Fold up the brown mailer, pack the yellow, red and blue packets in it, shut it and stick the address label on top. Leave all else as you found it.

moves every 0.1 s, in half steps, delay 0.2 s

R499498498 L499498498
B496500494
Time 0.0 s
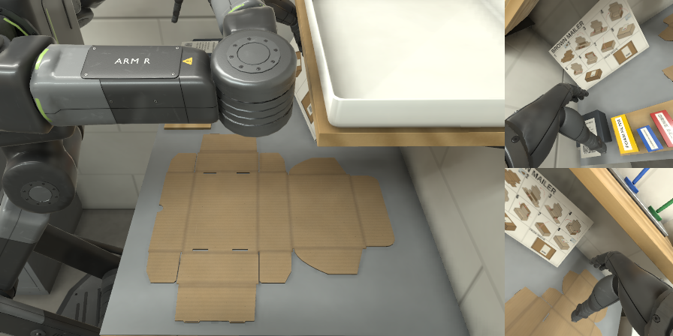C543 R510600437500600500598500519096t515488623i521606624m504606625r487607622l472604602e500568356 L463619525500600500402500481096t515512623i521394624m504394625r487393622l472396602e377616532

B484500479
B471501462
B461502449
R487492495 B458503446
B462502451
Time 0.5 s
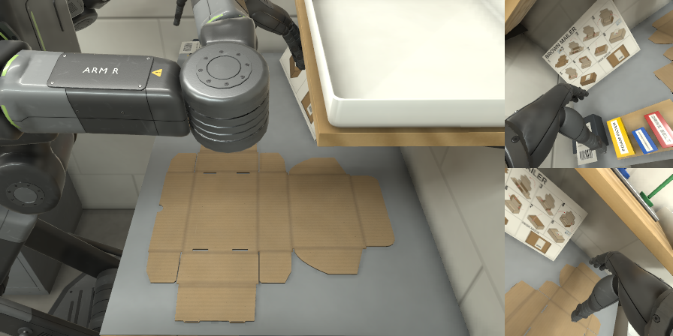C543 R505600428499600500599501511096t515488623i521606624m504606625r487607622l472604602e490568349 L465619518500600500401500489096t515512623i521394624m504394625r487393622l472396602e378616532

B473501464
B487501481
hold
hold
hold
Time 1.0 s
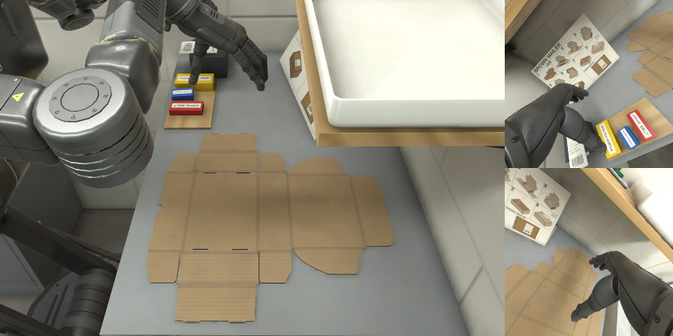C543 R489599413500600500600500498096t515488623i521606624m504606625r487607622l472604602e462568335 L461619508500600500400500502096t515512623i521394624m504394625r487393622l472396602e380615533

hold
hold
hold
hold
hold
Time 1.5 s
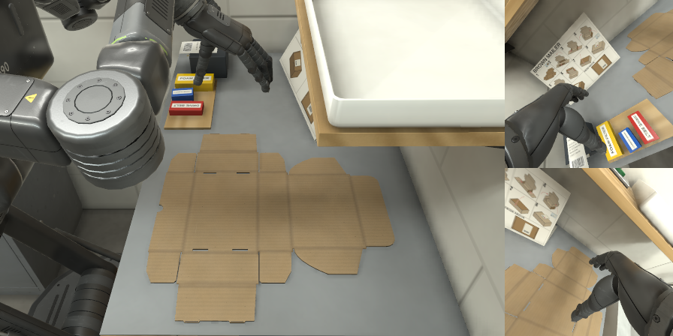C543 R490600413500600500600500498096t515488623i521606624m504606625r487607622l472604602e463568335 L462619508500600500400500502096t515512623i521394624m504394625r487393622l472396602e380616533

hold
hold
R499502498 L499500498
R499512498e501492497 L499512498e500514500
R499530498e502494495 L499530498e500530500
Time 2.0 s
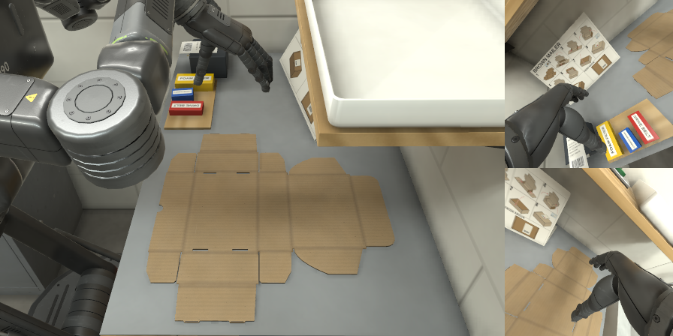C543 R490600413500600500600500498096t515488623i521606624m504606625r487607622l472604602e463568335 L462619508500600500400500502096t515512623i521394624m504394625r487393622l472396602e380616533

R501548497e504508494 L499546498e497546499
R501554497e505520496 L501552497e497550497
R501554497e505526498 L501554497e498552495
R499548498e506526499 L499548498e498550496
R499540498e507526501 L499540498e504548498
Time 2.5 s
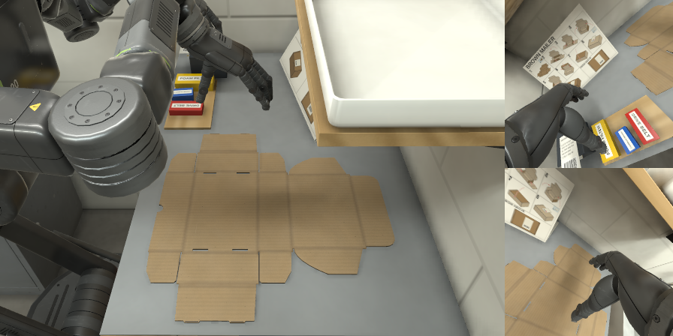C543 R491611413500600500600500498096t515488623i521606624m504606625r487607622l472604602e463569334 L463630508500600500400500502096t515512623i521394624m504394625r487393622l472396602e379624533

R499526498e507520501 L499526498e511540504
R497510499e503502503
hold
hold
R498500496
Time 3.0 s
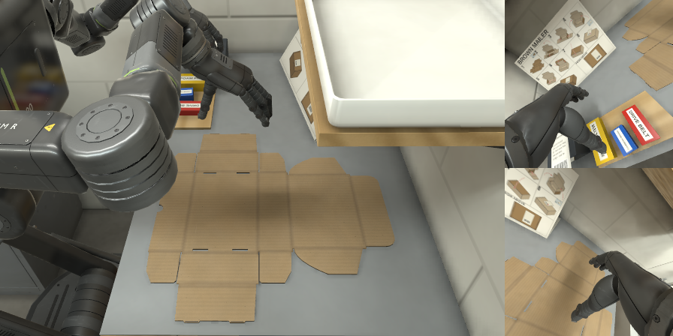C543 R490618413500600500600500498096t515488623i521606624m504606625r487607622l472604602e465574334 L463637508500600500400500502096t515512623i521394624m504394625r487393622l472396602e380635533

hold
hold
hold
R496502502503500503500
R490508507508500507500
R484514514513500514500e501512497
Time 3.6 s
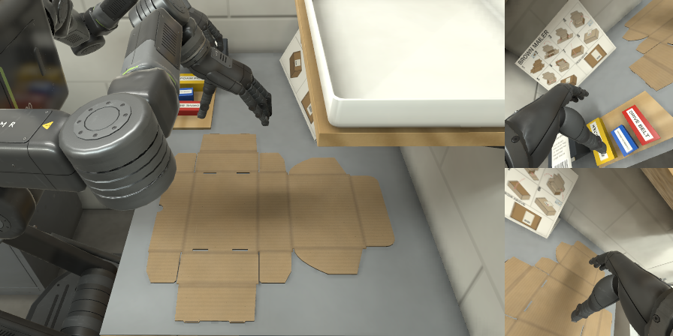C543 R490618413500600500600500498096t515488623i521606624m504606625r487607622l472604602e465574333 L463637508500600500400500502096t515512623i521394624m504394625r487393622l472396602e380634533

R479518521518500520500e500510496
R471522528525502526500e499512494
R461522535530504532500e500520491
R455518542537506538500e500524489
R449514547542510545500e499528487
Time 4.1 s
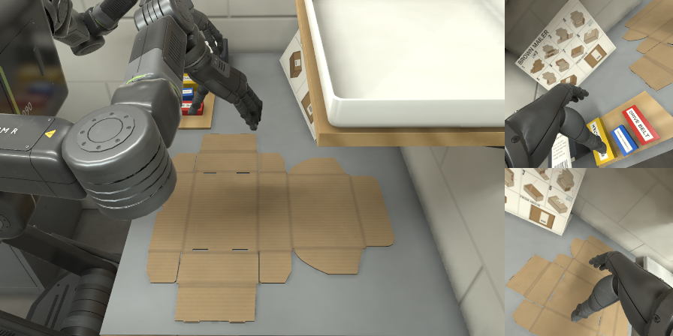C543 R484623419483597516599517499096t515488623i521606624m504606625r487607622l472604602e465576332 L463637508500600500400500502096t515512623i521394624m504394625r487393622l472396602e380634533

R445502553545512552500e498530486
R444490556551516558500e497534488
R448474559556522565500e494538483
R456458557559528572500e494540481
R470442555560534578500e493542484
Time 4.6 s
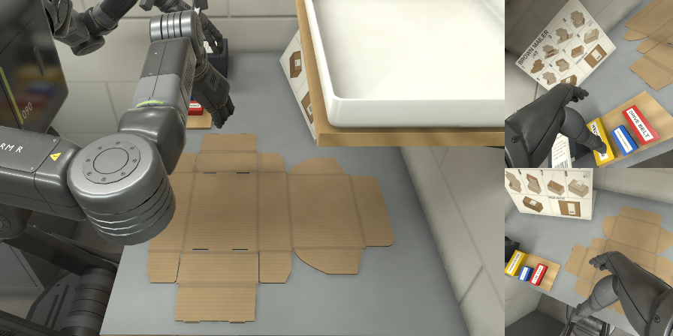C543 R469622435450567554581558504096t515488623i521606624m504606625r487607622l472604602e464584329 L463637508500600500400500502096t515512623i521394624m504394625r487393622l472396602e380634533

R489426549560540585500e491544480
R510414537558544590500e488542479
R531410521557546597500e486542478
R549412506553546597500e486534478
R558422493546542598500e486526480
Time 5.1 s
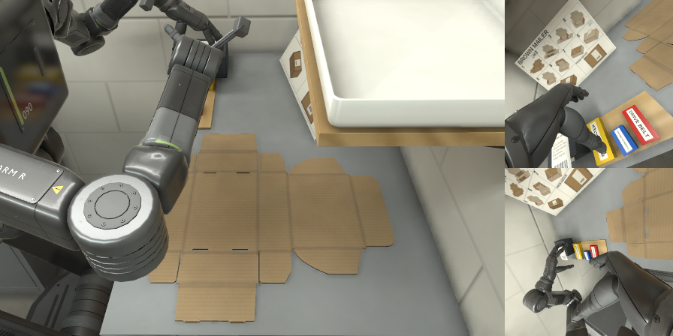C543 R466602449454489588528593526096t515488623i521606624m504606625r487607622l472604602e462594325 L463637508500600500400500502096t515512623i521394624m504394625r487393622l472396602e380634533

R561436484539538596500e488518479
R563448478535536596500e489510481 L499498498
R565466475532534595500e490508483
R567482469528534595500
R568504467524534597500
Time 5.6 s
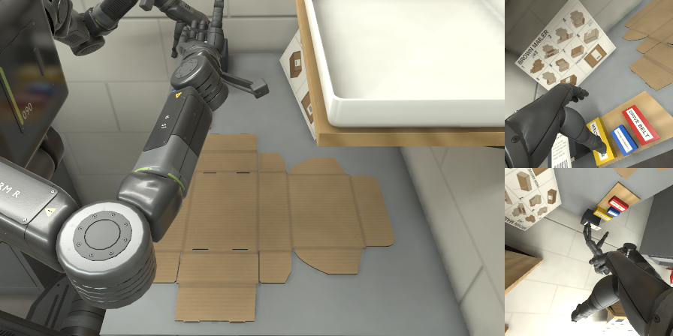C543 R484583446520443580467573560096t515488623i521606624m504606625r487607622l472604602e459599319 L462637508500600500400500502096t515512623i521394624m504394625r487393622l472396602e380634533

R567522463521534596500
R560544462517534596500e492508488
R549562458512534595500e492506488
R536576457509534593500e492506488
R520584458505532588500e492504488
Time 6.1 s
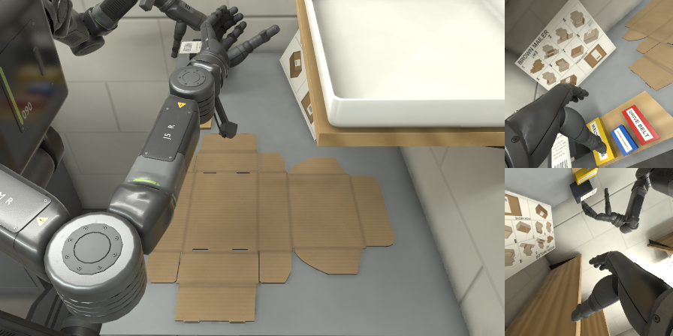C543 R503590437580475554449520584096t515488623i521606624m504606625r487607622l472604602e457600316 L462637508500600500400500502096t515512623i521394624m504394625r487393622l472396602e380634533

R505590458500530583500e493502490
R492590458497528580500e493502490
R477588460495526577500e494500492
R467584462494524573500e494500492
R458578462490522566500e495500494
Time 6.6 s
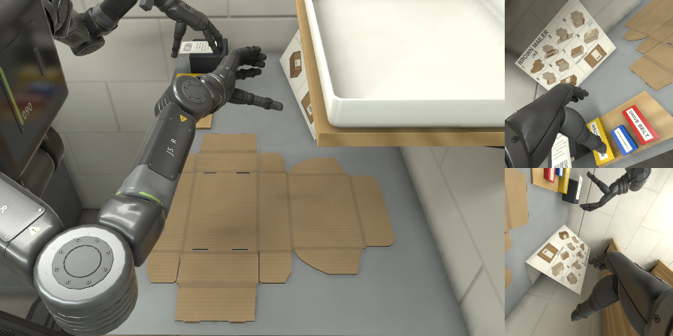C543 R506615425586542530474486595096t515488623i521606624m504606625r487607622l472604602e455601312 L462637508500600500400500502096t515512623i521394624m504394625r487393622l472396602e380634533

R452568462490520560500e495500494
R449558466490518555500e496502495
R451548469489514549500
R453540473489512543500
R458532475490510535500
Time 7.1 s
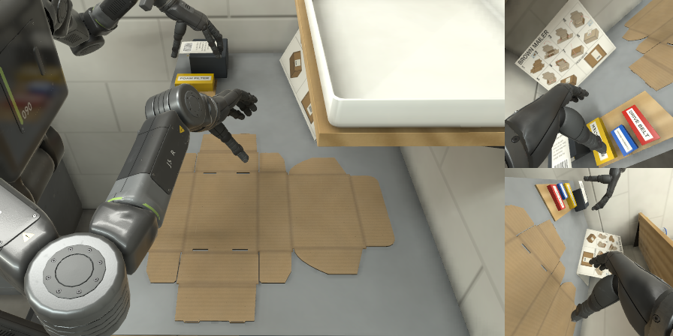C543 R493635416554583511500487599096t515488623i521606624m504606625r487607622l472604602e453602310 L462637508500600500400500502096t515512623i521394624m504394625r487393622l472396602e380634533

R464524479492508530500
R470518483493506523500
R479510488496504515500
R488506492497502508500
R496502495
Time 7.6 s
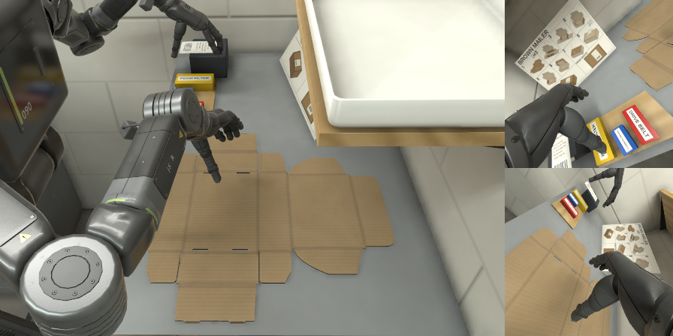C543 R482643410530595501510496599096t515488623i521606624m504606625r487607622l472604602e453601309 L462637508500600500400500502096t515512623i521394624m504394625r487393622l472396602e380634533

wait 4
R500496496
hold
hold
hold
Lm500501500
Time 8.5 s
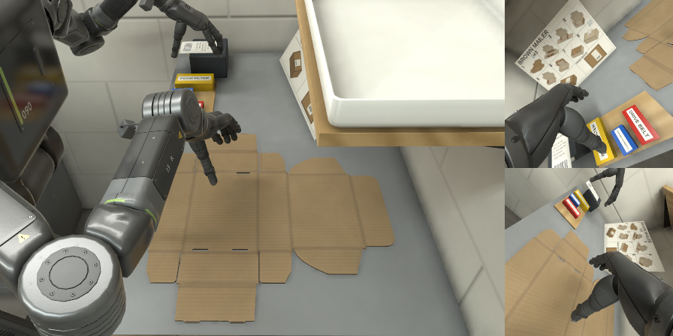C543 R481643409528596500510497599096t515488623i521606624m504606625r487607622l472604602e452601309 L462637508500600500400500502096t515512623i521394624m504394625r487393622l472396602e380634533

Li498500500m500515500r500508501l500501501
Li496500500m500547485r500538496l502520507
Li495500500m501555465r502563471l505552498
Lm502541453r502553450l507562471
Li498500500m502517465r502525452l505540452
Lr501504474l502513464
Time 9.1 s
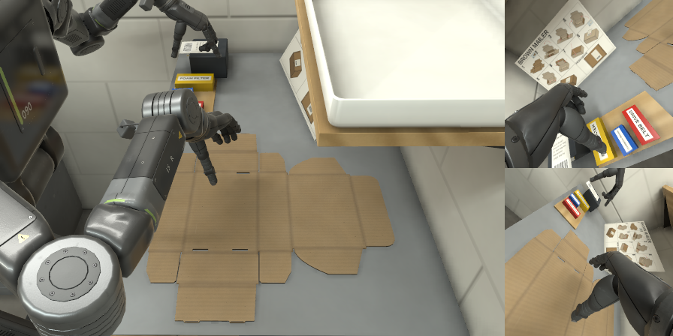C543 R481643409528596500510497599096t515488623i521606624m504606625r487607622l472604602e452601309 L462637508500600500400500502076t515512623i517395624m505447600r488448605l475436607e380634533

Ll500500483
Lr500500498
Lm500500499r500500498l500499497
Ri501500500r500492501l500498501
Ri502500500m501500500r500462496l502480507
Ri502500500m502500500r502437471l505449498
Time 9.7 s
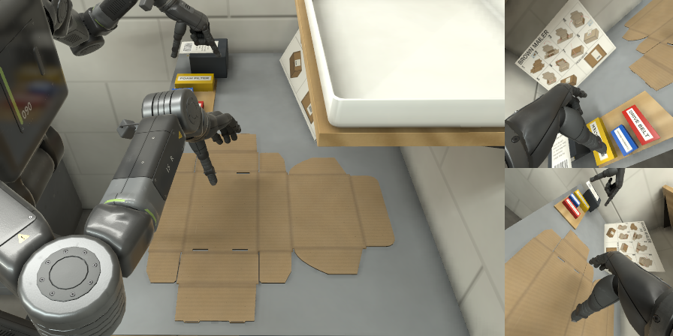C543 R481643409528596500510497599096t515488623i521606624m504606625r487607622l472604602e452601309 L462637508500600500400500502072t515512623i515394624m506457575r490460567l478462561e380634533

Rm502500500r502447450l507438471 Ll501500500
Rr502475452l505460452
Rr501496474l502486463
Rl500500486
Rr500500498l501500498
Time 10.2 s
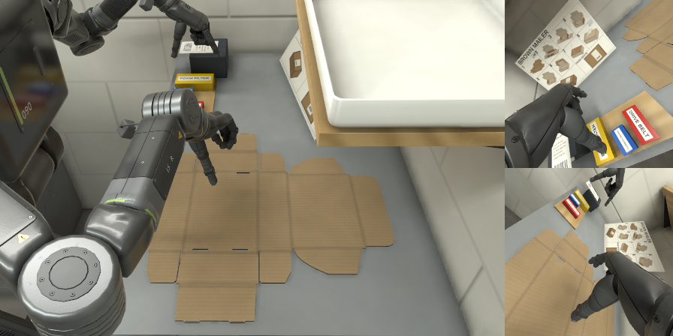C543 R481643409528596500510497599096t515488623i523606624m506606625r489540576l479538578e452601309 L462637508500600500400500502072t515512623i515394624m506457574r490460566l479461560e380634533

R499518498501500502500t500505501i500491501m500494500r500500498l500501497 L520502482501500502500t500495501i500505501
R501550497t500511501i500486501m500489500 L556510455500498504500t500489502i500510502
R502576499t500511501i501486500m500488500 L579516436499498507500t500489501i500512501
R504578498t500513500i501489500m500488500 L579518431500498509500t500489499i500513495e605456523
R502576499t500512500i500488500m500488500 L576518430499496507500t500490494i500511491e613488493
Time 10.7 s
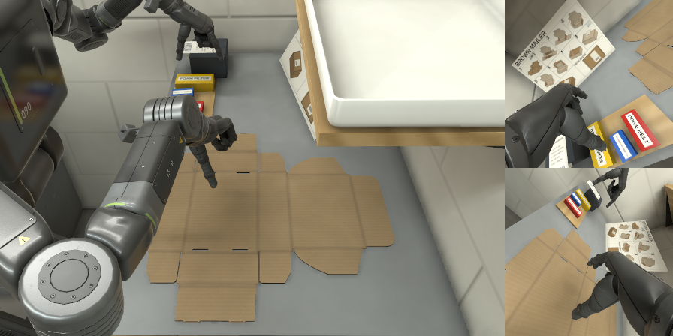C543 R481648409527596500510497599091t515493624i523596626m506600625r490540566l478539561e452604309 L467638504498600500400498502064t515507624i515400625m506457574r490460566l479461560e386631536

R501578497t500512500i500487500m500488500 L579518427499496507500t500489488i500511484e620522463
R499576498t500513500i500488500m500488500 L583520423499498507500t501489484i501509487e621538438
R499558498t500511500i500495500m500488500 L586520419501498506500t500495491i500504493
R499534498t500509500i500496500m500495500 L586518419501498506500t500495493i500502497
R499534494499502503500t501505500i500500501m500498500 L588520423501498506500t499497499i500502500l500500499
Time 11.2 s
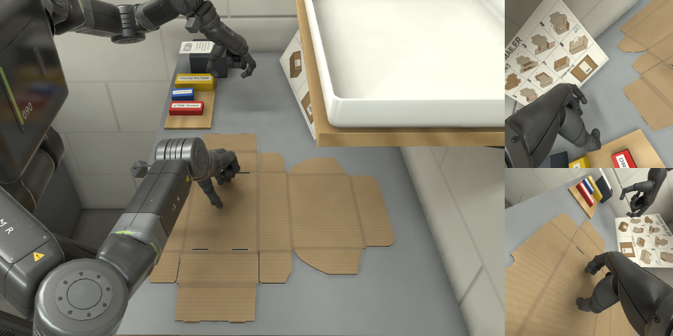C543 R482669409527596500510497599052t515512624i524577625m506581625r490540566l478539560e449615310 L488644486490599499401490499034t516488613i516421610m506457574r490460566l479461560e415629532

R499534494t502513499i500493500m500495499r500500499l501500498 L591522424499498507500t500500499i500499499l500500499
R501534493t504526496i500487498m500489497r500500497l501500497 L592524423500498509500t500499499i500502499
Rt505534492i500483496m500486495 L592522423500498509500t501493498i501507498m500500498r500500498l500500499
Rt506530492m500488496r500500497l501500497 L591522424499498507500t500499499i500501500m500499500r500500501l500500501
Rt501489503i501501501m500507503r500500499l501500500 L588520423499498507500m500500501r500500501
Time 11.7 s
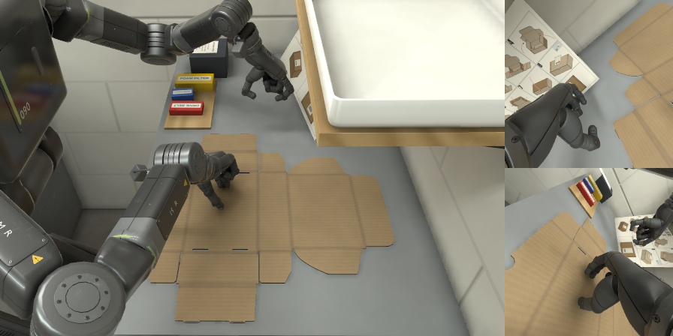C543 R481669410528596502511495599040t511517624i522573625m506570624r490540565l479539559e448616310 L509649466483598499402483497029t516484608i516423607m506457574r490460566l479461559e440633511

Rt499479506i502504502m500512504r500500502l500500502 L587520421501496506500m500500501
Ri502505503r500500502l500500502 L581518426501498506500
Rt499484504i503505503m500504501r500500502l500500502 L548512456
Rt500483503r500500502
Rt500483503
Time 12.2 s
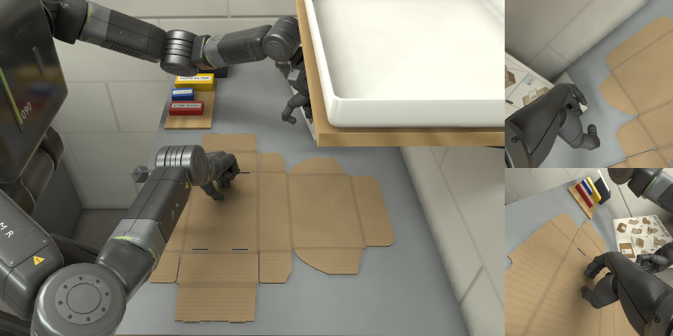C543 R481669411528596504510493599025t515532622i523571624m506572625r490540564l479539558e448616310 L531655447475597499403475495028t516483607i516424607m506456574r490460566l478461560e457627487

Rt501482503i502504502
Rt501482503
Rt501481502i503505502
R502500499500500500500t502481502i503506501
Rt502480501
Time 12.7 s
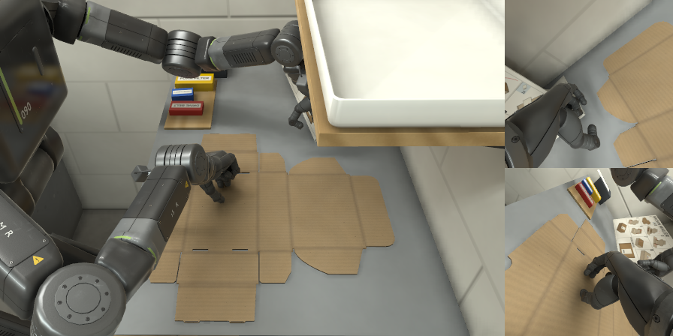C543 R482669411528596504511493599031t514527624i523571626m506573625r490540566l479539559e448616310 L533655445475597499403475496028t516483607i516424607m506456574r490460566l478461560e458626485

Rt503486500i502505500
Rt502493500i499499499
Rt502496500i498497499
R497512493498500501500t503498500i498497499 L511504486501500502500
R497530484494500501500t503500500 L544514460500498504500
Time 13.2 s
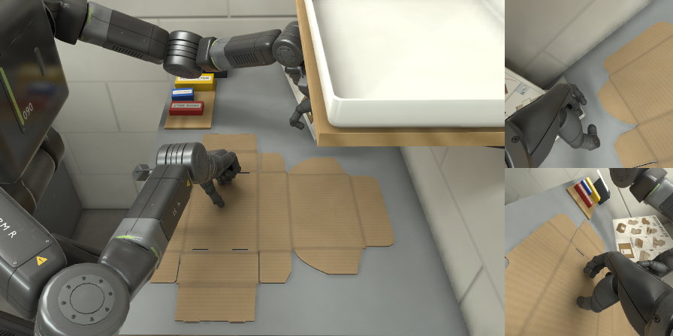C543 R482668411528596504510493599048t514512625i526576626m506573625r490540566l479539559e448616310 L534656445475597499403475495028t516483607i516424607m506456574r490460566l478461560e458626485

R496540482492502501500t503502500 L566530446500498504500
R499540483t504502501i500499500 L566550452500498504500
Rt505502501 L554560469
Rt506502501i501496501 L535544484
Rt507503501
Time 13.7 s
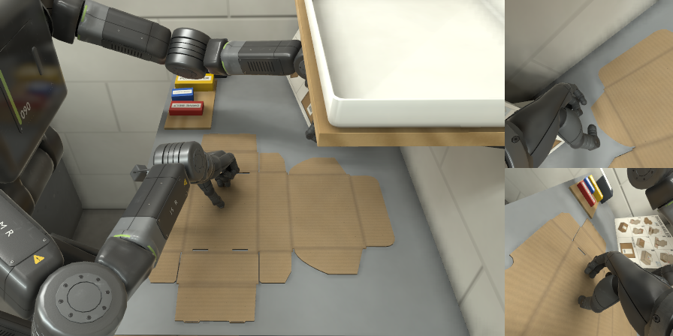C543 R481669411529596502510495599044t512515624i523576625m506573625r490540566l479539559e448616311 L544661437471596498404471494028t516483607i516424607m506456574r490460566l478461560e464618470

Ri501494500 L506504499
Rt508504501
Rt508505500i501493500
Ri501492500 L500508500
Rt509506500 L496524502
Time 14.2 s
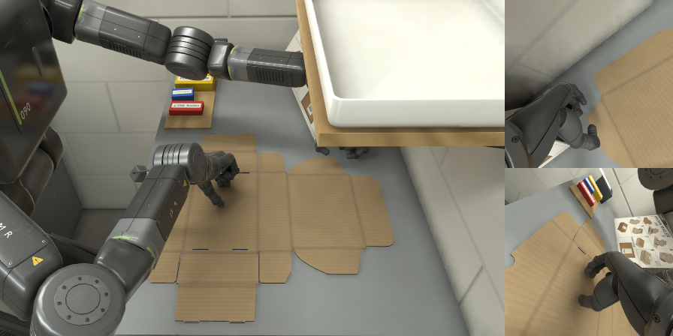C543 R481669410529596502511495599043t512517625i523576626m506573625r490540566l479539559e448616310 L548667435471596498404471494028t516483607i516424607m506456574r490460566l478461560e466615464

Rt509507500i500491499 L495532502
Rt509508500i500490499 L492524501
Rt509508499 L491514500
Rt510509499i500489499 L487506501
Rt510510499i500488498 L485502500
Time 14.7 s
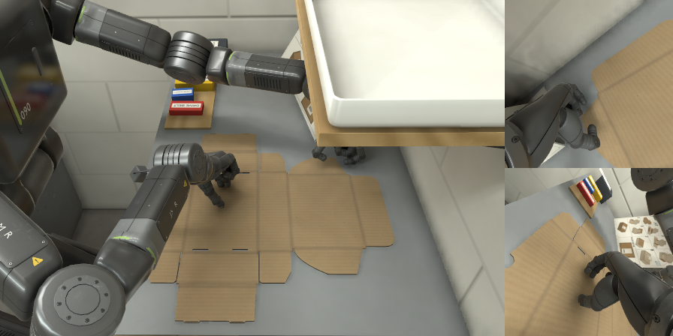C543 R481669410529596502510495599043t513517625i524576626m506573625r490540566l479539559e448616310 L546672435471596498404471494028t516483607i516424607m506456574r490460566l478461560e464618465

Rt510511499 L483500501501498502500
Rt511512499i500487498 L483502501i500501500
L485504500
Rt511513498i499486498 L487502501i501506500
Rt511514498i499485498 L492496501i501509500
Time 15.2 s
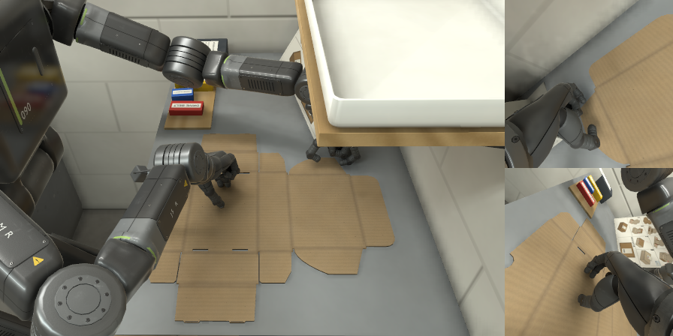C543 R482669410529596502510495599043t514517625i524576626m506573625r490540566l479539559e448616310 L543672435472596498404472493030t516483607i515418608m506456574r490460566l478461560e462623469

Rt511515498i499484497 L492484501i501511499
L491468500i501513498
Rt511516498i498483497 L488456499500502500500i502514497
Rt511515498 L484454498499502498500i502516497
Ri499497500 L479454497500500496500i502517496
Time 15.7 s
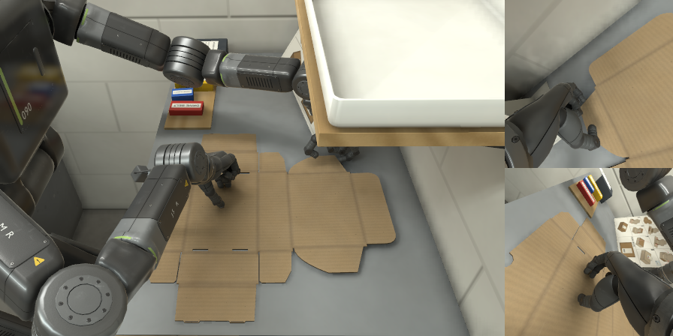C543 R482669410529596501511496599039t514518624i524570625m506573625r490540566l479539559e448616310 L542668435472596499404472493032t516483607i515416609m506456574r490460566l478461560e462623470

Ri500502501 L474458496500500491500i503518496
Rt511512499i500505502 L468460497501502487500i503519495e486518537
Ri501507502 L462464498501502487500i503519495
Ri501510502 L479474497500502491500i503518495
Ri501512503 L524496494
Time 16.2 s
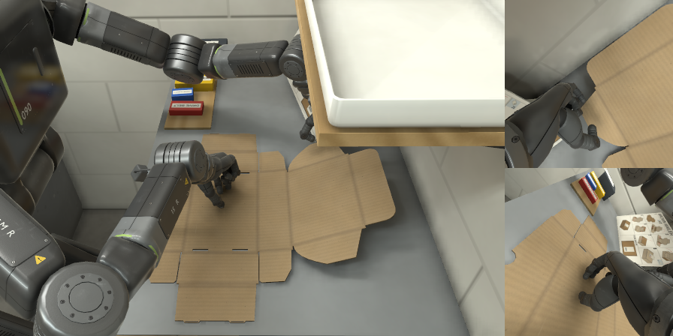C543 R482669409529596498511498599030t515522624i523560623m506573625r490540566l479539559e449615311 L539655436481598499402481493030t516483607i515419608m506456574r490460566l478461560e461624477

Rt511511499i501514503 L556522492
Ri502516504 L558550498499502503500i499494503
Rt512509500i502518503 L540576502i498489504
Rt512507500i502519503 L524588504i498489504
Rt512506500i502521503 L513574505
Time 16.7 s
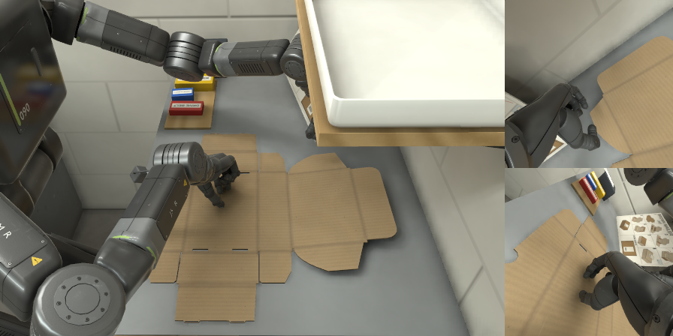C543 R482669408529596499511498599029t515524624i523563623m506573625r490540566l479539559e448615310 L544657434484599500401484494022t516483607i518435604m506456574r490460566l478461560e462622474

Ri502519503 L508542503
Rt512506499i503519502 L505512502i500499500
Rt512505499i503520502
Ri503520502
Rt511504499i503521502
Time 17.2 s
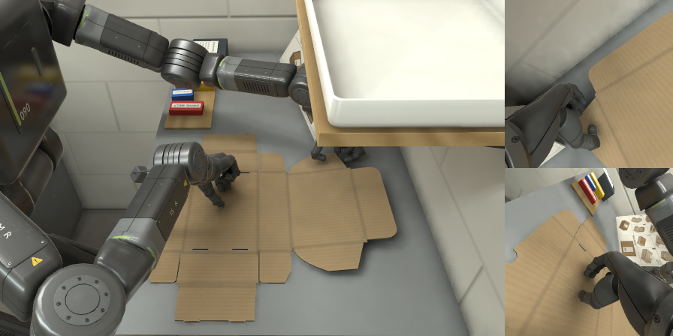C543 R482669408529596499511497599032t515524625i523568624m506573625r490540566l479539559e448615310 L547670435484599499401484494028t516483607i516424608m506456574r490460566l478461560e461625471

Rt511503500
Ri503522502 L503502503
Rt511503500i504523502 L504502505
Rt511502500i504523501 L504502505
Ri504524501
Rt510502500
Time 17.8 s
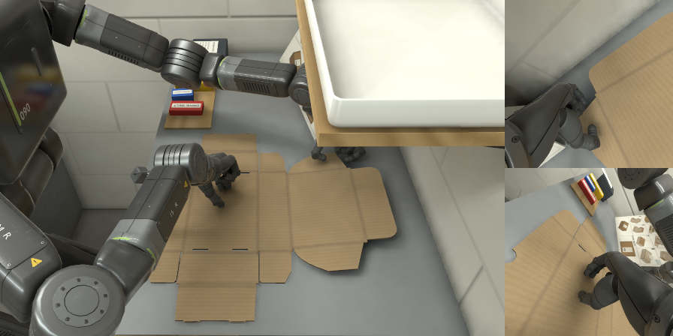C543 R482669409529596500511496599034t516523624i523570625m506573625r490540566l479539559e448615310 L547671435485599499401485494028t516483607i516424608m506456574r490460566l478461560e461625471

Rt510501500i504522501
hold
R494536501 L497504503
R495532502t509500500 L487508506
R495530502i504522500 L472508506501500506500
L459498506500500511500
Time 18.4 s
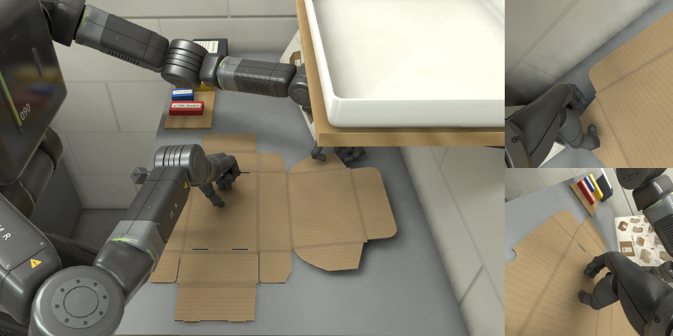C543 R482669408529596501511496599035t516523624i524573626m506573625r490540566l479539559e448615310 L547671435485599499401485494028t516483607i516424608m506456574r490460566l478461560e461625471

Rt509499500i504521500 L461462502500504504500
Rt508499500i503516500 L471426504499510494500
Ri503510500 L471406504500512489500e497492543
Ri503509500 L464404503500512489500
Ri503507501 L454410505500516489500i500501499
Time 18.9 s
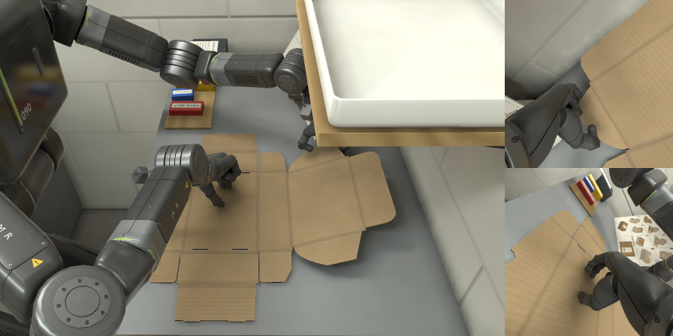C543 R482669409529596501511495599042t516521624i524582626m506573625r490540566l479539559e448616310 L538662436485599500401485498029t516483607i516422608m506456574r490460566l478461560e458629478

Rt507500501i502505501 L443414506500522489500i500501499
Ri502503501 L432422509498524490500
Ri502502500 L425428508497524493500i500502499
Ri502501500 L416440508498526495500
Ri502500500 L411452507499526494500
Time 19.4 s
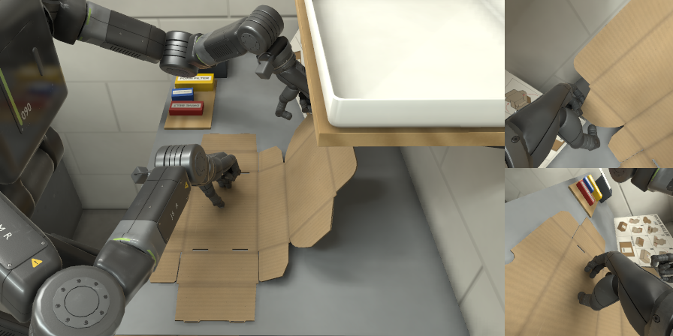C543 R482669409529596502511495599042t516520624i524580627m506573625r490540566l479539559e448616310 L524640437495600501401495514029t516483607i516422608m506456574r490460566l478461560e456628489

Ri502499500 L405464508498524495500i500502499
R494530496497500503500t507501500i501497500 L402476507498524495500
Ri501496499 L402488507498524495500i500503499
Rt506502500i501495499 L408498506498526495500
Ri501494499 L468502508497526499500
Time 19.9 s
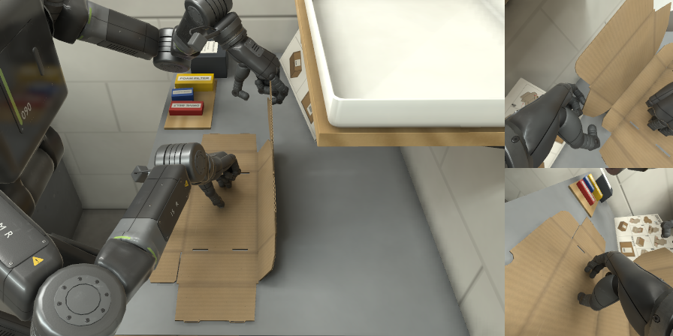C543 R482669409529596501511496599042t516519624i524579626m506573625r490540566l479539559e448616310 L501630439502600500407502536028t516483607i516423607m506456574r490460566l478461560e449631500

R495530494i501493500 L543500507498526501500
Rt507504500i501492500 L590502505501526502500
Ri501491500 L598510504501528502500i500501500
Rt507505500i501490499 L596518505500528500500
Ri501489499 L595524505499528498500i499500500
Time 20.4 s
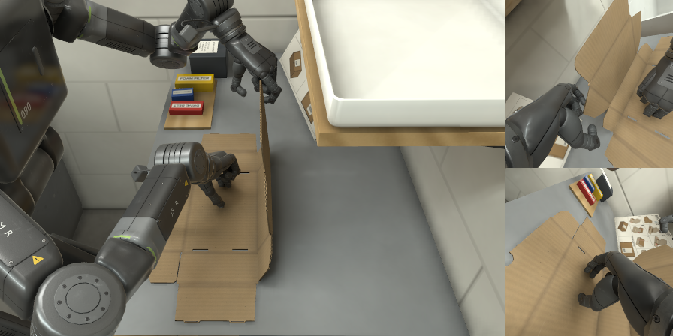C543 R482669410529596501511496599043t515518624i524578626m506573625r490540566l479539559e448616310 L503630441503600499418503556027t516483607i516425607m506456574r490460566l478461560e446631505

Rt507506500i501488499 L592532504499526498500
Ri500488499 L589538503500526500500i500499500
Rt507507500i500487499 L583548504500526500500
R495528489t507508500i500487498 L574556504499524498500
R494504468i500487498 L550546504499520498500
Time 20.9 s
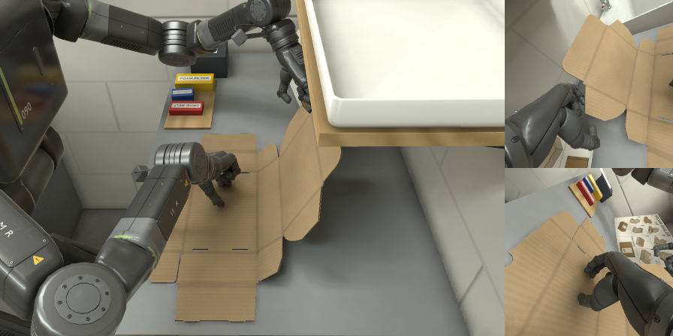C543 R482669410529596501511495599042t515518625i524576626m506573625r490540566l479539559e448616310 L527638442502600498434503575028t516483607i516424607m506456574r490460566l478461560e453626499

R491480441t507509500i499487498 L528530503499516498500
R487472414499500503500t506503500i499493499 L512516501499514498500
R484476397t498497500i500505501 L504512500499514498500
R483490389499500503500t494495500i500509501 L503512503499514498500
R484496391t494495500i500509501 L504514505500512500500
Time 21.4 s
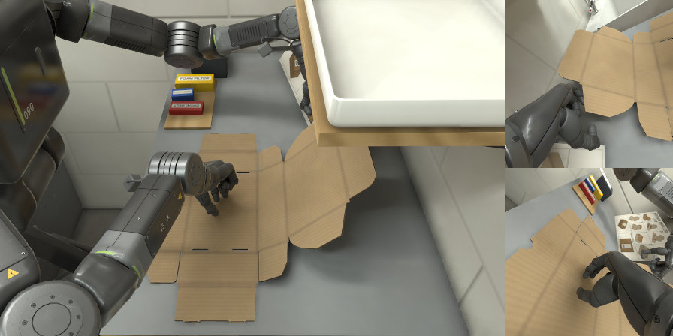C543 R480666397527596500511497599026t522527625i524563624m506573625r490540566l479539559e443611302 L536647443501600497447504585028t516483607i516424607m506456574r490460566l478461560e457624493

R486498392499500503500 L506516504500512500500
R486500392 L506516504498514501500
R486500392499500503500t499499500 L506516504498514501500
R486502392499500503500 L506514504500512500500
R487514398 L506514504500512500500
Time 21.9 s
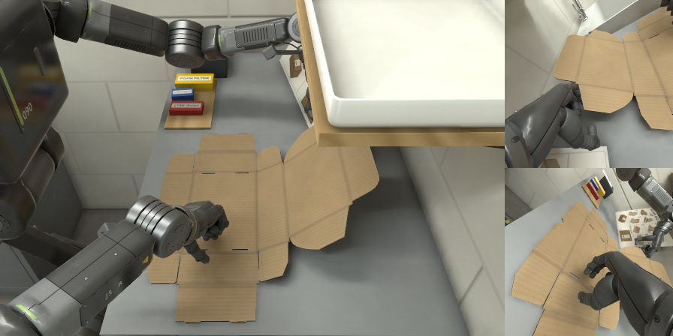C543 R476665368526597500511497599037t515522625i524573625m506573625r490540566l479539559e423602284 L538651443501600496458504591028t516483607i516424607m506456574r490460566l478461560e459622491

R487530409 L507516506500514500500
R491538442 L507516506498514501500
R496534477e501502502 L506514504500512500500
R497530493 L503510503500508500500i500500501
R498530495497500503500t501497500i500497500
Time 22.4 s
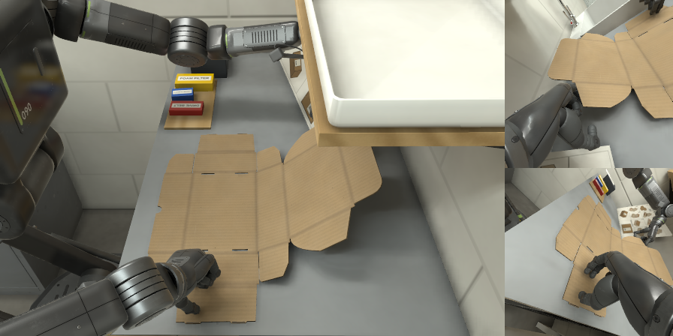C543 R474669348525597501511496599037t515523624i524575625m506573625r490540566l479539559e406597277 L540655444500600495469505595028t516483607i516424607m506456574r490460566l478461560e461619487

hold
R499528494497498503500t502497501i501496501 L502502499
R499528494
Rt503496502i501495501
Rt503496501i501495500 L489490500
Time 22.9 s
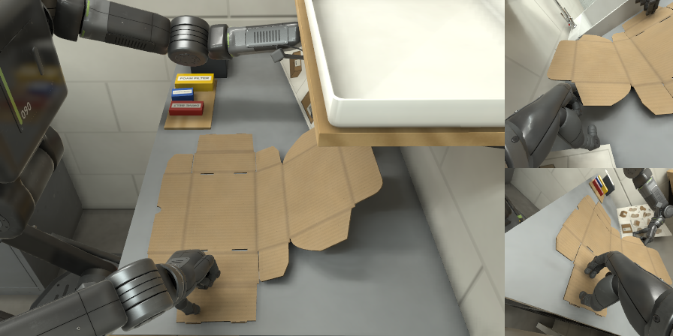C543 R474669348525597501511496599037t514522624i523575625m506573625r490540566l479539559e406596277 L540656445500600495471505596028t516483607i516423608m506456574r490460566l478461560e462618485

L463464501499502498500
L442442502497506499500
Rt503496501 L431434498496512500500
Rt503496501i500495500 L429438495496516500500i500501499
L424444493496518500500
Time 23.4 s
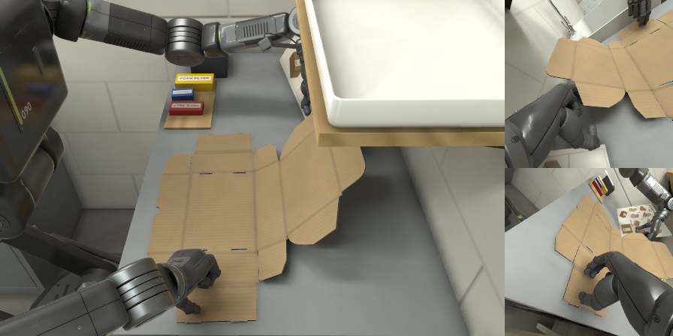C543 R474669348525597501511496599037t514521624i524574626m506573625r490540566l479539559e407596277 L532648445501600493473507596028t516483607i516423608m506456574r490460566l478461560e459621492

Rt504496501 L418454493496520500500
Ri500495499 L413464491495520498500e469518538
L412476489496518500500e466520537
Rt504495501 L412490485496520502500
L416506474500522504500
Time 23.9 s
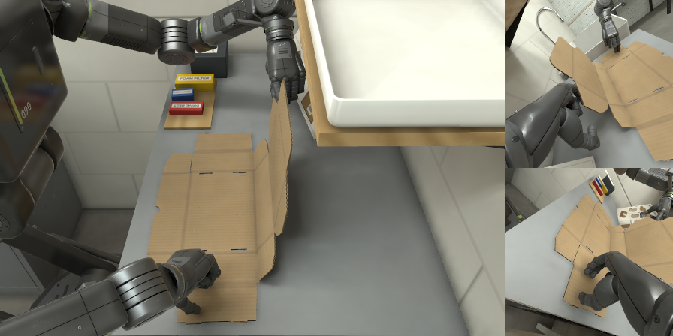C543 R474669348525597501511496599037t514521624i524574625m506573625r490540566l479539559e407596277 L511636444501599489489511599028t516483607i516424607m506456574r490460566l478461560e452626502

Rt505495501i500494500 L426524457506526508500
L441534439511526510500i500499501
L463536423510518507500
L478536413509510500500
L487536409507504497500
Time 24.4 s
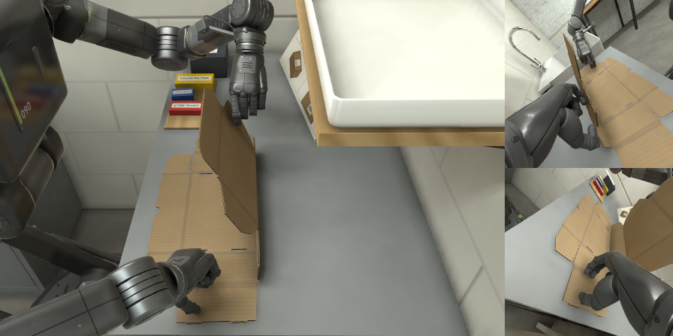C543 R474669348525597501511496599038t514521624i524573625m506573625r490540566l479539559e407596277 L491640435495600493508507599028t516483607i516424607m506456574r490460566l478461560e447632503

Rt506495501i500494499 L494538408506500495500i500499501
L501542410505496496500
L507544413505490496500i500498501
Ri500493500 L512548415504488494500
L519554421502488495500
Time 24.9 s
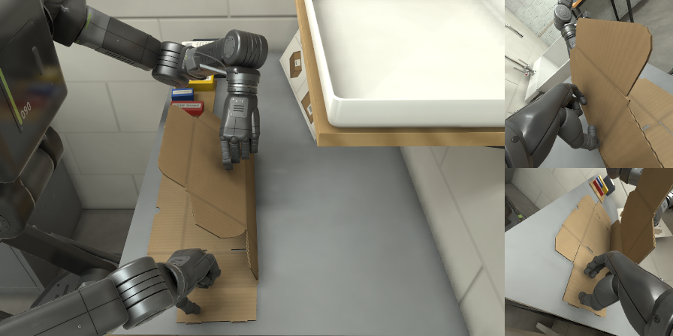C543 R474669348525597501511496599038t514521624i524574625m506573625r490540566l479539559e407596277 L488650412497600499509501600028t516483607i516424608m506456574r490460566l478461560e450635490

L528564430
Rt506495501 L525562449
Ri500493499 L507546473
Rt507495501 L493528490
hold
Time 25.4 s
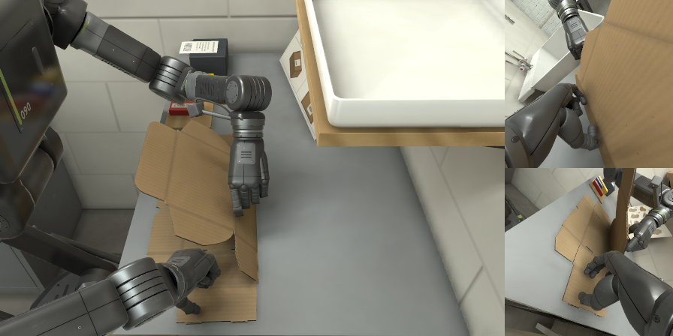C543 R474669348525597501511496599038t514521624i524573626m506573625r490540566l479539559e407596277 L493663395500600500503500600028t516483607i516424607m506456574r490460566l478461560e451639476

Li499497501
hold
hold
hold
Ri499493499 L493512499
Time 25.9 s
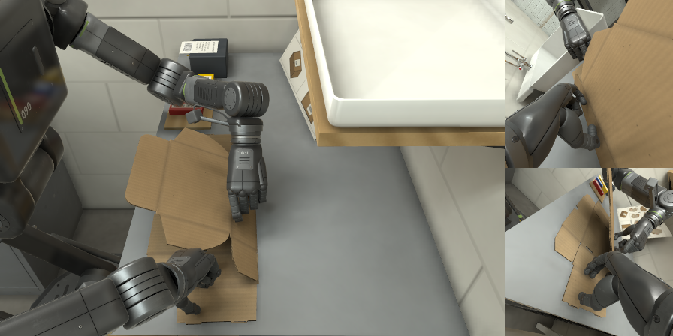C543 R474669348525597501510496599038t515521624i524573625m506573625r490540566l479539559e407596277 L492665395500600500502500600028t516483607i516424607m506456574r490460566l478461560e450640476

L488516499
L489516500503500501500i499497502
L494514501
Rt508496501
Lt501500500i499496503
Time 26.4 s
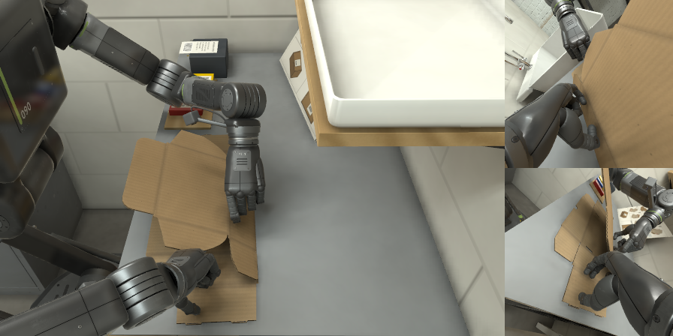C543 R474669348525597501510496599038t514520624i524572625m506573625r490540566l479539559e407596277 L491665395501600499502501600028t515483607i516424606m506456574r490460566l478461560e449641476

hold
hold
Rt509496501 Lt501499499
Ri499494499
hold
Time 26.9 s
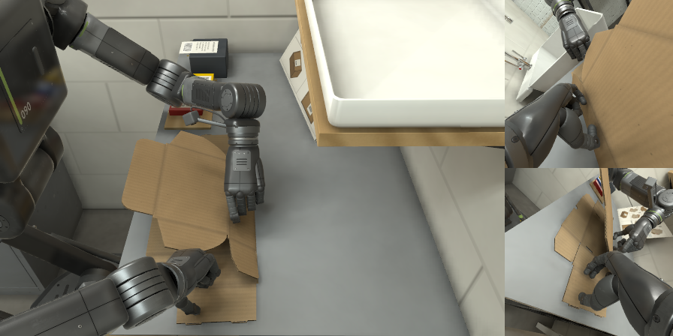C543 R474669348525597501510496599038t514520624i524572625m506573625r490540566l479539559e407596277 L491666395501600499502501600028t516483607i516424607m506456574r490460566l478461560e449641476

Rm501500500 Lt500501500i499495503
Rt509496501
Ri499494500 Li499495504
Rt510497501m500501500
hold
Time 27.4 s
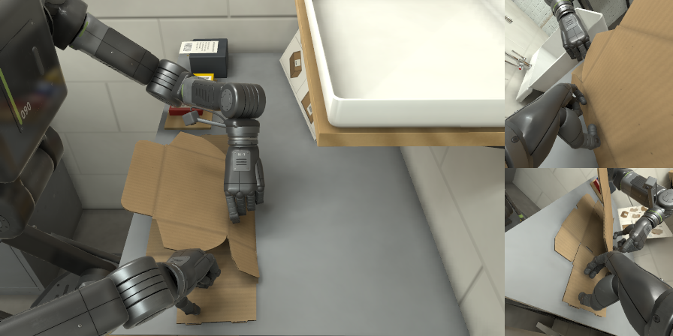C543 R474669348525597501510497599038t514520624i524573625m507572625r490540566l479539559e407596277 L491666395501600499502501600027t517482606i516424607m506456574r490460566l478461560e449641476

L498512501503500501500
hold
Li499494503
hold
Rt511497501
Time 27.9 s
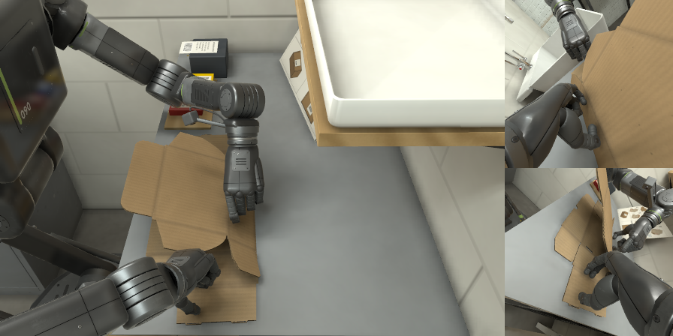C543 R474669348525597501510497599038t514521625i524573626m507573625r490540566l479539559e407596277 L490665395501600499501501600027t517483606i516424608m506456574r490460566l478461560e449641476

hold
Rt511497500 L500512500
Ri498494499m499501500
Li499494502
hold
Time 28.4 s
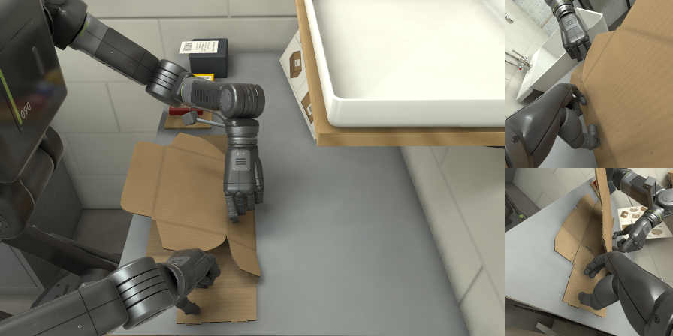C543 R474669348525597501510497599038t514521625i524573626m507573625r490540566l479539559e407596277 L490666395501600499501501600027t517483606i516424608m506456574r490460566l478461560e449641476

Li499493502
Rt512497501
hold
Ri500494500
Rm501500500
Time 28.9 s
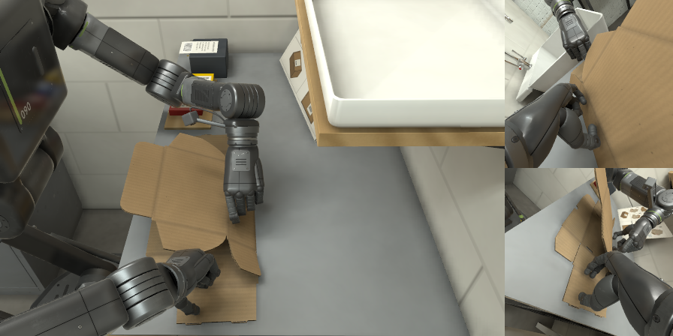C543 R474669348525597501510497599038t514520624i523573625m506573625r490540566l479539559e407596277 L490666395501600499502501600028t517483606i516423608m506456574r490460566l478461560e449641476

Rt512497501 Li499495502
hold
Rt511498500
Ri499494499
hold
Li499496502
hold
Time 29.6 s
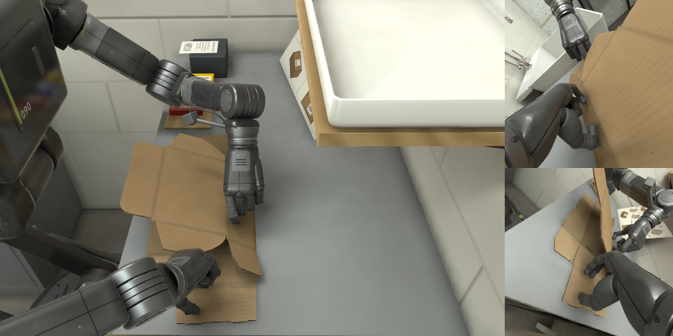C543 R474669348525597501510496599038t515520624i524573625m507573625r490540566l479539559e407596277 L490666395501600499502501600028t517483606i516423607m506456574r490460566l478461560e449641476

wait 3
L502508504
Rt511499501m499500500 L512498526i499497502
L524488553
L532484576
L531484583i500502500
Rm501500500 L537486576501500502500i501503500
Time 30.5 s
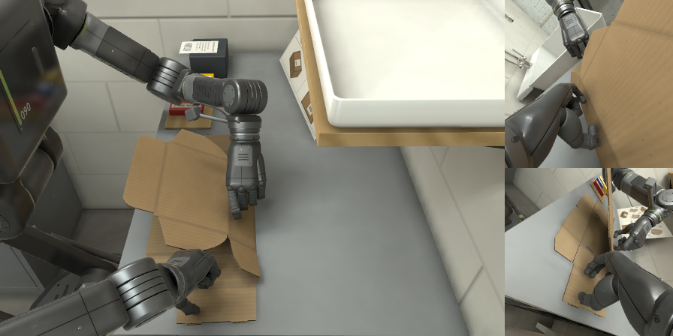C543 R474669348525597501510496599038t515521624i524573625m506573625r490540566l479539559e407596277 L492665399500600500502500600030t517483606i515419609m506456574r490460566l478461560e449640479

L548488562501500506500i501503499
L555496539501500517500i501503499
L558504522501500526500i500502498
Rt510499501 L553506520499500522500i500501499
L546502534
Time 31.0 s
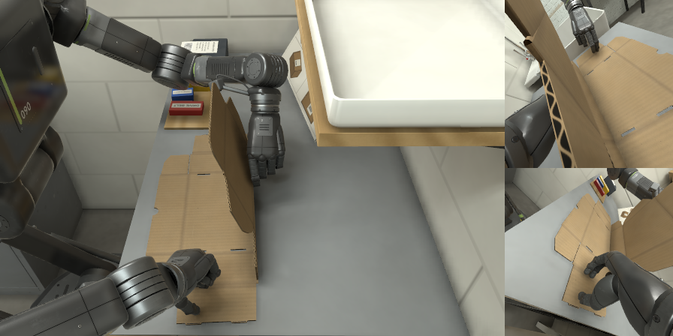C543 R474669348525597500510497599038t515521624i524573625m507573625r490540566l479539559e407596277 L502662417495600500502500600028t517483606i516422609m506456574r490460566l478461560e452635487

L532496565502500504500
L522488593
Rt509498500i499492499 L516480607500498500500
L512474609500496500500
Rt509498500 L507468607500494500500
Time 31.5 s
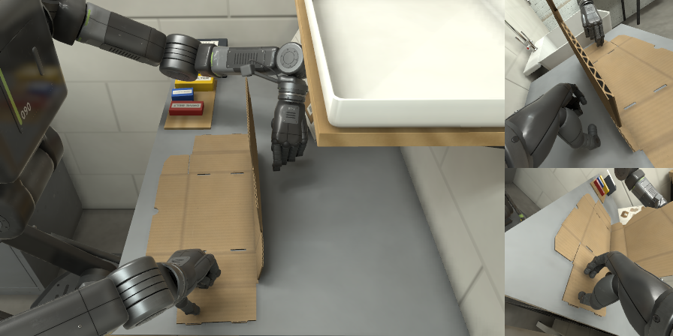C543 R474669348525597500510497599037t515521625i524574625m507573625r490540566l479539559e407596277 L512661430484599500502500600028t517483606i516423608m506456574r490460566l478461560e456628487

L497466600502492499500
L472470583501480497500
L444478561501468497500
Rt508499501 L425488534503462497500
L418494513503462497500
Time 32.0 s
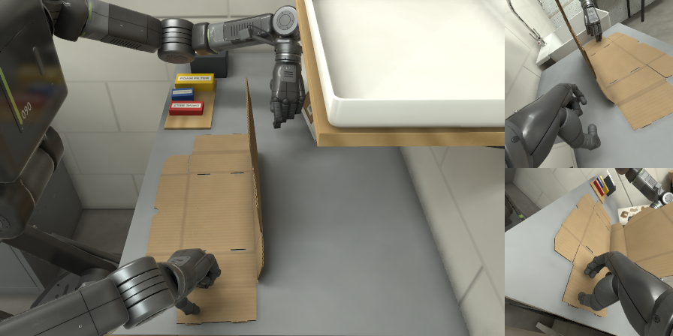C543 R474669348525597501510497599038t515520624i524573625m507573625r490540566l479539559e407596277 L511653456486599499493501600028t517483606i516423608m506456574r490460566l478461560e450626504

L417500500501462497500
L421500496501464497500
L450500496501476497500
Rt508500500
L502500495
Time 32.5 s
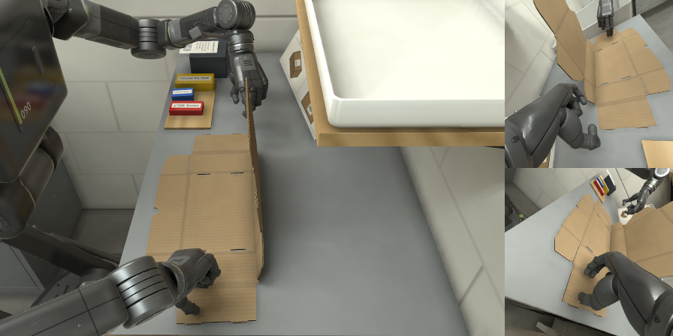C543 R474669348525597500510497599038t515520625i523573625m507573625r490540566l479539559e407596277 L490652462491600496460500592028t517483606i516423608m506456574r490460566l478461560e427633522

hold
hold
Ri500493500
hold
L504500494
Rt507501501i500494499 L503500492
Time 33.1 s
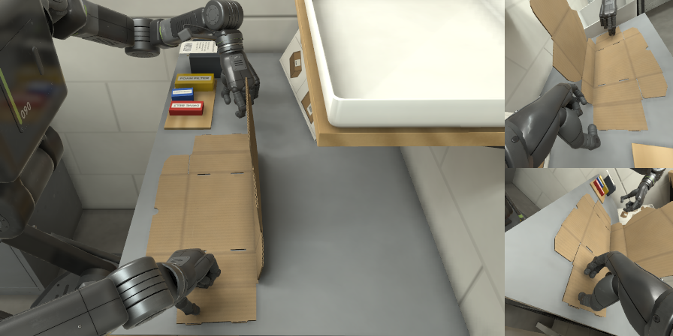C543 R474669348525597501510497599038t515520624i523572625m507573625r490540566l479539559e407596277 L488651461492600496457500590028t517483606i516423608m506456574r490460566l478461560e424634524

hold
Rt507502501
Ri500494499
hold
L505500496
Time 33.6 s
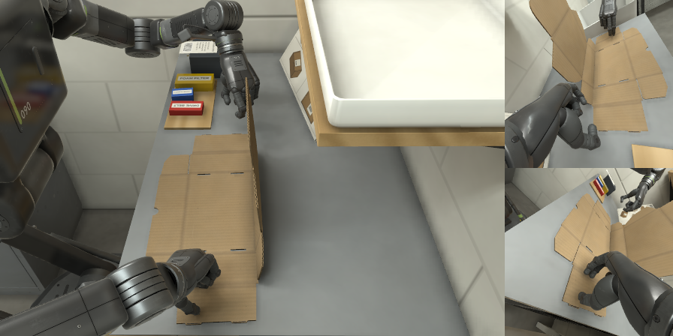C543 R474669348525597500511497599038t515521625i524573626m507573625r490540566l479539559e407596277 L487651461492600496457500590028t517483606i516423608m506456574r490460566l478461560e425634524

R502530495 L509500496 B498500500
R508530494 L514500498 B495500500
R515530493t506500500 L519498498 B492500500
R519530494 L523498498 B489499500
R524530494 L528500498 B487499500
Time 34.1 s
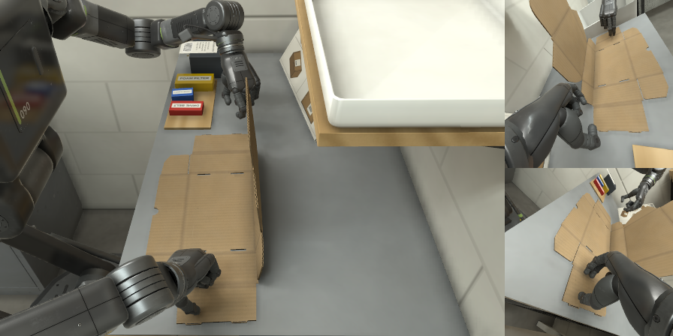C543 R474669348525597500511497599037t515521625i524573625m507573625r490540566l479539559e406596277 L488652461492600496457500590028t517483606i516423608m506456574r490460566l478461560e425634523

R524530494 L530500498 B487499500
R524530494 L530498498 B488499500
R522530495t506500500 L528500498 B489500500
R517530494i499493499 L523500498 B490500500
R511530495 L517502499 B493500500
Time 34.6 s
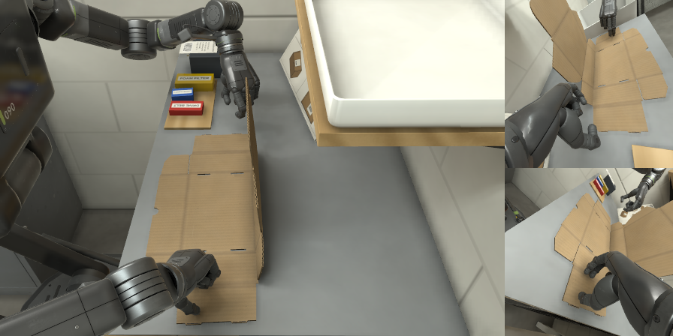C543 R474669348525597501511497599037t515521624i524573625m507573625r490540566l479539559e405598278 L488651460492600496457500590028t517483606i516423608m506456574r490460566l478461560e423633520

R504530494i499493499
Rt506501500
hold
hold
Ri500493500
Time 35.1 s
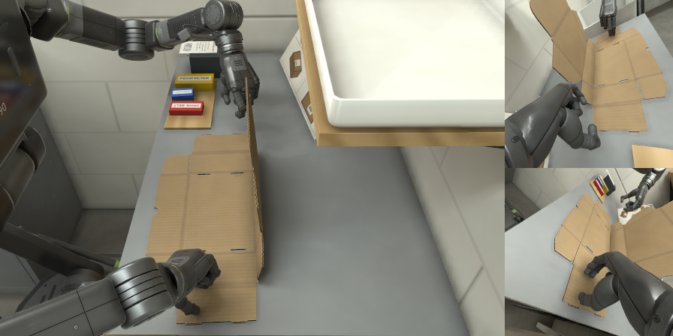C543 R474669348525597501510497599038t514520624i523573625m507573625r490540566l479539559e404599279 L488651461492600496457500590028t517483606i516423608m506456574r490460566l478461560e422633519

Rt506502501
hold
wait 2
R512476526501498502500 L491508480502486499500
R518454555500498504500t506502500i500494499 L476516461501470497500
R526458587499496503500t500501500i500500499 L467518451500464496500
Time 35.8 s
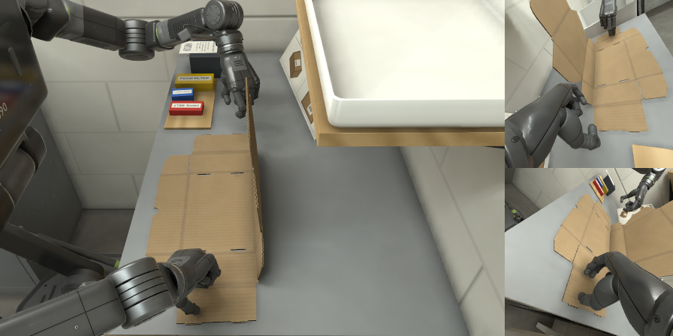C543 R474669348525597501511496599038t515520625i524572626m507573625r490540566l479539559e404599279 L488651461492600496457500590028t517483606i516423608m506456574r490460566l478461560e422633519

R523488599498496505500t496499500i500505500 L465516457500462496500
R526504607498496505500t495499500i500506501e588516554 L465516457500464496500
R528512606497496503500e587514561 L464518455502464495500
R531526598499496503500 L462518451502464495500
R530540581 L463516448500464496500
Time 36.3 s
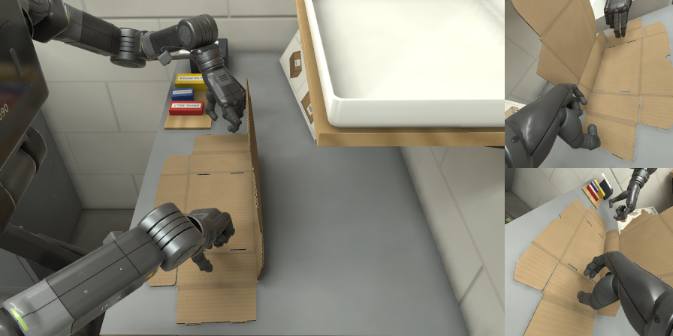C543 R480664368520598501508497600036t517521625i524571625m507573625r490540566l479539559e420602288 L481656450496600495432501573028t517483606i516423608m506456574r490460566l478461560e415639518

R519544551 L458516442500462496500
R505534520 L456514437500462496500
R497534499i500503500 L456512432503464497500
Rt500505500 L458512427503464497500
R498534495499498503500t500506499i501506501 L460514426503464497500
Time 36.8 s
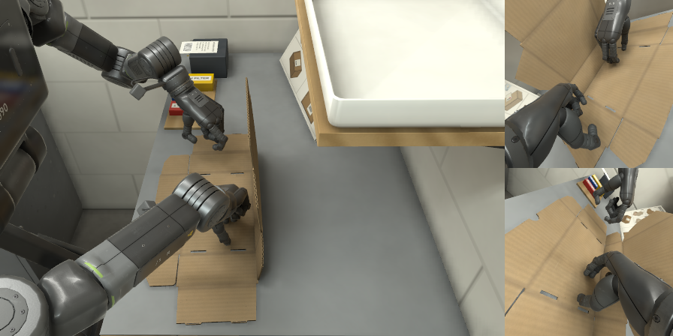C543 R486669385520598501506498600040t515517625i523569625m507573625r490540566l479539559e433606300 L470660436502600495412504547028t517483606i516423608m506456574r490460566l478461560e411649508

Rt501507499 L459514424501464497500
Ri502506502 L460514417501466497500
Rt501508500i502507502 L461516408501472497500
Rt501509500i502508502 L465518404503480497500
Rt500510500 L471520403501486497500
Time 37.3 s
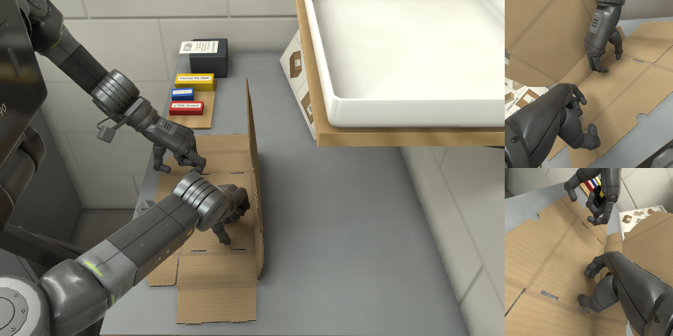C543 R486669385520598500506499600040t515517624i523570624m507573625r490540566l479539559e434606300 L458663416506600498402507517028t517483606i516423608m506456574r490460566l478461560e409660484

Ri502508502 L474520404500488500500e498500413
R497534499t500510499i502508502 L477522410500490500500e517488431
Rt500510499i502509502 L490528443e527486468
L503534481e514496502
Rt500510499 L508528503e504502514
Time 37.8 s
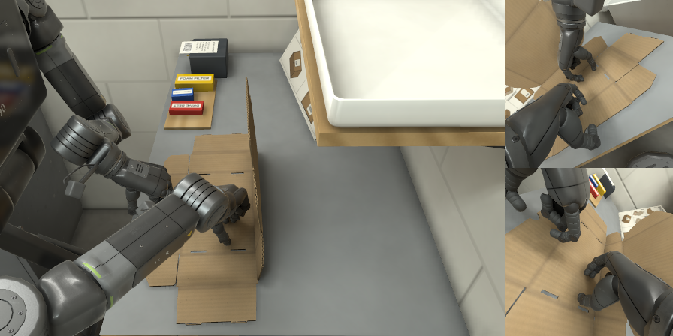C543 R486669385520598500506498600039t515518625i523571625m507573625r490540566l479539559e434606300 L450668391508600500400508503028t517483606i516423608m506456574r490460566l478461560e409662460

Ri502510502 L511516504
R495534498t501509499 L517508503
R491534495t502506499i503513502 L523502503
R488534497i503513502 L526500504
R486534498t503503499i503514502 L526498504t499500500
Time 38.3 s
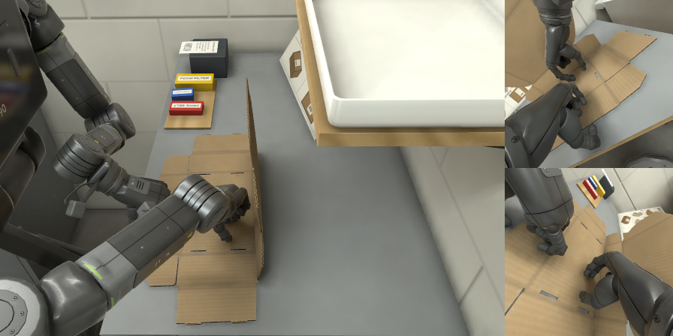C543 R486669385520598502506497600033t513524624i523569625m507573625r490540566l479539559e433607300 L451674388509600500400509503028t517483606i516423608m506456574r490460566l478461560e411661461

Rt502500500 L524490504
Rt502498500i504515502 L523478503t499496499
Rt502496501i505516502 L523468503t499493497e528484494
Rt502495501 L524464504t499491496e532482494
Rt502494501i506517501 L528466505t499490495e518488487
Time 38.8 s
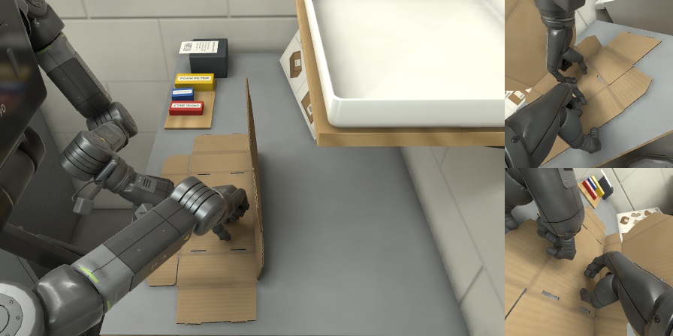C543 R486669385521598503506496600029t515528623i522570625m507573625r490540566l479539559e433607300 L454672389507600500400507503034t517489609i516423608m506456574r490460566l478461560e413660460

R488532497495498504500t502493501i506517501 L525468506498498496500t498489494e508496488
R492532497496498495500t502492501 L493474519500498491500
R495532498496498486500t502491501i506516501 L448486535500500485500t500501500
R498530496498498481500t501490501 L441508558498500477500t501504502
R501530497499500483500t500489502 L458528572498500472500
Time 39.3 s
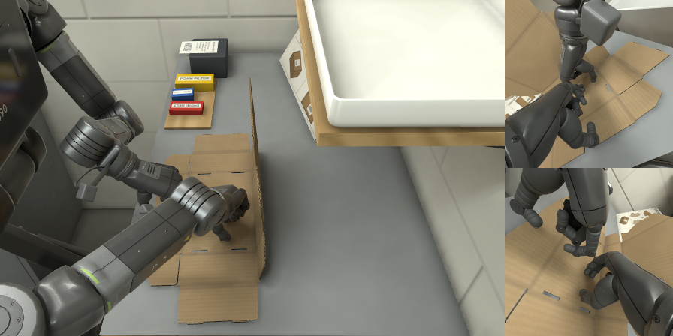C543 R486669385523597503506495600032t516526623i524572625m507573625r490540566l479539559e432607299 L456664390511599500401511502023t516478604i516423608m506456574r490460566l478461560e417658459

R503530497498500490500t499489502i503517502 L481534570500500471500t500502501
Rt499489502 L493530558500500471500
Rt498489502 L500518535501500482500
Ri501512501
L503500501500500500500
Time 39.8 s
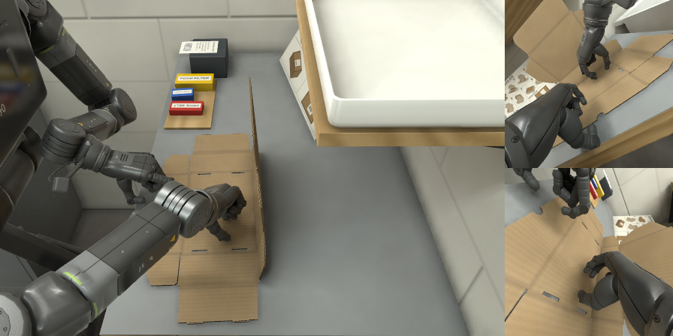C543 R486669386534594505505493600037t517523624i526576626m507573625r490540566l479539559e430608297 L447669406535594499406535502027t516482606i516423608m506456574r490460566l478461560e408662480

Rt498489501i500510500
Rt497488501i500509500
Ri500508500 L505500502
R505532491496500502500i500503500 L505500498
R505532491495500509500t497488501i500501500 L506498471501500506500
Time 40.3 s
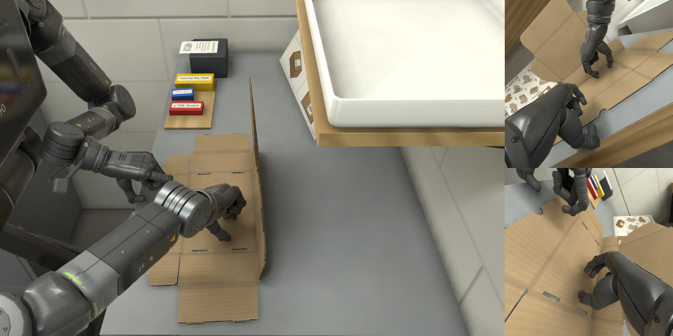C543 R486669386534594504505494600040t516522624i525581626m507573625r490540566l479539559e430608297 L447670407537593499407537502027t516482607i516423608m506456574r490460566l478461560e407661483

R505532491495500518500i500499500 L508498444500500515500
R505532491495498522500i500498500 L514500434500500524500
R502530490495498522500i501497500 L517506440501500530500
R501530488494500516500t500491501i501496500 L517514446500500533500
Ri501495500e502502504 L519520454501500530500
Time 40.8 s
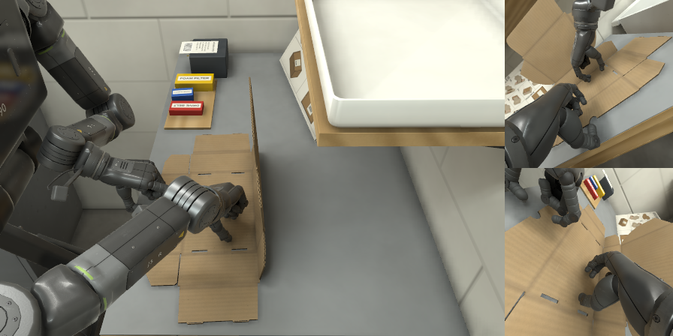C543 R486669387526597503505496600043t513519624i523580626m507573625r490540566l479539559e432607299 L448670398528596499404528502027t516482607i516423608m506456574r490460566l478461560e408662471

Rt501492501i501493500 L514518474500500520500
Rt501493501i501492500 L513514490
R494532487i501491500 L515508500
R492532486t501494501i500490500 L522502501
R489532485i500489499 L527502501
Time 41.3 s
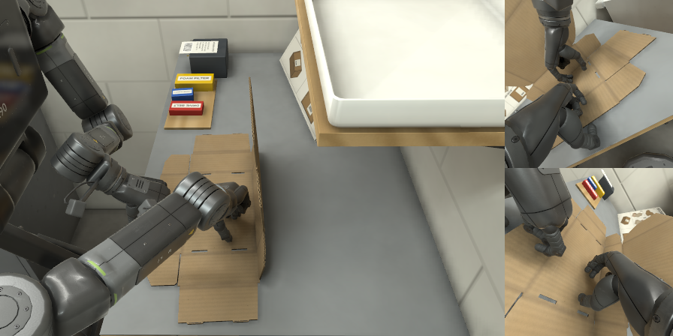C543 R486669387520598502506497600043t514518625i524579626m507573625r490540566l479539559e434606301 L450674389508600500400508502027t516482607i516423608m506456574r490460566l478461560e409662460

R486532484t502496501 L525502502t500501500
Ri501488499 L521502503
Rt505496501i501488499 L519504503t500497499
Rt507496501 Lt500495498
Rt507497500i501489498 Lt500494498
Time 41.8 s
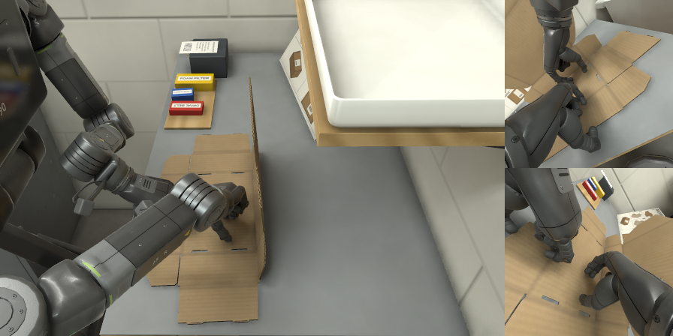C543 R485669387521598503506496600041t511519625i523576626m507573625r490540566l479539559e433607300 L454674389508600500400508503032t516487608i516423608m506456574r490460566l478461560e411661460

Rt508498500i501489498
R492534486t509499500 L516504502t499493498
R488536488t510501500 L519502503
Rt510502500 L521496502t499493497e514494502
Rt511503500i501492499 L521488502t499492497e525490502
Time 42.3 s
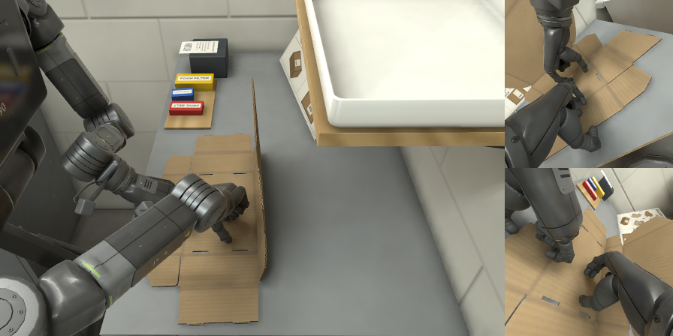C543 R485669387521598503506496600041t511517625i524572625m507573625r490540566l479539559e433607300 L454674389507600500400507503031t517486607i516423608m506456574r490460566l478461560e411661460

Ri501493499 L522478501t499491496e530486499
Rt512504500 L523470503e532484499
R487536491t512505500i501495500 L521474503t498490494e526486499
Rt513505500i501497500
Rt513505500
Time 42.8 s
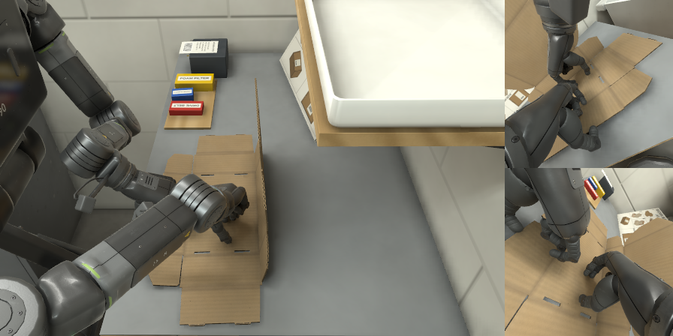C543 R486669386521598502506496600039t512517624i524569625m507573625r490540566l479539559e433607300 L455670388508600500400508503031t517486609i516423608m506456574r490460566l478461560e416659460

Rt512506500i501498500 Lt498491494
Rt512506500i501499500 Lt498492494
Rt513506500
Ri501499501
Ri501499501 Lt498495495
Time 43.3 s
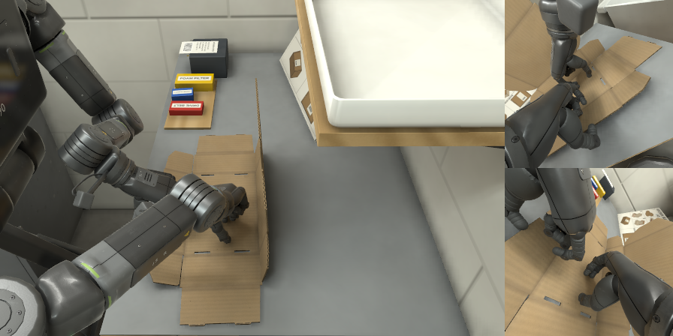C543 R485669386521598502506497600038t514519624i524570625m507573625r490540566l479539559e433606300 L455669388508600500400508503027t516482607i516423608m506456574r490460566l478461560e417658459

Rt513505499i501500501 Lt498496496
hold
Rt512505499i502501501 L524494504t498497497
Ri502502501 L528486505
R489538494 L533480505t498497497
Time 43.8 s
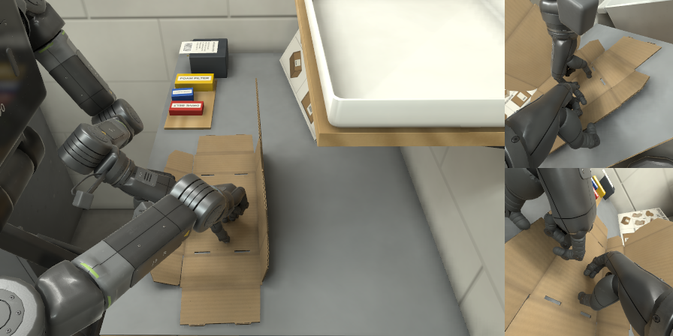C543 R485669386521598502506497600036t516521624i523570625m507573625r490540566l479539559e433606300 L455669388508600500400508503025t516480605i516423608m506456574r490460566l478461560e417658459

Rt510504500 L534482507t499498497e528484503
Ri502503501 L507486516499500494500t499498498e517492519
Rt509503500 L468492532500500485500e494508536
R491538495498498501500i502503500 L447508553501500478500t498500498e474518560
R495536494499500494500i502504500 L452524568499500474500t500502500e468518585
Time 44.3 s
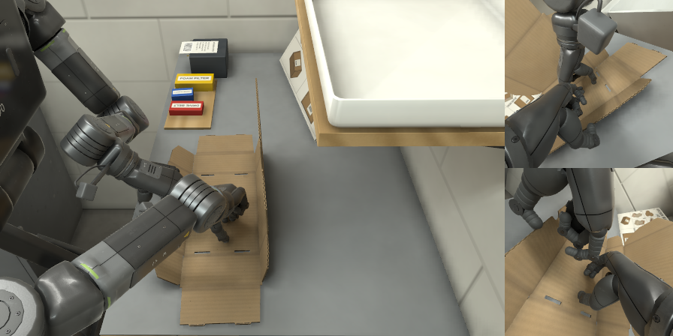C543 R485669386521598502506497600035t517522624i523571625m507573625r490540566l479539559e433606300 L458664389510600499401510503025t516480605i516423608m506456574r490460566l478461560e421656459

R499534492500500489500t507502500 L471534572498500472500t501504502e467512596
R505534491501500488500t506501501 L488532565499498470500t501504502e464508589
R509532491501502488500t505501501i500503501 L497520541499500478500e469504558
R514532492503502488500t502500501 L501510517500500491500
R512534492502500490500t499499501i499501501 Lt500501500
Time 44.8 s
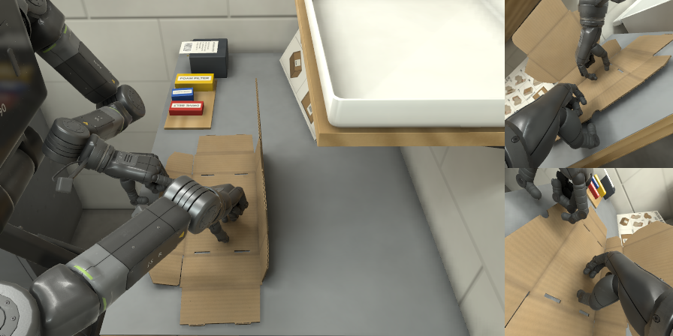C543 R486669385528596502505497600035t520523624i526573625m507573625r490540566l479539559e432606298 L449669404533594499406533503026t516481606i516423608m506456574r490460566l478461560e414659480

Rt497498502i499499500
Rt496496502i499498500
Rt494495502i499498499 L505502502
Rt493494502
Rt491494502
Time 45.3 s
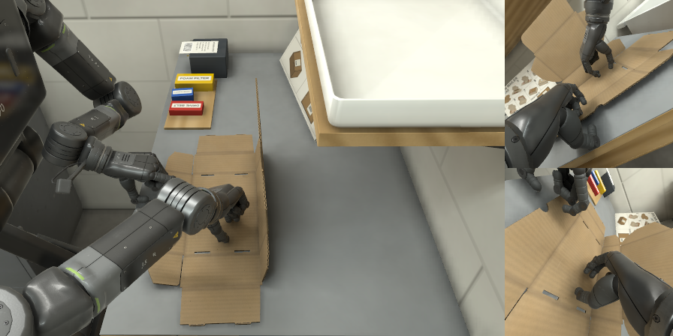C543 R487668385534594501506497600034t525525624i525574626m507573625r490540566l479539559e431607298 L448670406537593499407537503028t516483606i516423608m506456574r490460566l478461560e412659483

Rt490493502
R506536493504498498500t488493502 L505502502
R507534492t486492502 L506502504
Rt485492501
Rt490493501
Rt496496500
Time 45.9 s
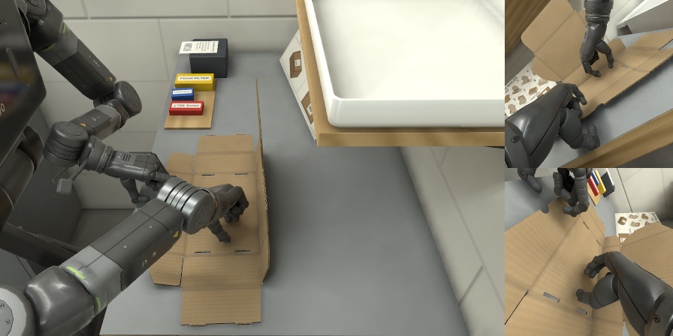C543 R487669385534594501507497600036t516523625i524573625m507573625r490540566l479539559e431607298 L449670407537593499407537503028t516483606i516423608m506456574r490460566l478461560e412659483

Rt500498500i500503502
R504528489t503500500 L504502500
Rt504500500i500504503 L509504500499500498500
Rt506501500 L514508502500500496500
Rt507502500 L517510503500498496500
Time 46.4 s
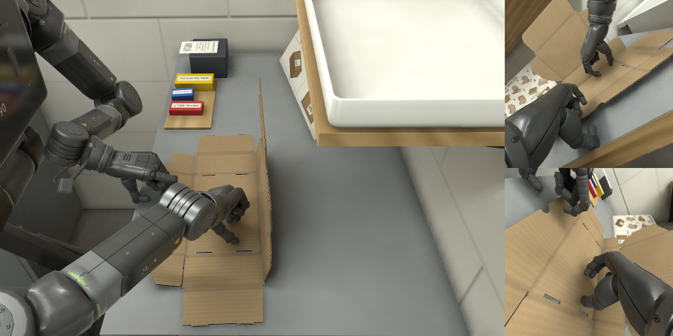C543 R488669386534594505505493600040t507517625i523570624m507573625r490540566l479539559e430608297 L449670407537593499407537503028t516483606i516423608m506456574r490460566l478461560e412659483

Rt507503499i501506502 L519508503500498496500
Rt507503499 L525508502
Rt507503499i501506502 L532508503500500496500
Rt507503500i501506502 L537508503
Ri501507502 L535500504500500496500t501499500
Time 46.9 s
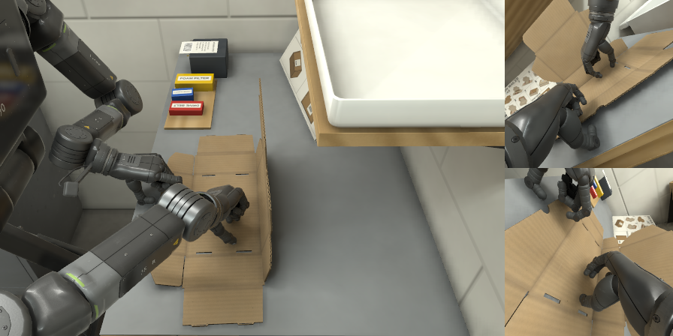C543 R488669385535594505505493600039t512519624i523571625m507573625r490540566l479539559e430608297 L452671407540592499408540502028t515483607i516423608m506456574r490460566l478461560e412659484

Rt506502500 L528478505499500494500e519490503
L526456504500500491500e524488496
Ri500508501 L532446503500500491500e527486492
Rt505502501 L545450502499500494500e530484493
L556462503498500501500t500499499e532482494
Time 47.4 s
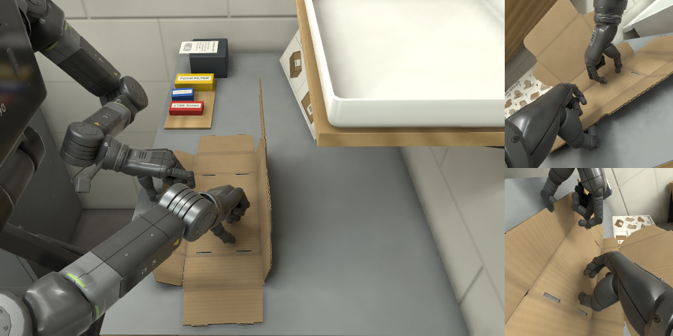C543 R488669385535594505505493600037t515521624i524571626m507573625r490540566l479539559e430607297 L459667407543590499410543502028t517483607i516423608m506456574r490460566l478461560e416657484

L564476502499500507500e532482494
L569494502500500509500t501498498e527484497
Rt505499501i502506500 L569510502500500511500e522486499
Rt505498501i502505500 L565530503498500510500e514490502
L554536502500500509500t501499499e506494504
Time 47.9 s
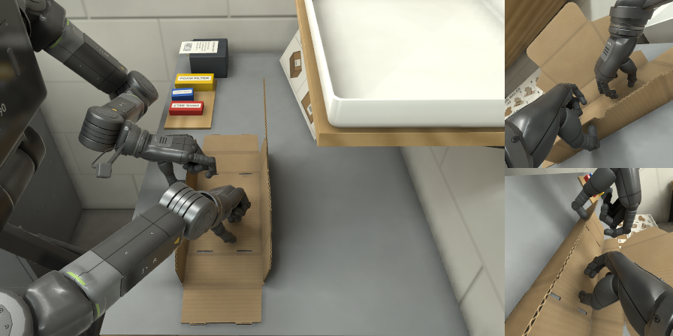C543 R488669385535594504505494600036t515523624i523574626m507573625r490540566l479539559e430607297 L472659408542591499410542502029t516484607i516423608m506456574r490460566l478461560e424652483

Rt505496501 L532528503e502496504
L512504501
Rt504495501i502503501 L496476502498498496500
L492450501499498494500
Rt504495501i502503501 L492436501500500496500t500501500
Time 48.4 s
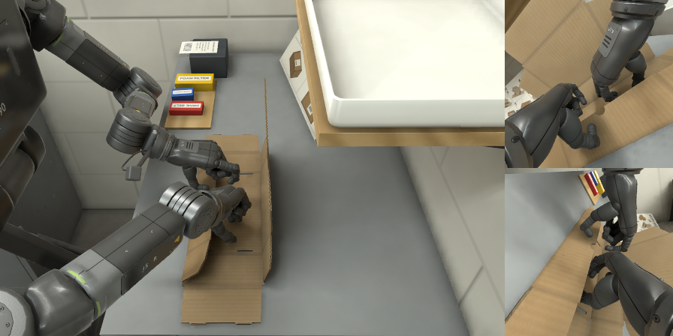C543 R489669385535593503506495600036t515523624i523575625m507573625r490540566l479539559e430607298 L481663408537593499407537503027t516482606i516423608m506456574r490460566l478461560e426651484

Rt504494501 L492440510498504496500e520486504
Ri502503501 L482458537494516501500e499486555
L472476565488526503500e472484607
Rt504493501i501502500 L468484580486530504500t499501500e452474636
Rt503493501 L469488571488528503500
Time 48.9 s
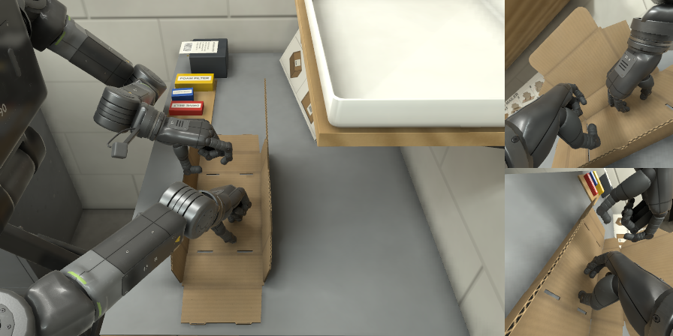C543 R489669385535594503506494600036t516523624i524574626m507573625r490540566l479539559e430607297 L478650411540591496409541505027t517482606i516423608m506456574r490460566l478461560e429648486

L483492541493516503500
L497498512496506502500
Rt503494501
Ri502503501
Rt503491501i502505501m500502500
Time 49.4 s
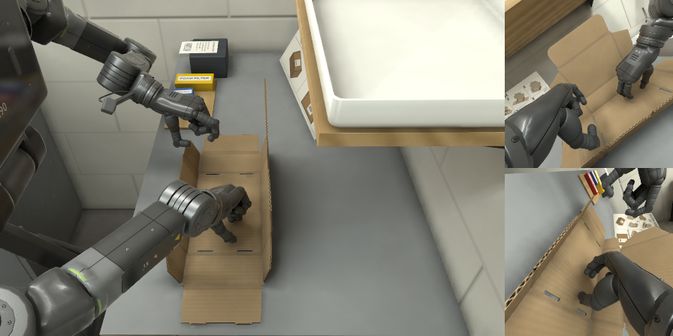C543 R489669385535594503506495600037t515521624i523573625m507573625r490540566l479539559e431607298 L472647424536591481410540519028t516483606i516423608m506456574r490460566l478461560e420643510

R496510491t503484501i502512501m500508500 L511500515496510502500
R493480490t503476500i502520500m500513500 L521498537491524504500
R489452494500504504500t504470498i502526499m500516500 L528496551486534504500
R486432498502512504500t500478498i499518499m500517500e493466484 L526494556485536505500
R476442496501520508500t497489499i498509500m500517500 L525494559485538505500
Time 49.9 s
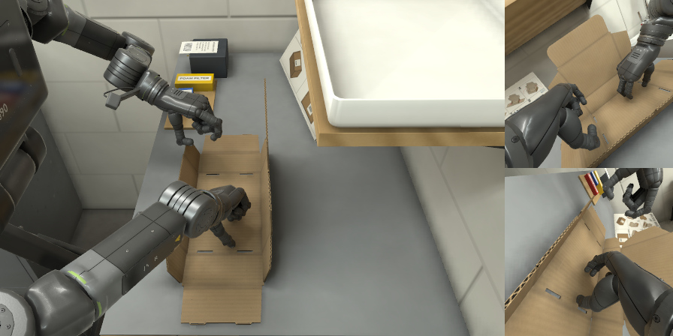C543 R488668384534594502506496600059t517509625i525584626m507581625r490540566l479539559e430606297 L474647426534591476411539524028t516483606i516423608m506456574r490460566l478461560e417639517

R470462492501528513500t497499501i498502501 L528494557485536505500
R473480493501528513500t498503501i499501500 L530496552486530502500e482410552
R480490494500522509500 L529498544487522501500e495426533
R482494495501518508500 L528502538490518502500
R485494496501516508500 L526502534492516501500
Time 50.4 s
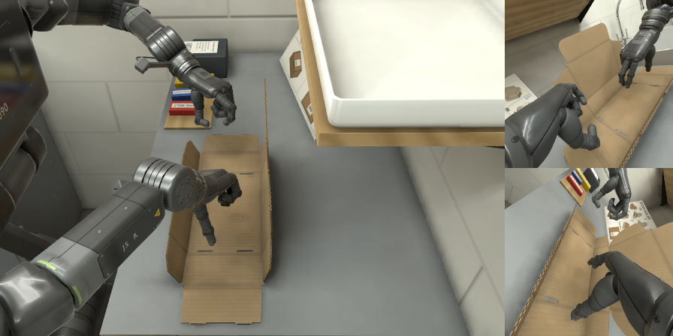C543 R482656383527596498524495597096t516490624i524602625m507602626r490540566l479539559e428601293 L480646439519588457421540546028t516483606i516423608m506456574r490460566l478461560e409616537

R483494497501518508500 L529502535494514501500
R482492495499518507500 L529504535495514502500
R482494495500518509500 L531506534495514502500e501522493
R481492493500520509500 L535510533494514501500e504544485
R475492494500526511500 L547522531494516501500
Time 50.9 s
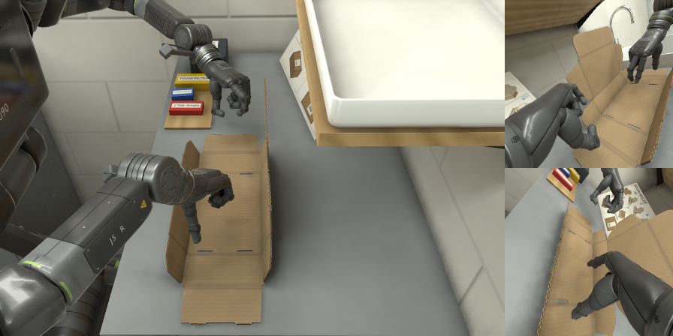C543 R478655382519598495540497592095t515491624i523599626m507603625r490540566l479539559e426601292 L488647449511585449427542554028t516483606i516423608m506456574r490460566l478461560e410606540

R471490494501532513500 L557532525492518501500
R471490494502534514500 L558540507494516501500
R472496491502534514500 L558548493496512500500
R474504492502532514500 L558552487498508501500
R478514495500532515500e504504505 L549544487498506501500
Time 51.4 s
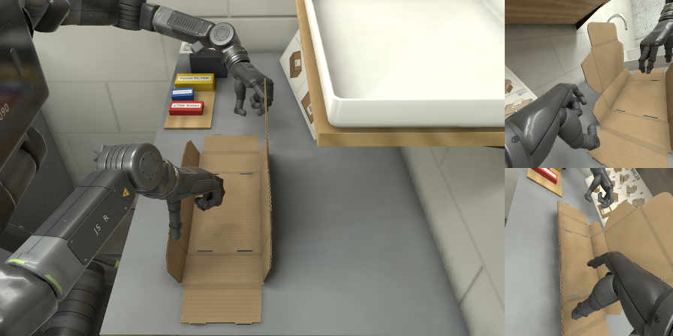C543 R471653380507599493561501579095t515491624i523599627m507603625r490540566l479539559e425601291 L500654455502582443435545561028t516483606i516423608m506456574r490460566l478461560e416619532

R481532497500532515500 L526524490
R487548499500526511500
R491564500501516506500
R496562500499508503500
R497550499 L498498501
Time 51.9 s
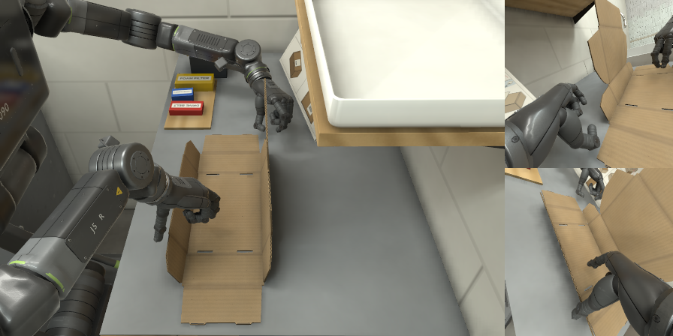C543 R466659379493600494580509559095t515491624i523599627m507603625r490540566l479539559e425604292 L510663453499581441437546563028t516483606i516423608m506456574r490460566l478461560e425626522

R499530498500500500500
R497516497
hold
Ri501506498m500502501
hold
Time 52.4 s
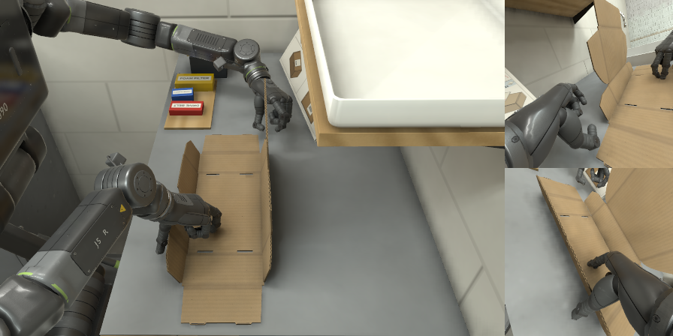C543 R466668380493600495582509557095t515490624i523598627m507602625r490540566l479539559e424610293 L510662453499581441437546563028t516483606i516423608m506456574r490460566l478461560e425626522

Ri501507498m500503501
hold
Rt499501500i500504498m499504501 L499498498
Ri500499500 L497496499
hold
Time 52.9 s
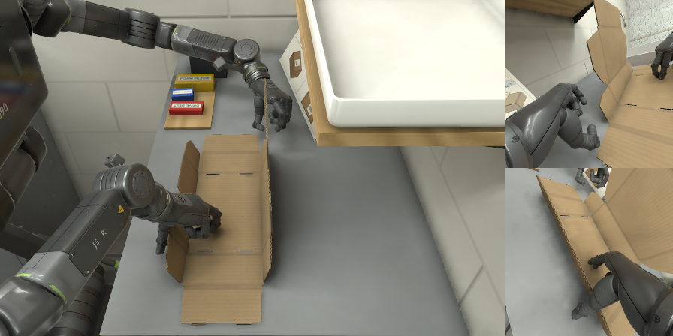C543 R466668380494600495582508557096t515491624i524605625m506601625r490540566l479539559e424610293 L510662453499581441437545563028t516483606i516423608m506456574r490460566l478461560e425626522

Rt500499500m500505502 L499498498
hold
hold
Rt500502501i500499501m500504501 L500502496
R500514500t500508501i500492501m500496500 L503516481
R503514503t500506501i500487501m500490500 L501530464
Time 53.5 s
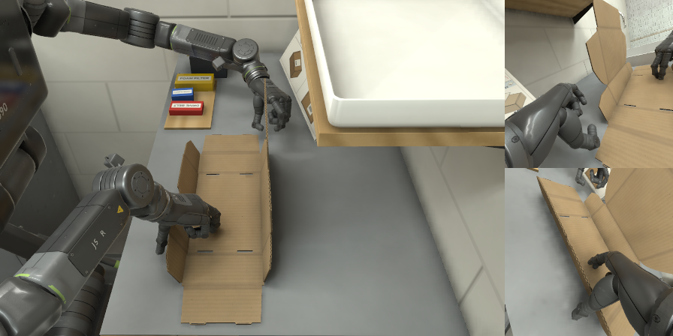C543 R466668380494600495582507557096t515490624i524603625m506601626r490540566l479539559e424610293 L509662453500581441437545563028t516483606i516423608m506456574r490460566l478461560e424626522

R503514503t500497500i500489500m500489500 L502540455
R503514501i500491499m500487500 L499536459500498500500
R499514498i500490499m500487500 L478518479e488504508
R497514499t500499500i500489500m500487501 L452502500502496499500
R497514499496498506500i500494501m500489501 L439496501505490498500t501501500
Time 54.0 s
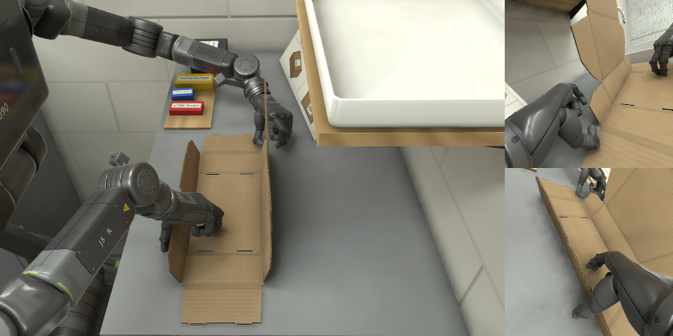C543 R468669381494600495582508557086t515491623i524590625m506593625r490540566l479539559e425610294 L509669445500581441437546563028t516483606i516423608m506456574r490460566l478461560e426630518

R497514499i500493501m500495501 L439488491509484496500
R497514499m500495500 L447482476511482495500t501502500
R500516500i500495500 L457482464511484495500t500501500
L470486463508486494500
R497516499i500495500 L481490467505488496500
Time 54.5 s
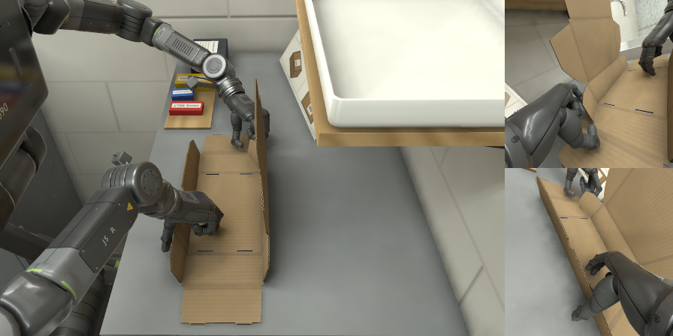C543 R469669381493600495582508557080t514488623i524585626m506581625r490540566l479539559e426610295 L496667442508585448431543559028t516483606i516424608m506456574r490460566l478461560e418623529

R497516499t501513503i500497500m500497500 L486492469503492497500
R497516499i500497500r500501498l500500499 L488492468504492498500e493530490
R497516499t501512502i500497500m500497499l500501498 L490494467505490498500e486548484
R497516499t500507501i500497501m500497500r500501498 L490496458508488494500
R499516498t500506500i500497500m500497499r500500498l500500498 L490500445510486493500
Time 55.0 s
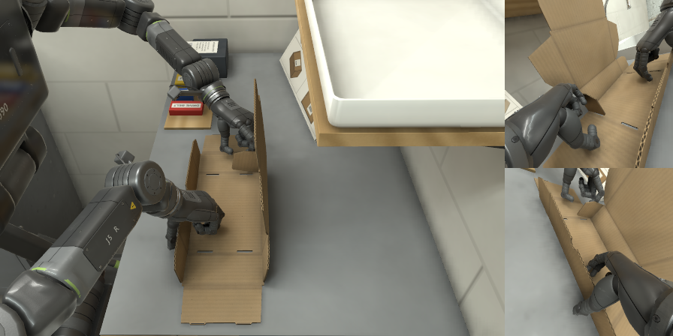C543 R469669382493600496582508557066t515498625i524582625m506577625r490540565l479539559e427611296 L491665434516587453427542554028t516483607i516424608m506456574r490460566l478461560e419618531

R499516498t500506500i500496500m500496499r500500498l500500498 L501504440507482492500
R500518500t500506500i500496500r500500498 L509506443507484492500i500499500
R502518499t500507500i500495501m500496500 L505504458505490496500
R502516499t500508500i500494501m500495500r500501499l501500499 L496500476
Rt500509500i500494501m500495500r500501499 L484496494501502502500
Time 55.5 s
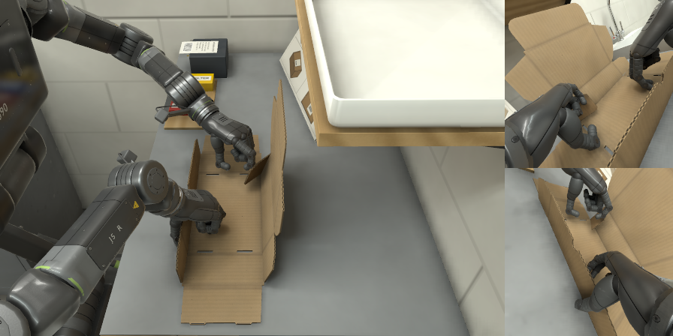C543 R470669383493600496582508557053t515507626i523577624m506572624r490541562l478540556e428611296 L491665421526588461424544548028t516483607i516424608m506456574r490460566l478461560e417636519

Rt500510499i500493500m500493499r500501498 L478488501499504503500
Rt501512498i500489499m500491499l500501499 L481458506498504501500
Rt501516497i499486499m500489499r499501498l500501498 L486426508497506497500
Rt500511498i499487499m500493500r499500497 L482420523492516493500
Rt500507499i500491500m500497501r500501497l500501498 L473436537487524491500
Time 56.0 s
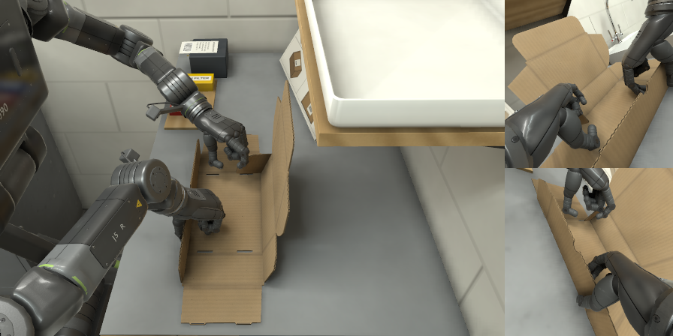C543 R471669384493600496582508557037t516515625i524572625m506561623r490542560l479540555e428611297 L487659420525588460424544548028t516483607i516423608m506456574r490460566l478461560e417637518

Rt499503499i500497500m500501501l500501498 L466452546483530488500
Rt499501499i500500501m500503501l500500499 L465462544483530488500
Rt499501500r500499501l501499501 L472476530485524491500
R496516495497500503500t499501500i501502501m500502501r500499503l501499502 L481488515489516494500
Rt499500500r500499504l501499503 L485496505490512493500
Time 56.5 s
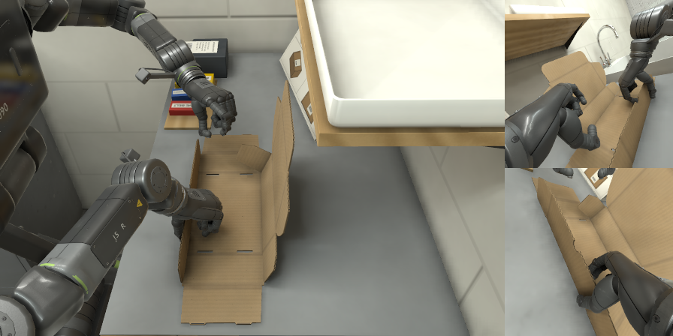C543 R471669384493600495582509557032t516514624i523563624m506558624r490543557l478541552e428611297 L479645429523580445441556558028t516483607i516423608m506456574r490460566l478461560e413618534

Rm500501501l500499503 L483498501493512494500
R493514494t499500500r500499503l500499503 L483498506494512496500
L475500513490514493500
Ri501503501m500502500r500499502l500500502 L459506512486522489500
Rt499500500r500500502 L447518509485528487500
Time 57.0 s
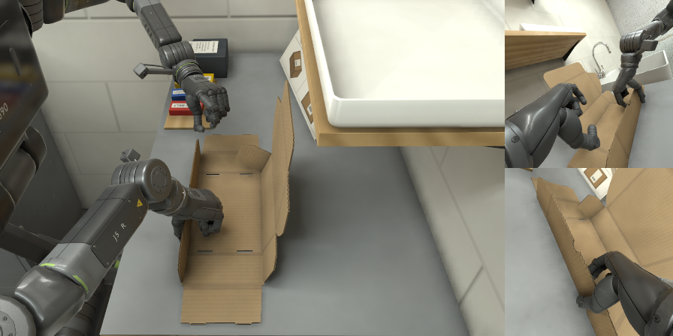C543 R471669384493600495582509557033t516513624i523562624m506559625r490541562l479539556e428611297 L475644431521574436451564559028t516483607i516423608m506456574r490460566l478461560e417599538

L446530507483532488500
Rm500501501 L458554504488524492500
L478578501494512496500
Rl501500501 L512566503502506499500
Rr500500501 L544532509506506499500
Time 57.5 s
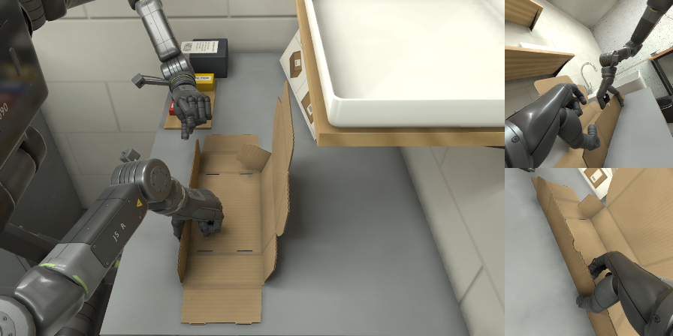C543 R471669383493600495582509557034t516513624i523563624m506560624r490541564l478539558e428611297 L463652433513564424470575558028t516483607i516423608m506456574r490460566l478461560e419594538

L562506501513510499500
L564498486518514501500
L559498466522516501500e559476456
Re503496501 L550500451524518500500t500499500e561476446
L534500439522518499500t499499500
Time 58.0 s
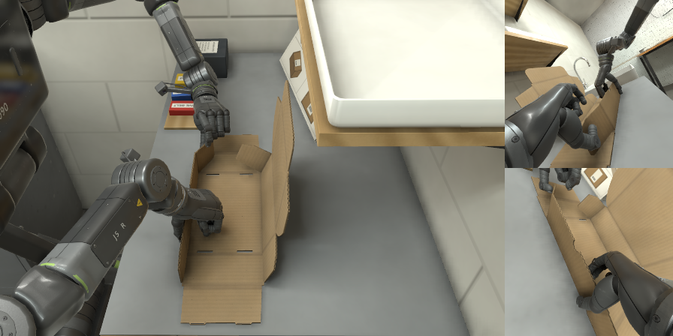C543 R471669383493600495582509557034t515513624i523563624m506560624r490541565l479539559e429611297 L475659433506570429476570568029t517483607i516423608m506456574r490460566l478461560e430595530

L519500434522518499500
L500502432521518502500
L485502434521516502500
L468502440520516504500
L455502450520516504500
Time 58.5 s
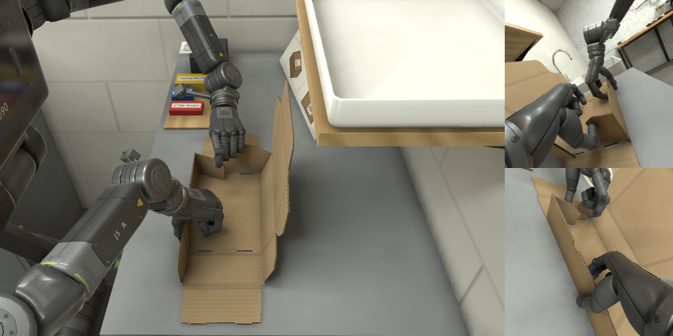C543 R471669384493600495582509557034t515512624i523562624m506560624r490541565l479539559e429610297 L480660418495583444488555582028t516483607i516423608m506456574r490460566l478461560e445588515

L477480478514512502500
L510448508e494460505
L530434541504502498500t501500499e476468535
L525444565507500497500e466476551
L517466582512500492500e459478556
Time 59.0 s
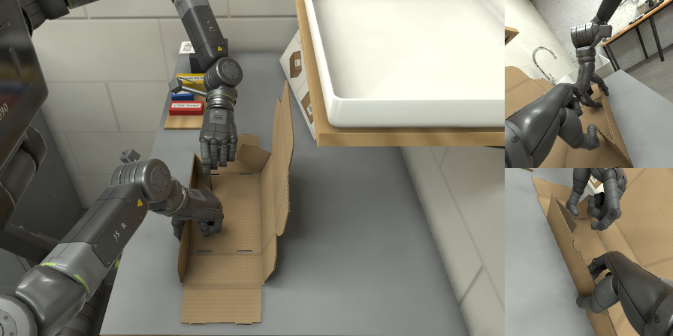C543 R471669383493600495582509557034t516512624i523563624m506560624r490541565l479539559e429610297 L476654412489588455496545589028t515482607i516423608m506456574r490460566l478461560e450578506

L512488589514500492500t500501500e459490554
L512500594516500491500e460504551
L513504593518500492500e457508550
L511510592520500491500e459510545
L510518590523500492500e463516539
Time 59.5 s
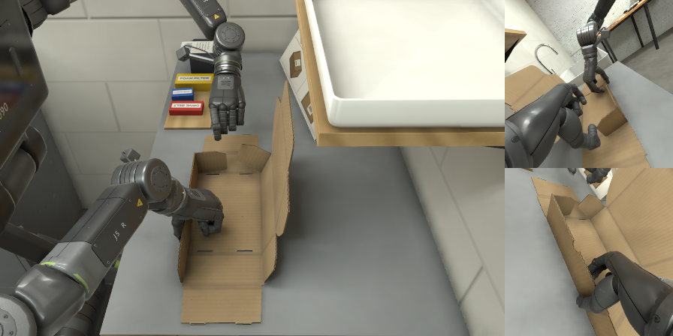C543 R471669384493600495582509557034t515512624i523562624m506560624r490541565l479539559e429610297 L481649435495594465498535594028t516483606i516423608m506456574r490460566l478461560e440574520

L506536581524502496500e475522527
L504552571526502499500e485518516
L500570557524500500500e501520502
L499580542518500501500e503536501
L499560522511500500500e505532498
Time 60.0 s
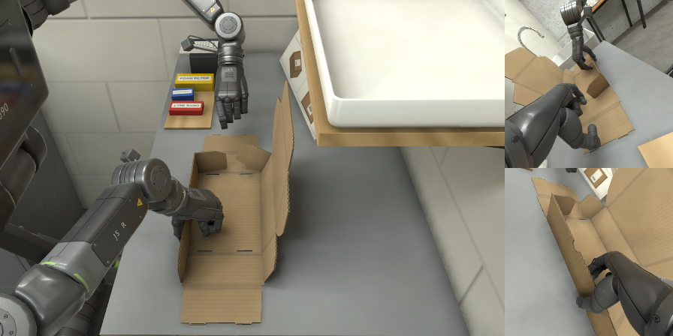C543 R471669384493600495582509557034t515512624i523562624m506560624r490541565l479539559e429610297 L483658457500599485500515599028t516483606i516423608m506456574r490460566l478461560e432578529

L500526509e502516499
Le500502500
hold
hold
L499498498
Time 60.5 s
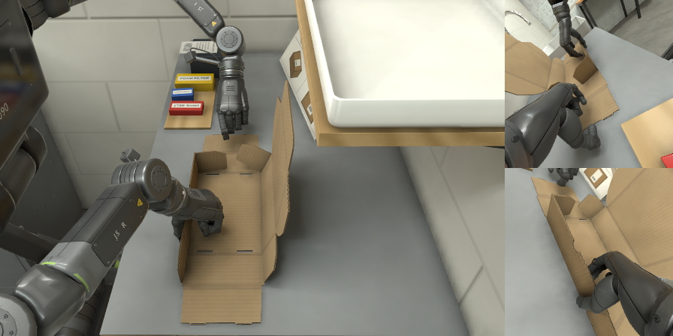C543 R471669384493600495582509557034t515512624i523562624m506560624r490541565l479539559e429610297 L483669462500600491500509600028t516483606i516423608m506456574r490460566l478461560e433584529

hold
hold
L498498496
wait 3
L502518499500502500500
L504534500
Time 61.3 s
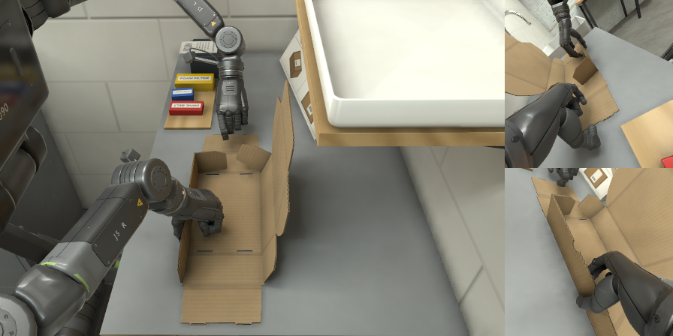C543 R471669384493600495582509557034t515512624i523562624m506560624r490541565l479539559e429610297 L483669461500600491500509600028t516483606i516423608m506456574r490460566l478461560e433584529

L503530497
L501514493
L501504487
L498500481
L497500475
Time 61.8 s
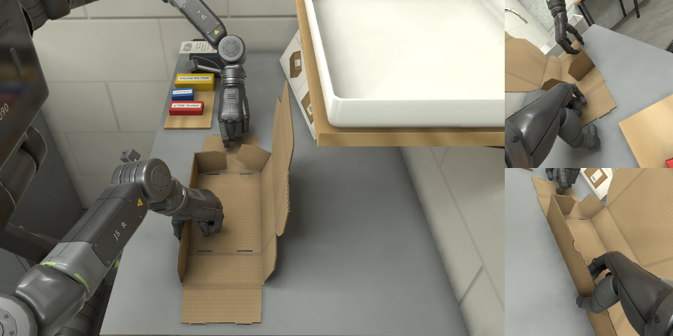C543 R471669384493600495582509557034t515512624i523562624m506560624r490541565l479539559e429610297 L483674461500600491501509600028t516483606i516423608m506456574r490460566l478461560e434587527

L497496475
L498486481t499499500
R494514496 L498474486
L498466486t499496498
L499464483t499495498
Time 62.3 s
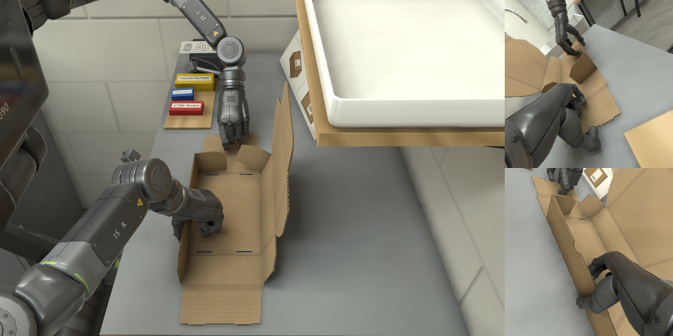C543 R471669383493600495582509557034t515512624i523561623m506559624r490541565l479539559e429610297 L483673457500600491500509600031t517486608i516423608m506456574r490460566l478461560e436586526

L499466478t499494497
L497466475
L498470472t499494497
L497474475t499494497
L498486501496502500500
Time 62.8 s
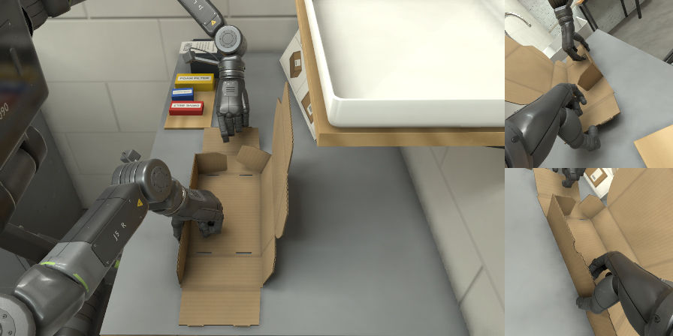C543 R471669383493600495582509557034t515511624i523560623m506558624r490541565l479539559e429610297 L483664455500600492500508600030t516484607i516423608m506456574r490460566l478461560e436582526

L498498529489502500500t499496498
L500516548485500500500t500500499
L500530548483500501500t501503501
L501544530483500501500t501504502
L499548507485500500500
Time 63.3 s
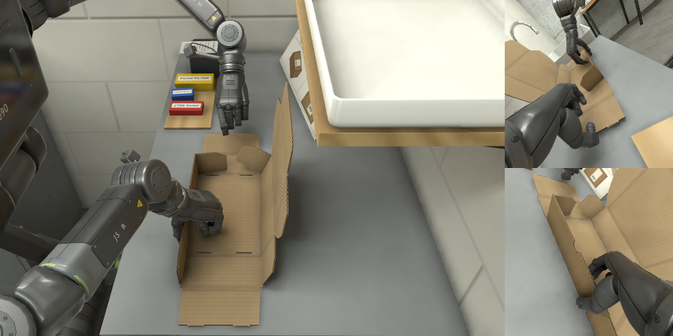C543 R471669383493600495582509557034t515511624i523561623m506559624r490541565l479539559e429610297 L483664459500599484501516599024t515479605i516423608m506456574r490460566l478461560e432584529

L499534474491498500500
L499506450493498499500
L498470446494500496500
L495442456494498492500
L494432448492496486500t499498499
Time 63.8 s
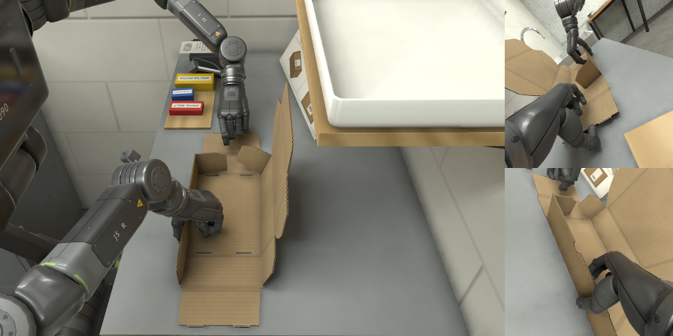C543 R471670383493600495582509557033t515511624i523559623m506558624r490541565l479539559e429610297 L483671456500597474500526597030t516484607i516423608m506456574r490460566l478461560e432593529

L491436441490496483500t499497499
L488440435491496484500
L490444439492496486500t501497499
L490448439491496489500
L491454436490496492500
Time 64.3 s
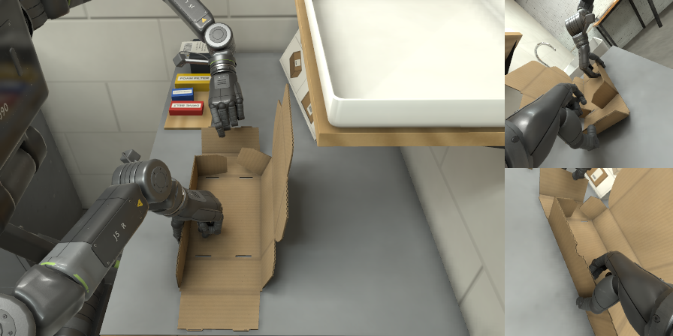C543 R471670383492600495582509557033t515511624i523559623m506558623r490541565l479539559e429610297 L482655443513594468501532595028t514483607i516423608m506456574r490460566l478461560e430587531

L492458429490496492500t501499499
L494466428490496492500t501501500
L495480426490496493500t500501500
L496498429490498493500
L496526438489498496500
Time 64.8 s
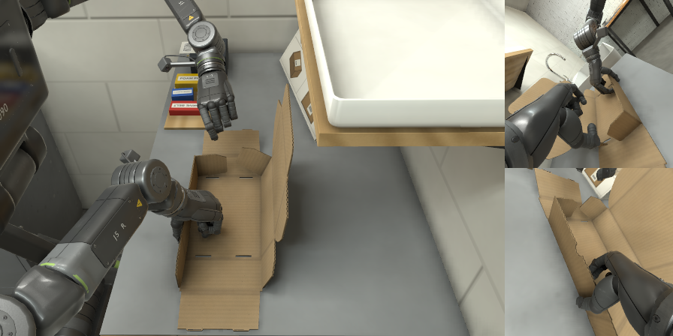C543 R471670383493600495582509557033t515511624i523559623m506558624r490541565l479539559e429610297 L480644425521589461501540592027t516482606i516423608m506456574r490460566l478461560e433583528

L497538455490498498500t500501500
L499496492502500499500
L498442529515500500500
L499424562525500502500
L498444582528502505500
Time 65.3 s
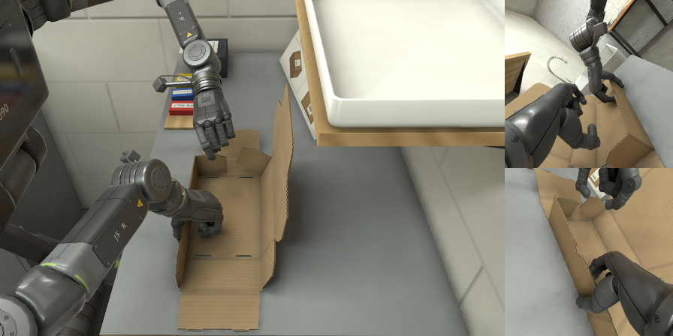C543 R471670383492600495582509557032t515511624i523559623m506558623r490541565l479539559e429610297 L480645415524588458501543590028t516482606i516423608m506456574r490460566l478461560e440588522

L501462594527502505500
L502474602525502506500
L503486604520502506500e449490538
L507492607517502508500e447524548
L508498609513502509500e451542546
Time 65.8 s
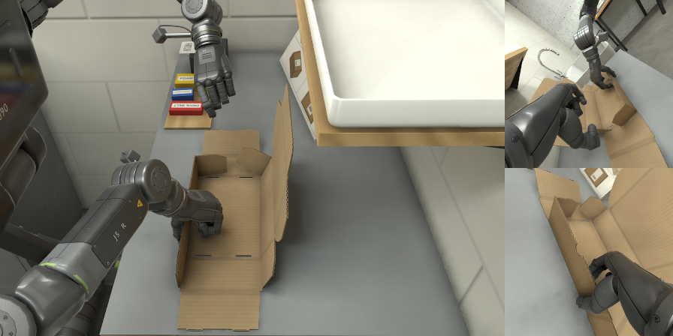C543 R471670383492600495582509557032t515511624i523559623m506558623r490541565l479539559e429610297 L480634438521595478501523597028t516483606i516423608m506456574r490460566l478461560e430564527

L509500601510500508500e458532534
L506500566507500506500e477516517
hold
L501500502
hold
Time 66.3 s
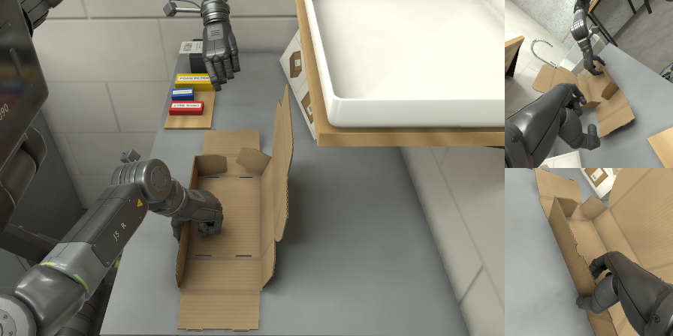C543 R471670383493600494582509557032t515511624i523559623m506558623r490541565l479539559e429610297 L481633461516598486501514599028t516483606i516423608m506456574r490460566l478461560e419571537

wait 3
L502500499
hold
hold
L500498500
hold
hold
R495514498 L507536501498502510500
R495516498 L514572502495504518500
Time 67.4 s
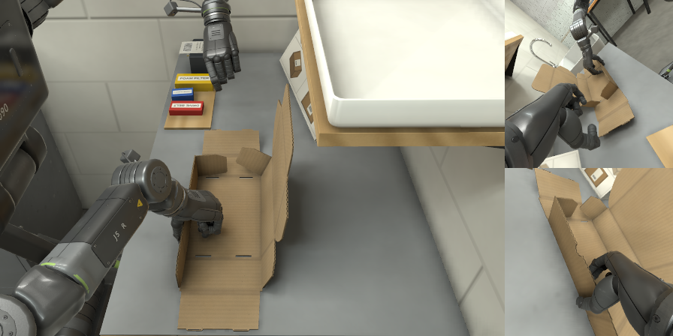C543 R471670383493600494582509557032t515511624i523559623m506558623r490541565l479539559e429610297 L481634461515598486501514599028t516483606i516423608m506456574r490460566l478461560e419571537

R496518500 L516592502494506520500
R495520498 L513590501495506518500
R495520498 L508592499494504511500
L504592494494500505500
L501590488492500501500
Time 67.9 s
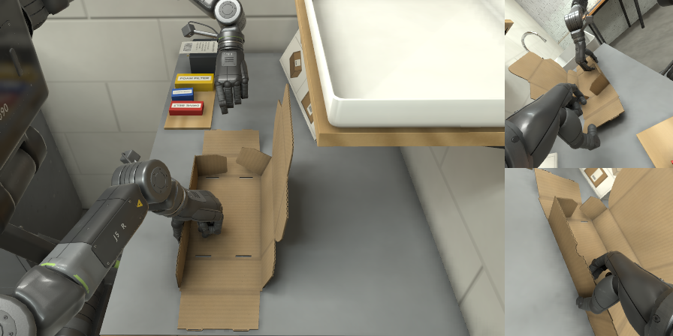C543 R471670383493600495582509557032t515511624i523558622m506557623r490541565l479539559e429611297 L484653461500598482503518598028t516483606i516423608m506456574r490460566l478461560e427579532

L500582480491500500500
L500554465493500499500
L501516453495498498500
L498472452494498496500
L495444460492498493500
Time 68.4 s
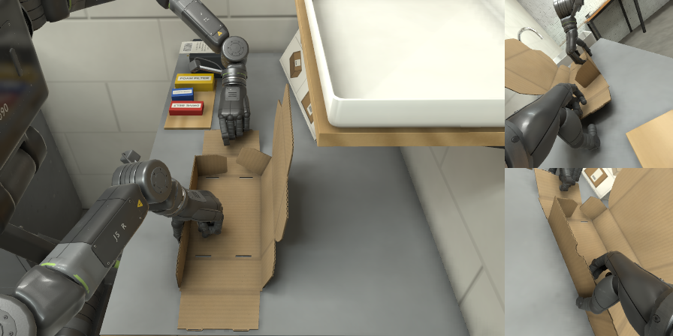C543 R471670383493600495582509557032t515511624i523558622m506557623r490541565l479539559e429611297 L484671455499597475502525597028t516483606i516423608m506456574r490460566l478461560e433592528

L495432460492496486500
L494436452492494482500
L493440446492494482500e495472504
L493440446492496486500
L493446442491496489500
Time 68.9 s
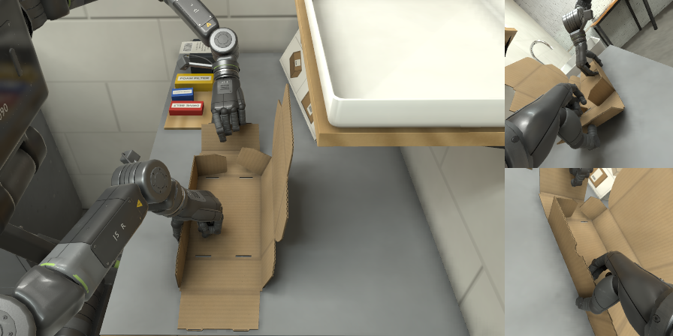C543 R471670383493600495582508557033t516510624i523558622m506557623r490541565l479539559e429611297 L483658443510595469502531595028t516483607i516423608m506456574r490460566l478461560e432588529

L493454435490496492500
L493462431490496493500
L495468430490498493500
L494482428490498493500
L493498426489498494500
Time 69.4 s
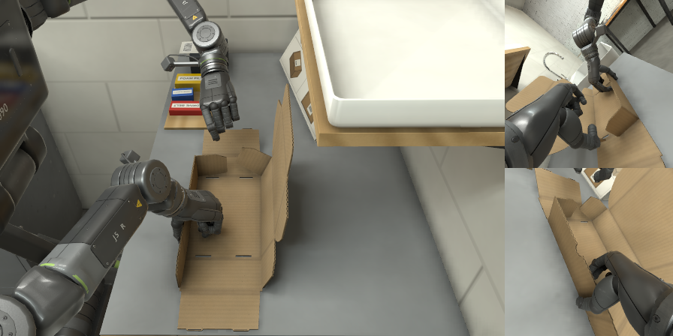C543 R471670383493600495582508557032t515511624i523558622m506557623r490541565l479539559e429611297 L481645427520590462502538592028t516483606i516423608m506456574r490460566l478461560e434582527

L495526436489498496500
L500538456491498500500
L501496493502500499500
L500444529515500500500
L499426562524500500500
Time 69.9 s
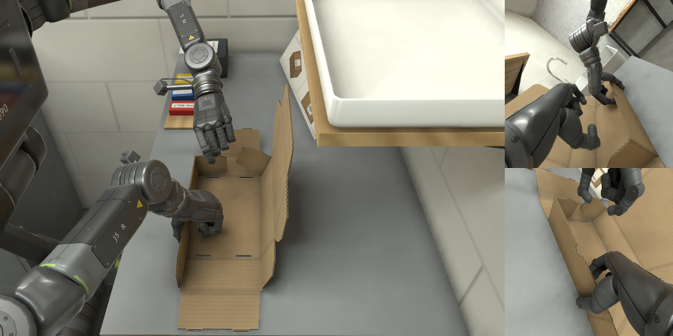C543 R471670383493600495582509557032t515511624i523558622m506557623r490541565l479539559e429611297 L480649412522587455501545589028t516483606i516423608m506456574r490460566l478461560e441589520

L500444581528500503500
L501462594528502505500
L504472601525502506500
L507484602521502508500e450488540
L510492605517502508500e451530551
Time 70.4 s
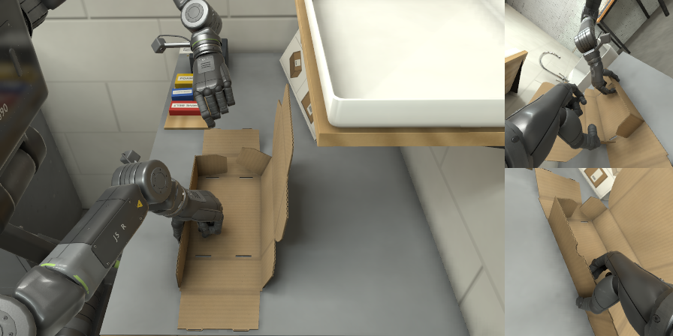C543 R471670383493600495582509557032t515511624i523558622m506557623r490541565l479539559e429611297 L480635431522594474502526597028t516483606i516423608m506456574r490460566l478461560e434565523

L511500607512502508500e452544550
L511502602510500508500e458534539
L506500566
L503500525
hold
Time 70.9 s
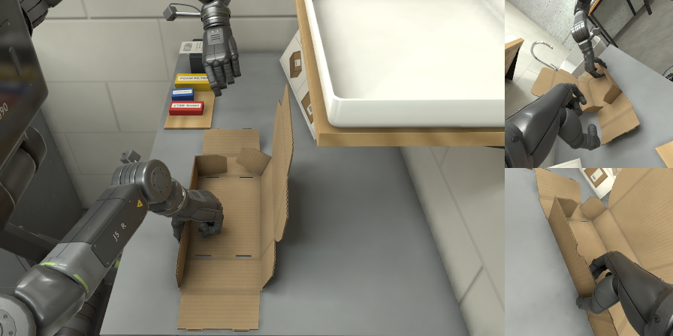C543 R471670383493600495582509557032t515511624i523558622m506557623r490541565l479539559e429610297 L482634457516598485502515599028t516483606i516423608m506456574r490460566l478461560e422569535

hold
hold
R492518497497500499500 L506534504500502509500
R492518497498500495500 L511566510497504517500
R492520497499498494500 L513584514496504520500
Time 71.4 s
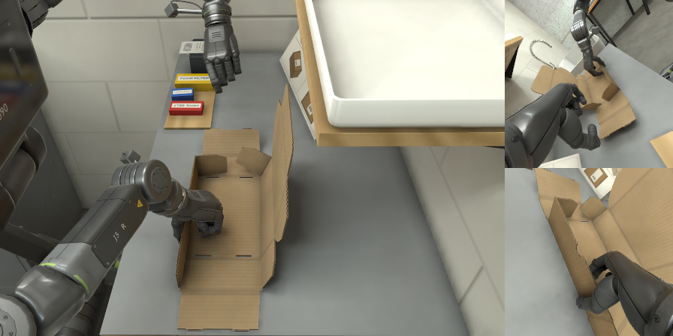C543 R471670383493600495582508557032t515511624i523558622m506557623r490541565l479539559e429611297 L482634458515598485502514599028t516483606i516423608m506456574r490460566l478461560e421569535

R493520499499498494500 L512584512495504518500
R492520497499500492500 L507584506495502513500
R492520497497500493500 L504584498494500507500
L500584491495500502500
R495520498498498501500 L501578482493500499500
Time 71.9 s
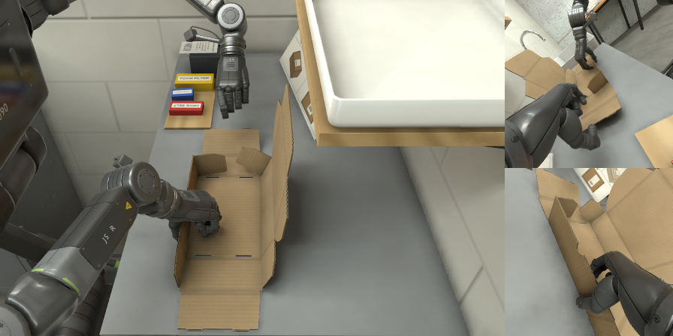C543 R471670383503600495582500557032t515511624i523558622m506557623r490541565l479539559e427612296 L484656461500598481502519598028t516483606i516423608m506456574r490460566l478461560e429580531

L502558460491500500500
L500530441491500500500
L499490445491498495500
L497458460492498493500
L495442465492496488500
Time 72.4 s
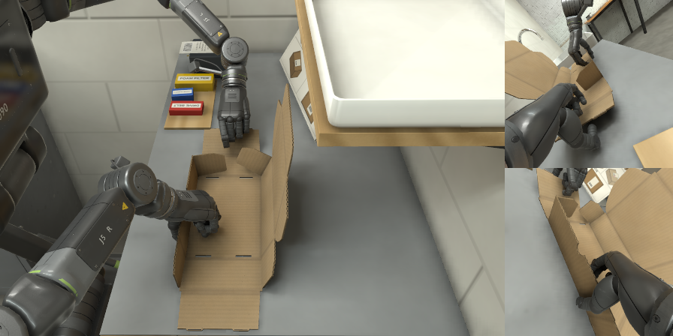C543 R471670383504600495582499557032t515511624i523558622m506557623r490541565l479539559e426613296 L484670451499597474502526597028t516483606i516423608m506456574r490460566l478461560e435591527

L495448465493496485500
L496468476495496489500
hold
hold
hold
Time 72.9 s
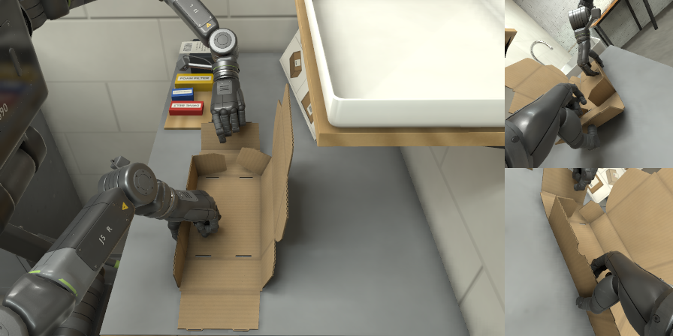C543 R471670383505600495582499557032t515511624i523558622m506557623r490541565l479539559e426613296 L483659443509595469502531595028t516483606i516423608m506456574r490460566l478461560e433587529

L500504485491500500500
L499502470481500497500
L495486460482498495500
L494464459489494490500
L493452455495494489500
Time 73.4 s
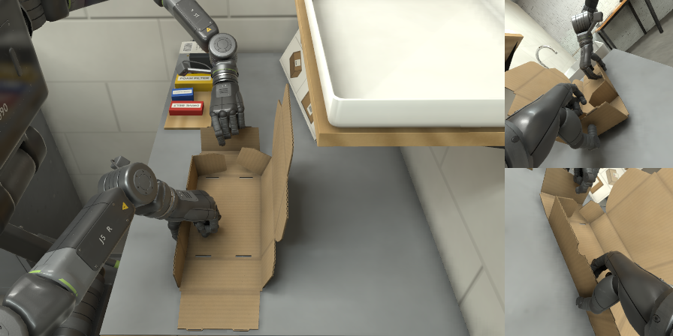C543 R471670383504600495582499557032t515511624i523558622m506557623r490541565l479539559e426613296 L483659440510592462502538592028t516483607i516423608m506456574r490460566l478461560e432591529

L493452455499496492500
L494456452499498494500t500499500
L495460450498498495500
L495466445498498495500
L496474443498498495500
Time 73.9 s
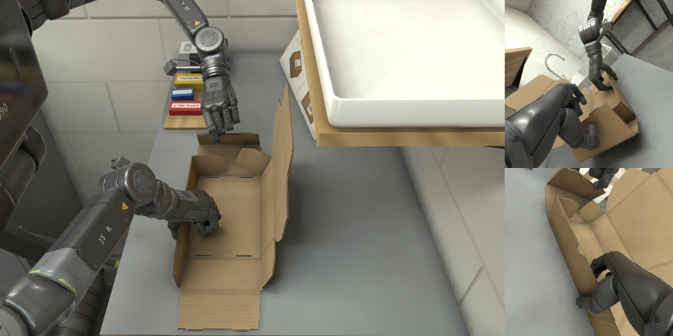C543 R471670383505600495582499557032t515511624i523558622m506558623r490541565l479539559e426613296 L481648428519589459502541591028t516483607i516423608m506456574r490460566l478461560e433587528

L496490443496498495500
L497510444494498496500t501500500
L499530454493498499500
L499536470
L500494500504500500500
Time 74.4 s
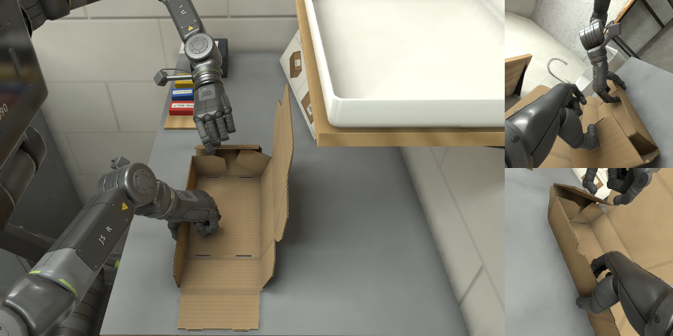C543 R471670383505600495582499557032t515511624i523558622m506558623r490541565l479539559e426613296 L480645414523587456502544590028t516482607i516423608m506456574r490460566l478461560e440585522

L499442531517500499500
L501426561524500500500t501501500
L501442581528500503500
L504462595527502505500
L504474601525502506500t499500500
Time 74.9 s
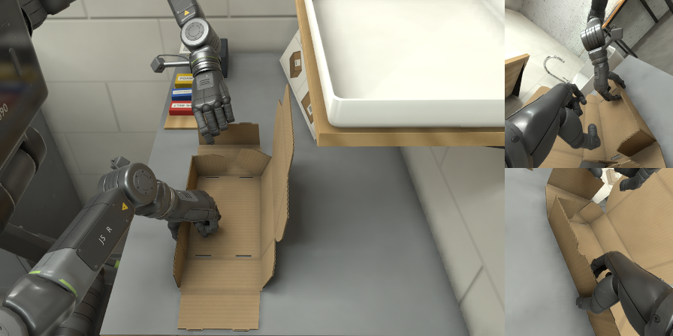C543 R471670383505600495582499557032t515511624i523558622m506558623r490541565l479539559e426613296 L480638420523591466502534594028t517483606i516423608m506456574r490460566l478461560e439573520

L509484606519502507500e449482538
L509492606515502509500e448516550
L509498608512502508500e452542550
L511500602512500508500e458546543
L508500567e471534528
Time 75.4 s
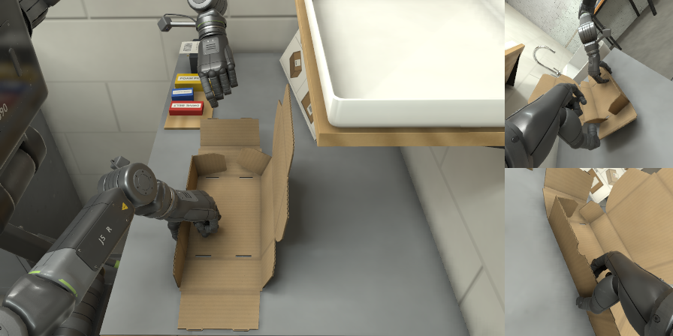C543 R471670383505600495582499557032t515511624i523558622m506558623r490541565l479539559e426613296 L481633446518597482502518598028t516482606i516423608m506456574r490460566l478461560e427563529

L505500526503500503500e491512509
hold
hold
hold
hold
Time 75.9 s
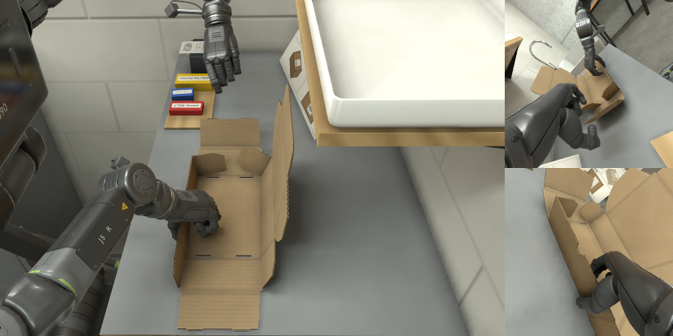C543 R471670383505600495582499557032t515511624i523558622m506558623r490541565l479539559e426613296 L482634458515598486502514599028t516482606i516423608m506456574r490460566l478461560e421570535

hold
Lt501502503i500497505m500500504
Lt502509513i501488515m499498521
Lt500519517i503478516m498478542
Lt499525512i505478509m500445544
Lt500520504i505489503m501447528
Lt499510500i505498501m502461508
Lt499504499i503498500m501483500
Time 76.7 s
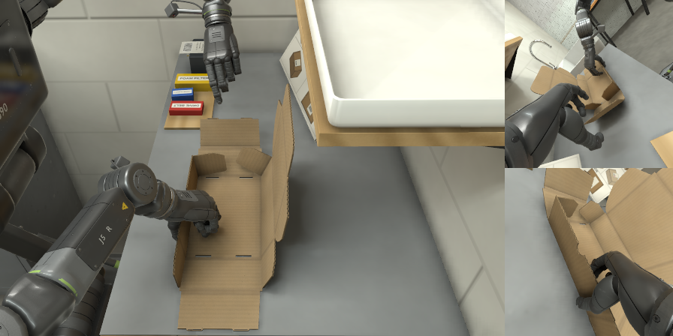C543 R471670383505600495582499557032t515511624i523558622m506558623r490541565l479539559e426613296 L482634458515598486502514599069t517501624i519400624m504434618r490460566l478461560e421570535

hold
Lt499501500
hold
L502500504t499493502i500503501m500502500
L504504524502500504500t500487502i500508501m500508500
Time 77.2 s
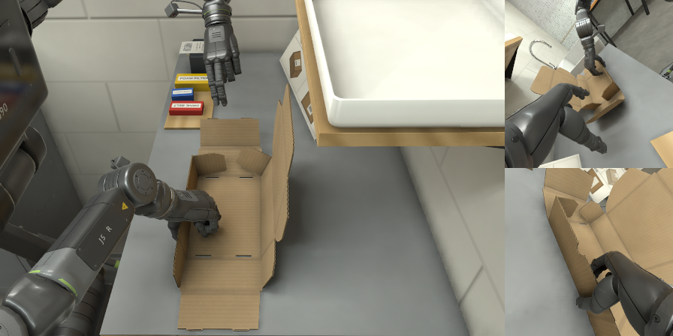C543 R471670383505600495582499557032t515511624i523558622m506558623r490541565l479539559e426613296 L482634458515598486502514599096t516512623i523395624m506394626r490460566l478461560e421570535

L505510544501500506500t500487501i500511501m500511500
L504524549501500508500t500490500i500511500m500511500
L505536540503500507500t500492499i500510499m500511499
L504548523504500505500t500490500i500510500m500511500
L503556507505500502500t500488500i500512500m500512500e511526500
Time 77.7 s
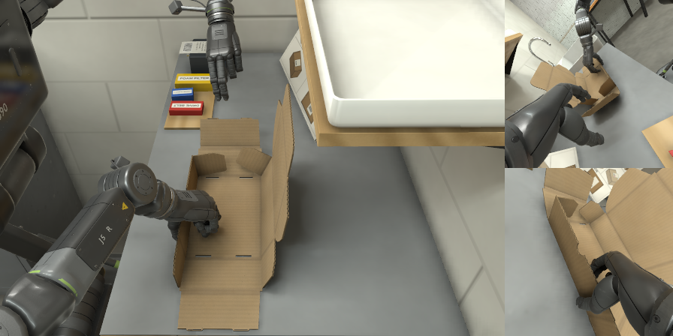C543 R471670383505600495582499557032t515511624i523558622m506558623r490541565l479539559e426613296 L482636465512598486502514599077t515498625i523407626m506405626r490460566l478461560e419572537

L502560499506500499500t500489500i500512500m500512500e515526495
L501556493506500499500t500499500i500501500m500501500e515522493
L501534473t501489498i500505499m500506498r500500498l501500498e519510489
L500510452t500498500i500503500m500504500r500500499l501500500e528494480
L500494441t500498500e529486478
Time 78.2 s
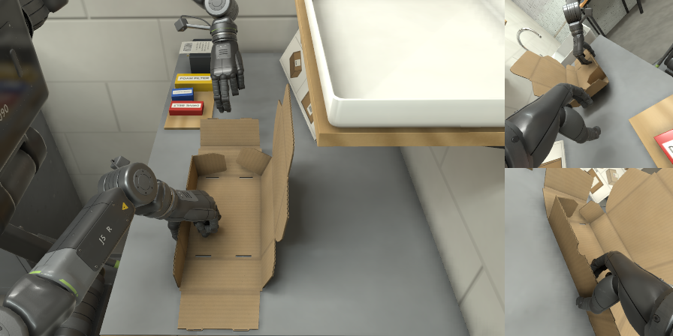C543 R471670383505600495582499557032t515511624i523558622m506558623r490541565l479539559e426613296 L483650468510599491501509600047t515484625i523422625m506421625r490460566l478461560e422577536

L500492441t500495499i500503500m500502500l500500501
L500488443t501483497i500508499m500506499r500499498l500500498
L501480445t500501500i501500500m500500501r500500501l500501500
L500478443t499507501i500497500m500498501r500500501l500500501
L500480443m500495501l500500501
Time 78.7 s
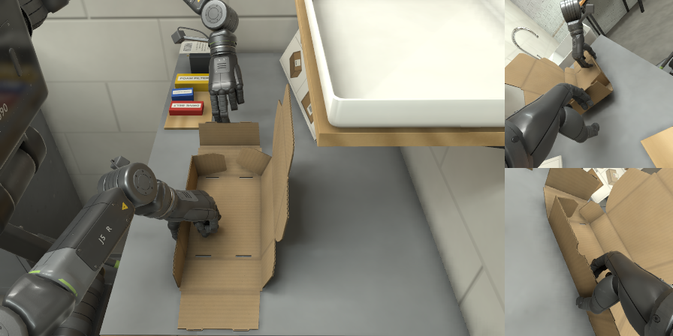C543 R471670383505600495582499557032t515511624i523558622m506558623r490541565l479539559e426613296 L482650455510599491501509600032t516474623i523428625m506427624r490460565l479461559e429575531

L500484443
L500486443
L500498443502500499500
L500508443
L501520445506500499500
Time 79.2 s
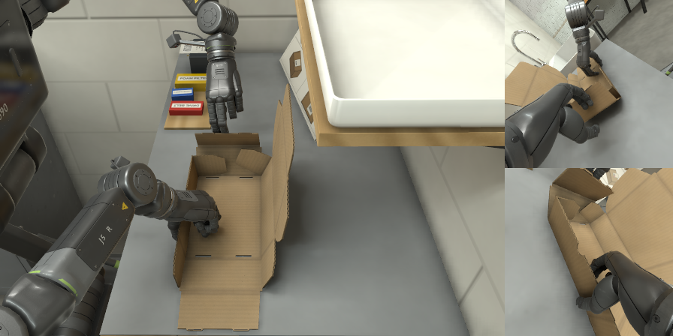C543 R471670383505600495582499557032t515511624i523558622m506558623r490541565l479539559e426613296 L482645440510599491501508600041t515481624i523425625m506425625r490460566l479461560e436570523

L501528449509500500500
L501530464513502501500m500501500
L501530482515500500500i501498501
L500538496515500500500
L501544502513500501500
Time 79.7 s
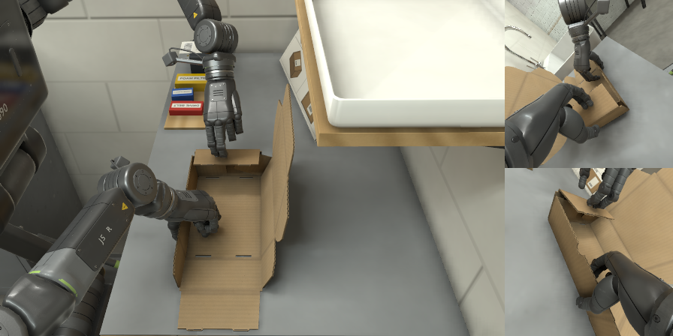C543 R471670383505600495582499557032t515511624i523558622m506558624r490541565l479539559e426613296 L482649427510599497502502600041t515481624i523426624m506424626r490460566l479461560e445566510

L500554509512500501500
L499564513512500501500i500499502
L501564517
Li501498503
Li501497504
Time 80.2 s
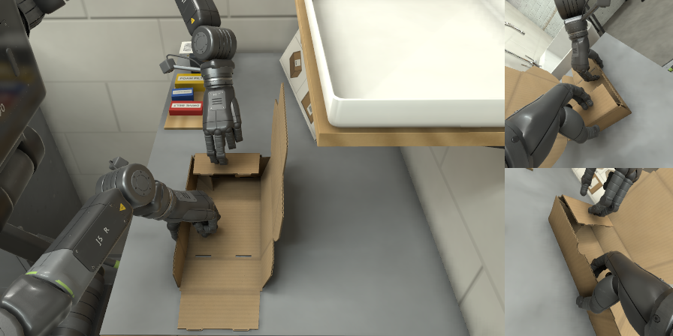C543 R470670383505600496582498557032t516512624i523559623m506559624r490541565l479539559e426613296 L482651423511599501501499600040t515481624i524427623m506426625r490460566l479461560e448563505

hold
hold
L500550520
L500544520
L500532520512502501500
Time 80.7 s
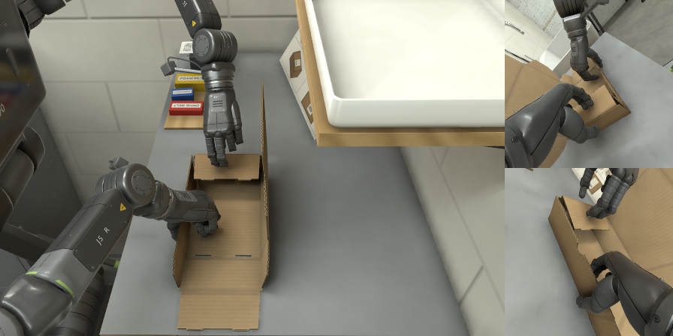C543 R471670383505600496582498557032t516512624i523559623m506559624r490541565l479539559e426613296 L482652424511599501501499600041t515481624i524426625m506425625r490460566l479461560e448565505

L500518520509502500500i500498502
L500506515506500499500
Li500502500
L500522504511500500500i500503500
L499536503511502500500i500503499
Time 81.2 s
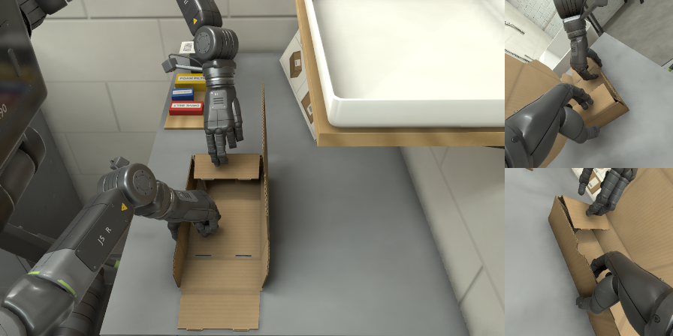C543 R471670383505600496582499557032t515511624i523558622m506558624r490541565l479539559e426613296 L482651426510599501501499600043t515481624i524421627m506425625r490460566l479461560e447564507

L501548506511502500500i500504499
L500554511
hold
Li500502501
L500550520512500503500
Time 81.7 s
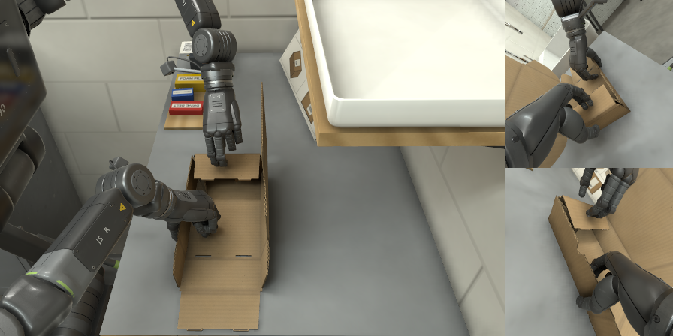C543 R471670383505600496582498557033t516512624i523559623m506559624r490541565l479539559e426613296 L482652424512599502502498600041t515481624i524425625m506425625r490460566l479461560e448564504

hold
Li501501502
hold
hold
hold
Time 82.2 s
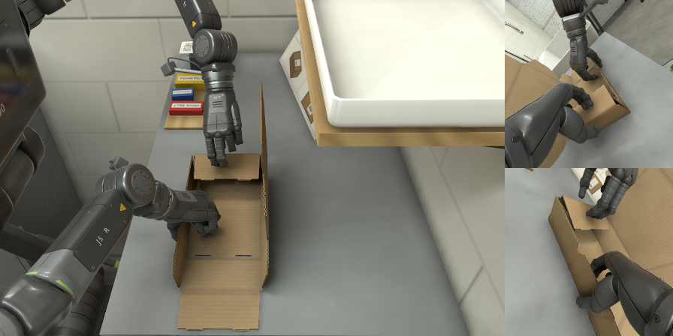C543 R471670383505600496582498557032t516512624i523559623m506559624r490541565l479539559e426613296 L482652424511599501501499600041t515481624i524426624m506425625r490460566l479461560e448565505

hold
Li500501503
hold
L500540520
L500530520512502501500
L500518520507502501500i501501501
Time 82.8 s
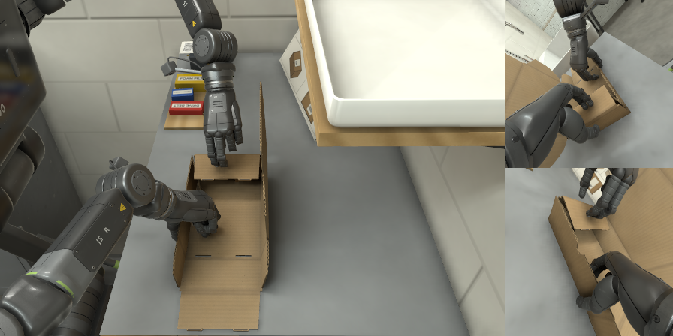C543 R471670383505600496582498557032t516512624i523559623m506559624r490541565l479539559e426613296 L482652424511599501501499600041t515481624i524426626m506425625r490460566l479461560e448565505

L500506515506500499500
L499508512i500504499
L498522505511500500500
L500536504i500505499
L501550506509502500500i500505499
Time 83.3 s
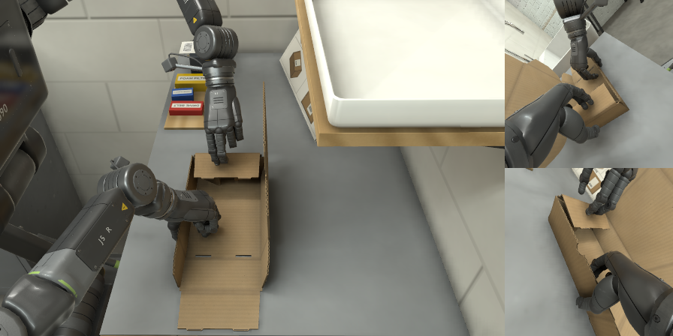C543 R471670383505600496582499557032t515511624i523558622m506558624r490541565l479539559e426613296 L482651426510599502501498600042t515481624i524422627m506425625r490460566l479461560e447563506

L500552511
L500550515
L500548520
hold
Li500501502
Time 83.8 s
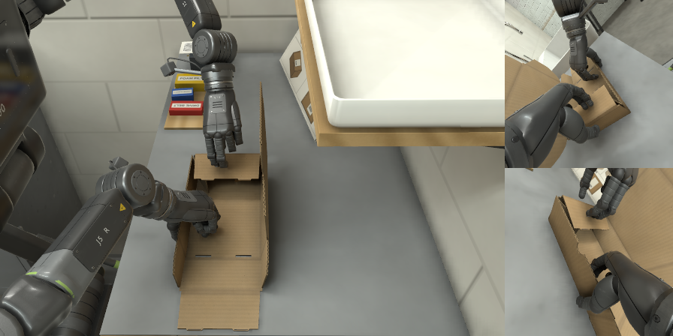C543 R471670383505600496582498557033t516512624i523559623m506559624r490541565l479539559e426613296 L482652423511599501502498600040t515481624i524427624m506425625r490460566l479461560e448564504

L500544520
L500532520
L500520520509500500500i501501502
L501508517507500501500i501502502
L500502515504500500500
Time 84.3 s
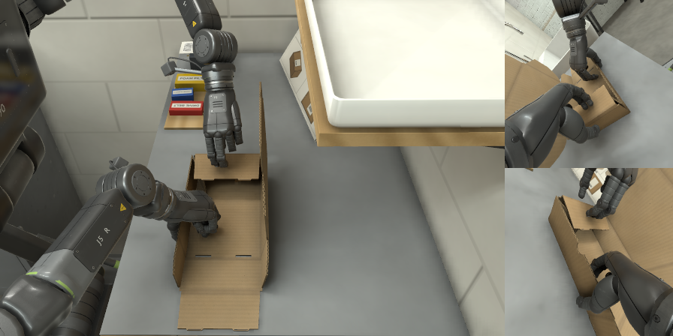C543 R471670383505600496582498557032t515512624i523559623m506559624r490541565l479539559e426613296 L482652424511599501502498600041t515481624i523425625m506425625r490460566l479461560e448564505

L500514509506502499500
L500528504509502500500i500505500
L500542504511500500500i500505499
L500552509
L499552513510502502500
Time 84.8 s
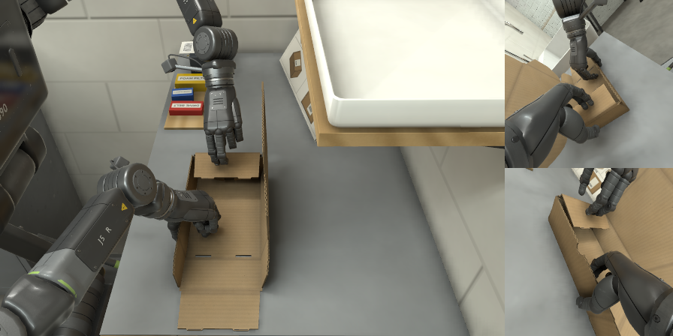C543 R471670383505600496582499557033t515511624i523558622m506558624r490541565l479539559e426613296 L482652425511599502502498600041t515481624i524425626m506425625r490460566l479461560e448563505

hold
R500522500495500504500
Li500501502
Li500501502
Li500500502
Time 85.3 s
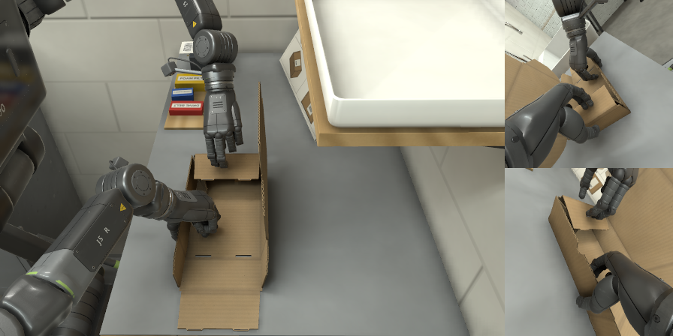C543 R471670383505600495582498557032t515512624i523559623m506559624r490541565l479539559e426613296 L482652423511599502502498600040t515481624i524427624m506425625r490460566l479461560e448564504

L500540520512500501500
L501526522509500500500
L500514520507500501500i500500502
L500502515504500500500
R497520497 L500506511506502499500
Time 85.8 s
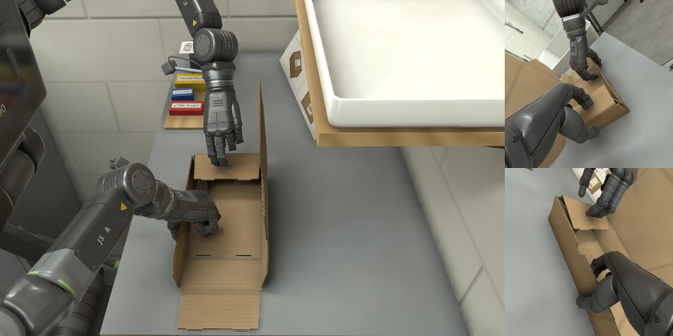C543 R471670383505600495582499557032t515511624i523558622m506558624r490541565l479539559e426613296 L482652425510599501502499600042t515481624i524423626m506425625r490460566l479461560e448564505

L501520506508502499500i500505500
L500534504511500500500i500505499
L501548506
L500552511i500504499
L500550515510502502500
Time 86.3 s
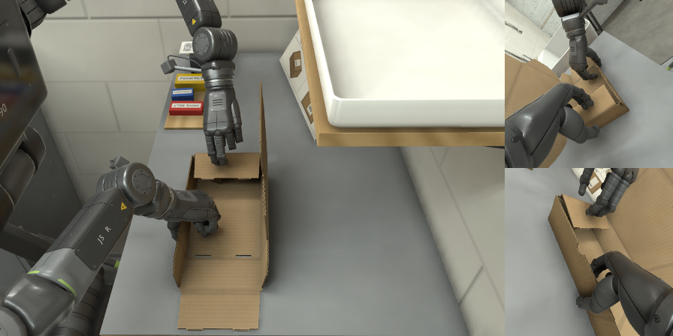C543 R471670383505600495582499557033t515512624i523559623m506559624r490541565l479539559e426613296 L482652424511599503501497600041t515481624i523425626m506425625r490460566l479461560e448563505

hold
Li501501502
hold
L500542520i501500503
L501532522510500502500
L500520524507502501500i501500503
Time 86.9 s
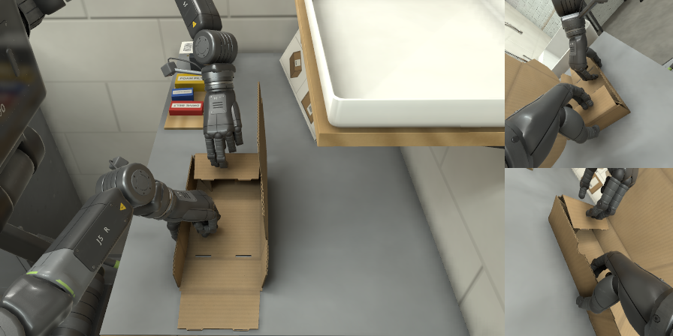C543 R471670383505600495582498557033t515512624i523559623m506559624r490541565l479539559e426613296 L482653423511599502502498600040t515481624i524427624m506425625r490460566l479461560e448564504

L502508523i500501502
L501496522504502500500
R497520497497500508500 L501484522496502500500i500506499
R498520496497500512500 L500476520488500499500
R499520498496500515500 L502482514i500503499
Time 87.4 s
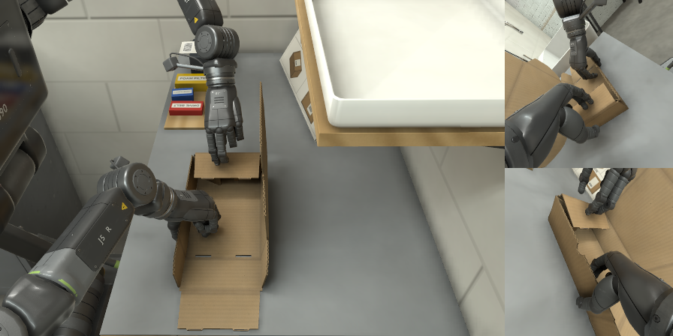C543 R471670383505600495582499557032t515511624i523558622m506558624r490541565l479539559e426613296 L482651427510599502502498600043t515481624i524421628m506425625r490460566l479461560e447564507

R497518499498498514500 Li500501499
R497518497498498510500
Li500499499
Li499497500
hold
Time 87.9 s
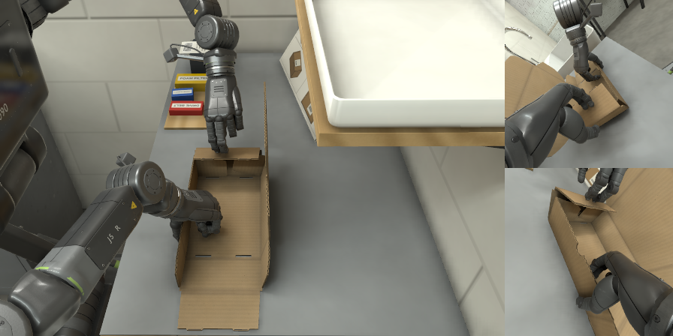C543 R471670383497600495582505557032t516511624i523558622m506558623r490541565l479539559e428612297 L482648429510599496502503600039t515481624i524429625m506425625r490460566l479461560e444565513

L500500500i499497500
L500500500i500497500
L500502500496500502500
L500506500486500502500
L500510500474500501500i501498500
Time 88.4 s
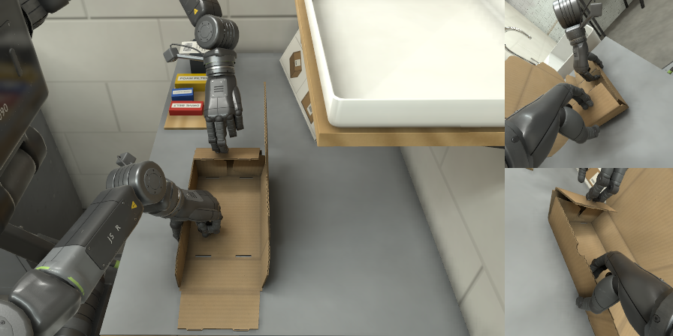C543 R471670383497600495582505557032t516511624i523558622m506558623r490541565l479539559e428612297 L482648429511599497502503600040t515481624i523426625m506425625r490460566l479461560e444565512

L501512502469500499500
L501514502467500500500
L500516500466500502500i500499501
L500516496468500501500
L500518485476500500500
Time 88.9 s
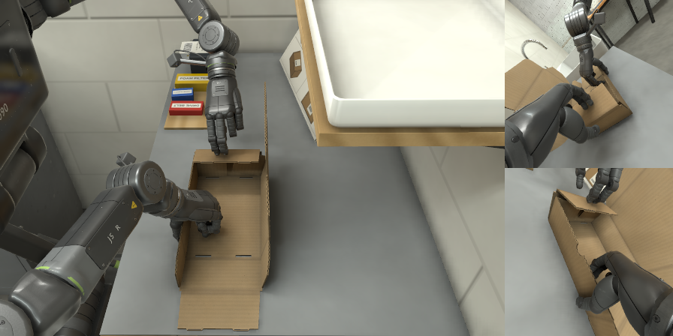C543 R471670383498600495582505557032t516511624i523558622m506558623r490541565l479539559e428612297 L482650428510597476503524597041t515481624i524425625m506425625r490460566l479461560e440580521

L499520474487500499500
L498520472506500499500i500501500
L499518478524500500500
L501514487533500500500
L501514493535500500500i500501500
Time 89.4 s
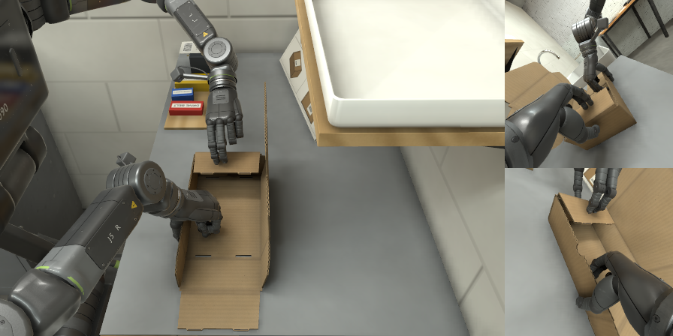C543 R471670383498600495582505557032t516511624i523558622m506558623r490541565l479539559e428612297 L482654424509592462502538592041t515481624i524424626m506425625r490460566l479461560e438592523

L501516497537500499500
L502516504537500499500
L501516508535500500500
L502516514530500499500
L500518515520500500500i500502499
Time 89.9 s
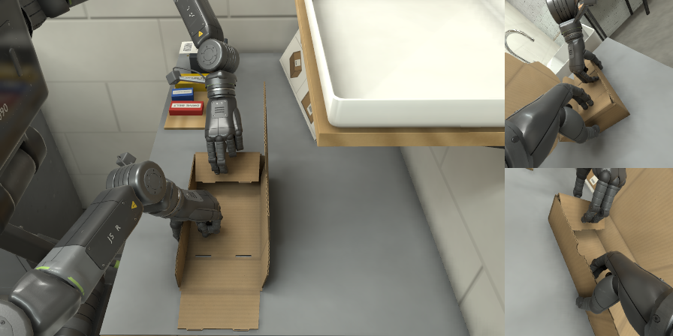C543 R471670383498600495582505557032t516511624i523558622m506558623r490541565l479539559e428612297 L482658423510599491503509600041t515481624i524425626m506425625r490460566l479461560e448573509

hold
L501520513i500505499m500504500
L501520513505500502500i500506500m500505500
Li500507500m500506500
L501510508i499508500m500507500
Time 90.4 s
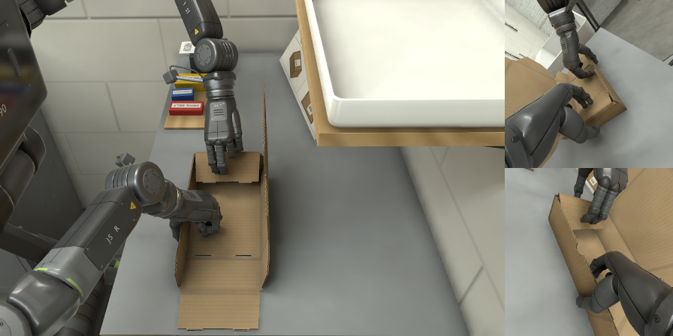C543 R471670383498600495582504557033t516512624i523559623m506559623r490541565l479539559e428612297 L482658424511599502503497600045t515481624i524421625m506421625r490460566l479461560e449565502

L501494506i499509499
L501494506507500501500m500508500
L501508506i500509499m500508499
L501522506504500500500
L500530511
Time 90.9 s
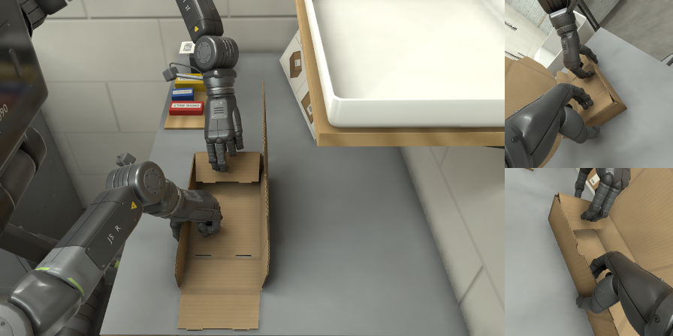C543 R471670383498600495582505557032t516511624i523558622m506558623r490541565l479539559e428612297 L482656425511599505502495600041t515481624i524425625m507425626r490460566l479461560e449562502

L500532515505500502500
L499532518i500503500
Li500503501
Li500503501m499503500
Li500502501m499503500
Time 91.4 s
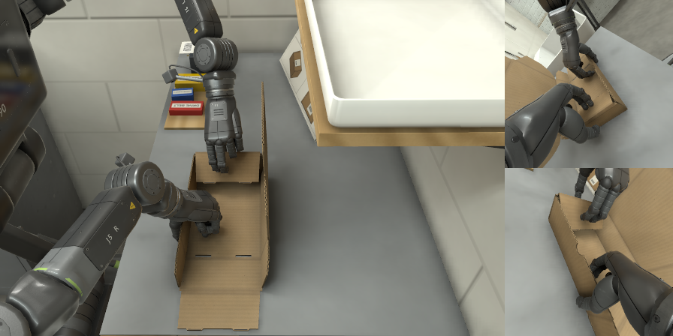C543 R471670383498600495582504557033t516512624i523559623m506559624r490541565l479539559e428612297 L482657424511599504502496600039t515481624i524427624m507427625r490460566l479461560e450563501

L500530515505500502500t500503500i500499501m499499500
L504526514500500509500t500509500i500492501m499492500
L506520513493502514500t500514500i500485501m499485500
L507512510490502516500t500516500i500479499m500478500
L506502504489500514500i500482498m500481500
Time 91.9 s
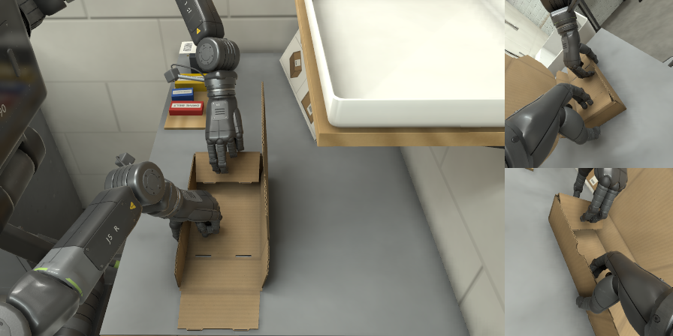C543 R471670383498600495582504557032t516512624i523559623m506559623r490541565l479539559e428612297 L482658425508600501502498600051t515487624i524420626m506421624r490460566l479461560e449565503

L504500500491500509500i500487498m501490500
L500504500493500503500m501501500
L500508500494500501500i500500501m501505501
L500508500493500499500i500506501m500505501
L500508500493500499500i500507501m500505501
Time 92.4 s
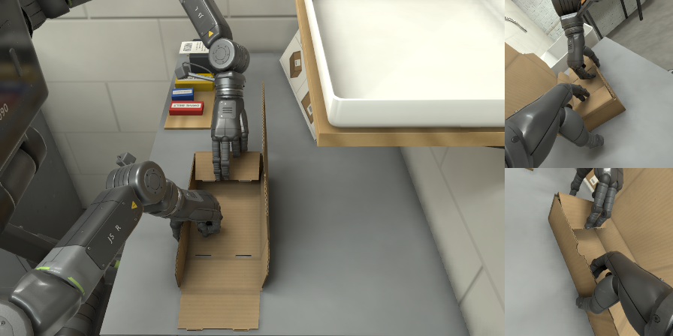C543 R471670383497600495582505557032t516511624i523558622m506558623r490541565l479539559e428612297 L483659426500600493502507600086t515500624i524398624m506402625r490460566l479461560e448575509

L500508500494500501500i500505500
L500510500494500501500
L500508500494500501500m500503500
L501508502494500501500i500501500
L501508502494500501500
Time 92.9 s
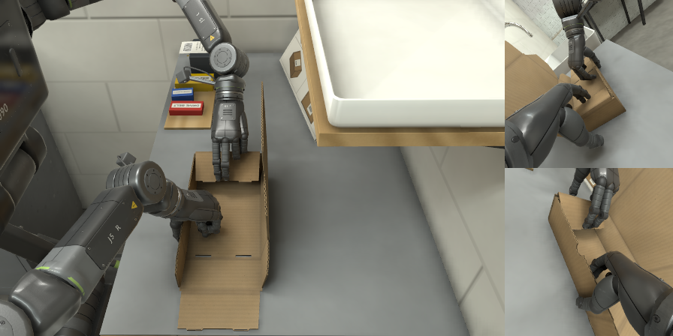C543 R471670383497600495582505557032t516511624i523558622m506558623r490541565l479539559e428612297 L483661425500599486502514599080t515500624i523405625m506406626r490460566l479461560e448580511

L501512502
L501518502
L501522502m501500500
L499526503
L500530504
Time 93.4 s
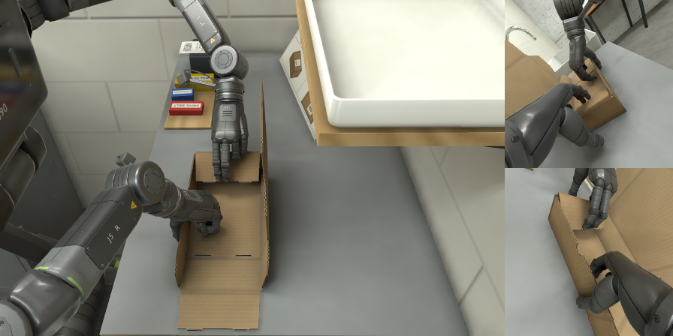C543 R471670383498600495582505557033t516511624i523558622m506558623r490541565l479539559e428612297 L483662425501598483503517598079t515500624i523406625m506407625r490459564l479461560e447584513

L498534505r500500504
Lm500499500
Lm499499500
Lr500502507
Lr500502508
Lr500502509
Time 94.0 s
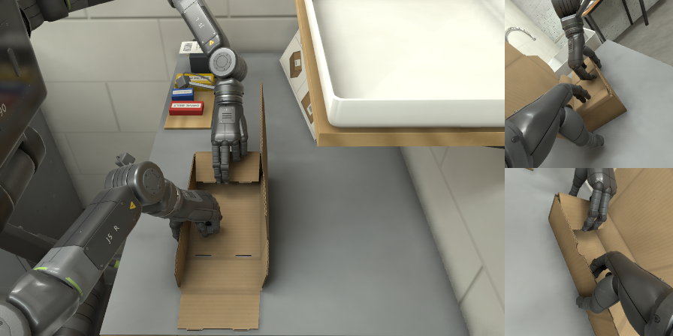C543 R471670383498600495582505557033t516512624i523559623m506559624r490541565l479539559e428612297 L483663424502598483503517598080t515500624i523405625m506406625r490458560l478461559e447584512

hold
Lt500499500i500502501r500503511
L498532505499500507500t500494500r500502507
L499534503497500508500i500501500r500501506
L498536501495500509500t500499500i500499500m500501500
L498538501495500509500t500494501i500503500m500504500r500500505l501500499
L497538499495500509500t501493500i500505500m500506500r500500505l501500498
L497540499495500509500t501492500i500506500m500506500r500501505
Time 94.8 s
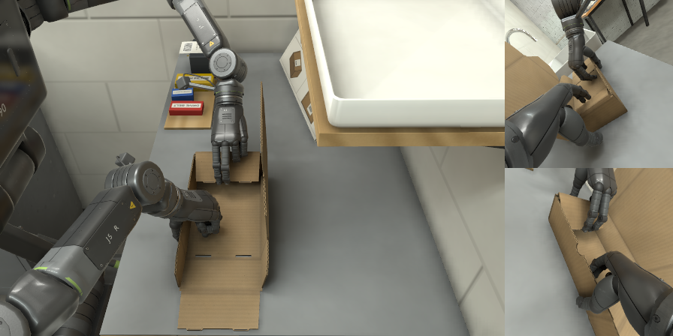C543 R471670383498600495582505557033t516512624i523559623m506559624r490541565l479539559e428612297 L483663424503598481503519598075t515496624i524406625m506406625r490459559l478461559e447586512

L497540499495500509500t500493500i500505500m500505500r500501506l500499498
L496540500495500509500t500504500i500502500m500502500r500502510l500500502
L496540500495500509500i500501500r500502512l500500502
Lr500501514
Lr500501515
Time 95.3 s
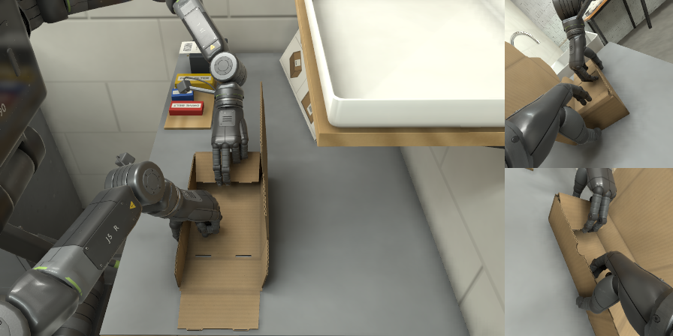C543 R471670383498600495582505557033t516512624i523559623m506559624r490541565l479539559e428612297 L483664422503597477503523597060t515488625i524413625m506413625r490458554l479461557e447588513

Lr500501517
Lr499501517
Lr499500517
Lr499500518
Lr500499518
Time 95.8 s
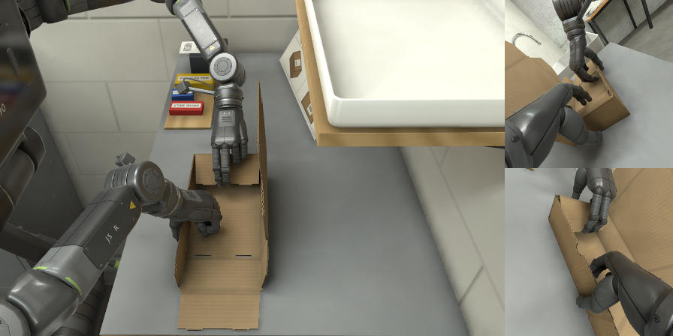C543 R471670383498600495582505557033t516512624i523559623m506559624r490541565l479539559e428612297 L483664422504597476503524597065t515493625i524412625m506413625r490459557l478461559e447589513

Lt500497500i500503500m500503500r500500513
L496540506506502513500t500496500i501500500m500505500r500500509
L496540506510502513500t500496500i500499500r500500508
L497540508514500511500t500496500i500499500m500499500r500501508
L496538511513500509500t500496500
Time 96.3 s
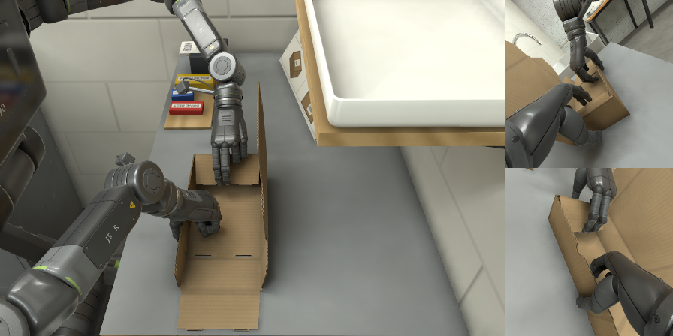C543 R471670383498600495582505557033t516512624i523559623m506559624r490541565l479539559e428612297 L483664422504597477503523597063t515491625i524413625m506414625r490459558l478461559e447588513

L496536511513500509500t500496500
L496534511513500509500t499496500
L496534511513500509500t499496500
L496534511513500509500
L497532512515500509500t500497500
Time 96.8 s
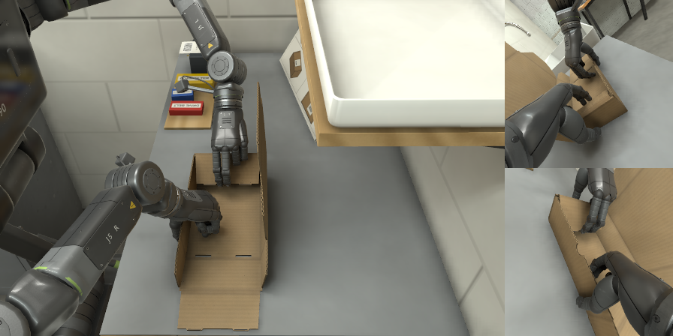C543 R471670383498600495582505557033t516512624i523559623m506559624r490541565l479539559e428612297 L483664423504599488502512599058t515485625i524411625m506413625r490458557l478461559e449581508

L497532512515500509500t500497500
L497532512515500509500
L497528512515500509500t500497500i500501500m500500501
L498522514512500508500i500501500
L497516512510500508500t500497500i500501500
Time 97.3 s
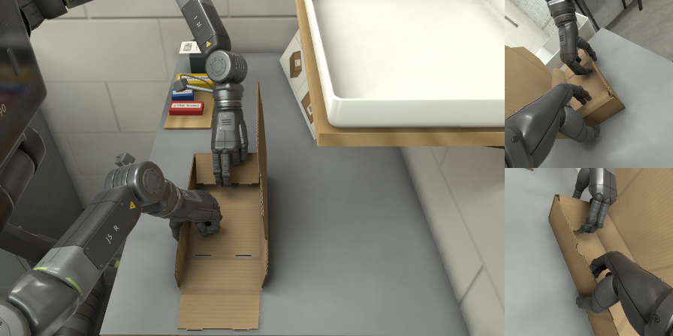C543 R471670383498600495582505557033t516512624i523559623m506559624r490541565l479539559e428612297 L483665424504600499502501600055t515481625i524410625m506412625r490459557l478461559e451574503

L497512512t500497500m500501500
L497506512508500507500m501500500
L499500512507502506500t500497500i500502501
L498498510506502504500m501500500
L500496509t500498500i500502500
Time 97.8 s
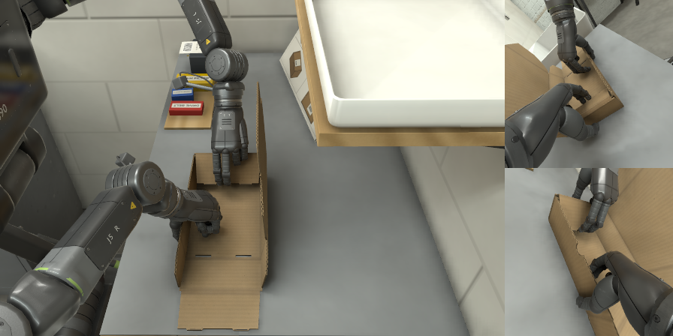C543 R471670383498600495582505557032t516512624i523559623m506559623r490541565l479539559e428612297 L483663425502600506502494600054t515477625i524408625m506408625r490460562l478461559e452570500

L499496507t500498500i500501500m499500500
L499494507t500498500i500501500
L501492506t500498500i500501500
L501492506t500498500m501500500
L500492504t500498500m501500500
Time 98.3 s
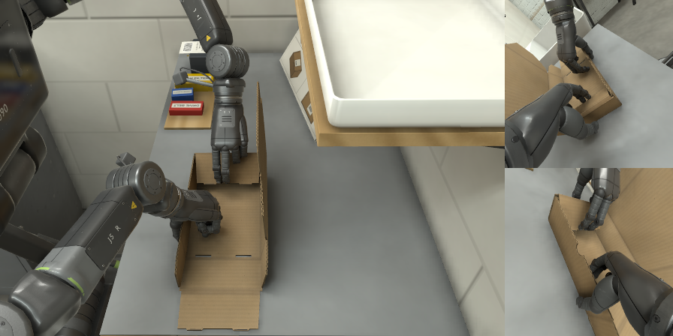C543 R471670383497600495582505557032t516511624i523558622m506558623r490541565l479539559e428612297 L483662427501600508503492600053t515474625i524406625m506405625r490460566l479461559e451568500

Lt500498500
L501498502t500498500
Lt499498500
Lt499498500
Lt500498500
Lt500498500
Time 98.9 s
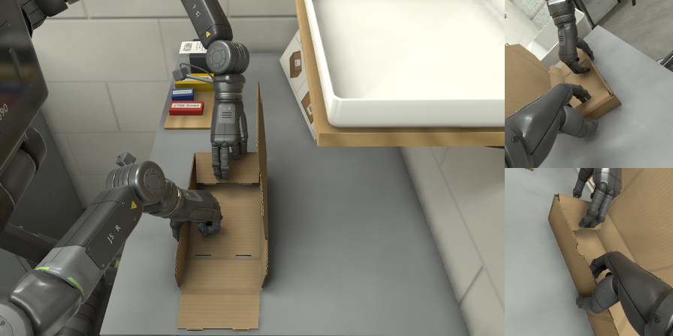C543 R471670383497600495582505557032t516511624i523558622m506558623r490541565l479539559e428612297 L483660427500600508503492600050t515470625i524406625m507405625r490460566l479461559e451567501

hold
L501502502t500499500
Lt500499500
Lt500499500
L501500502t500499500
Lt500498499i499506501m500503500
Lt500496498i499507501m500505500r500500498l500500499
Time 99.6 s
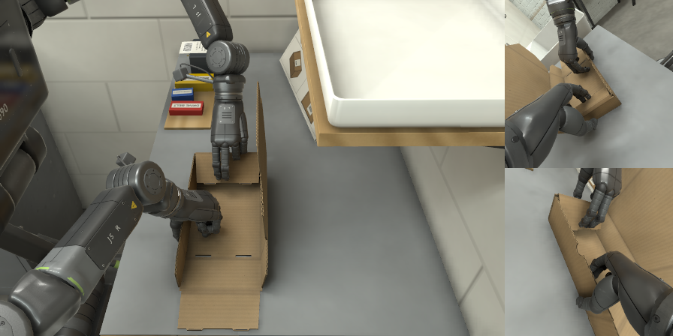C543 R471670383497600495582505557032t516511624i523558622m506558623r490541565l479539559e428612297 L483660428500600508503492600047t515467625i524406625m507405625r490460566l479461559e451567501

L501500502l500500498
Lr500500497
hold
hold
hold
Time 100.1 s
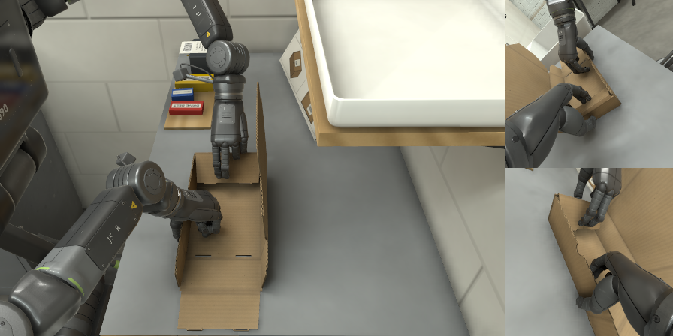C543 R471670383497600495582505557032t516511624i523558622m506558623r490541565l479539559e428612297 L483660428500600508503492600039t515463623i523409626m507409625r490460563l478461557e451567501

Ll501499499
Lr500499500
hold
hold
hold
hold
hold
hold
hold
hold
hold
hold
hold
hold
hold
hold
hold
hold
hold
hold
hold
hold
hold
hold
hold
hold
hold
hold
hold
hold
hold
Li500503500
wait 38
L500500496
L501502488
L501502488i500503500r500500499
Lt500498500
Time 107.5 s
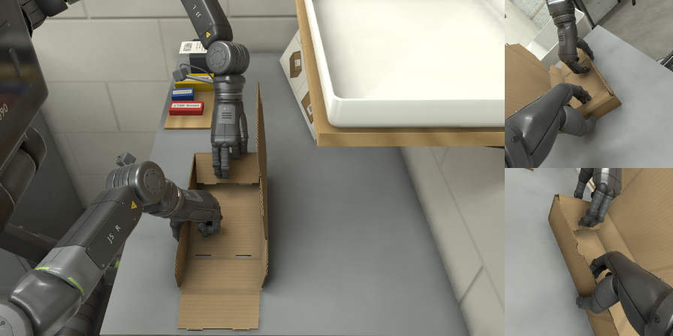C543 R471670383497600495582505557032t516511624i523558622m506558623r490541565l479539559e428612297 L483660427500600508503492600038t515463623i523411625m507409625r490459563l479460556e451567500

Lt500496499m500501500r500500498l500500499
L500502500t501494498i500502500m500502500l500500498
Lt501492498i500503500m500503500r500499498
Lt501492498m500503500r500499498l500499498
L500508500t501491497i500504500m500503499
L499514498t501490497i499505501m500504500r499499498l500499498
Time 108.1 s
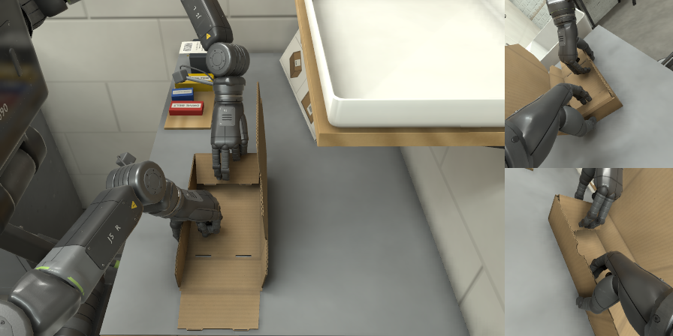C543 R471670383497600495582505557032t516511624i523558622m506558623r490541565l479539559e428612297 L483661426500600508503492600037t515464623i524413625m507411625r490459560l479460555e452567499

L499518498t501488496i499506500r499499498
L499520498501500502500t501487496m500503500
L499524498i500504500r500500498l500500499
L499530498t501486495
L500534500r500499499
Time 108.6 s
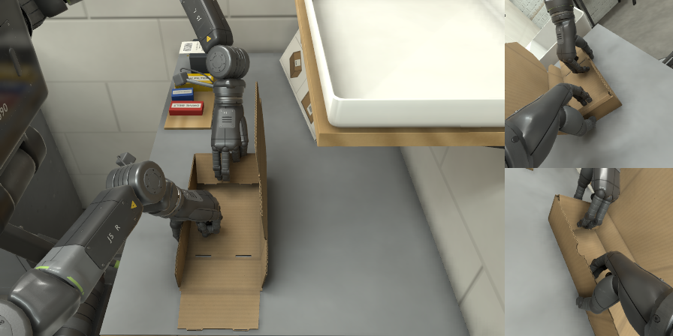C543 R471670383498600495582505557032t516511624i523558622m506558623r490541565l479539559e428612297 L483662426500600508502492600031t515462623i523416625m507415625r490457558l478459552e452568499

L500538500t501487496i500505500m499502500
L499536503
hold
hold
L498534505
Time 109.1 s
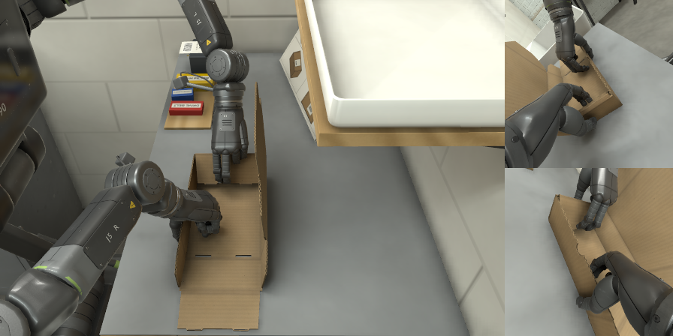C543 R471670383498600495582505557033t515512624i523559623m506559624r490541565l479539559e428612297 L483664426502600507502493600033t516465624i524417625m506416624r490457554l478459551e452570499

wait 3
Lt501485495i500492500m500493500r500500501l500499500
hold
Li500492500m501492501
Li500493499m500497500l501500500
L497530503i500499500m500501500
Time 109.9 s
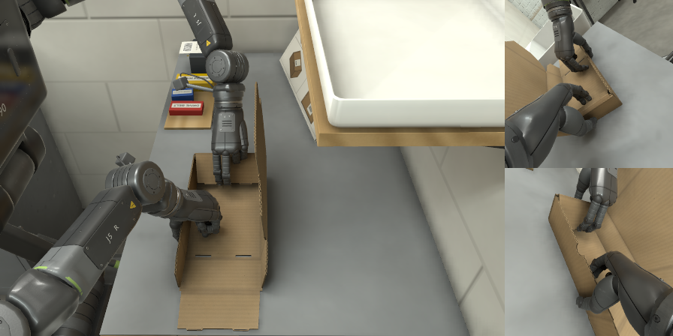C543 R471670383498600495582505557033t516512624i523559623m506559623r490541565l479539559e428612297 L483665426502600508503492600040t516465624i524410625m506410625r490457553l477458551e453570498

Li500503500r500500502
hold
hold
hold
L496510506t500492498r500500501
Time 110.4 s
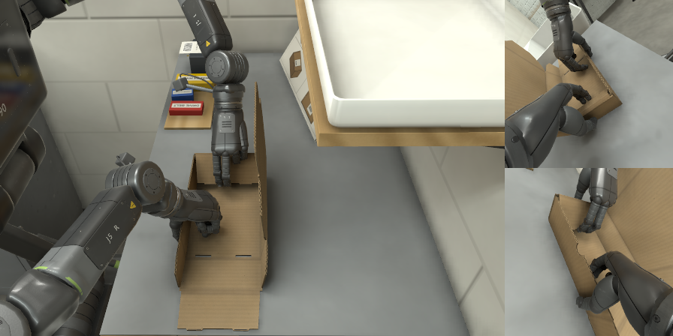C543 R471670383498600495582505557033t516512624i523559623m506559623r490541565l479539559e428612297 L483665426503600509503491600041t516465624i524409625m506409625r490457553l478458551e453569498

L497494508496498506500t500499500i500499500m500499500r500500501
L498488510485498507500t500502500r500500499
L499486513474498505500t500502500i500498500m500498500r500500499
L498488516468500501500t500503500i500498500m500498500
L499492513470500501500t500503500i500498500m500498500
L501502508480500500500i500499500
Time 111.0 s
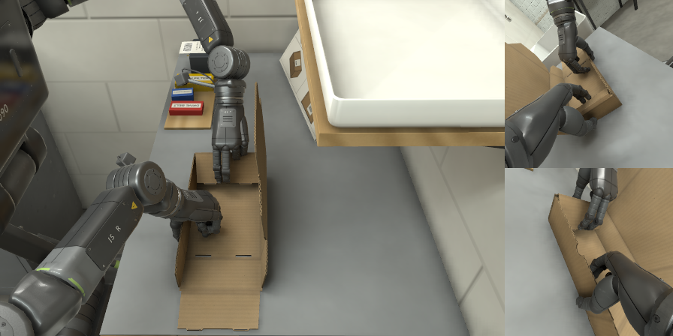C543 R471670383497600495582505557032t516511624i523558622m506558623r490541565l479539559e428612297 L483663427500600501503499600044t516466624i524407625m506407625r490457553l478458551e450573504

L501512502
L501520497
L501526497m500501500
L499532498
L500538500i500502500m500502500
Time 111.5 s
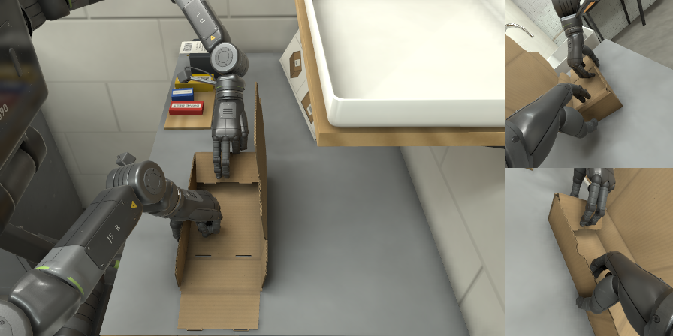C543 R471670383497600495582505557032t516511624i523558622m506558623r490541565l479539559e428612297 L483662428501599485503515599049t516469624i524405625m506405625r490457552l478458551e446582513

L498546501i500503500m500503500
L498548501i500504500m500504500r500500502
L498548505i500504500m500504500
Li500504500m500504500r499500502
Li500504500m500504500r499500503
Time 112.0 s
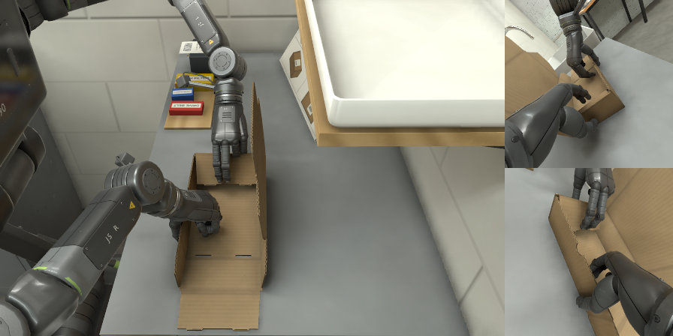C543 R471670383498600495582504557033t516512624i523559623m506559624r490541565l479539559e428612297 L483664426504599485503515599046t516469624i524408625m506408625r491457551l478458551e447583512

Li500505500m500505500
Li500505500m500505500
Lm500505500r500499503
Lt501498500r500499504
hold
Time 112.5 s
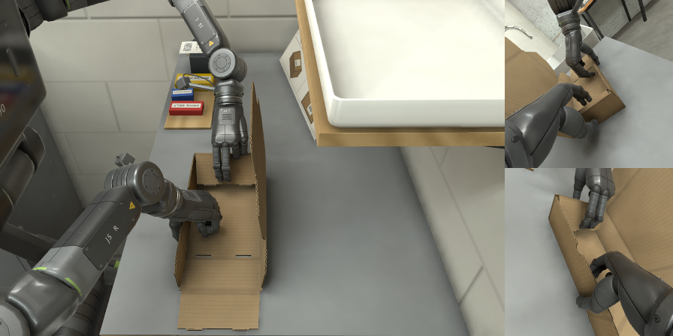C543 R471670383498600495582504557033t516512624i523559623m506559624r490541565l479539559e428612297 L484664425504599485504514599040t516470624i524415625m506415625r490458551l478458551e448583511

hold
Lt500498500m500502500
Lr499499504
Lt500498500
hold
Lt500498499r500499504
Lm500503499
hold
Lr500499504
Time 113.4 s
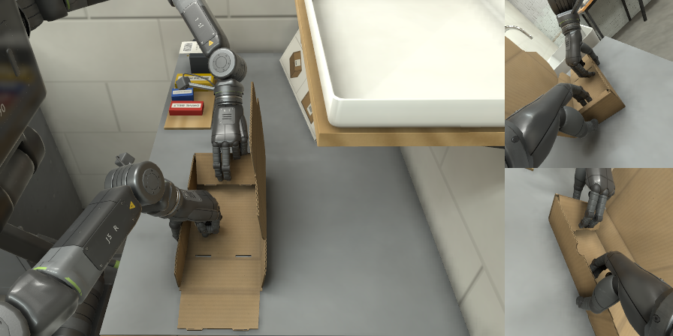C543 R471670383498600495582504557033t516512624i523559623m506559624r490541565l479539559e428612297 L484664426505599485504515599038t516469624i524416625m506417625r490457552l478458551e447583512

Lt501498499
Lm500502500r499499505
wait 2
Lt500498500
Li497504501m498505501
Li498503501m497503501r500499503
Li500503501m498503501
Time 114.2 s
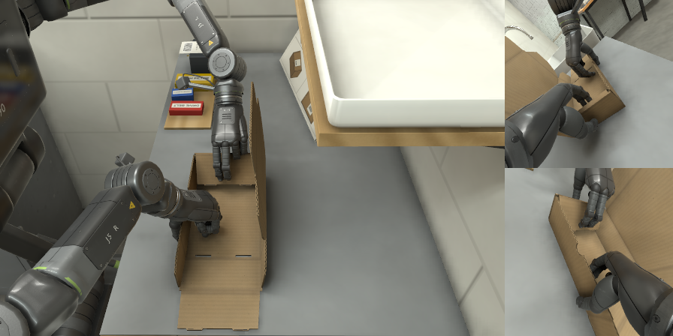C543 R471670383498600495582504557033t516512624i523559623m506559624r490541565l479539559e428612297 L484664426505599485504515599037t516469624i524416625m506418625r490457553l478458551e447583512

Li501503501
Li502503501
Li501503501
Li501503500m499502500r500500502
Li500503501
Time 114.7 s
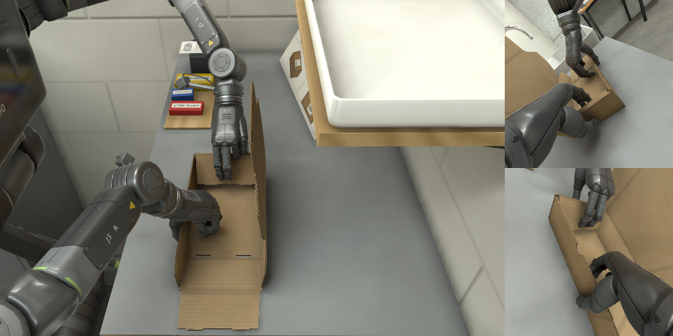C543 R471670383498600495582504557033t516512624i523559623m506559624r490541565l479539559e428612297 L484664426505599485504515599034t516469624i524420627m504420626r490457553l478458551e447583512

hold
hold
hold
L496544511
hold
L495544509
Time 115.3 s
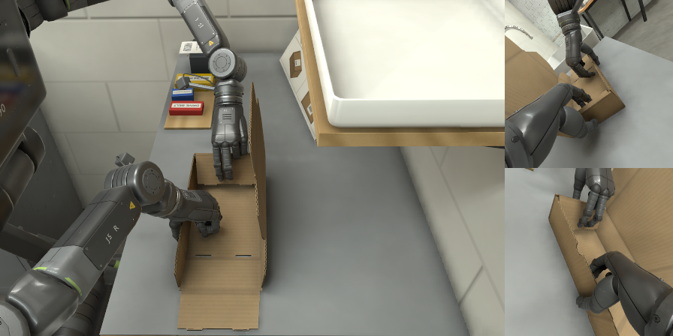C543 R471670383498600495582504557033t516512624i523559623m506559624r490541565l479539559e428612297 L484664425504599485504515599033t516469624i524421628m503422626r490457552l478458551e447583511

hold
L495544509
hold
L495544509
L494546507
hold
hold
L494546507r500500502
hold
hold
Li499502500
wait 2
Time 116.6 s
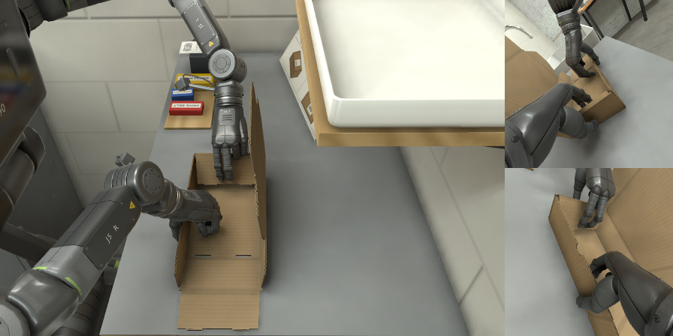C543 R471670383498600495582504557033t516512624i523559623m506559624r490541565l479539559e428612297 L484664425504599485503514599034t516471624i524422628m503422626r491458551l478458551e448583511

L493544510508498512500
L494544511517498512500
L494544511520500511500
L493542514520500511500
L495540518520498511500r500500502
L494538520520498511500e514496472
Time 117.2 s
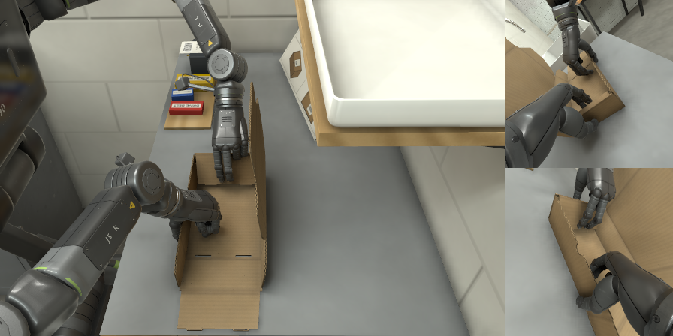C543 R471670383498600495582504557033t516512624i523559623m506559624r490541565l479539559e428612297 L484665425504600494503506600033t516470624i523422628m503422626r491458550l478458551e450578507

L494538520519498509500e512494473
L495536522521498508500e511498475
L494534525521498508500
L494532525519498509500r500500502
Lm499501500
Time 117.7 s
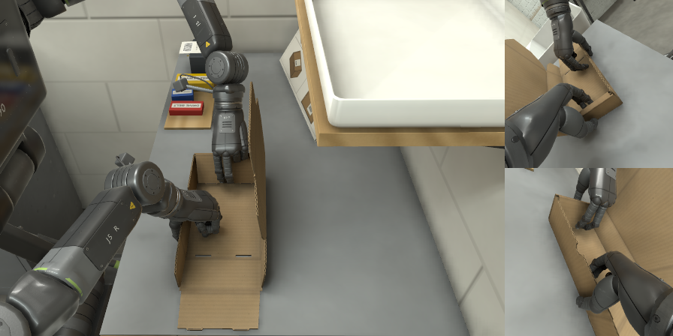C543 R471670383498600496582504557033t516512624i523559623m506559624r490541565l479539559e428611297 L484665426504599510503490599031t516468624i523422628m503422626r491458550l478458551e453570498

L495532522506498508500m499502501
L495532522503498507500
hold
R503500503500500500500 L503502503500500500500r500500501
hold
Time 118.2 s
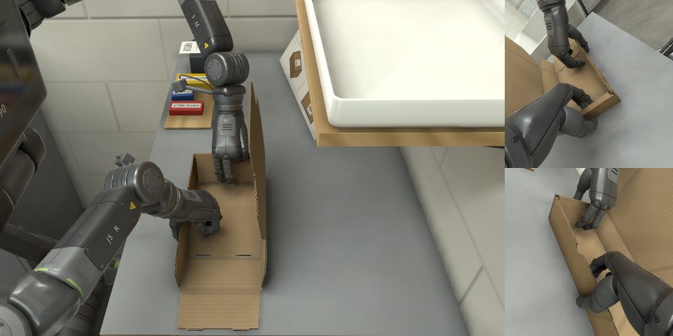C543 R471670383498600495582504557033t516512624i523559623m506559624r490541565l479539559e428612297 L484665427503598518503482598030t516467623i523421628m502422627r491458549l478458551e454567494

hold
hold
Li499502500
hold
hold
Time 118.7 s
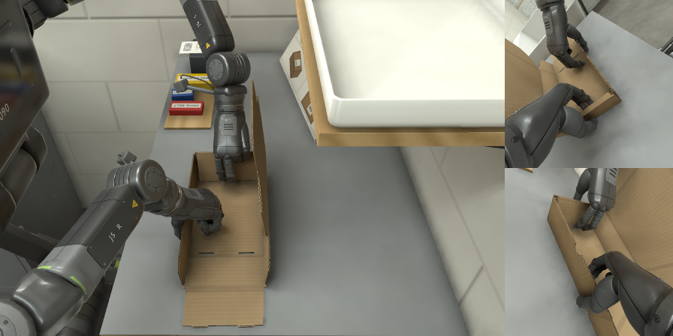C543 R472669384498600496582504557035t515512624i524562624m506561625r490541565l479539559e428612297 L484666427503598518503482598029t517467623i523423628m502423627r491458550l478458551e453567494

R497508499499500503500 L496492502495500502500t499504501i501509499m502502499r500501504l501502504
R499512498499500507500 L494486505489498505500t499500501i502513498m504508498r499502516l501503509
R499514498 L492482506486498504500t499504501
R498518496497500508500 L492484506488498503500t499503500m502507499
L495490504m501505500l500500501
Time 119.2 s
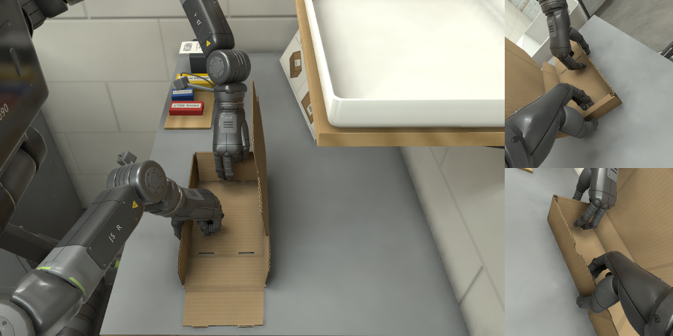C543 R472669384497600496582505557035t515513624i524563624m506561625r490541565l479539559e428611297 L484664427502599514503486599027t516470624i524429627m504426626r491460556l479460555e453568497

L499496503496500502500i499504499m501505500
Li499505499m500501500
Lt501489497i498510497m500505497r500500499l500500499
Lt502477492i498515495m499510495r500500497l501500497
Lt503471488i497519493m499513494
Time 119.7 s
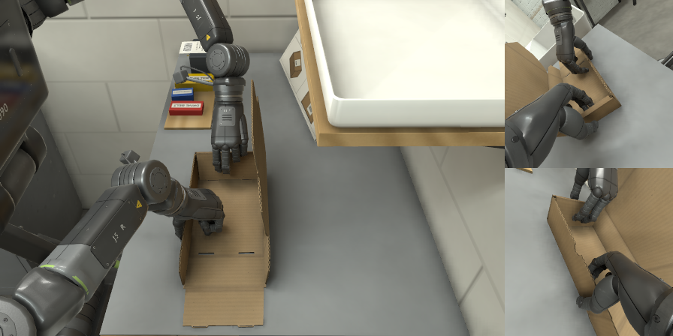C543 R472669384495600496582506557034t515512624i524562624m506560624r490541565l479539559e428611297 L483662428500600508502492600024t515472624i524434626m507434626r490460566l479461560e451570502

L499496503t502478491i498515495r500500497l501499497
L500490500i498514495m500508497r500500497l501500497
L501486502t503481492i498514495r500500497l500500498
L501486502t503480492i498515495m500509497r500500497l500500498
Lt503480491i498517494m499510496r500500497l500500498
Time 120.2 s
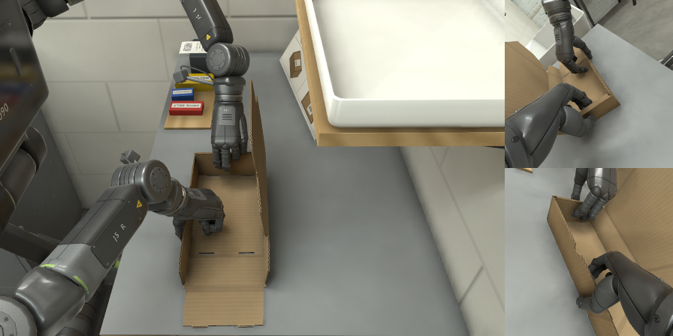C543 R472669384495600496582506557034t515512624i524561623m506559624r490541565l479539559e428611297 L483662428500600508502492600004t515460621i523441625m506441622r490460562l479460556e451569502

L499492503t502480491i497518493m499512495l500499498
hold
Lt502479490r500499498l500499498
hold
L503502501t502480491i498517493m500511495l500499499
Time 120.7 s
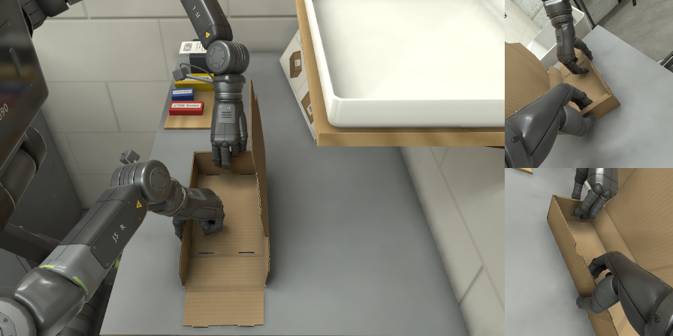C543 R472669384495600497582506557034t515512624i524561623m506559624r490541565l479539559e428611297 L482661428500600508502492600004t516460622i523441625m506441624r491460558l479460552e450569503

L502516499t502481492i498517494m500510496r499498499l500499499
R496518495 L501528497t502482492i498516494
L499536498m499508497
L499544498i497513495r500499500
L498544501i497511496
L499540503
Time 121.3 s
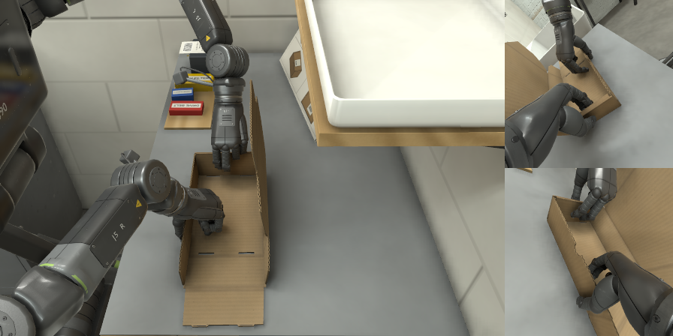C543 R472669384495600496582506557034t515512624i523562624m506560624r490541565l479539559e429611298 L483663428501600507502493600003t516463623i524444625m506444622r490458556l478458551e451571502

L498542505
L498544505
Rt500502500i500514502m501511502
Ri500517501m501514501
Ri500516502m500519501
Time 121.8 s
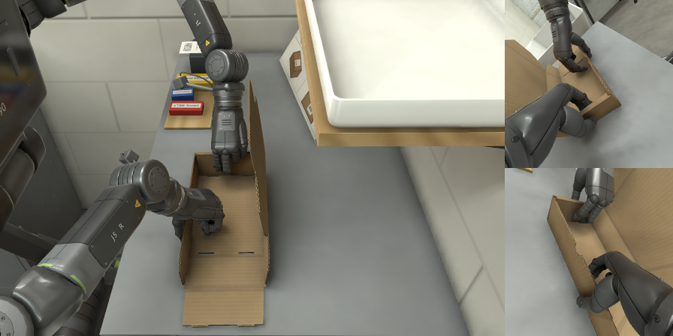C543 R472669384495600496582506557034t515512624i523562624m506560624r490541565l479539559e429611298 L483665427502600508502492600004t516465623i523446624m505446622r490457554l478458550e452572501

Rt500504500i501513502m500515501r500500501l500500501
Rt499500500i501518503m500517502
Rt500499500i501520502m500515502
Ri502523503m501515503
Ri502525502m501514503
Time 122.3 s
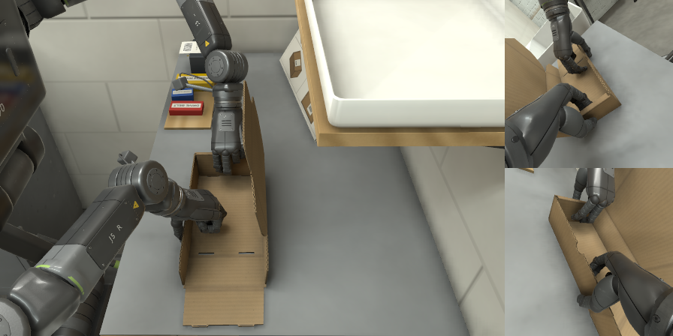C543 R471670384495600496582506557040t515516624i523567623m506573623r490541566l479539560e428611297 L483665427502600508502492600004t516465623i523446624m505446621r490457554l478458550e452572500

R504516498i502524502m501512503 L496538506
R500508496494500507500i502525501 L497528508
R497502493493502510500i502523500 L498514510501498506500
R499502494m500506502 L497502512
R499504498i501510499m500503502 L498492514
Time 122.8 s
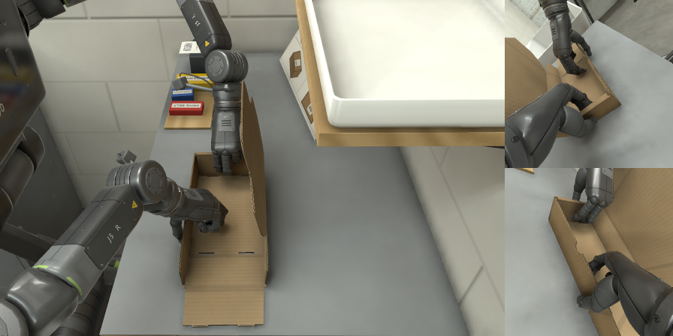C543 R470669383495600496582507557053t515514624i524579626m507583625r490541566l479539560e428611297 L483665427502600508502492600004t516465623i523446624m505446622r490457554l478458550e452572501

R499504507i499493500m499502501 L497492521501498502500t502479492
R495506518i499485501m498499501 L495494527
R492506535i499485500m498497501 L492498541e481510540
R489508549m498494501 L491498557i497513495m500507497e474522554
R488508556m499493501 L490500564e466524561
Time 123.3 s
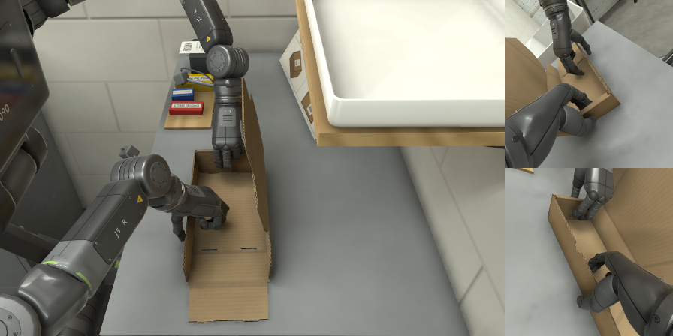C543 R471668385492600495582509557060t515514624i524589625m507588626r490541566l479539560e430611298 L483664430500600509501491600004t516463623i524444625m505444623r490457556l478458551e450570503

R488508556i500499500m499493500 L491500563e467528557
R489508544497500503500m499493500 L493498552
R491510528m499494499 L494498536
R493516510m499495500 L497496517
R494526501m500496500
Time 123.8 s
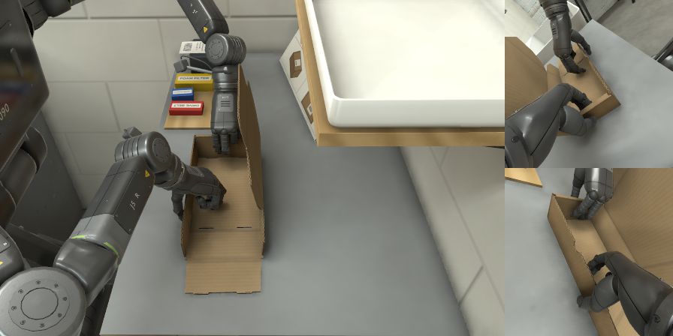C543 R469668399492600494582510557053t515514624i524580625m506582626r490541566l479539560e438615309 L481664444500600509501491600004t516463623i523444625m505444623r490457556l478458551e443575517

R494526496
hold
Ri500503501m500500501
Rm501501501
Rm501502501
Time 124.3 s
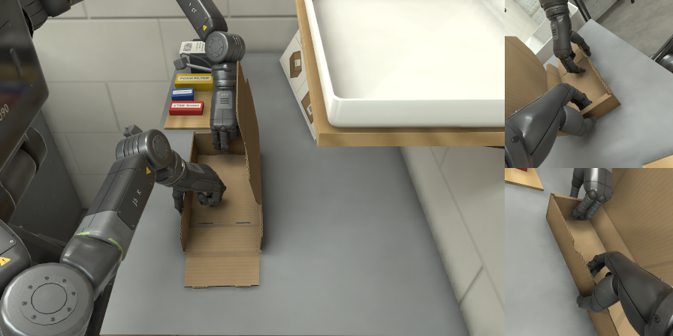C543 R469669401494600496582508557049t515514624i524577625m506577625r490541566l479539560e438616311 L481664446500600509501491600004t516463623i523444625m505444623r490457556l478458551e442576518

Ri499504501 L498496501500498500500t501490497i499506498m500504498
Ri499505502m501503502 L497498503t501500500i500501500m500501500
L495496504500498500500t500501500i500499500m500499500
Ri500505502m501503502 L493492503501498497500t500501500i500499500m500499500
Ri500506501m501504501 L492490501t500502499i500499499m500499499e490498511
L494488501500500496500t500503500i500498499m500498499e489506514
Ri500506500 L494478501497502493500t500509500i500490499m500491500r500501502l500501503e484502518
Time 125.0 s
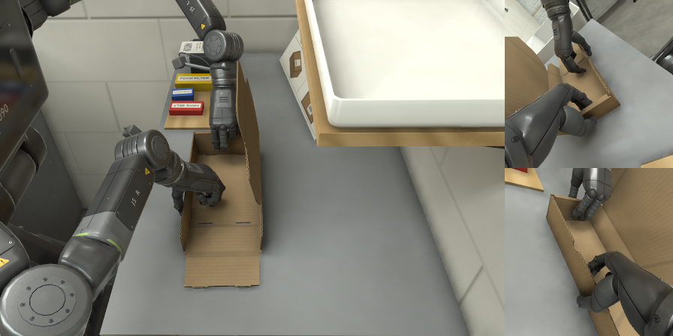C543 R469669401494600496582507557049t515514624i523578626m506578626r490541566l479539560e438616310 L480663447501600508499492600008t516465624i523441626m505441624r490457556l478458551e441575519

Ri500506500m501504500 L490464502493502490500t500514501i500486499m500483501r500502506
Ri500507500 L487452501490500487500i500488500m501487501r500501505l501502506
R495524494m501505501 L485450500489500485500t499507501m501495501l501501503
L489448514483496492500r500500502
L498444540477488504500r500500502l500500502
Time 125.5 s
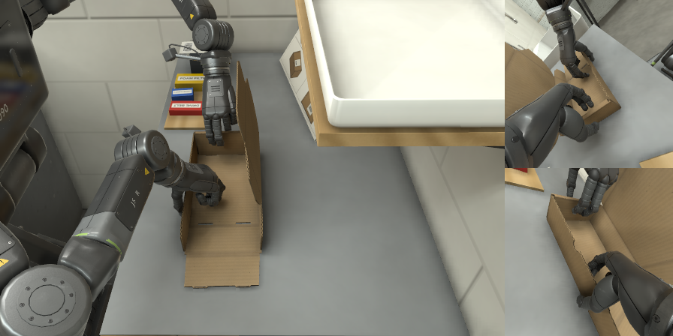C543 R469669401494600496582507557050t515514624i523579625m506579625r490541566l479539560e438616310 L478656447509600504499496600036t516477624i523428625m506426625r490459561l478460554e435573525

L508444556473480512500
Ri500506501 L513448553470478516500r500500502
L519454542470480516500l500500502
Rm500504502 L524460533470480516500
Ri501507501 L525464526473478517500r500501501
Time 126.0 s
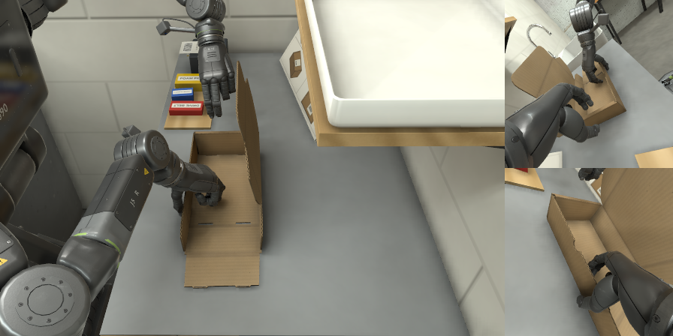C543 R469669401494600496582507557051t515514624i523579625m507579625r490541566l479539560e438616310 L477642456507599485487516598039t515480625i523426625m506427625r490459564l478461558e420577537

L527470521473478517500l501500501
L527472516472480515500r500501501
Ri501507501 L529472515470478516500
Rm500505502 L530472513470478516500
L529474511470478516500
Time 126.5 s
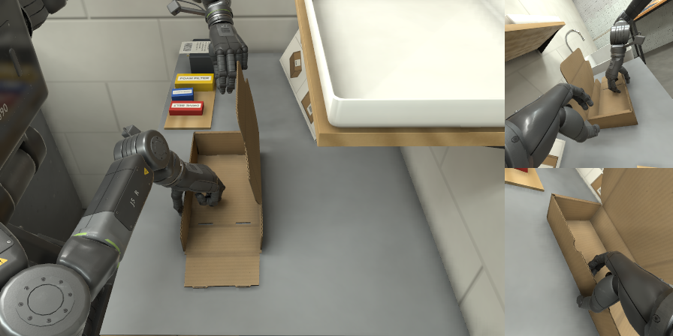C543 R469669401494600496582507557051t515514624i523579625m506579625r490541566l479539560e438616310 L483633462499592461466537587039t515480625i523426625m506427625r490460565l479461560e414582541

L529474506472478515500
Ri501508501 L533472500471478513500
L535472475474482512500
L538474443482488508500
Ri502508501 L531480438492494506500
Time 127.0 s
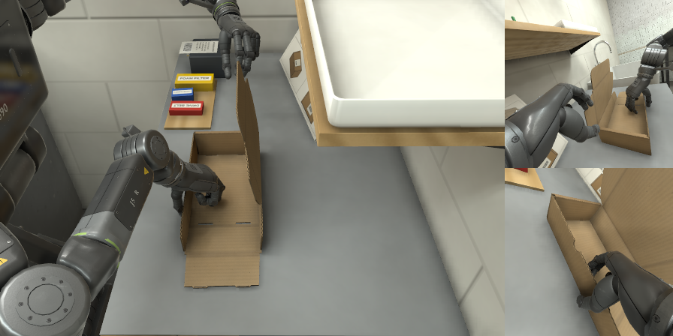C543 R469669401494600496582507557051t515514624i523579625m506579625r490541566l479539560e438616310 L490625463497578437445551566039t515480625i523426625m506427625r490460566l479461560e413585542

L516492462
L504498489498498501500
hold
hold
hold
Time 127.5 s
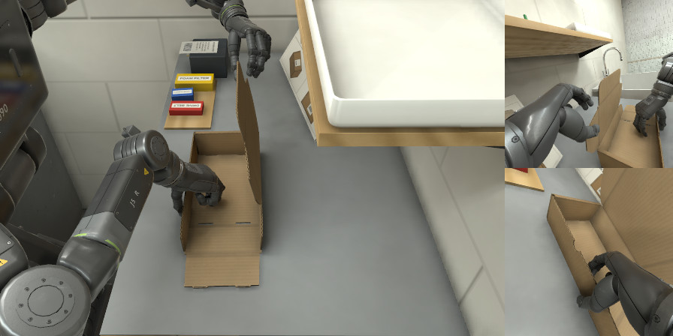C543 R469669401494600496582507557051t515514624i524579626m507580625r490541566l479539560e438616310 L495620453497572431438553558039t515480625i523426625m506427625r490460566l479461560e418586539

Ri502509500
L505500498
Rm499505501
L505500496
hold
hold
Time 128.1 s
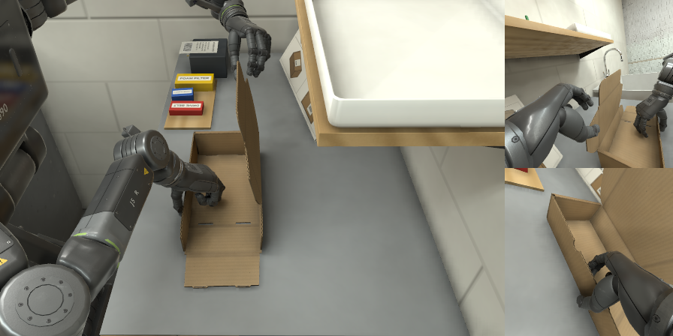C543 R469669401494600496582507557051t515514624i524579625m507580625r490541566l479539560e438616310 L496620453498572430438554557039t515480625i523426625m506427625r490460566l479461560e418586539

hold
L502502475500500496500
L501502453501500493500
L501504440501500493500
Ri502509500 L503502439501500493500
L505502438499500494500
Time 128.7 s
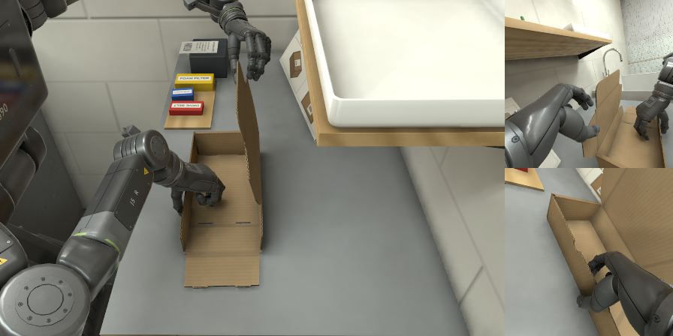C543 R469669401494600496582507557051t515514624i524579625m506580625r490541566l479539560e438616310 L496621449499572430440555558039t515480625i523426625m506427625r490460566l479461560e420586538

L505502443500500491500
L505500463500502480500
L507494486499504468500
L509494500498504461500
L512494501498506461500
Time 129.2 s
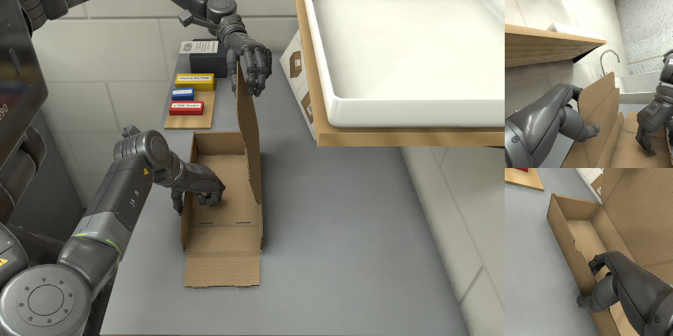C543 R469669401494600496582507557052t515514624i524580625m506580625r490541566l479539560e438616310 L496621435506572431446561558039t515480625i523426625m506427625r490460566l479461560e426589534

Ri502509501m499504502 L520494500499508468500
L532496499499510478500
L548498498499512487500i501501500
L556500499499514492500t497498499
L548504500501514482500t495497499e539510465
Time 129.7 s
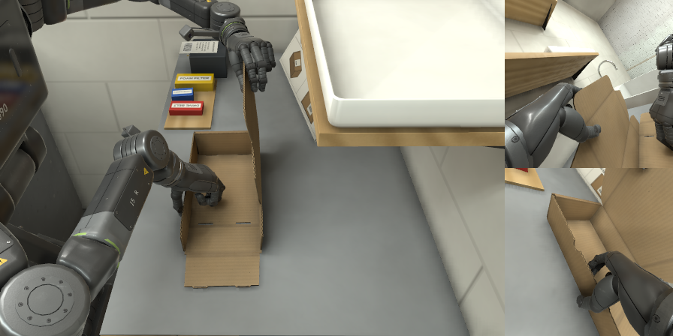C543 R469669401494600496582507557052t515514624i524580625m506580625r490541566l479539560e438616310 L501619435522567429469574560041t518482625i523426625m506427625r490460566l479461560e427597533

L535508500502516471500t492496499e527514472
L524510500501516462500t492495499m500501500l500500499
Rm500503502 L522512501502514460500t491490499i500504500m500504499r500500498l500500498
Ri503507500 L519514498502512460500t490486498i500507499m500506498r500500497l500500497
Rm500502502 L516516497503510457500t489485498i500510499m500506499r500500497
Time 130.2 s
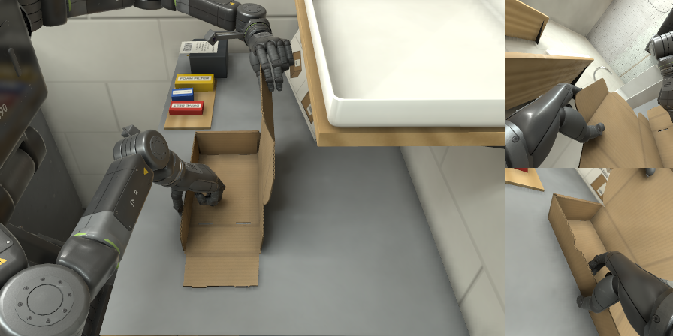C543 R469669401494600496582507557053t515514624i523581626m506581625r490541566l479539560e438616310 L510619435523563426491577563041t526482624i523424625m506427625r490460566l479461560e435600525

Ri502505500m499501502 L513518499503508457500t488489498i501510498r500500497l501500497
Ri501504501m499501502 L511520500503508457500t487496500i502510499m500499500r500500497
Ri501503501m499500502 L508524499504506456500t486504502i502508499m500497501r500500497l501499498
Ri501502501 L508524499504506456500t486508503i502507499m500496501r500500497l500500498
Ri501502500 L508524499505508458500i502507499m500500501r500499498l500499498
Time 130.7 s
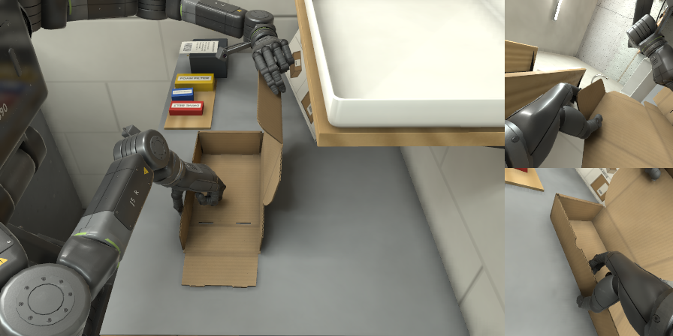C543 R469669401495600496582507557054t515514624i525583626m506582625r490541566l479539560e438616310 L513621435538554425522574564023t530466621i521422626m506433624r490460561l479461556e436606522

Ri501502500m500499501 L510522498505506463500t489510502m500500501r499498500l500499500
Ri501501500 L506512499503502488500t492510502r499499502l500500501
L500502500501500517500t494509502i502503500r500500503l500501502
Ri500501500 L496496502500498533500t496508502l500501502
Ri500501500m499499501 L496494500499496536500t497508501r500500502l500501502
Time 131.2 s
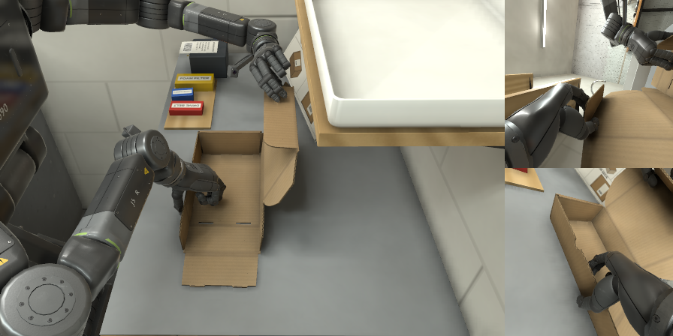C543 R469669401494600496582507557053t515514624i525582626m506581626r490541566l479539560e438616310 L515624434550542424544563564025t519469622i522427625m506431625r490459560l479459554e437611520

Ri499500500 L496494500499496536500m500499500r500500502l500500502
L496492500499496536500r500500502
Ri500499500 L496492500499496538500t498505501l501500501
L496492500499496538500r500500501l501500501
Ri500499500 L497494499499498538500i500502500r500500501
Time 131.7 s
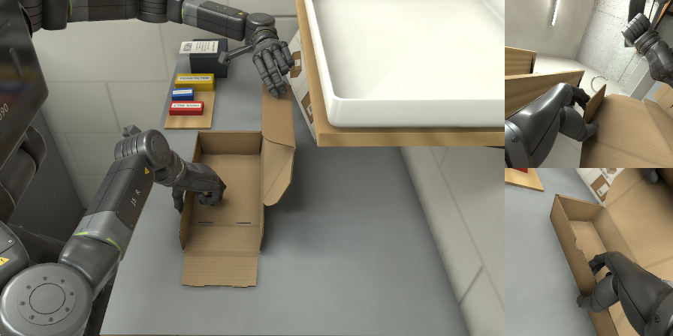C543 R469669401494600496582507557053t515514624i524581625m506580625r490541566l479539560e438616311 L514622435538554425521574564031t517474623i523426626m506430626r490459563l478460557e437607521

L499498498499500538500
Ri500498500 L501498497499500538500t500502500i500501500m500497500r500500502l500500502
Rm500500502 L498498496500500535500
L499498498500500535500t500502500m500497500
L501498497500500535500t500502500
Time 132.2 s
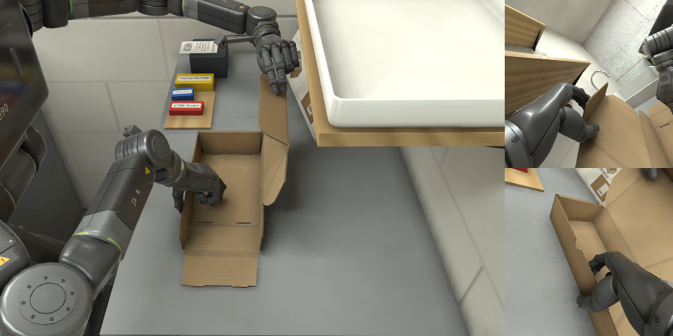C543 R469669401494600496582507557052t515514624i524581625m506580625r490541566l479539560e438616311 L512620435519562424495578563036t515478624i524425626m506429626r490459565l479461559e438602522

Ri499498501m501500502 L501498497500500535500t499502500
L498496496501500537500i500501499
Ri499498501 L499496498499500538500
L500494504500500533500
Ri499497500m501501501 L492482536500500520500i500499500
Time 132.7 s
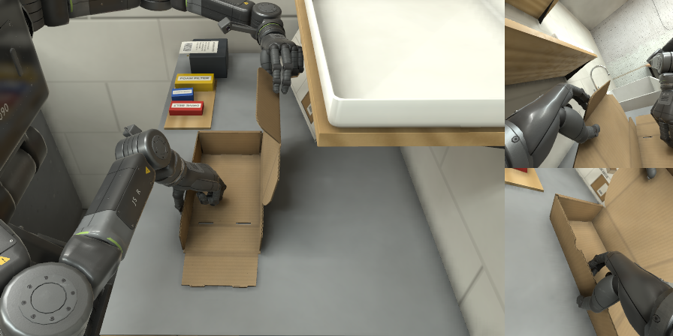C543 R469669401494600496582507557052t515514624i524580625m506579625r490541566l479539560e438616311 L511620435499566425471572563039t515480624i524427625m506426626r490459566l479461560e440597520

L487470574501498508500e472472535
L487480596502496504500t500499500
L491498596501490506500
Rm500502501 L491520577502482514500
L491528557504474518500
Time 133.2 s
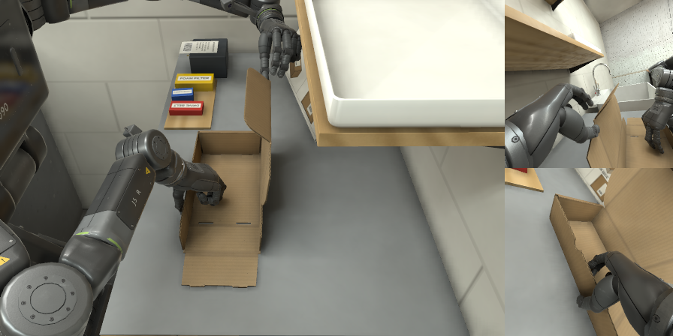C543 R470669401494600496582507557051t515514624i524580626m506579625r490541566l479539560e438616311 L509616448489565425458566563040t515481624i524426625m506426626r490459566l479461560e436592525

Ri498497500 L489532538505470522500
L488532527505470522500
Rm501502501 L488530523505470522500
L490530522505468522500
Ri499496500m501502501 L489532520505468522500
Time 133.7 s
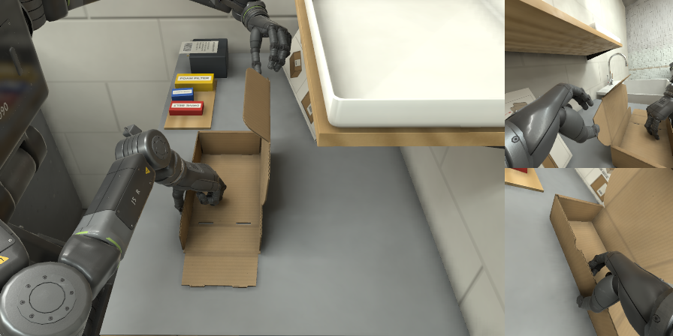C543 R469669401494600496582507557052t515514624i524580625m506579625r490541566l479539560e438616310 L507623463495566425435556552039t515480624i524426625m506426626r490459566l479461560e424592535

L491532519505470522500
L494532516505470522500
L498534510505470522500
Ri498495500 L499538503505468522500
Rm502502501 L503540497507468521500
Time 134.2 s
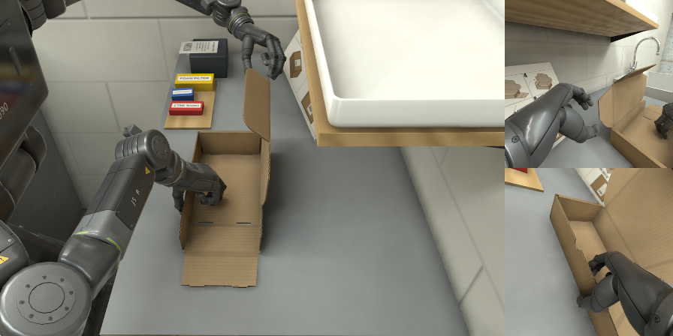C543 R469669401494600496582507557052t515514624i524581625m506579625r490541566l479539560e438616310 L505632469503569427414539533039t515480624i524426625m506426626r490459566l479461560e415589540

L507540490505470522500
L508538490505472520500
Ri499494501m501503502 L506524493504482514500
hold
hold
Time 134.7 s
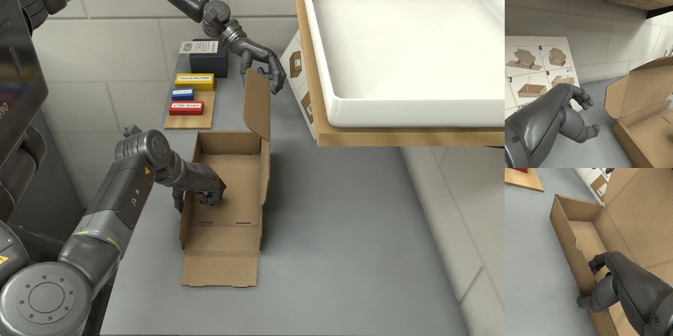C543 R469669401494600496582507557052t515514624i524581625m507579625r490541566l479539560e438616310 L506642468508573432402520509039t515480624i524426625m506426626r490459566l479461560e417582539

hold
L501500497
Ri498494499
L503498488
Rm500504501 L507496468500504500500
Rm500504501 L503494453500506500500
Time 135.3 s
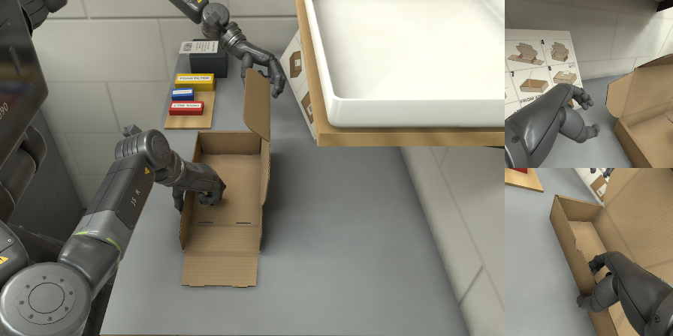C543 R469669401494600497582507557051t515514624i524580626m507579626r490541566l479539560e438616310 L506644468509574433402518506039t515480624i524426625m506426626r490459566l479461560e418580539

Ri499495500 L488496450502506499500
Ri500495500 L472494467501506497500
L459496488500506496500
L451498504501510493500
L449504503501514488500
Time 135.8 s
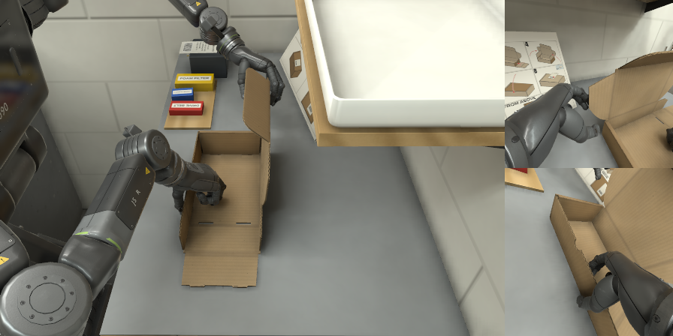C543 R469669401494600497582507557051t515514624i523579625m507579625r490541566l479539560e438616310 L503643459506574433402519511039t515480624i524426625m506426626r490459566l479461560e422578536

Rm499504501 L461504500501512488500
L479502498i500502501
Ri500495500 Li500503501
Li500504500
Rm500505502 Li500505499
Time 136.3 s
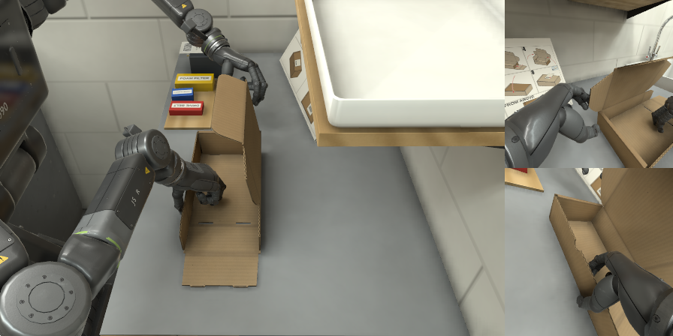C543 R469669401494600496582507557051t515514624i523579625m506579625r490541566l479539560e438616310 L494643460507574433405526519040t515480624i524423626m506426626r490459566l479461560e413584541

L497502497
Ri501496500 L480508496
Rm499505502 L463514495501502497500
L454516490501510493500
L456510485501516487500i500504500
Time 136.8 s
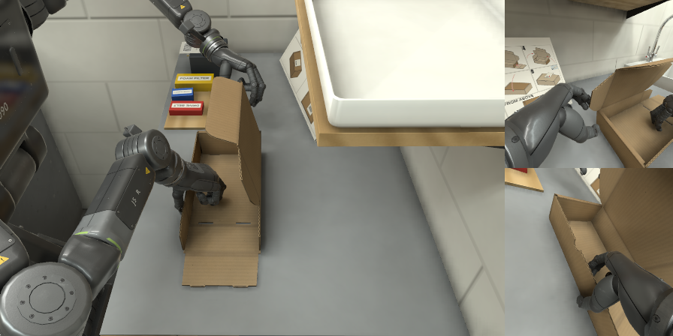C543 R469669401494600496582507557051t515514624i523579625m507579625r490541566l479539560e438616310 L492644460507574433405526519039t515480624i524425625m506426626r490459566l479461560e412584542

Ri501497501m499506502 L467500475502520484500
L477490469503520481500i500505499
Ri501500501m499508502 L490488474501516488500
Ri500501501
Ri500502501 Li501501500
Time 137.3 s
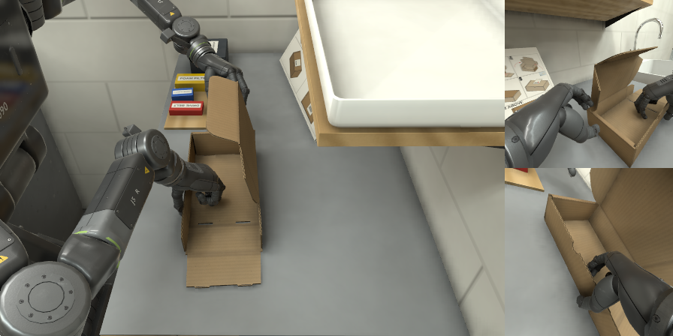C543 R469669401494600496582507557049t515514624i524576625m506578625r490541566l479539560e438616310 L483645456507574433413537531038t515480624i523428625m506426626r490459566l479461560e405592544

Ri500503501m500508502 L500498496500500500500
Li501499501
Ri500504500
Rm500508502 Li501498501
Ri500505500 Li501498500
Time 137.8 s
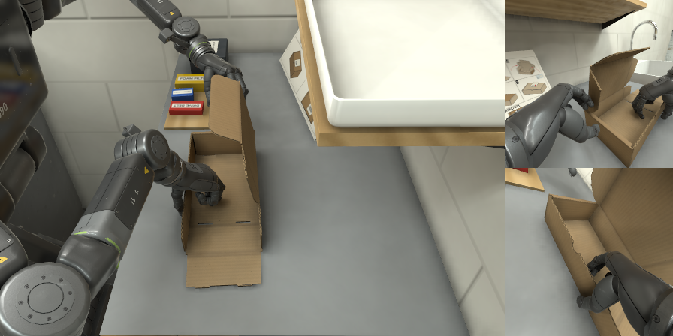C543 R469669401494600496582507557050t515514624i524577626m506579625r490541566l479539560e438616310 L483644455507574433413538533037t515480624i523429625m506426626r490459566l479461560e405593544

Ri500505501 Li501498500
hold
Ri500506501m501507503 Li501498500
hold
L500500489501500497500
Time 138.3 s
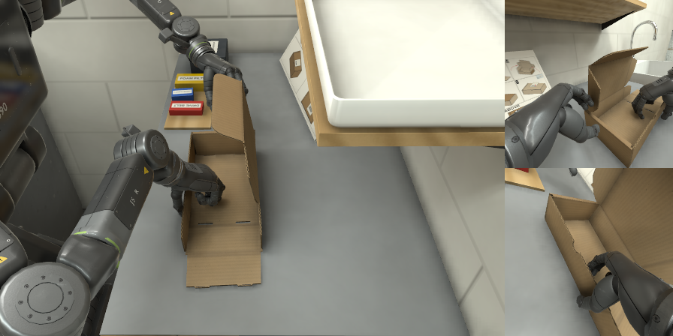C543 R469669401494600496582507557050t515514624i524577625m506580625r490541566l479539560e438616310 L483644455507574433413538533038t515480624i524427625m506426626r490459566l479461560e405593544

Ri500507501 L497496475502502490500i500499500
L505492463503506483500
Ri500508501 L523490454503514481500
L541492455503518481500
Ri500508500 L550494460503520483500
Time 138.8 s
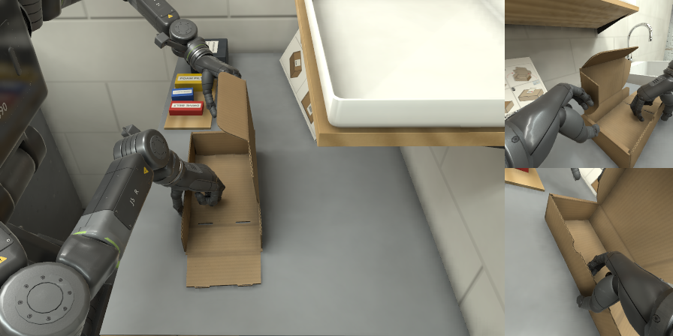C543 R469669401494600496582507557051t515514624i524578626m506580625r490541566l479539560e438616310 L483643450511574434418544535039t515480624i524427625m506426626r490459566l479461560e406594544

Ri500508500 L552496463503520483500
Ri500508500m502506502 L555502466503518483500
Ri500508500 L547504477503514488500m501497500
Ri500508500 Lm500496500
Ri500508500 L509502496i500501500
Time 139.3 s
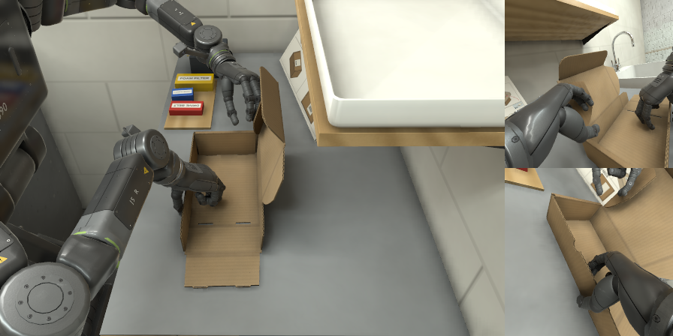C543 R469669401494600496582507557051t515514624i524579625m506581625r490541566l479539560e438616310 L495642441511574434432555549038t515480624i524426625m506429625r490459566l479461560e418603537

Lm500495501
hold
Ri500508501
Rm501505503 L504500498
hold
Rm501504502 L489500505500496504500m500496501
L464498518497488512500
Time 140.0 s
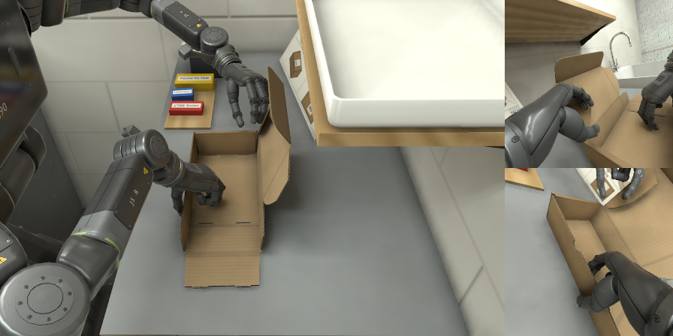C543 R469669401494600496582507557052t515514624i524580625m506581625r490541566l479539560e438616310 L497643441511574434434555551038t515480624i524427625m507426625r490459566l479461560e421604535

Ri500508500 L448498530497480519500
L447500537497478521500m499500500
L454502543496478520500
L461502550497480519500m500502500
L469500558498484516500
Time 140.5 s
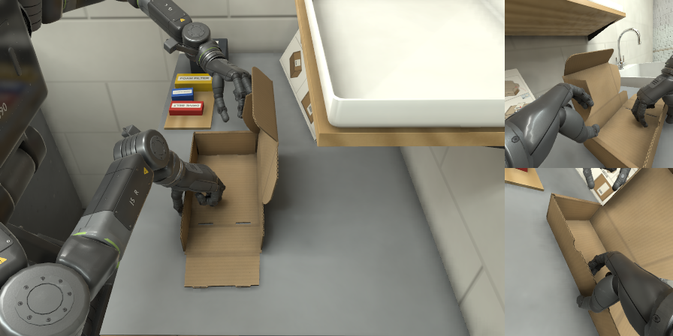C543 R469669401494600496582507557052t515514624i524580626m506581625r490541566l479539560e438616310 L488642446511574434423549541040t515480624i524427625m506423626r490459566l479461560e412598541

Rm501503502 L477500565499488512500m500502499
L485500553499494507500
L493500527500498504500m500501500
hold
hold
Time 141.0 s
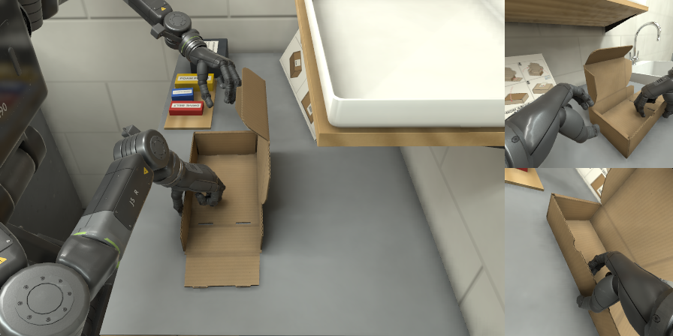C543 R469669401494600496582507557052t515514624i524580625m506581625r490541566l479539560e438616310 L479642461512574434413540529039t515480624i524427625m506426625r490459566l479461560e397592547

hold
hold
Rm501502502 L505498498
L510494498501498497500
L516486497499494494500
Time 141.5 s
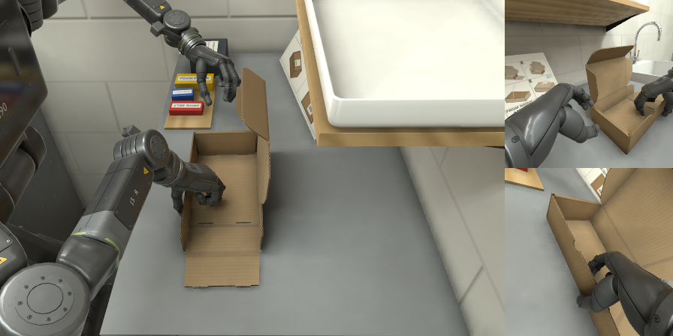C543 R469669401494600496582507557052t515514624i524580625m506581625r490541566l479539560e438616310 L479642462511574434412539529038t515480624i524427625m506426626r490459566l479461560e397591547

L522480495500492489500
L529476496501490488500
L531472497503488488500
L533472500506486489500e510494498
Rm501502502 L531476501509484491500e510496498
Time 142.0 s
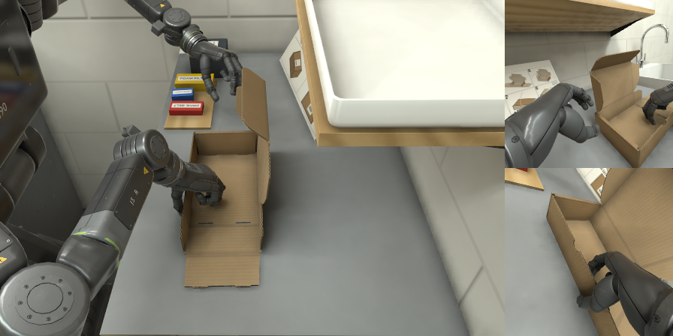C543 R469669401494600496582507557052t515514624i524579625m506580625r490541566l479539560e438616310 L484638461521573435414545524038t515480624i524427625m506426626r490459566l479461560e397592547

L530482504513482494500e512498497
Rm501501502 L526486504517484499500e512498497
L517496503521488503500e512498497
L505504502524492509500e512496497
L493512499525498513500
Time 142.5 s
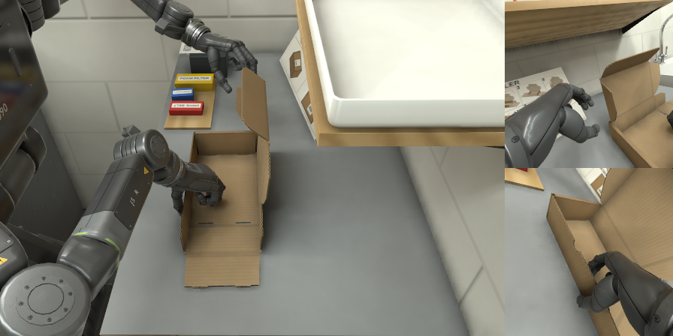C543 R469669401494600496582507557052t515514624i524579625m506580625r490541566l479539560e438616310 L491633463533578446414548517038t515480624i524427625m506426626r490459566l479461560e400590546

L482516495527504516500e512494497
L472518491529510520500e512496497
L463520486527514521500e512498497
L458518486525518522500e512496497
L454514486521522521500
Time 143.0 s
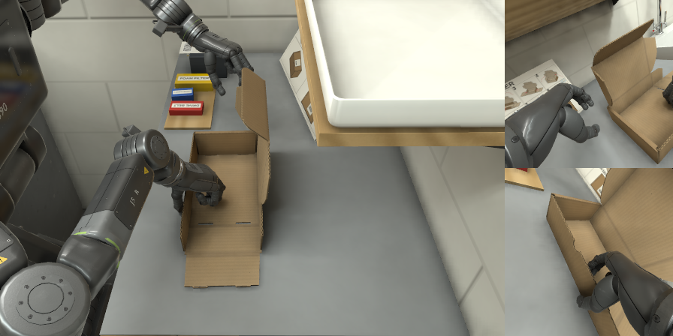C543 R469669401494600496582507557051t515514624i524579625m506580625r490541566l479539560e438616310 L486637463521592466409531528038t515480624i524427625m506426626r490459566l479461560e403589545

L457510487517522519500
L461508487514522516500
Ri500509500 L468506488510518513500
Rm501501501 L476504491507514510500
L487502495
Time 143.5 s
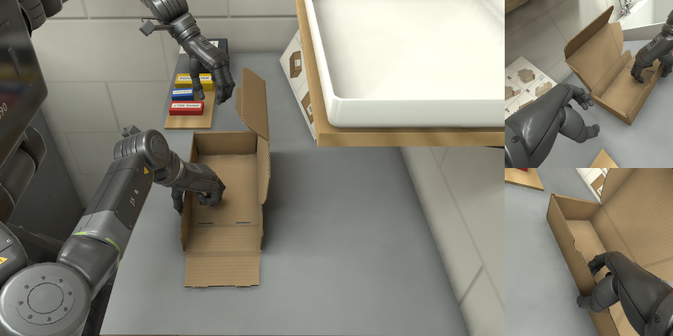C543 R469669401494600496582507557051t515514624i524579625m506580625r490541566l479539560e438616310 L474640461501598480413511548038t515480624i524427625m506426626r490459566l479461560e406588544

L497500499502502504500
L502498499501500502500
hold
Rm501501502 L504500498
Lt500501500i500499500
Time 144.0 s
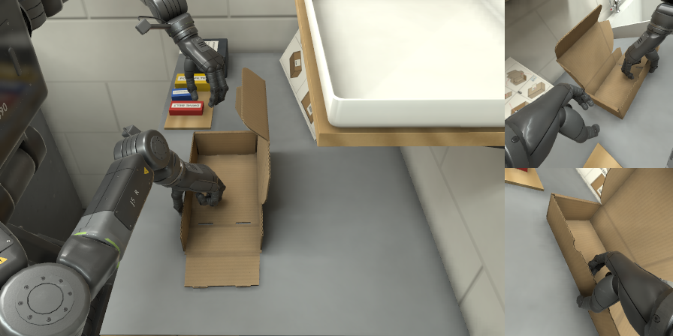C543 R469669401494600496582507557052t515514624i524580625m506580625r490541566l479539560e438616310 L471641460496598482415506552038t515480624i524427625m506426626r490459566l479461560e406587544

R493516494i500508501 L500506476508502503500t500506500i500493500m500494500
R490504493 L492514440522506505500t500512500i500488500m500488500
R489476494i500506500 L488522406528506505500
R489438494m501498501e517460499 L484528393526506504500
R498410486503498501500i500495500m500498499 L483546400521504503500
R505410472511496500500i500493500m499499499 L489570422514502502500
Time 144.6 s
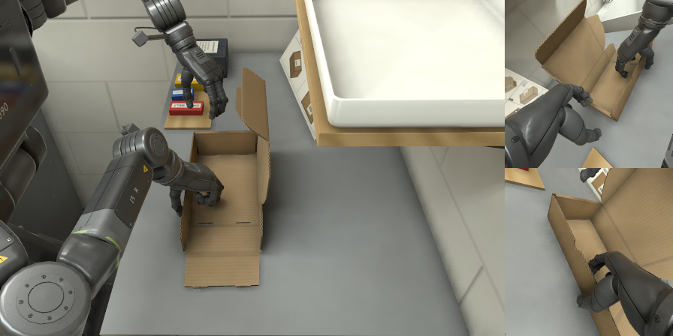C543 R468667400492599494582510556056t515514624i524587626m507582627r490541566l479539560e438615310 L470644450493600494417498555058t515490624i524416625m506416626r490459566l479461560e420588538

R515426451519492498500m499499499 L494592448507502501500
R527442433526490495500m499500499 L497606475e522558466
R535458423530488493500 L497592493502500499500e507546481
R537470417532488494500 L497560499
R539482416532488494500 L498528501
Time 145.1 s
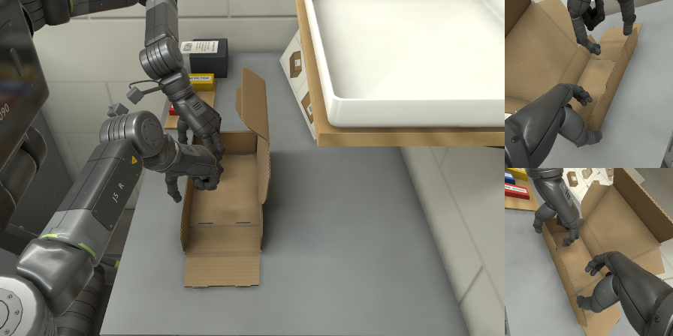C543 R471648391494600506579502561052t515514624i524580626m506580626r490541566l479539560e432604298 L468663433491599506418489556062t515492624i524415625m506414626r490459566l479461560e439598521

R542492413532488494500
R543502410532488494500 Li500496501
R544506412532490492500 Lm501496501
R534504434524492494500 Li500495501
R516502468512496497500 Lm501495501
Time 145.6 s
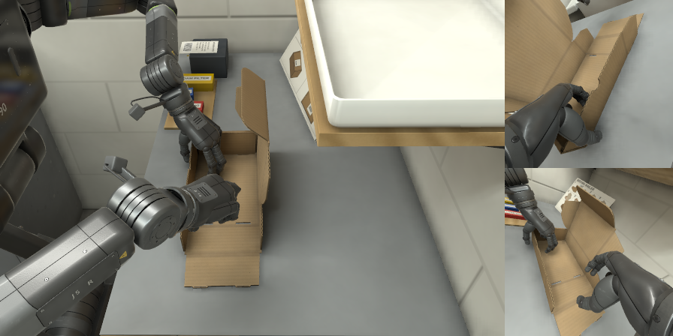C543 R480643370497594533571479567052t515514624i524580626m506580625r490541566l479539560e411601283 L468669432494600504418493556060t515492624i524417625m506417625r490459566l479461560e439601521

R505500496 Li501493501
Lm501494501
Li501492501
L495522504
Li501492500m500495501
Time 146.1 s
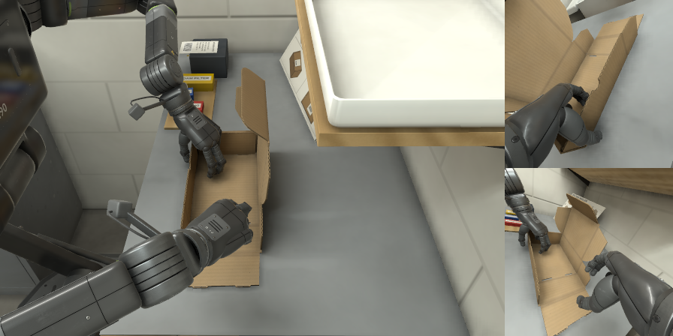C543 R485644362499590543568469566052t515514624i524580626m506580625r490541566l479539560e406603281 L468669432494600504418493556060t515492624i523417625m506416625r490459566l479461560e438601521

Li501491500
R503502503
Li502490500
hold
R503500501 Li502489499
hold
Li502488500m500496502
Rt500497501i499504501m500494498
Rt500489501i497513501m499479487 Li502488500
Rt500480500i495520499m499468468
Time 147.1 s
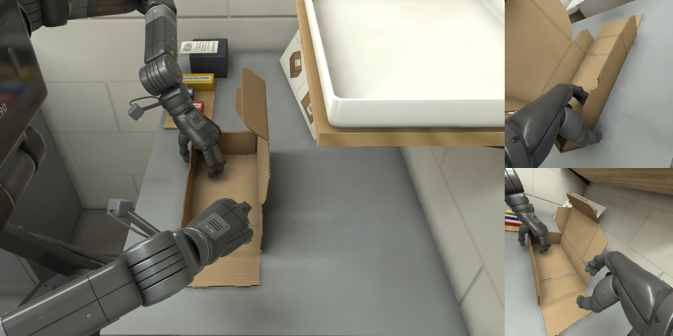C543 R485644362499590543568469566052t515514624i524580626m506580625r490541566l479539560e407603281 L468669432495600504418493556062t515492624i523416625m507414625r490459566l479461560e438601521

Rt500479498i494519497m500474460 Li503488499
Rt500485497i494512497m501486469 Lm499497502
Li502489499
Rm501498493
Ri500501500m500500494 Li500496500m500496502
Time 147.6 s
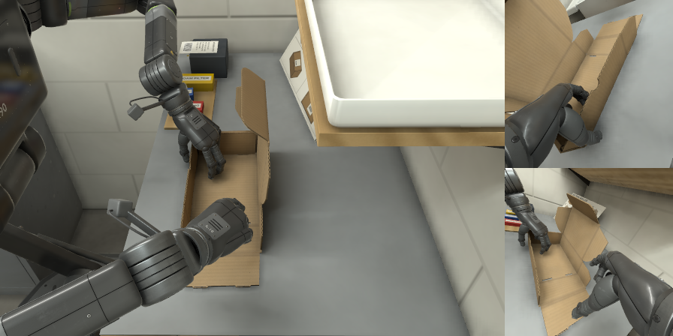C543 R485644362499590543568469566070t515490624i517604624m506545583r490541566l479539560e407603281 L468669432495600504418493556064t515492624i525411625m506414625r490459566l479461560e438601521

Li500498500
Rm500500498 Li499500500
Li499501500m501495502
R507504501502500499500t500509502i500497501 Li499502500
R525518506506498499500t500515502i500491502 Li499503500
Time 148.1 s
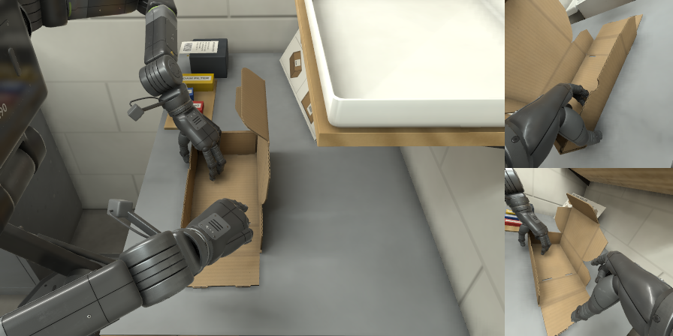C543 R485644362499590543568469566073t515487623i515606624m506544574r490541566l479539560e407603281 L468669432495600504418494557065t515492624i525408625m506415625r490459566l479461560e439601521

R542536510510496498500t500515500i500489502 Li498504501m501494502
R551544512512494497500t500512494i500488500 Li498506501
R553546511512496497500t500511488i500489494 Li498507501m501493502
R551544512512496497500t501511484i500489488e537544538 Li497508500
R551544512512496497500t500505491i501489484e536542541 Li497509500m502492502
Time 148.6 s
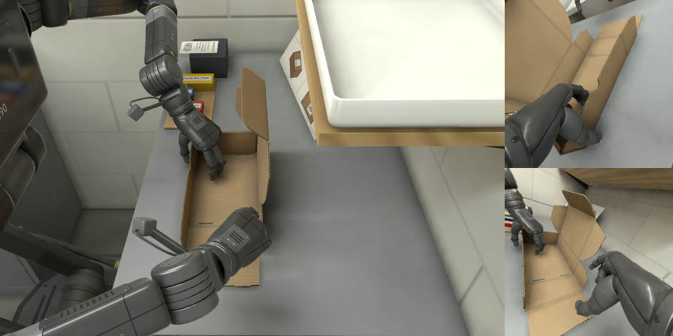C543 R493651364499587550566463566046t515507621i515591625m506543574r490541566l479539560e412610285 L468669432495600504418494556065t515492624i525409625m506416625r490459566l479461560e439601521

R551544512512496497500t500505493i500494490 Li497509500
R547540512510496498500t500503497i500497494 Li498509501m502491502
R527524507506498499500t500502499i500499500 Li498509501
R512508503t500508498i501492496m500500498r500500498l500500498 Lm502490502
Rt500502499i500499499m500500499r500499500l500499500 Li499509500
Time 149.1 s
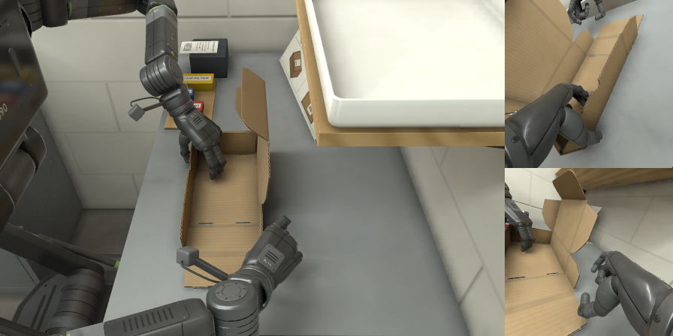C543 R505661367499581558562455564029t516517607i516578609m506543574r490541566l479539560e421621296 L468669432495600504418494556063t515492624i524412625m506417625r490459566l479461560e439601521

Rt501506498i501495497m500500498r500500498l500500498 Li499510500m501490502
Rt500496500i499503501m500500501r500500501l500500501
Li499510500m501489501
Li499510500
R501502506i500501500 Li499510500
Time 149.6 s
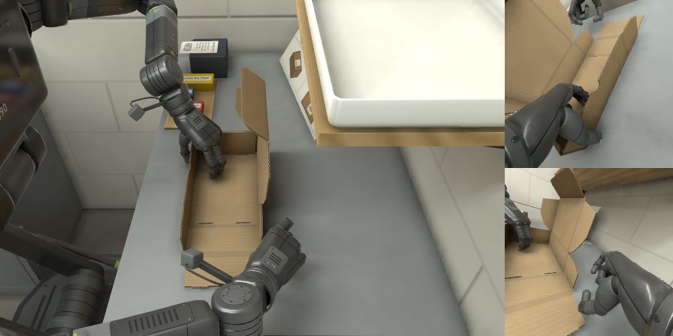C543 R506662367499581558563455564024t516520606i516574607m506543573r490540565l479539559e422622298 L468669432495600504418494556063t515492624i523413625m507416625r490459566l479461560e439601521

R499516522 Lm500489501
R498532538 Li499511499
R499538547
R495534542 Li500511500m500489502
R475518518499502498500
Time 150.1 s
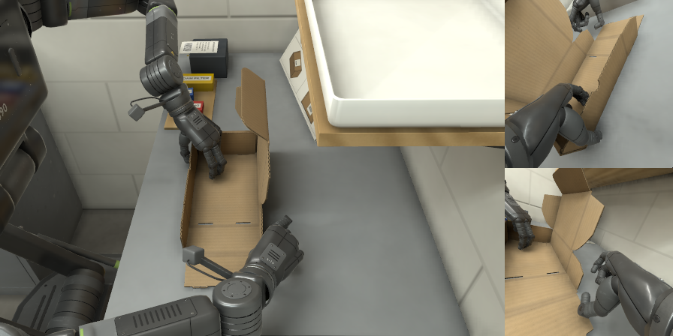C543 R506666372498581558563455564028t516518606i516576607m506544574r490540566l479539560e423625300 L468669432495600504418494556062t515492624i523416625m507414625r490459566l479461560e439601521

R454504495497504499500e463490462 Li500503500
R440500494493510499500 Li500502500
R440496508489516496500 Li501501500
R444492527489518494500t501498500 Li501499501
R454488539490518493500 Li501498501m500491503
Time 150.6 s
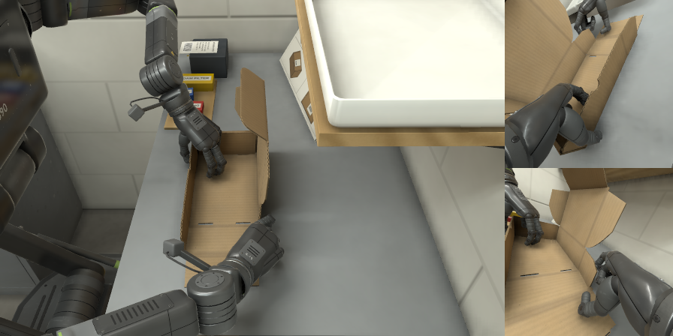C543 R497669375502583555565457562027t516518606i516577607m506544574r490540566l479539560e418624296 L468669432495600504418493556060t515492624i523421625m507414625r490459566l479461560e439602521

R472490535493514494500 Li501497501
R487492524497508497500 Li501496500
R493496519497504499500e520470500 Li501495500m499492502
R493498519497504499500i500501500e510490502 Li502495500
R494498520497506499500e502508504 Li501494500m499493502
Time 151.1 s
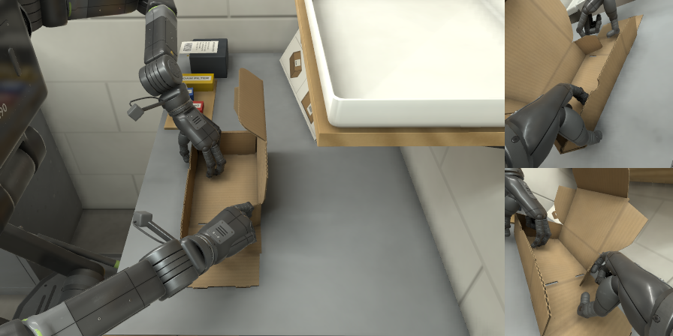C543 R488667381512587548571458557028t517517606i516576607m506544574r490540566l479539560e417612289 L468669432495600504418494556061t515492624i523419626m507413625r490459566l479461560e439601521

R494498520497506499500e492526506
R497498517497506497500 Li501494500
R496500526496508495500 Li501493500
R491502544493512494500 Lm500494503
R495504557490514493500 Li501493500
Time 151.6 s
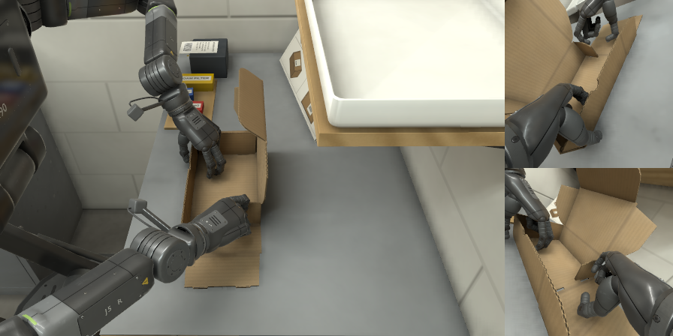C543 R487667386516588546573458555028t517517606i516576607m506544574r490540566l479539560e416615290 L468669432495600504418493557062t515492624i524417625m506413625r490459566l479461560e439601521

R506504561490516493500 Lm500495503
R509504553493514494500
R502504534 Lm500495502
R492502517500500500500 Li499499499
R482498504501496502500i500501501 Li499500499
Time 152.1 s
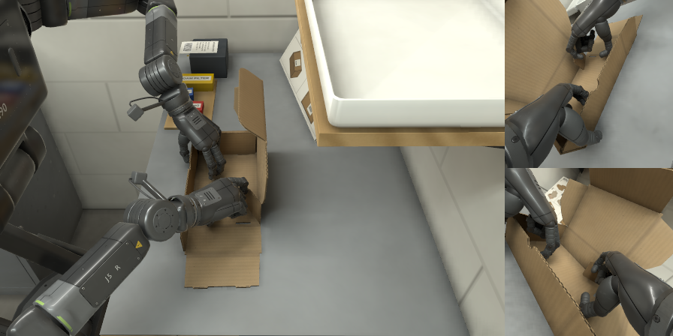C543 R487668398525589538577458548028t517517606i516576607m506544574r490540566l479539560e414635301 L468669432495600504418494557065t515492624i525411626m506413625r490459566l479461560e439601521

R477480497503496501500 Li499501500m500495502
R485446496502496499500 Li500503501m500495503
R490422487505490498500 Li500503501m500495503
R487422471510480493500i500499499 Li500504500
R479438459515474489500 Lm499495502
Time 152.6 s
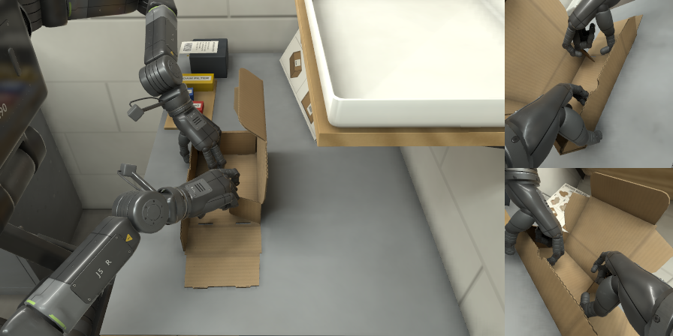C543 R482660399525588540575456550029t517517606i516577608m506544574r490540566l479539560e413634300 L468669432495600504418494557065t515492624i524411625m506414625r490459566l479461560e439601520

R477450458517472488500 Li499505500
R477460464516472491500e498384446
R480474476514478492500e515382465
R485488482512484492500e520396482
R482496489510486493500e522412495 Lm500496502
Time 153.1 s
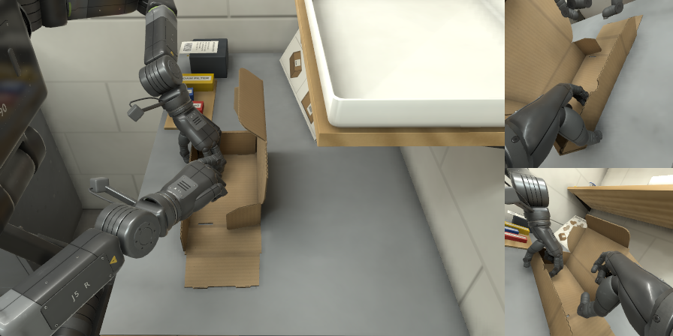C543 R476646390522580556558443559028t517517606i516576607m506544574r490540566l479539560e411612286 L468669432495600504418494556063t515492624i523414625m506414625r490459566l479461560e439602520

R481498487508486494500 Lm500496503
R468504488512480492500
R454512490516472491500
R446522492517470488500
R449536494515470489500e503522503
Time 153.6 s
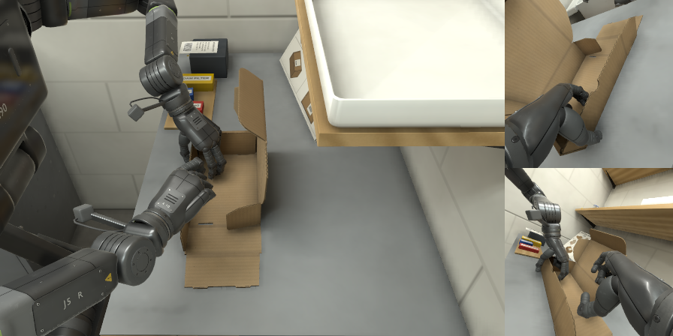C543 R469645387519572567544433560028t517517606i516576607m506544574r490540566l479539560e415591283 L468669432495600504418494557062t515492624i523415625m506414625r490459566l479461560e439601520

R466562498510480493500e511544510
R490580498504490498500e524546520
R524556496498496501500e532522523 Lm500495502
R552522494494494501500e534502522 Li501501500
R566500505486488498500e543486527
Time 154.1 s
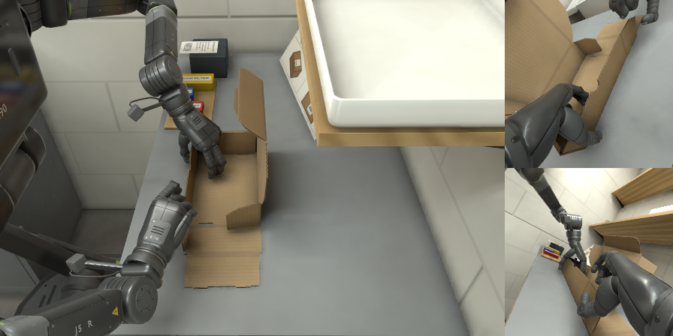C543 R461658385511565576529425560028t517517606i516576607m506544574r490540566l479539560e417596285 L468669432495600504418494557062t515492624i523415625m506414625r490459566l479461560e439601520

R563498522479484498500e557476538
R558498540478482499500t499500500e570466552 Lm500495502
R546500554476482500500e568470557 Li500501501
R529502564478482501500e559478557
R513502567478484501500
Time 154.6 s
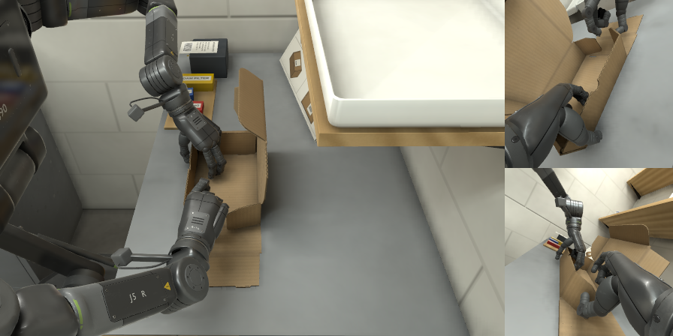C543 R475660389502575567520434573029t517517607i516576607m506544574r490540566l479539560e430593294 L468669432495600504418494556062t515492624i524415625m506414625r490459566l479461560e439602521

R495504566478484501500t499501500 Lm500495502
R481504564479484503500
R465506558482482504500 Li501500500
R461500544484484503500
R488470512489490500500
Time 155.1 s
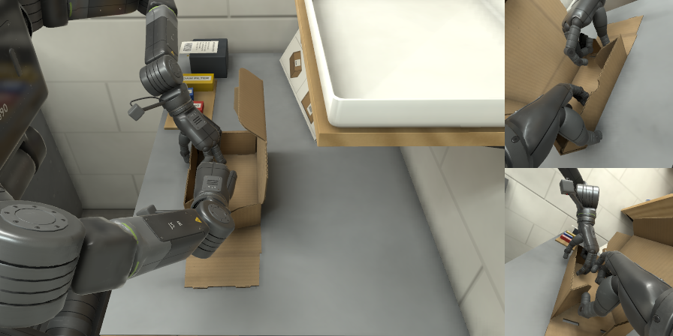C543 R475661405492586551508450586028t515517607i516576607m506544574r490540566l479539560e444586309 L468669432495600504418494556062t515492624i524415626m506414625r490459566l479461560e439602521

R520440482e492456493 Li500499500
R532436450495500498500e473460464
R526452431492500497500e466474454 Lm499496502
R522472418488500492500e462486449
R518496408483500492500e457500445
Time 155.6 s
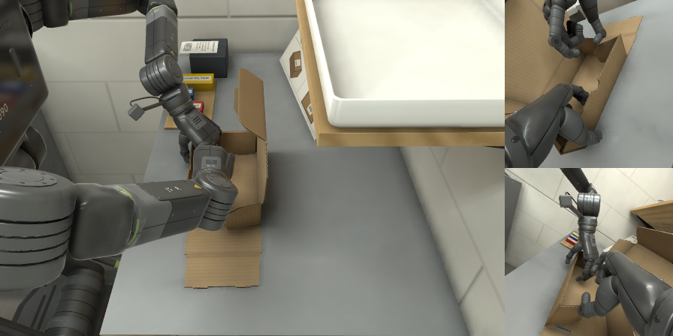C543 R475651402489590543503457590028t515518607i516576607m506544574r490540566l479539560e445576312 L468669432495600504418494557063t515492624i524415626m507414625r490459566l479461560e439602521

R517502407482500490500t501499500e456506447 Li500499500
R517506407482500490500e459512453
R516512409481500491500e462510460
R513524413477498493500e467518467
R510542421474498496500e480512480
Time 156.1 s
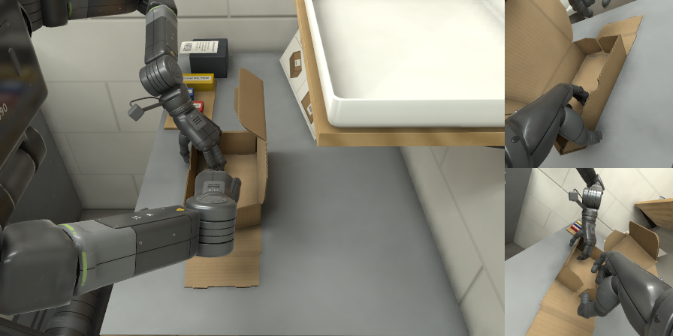C543 R479650378497595530500470595028t516517607i516576607m506544574r490540566l479539560e434575298 L468669432495600504418494557062t515492624i524415625m506414625r490459566l479461560e439601521

R506558431475500498500e491516491
R501574449478500499500e501530497
R501576464485500500500
R501552482491500500500
R502518495 Li500498500m499497502
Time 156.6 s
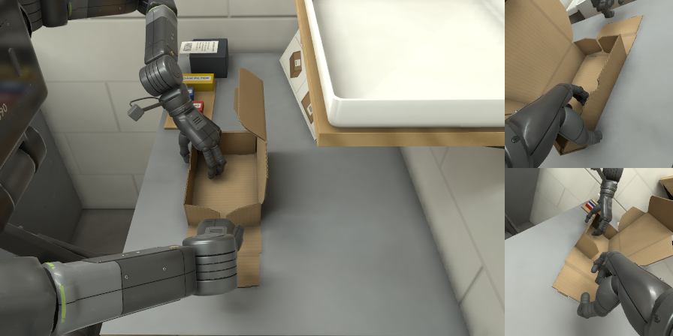C543 R481665359499599511499489599029t516517607i516576607m506544574r490540566l479539560e429581293 L468669432495600504418494557062t515492624i524415625m506414625r490459566l479461560e439601521

hold
hold
R501500502 Lm500497502
R501510502
R499528503
R498532505 L495524509
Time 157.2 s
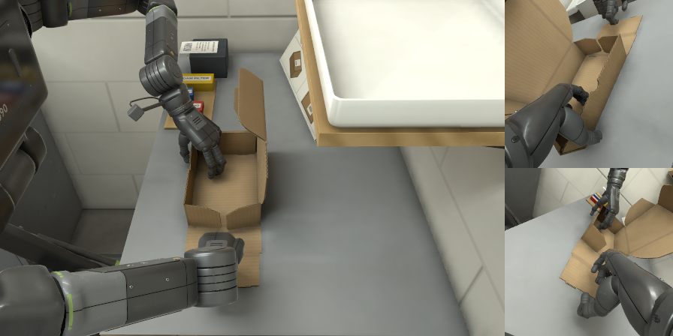C543 R481669358500600508499492600029t516517607i516576607m506544574r490540566l479539560e430583293 L468669432495600504418494557063t515492624i523415625m506414625r490459566l479461560e439602521

R500522509 Li501498500
R501508513
R501504517
R502504523
R501502526t500501500
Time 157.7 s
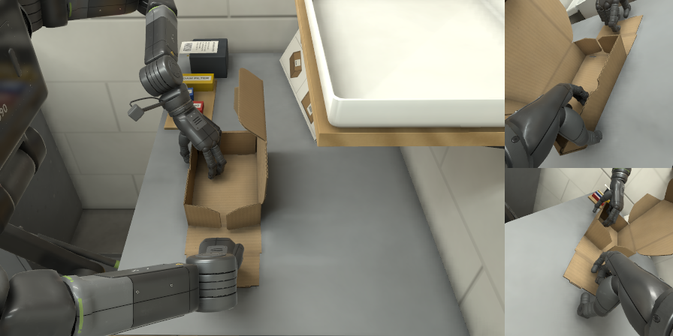C543 R480674359500600508499492600029t516517607i516576607m506544574r490540566l479539560e431586295 L468669432495600504418494557062t515492624i524415625m506414625r490459566l479461560e439602521

R499496522 Li500497500
R499484518501500502500t499503499
R499472518 Li501496500
R498464521t499505497
R499464522t498506497
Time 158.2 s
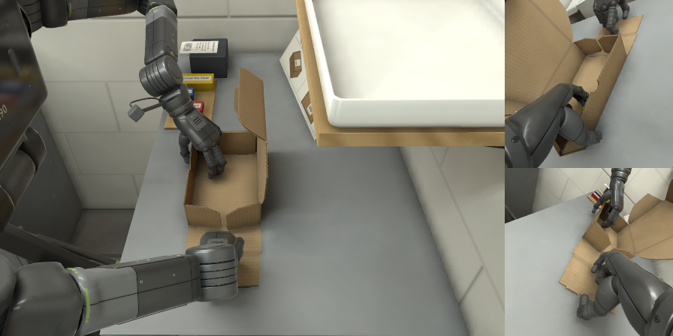C543 R481673362500600508500492600032t517514608i516576607m506544574r490540566l479539560e433585296 L468669432495600504418494556061t515492624i523416625m506415625r490459566l479461560e439602521

R498468525 Lm501494502
R499470527t499506496 Li501495500
R499472531t499506496 Li501495501m502493503
R498480516503498501500t499506496 Lm502492503
R498494486507498501500t499505497
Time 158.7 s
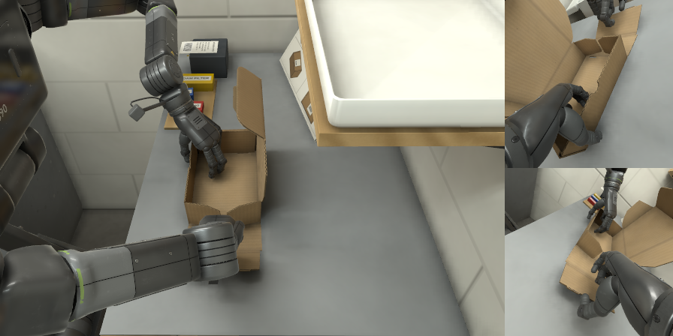C543 R481665365500600507500493600030t516515607i516576607m506544574r490540566l479539560e433580296 L468669432495600505417494556061t515492624i524415625m505417625r490459566l479461560e438602521

R502510460514500502500 Lm502491502
R504524450518500501500t500498501
R502538462518500501500t501495502
R502550479516500502500
R501542508512500501500 Lm502491501
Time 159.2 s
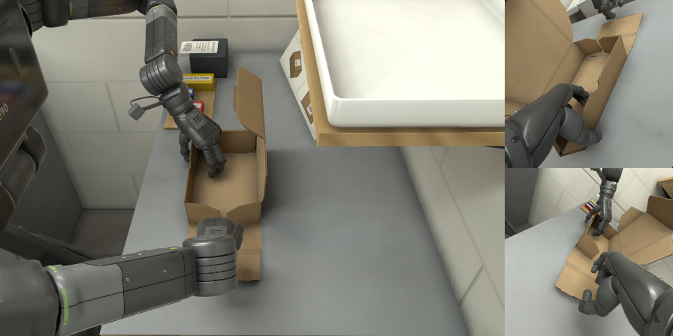C543 R481664361500599516499484599023t515522604i516576607m506544574r490540566l479539560e428584292 L468669433495600504417494556062t515492624i524415626m506416626r490459566l479461560e438602521

R500524539509500500500
R501492561508502499500 Li500495499
R499462566513502494500 Lm502491501
R494442575521502488500t499503499
R489440582523504483500 Lm502490502
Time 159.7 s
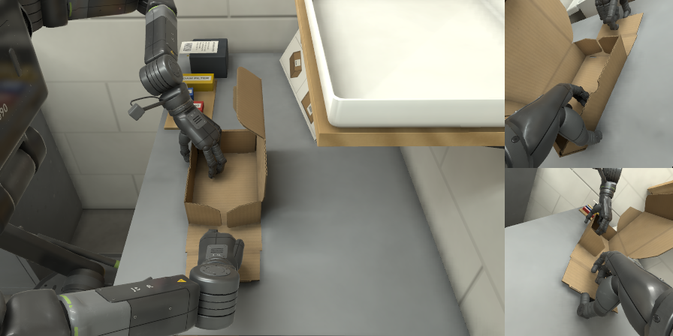C543 R481672363500597525500475597031t517515607i516576607m506544574r490540566l479539560e429592293 L468669433495600504417494556062t515492624i523415625m506415625r490459566l479461560e438602521

R486442585520506482500t499506498 Li502493501m502489502
R485442584512506483500t500506498
R492440574507506486500 Li502494501m502490502
R491436568504506489500 Li502495500
R491448572505504491500t501501500
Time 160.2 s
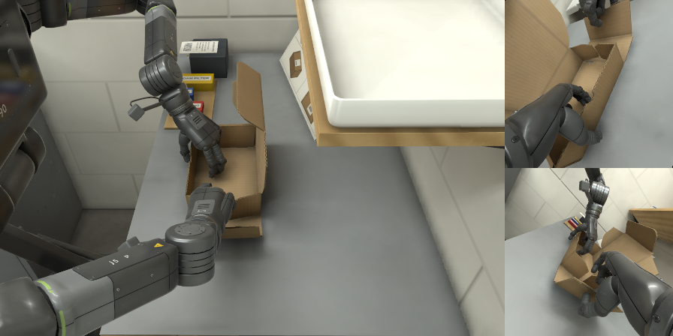C543 R479656382514591539499461592027t515518606i516576607m506544574r490540566l479539560e427590291 L468669433495600504417494556063t515492624i523414625m507414625r490459566l479461560e438602521

R492464580505504491500
R495494577506502495500t501500500 Lm501492502
R497534567510502498500
R500528533504502500500t501499500 Li502496500
R501472493491500500500
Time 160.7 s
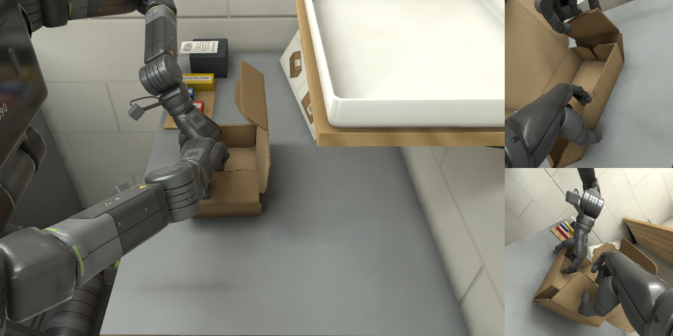C543 R477645401523588542499457591026t516519606i516576607m506544574r490540566l479539560e434584297 L468669433495600504417494556063t515492624i523414625m507413625r490459566l479461560e438602521

R502432455480498500500t501498501 Lm500492502
R502434427475500503500
R503454409473500503500t499499500
R506468401474498505500
R508480397476498506500e452466471 Lm500492502
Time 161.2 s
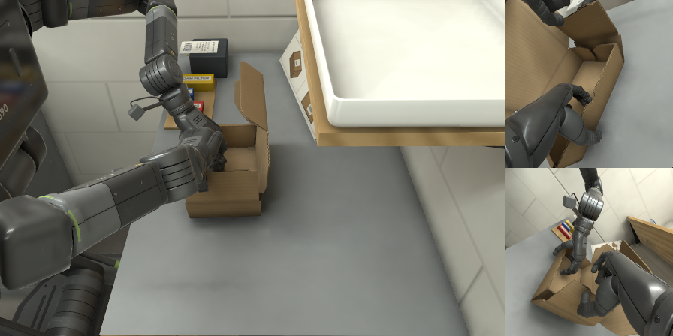C543 R477639397523591533499466594028t517517607i516576607m506544574r490540566l479539560e433571298 L468669433495600504417494556063t515492624i524414625m507414625r490459566l479461560e439602521

R509488395482498508500e451506461 Li502497501
R510496392486498508500e450536452
R512500391488498508500e454546457
R511502414490500507500e468530473 Li502497500
R508502455e483516486 Li502497500
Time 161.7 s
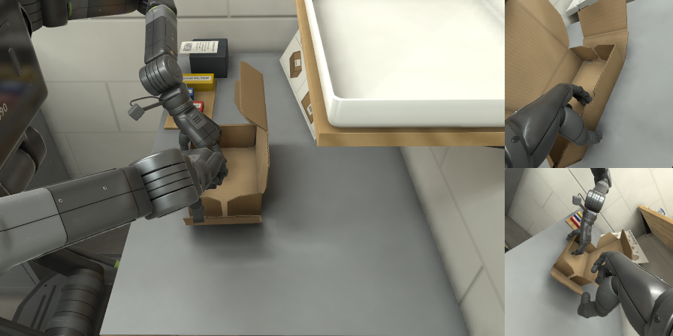C543 R478634371518597517499483598028t516517606i516576607m506544574r490540566l479539560e420566289 L468669433495600504417494556063t515492624i524414626m507414625r490459566l479461560e438602521

Re497504497
Li502498500m500492502
R503500501
hold
Rt501498504i500503506m500500505
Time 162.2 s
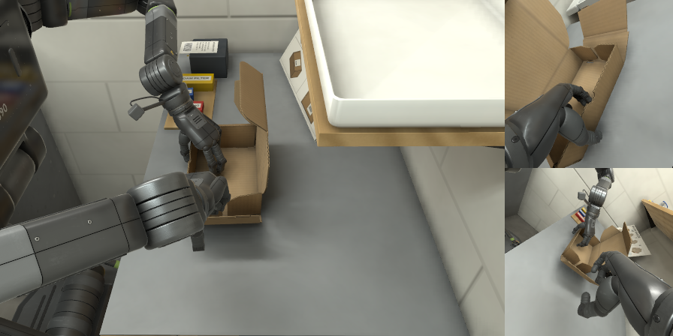C543 R479634359515598513499487599028t516517606i516576607m506544574r490540566l479539560e415571285 L468669432495600504417494556063t515492624i524414626m506414625r490459566l479461560e438602521

Rt504491513i501513515m499502521
Rt499482516i505523516m498522541
Rt498476512i506523509m500555544
Rt498480505i505511503m501553528 Li501499500
Ri503502501m502535509
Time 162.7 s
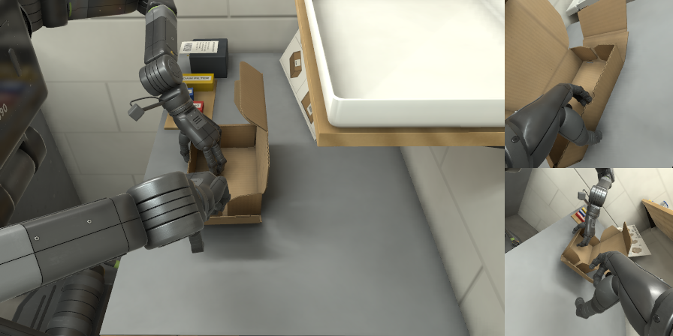C543 R479634359515598513499487599057t517504622i519596624m505554608r490540566l479539560e415571285 L468669432495600504417494556063t515492624i524414626m506415625r490459566l479461560e439602521

Rt499496499i502502500m501517500
Rm500509499 Li500499500
Rm500505499 Lm500491501
R504502498t500502501i500498501m500498500
R510516484501498506500t500508501i500492500m500492499
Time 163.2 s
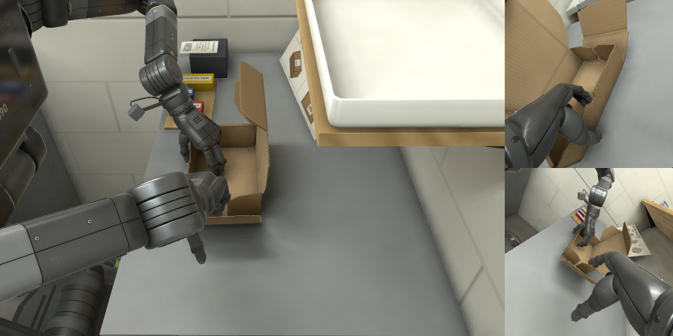C543 R479634359515598513499487599096t515488623i523604625m506606626r490540566l479539560e415571285 L468669432495600504417494556063t515492624i524414625m506415625r490459566l479461560e439602521

R516532473499496512500t500512501i500489500m500489500 Li501500500m501491502
R514548478495496509500t500513501i501490500m500489500 Li500501500
R509556491495498502500i501489499m500488500
R504560498494500501500i500488500m500488500
R501558506494500501500t500503498i500489500m500488500 Lm502491502
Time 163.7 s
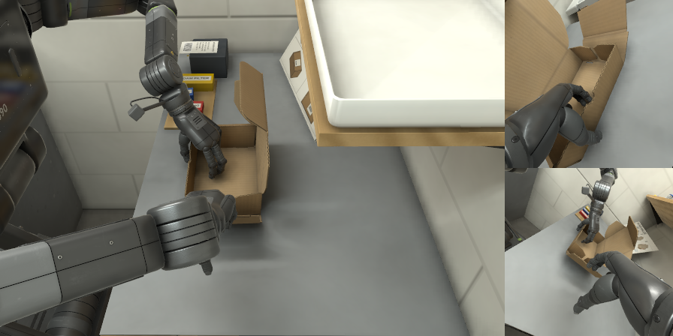C543 R480641355510599512498488599076t515502627i524591626m506593625r490540566l479539560e418573286 L468669432495600504417494556063t515492624i524414625m506415625r490459566l479461560e438602521

R499536527496500500500t500508499i500495500m500488500 Li500501501
R499512547t500510500i500495500m500495500 Lm502490502
R500496559t500511500i500495500m500495500
R500492559t500503500i500497500
R500488559t501511498i499492499m500492498r500500498l500500498
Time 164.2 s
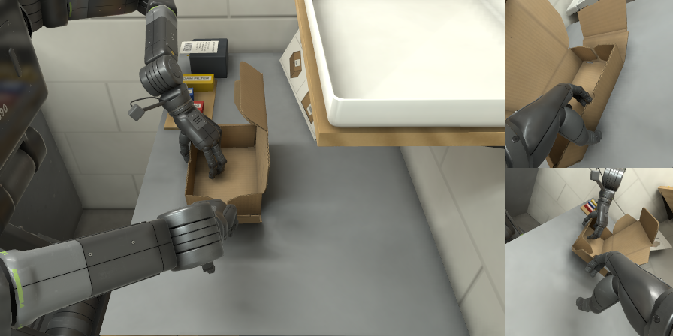C543 R480651361510599508498492600051t515512625i524578625m506577625r490540566l479539560e423575289 L468669432495600504417494556063t515492624i524414625m506415625r490459566l479461560e439602521

R500484557t502522496i499487498m500488497r500500497 Li499501500
R500484557t502525494i499487497m500488496l501500497 Li499502500
R500484557t499494501i501506501m500507502r500500502l500500501
R500488559m500513503r500500502e529476535
R500492559m500515504l500500502e532476541
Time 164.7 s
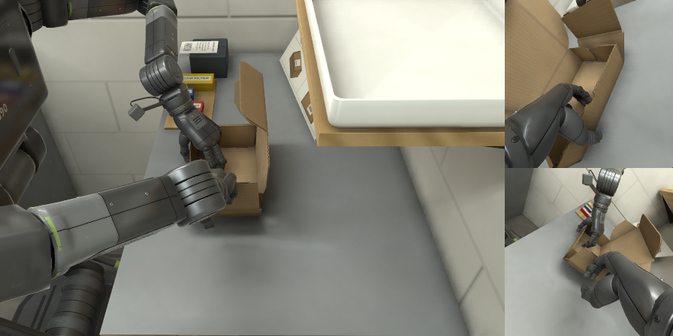C543 R480647376510599508498492600012t517536620i523563623m506563622r491540563l479539557e430571296 L468669432495600504417494556063t515492624i524414625m506414625r490459566l479461560e439602521

R500500559498500501500m500509501r500500501e532480542
R500508557496500500500
R501522555493500499500m501502500
R500530548491500500500
R500534535487500499500m500501500 Lm502491502
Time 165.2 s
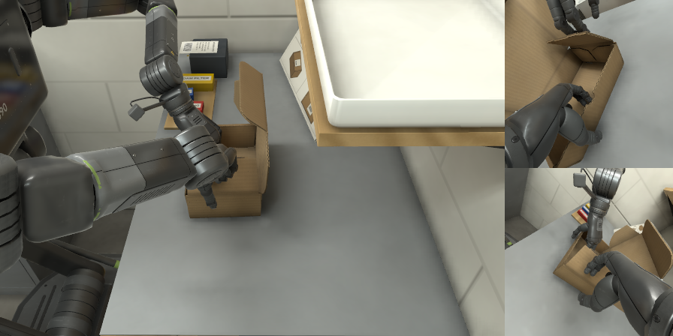C543 R480647391510599506498494600044t515519624i524575625m506579626r491540566l479539559e439566306 L468669432495600504417494556063t515492624i524414625m506414625r490459566l479461560e439601521

R500536520484500498500m500501501 Li499502501
R500540511485500500500i500506501m500498500
R502540504489500500500i500506501m500496499
R502540499493500499500
R503536497m500498500 Li499503500
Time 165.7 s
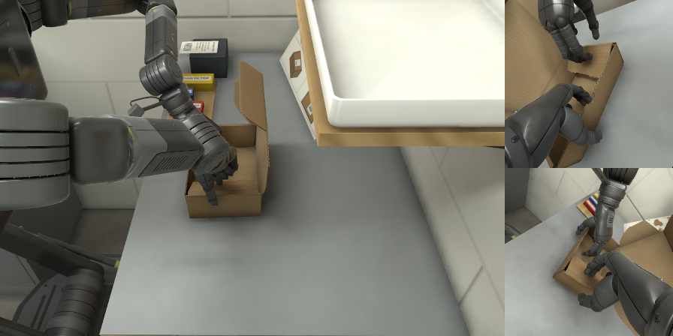C543 R479655398510599495498505600043t515518624i524575625m507578626r491540566l479539559e446562320 L468669432495600504417494556063t515492624i524414626m506414625r490459566l479461560e439601521

R502526495 Lm502492502
hold
Ri500499500 Li499503500
Rm499498500
Ri500498500 Li499503500
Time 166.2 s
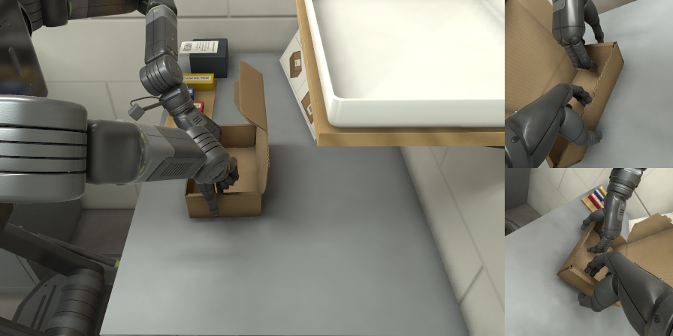C543 R480661397510599493498507600044t515518624i524577626m507576626r491540566l479539559e449564324 L468669432495600504418494556063t515492624i524414625m506414625r490459566l479461560e438602521

R505504496499500507500t500504501i500500499m500499500
R509508491495502518500i500500499 Lm501492502
R509508491496502520500t500504500i501500500
R506506495t500506500i500501501
R503504497500500504500m500499500 Li499503500
Rt500504500
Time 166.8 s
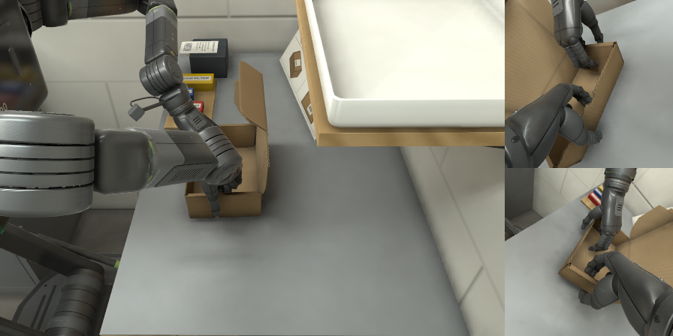C543 R480662396501600491498509600040t515523625i524577625m507576625r491540566l479539559e450568323 L468669432495600504418494556063t515492624i524414625m506414625r490459566l479461560e439602521

Rt500505500
Rt500505500
hold
Rt500504500
R501500497t500504500
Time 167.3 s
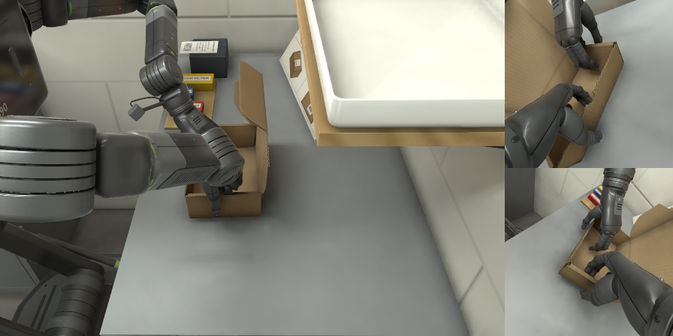C543 R480663396500600491498509600032t515530625i524578626m507576625r491540566l479539559e450569323 L468669432495600504418494556063t515492624i524414625m506414625r490459566l479461560e439602521

R501496497t500504500
R502494495t500504500
R502494495t500504500
R502494495t500504500m499498500
R502492495t500504499m499498499
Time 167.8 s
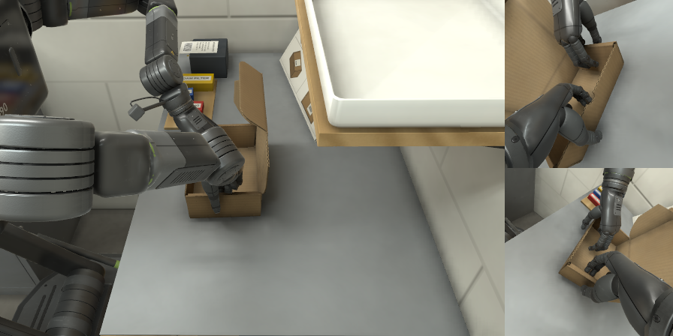C543 R480662396500600491498509600028t515536625i524579626m507578626r491540566l479539559e450568323 L468669432495600504418494556063t515492624i524415625m506414625r490459566l479461560e439602521

Rt500505500
R501496497m500498499
Ri500499499m500499499
Rt500506497i500494499m500494499r499500499l500500499
Rr499500498 Li499504501
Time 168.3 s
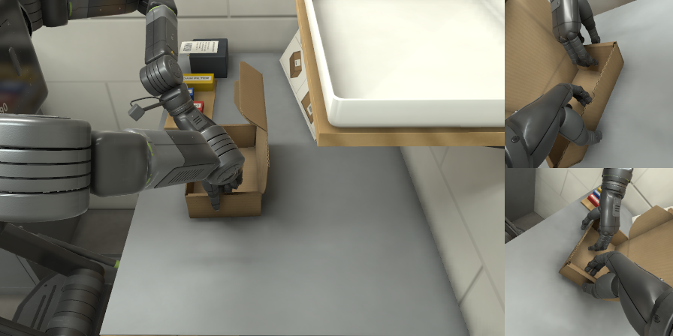C543 R480661395500600491497509600024t515541625i524580626m506580626r491540566l479539559e449567322 L468669432495600504418494556062t515492624i524415625m506414625r490459566l479461560e439601521

R502500499m500493499r500500497l500500498
R502506499t501507498i499494500m500494499l500500498
R501514502t501508497m500494498r500501497l501501498 Li499503500
R501518502t501509497l501501498
R501522502t501511496i500496499m500495499r500501497l500501498
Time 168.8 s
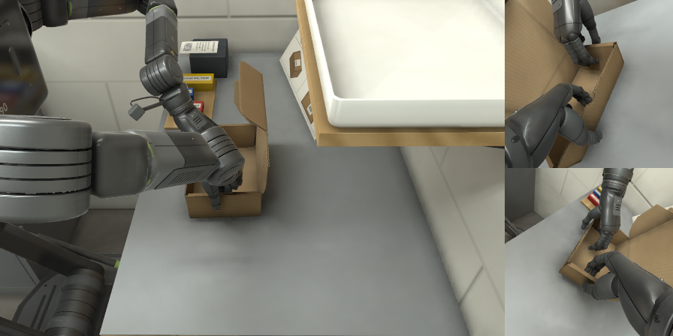C543 R480662395500600491498509600018t515543624i524576625m506576625r490540563l478539557e449568322 L468669432495600504418494556062t515492624i524415626m506415625r490459566l479461560e439601521

R501526502t501513495i500495499l500500498
R499530503498500501500r500500497l500500498
R499534503t501515494i499494499m500494499r500501497l500501498
R499536503l500501498
R499536498m500495500r500501498l500501498 Lm502492502
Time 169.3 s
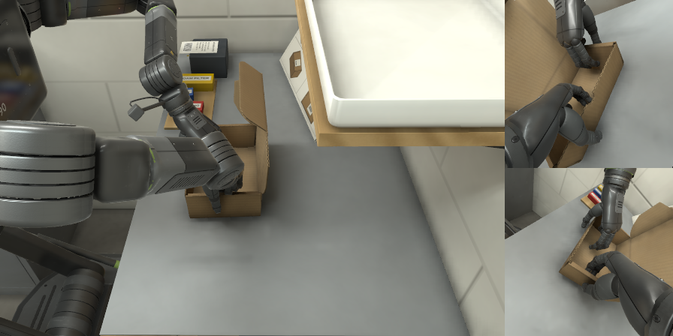C543 R480664396500600492498508600018t515541624i524574625m506574624r490541559l479540554e450570323 L468669432496600504417494556063t515492624i523414626m506414625r490459566l479461560e439601521

Li500504500
R498532496t501517494
Lm502493502
Ri500497500
R498526495t502525489i499493499m499492498
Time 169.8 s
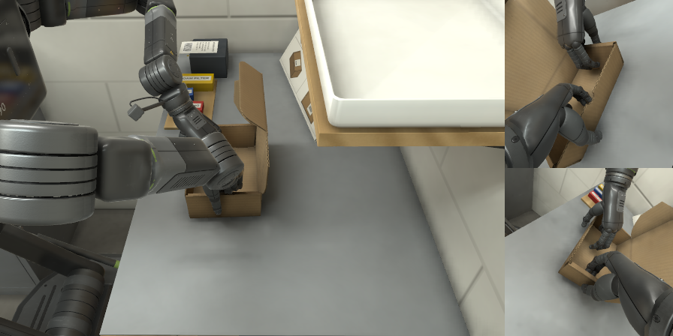C543 R481665397501600492498508600019t515538625i523572624m507572624r490543555l478542551e450570324 L468669432496600504417494556063t515492624i524414625m506414625r490459566l479461560e439602521

R498518495t503528488i499492499r500500502 Li499505500
R498510495t503528488i499491499m499491498
R498502495t503529487m500490497
R498496496t503529487i499489498m500489497
R498494496t503529486i499488497m500487496
R498492496t504530486i499487497
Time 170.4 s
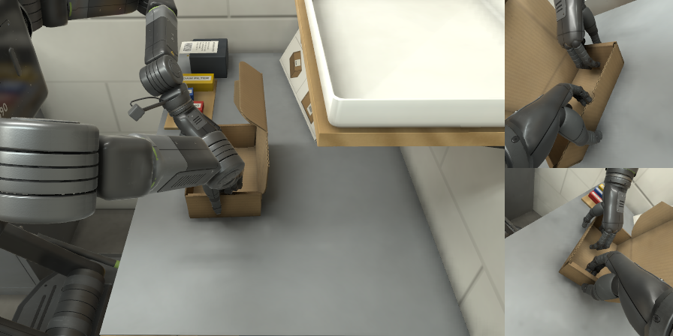C543 R481664396500600491498509600018t515540624i523573625m506573624r490544556l478542551e450570323 L468669432495600504417494556062t515492624i524415625m506415625r490459566l479461560e439602521

R498488496 Lm501492502
R500484496
R500482496
R501482497t503529485i499485497m499485495r499500499 Li500502500
R502484499 L493524508m500492502
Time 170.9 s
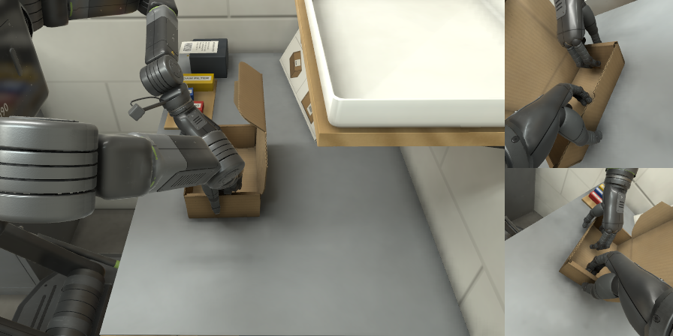C543 R480664395500600491498509600017t516542625i523574625m506574625r490543556l478542551e450569323 L468669432495600504418494556062t515492624i523416625m507415625r490459566l479461560e439602521

hold
Li500501500m499492502
Li500501501
hold
Li500500501m499492502
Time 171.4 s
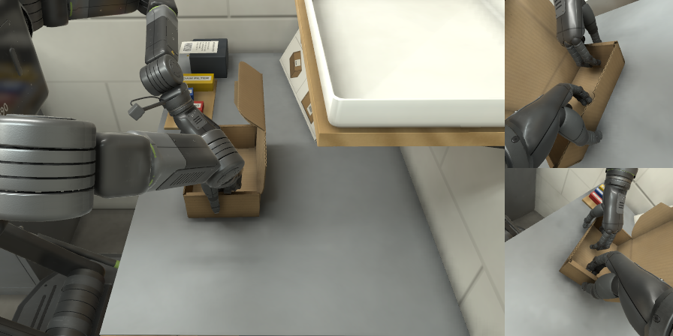C543 R480663395500600490497510599015t516542624i524572625m506572625r489544556l478542551e449568323 L468668432495600504418494557062t515492624i524416625m507414625r490459566l479461560e439601521

hold
Lm498492502
Rm500489496
hold
Rt502524488i499490497m500491496 Li501499500
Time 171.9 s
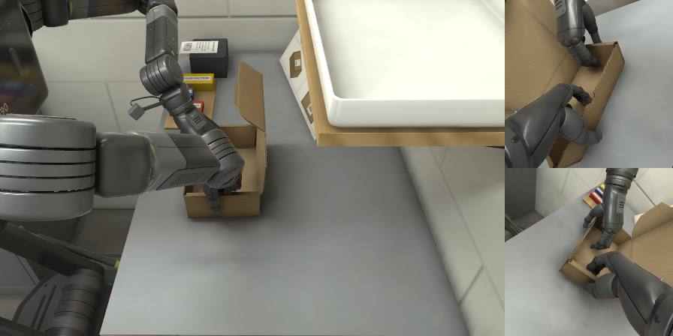C543 R480663395500599490497510599013t516543624i524571625m506570624r489544556l478542551e450568323 L468669432495600503418494557062t515492624i523416626m507414625r490459566l479461560e439601521

R503490503t501510496i499496499m500496499
R502494505t500499500i500501500m499500500
R501498506t500499500m500501500 Lm498493502
R499502507t500499500i500503500m500502500
R500504504t500500499i500503500m500503500 Li502499500
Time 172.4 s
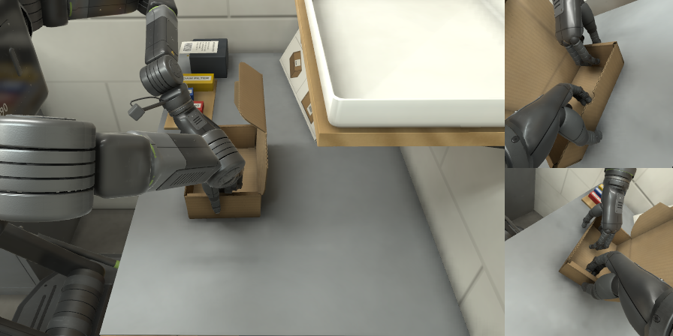C543 R480663395500600491498509600016t516540625i524571625m506571624r489544556l478542551e450568323 L468669432495600504418494557063t515492624i523415625m506413625r490459566l479461560e439601521

Rt500498499i500505500m500505500r500500501
Rt500488498i500509500m500510500r500499502l501499504 Lm499494502
Rt500482498i500509500m500510500r500498506l500499503
R500508500t500484499i500507500m501508501r500499503l501498506 Lm499495502
R500516500t500493501m501503501r500498505
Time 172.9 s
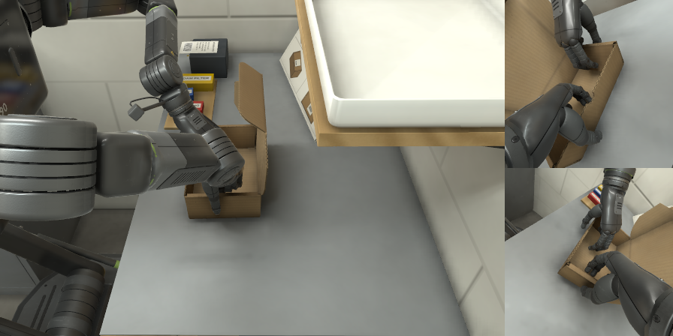C543 R480663396500600491498509600034t516531624i524580625m506580624r490543558l478541553e450569323 L468669432495600504418494557063t515492624i524415625m506413625r490459566l479461560e439601521

R501520497t500500501m500498501r500499504l500500503
R501524497r500499506l500500502
R500530496i500497500r500499507 Lm499496502
R499534494i500495500r500499508
R499534492i500494500r500500510l501500501 Lm499498503
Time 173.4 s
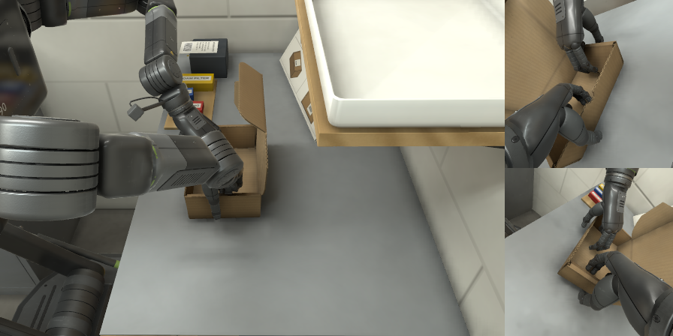C543 R480665397501600491498509600048t515521624i524585625m506583626r490541559l478539558e450570324 L468669432495600504418494557064t515492624i524414625m506412625r490459566l479461560e439601521

Ri500495500
Rm500499500r500500512 Li500501500m499499503
Ri500497500m500498500r500500513
R499530487i500497500m500496500r500500514 Li499501500m499500502
Rm500496500r500501515
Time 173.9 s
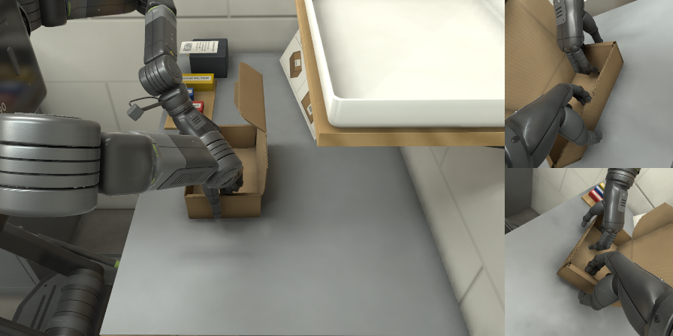C543 R481665398503600491498509600045t515521624i524579625m506582626r490540559l478539559e451570325 L468669432496600504418494557064t515492624i525414625m506412625r490459566l479461560e439602520

Rm500496499r500501515
Rm500496500r500501516 Lm499501502
Rr499502516
Rr499502517 Lm500502503
Ri499500500m500498499r499503516
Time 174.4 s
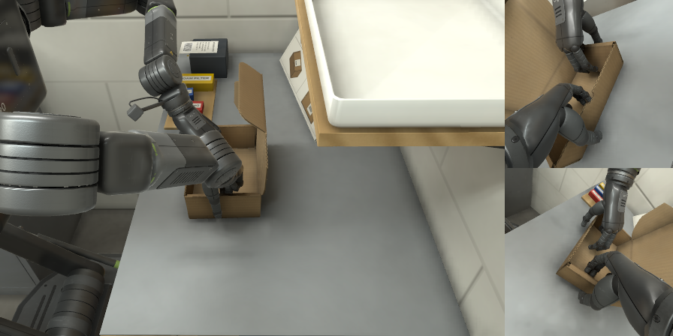C543 R481665398503600491498509600041t515521624i524577625m506577625r491539560l479539560e451569325 L468669432496600504418494557064t515492624i524414625m506412625r490459566l479461560e439602520

Rt500501500i500497500r499502511
Rt500504500i500495500m500499500r499501507 Lm500502502
Rr499501505 Lm500503502
Rt500504500i500501500r500500506
Rt499503500
Rt499503500
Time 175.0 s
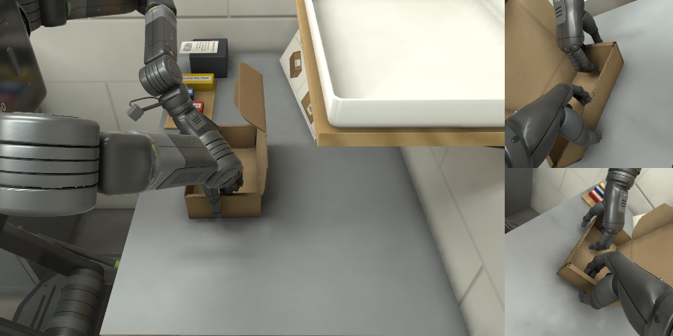C543 R481665398504600491498509600035t516524624i524574625m506575625r490541559l479539560e451570325 L468669432496600504418494557063t515492624i524415625m506413625r490459566l479461560e439602520

Rt500503500
Rt500503500 Lm499503502
Rt500503500 Lm499504502
Rt500503500
Rt500503499i500497500m500497499
Rt501515495i499492499m500491497r500500506l500500498 Li500499500
Rt503525490i499486497m500486495r500500503 Lm499505502
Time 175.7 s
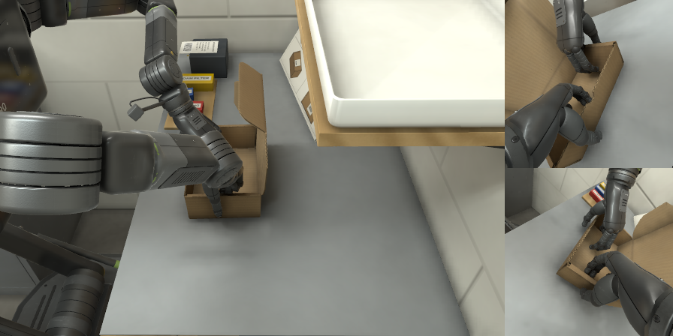C543 R481666398503600491498509600031t515530625i524576625m506575626r490541558l479539559e451570325 L468669432496600504418494557063t515492624i524415625m506413625r490459566l479461560e439602520

Rt503528489i499486497m500486496r500500501l501500497
Rt503528488i499489497m500490497r500500501
Rr500499500l501501498
Rr500499500l501501498
Rl500500498
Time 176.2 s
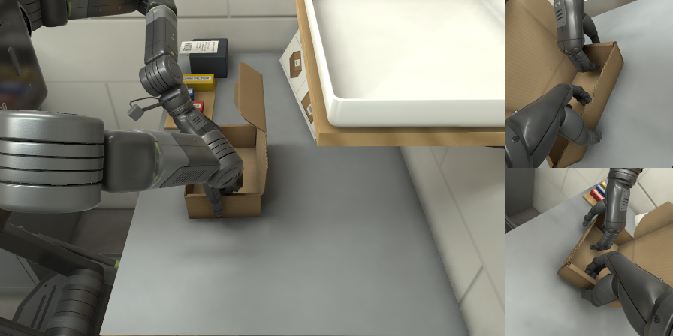C543 R481666398503599490497510599021t515532624i523567624m506567623r490544557l479539556e451570326 L468669432496600504418494557063t515492624i524414625m506414625r490459566l479461560e439602520

Rr500499500l500500498 Lm500505502
hold
Rl500501498
Lm499506501
hold
Rr500499500l500501498
Li500501500
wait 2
R498516486
R498506486
R498496486
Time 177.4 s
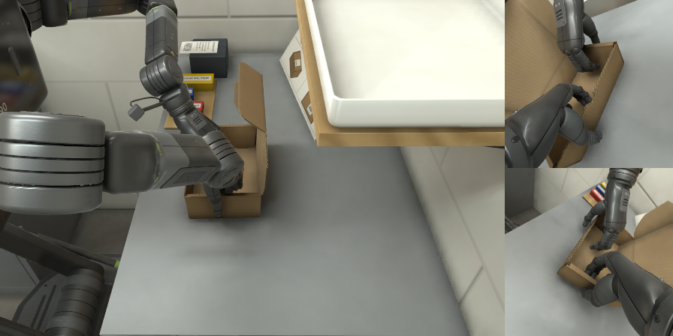C543 R481666398502599490497510599020t515532624i523567624m506567623r490544556l478542551e451570326 L468669432496600504418494557063t515492624i524415625m506414625r490459566l479461560e439602520

R496488486
R497486488t503527489i499488497m499486496 Lm499505502
R500484491 Li500499501
R501484493i499486497m499485495
R502482495t503524490i498486496m500485494 Li500497500m499503502
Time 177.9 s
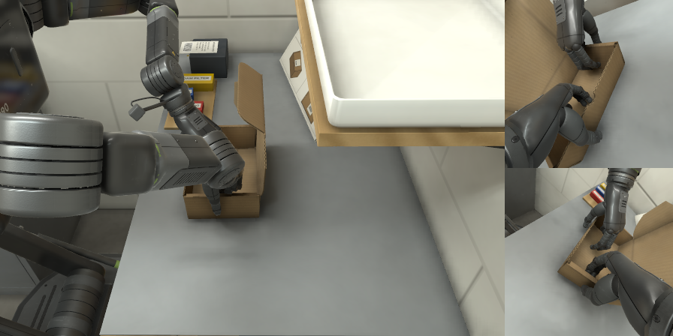C543 R480665396500599490497510599016t516537623i523568624m506568624r490544556l478542551e450569324 L469669432495600504418494557061t515492624i524416625m507416625r490459566l479461560e439601520

R503482497
R501484497i498486496m500486494 Li500498500m499499501
Rt501520491 Lm499497501
Lm499496501
Rt501521491i499488496m499488495 Lm500495501
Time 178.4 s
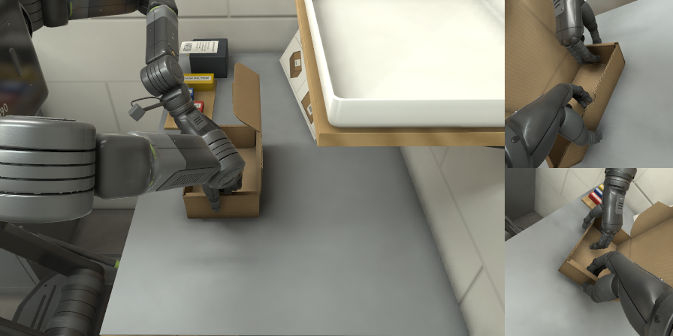C543 R480663395499600491498509600005t516543622i522562624m506562623r490543556l478542551e449568323 L469669432495600504418494557060t515492624i524415625m506420625r490459566l479461560e439601521

Rt501522490m499487494 Lm500494502
R501490502 Lm500493502
R501498502t501518492i499489497m500488495
R500510504t500515494i499491497m500490496 Lm500492502
R500518504t500513495i500493498 Lm500492501
R499524503t500513495i500495498m500493497 Lm500491501
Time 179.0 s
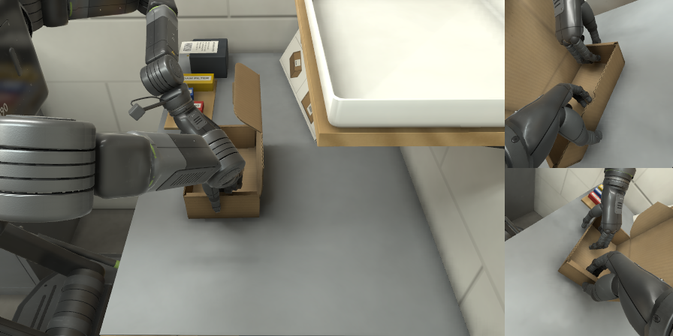C543 R481663395500600491498509600005t516542623i523561624m506561624r490543556l478542551e449568323 L468669432495600504418494557061t515492624i524414625m506418625r490459566l479461560e439601521

R499530503t499513495i500496499m500495498 Li500501501m500491501
R498534501t500513495i500498500m500496499 Li500502501m501491501
R498534501t501515494i500499500m500499500 Li500503501m501491501
Rt501515495
R498530496 Li501504500
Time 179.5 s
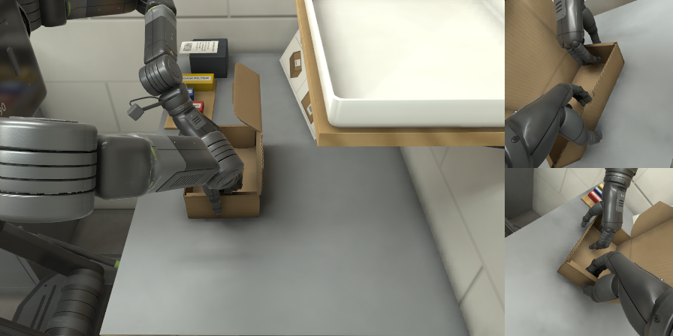C543 R481664396501600491498509600006t515538624i523559624m506558622r490543555l478542551e450570324 L468669432495600504418494556064t515492624i523412626m506415625r490459566l479461560e438601521

Rt501515495
Li501504500
R497528497i500501500 Li500505501
Rt501518493i499499499m500498499 Lm500493502
R497520497t503527488i499494498m500494498 Li500506501
R497512497t503530486i499492498m500493497 Lm500494502
R497504497t503530486m500492497
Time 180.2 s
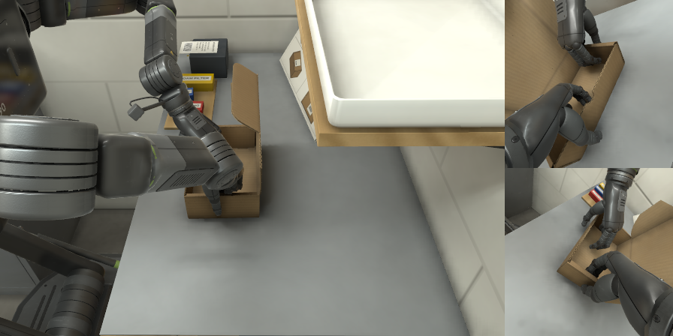C543 R481665396502600491498509600006t516538624i523559623m506558622r490543554l478542551e450569324 L468669432495600504417494556064t515492624i524413626m506414625r490459566l479461560e439602521

R497496497i499492497 Li501506500
R499494498
R499490498m499491495
R499488498m499490495 Li500505500m500491502
R499484498t503527487i498490496
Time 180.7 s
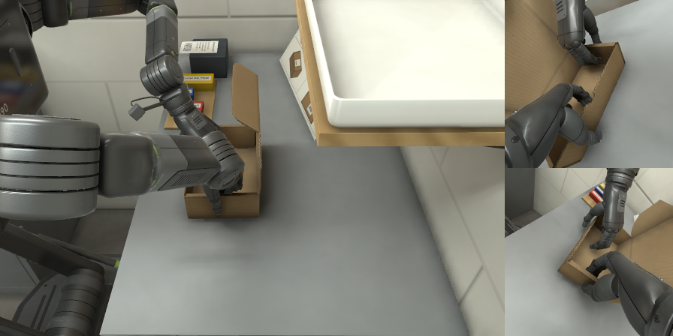C543 R481664396501600490497510600005t516540624i523559624m507559624r490544555l478542551e450569324 L469669432495600503418494556062t515492624i524415626m507416625r490459566l479461560e439602521

R499482498
R500482496 Lm499490501
R501484497t503528486i499487495m499487494
hold
Lm499490501
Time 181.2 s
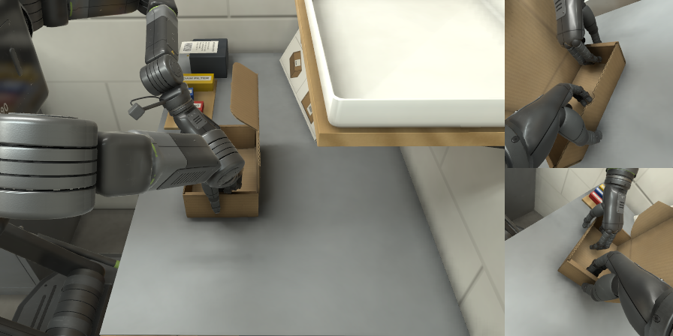C543 R480663395500600490497510599005t516541624i522560624m506560624r490544556l478542551e450568323 L468668432495600503418494557062t515492624i524415625m507416625r490459566l479461560e439601521

Li499504500
hold
R502494499t503526488i498487495
R502508499t503524489m500487494 Li499504501m500491502
R501520502i498488496m500488494
R500526504
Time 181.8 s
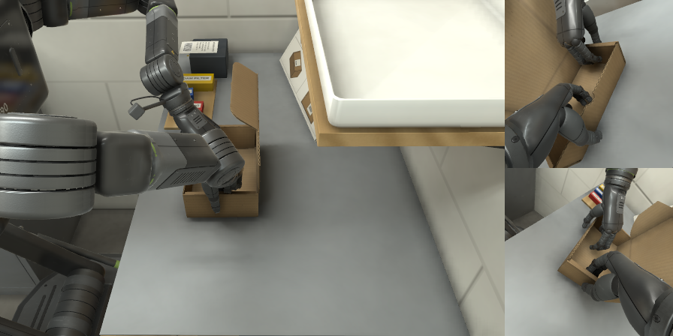C543 R480663395500600490497510600004t516541624i523560624m506560624r490543556l478542551e450568323 L468669432495600503418494557063t515492624i524414625m506414625r490459566l479461560e438601521

R499534503i499490496m499490495 Lm500493502
R498538501t502527488i499493497m499493497 Li499505500
R499542498t502527488 Li499506500
R499546498 Lm501495502
R498548496
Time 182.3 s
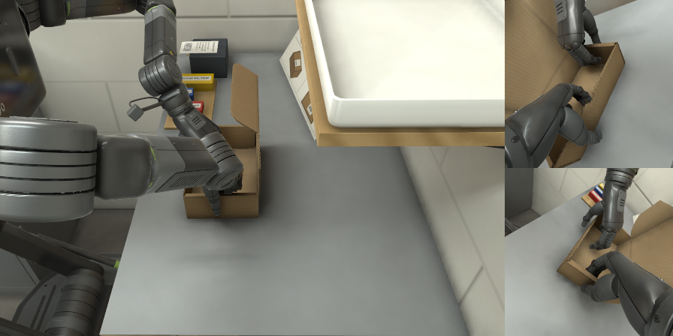C543 R481665396502600491498509600004t517538625i523557623m506557623r490543554l478542551e450570324 L468669432495600504418494556064t515492624i524413626m505412625r490459566l479461560e439601520

Lm502496502
R498546496 Li499506500
Lm502497502
Li499506500
R497544497t501522492i499497499m500496499r500500502 Lm502497502
R496538495t500507498i500499500m500499500r500500501 Li500505500m502498502
R494530496499502507500t500499500i500501500m500501500
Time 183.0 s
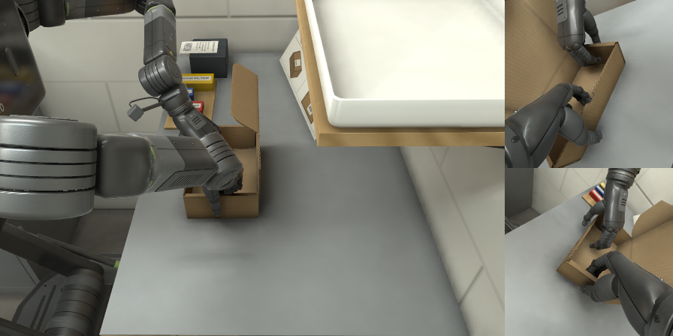C543 R481665396503600491498509600004t517537625i523556623m506556622r490543553l478542551e451570325 L468669432496600504417494556063t515492624i523415625m506412625r490459566l479461560e439602520

R493520494499504507500i500502500m500502500r500500501 Li500504500m501498502
R492510493t500500499i500503500m500503500 Li499503500
R490502492501504506500t500500499i500503500m500503500
R490496492t500495499i501507501m500506501r500500503l500499501 Li499502500m500498502
R490492493501502502500t499486499i501514502m500513502r500498508 Li499501500
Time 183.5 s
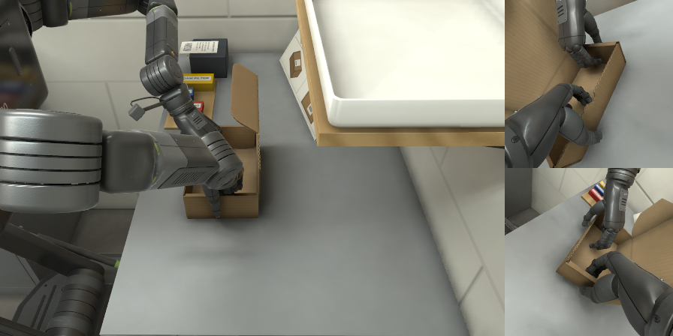C543 R481665397502600490499510600010t517533625i523558623m506558622r491543552l478542551e451569325 L469669432495600504418494556062t515492624i524417625m507414625r490459566l479461560e439602521

R494490496501500497500t498486500i501515502m500514502r499498508l501498505
R496490500t498491500i500510501m500509501r499498509l501499503 Li499500500
R496486500500500496500t499497500i500503501m500504501r500499505l501499506 Lm500498503
R493472499505500491500i500499500r500500504 Li500499501
R486458498509500487500r500500502l500500504
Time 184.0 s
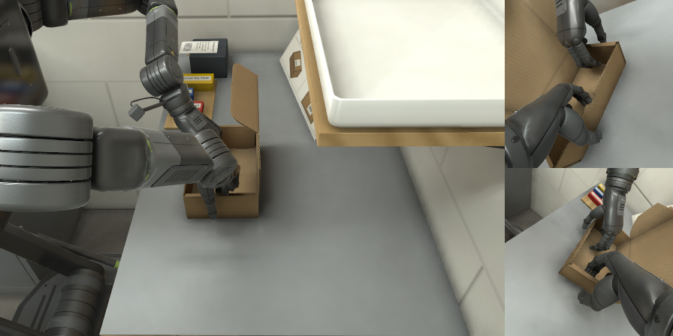C543 R479663396502600491500509600040t515520624i524575625m506573624r490540563l478540555e449566324 L469669432495600504418494556062t515492624i523417625m507414625r490459566l479461560e439601521

R484450498511500486500i500499500l500500502 Li500498500
R485452496512502488500 Li500497500
R495460485514512498500 Li500497500
R505472472517524508500 Li500497500
R508478465519532513500
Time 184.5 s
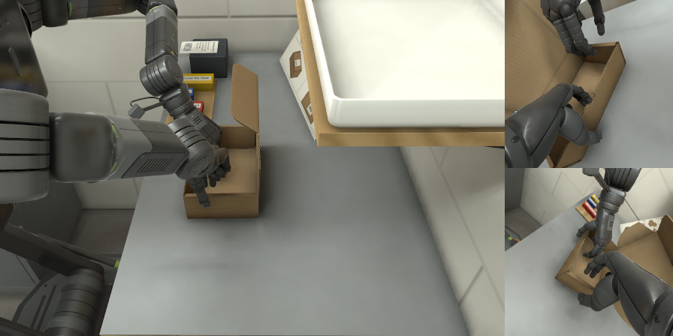C543 R476652395513599499502500600040t515519624i524574625m506574625r490540566l478539560e444558318 L468669432495600504418494557062t515492624i523416626m507414626r490459566l479461560e439601521

R509480463520534515500 Li500497500m500499502
R510482465520534515500
R511484466520534515500
R514486467517532514500 Li501496500
R516486468517532514500
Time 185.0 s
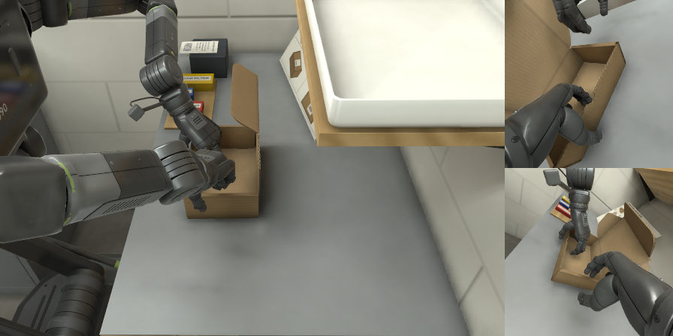C543 R478646387503599515531485594040t515519624i524574625m506574625r490540566l478539560e435561304 L468669432496600504418494557062t515492624i523416626m506414625r490459566l479461560e439601521

R518488472519534513500
R518490472519534513500 Li501496499
R518492472517532514500
R521492473517532514500
R520494476520534515500 Li500501500m500499502
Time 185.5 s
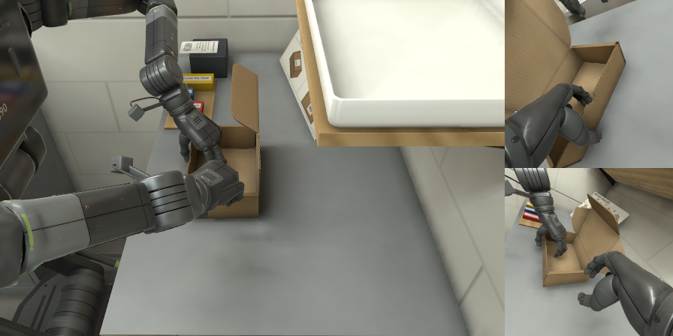C543 R481643379498595531559476577040t515519624i524574625m506574625r490540566l478539560e427565294 L468669432495600504418494556063t515492624i524413625m507414625r490459566l479461560e439601521

R520494476520534515500 Li499502501
R522496477519534513500 Li499503501
R526496480519534513500
R528498485519534513500 Li499503500m500499502
R533500490517532514500 Li499504500
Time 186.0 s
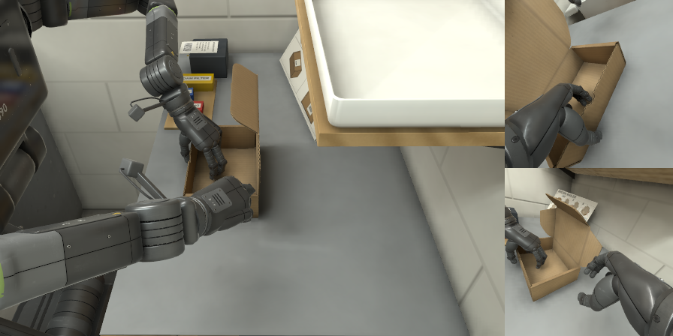C543 R486641373498588548582474551040t515519624i524573625m506574625r490540566l478539560e421569289 L469669432495600504418494556064t515492624i524412625m506414625r490459566l479461560e439601520

R540504497517532514500
R548508505519534513500 Li500505500
R553512511519534513500
R555512519517530512500
R537506534510520508500e531520521 Li499505500m500498502
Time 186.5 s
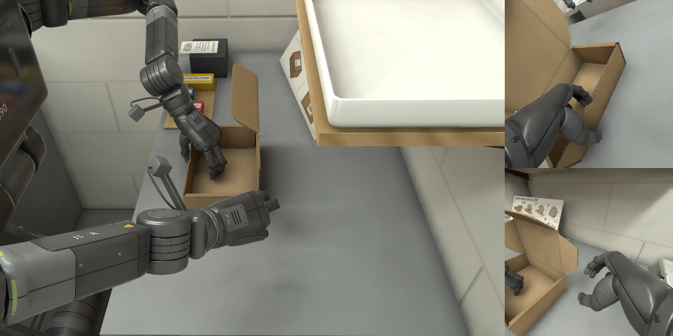C543 R497642372504578562596479520040t515519624i524573625m506574625r490540566l478539560e422572289 L469669432495600504418494556063t515492624i524413625m506415625r490459566l479461560e439601520

R512502545e527510521
R486500546e517508514 Li499505501
R472498539499500498500e503508501
R461500520498498496500
R455500503499494494500 Lm500497502
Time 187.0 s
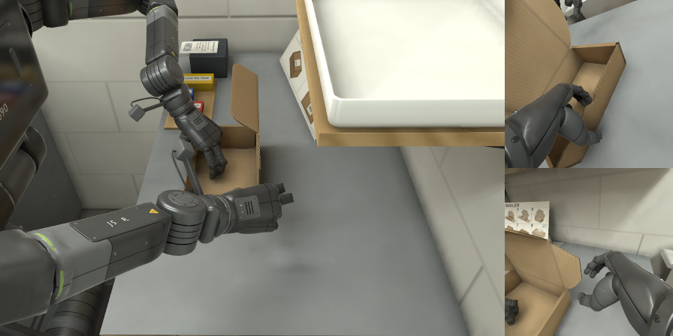C543 R501643381508574566598483507040t515519624i524573625m506574625r490540566l478539560e430576294 L469669432495600504418494557062t515492624i524414625m506415625r490459566l479461560e439601520

R450506496500488489500
R453508497500486489500 Li500505500
R469506499499490492500
hold
Ri500495499
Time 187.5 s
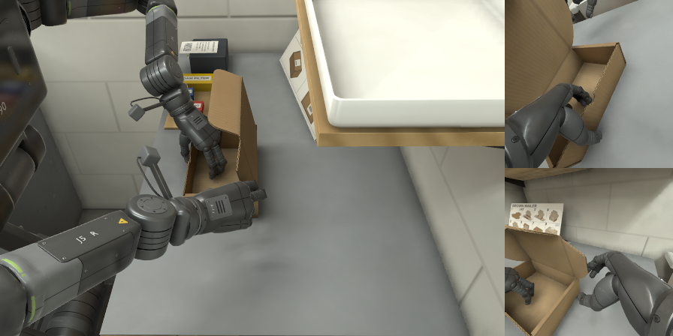C543 R490644382509574566596476515041t515519624i524577626m506574625r490540566l478539560e423582288 L469669432495600504418494556062t515492624i523414626m506415625r490459566l479461560e438601520

hold
Ri500494499 Lm501496501
hold
R494500507500494496500i499494499
R483498516499486487500i499493499
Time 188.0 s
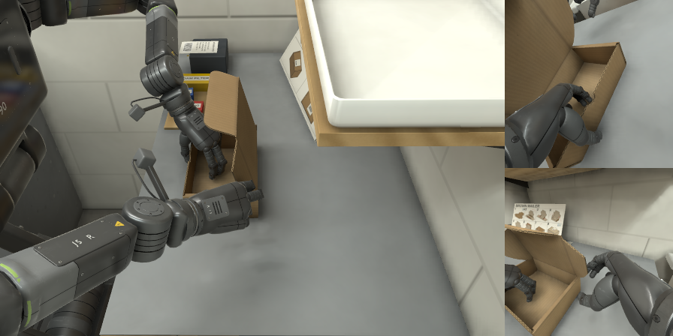C543 R489644382509575566596475515041t515519624i524576625m506574625r490540566l478539560e422583288 L469669432495600504418494556062t515492624i524414626m506415625r490459566l479461560e439601520

R477498526498478481500 Li499505500
R473498537497474479500 Lm500496502
R479500545497474479500i501497500
R489500553499474478500
R503500556499474478500i501500500
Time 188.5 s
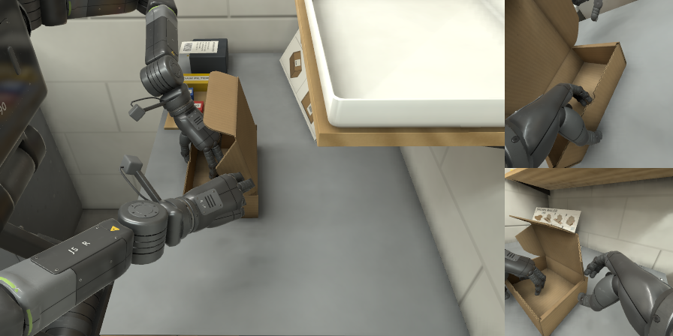C543 R485644387509575566588463530038t515519624i523571625m506574625r490540566l478539560e421588287 L469669432495600504418494556062t515492624i524414625m506415625r490459566l479461560e438601521

R517500556496474477500
R530500552496474477500i501503501 Lm501495502
R539500546497474479500i501504501
R536500536499480483500m501503501
R522500519i500502500m500504501 Li500506500
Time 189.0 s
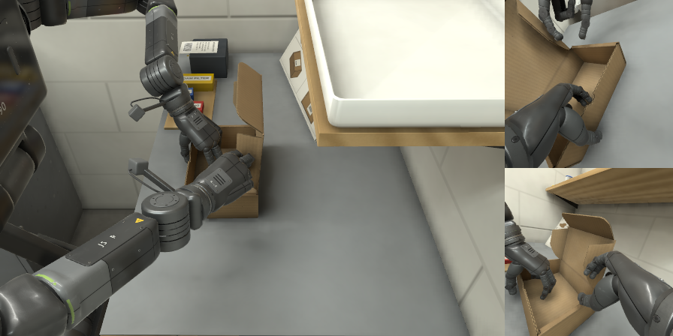C543 R488645399509575566571449549037t515519624i524571625m506571625r490540566l478539560e427599292 L469669432495600504418494556062t515492624i524414625m506415625r490459566l479461560e439601520

Rm500504501
Rm500504501
Rm500504501
Rm500504501
Lm500495502
Rm500504500
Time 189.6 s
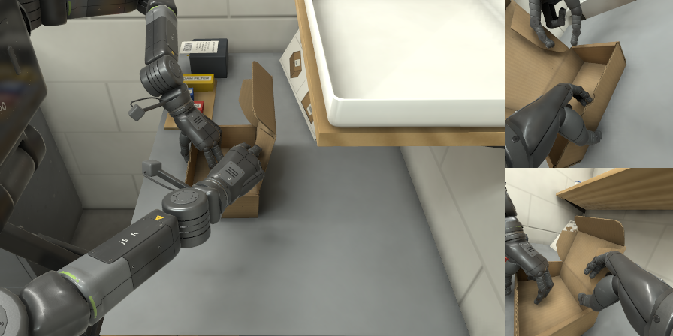C543 R492645402509574566564445553039t515519624i524574625m506573625r490540566l478539560e430604296 L469669432495600504418494556062t515492624i524415625m507415625r490459566l479461560e439601520

R493500494500504504500
R476498480501512513500
R464498468502520519500
R462498460503524521500
R467498456502522519500m499500500
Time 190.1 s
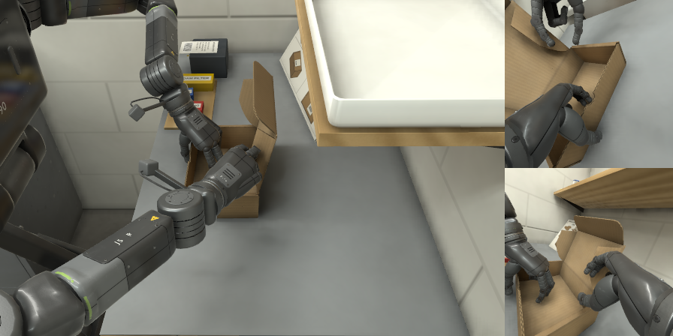C543 R490644401508574566568447550041t515519624i524574625m507576625r490540566l478539560e428602294 L469669432495600504418494556062t515492624i524415625m506414625r490459566l479461560e439601520

R472498449501518517500m500499500e465458467 Li499504500
R477500440500516515500m500498500
R481498434501512513500m500498500
R487496447501508508500m500498500
R492500473500502504500 Li500504501
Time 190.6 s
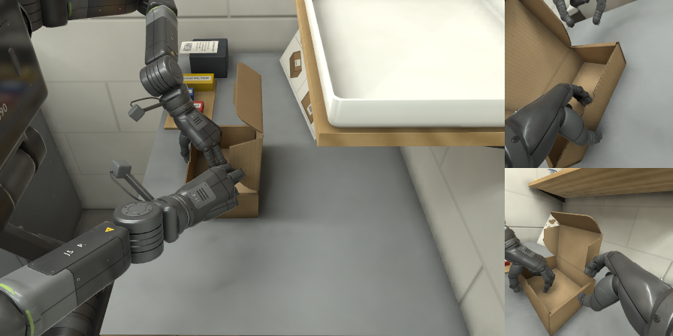C543 R481644388509574566584458535041t515519624i524574625m506576625r490540566l478539560e419592286 L469669432495600504418494556062t515492624i524415625m506414625r490459566l479461560e439602521

hold
R503500503
hold
R504496498500498500500t500502500i500497500m500497500 L493522508t500503500i500501500m500492502
R510478474498486501500t500503500i500498500m500498500 L493512508t500508500i500494500m500485501
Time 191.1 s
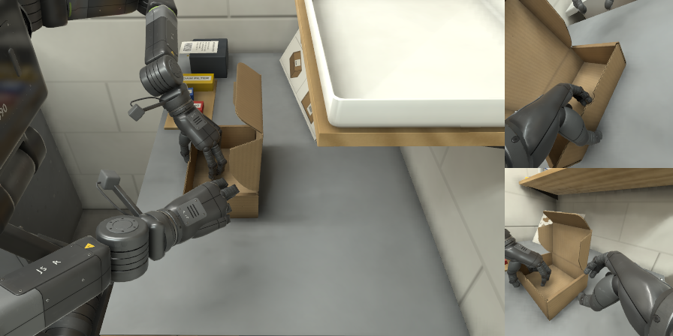C543 R479644381508574566586461532040t515519624i524574625m506574625r490540566l478539560e412590282 L468669432495600504418494556062t515492624i524415626m506414625r490459566l479461560e439602521

R519458450496472500500t501513498i499494499m500494498r500500498l501500498 L493494508t500513500i499490500m500478500
R521446435496464500500t500503500i500498500m500498500r500500501l501500500 L494464507i499489500m500477499
R519446436496464500500t500508498i499495499m500495499r500500499l500500499 L497432503i500490499m500481498
R510464460497476499500t499496501i500501501m500501501r500500501l500500501 L496412502i501495499m500502499e504446505
R502484486 L495414509m500510501e498446510
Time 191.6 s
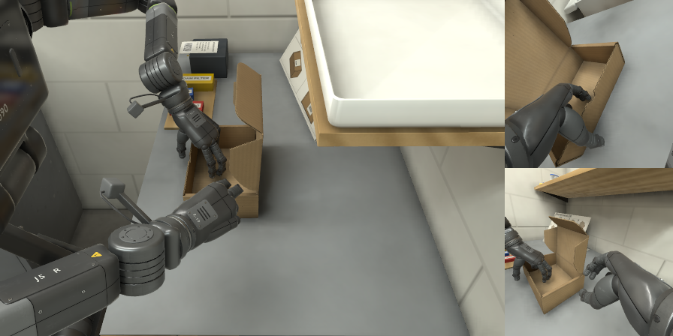C543 R482637372498576565580462547027t516528623i523569625m506569624r490540565l479539559e409586280 L467666433492600505418491556089t515504624i523405626m506395626r490459566l479461560e439600521

L501436546500496500500m500510501e468456536
L508460584500490500500m500505500
L505474608499484498500m500502500
L498480611499480498500
L484486610498474496500
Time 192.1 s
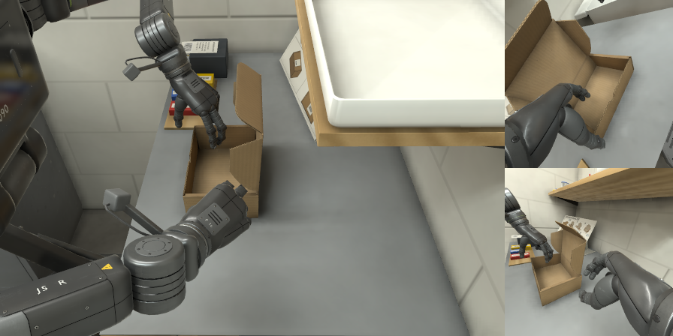C543 R483633366491576564575463555031t515524624i523570626m506570625r490540566l479539559e409585280 L468649441492599506416490553090t515505624i524400625m506400625r490459566l479461560e433589529

L475490604498468496500
L466494599500464496500
L462498596500462496500
L467500596499462494500
L473502600499462494500
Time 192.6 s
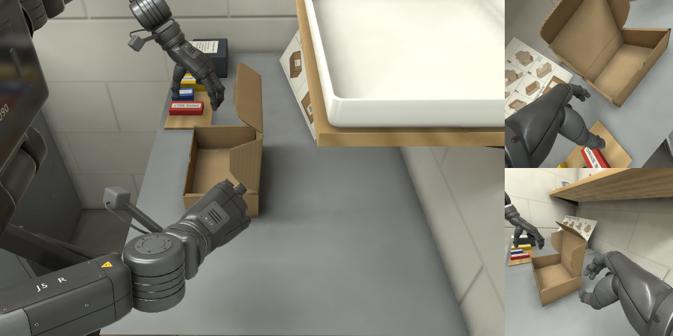C543 R483633367491576564575463555031t515524624i523570626m506570625r490540566l479539559e409585280 L464645469494600502405494531090t515506624i524400625m506401625r490459566l479461560e406588544

L467508601500462496500
L458516596500466496500
L456532592500472496500e390494495
L460542582499478498500
L477530550500488500500
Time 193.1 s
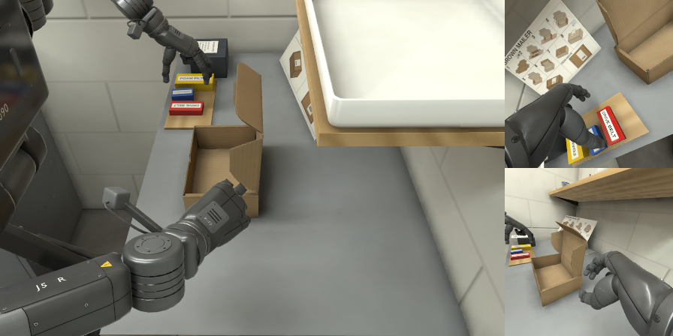C543 R483633367491576564575463555031t515524624i523570626m506570625r490540566l479539559e409585280 L455647494499600500400499498090t515506624i524400625m506401625r490459566l479461560e376586549

L491512519
L501502502
hold
hold
hold
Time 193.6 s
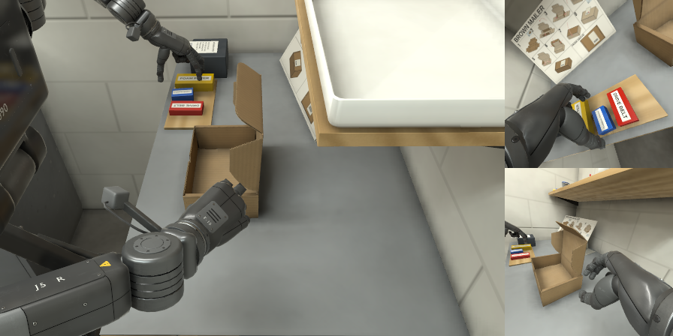C543 R483633367491577564575463555031t515524624i523570626m506570625r490540566l479539559e409585280 L450653505500600500401500488090t515506624i524400625m506401625r490459566l479461560e363585548

hold
R499498498 L500498500
hold
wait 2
L498526501t500494500i500507500m500505500
L498556501
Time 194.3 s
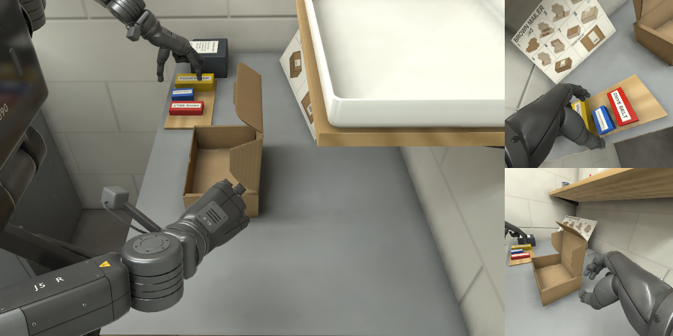C543 R483632367491577564574463555031t515524624i523570626m506570625r490540566l479539559e409585280 L450653506500600500401500488090t515506624i524400625m506401625r490459566l479461560e363585548

L498570501t500495500i500506500m500505500
L500566500t500495500i500507500m500505500
L500542500t500495500i500507500m500505500
Lt500495500i500507500m500505500
Lt500495500i500506500m500505500
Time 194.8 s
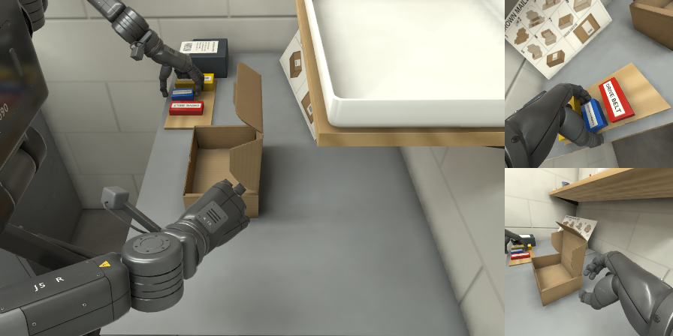C543 R483632367491577564575463555031t515524624i523570626m506570625r490540566l479539559e409585280 L449667506499600500401499488073t515498624i524411625m506408625r490459566l479461560e368586548

Lt500495500i500506500m500505500
Lt500495500i500506500m500505500
Lt500496500i500505500m500505500
Lt500501500i500500501m500505500
Li500499500m500505500
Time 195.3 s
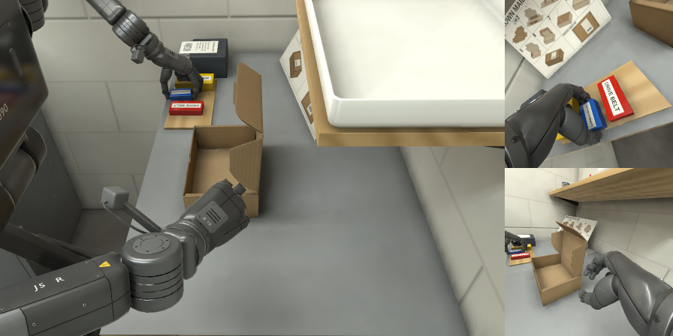C543 R483632367491577564575463555031t515524624i523570626m506570625r490540566l479539559e409585280 L449667506500600500401500488059t515491624i524419625m506416625r490459566l479461560e369586549

Lt500499500i500501500m500501500
Lt500492500i500504500m500501500r500500499l500500499
Lt501485500i499506500m500504499r500500497l500500497
L502476499t501483499i499507500m500506499
L504434498t501485499i499508499m500507498r500500497l501500497
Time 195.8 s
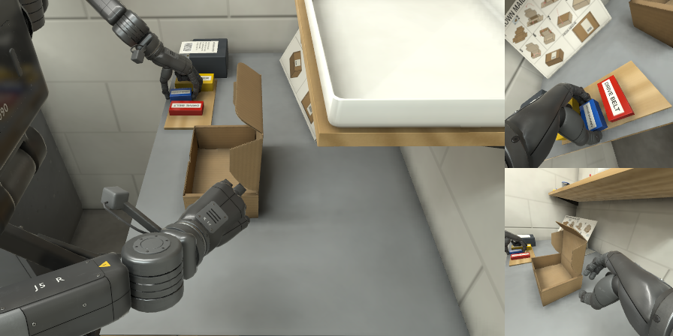C543 R483632367491577564575463555031t515524624i523570626m506570625r490540566l479539559e409585280 L449667506500600500401500488057t515491624i524420626m506419626r490459566l479460559e369586549

L510406489500502500500t501485498i499509498m500508498r500500497l501499498
L524406476500504500500l501499498
L539430456500506500500i500508499r500500497l500500498
L553458432500508500500
L554482416500508500500t500484499r500500497l500500498
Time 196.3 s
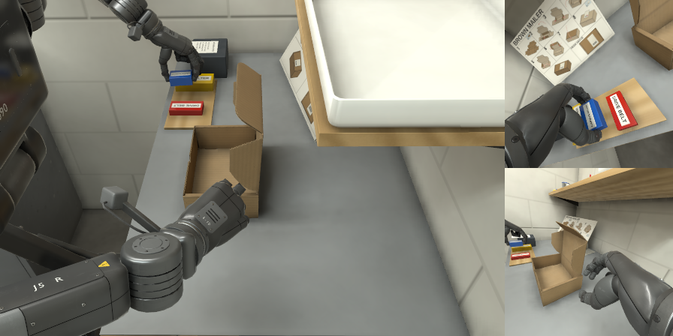C543 R482632367491576564574462555031t515524624i523570626m506570625r490540566l479539559e409585280 L453650503500600500401500490055t515490624i524421625m506419625r490459561l479460555e366585548

L549494405500508500500
L538498399500506500500r499499498l500499498e634508481
L529498395500506500500e634506470
L520498394e632504458
L510500390500502500500m500507499r500499499l500499499e631506445
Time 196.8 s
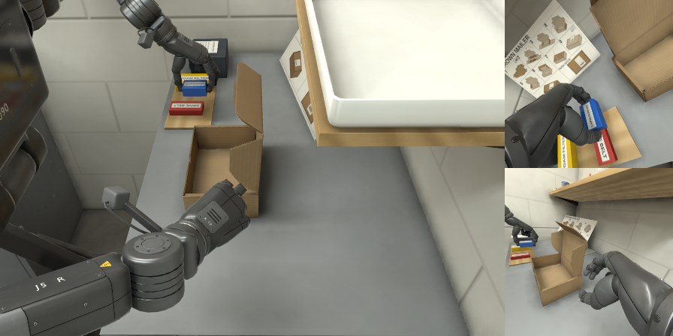C543 R483632367491577564575463555031t515524624i523570626m506570625r490540566l479539559e409585280 L464646479500600500400500496055t515490624i524421625m506419625r490459557l479459552e396588547

L501498392e625508432
L495498392e618510422
L508502402500502500500e603512418
L537502413e587508421
L565506426e569506429
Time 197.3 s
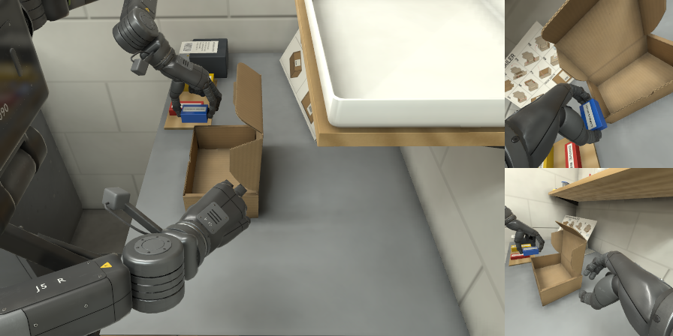C543 R483633366491576564575463555031t515524624i523570626m506570625r490540566l479539559e409585280 L466646452500600500400500498055t514490624i524421625m506419625r490458556l478458551e429590532

L582504439e553502438
L569502458
L536500482
L508498499t502484499r500499499
hold
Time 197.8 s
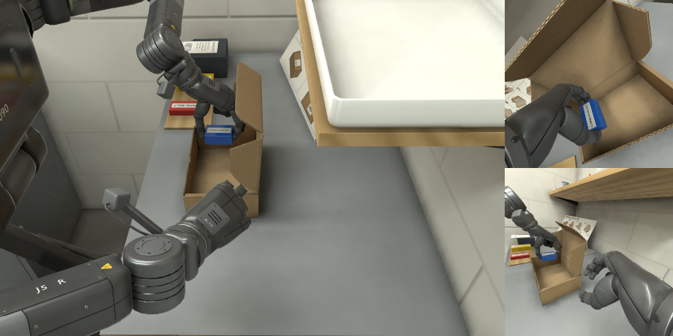C543 R483633366491576564575463555031t515524624i523570626m506570625r490540566l479539559e409585280 L482648435499600501400499498055t514490624i524420625m506419625r490458556l478458551e446591514

hold
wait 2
L497498503
hold
L497498503
hold
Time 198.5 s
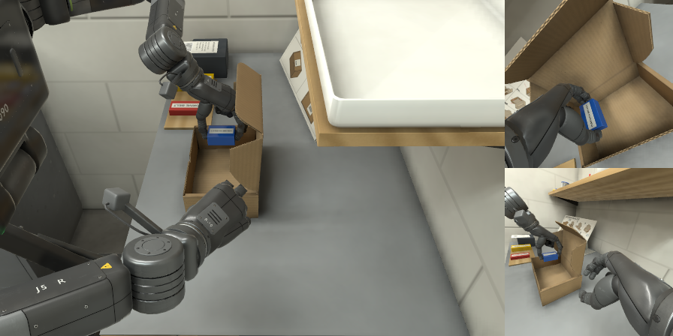C543 R483633366491576564575463555031t515524624i523570626m506570625r490540566l479539559e409585280 L482648435500600500400500499055t515490625i524420625m506419625r490457556l478458551e446591514

hold
L499522503500502500500
L499546503500504500500
L499558503
L498556501
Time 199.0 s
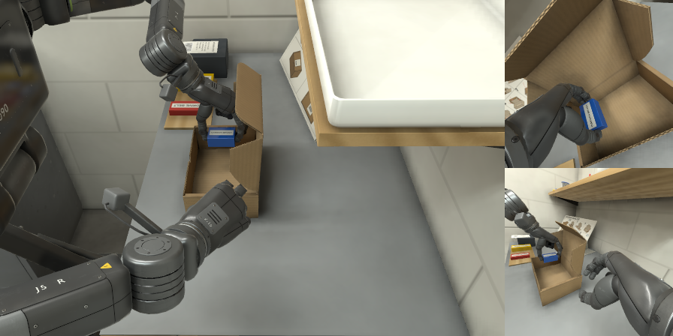C543 R483633366491576564575463555031t515524624i523570626m506570625r490540566l479539559e409585280 L482651436500600501400500499055t515490625i524420625m506419625r490457556l478458551e446592514

L498558501e498526496
L496556502
L496542502
L499526503
L498512501
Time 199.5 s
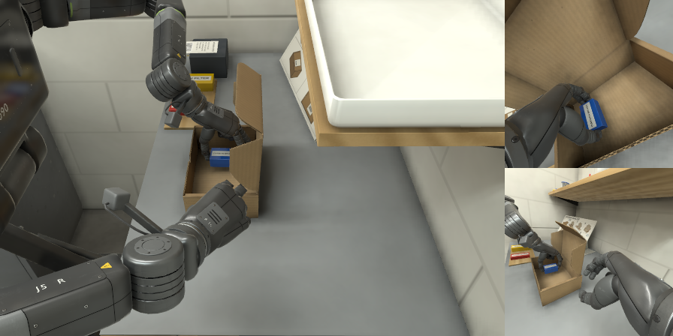C543 R483633366491576564575463555031t515524624i523570626m506570625r490540566l479539559e409585280 L482666436500600501400500500055t515490625i524420625m506419625r490457556l478458551e445600513

L498502501
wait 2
Lt500492500i499504500m500504500
L498498501t500501500i500501500m500501500
Li500499500m500499500
Lt500501500i500498500m500498500
Lt500501500i500498500m500497500
Lt500502500i500497500m500497500
Lt500508500i500491500m500492500r500501504l501502502
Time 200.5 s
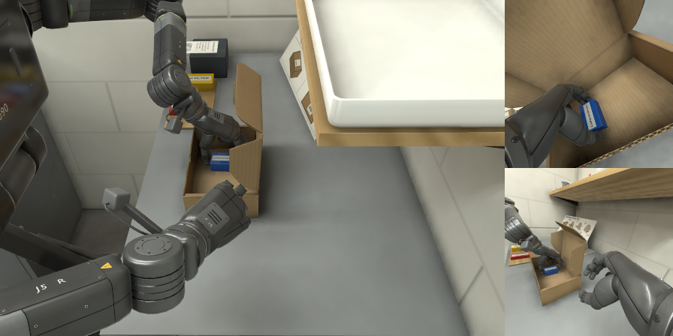C543 R483633366491576564575463555031t515524624i523570626m506570625r490540566l479539559e409585280 L482669436500600500400500500059t515492625i524418625m507417626r490457556l478458551e445602513

Lt500506500i500491500l500501503
Lt500503500r500502507l501502506
hold
Lr500500503l500500503
Lr500500502l500500502
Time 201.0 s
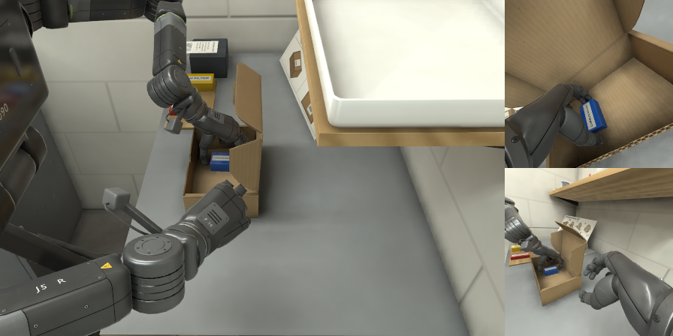C543 R483633366491576564575463555031t515524624i523570626m506570625r490540566l479539559e409585280 L482669436500600500400500500074t515498625i524409625m507409626r490459562l479460556e445602513

Lr500500502l500500502
L498496501
L498478501i499500500r500500502
L498448501
L496424502e502458510
L490420502e502454510
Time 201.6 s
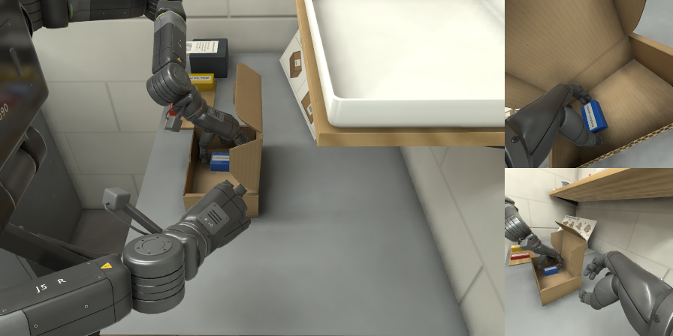C543 R483633366491576564575463555031t515524624i523570626m506570625r490540566l479539559e409585280 L482666436500600500400500500074t515498625i524409625m507409626r490459566l479461559e445602513

L479422503e500456511
L463430501
L451446522500506500500
L446472560501516502500
L447492592502524504500
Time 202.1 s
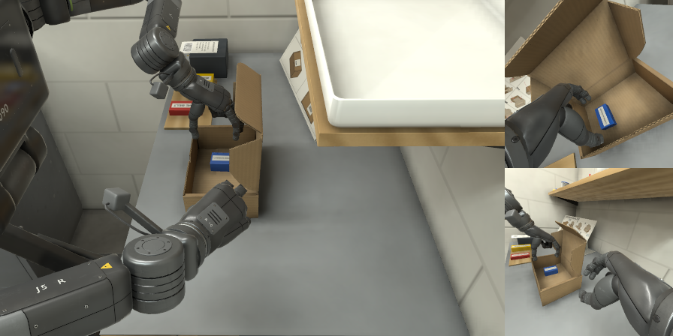C543 R483633366491576564575463555031t515524624i523570626m506570625r490540566l479539559e409585280 L477647436500600500400500501074t515498625i523409625m507409626r490459566l479460559e445592515

L448500603502528504500
L453500605502530504500
L459498604503530503500
L461498603503532503500
L454498598503536503500
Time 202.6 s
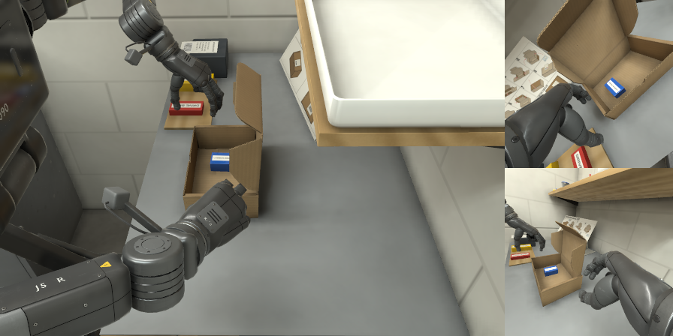C543 R483633367491576564575463555031t515524624i523570626m506570625r490540566l479539559e409585280 L465645460498600502403498523074t515498625i523409625m507409626r490459566l479460559e421589537

L456498588503538503500
L469498573503538503500
L485498559504540505500
L496500550504540505500
L501500546504540505500
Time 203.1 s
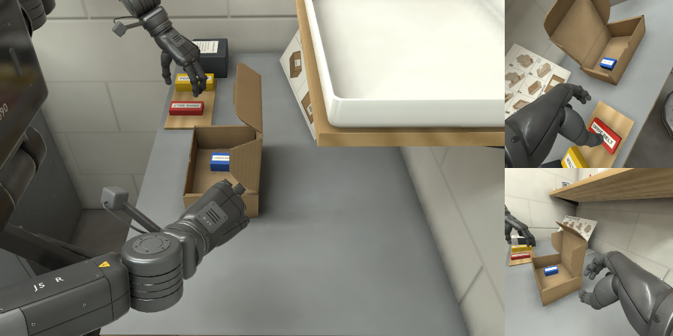C543 R482632367491576564574462555031t515524624i523570626m506570625r490540566l479539559e409585280 L455645482497600506415495553074t515498625i523409625m507409626r490459566l479460559e384587549

L505500544504540505500
L504498542504540505500
L505500540503540503500
L504500538503540503500
L505500540504540505500
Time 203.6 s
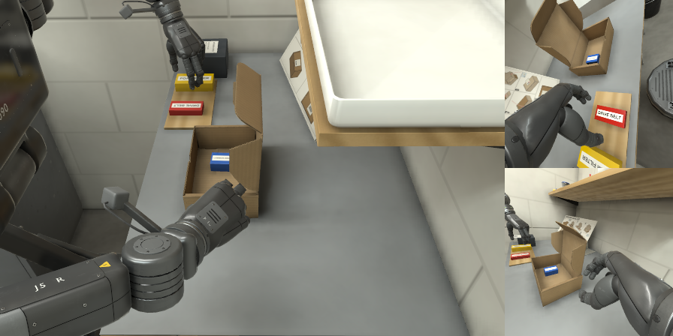C543 R483632367491576564575463555031t515524624i523570626m506570625r490540566l479539559e409585280 L455645494496599510439490579074t515498625i523409625m507409626r490459566l479460559e379586549

L504500542504540505500
L504502542503540503500
L500506548503540503500
L499510555504540505500
L492520565504538505500
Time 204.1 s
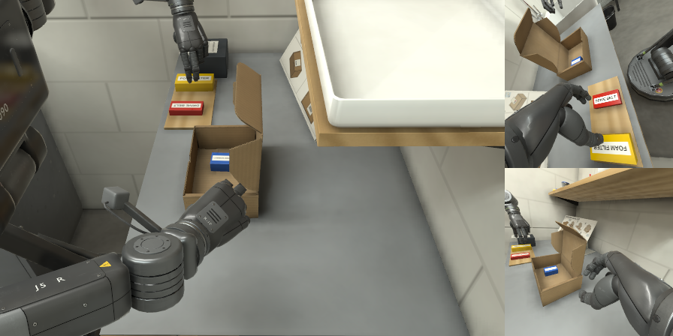C543 R483632367491577564575463555031t515524624i523570626m506570625r490540566l479539559e409585280 L457646505498599514471486595074t515498625i523409625m507409626r490459566l479460559e382586549

L485532579503534503500
L483530569503524503500
L490516535503512501500
hold
hold
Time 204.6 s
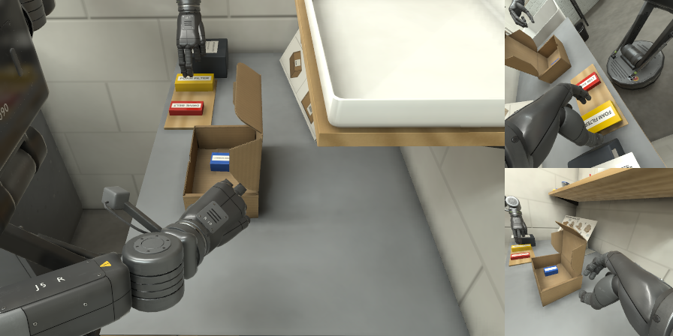C543 R483632367491577564575463555031t515524624i523570626m506570625r490540566l479539559e409585280 L454652522500599517498483599074t515498625i523409625m507409626r490459566l479460559e383587549

L501496497
hold
hold
L501498497
hold
L501498497
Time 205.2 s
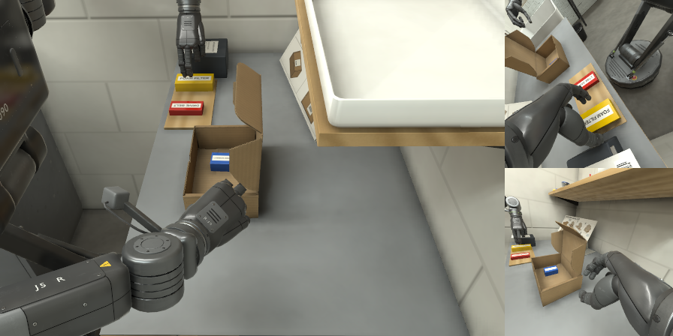C543 R483632367491577564575463555031t515524624i523570626m506570625r490540566l479539559e409585280 L454652522500598518499482598074t515498625i523409625m507409626r490459566l479460559e383587549

hold
hold
L500526500500502500500t500496500i500504500m500503500
L501554502500504500500i500503500m500502500r500500499
L501570502t500499500r500501500
L500564500t500499500i500501500m500501500
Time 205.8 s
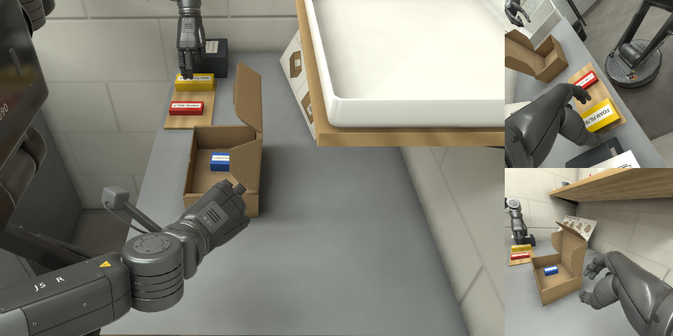C543 R483632367491577564575463555031t515524624i523570626m506570625r490540566l479539559e409585280 L454655522500598518500482598071t515496625i523411625m507410626r490459566l479460559e384587549

L500540500t500494500i500504500m500504499r500500499l500500499
Lt500499500i500501500m500501500r500499500l500501500
hold
Li500498500r500500501
hold
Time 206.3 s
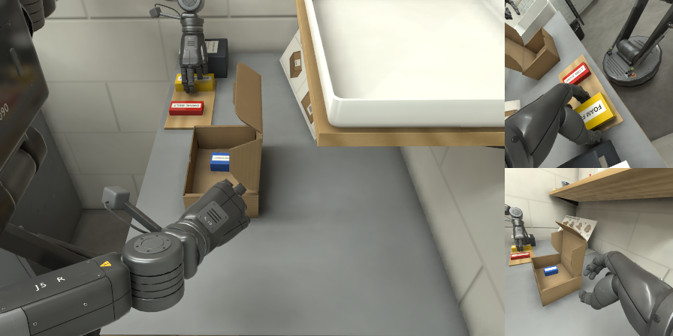C543 R483632367491577564575463555031t515524624i523570626m506570625r490540566l479539559e409585280 L454666523500598517501483598064t515492625i523413625m507413625r490460566l478461559e388588549

Lt500497500i500505500m500505500
hold
Lt500496500i500505500m500505500
Lt500496500i500505500m500505500
Li500505500m500505500
Lt500496500i500505500m500505500
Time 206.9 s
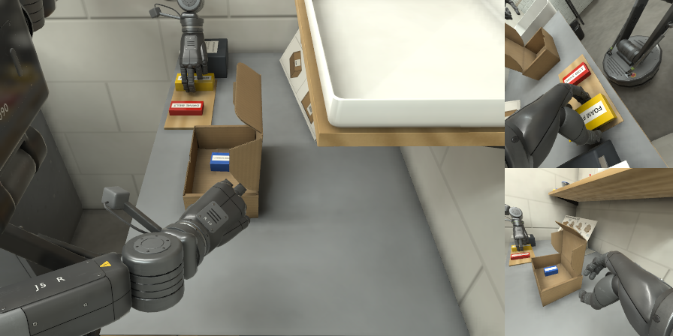C543 R483632367491577564575463555031t515524624i523570626m506570625r490540566l479539559e409585280 L454666523500598517501483598059t515491625i523417625m506417625r490460566l478461559e387588549

Lt500501500i500501500m500500499
Lt500495500i500501500m500502500r500500499
Lt501489499i500504500m500505499r500500497l501499498
Lt501484498i500506499m500507498l501499497
Li500507499m500507498r500500497
Lt500485498i499509499m499509498r500500497l501500498
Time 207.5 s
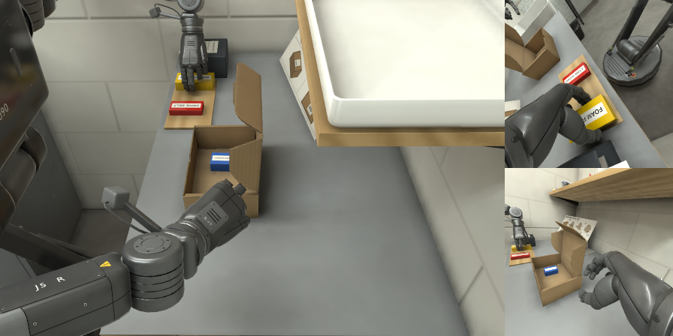C543 R483632367491577564575463555031t515524624i523570626m506570625r490540566l479539559e409585280 L454666523500598518501482598053t515489625i523421625m507421625r490460565l479461559e387588549

Lr500500497l500500498
Lr500500497l500500498
Li500508499r500500497l500500498
L499492498
L500452496m500508499r500499497l500499498
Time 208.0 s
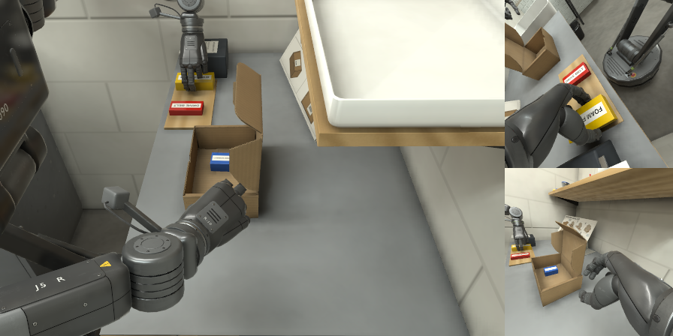C543 R483632367491577564575463555031t515524624i523570626m506570625r490540566l479539559e409585280 L454666523500598517501483598051t515488624i523422625m506422625r490460561l479460555e387588549

L500412491500496500500
L499402474500486500500
L499416454500476500500r499499499l500499499
L500448436500468500500
L502474427500462500500
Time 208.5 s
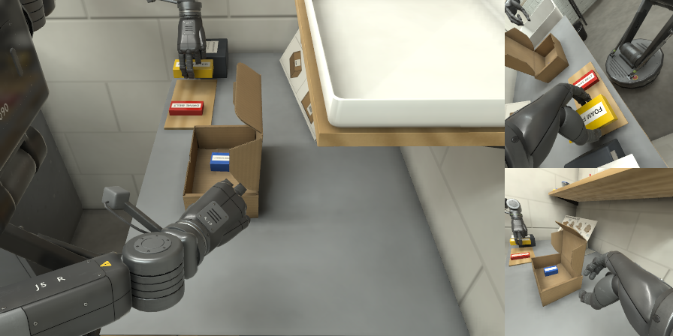C543 R483632367491577564575463555031t515524624i523570626m506570625r490540566l479539559e409585280 L455652520500598517497483598051t515488624i524422625m506422626r491459557l479460552e384587549

L503490420498460501500t501485498r500499499l500499499
L501496420498460501500
L500498419500460500500
L500498419500458500500
L504498421500458500500
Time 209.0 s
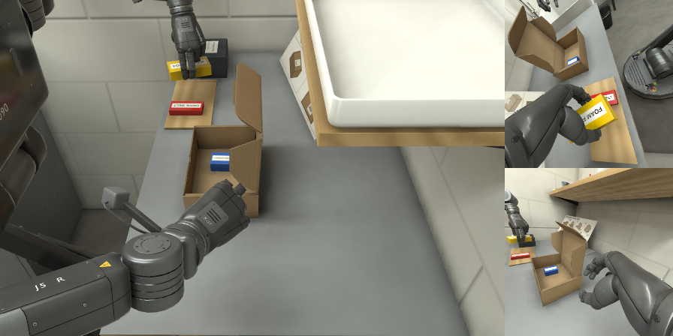C543 R483633367491577564575463555031t515524624i523570626m506570625r490540566l479539559e409585280 L455645502494598516466482592051t515488624i524422625m506422626r490458556l478458551e383586549

L505498423498458501500
L509498423497458499500
L513498426499458498500e561502490
L518498433500458500500
L523498435500458500500
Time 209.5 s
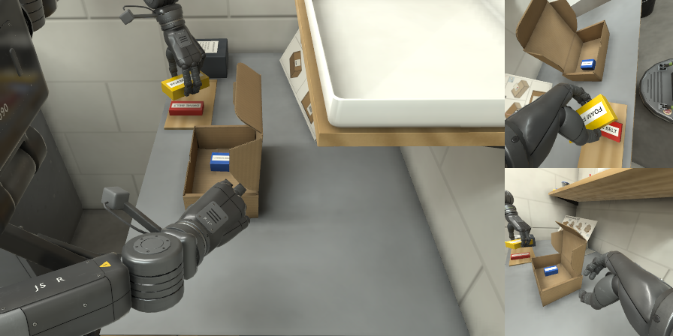C543 R483632367491577564575463555031t515524624i523570626m506570625r490540566l479539559e409585280 L455645481488598513435482574051t515488624i524422625m506422626r490457556l478458551e391588548

L526500436500458500500
L528498437500458500500
L529498438500458500500
L530498436500460500500
L534500425499460498500
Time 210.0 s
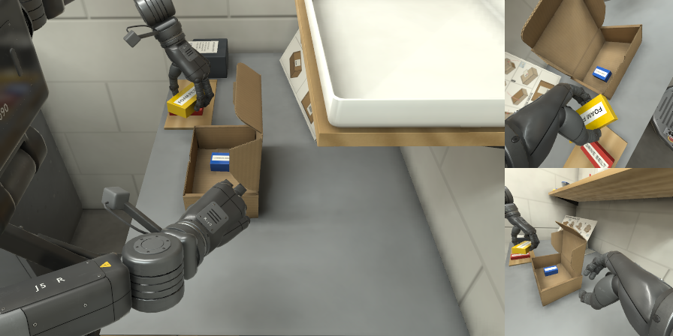C543 R483633367491577564575463555031t515524624i523570626m506570625r490540566l479539559e409585280 L461645464484598508412482545051t515488624i524422625m506422626r490457556l478458551e412589542

L537500413499462498500
L539500401500468500500e608506403
L537500393500476500500e599504394
L537502393500484500500e584504390
L535504392499488498500e570508389
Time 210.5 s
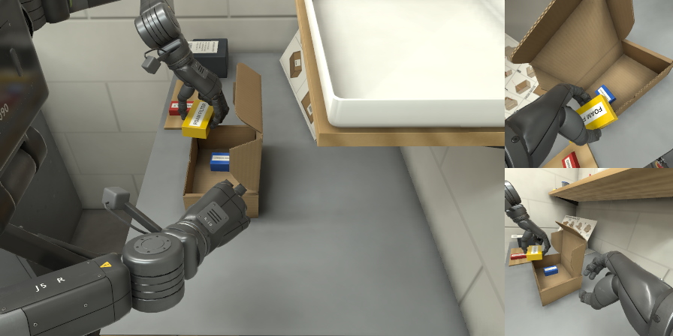C543 R483633367491577564575463555031t515524624i523570626m506570625r490540566l479539559e409585280 L470646443482598502403482513051t515488624i524422625m506422626r490457556l478458551e438592523

L535502392499488498500e559506388
L532502400499490498500e546506393
L518500439500494500500t502485499i499508499m500508498r500499500
L505500478
hold
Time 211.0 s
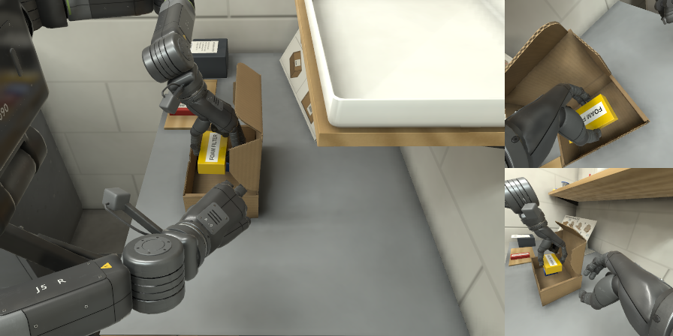C543 R483633366491576564575463555031t515524624i523570626m506570625r490540566l479539559e409585280 L480647415482598500402482501051t515488624i524422625m506422626r490457556l478458551e455593495

hold
L497498503499500498500
hold
hold
L499522503
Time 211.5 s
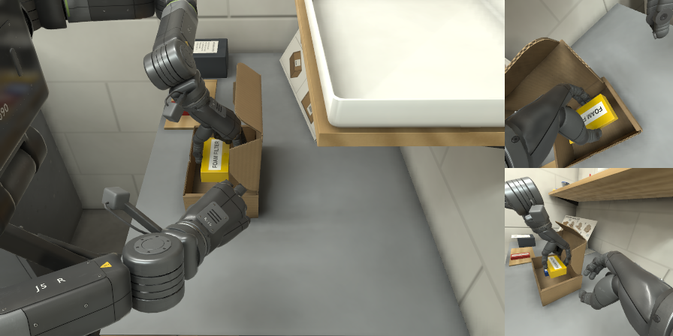C543 R483633367491576564575463555031t515524624i523570626m506570625r490540566l479539559e409585280 L481647412482598500402482500051t516488624i524422625m506422625r490457556l478458551e456593491

L499544503
L499558503
L498558501
L498560501
L498554501e497526497
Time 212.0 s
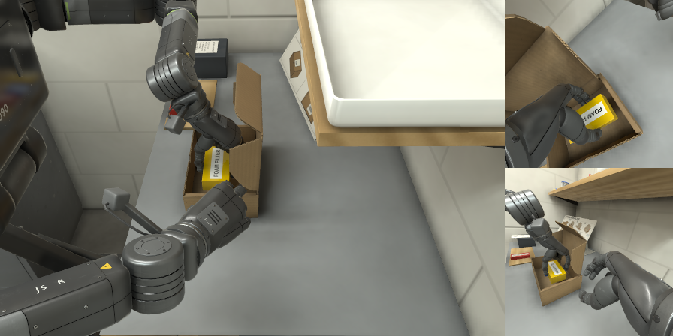C543 R483633366491576564575463555031t515524624i523570626m506570625r490540566l479539559e409585280 L481654412483598500402483500051t516488624i524422625m506422625r490457556l478458551e456598491

L499542503t500484498e498516496
L499526503
L497512503
hold
hold
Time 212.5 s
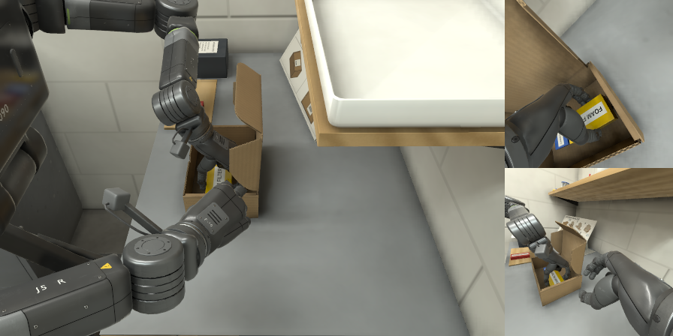C543 R483633366491576564575463555031t515524624i523570626m506570625r490540566l479539559e409585280 L481667412482598500402482500051t516488624i524422625m506422625r490457556l478458551e455604491

Lt500492499i499504499m500504499
L498498501t500501500i500501500m500501500
Li500499500m500499500
Lt500501500i500498500m500498500
Lt500501500i500497500m500497500
Lt500502500i500497500m500497500
Lt500507500i500491500m500491500r500502503l500502503
Lt500508500i500490500m500489500r500501503l500501503
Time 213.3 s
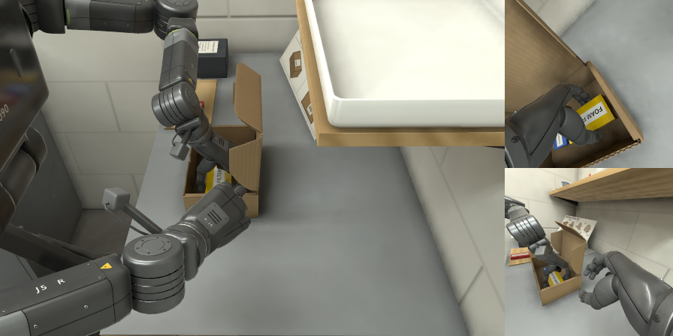C543 R483633366491576564575463555031t515524624i523570626m506570625r490540566l479539559e409585280 L481668412483598500402483500057t515491624i523419625m507419625r490457556l478458551e455604491

Lt500506500i500492500r500502506l501503504
Lt500502500i500494500m500494500r500500504l501501505
Lm500496500r500501503l500500503
Li500497500m500496500r500500502l500500503
Lr500500502
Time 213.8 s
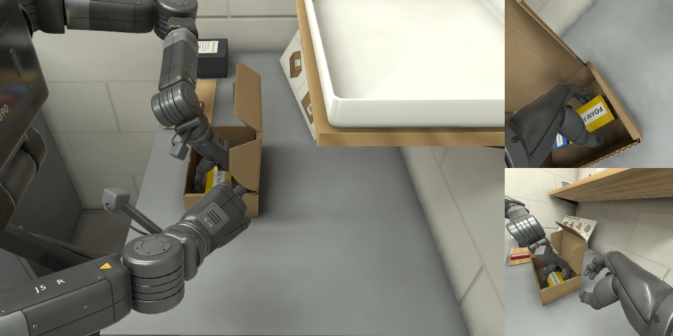C543 R483633366491576564575463555031t515524624i523570626m506570625r490540566l479539559e409585280 L481667412483599500401483500075t515498624i523409625m507409625r490459562l479461556e455604491

Lr500500502
Li501499500r500500502l501500501
L499498503
L499482503r500501501
L499454503r500501501l500500501
L496430502i500501500m500501500
L492424501m500502500
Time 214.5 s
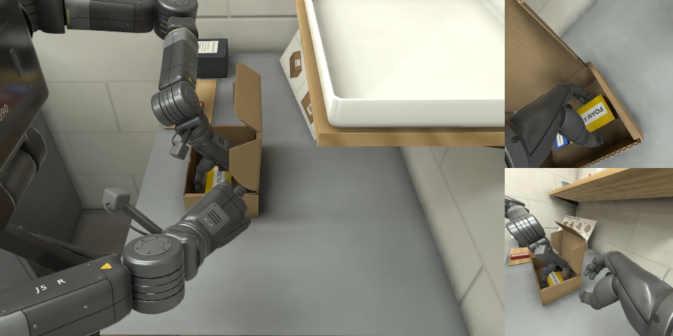C543 R483633366491576564575463555031t515524624i523570626m506570625r490540566l479539559e409585280 L481666412483599500401483500077t515498624i524407626m507406625r490459565l479461559e455604491

L485424500i499501500e505458502
L474428501e505458502
L468446526500504500500m500501500
L467474568500508500500
L469490602499512498500
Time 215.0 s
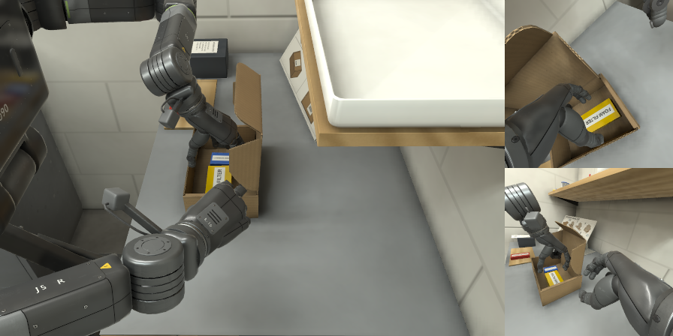C543 R483633366491576564575463555031t515524624i523570626m506570625r490540566l479539559e409585280 L478648412483599500401483500076t515498624i524408626m507407625r490460566l479461560e456594492

L470498613499514498500
L470498613501514497500e428490612
L470498608501514497500e416488606
L468498609501516497500e400490605
L464500609501518497500e385492600
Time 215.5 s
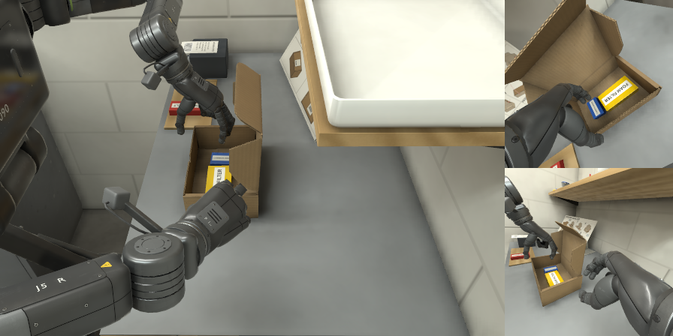C543 R483633367491576564575463555031t515524624i523570626m506570625r490540566l479539559e409585280 L471645435485599501402485510075t515498624i523408626m507408625r490460566l479461560e444592516

L461500608501524497500
L456498606500528496500
L457498599500532496500
L459498584501536493500
L468498565501538493500
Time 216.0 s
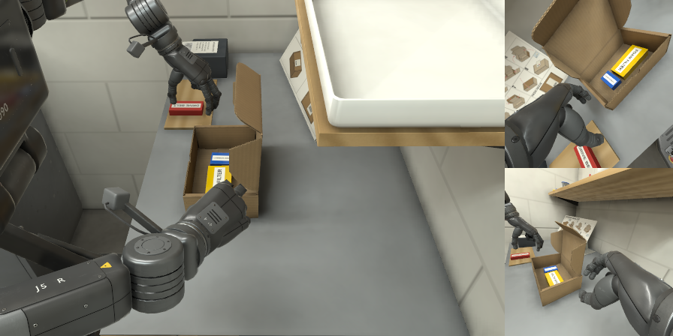C543 R483633367491576564575463555031t515524624i523570626m506570625r490540566l479539559e409585280 L462645463489599504405488529075t515498624i523408626m507408625r490460566l479461560e413590541

L479498545501540493500
L490500526501540493500
L497500517501540493500
L500500509501540493500
L501498506501540493500
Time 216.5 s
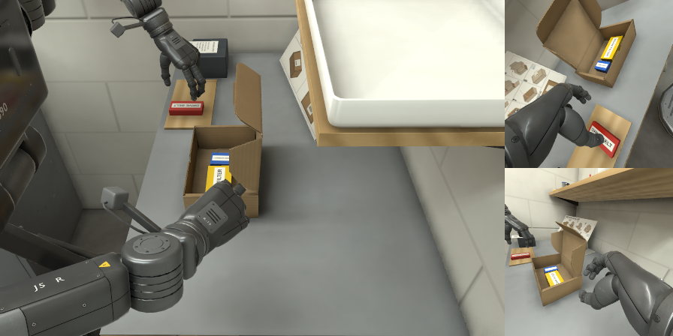C543 R483632367491576564575463555031t515524624i523570626m506570625r490540566l479539559e409585280 L455645478498600507419494559075t515498624i523408626m507408625r490460566l479461560e386587549

L501498502501540493500
L501500502501540493500
L503500501501540493500
L503500501501540493500
L502502504499540494500
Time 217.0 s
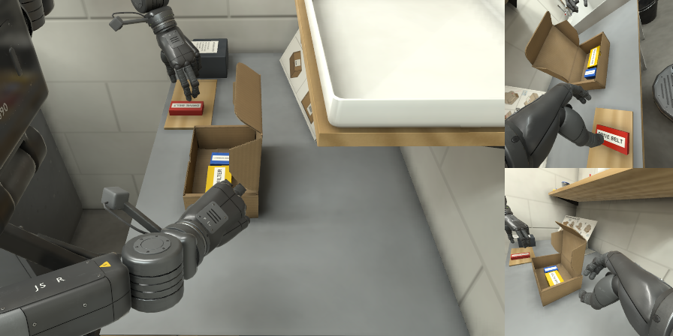C543 R483632367491576564575463555031t515524624i523570626m506570625r490540566l479539559e409585280 L455645480507599508445497583075t515498624i523408626m507408625r490460566l479461560e384586549

L500504504499540494500
L500508511500540491500
L498512516500540491500
L491522533501538493500
L484536556501536493500
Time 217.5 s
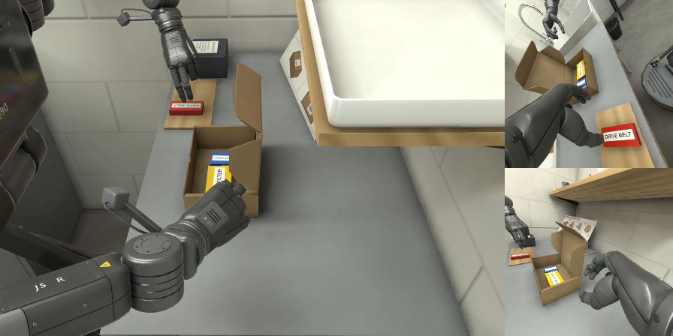C543 R483632367491576564575463555031t515524624i523570626m506570625r490540566l479539559e409585280 L456646481516599504477500597075t515498624i523408626m507408625r490460566l479461560e385587549

L484536556500528496500
L491520533
hold
hold
hold
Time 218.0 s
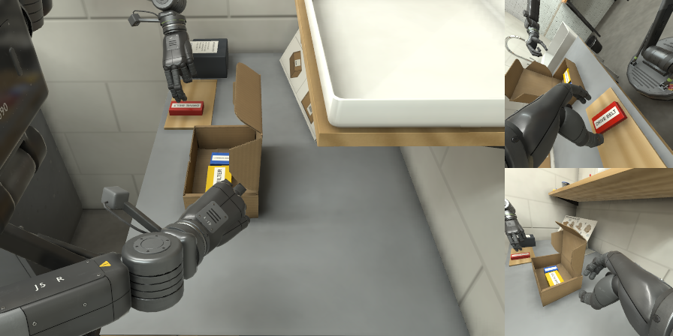C543 R483632367491577564575463555031t515524624i523570626m506570625r490540566l479539559e409585280 L453653491521598499503501600075t515498624i523408626m507408625r490460566l479461560e381586549

L501524508502502499500t500495500i500504500m500505500
L502552519502504499500
L500570515t500495500i500504500m500505500
L501566506t500496500i500504500m500505500
L501540502t500496500i500504500m500505500
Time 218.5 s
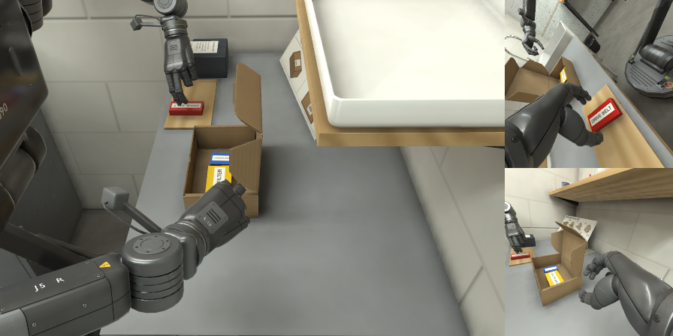C543 R483632367491576564575463555031t515524624i523570626m506570625r490540566l479539559e409585280 L454658493521598499505500600069t515495624i523411626m506412625r490460566l479461560e383587549

L500514500t499496500i500504500m500505500
Lt499496500i500504500m500505500
Lt500496500i500505500m500505500
Lt500496500m500505500
Lt500496500i500505500m500505500
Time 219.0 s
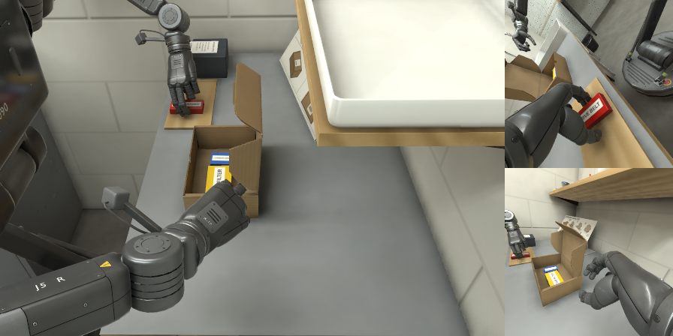C543 R483632367491577564575463555031t515524624i523570626m506570625r490540566l479539559e409585280 L454667494521598499505500600057t515489624i523416626m506419625r490460566l479461560e385588549

Lt500496500i500505500m500505500
Lt500496500i500505500m500505500
Lt500496500i500505500m500505500
Lt500501500i500505500m500500499
Li500505500m500499500
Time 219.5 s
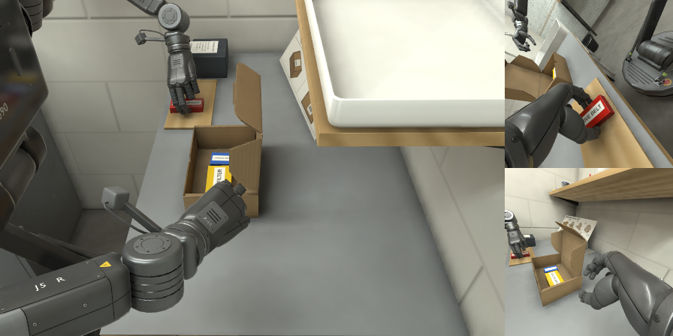C543 R483632367491577564575463555031t515524624i523570626m506570625r490540566l479539559e409585280 L454667494521598499505500600044t515484624i523423626m506426625r490460566l479461560e385588549

Lt500497500i500501500m500502500
Lt501490499i500502499m500505499r500500499l500500499
Lt501484498i500505499m500508498r500500497l500500497
Lt501484497i500507499l501500497
Lt501484497m499508498r500500497
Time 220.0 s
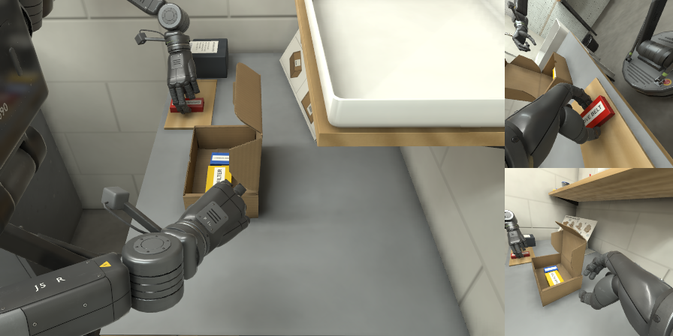C543 R483632367491577564575463555031t515524624i523570626m506570625r490540566l479539559e409585280 L454667494521598499505500600042t515484625i523426626m506427625r490460566l479461560e385588549

Li499508499m499509498r500500497l501499498
Lr500500497l500500498
Lr500500497l500500498
Lr500500497l500500498
L499476498
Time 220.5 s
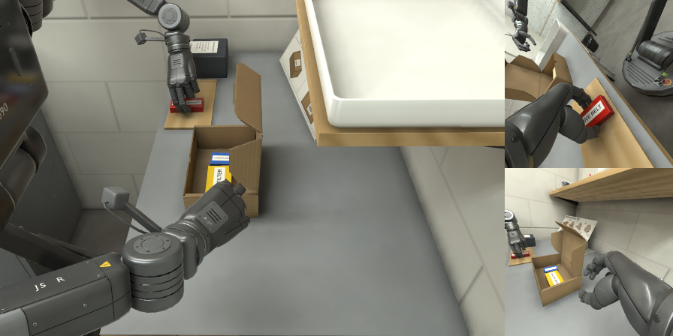C543 R483632367491577564575463555031t515524624i523570626m506570625r490540566l479539559e409585280 L454667494521598499505500600040t515482624i523427626m506428626r490460561l479460555e385588549

L500434496r500499498l500499498
L500406485
L500406465
L504430441r499499499l500499498
L511458414498498501500
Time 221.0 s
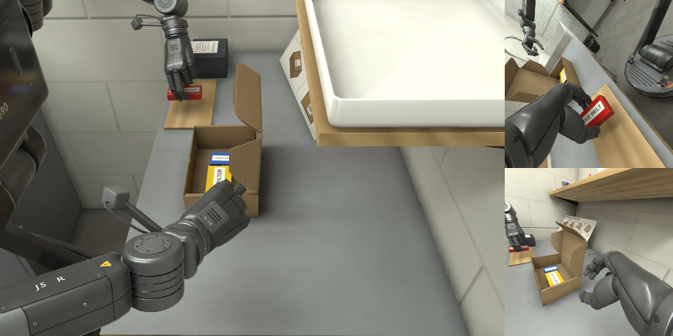C543 R483632367491577564575463555031t515524624i523570626m506570625r490540566l479539559e409585280 L454654492521598499505499600040t515482624i523427626m506428626r491459558l479459552e382587549

L521482401
L532492396500496500500t500485497r500499499e593510487
L540498399
L545498401
L545500401498498501500
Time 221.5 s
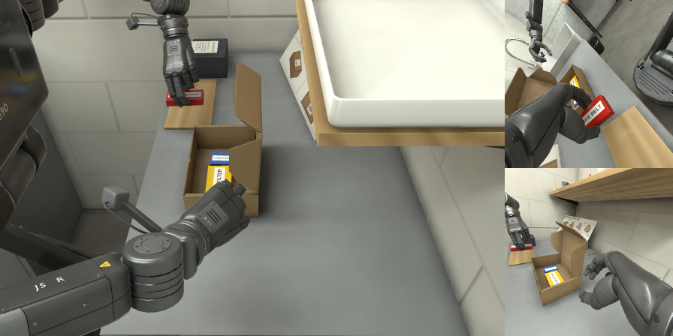C543 R483633367491577564575463555031t515524624i523570626m506570625r490540566l479539559e409585280 L459646469521598500503499600040t515482624i523427626m506428626r490458556l478458551e395589547

L547498400497496499500
L544500399e602502443
L542502400
L540502400
L540502399
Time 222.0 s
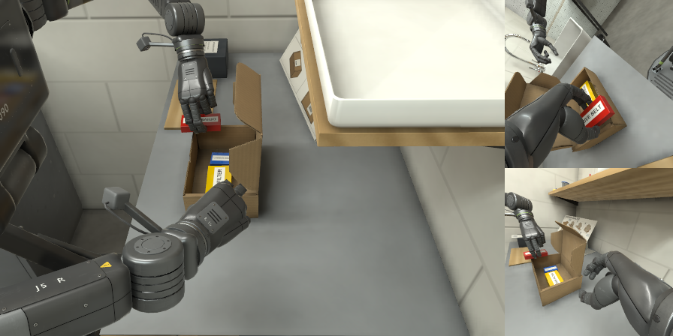C543 R483633367491577564575463555031t515524624i523570626m506570625r490540566l479539559e409585280 L470647443520598500501500600040t515482624i523427626m506428626r490458556l478458551e423590536

L538502399
L538502399e572498412
L529502423e552496430
L514498463e524500465
L502498495499498498500
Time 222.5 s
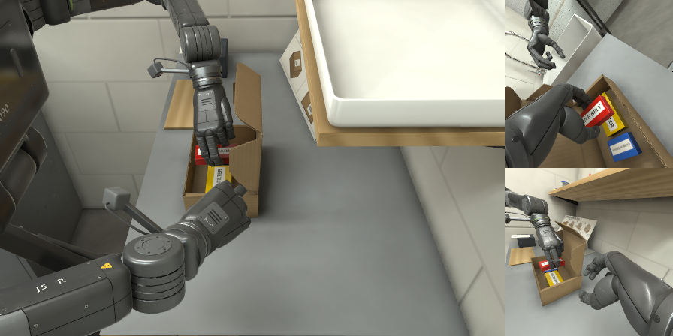C543 R483633366491576564575463555031t515524624i523570626m506570625r490540566l479539559e409585280 L481648417520598500501500600040t515482624i523427626m506428626r490458556l478458551e445591515

hold
L497498503
hold
L498502501
L500520500
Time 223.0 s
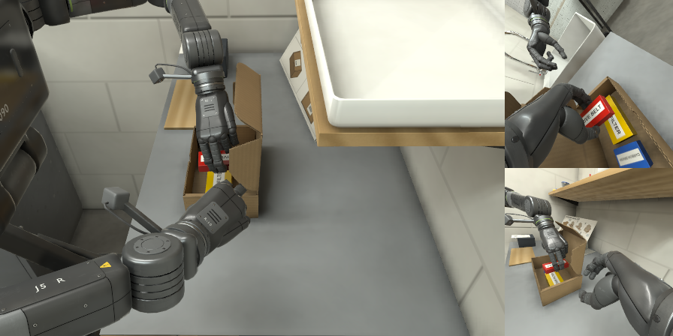C543 R483633366491576564575463555031t515524624i523570626m506570625r490540566l479539559e409585280 L482648414521598500500500600040t515482624i523427626m506428626r490458556l478458551e448591511

L499540498500498500500
L499554498
L498552501
L496542502
L498526501
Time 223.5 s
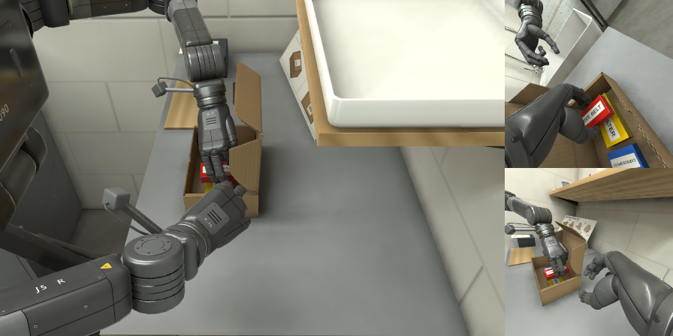C543 R483633366491576564575463555031t515524624i523570626m506570625r490540566l479539559e409585280 L482657413521598500499500600040t515482624i523427626m506428626r490458556l478458551e448595509

hold
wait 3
L497500503
L495500504
hold
hold
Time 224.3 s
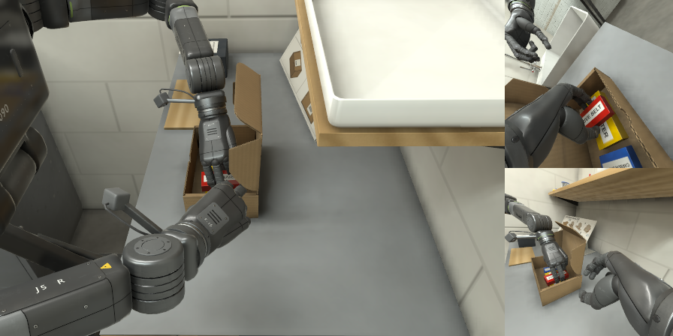C543 R483633366491576564575463555031t515524624i523570626m506570625r490540566l479539559e409585280 L482662413521598500499500600040t515483624i523427626m506428626r490458556l478458551e448599509

hold
Lt501492499i500504499m500504499
Lt500501500i500501500m500501500
Li500499500m500499500
L497498503t500501500i500498500m500498500
Lt500501500i500497500m500497500
Lt500502500i500496500m500497500
Lt500506500i500490500m500491500r500500503l500501503
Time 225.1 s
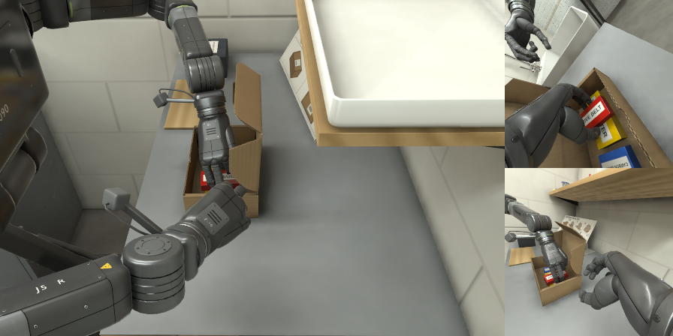C543 R483633366491576564575463555031t515524624i523570626m506570625r490540566l479539559e409585280 L482662414521598500499500600043t515485624i523426626m506427626r490458556l478458551e448599509

Lt500504500i501489500r500501504
Lt500502500i501491500r500503505l501502506
Lr500501505l500501504
Lr500500504l500500502
Lr500499503l500500502
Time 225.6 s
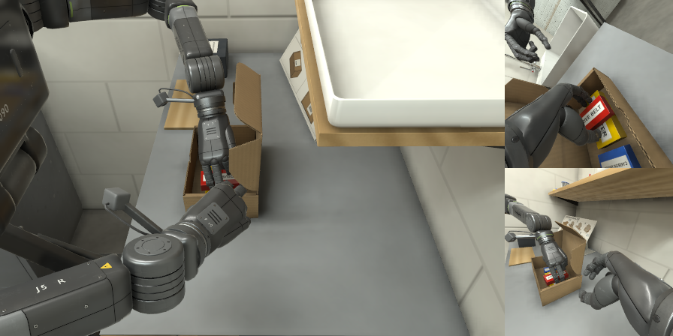C543 R483633366491576564575463555031t515524624i523570626m506570625r490540566l479539559e409585280 L482662414521598500499500600058t515489624i524415625m506417626r490459560l478460554e448599509

Li500501499r500500502
Lr500500502
L498478501i500503500l500500501
L494446501l501500501
L483422501e500456509
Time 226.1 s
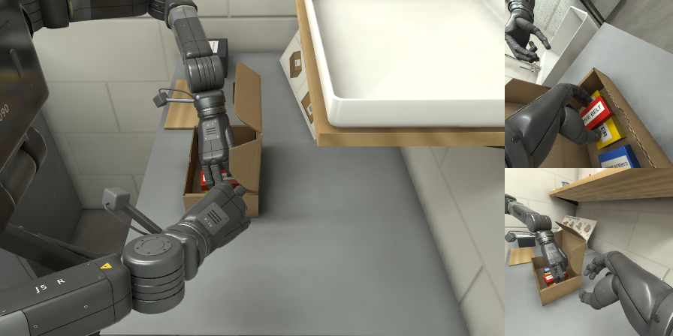C543 R483633366491576564575463555031t515524624i523570626m506570625r490540566l479539559e409585280 L482662414521598500499500600058t515489624i524415625m506417626r490460565l478461558e448599509

L468418501i500501500e497452512
L463434525495496504500l500500501e479464536
L469460567487486510500
L475478599481480515500
L475484610477478517500
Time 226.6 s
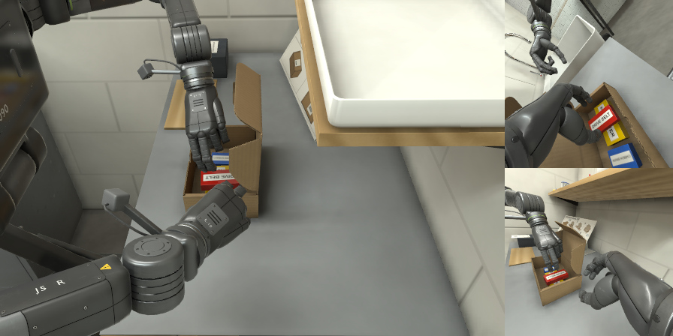C543 R483633366491576564575463555031t515524624i523570626m506570625r490540566l479539559e409585280 L476645417519598498497502600057t515489624i524417625m506417626r490459566l479461559e446590514

L477484609477478517500
L479484604477478517500
L484484600478478519500
L490482590478476519500
L499482580478476519500
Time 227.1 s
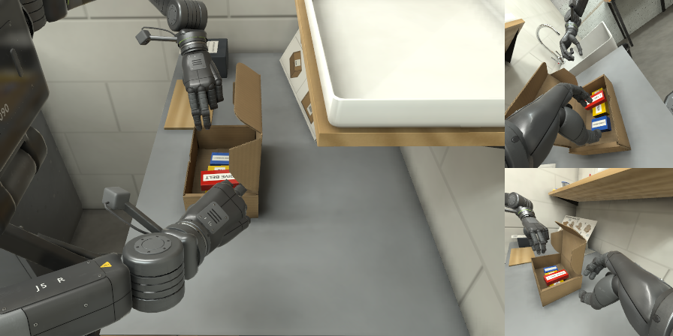C543 R483633367491576564575463555031t515524624i523570626m506570625r490540566l479539559e409585280 L470640444507598481476520595057t515489624i524417625m506417626r490459566l479461560e421592537

L508484571475476518500
R514494511 L513484562475476518500
R540484535 L517484556475476518500
R561476552 L521482552476478520500
R570474558499500498500 L525482550476476520500
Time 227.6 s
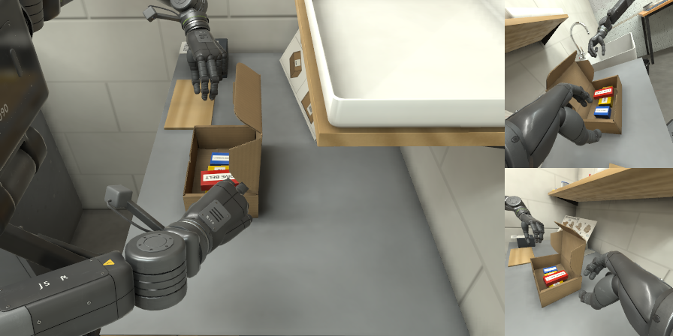C543 R485632368491576564574463555031t515524624i523570626m506570625r490540566l479539559e410585281 L471636462498592461452534581057t515489624i524417625m506417626r490459566l479461560e401592546

R569476556 L538480540477478517500
R565476556501502497500 L556478527481480515500e520500495
R550480543 L574474508484482514500e547502487
R527488521 L590472490487486510500
L598472478490490507500
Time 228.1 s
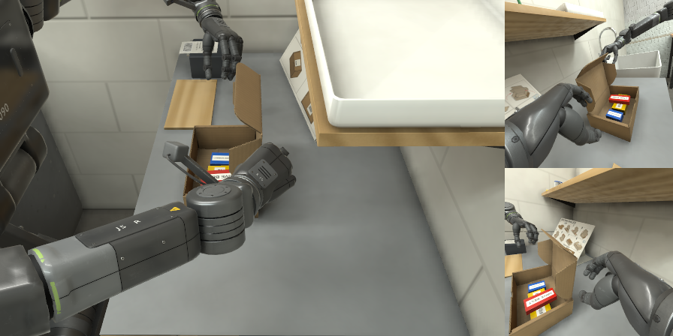C543 R502626383492577564574462555031t515524624i523570626m506570625r490540566l479539559e428582291 L481631471493581442432539563057t515489624i524417625m506417626r490459566l479461560e399592546

R497498497 L599472471494492505500
L577476476495492502500
L535486486498496501500
L507494497
hold
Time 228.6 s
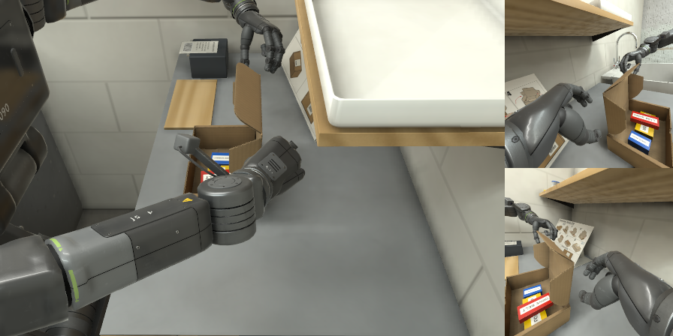C543 R504625384492576564574462555031t515524624i523570626m506570625r490540566l479539559e431581294 L504625466493576436425539554057t515489624i524417625m506417626r490459566l479461560e417594539

hold
hold
hold
hold
R497498497 L498498496
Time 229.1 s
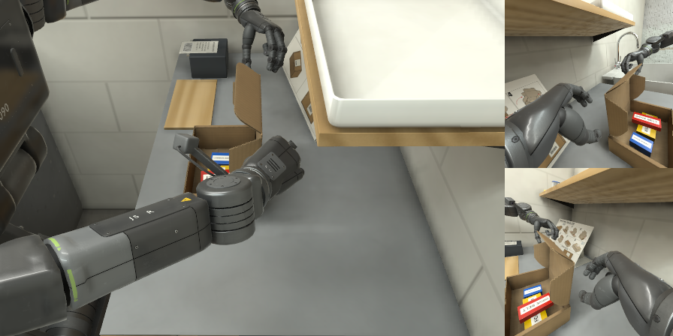C543 R504625384492576564574462555031t515524624i523570626m506570625r490540566l479539559e431581294 L504624466494576436425539554057t515489624i524417625m506417626r490459566l479461560e418594538

hold
L497498497
hold
hold
R497498528 L499498478t500497500i500503500m500503499
R495498557499500503500 L498498457t500492500i500509500m500509499e516492493
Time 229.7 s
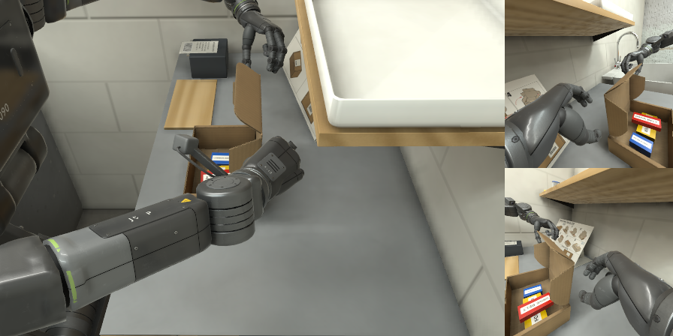C543 R504625384492576564574462555031t515524624i523570626m506570625r490540566l479539559e430581294 L504624466494576436425539554057t515489624i524417625m506417626r490459566l479461560e418594538

R492498574499500503500 L499498444499500503500t500488500i500512500m500512500
R487498568500502500500 L498496446t501497500i500501500m500501500
R466498542501500487500 L493496446t501488498i499505499m500505499r500500498l500500498
R445502514500500476500 L486496449501500497500t500498500i500503500m500504500r500501500l500501500
R436508498499500470500 L465498466501500488500t500497500m500504500
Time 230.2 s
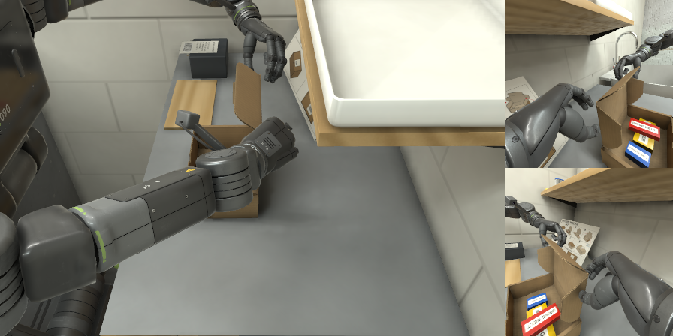C543 R502625398492577564575462554031t515524624i523570626m506570625r490540566l479539559e436579300 L504625455492576435425538554040t515481624i524425625m506425625r490459566l479461560e422593536

R437512498501500469500 L446502483500500476500t501497500i500501500r500500501l500500501
R441520500501500469500i500500499 L437508496499500470500t502483497i499506499m500506498r500499498l501499498
R445524501502500471500t501500500 L440514499499500470500t504474492i499511497m500511496r500500497
R450528501502498471500 L446518498499500470500t503480494i499509498m500509497r500500497l501500497
R453532499500498471500t501501500i501499500 L448522497499502470500t502512502i501495501m500495502r500500502l500500502
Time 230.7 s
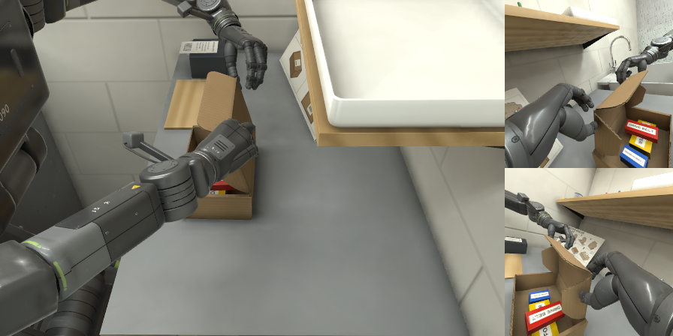C543 R488629399513576564562443554032t514523624i523570625m506570625r490540566l479539559e428585292 L493626449506577436432550554022t513470623i523433624m506433624r490460565l479461558e416595540

R470522501500498480500 L450526496499502470500t501521505r500500502l500500502
L453530497500500471500t502523505i501492502l500500502
R498502501500500500500i500497500 L471520500501498482500t500508502i500498501r500500501
R500502500i500497500 L489508500499500494500t500499500
Ri499497500 Lt499495499i500501500
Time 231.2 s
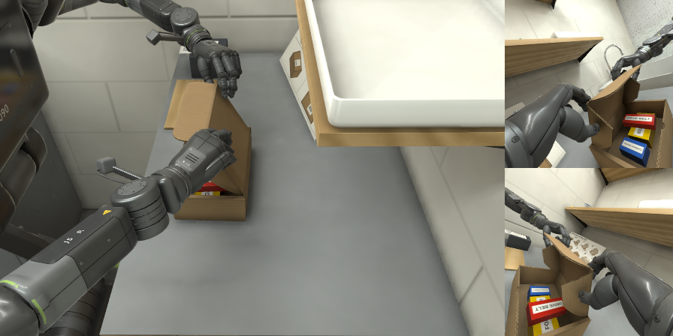C543 R481633399525573564551434555033t516523624i524571625m506570625r490540566l479539559e421599288 L482632449525573436447566554036t516481625i524429625m506431625r490460565l479461559e402602544

Rt500501500 Lt500495499
Ri499497499 Lt500496499i500502500
R488496497501500502500 L489496496501502502500t500496499
R467490495501502506500i500497499 L473490493501504506500
R454496495499504503500 L460496494499504503500t500497500i500502500
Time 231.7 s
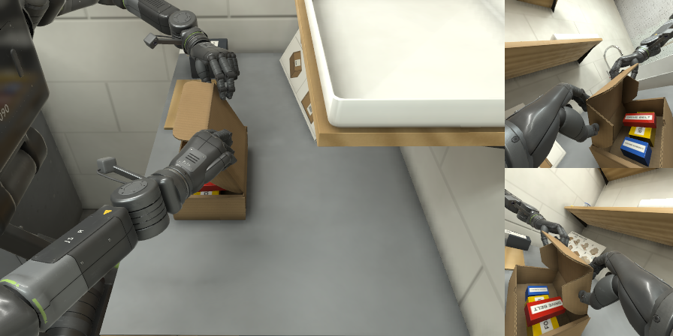C543 R481633399525573564552434555032t515524624i524570625m506570625r490540566l479539559e421598288 L481633449526572436448566554033t515477624i524429626m506430625r490460566l479461559e401603544

R454512496500502489500 L458512495500502489500i500503499
R460526498499500478500t499501500 L462528498499500478500e458540499
R465536500498500472500 L466536498503500472500t501499500e452554495
R468542501497500469500 L468542497506500469500
R475540503490498467500i500498500 L474538496510500469500
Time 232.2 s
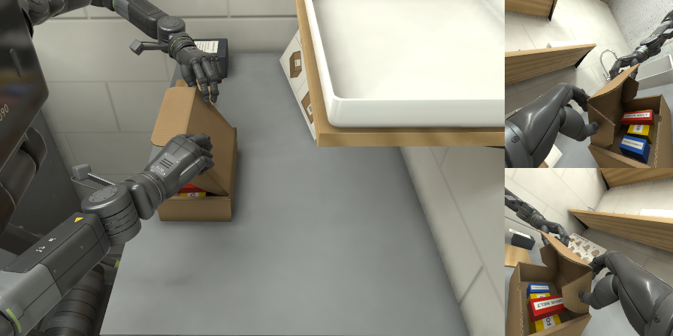C543 R471636398532571563548431554031t515524624i524570625m506570625r490540566l479539559e416600285 L472635448530570435454570555029t515475624i524431625m506430625r490460566l479461559e395605545

R483530506480498472500e506502504 L482530495517500470500t501500500
R488522508475500474500e526480508 L488524492524500471500e482518495
R490522507473502475500e528480509 L490522493526498475500t500501500i500500501e489512496
R490526507473502475500e529488511 L492522493526498475500e493506499
R493524508473502475500e531490515 L492522493526498475500i500499500
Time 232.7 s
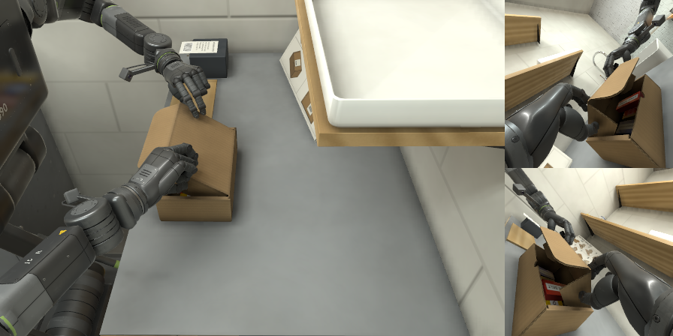C543 R466644399549569553529429565032t515523625i524569625m506570625r490540566l479539559e413607285 L467643448548568445474571565029t516475624i524431625m506430625r490460566l479461559e385615544

R494524507474502477500e532492518 L494522492526498475500
R494524507472502477500t501502499i500500501e531496521 L494522492527496477500
R496518506479502483500t501503499e524500515 L496516495519496483500
hold
hold
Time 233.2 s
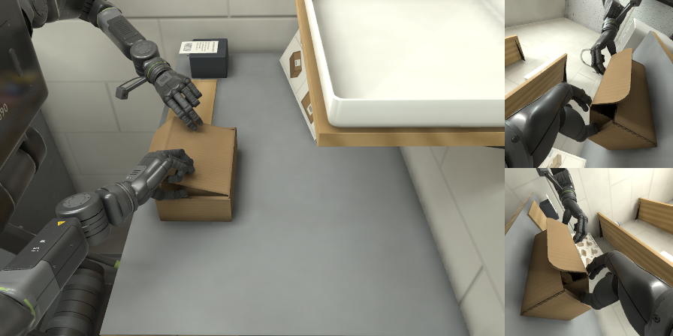C543 R464649400565567536516441579032t515523624i523570626m506570625r490540566l479539559e420605289 L466649446565566462486559580030t515476624i524430625m506430625r490460566l479461559e386614544

R503506501 Lt501501501
Ri501498499
Lt501502501
hold
R500502500502500505500t501498500i501501499m500504500 L500500500497502503500t501507500i501497500m500496500
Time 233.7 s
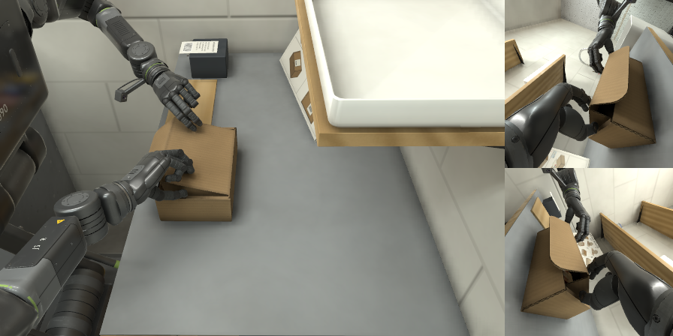C543 R464649399567566534515442580032t515524624i523571626m506570625r490540566l479539559e421605289 L466649447566566464487558581030t514475624i523430625m506430625r490460566l479461559e386614544

R492492493510500513500t501490500i501508499m500510500 L496490506488504512500t502514500i501490500m500491500
R484482485520498520500t501488501i501509500 L491482513479504521500t502522500i500482500m500486500
R482476480526498523500t501488500i501509500 L486476517476504524500t502523499i500486500m500487500
R485474476526498523500t501491500 L487472519476504524500t500510499i499493500
R494470472524500524500t500499500 L497470521477504526500t499499500i500499500e475502498
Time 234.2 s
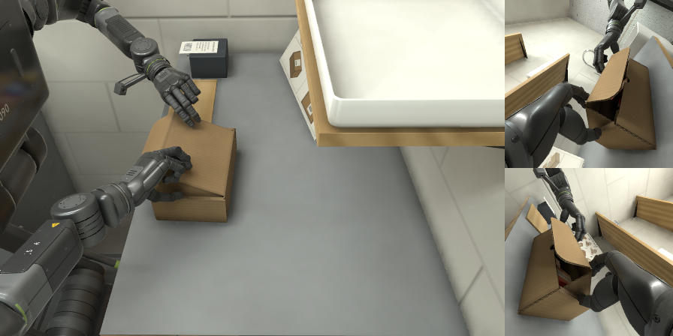C543 R462647398560569541521437575049t516516624i524580625m506579625r490540566l479539559e418604287 L464647448559568456483564575058t516491625i524416626m506419625r490460566l479461559e382615544

R504468470525500526500t499502500i500499500 L506470528477502528500i500501500e484500498
R515468465523500527500i499498500 L518468534480500529500t499496500i500502500e494496501
R522468461521500528500i499497500 L524468538482500528500t500498500e502492504
R523466463519500527500 L525468537483500525500e505494502
R520470467518500525500 L524470533485500524500e507496501
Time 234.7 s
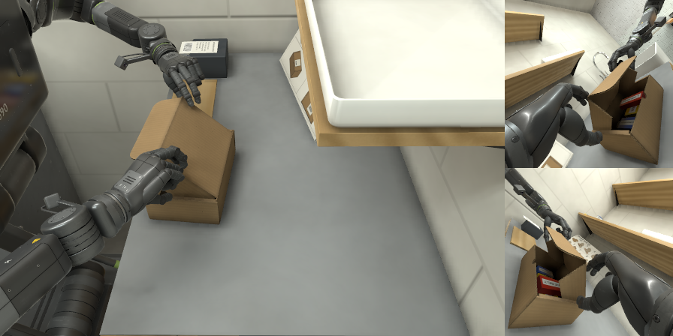C543 R462640391545570556536429560053t515513624i524581625m506580625r490540566l479539559e405603280 L464639455541570441468571562065t515494624i524413625m506413625r490460566l479461559e377615544

R516470477510502517500 L524480524492502517500
R510474489500504511500 L525490513500504509500
R508468499494504505500 L526496508504506505500
R508472499491506504500 L528498509508506503500e530502499
R506472499494504505500 L526498510508506503500e529510496
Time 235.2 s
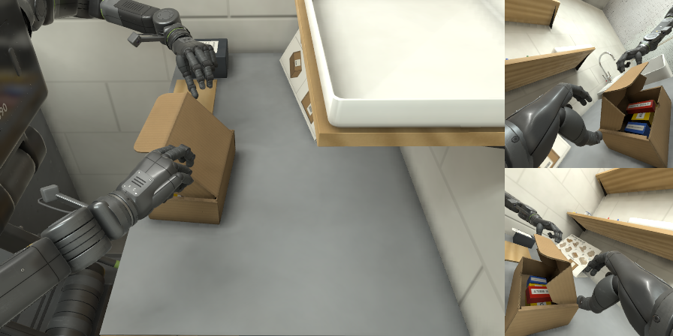C543 R465632385534571561548431554052t515513624i524580625m506580625r490540566l479539559e398600278 L470634461529571435458570558064t515493624i524414625m506413625r490460566l479461559e380613544

R505472498494504505500 L526496508506506504500e528512494
R506472499494504505500e511454504 L525494506505506502500e530510493
R509470500492504506500e514452507 L527496507508508503500e533514490
R518466510488506508500e532432516 L540498510511510504500e548528480
R528458518484510509500e547408531 L555496515516512506500e566534472
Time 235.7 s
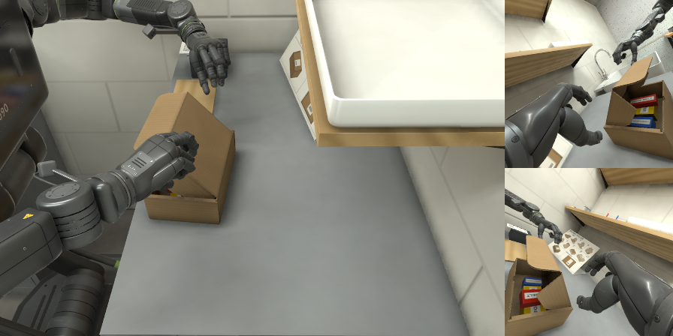C543 R467626385533576555553436556052t515513624i524580625m506580625r490540566l479539559e403585278 L476634463524575438460565564064t515493624i524414625m506413625r490460566l479461559e388615543

R534456526482510513500e555394543 L562498516517516508500e581530465
R531462550480512514500 L566500510519518509500
R522472578476514515500 L566508496524522509500
R496484594475514518500 L558518478527524512500
R469490597476514515500e564380642 L545526460527524512500
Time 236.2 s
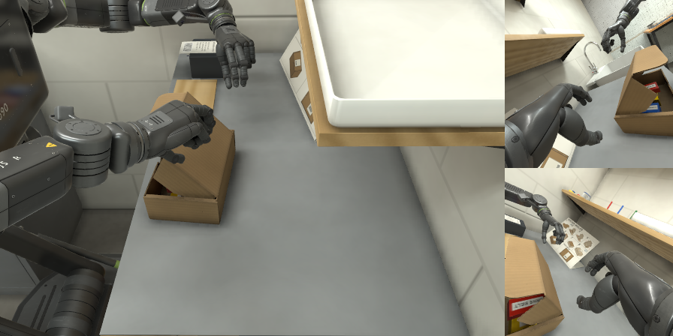C543 R473617393529587540563451560052t515513624i524580625m506580625r490540566l479539559e415563287 L490635466510584448466553578064t515493624i524414625m506413625r490460566l479461559e406622536

R448494594476514515500e542386655 L530534440527524512500
R440496591474514516500e520396665 L520538427526524510500
R453504594480512514500e515428658 L510540414523520507500
R473512596486508508500e523470639 L501540405519516507500
R489512569494504505500e524498588 L491538399513512505500
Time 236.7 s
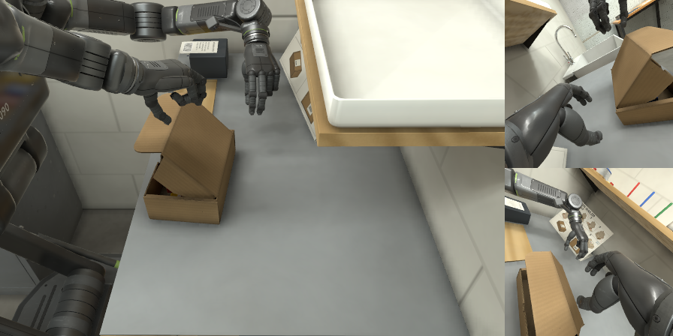C543 R464615416519597517577475559052t515513624i524580625m506580625r490540566l479539559e430533324 L499644454491595469481529594064t515493624i524414625m506413625r490460566l479461559e430621520

R495504527e514504531 L484534397508508503500
L475544406505506502500
L467556418505504502500
R497498499 L476544452
L489518481
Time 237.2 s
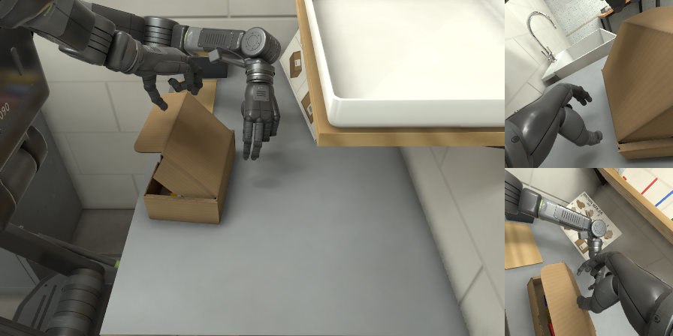C543 R462618427516598512579480558052t515513624i524580625m506580625r490540566l479539559e434529343 L496656429484597479489519597064t515493624i524414625m506413625r490460566l479461559e440624506

L497500499499500498500
hold
hold
hold
hold
L499498498
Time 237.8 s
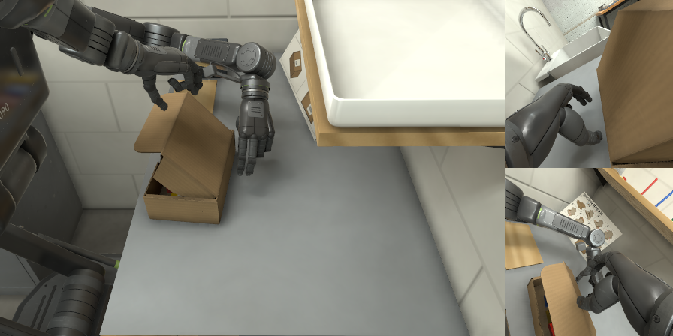C543 R462618428516598512579480558052t515513624i524580625m506580625r490540566l479539559e434529343 L493660426485597480489519598064t515493624i524414625m506413625r490460566l479461559e439628503

R499496498
hold
hold
hold
R483510501500506500500e515516504 L490498498500504500500
R467520504500510500500e528530514 L484498494500506500500
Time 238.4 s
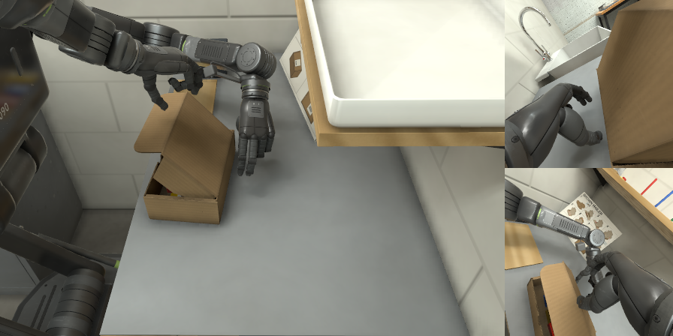C543 R462617428516598512579480558052t515513624i524580625m506580625r490540566l479539559e434529343 L494660425485597480489519598064t515493624i524414625m506413625r490460566l479461559e439628503

R459528506500512500500 L480498494500508500500
R460528505501512497500 L480496494500508500500
R474536501504508494500 L480498494500508500500
R484544498506502489500e542556525 L481498493500508500500
R485550496508500483500e555580519
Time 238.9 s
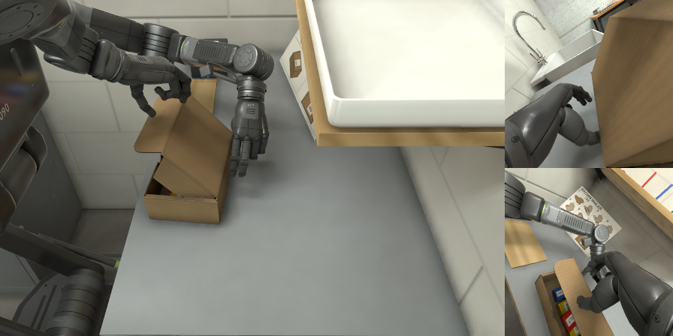C543 R455623429518598511583479551052t515513624i524580625m506580625r490540566l479539559e439534348 L490660424483597481495519598064t515493624i524414625m506413625r490460566l479461559e439628503

R480552496511500482500t500501500e557594520
R487552495514500478500e553604520
R498552495514500478500e545608512
R512546492511500482500e534600493
R523542492508500488500t499503501e522590477 L497498499t502499500
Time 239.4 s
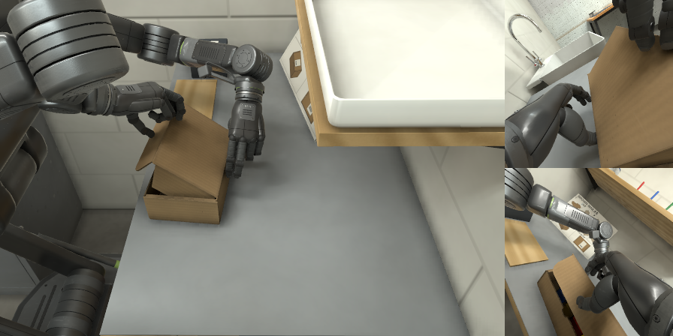C543 R452636429533592520579462548053t515512624i524580625m506580625r490540566l479539559e452553353 L488660424483597481498519598065t514493624i524414625m506413625r490460566l479461559e439628503

R517546494503500492500e518584477
R503548497499500498500t498505500e512580483 Lt504499501
R493534499492500510500t498506500e506554480
R494512501486500522500t498506499e500522471 Lt505498501i500499500
R494500501482500528500t499505499i500497500m500497499e497502475
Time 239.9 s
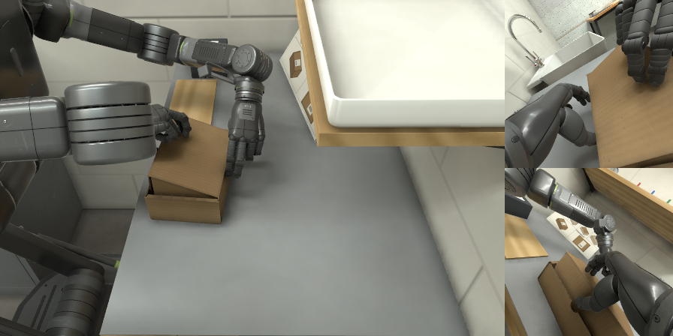C543 R454648428538590523577456546053t516512625i524580625m506580625r490540566l479539559e458576350 L488660424483597481498519598065t513494624i524414625m506413625r490460566l479461559e439628503

R491500500481500531500t500506499i500495500m500496499r500500498l500500498 Lt503498500i500501500m500502500
R492504501479500531500r500500497 L497498497500500500500t501493500i500504500m500504500r500500498l500500498
R495510502479500531500t500505500i500494500m500496500l501500497 L497498499t500489500i500506500m500506500r500500497l500500497
R495516502482498532500t500503500r500500497 Lt499502500i500499500m500498500r500500501l500500501
R496518502483500530500t499500500i500499500m500502500l501501498 Ll500500502
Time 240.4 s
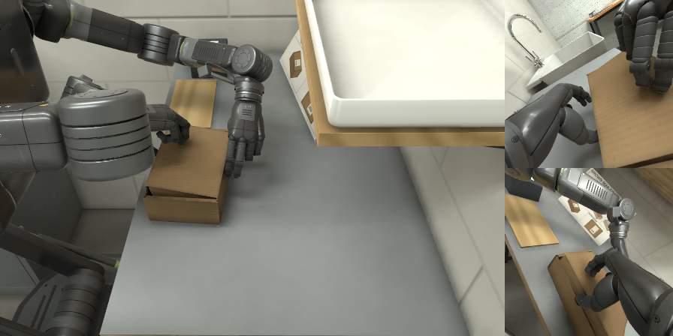C543 R452650428514599507585485551045t516518624i524579625m506576624r490540564l479539558e457577346 L488660424483597481498519598058t515489625i524416625m506416625r490460565l479461558e439629503

R498518501489500518500t499495500i500502500m500504500r500500502l500500503 Li500496500r500500502
R497516499t499494500i500505500m500505500r500501504l500500503
R497510499m500503501
Ri501506501m500504501r500500502l500500501
hold
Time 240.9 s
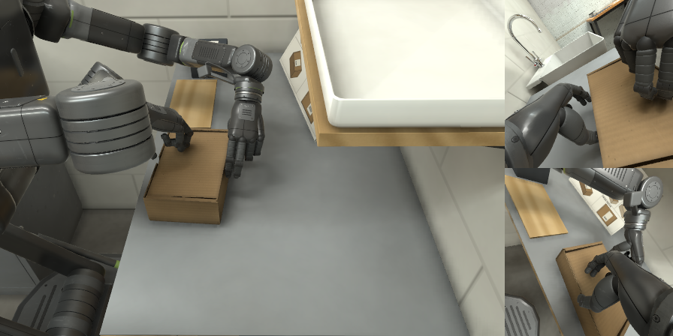C543 R451653429497600498586504552047t515515624i523577624m506577624r490540565l479539559e457575347 L488660424483597481498519598064t514493625i524414625m506413625r490460566l479461560e439629503

R497508499499500503500i501506501
Ri501507501m501504502
Rm501504502
Ri502507501m501505502
Ri502507501
Ri502508501
Rm500505502 L501496502
R500510500m500506502
R500510500
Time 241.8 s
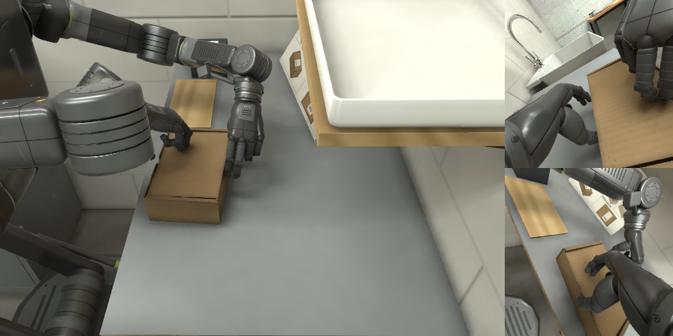C543 R451653428497600498586503552050t515514624i524578625m506578625r490540566l479539559e457575347 L488660424483597481498519598064t514493625i524414625m506413625r490460566l479461560e439629503

Ri501508501m501506502 L498500501
hold
R502510499 L502500499
R506510499i501508500 L504498500 B498500500
R511512500m501506501 L509498500 B495500500
R513512501 L513498501 B493500500
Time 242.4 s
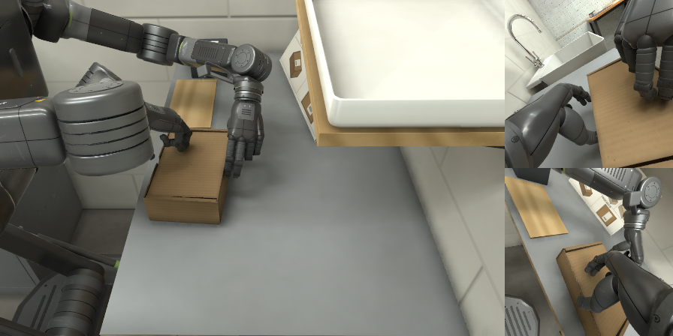C543 R451653428497600498586503552051t515514624i524579626m506579625r490540566l479539559e457575347 L488660424483597481498519598064t514493625i524414625m506413625r490460566l479461560e439628503

R518510501e500500496 L517498499 B491500500
R522510501e499498498 L522498499 B490500500
R524510500i502508499m501507501e499500498 L524498500 B488500500
R529510500 L527498501 B486500500
R530510499m501507502 L529498500 B485500500
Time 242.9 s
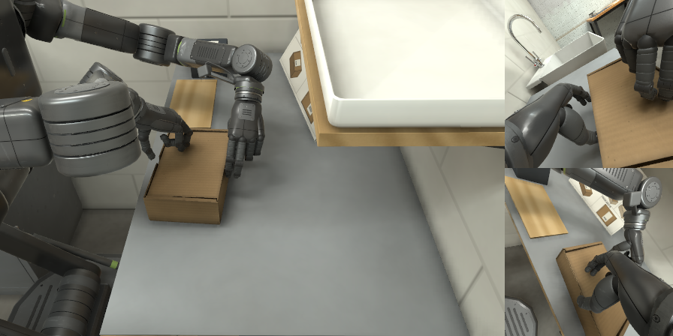C543 R451653428497600498586503552051t515514624i524580626m506579625r490540566l479539559e453574346 L488660424483597481498519598064t514493625i524414625m506413625r490460566l479461560e437627501

R530510499 L529498500 B485499500
R530510499i500503500 L533498500 B485499500
R530510498i500501500 L532498499t501500499 B485500500
R530510498i499500501 L530498499 B485500500
R528510498i499498501 L527498501t501500500 B486500500
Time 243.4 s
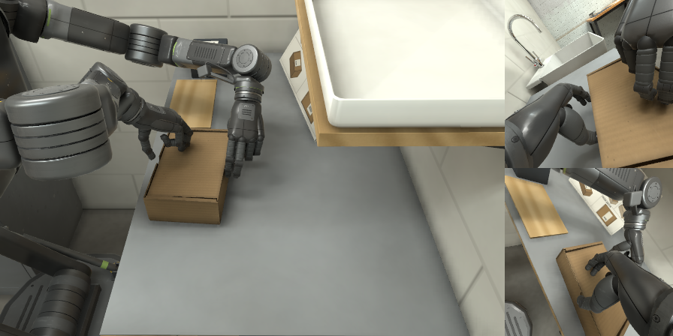C543 R451653428497600498586503552054t515514624i525585625m506579625r490540566l479539559e445574344 L488660424483597481498519598064t514493625i524414625m506413625r490460566l479461560e433625495

R525510497i499497501e500500500 L526498499 B487500500
R523510498i499496500 L524498500 B489500500
R519510498i499495500 L520498500 B490500500
R514510498i499495500 L515498500 B492500500
R510510498i499494500 L511498500 B494500500
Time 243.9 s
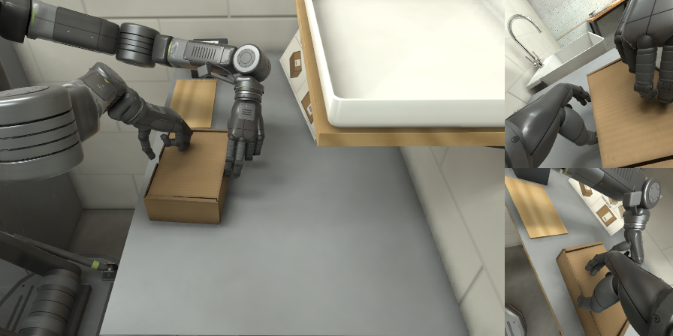C543 R451653429498600498586503552054t515514624i524585626m506580625r490540566l479539559e437574343 L488660424483597481498519598064t515493624i524414625m506413625r490460566l479461560e430622489

Ri499494500 L506498499
R501510497i499493500
Rm501508502
hold
Rm500509502
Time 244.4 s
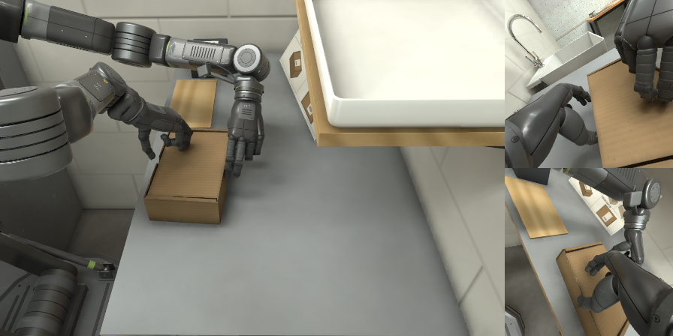C543 R451653429497600498586503552051t515514624i524580626m506579625r490540566l479539559e434574343 L488660424483597481498519598064t515493625i524414625m506413625r490460566l479461560e429620486

hold
hold
R505468487500490500500t500503500i500495499m500500501 L509458516499498498500t500497500i500503500m500503500
R511440471500480500500t500509500i500490499m500496500 L518420536498496496500t500492500i500509500m500509500
R518440457501472497500t500510500i501495500m500488499 L518406560498488495500t500489500i500512500m500512500
R516468449499466498500t500504500i500496500m500494499 L509424577495482494500t500489500i500511500m500511500
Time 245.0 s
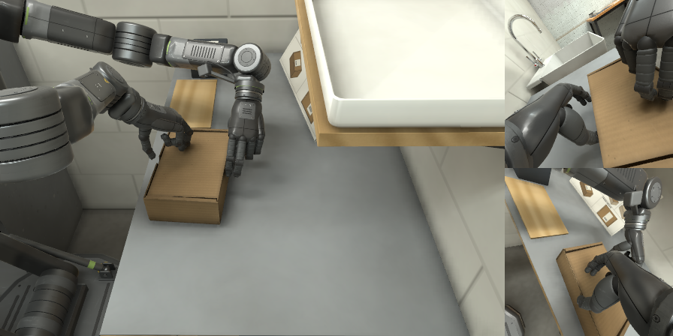C543 R451652428497600498584504554050t515514624i523577625m506582626r490540566l479539559e434573342 L489658425483597481498519598063t515492625i524414625m506414625r490460566l479461560e429619487

R519484445499462498500t500503500i500498500m500495499 L506436592493478490500t500497500i500505500m500505500
R521490444501462497500i500499500m500499500e473482440 L505444599491478489500t500497500i500503500m500503500
R521492444501462497500t501511498i500495499m500494499r500500498l500500499 L502450600490476487500t500499500
R521492444499462498500t501500500i500501500m500500501r499500500l500500501 L496452603492474486500t500490498i500506499m500505499r500500498l500500499e448496583
R522492446499462498500t501509498i499495499m500495499r500500499l500500499 L479460599492470486500t500498500i500501500m500501500r499500500l501500500e429502589
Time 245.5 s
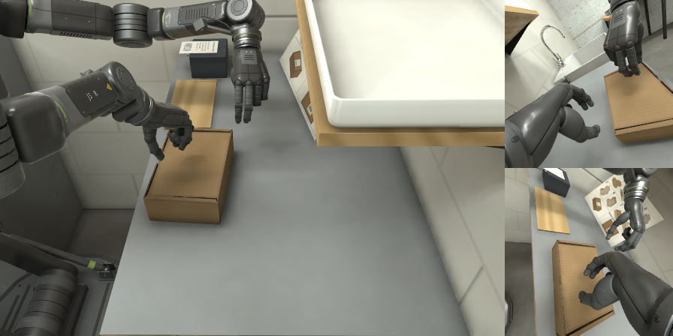C543 R457643415500600498565502576033t515523624i524570625m506571625r490540566l479539559e428566325 L493638445494596474484525596039t515481625i524427625m506427625r490460566l479461560e424615504

R521492444501462497500t500496501i500501501m500500501r500500501l500500501 L461468597489468485500i500499500e407510595
R519492445501462497500 L444482589488466483500r500500501l500500501
R519494445499462498500 L434490583488466483500
R521494444499462498500m500501500 L430494578488466483500m500499500
R518494448502464499500 L430494573488468483500
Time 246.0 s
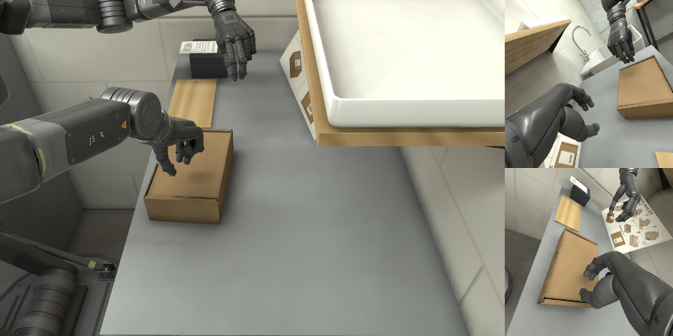C543 R463641402502600499536500593027t515527624i523568625m506568626r490540566l478539560e422568312 L487629471515593467463537586034t515478625i524429625m506429625r490460566l479461560e403616528

R511496466502476499500 L445496553492476486500e389452555
R504498485 L460496538494482492500e421446538
L470498531495486494500e437452526
L470500531495486494500e442448522
L470498527495488494500
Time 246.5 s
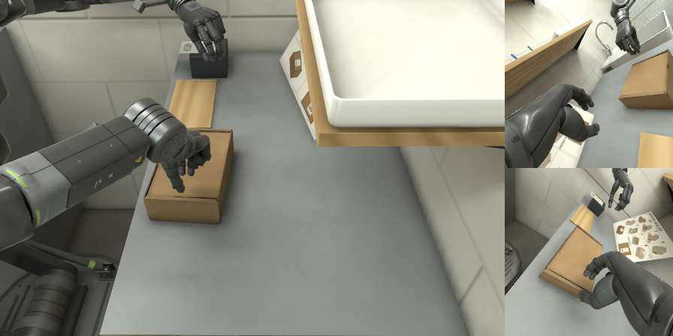C543 R466640392504600500513500599030t515525624i524568625m506569626r490540566l478539560e419577306 L473628487536587465449549571035t515478625i524428625m506428625r490460566l478461560e373608544

L474498520496490495500e459456512
L481500515498492496500e468478506
L482500513498492496500e470506501
L482498515498492496500e470526496
L481498517497492497500
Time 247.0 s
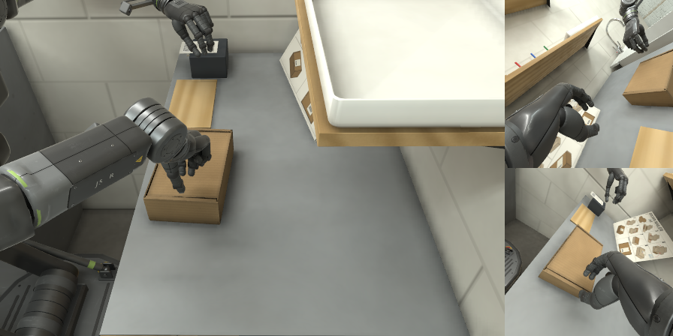C543 R466640392503600500513500599030t515525624i524568625m506569626r490540566l478539560e419577306 L467628494544583466445555563035t515478625i524428625m506428625r490460566l478461560e361597548

L481496517498492496500
L481500517498492496500
L482498515498492496500
L475500527495488494500
L455504551492478488500
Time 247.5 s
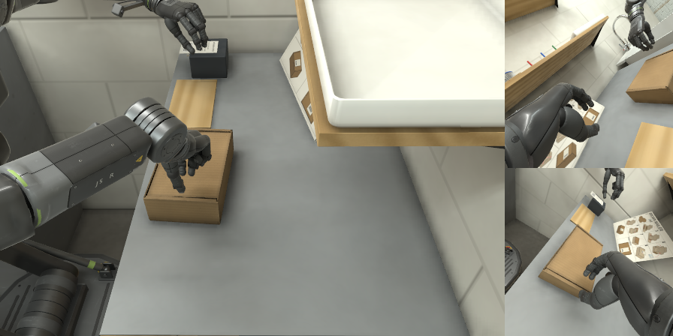C543 R467640392503600500513500599030t515525624i524568625m506569626r490540566l478539560e420577307 L463627499549581468442558558035t515478625i524428625m506428625r490460566l478461560e353605547

L441510573489470485500
L435518584488466483500
L440524586490466483500e416578426
L446530588491466484500e432572423
L448534589489466485500e451568421
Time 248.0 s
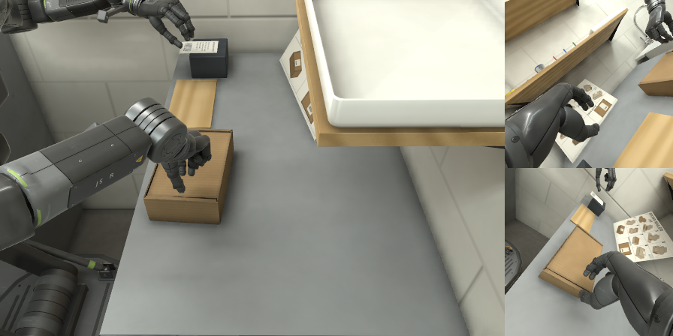C543 R466640392503600500513500599030t515525624i524568625m506569626r490540566l478539560e420577307 L453629514563573473439568540035t515478625i524428625m506428625r490460566l478461560e333624536

L449536591488466483500e465568419
L451538590488468483500e480564421
L455542589490468483500e496558427
L467554577492470486500e512556435
L489574553493478490500e531554447
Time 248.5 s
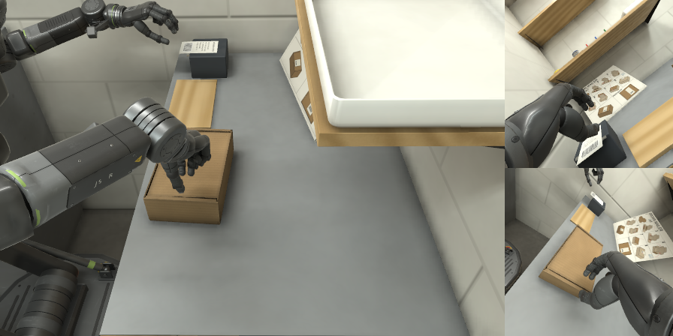C543 R466640392504600500513500599030t515525624i524568625m506569626r490540566l478539560e420577307 L439638538579560489441580514035t515478625i524428625m506428625r490460566l478461560e321642516

L504570529496488495500
L508542512
L503510501500498500500
hold
hold
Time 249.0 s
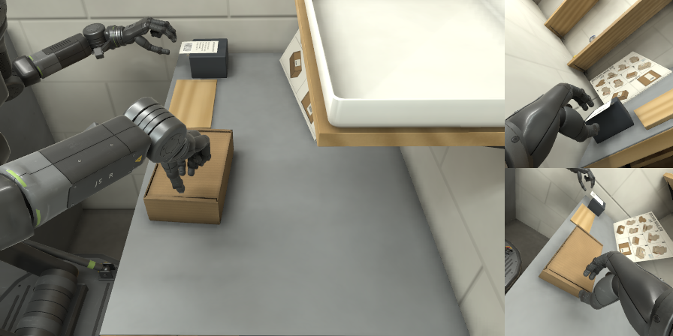C543 R466640392504600500513500599030t515525624i524568625m506569626r490540566l478539560e420577307 L436653552585553499447585501035t515478625i524428625m506428625r490460566l478461560e326653504

hold
L502496499
R502500499
hold
R502500499
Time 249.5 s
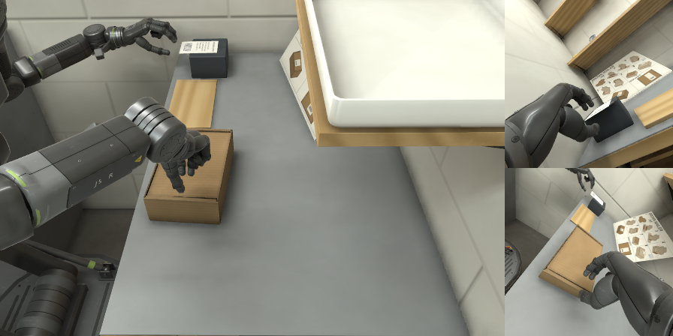C543 R466640392504600500513500599030t515525624i524568625m506569626r490540566l478539560e420577307 L436653552585553499447585500035t515478625i524428625m506428625r490460566l478461560e326653504

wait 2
L520502500t500497500i500502500m500502500
L541506499t500494500i500505500m500505500
L552506498
L548504498t500495500i500505500m500505500
L530500498t500495500i500505500m500505500
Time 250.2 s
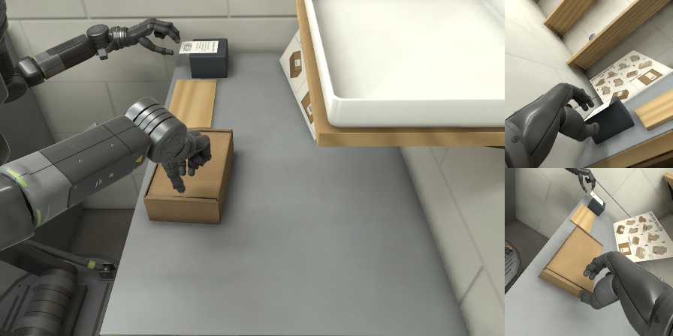C543 R467640392504600500513500599030t515525624i524568625m506569626r490540566l478539560e420577307 L440653552585553499447585500030t515476625i524430625m506430625r490460566l478461560e329654505

Lt500495500i500505500
L501496497t500495500i500505500m500505500
L499496498t500495500i500505500m500505500
Lt500495500i500505500m500505500
Lt500495500i500505500m500505500
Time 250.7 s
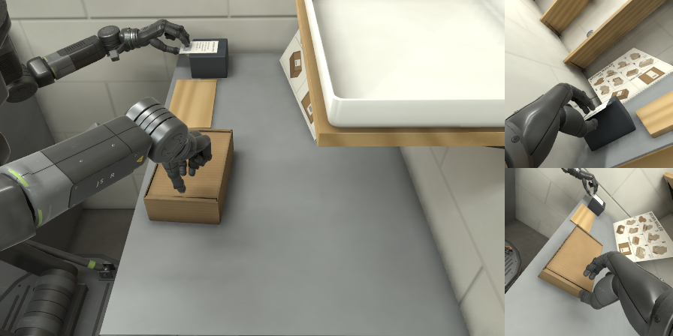C543 R467640392504600500513500599030t515525624i524568625m506569626r490540566l478539560e420577307 L447654552585553499447585500015t515468625i524438625m506437625r490460566l478461560e334655507

Lt500495500i500505500m500505500
Lt500495500i500506500m500505500
Lt499499500i500501500m500505500
Lt500492497i499504498m500503498r500500499l501500499
Lt501483493i498508496m500506496r500500497l501500497
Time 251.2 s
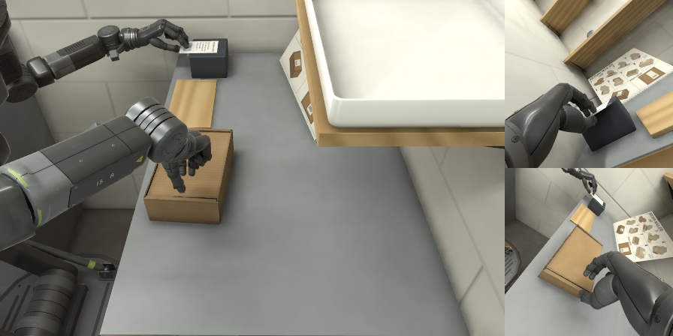C543 R467640392504600500513500599030t515525624i524568625m506569626r490540566l478539560e420577307 L447654552585553499447585500003t515462625i524445626m506444626r490460566l478461560e334655507

L505486498t502477490i497511495m499510494
L512460497t502482492i497512495m499511494r500500497l501500497e492480526
L519440498t502484493r500500497l501500497e490470540
L522430499r500500497e492466545
L519430498r500500497l500500498e496466544
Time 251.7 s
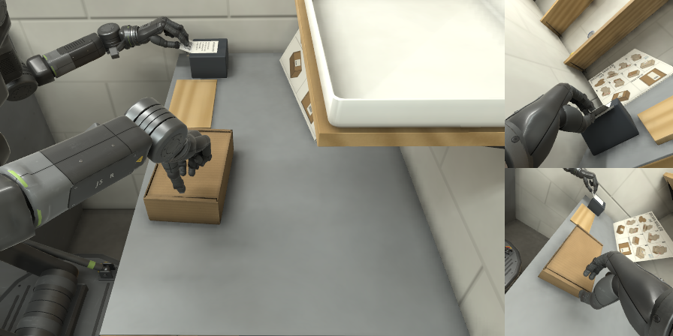C543 R467640392503600500513500599030t515525624i524568625m506569626r490540566l478539560e420577307 L448651551585553499447585500000t515456623i523446625m506446625r490460563l479461557e333653509

L516428497r500500497l500500498e494462545
L512428497e490456546
L505428498t503486494r500499498l500499498e487454543
L499442498e488462532
L498468496
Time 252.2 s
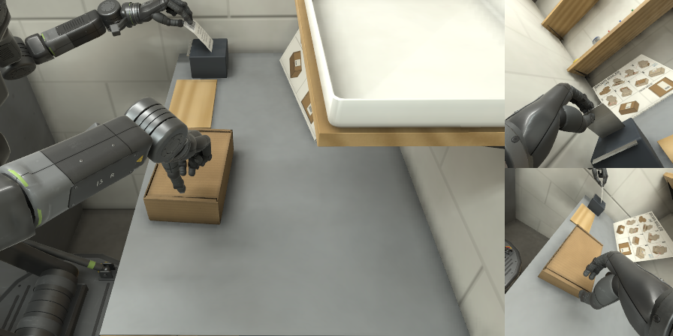C543 R467640392503600500513500599030t515525624i524568625m506569626r490540566l478539560e420577307 L452633551585553499447585500000t515456623i523446625m506446625r491461559l479461553e331643520

Lr499499499l500499499
hold
hold
L504500454m499510494r500498499l500499499
L508500411500502500500
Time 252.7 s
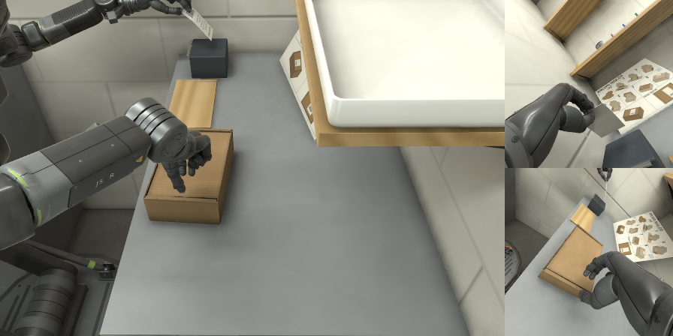C543 R467640392504600500513500599030t515525624i524568625m506569626r490540566l478539560e420577307 L452626551585553499447585500000t515456623i523446625m506446625r490459557l479459551e330638525

L507500385e464456518
L509498384502502499500
L510500386502504499500e491396563
L511500388499504498500e521398565
L512500387e546416558
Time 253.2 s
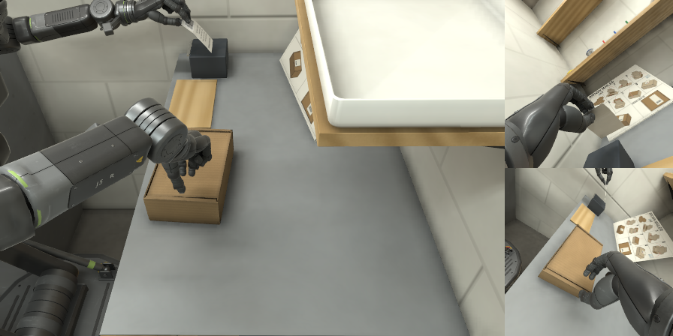C543 R467640392503600500513500599030t515525624i524568625m506569626r490540566l478539560e420577307 L454626531585553499447585501000t515456623i523446625m506446624r490457556l478458551e323628529

L517502387500502500500e571438551
L524500399501504502500
L534500410
L534500425500502500500e617452530
L528500446e589478512
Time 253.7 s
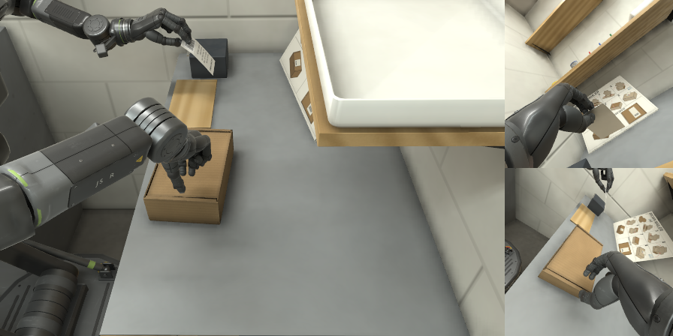C543 R467640392503600500513500599030t515525624i524568625m506569626r490540566l478539560e420577307 L457627503585553496447585502000t515456623i523446625m506446624r490457556l478458551e337608544

L521498460e548520498
L518500461e522558486
L519500459e513580476
L522498442500502500500e524596465
L526500418t503487495i498512495e548608452
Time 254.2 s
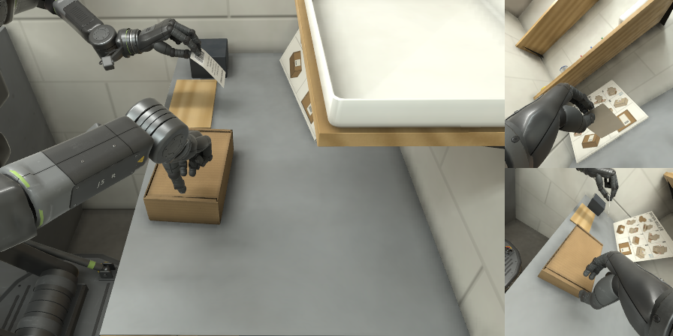C543 R467640392503600500513500599030t515525624i524568625m506569626r490540566l478539560e420577307 L464627489585553496447585503000t515456623i523446625m506446624r490457556l478458551e356608546

L527498395500504500500e566608437
L521498387
L509498384
L497500387500502500500
L486498388500504500500
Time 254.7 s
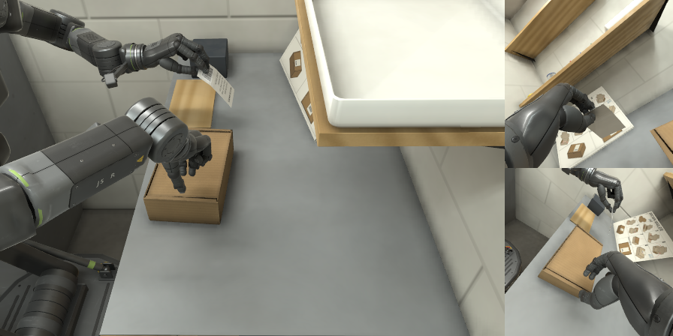C543 R467640392503600500513500599030t515525624i524568625m506569626r490540566l478539560e420577307 L471628467584553494447585503000t515457623i525447625m506446624r490457556l478458551e368634533

L475500391
L465502393e521562405
L460508397499502498500e509558404
L467516399e505548405
L483526396500502500500e507540405
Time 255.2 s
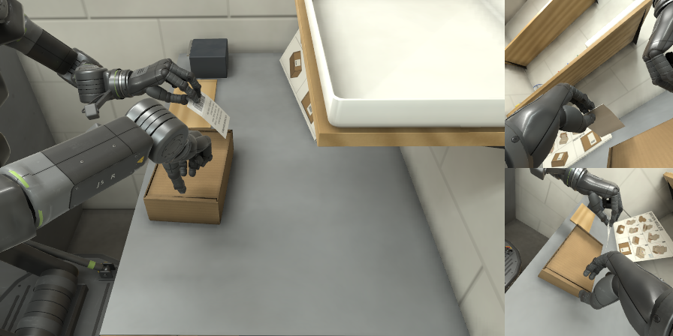C543 R467640392503600500513500599030t515525624i524568625m506569626r490540566l478539560e420577307 L467628438584553493447585505000t515457623i525447625m506446624r490457556l478458551e380652510

L495522417
L499512459
L499502492
R497498503
hold
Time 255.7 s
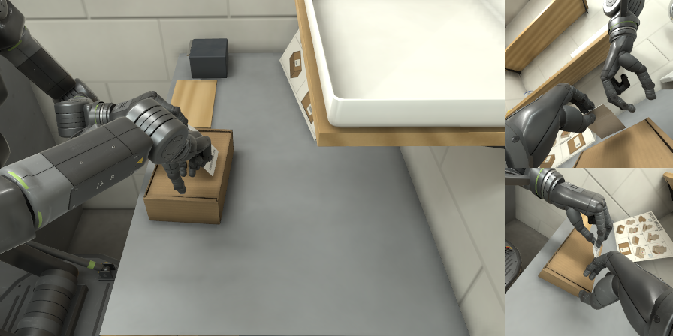C543 R467640392503600500513500599030t515525624i524568625m506569626r490540566l478539560e420577307 L463633417584553492447585505000t515457623i525447625m506446624r490457556l478458551e381661489

hold
hold
hold
L499500503
hold
hold
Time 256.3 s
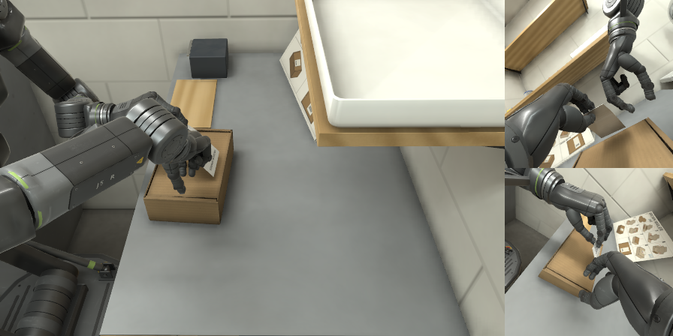C543 R467640392503600500513500599030t515525624i524568625m506569626r490540566l478539560e420577307 L463633417584553492447585505000t515457623i525447625m506446624r490457556l478458551e381661489

hold
L495510504
R500498504 L489524505
R509506529 L480534505
R518514555e534500551 L473536503
R522518569 L474536505
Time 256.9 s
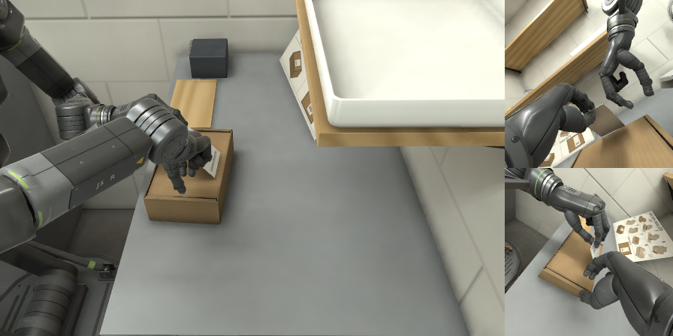C543 R467640392503600500513500599030t515525624i524568625m506569626r490540566l478539560e420577307 L462636418584553492447585505000t515457623i525447625m506446624r490457556l478458551e380661491

R525516570 L476538504i496512495
R525518570 L477542502
R523520566 L481540502
R518532553 L489524500
R512544536e516522541 L496508500
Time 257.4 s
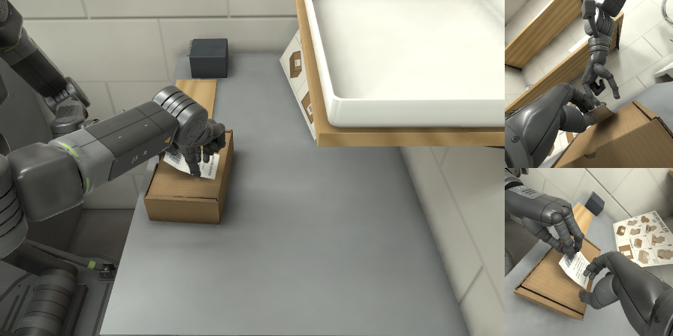C543 R473645408503600500513500599030t515525624i524568625m506569626r490540566l478539560e429579321 L456646418584553492447585505000t515457623i524447625m506446624r490457556l478458551e371662494

R506544519
R501534506
R497524497i500502500
Rt499501500
R498524496i500503500
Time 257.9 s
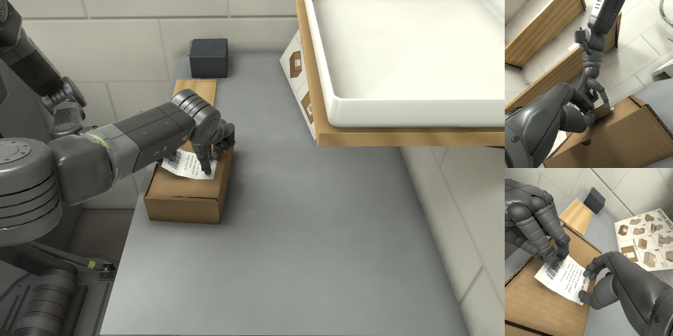C543 R476652417504600500513499599029t516524624i524567625m506568625r490540566l478539560e433584331 L454649418584553492447585505000t515457623i524447625m506447624r490457556l478458551e370662495

Rm500501500
Rm499500500
Rt500505499i500499500m500498499r500500499l501500499 Lt502493498i498506498m500505498
Rt501509499i500496500m500496499r500500497l501500497 Lt500499500i500501500m500501500
Rt501514497i499494499m500494498 Lt500501500i500499500m500499500
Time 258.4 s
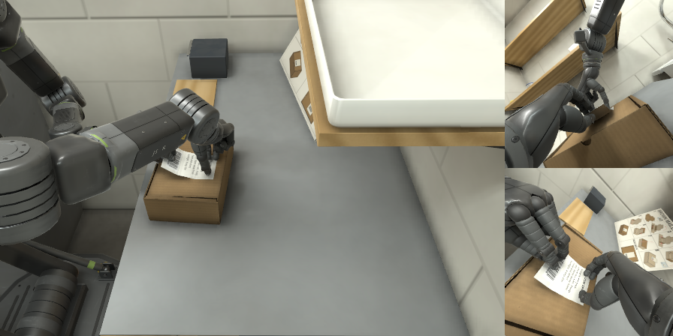C543 R476652417504600499514500599030t515524624i523568625m506569625r490540566l478539560e433584331 L454649418584553492447585505000t515457623i524447625m506447624r490457556l478458551e370662495

Rr500500497l501500497 L503498501t500501500i500498500m500498500
Rt501511498m500498500r500500497l501500497 Lt500502499i500498499m500497499
Rt500501500i500498500m500501501r500500497 Lt500503500i500497500m500497500
Rt499488503i501505502m500506502r500500502l500500502 Lt499511500i500491500m500491500r500500503l500502503
Rt499485503i501506502 Lt499518500i500487500m500488501r500501504
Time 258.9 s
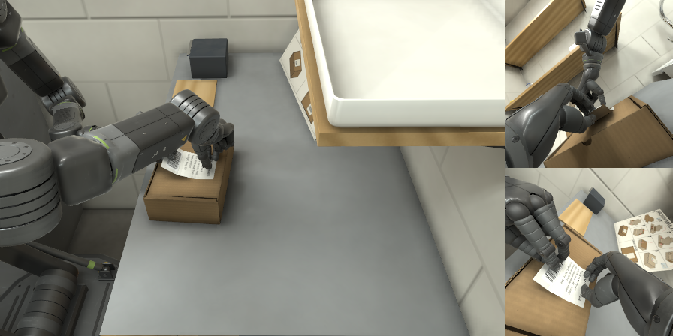C543 R476653418504600501513498599013t516536621i523565624m506563623r490540562l479539556e433585331 L454649419584553492447585505000t516459623i524445625m506445624r490457556l478458551e370662495

Rt498484504i501506503m500506502 Lt499519500r500502507l501502506
Rt498484503i501506502m501505501r500500502l500500502 Lt499514500i500494500l500500504
Rt498483503i501507502m501505501r500500502l500500502 Lt499509500r500499503l500500502
Rt498483503 Lr500500502l500500502
Rt498483503i501508502m500502501 Lr500500502
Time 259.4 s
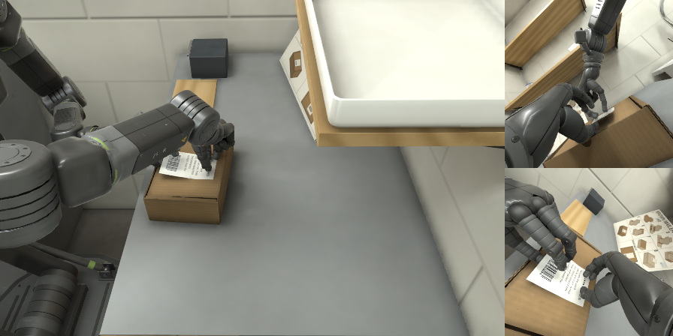C543 R476653417504600501514498599022t516531623i523566625m506569625r490540564l479539558e433585331 L455649419585553492448585505030t516477623i524432625m506432625r490459563l478460556e370662495

Rt497482502i501508501 L497502499t499505500m501499500
Ri501507501m500498500 L497500499t498505501r500501501l501500501
Rt497482502 Lt498504501r500501501
Rm499497500 L489500500l500500501
Rt497483501 L472500502t498502500
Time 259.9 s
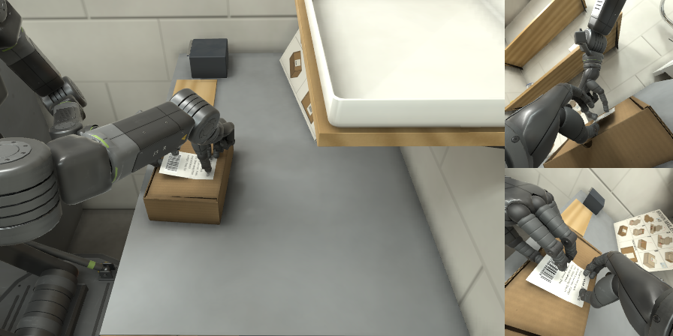C543 R476652418504600501514499599029t516527624i524570626m507571626r490540566l479539559e433584331 L455649419585553492447585505032t516478624i524431625m506431625r490459565l478460558e370662495

Ri500502500m500499500 L460502503t499501500
Ri500501500 L455502503t500500501
Rt498487501i500501500 L466502502t500501501l501501500
Rt498489501i499500500 L479498498
Ri499499500 Lt500501500
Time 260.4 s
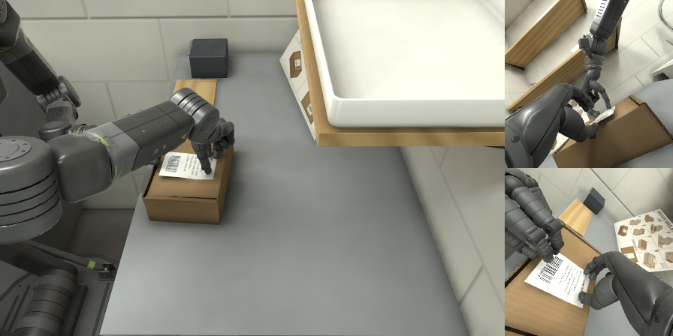C543 R476652418504600500513499599034t515521625i524572626m506568626r490540566l479539559e433584331 L448649420585553492447585505029t515475624i524431625m507431625r490460566l478460559e365662496

Rt499490501 Lt501498500
Rt499491501i500498500 L504500498
hold
Rt500492501i500497500 Lt500499499
Rt500493501i500496499 L504500498
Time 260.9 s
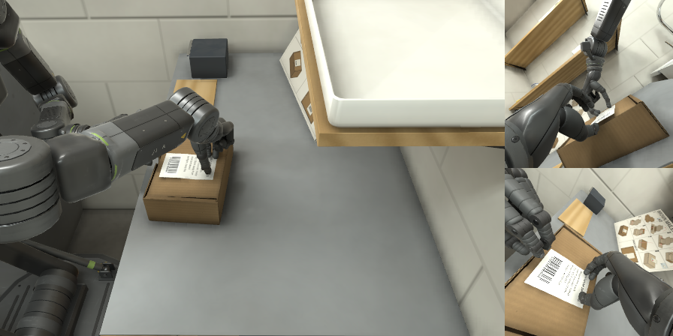C543 R476652418504600500513499599034t514521625i524572626m507568626r490540566l479539559e433584331 L445649420584553492447585505031t515477625i524431625m507431625r490460566l479461559e363662497

L505502496t500499500
Rt500494501i499496499 L506502495
Rt500494501i500499500
Rt500494501i500501501m500501500
Rt500494501
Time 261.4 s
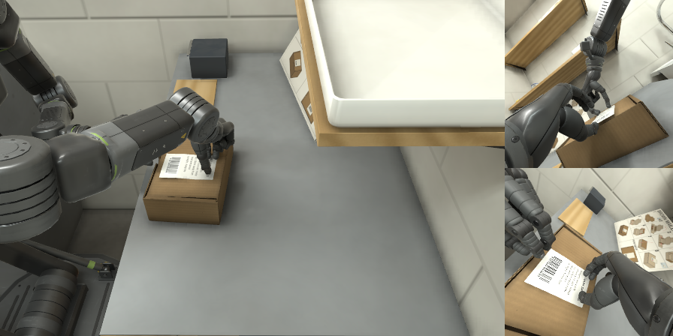C543 R476652418504600500514500599031t515523625i524568625m507568626r490540566l479539559e433584331 L445649419584553492447585505029t515475624i524431625m507431625r490460566l479461559e363662496

Rt500494501i500501500
R498512490t500495501 L505490520
R497496488 L510476546
R481490491i500501500 L512468565
R457490497t500497500 L510466570
R457502502t500504499i500499500 L508468571
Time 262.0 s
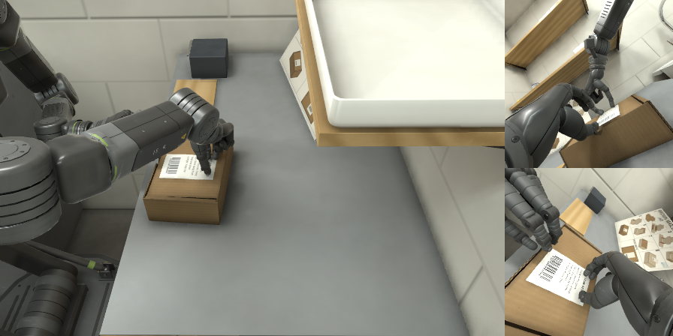C543 R476652416503600499513500599033t515522625i524569625m507569626r490540566l479539559e433584331 L446647423584553492447585505029t515475624i524431625m507431625r490460566l479461559e364661500

R477514502t500506499i500499500e499496498 L508470571
R495518498 L511472572
L513474571
R499504498t500504500 L513474573
R499492498 L514474570
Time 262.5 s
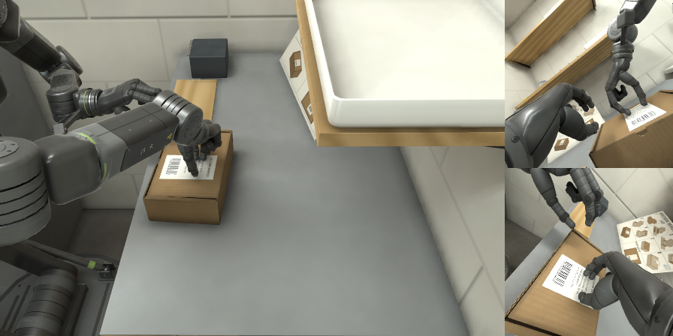C543 R469652417504600500513500599033t515521625i524569625m507569626r490540566l479539559e431581328 L449639442584553492447585505029t515475624i524431625m507431625r490460566l479461559e364650519

R481488502t501505499 L509480549
R458490504t500502500 L503488521
R459504501t500500499
R479516498t500499500
R495516498t500499500
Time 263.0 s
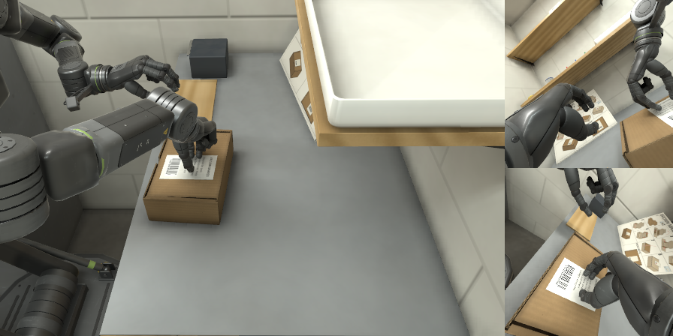C543 R466651417503600499513500599028t515526624i524569625m507569626r490540566l479539559e431579327 L452634456584553491447585505029t515475624i524431625m507431625r490460566l479461559e362636532

hold
R499500498i500501500
R499490498e498486501
R480486500
R457488502
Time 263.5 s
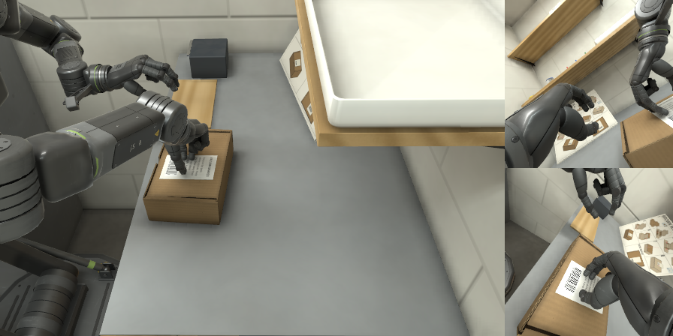C543 R463653417503600500513500599029t515525624i524569625m507569625r490540566l479539559e431579326 L452634456584553492447585505029t515475624i524431625m507431625r490460566l479461559e363636532

R454506501
R478516499
R496516500
hold
R500482489
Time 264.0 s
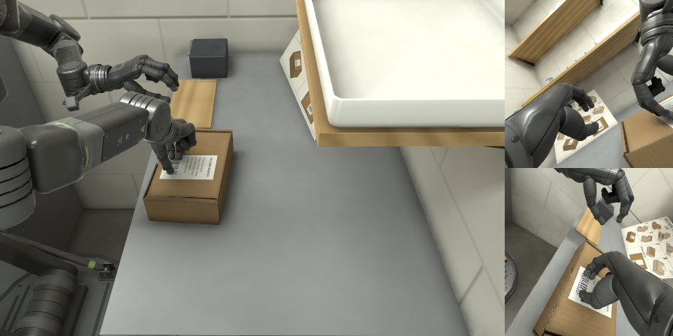C543 R456653418504600500513500599030t515524624i524569625m507569625r490540566l479539559e430575326 L452634456584553492447585505029t515475624i524431625m507431625r490460566l479461559e362636532

R500446476
R503426453e472470449
R502434427e463472433
R500450408 Le504498505
R501460401
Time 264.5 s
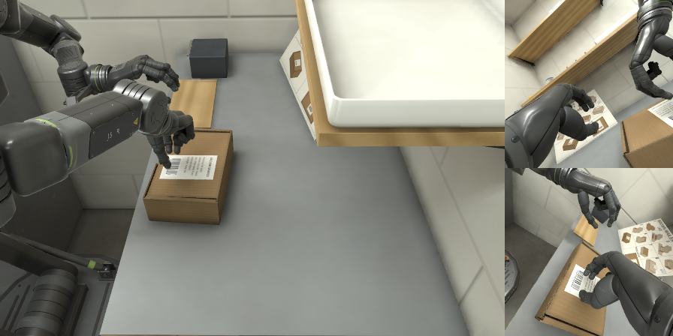C543 R456643412504600500513500599030t515525624i524569625m507569626r490540566l479539559e427572321 L452634456584553492447585505029t515475624i524431625m507431625r490460566l479461559e362636532

R504462402
R502468403
R502464403
R503466404
R502476431e460500465
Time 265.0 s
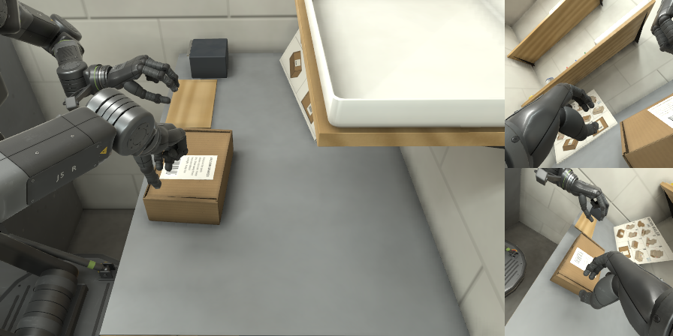C543 R457633386504600500513499599030t515525624i524569625m507569626r490540566l479539559e414571301 L452634456584553492447585505029t515475624i524431625m507431625r490460566l479461559e363635532

R501488469
hold
hold
hold
hold
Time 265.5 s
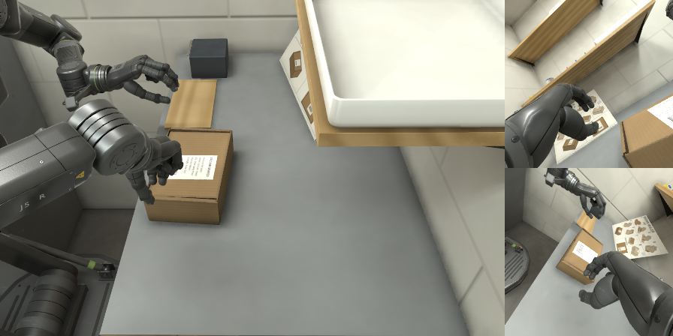C543 R457629375504600500513499599030t515525624i524569625m507569626r490540566l479539559e405572293 L452634456584553492447585505029t515475624i524431625m507431625r490460566l479461559e363636532

hold
L498500501
L496500502
hold
hold
hold
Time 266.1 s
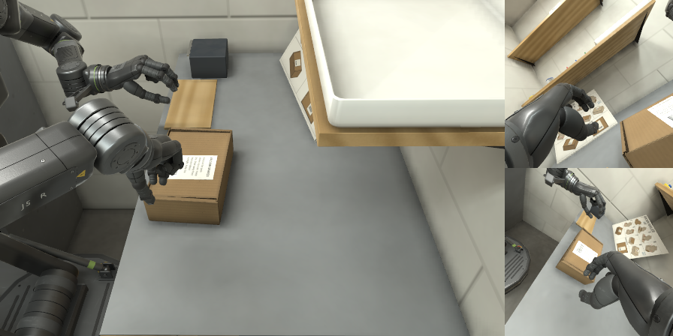C543 R457629375503600500513500599030t515525624i524569625m507569626r490540566l479539559e405572293 L451634456584553492447585505029t515475624i524431625m507431625r490460566l479461559e363636533

hold
hold
hold
hold
L500498500
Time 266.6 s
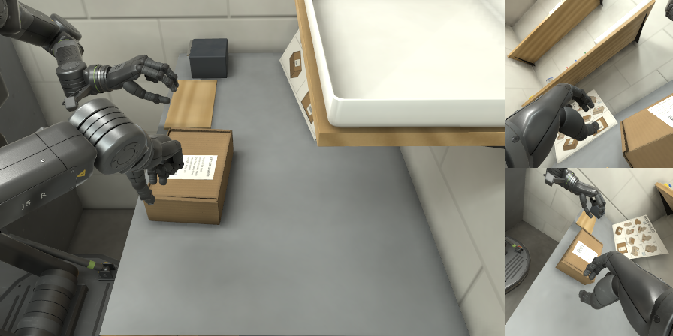C543 R457629375503600500513500599030t515525624i524569625m507569626r490540566l479539559e405572293 L451634456584553492447585505029t515475624i524431625m507431625r490460566l479461559e363635533

hold
hold
hold
hold
hold
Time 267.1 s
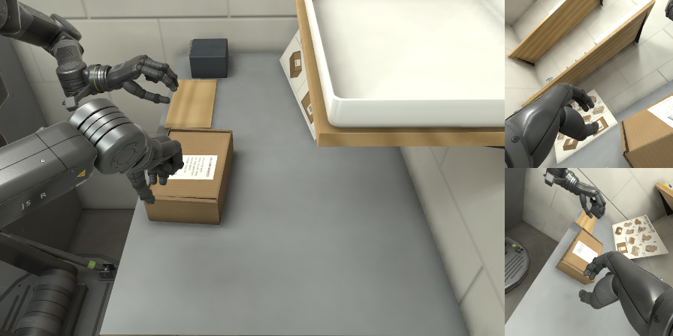C543 R457629375503600500513500599030t515525624i524569625m507569626r490540566l479539559e405572293 L451634456584553492447585505029t515475624i524431625m507431625r490460566l479461559e363635533

done
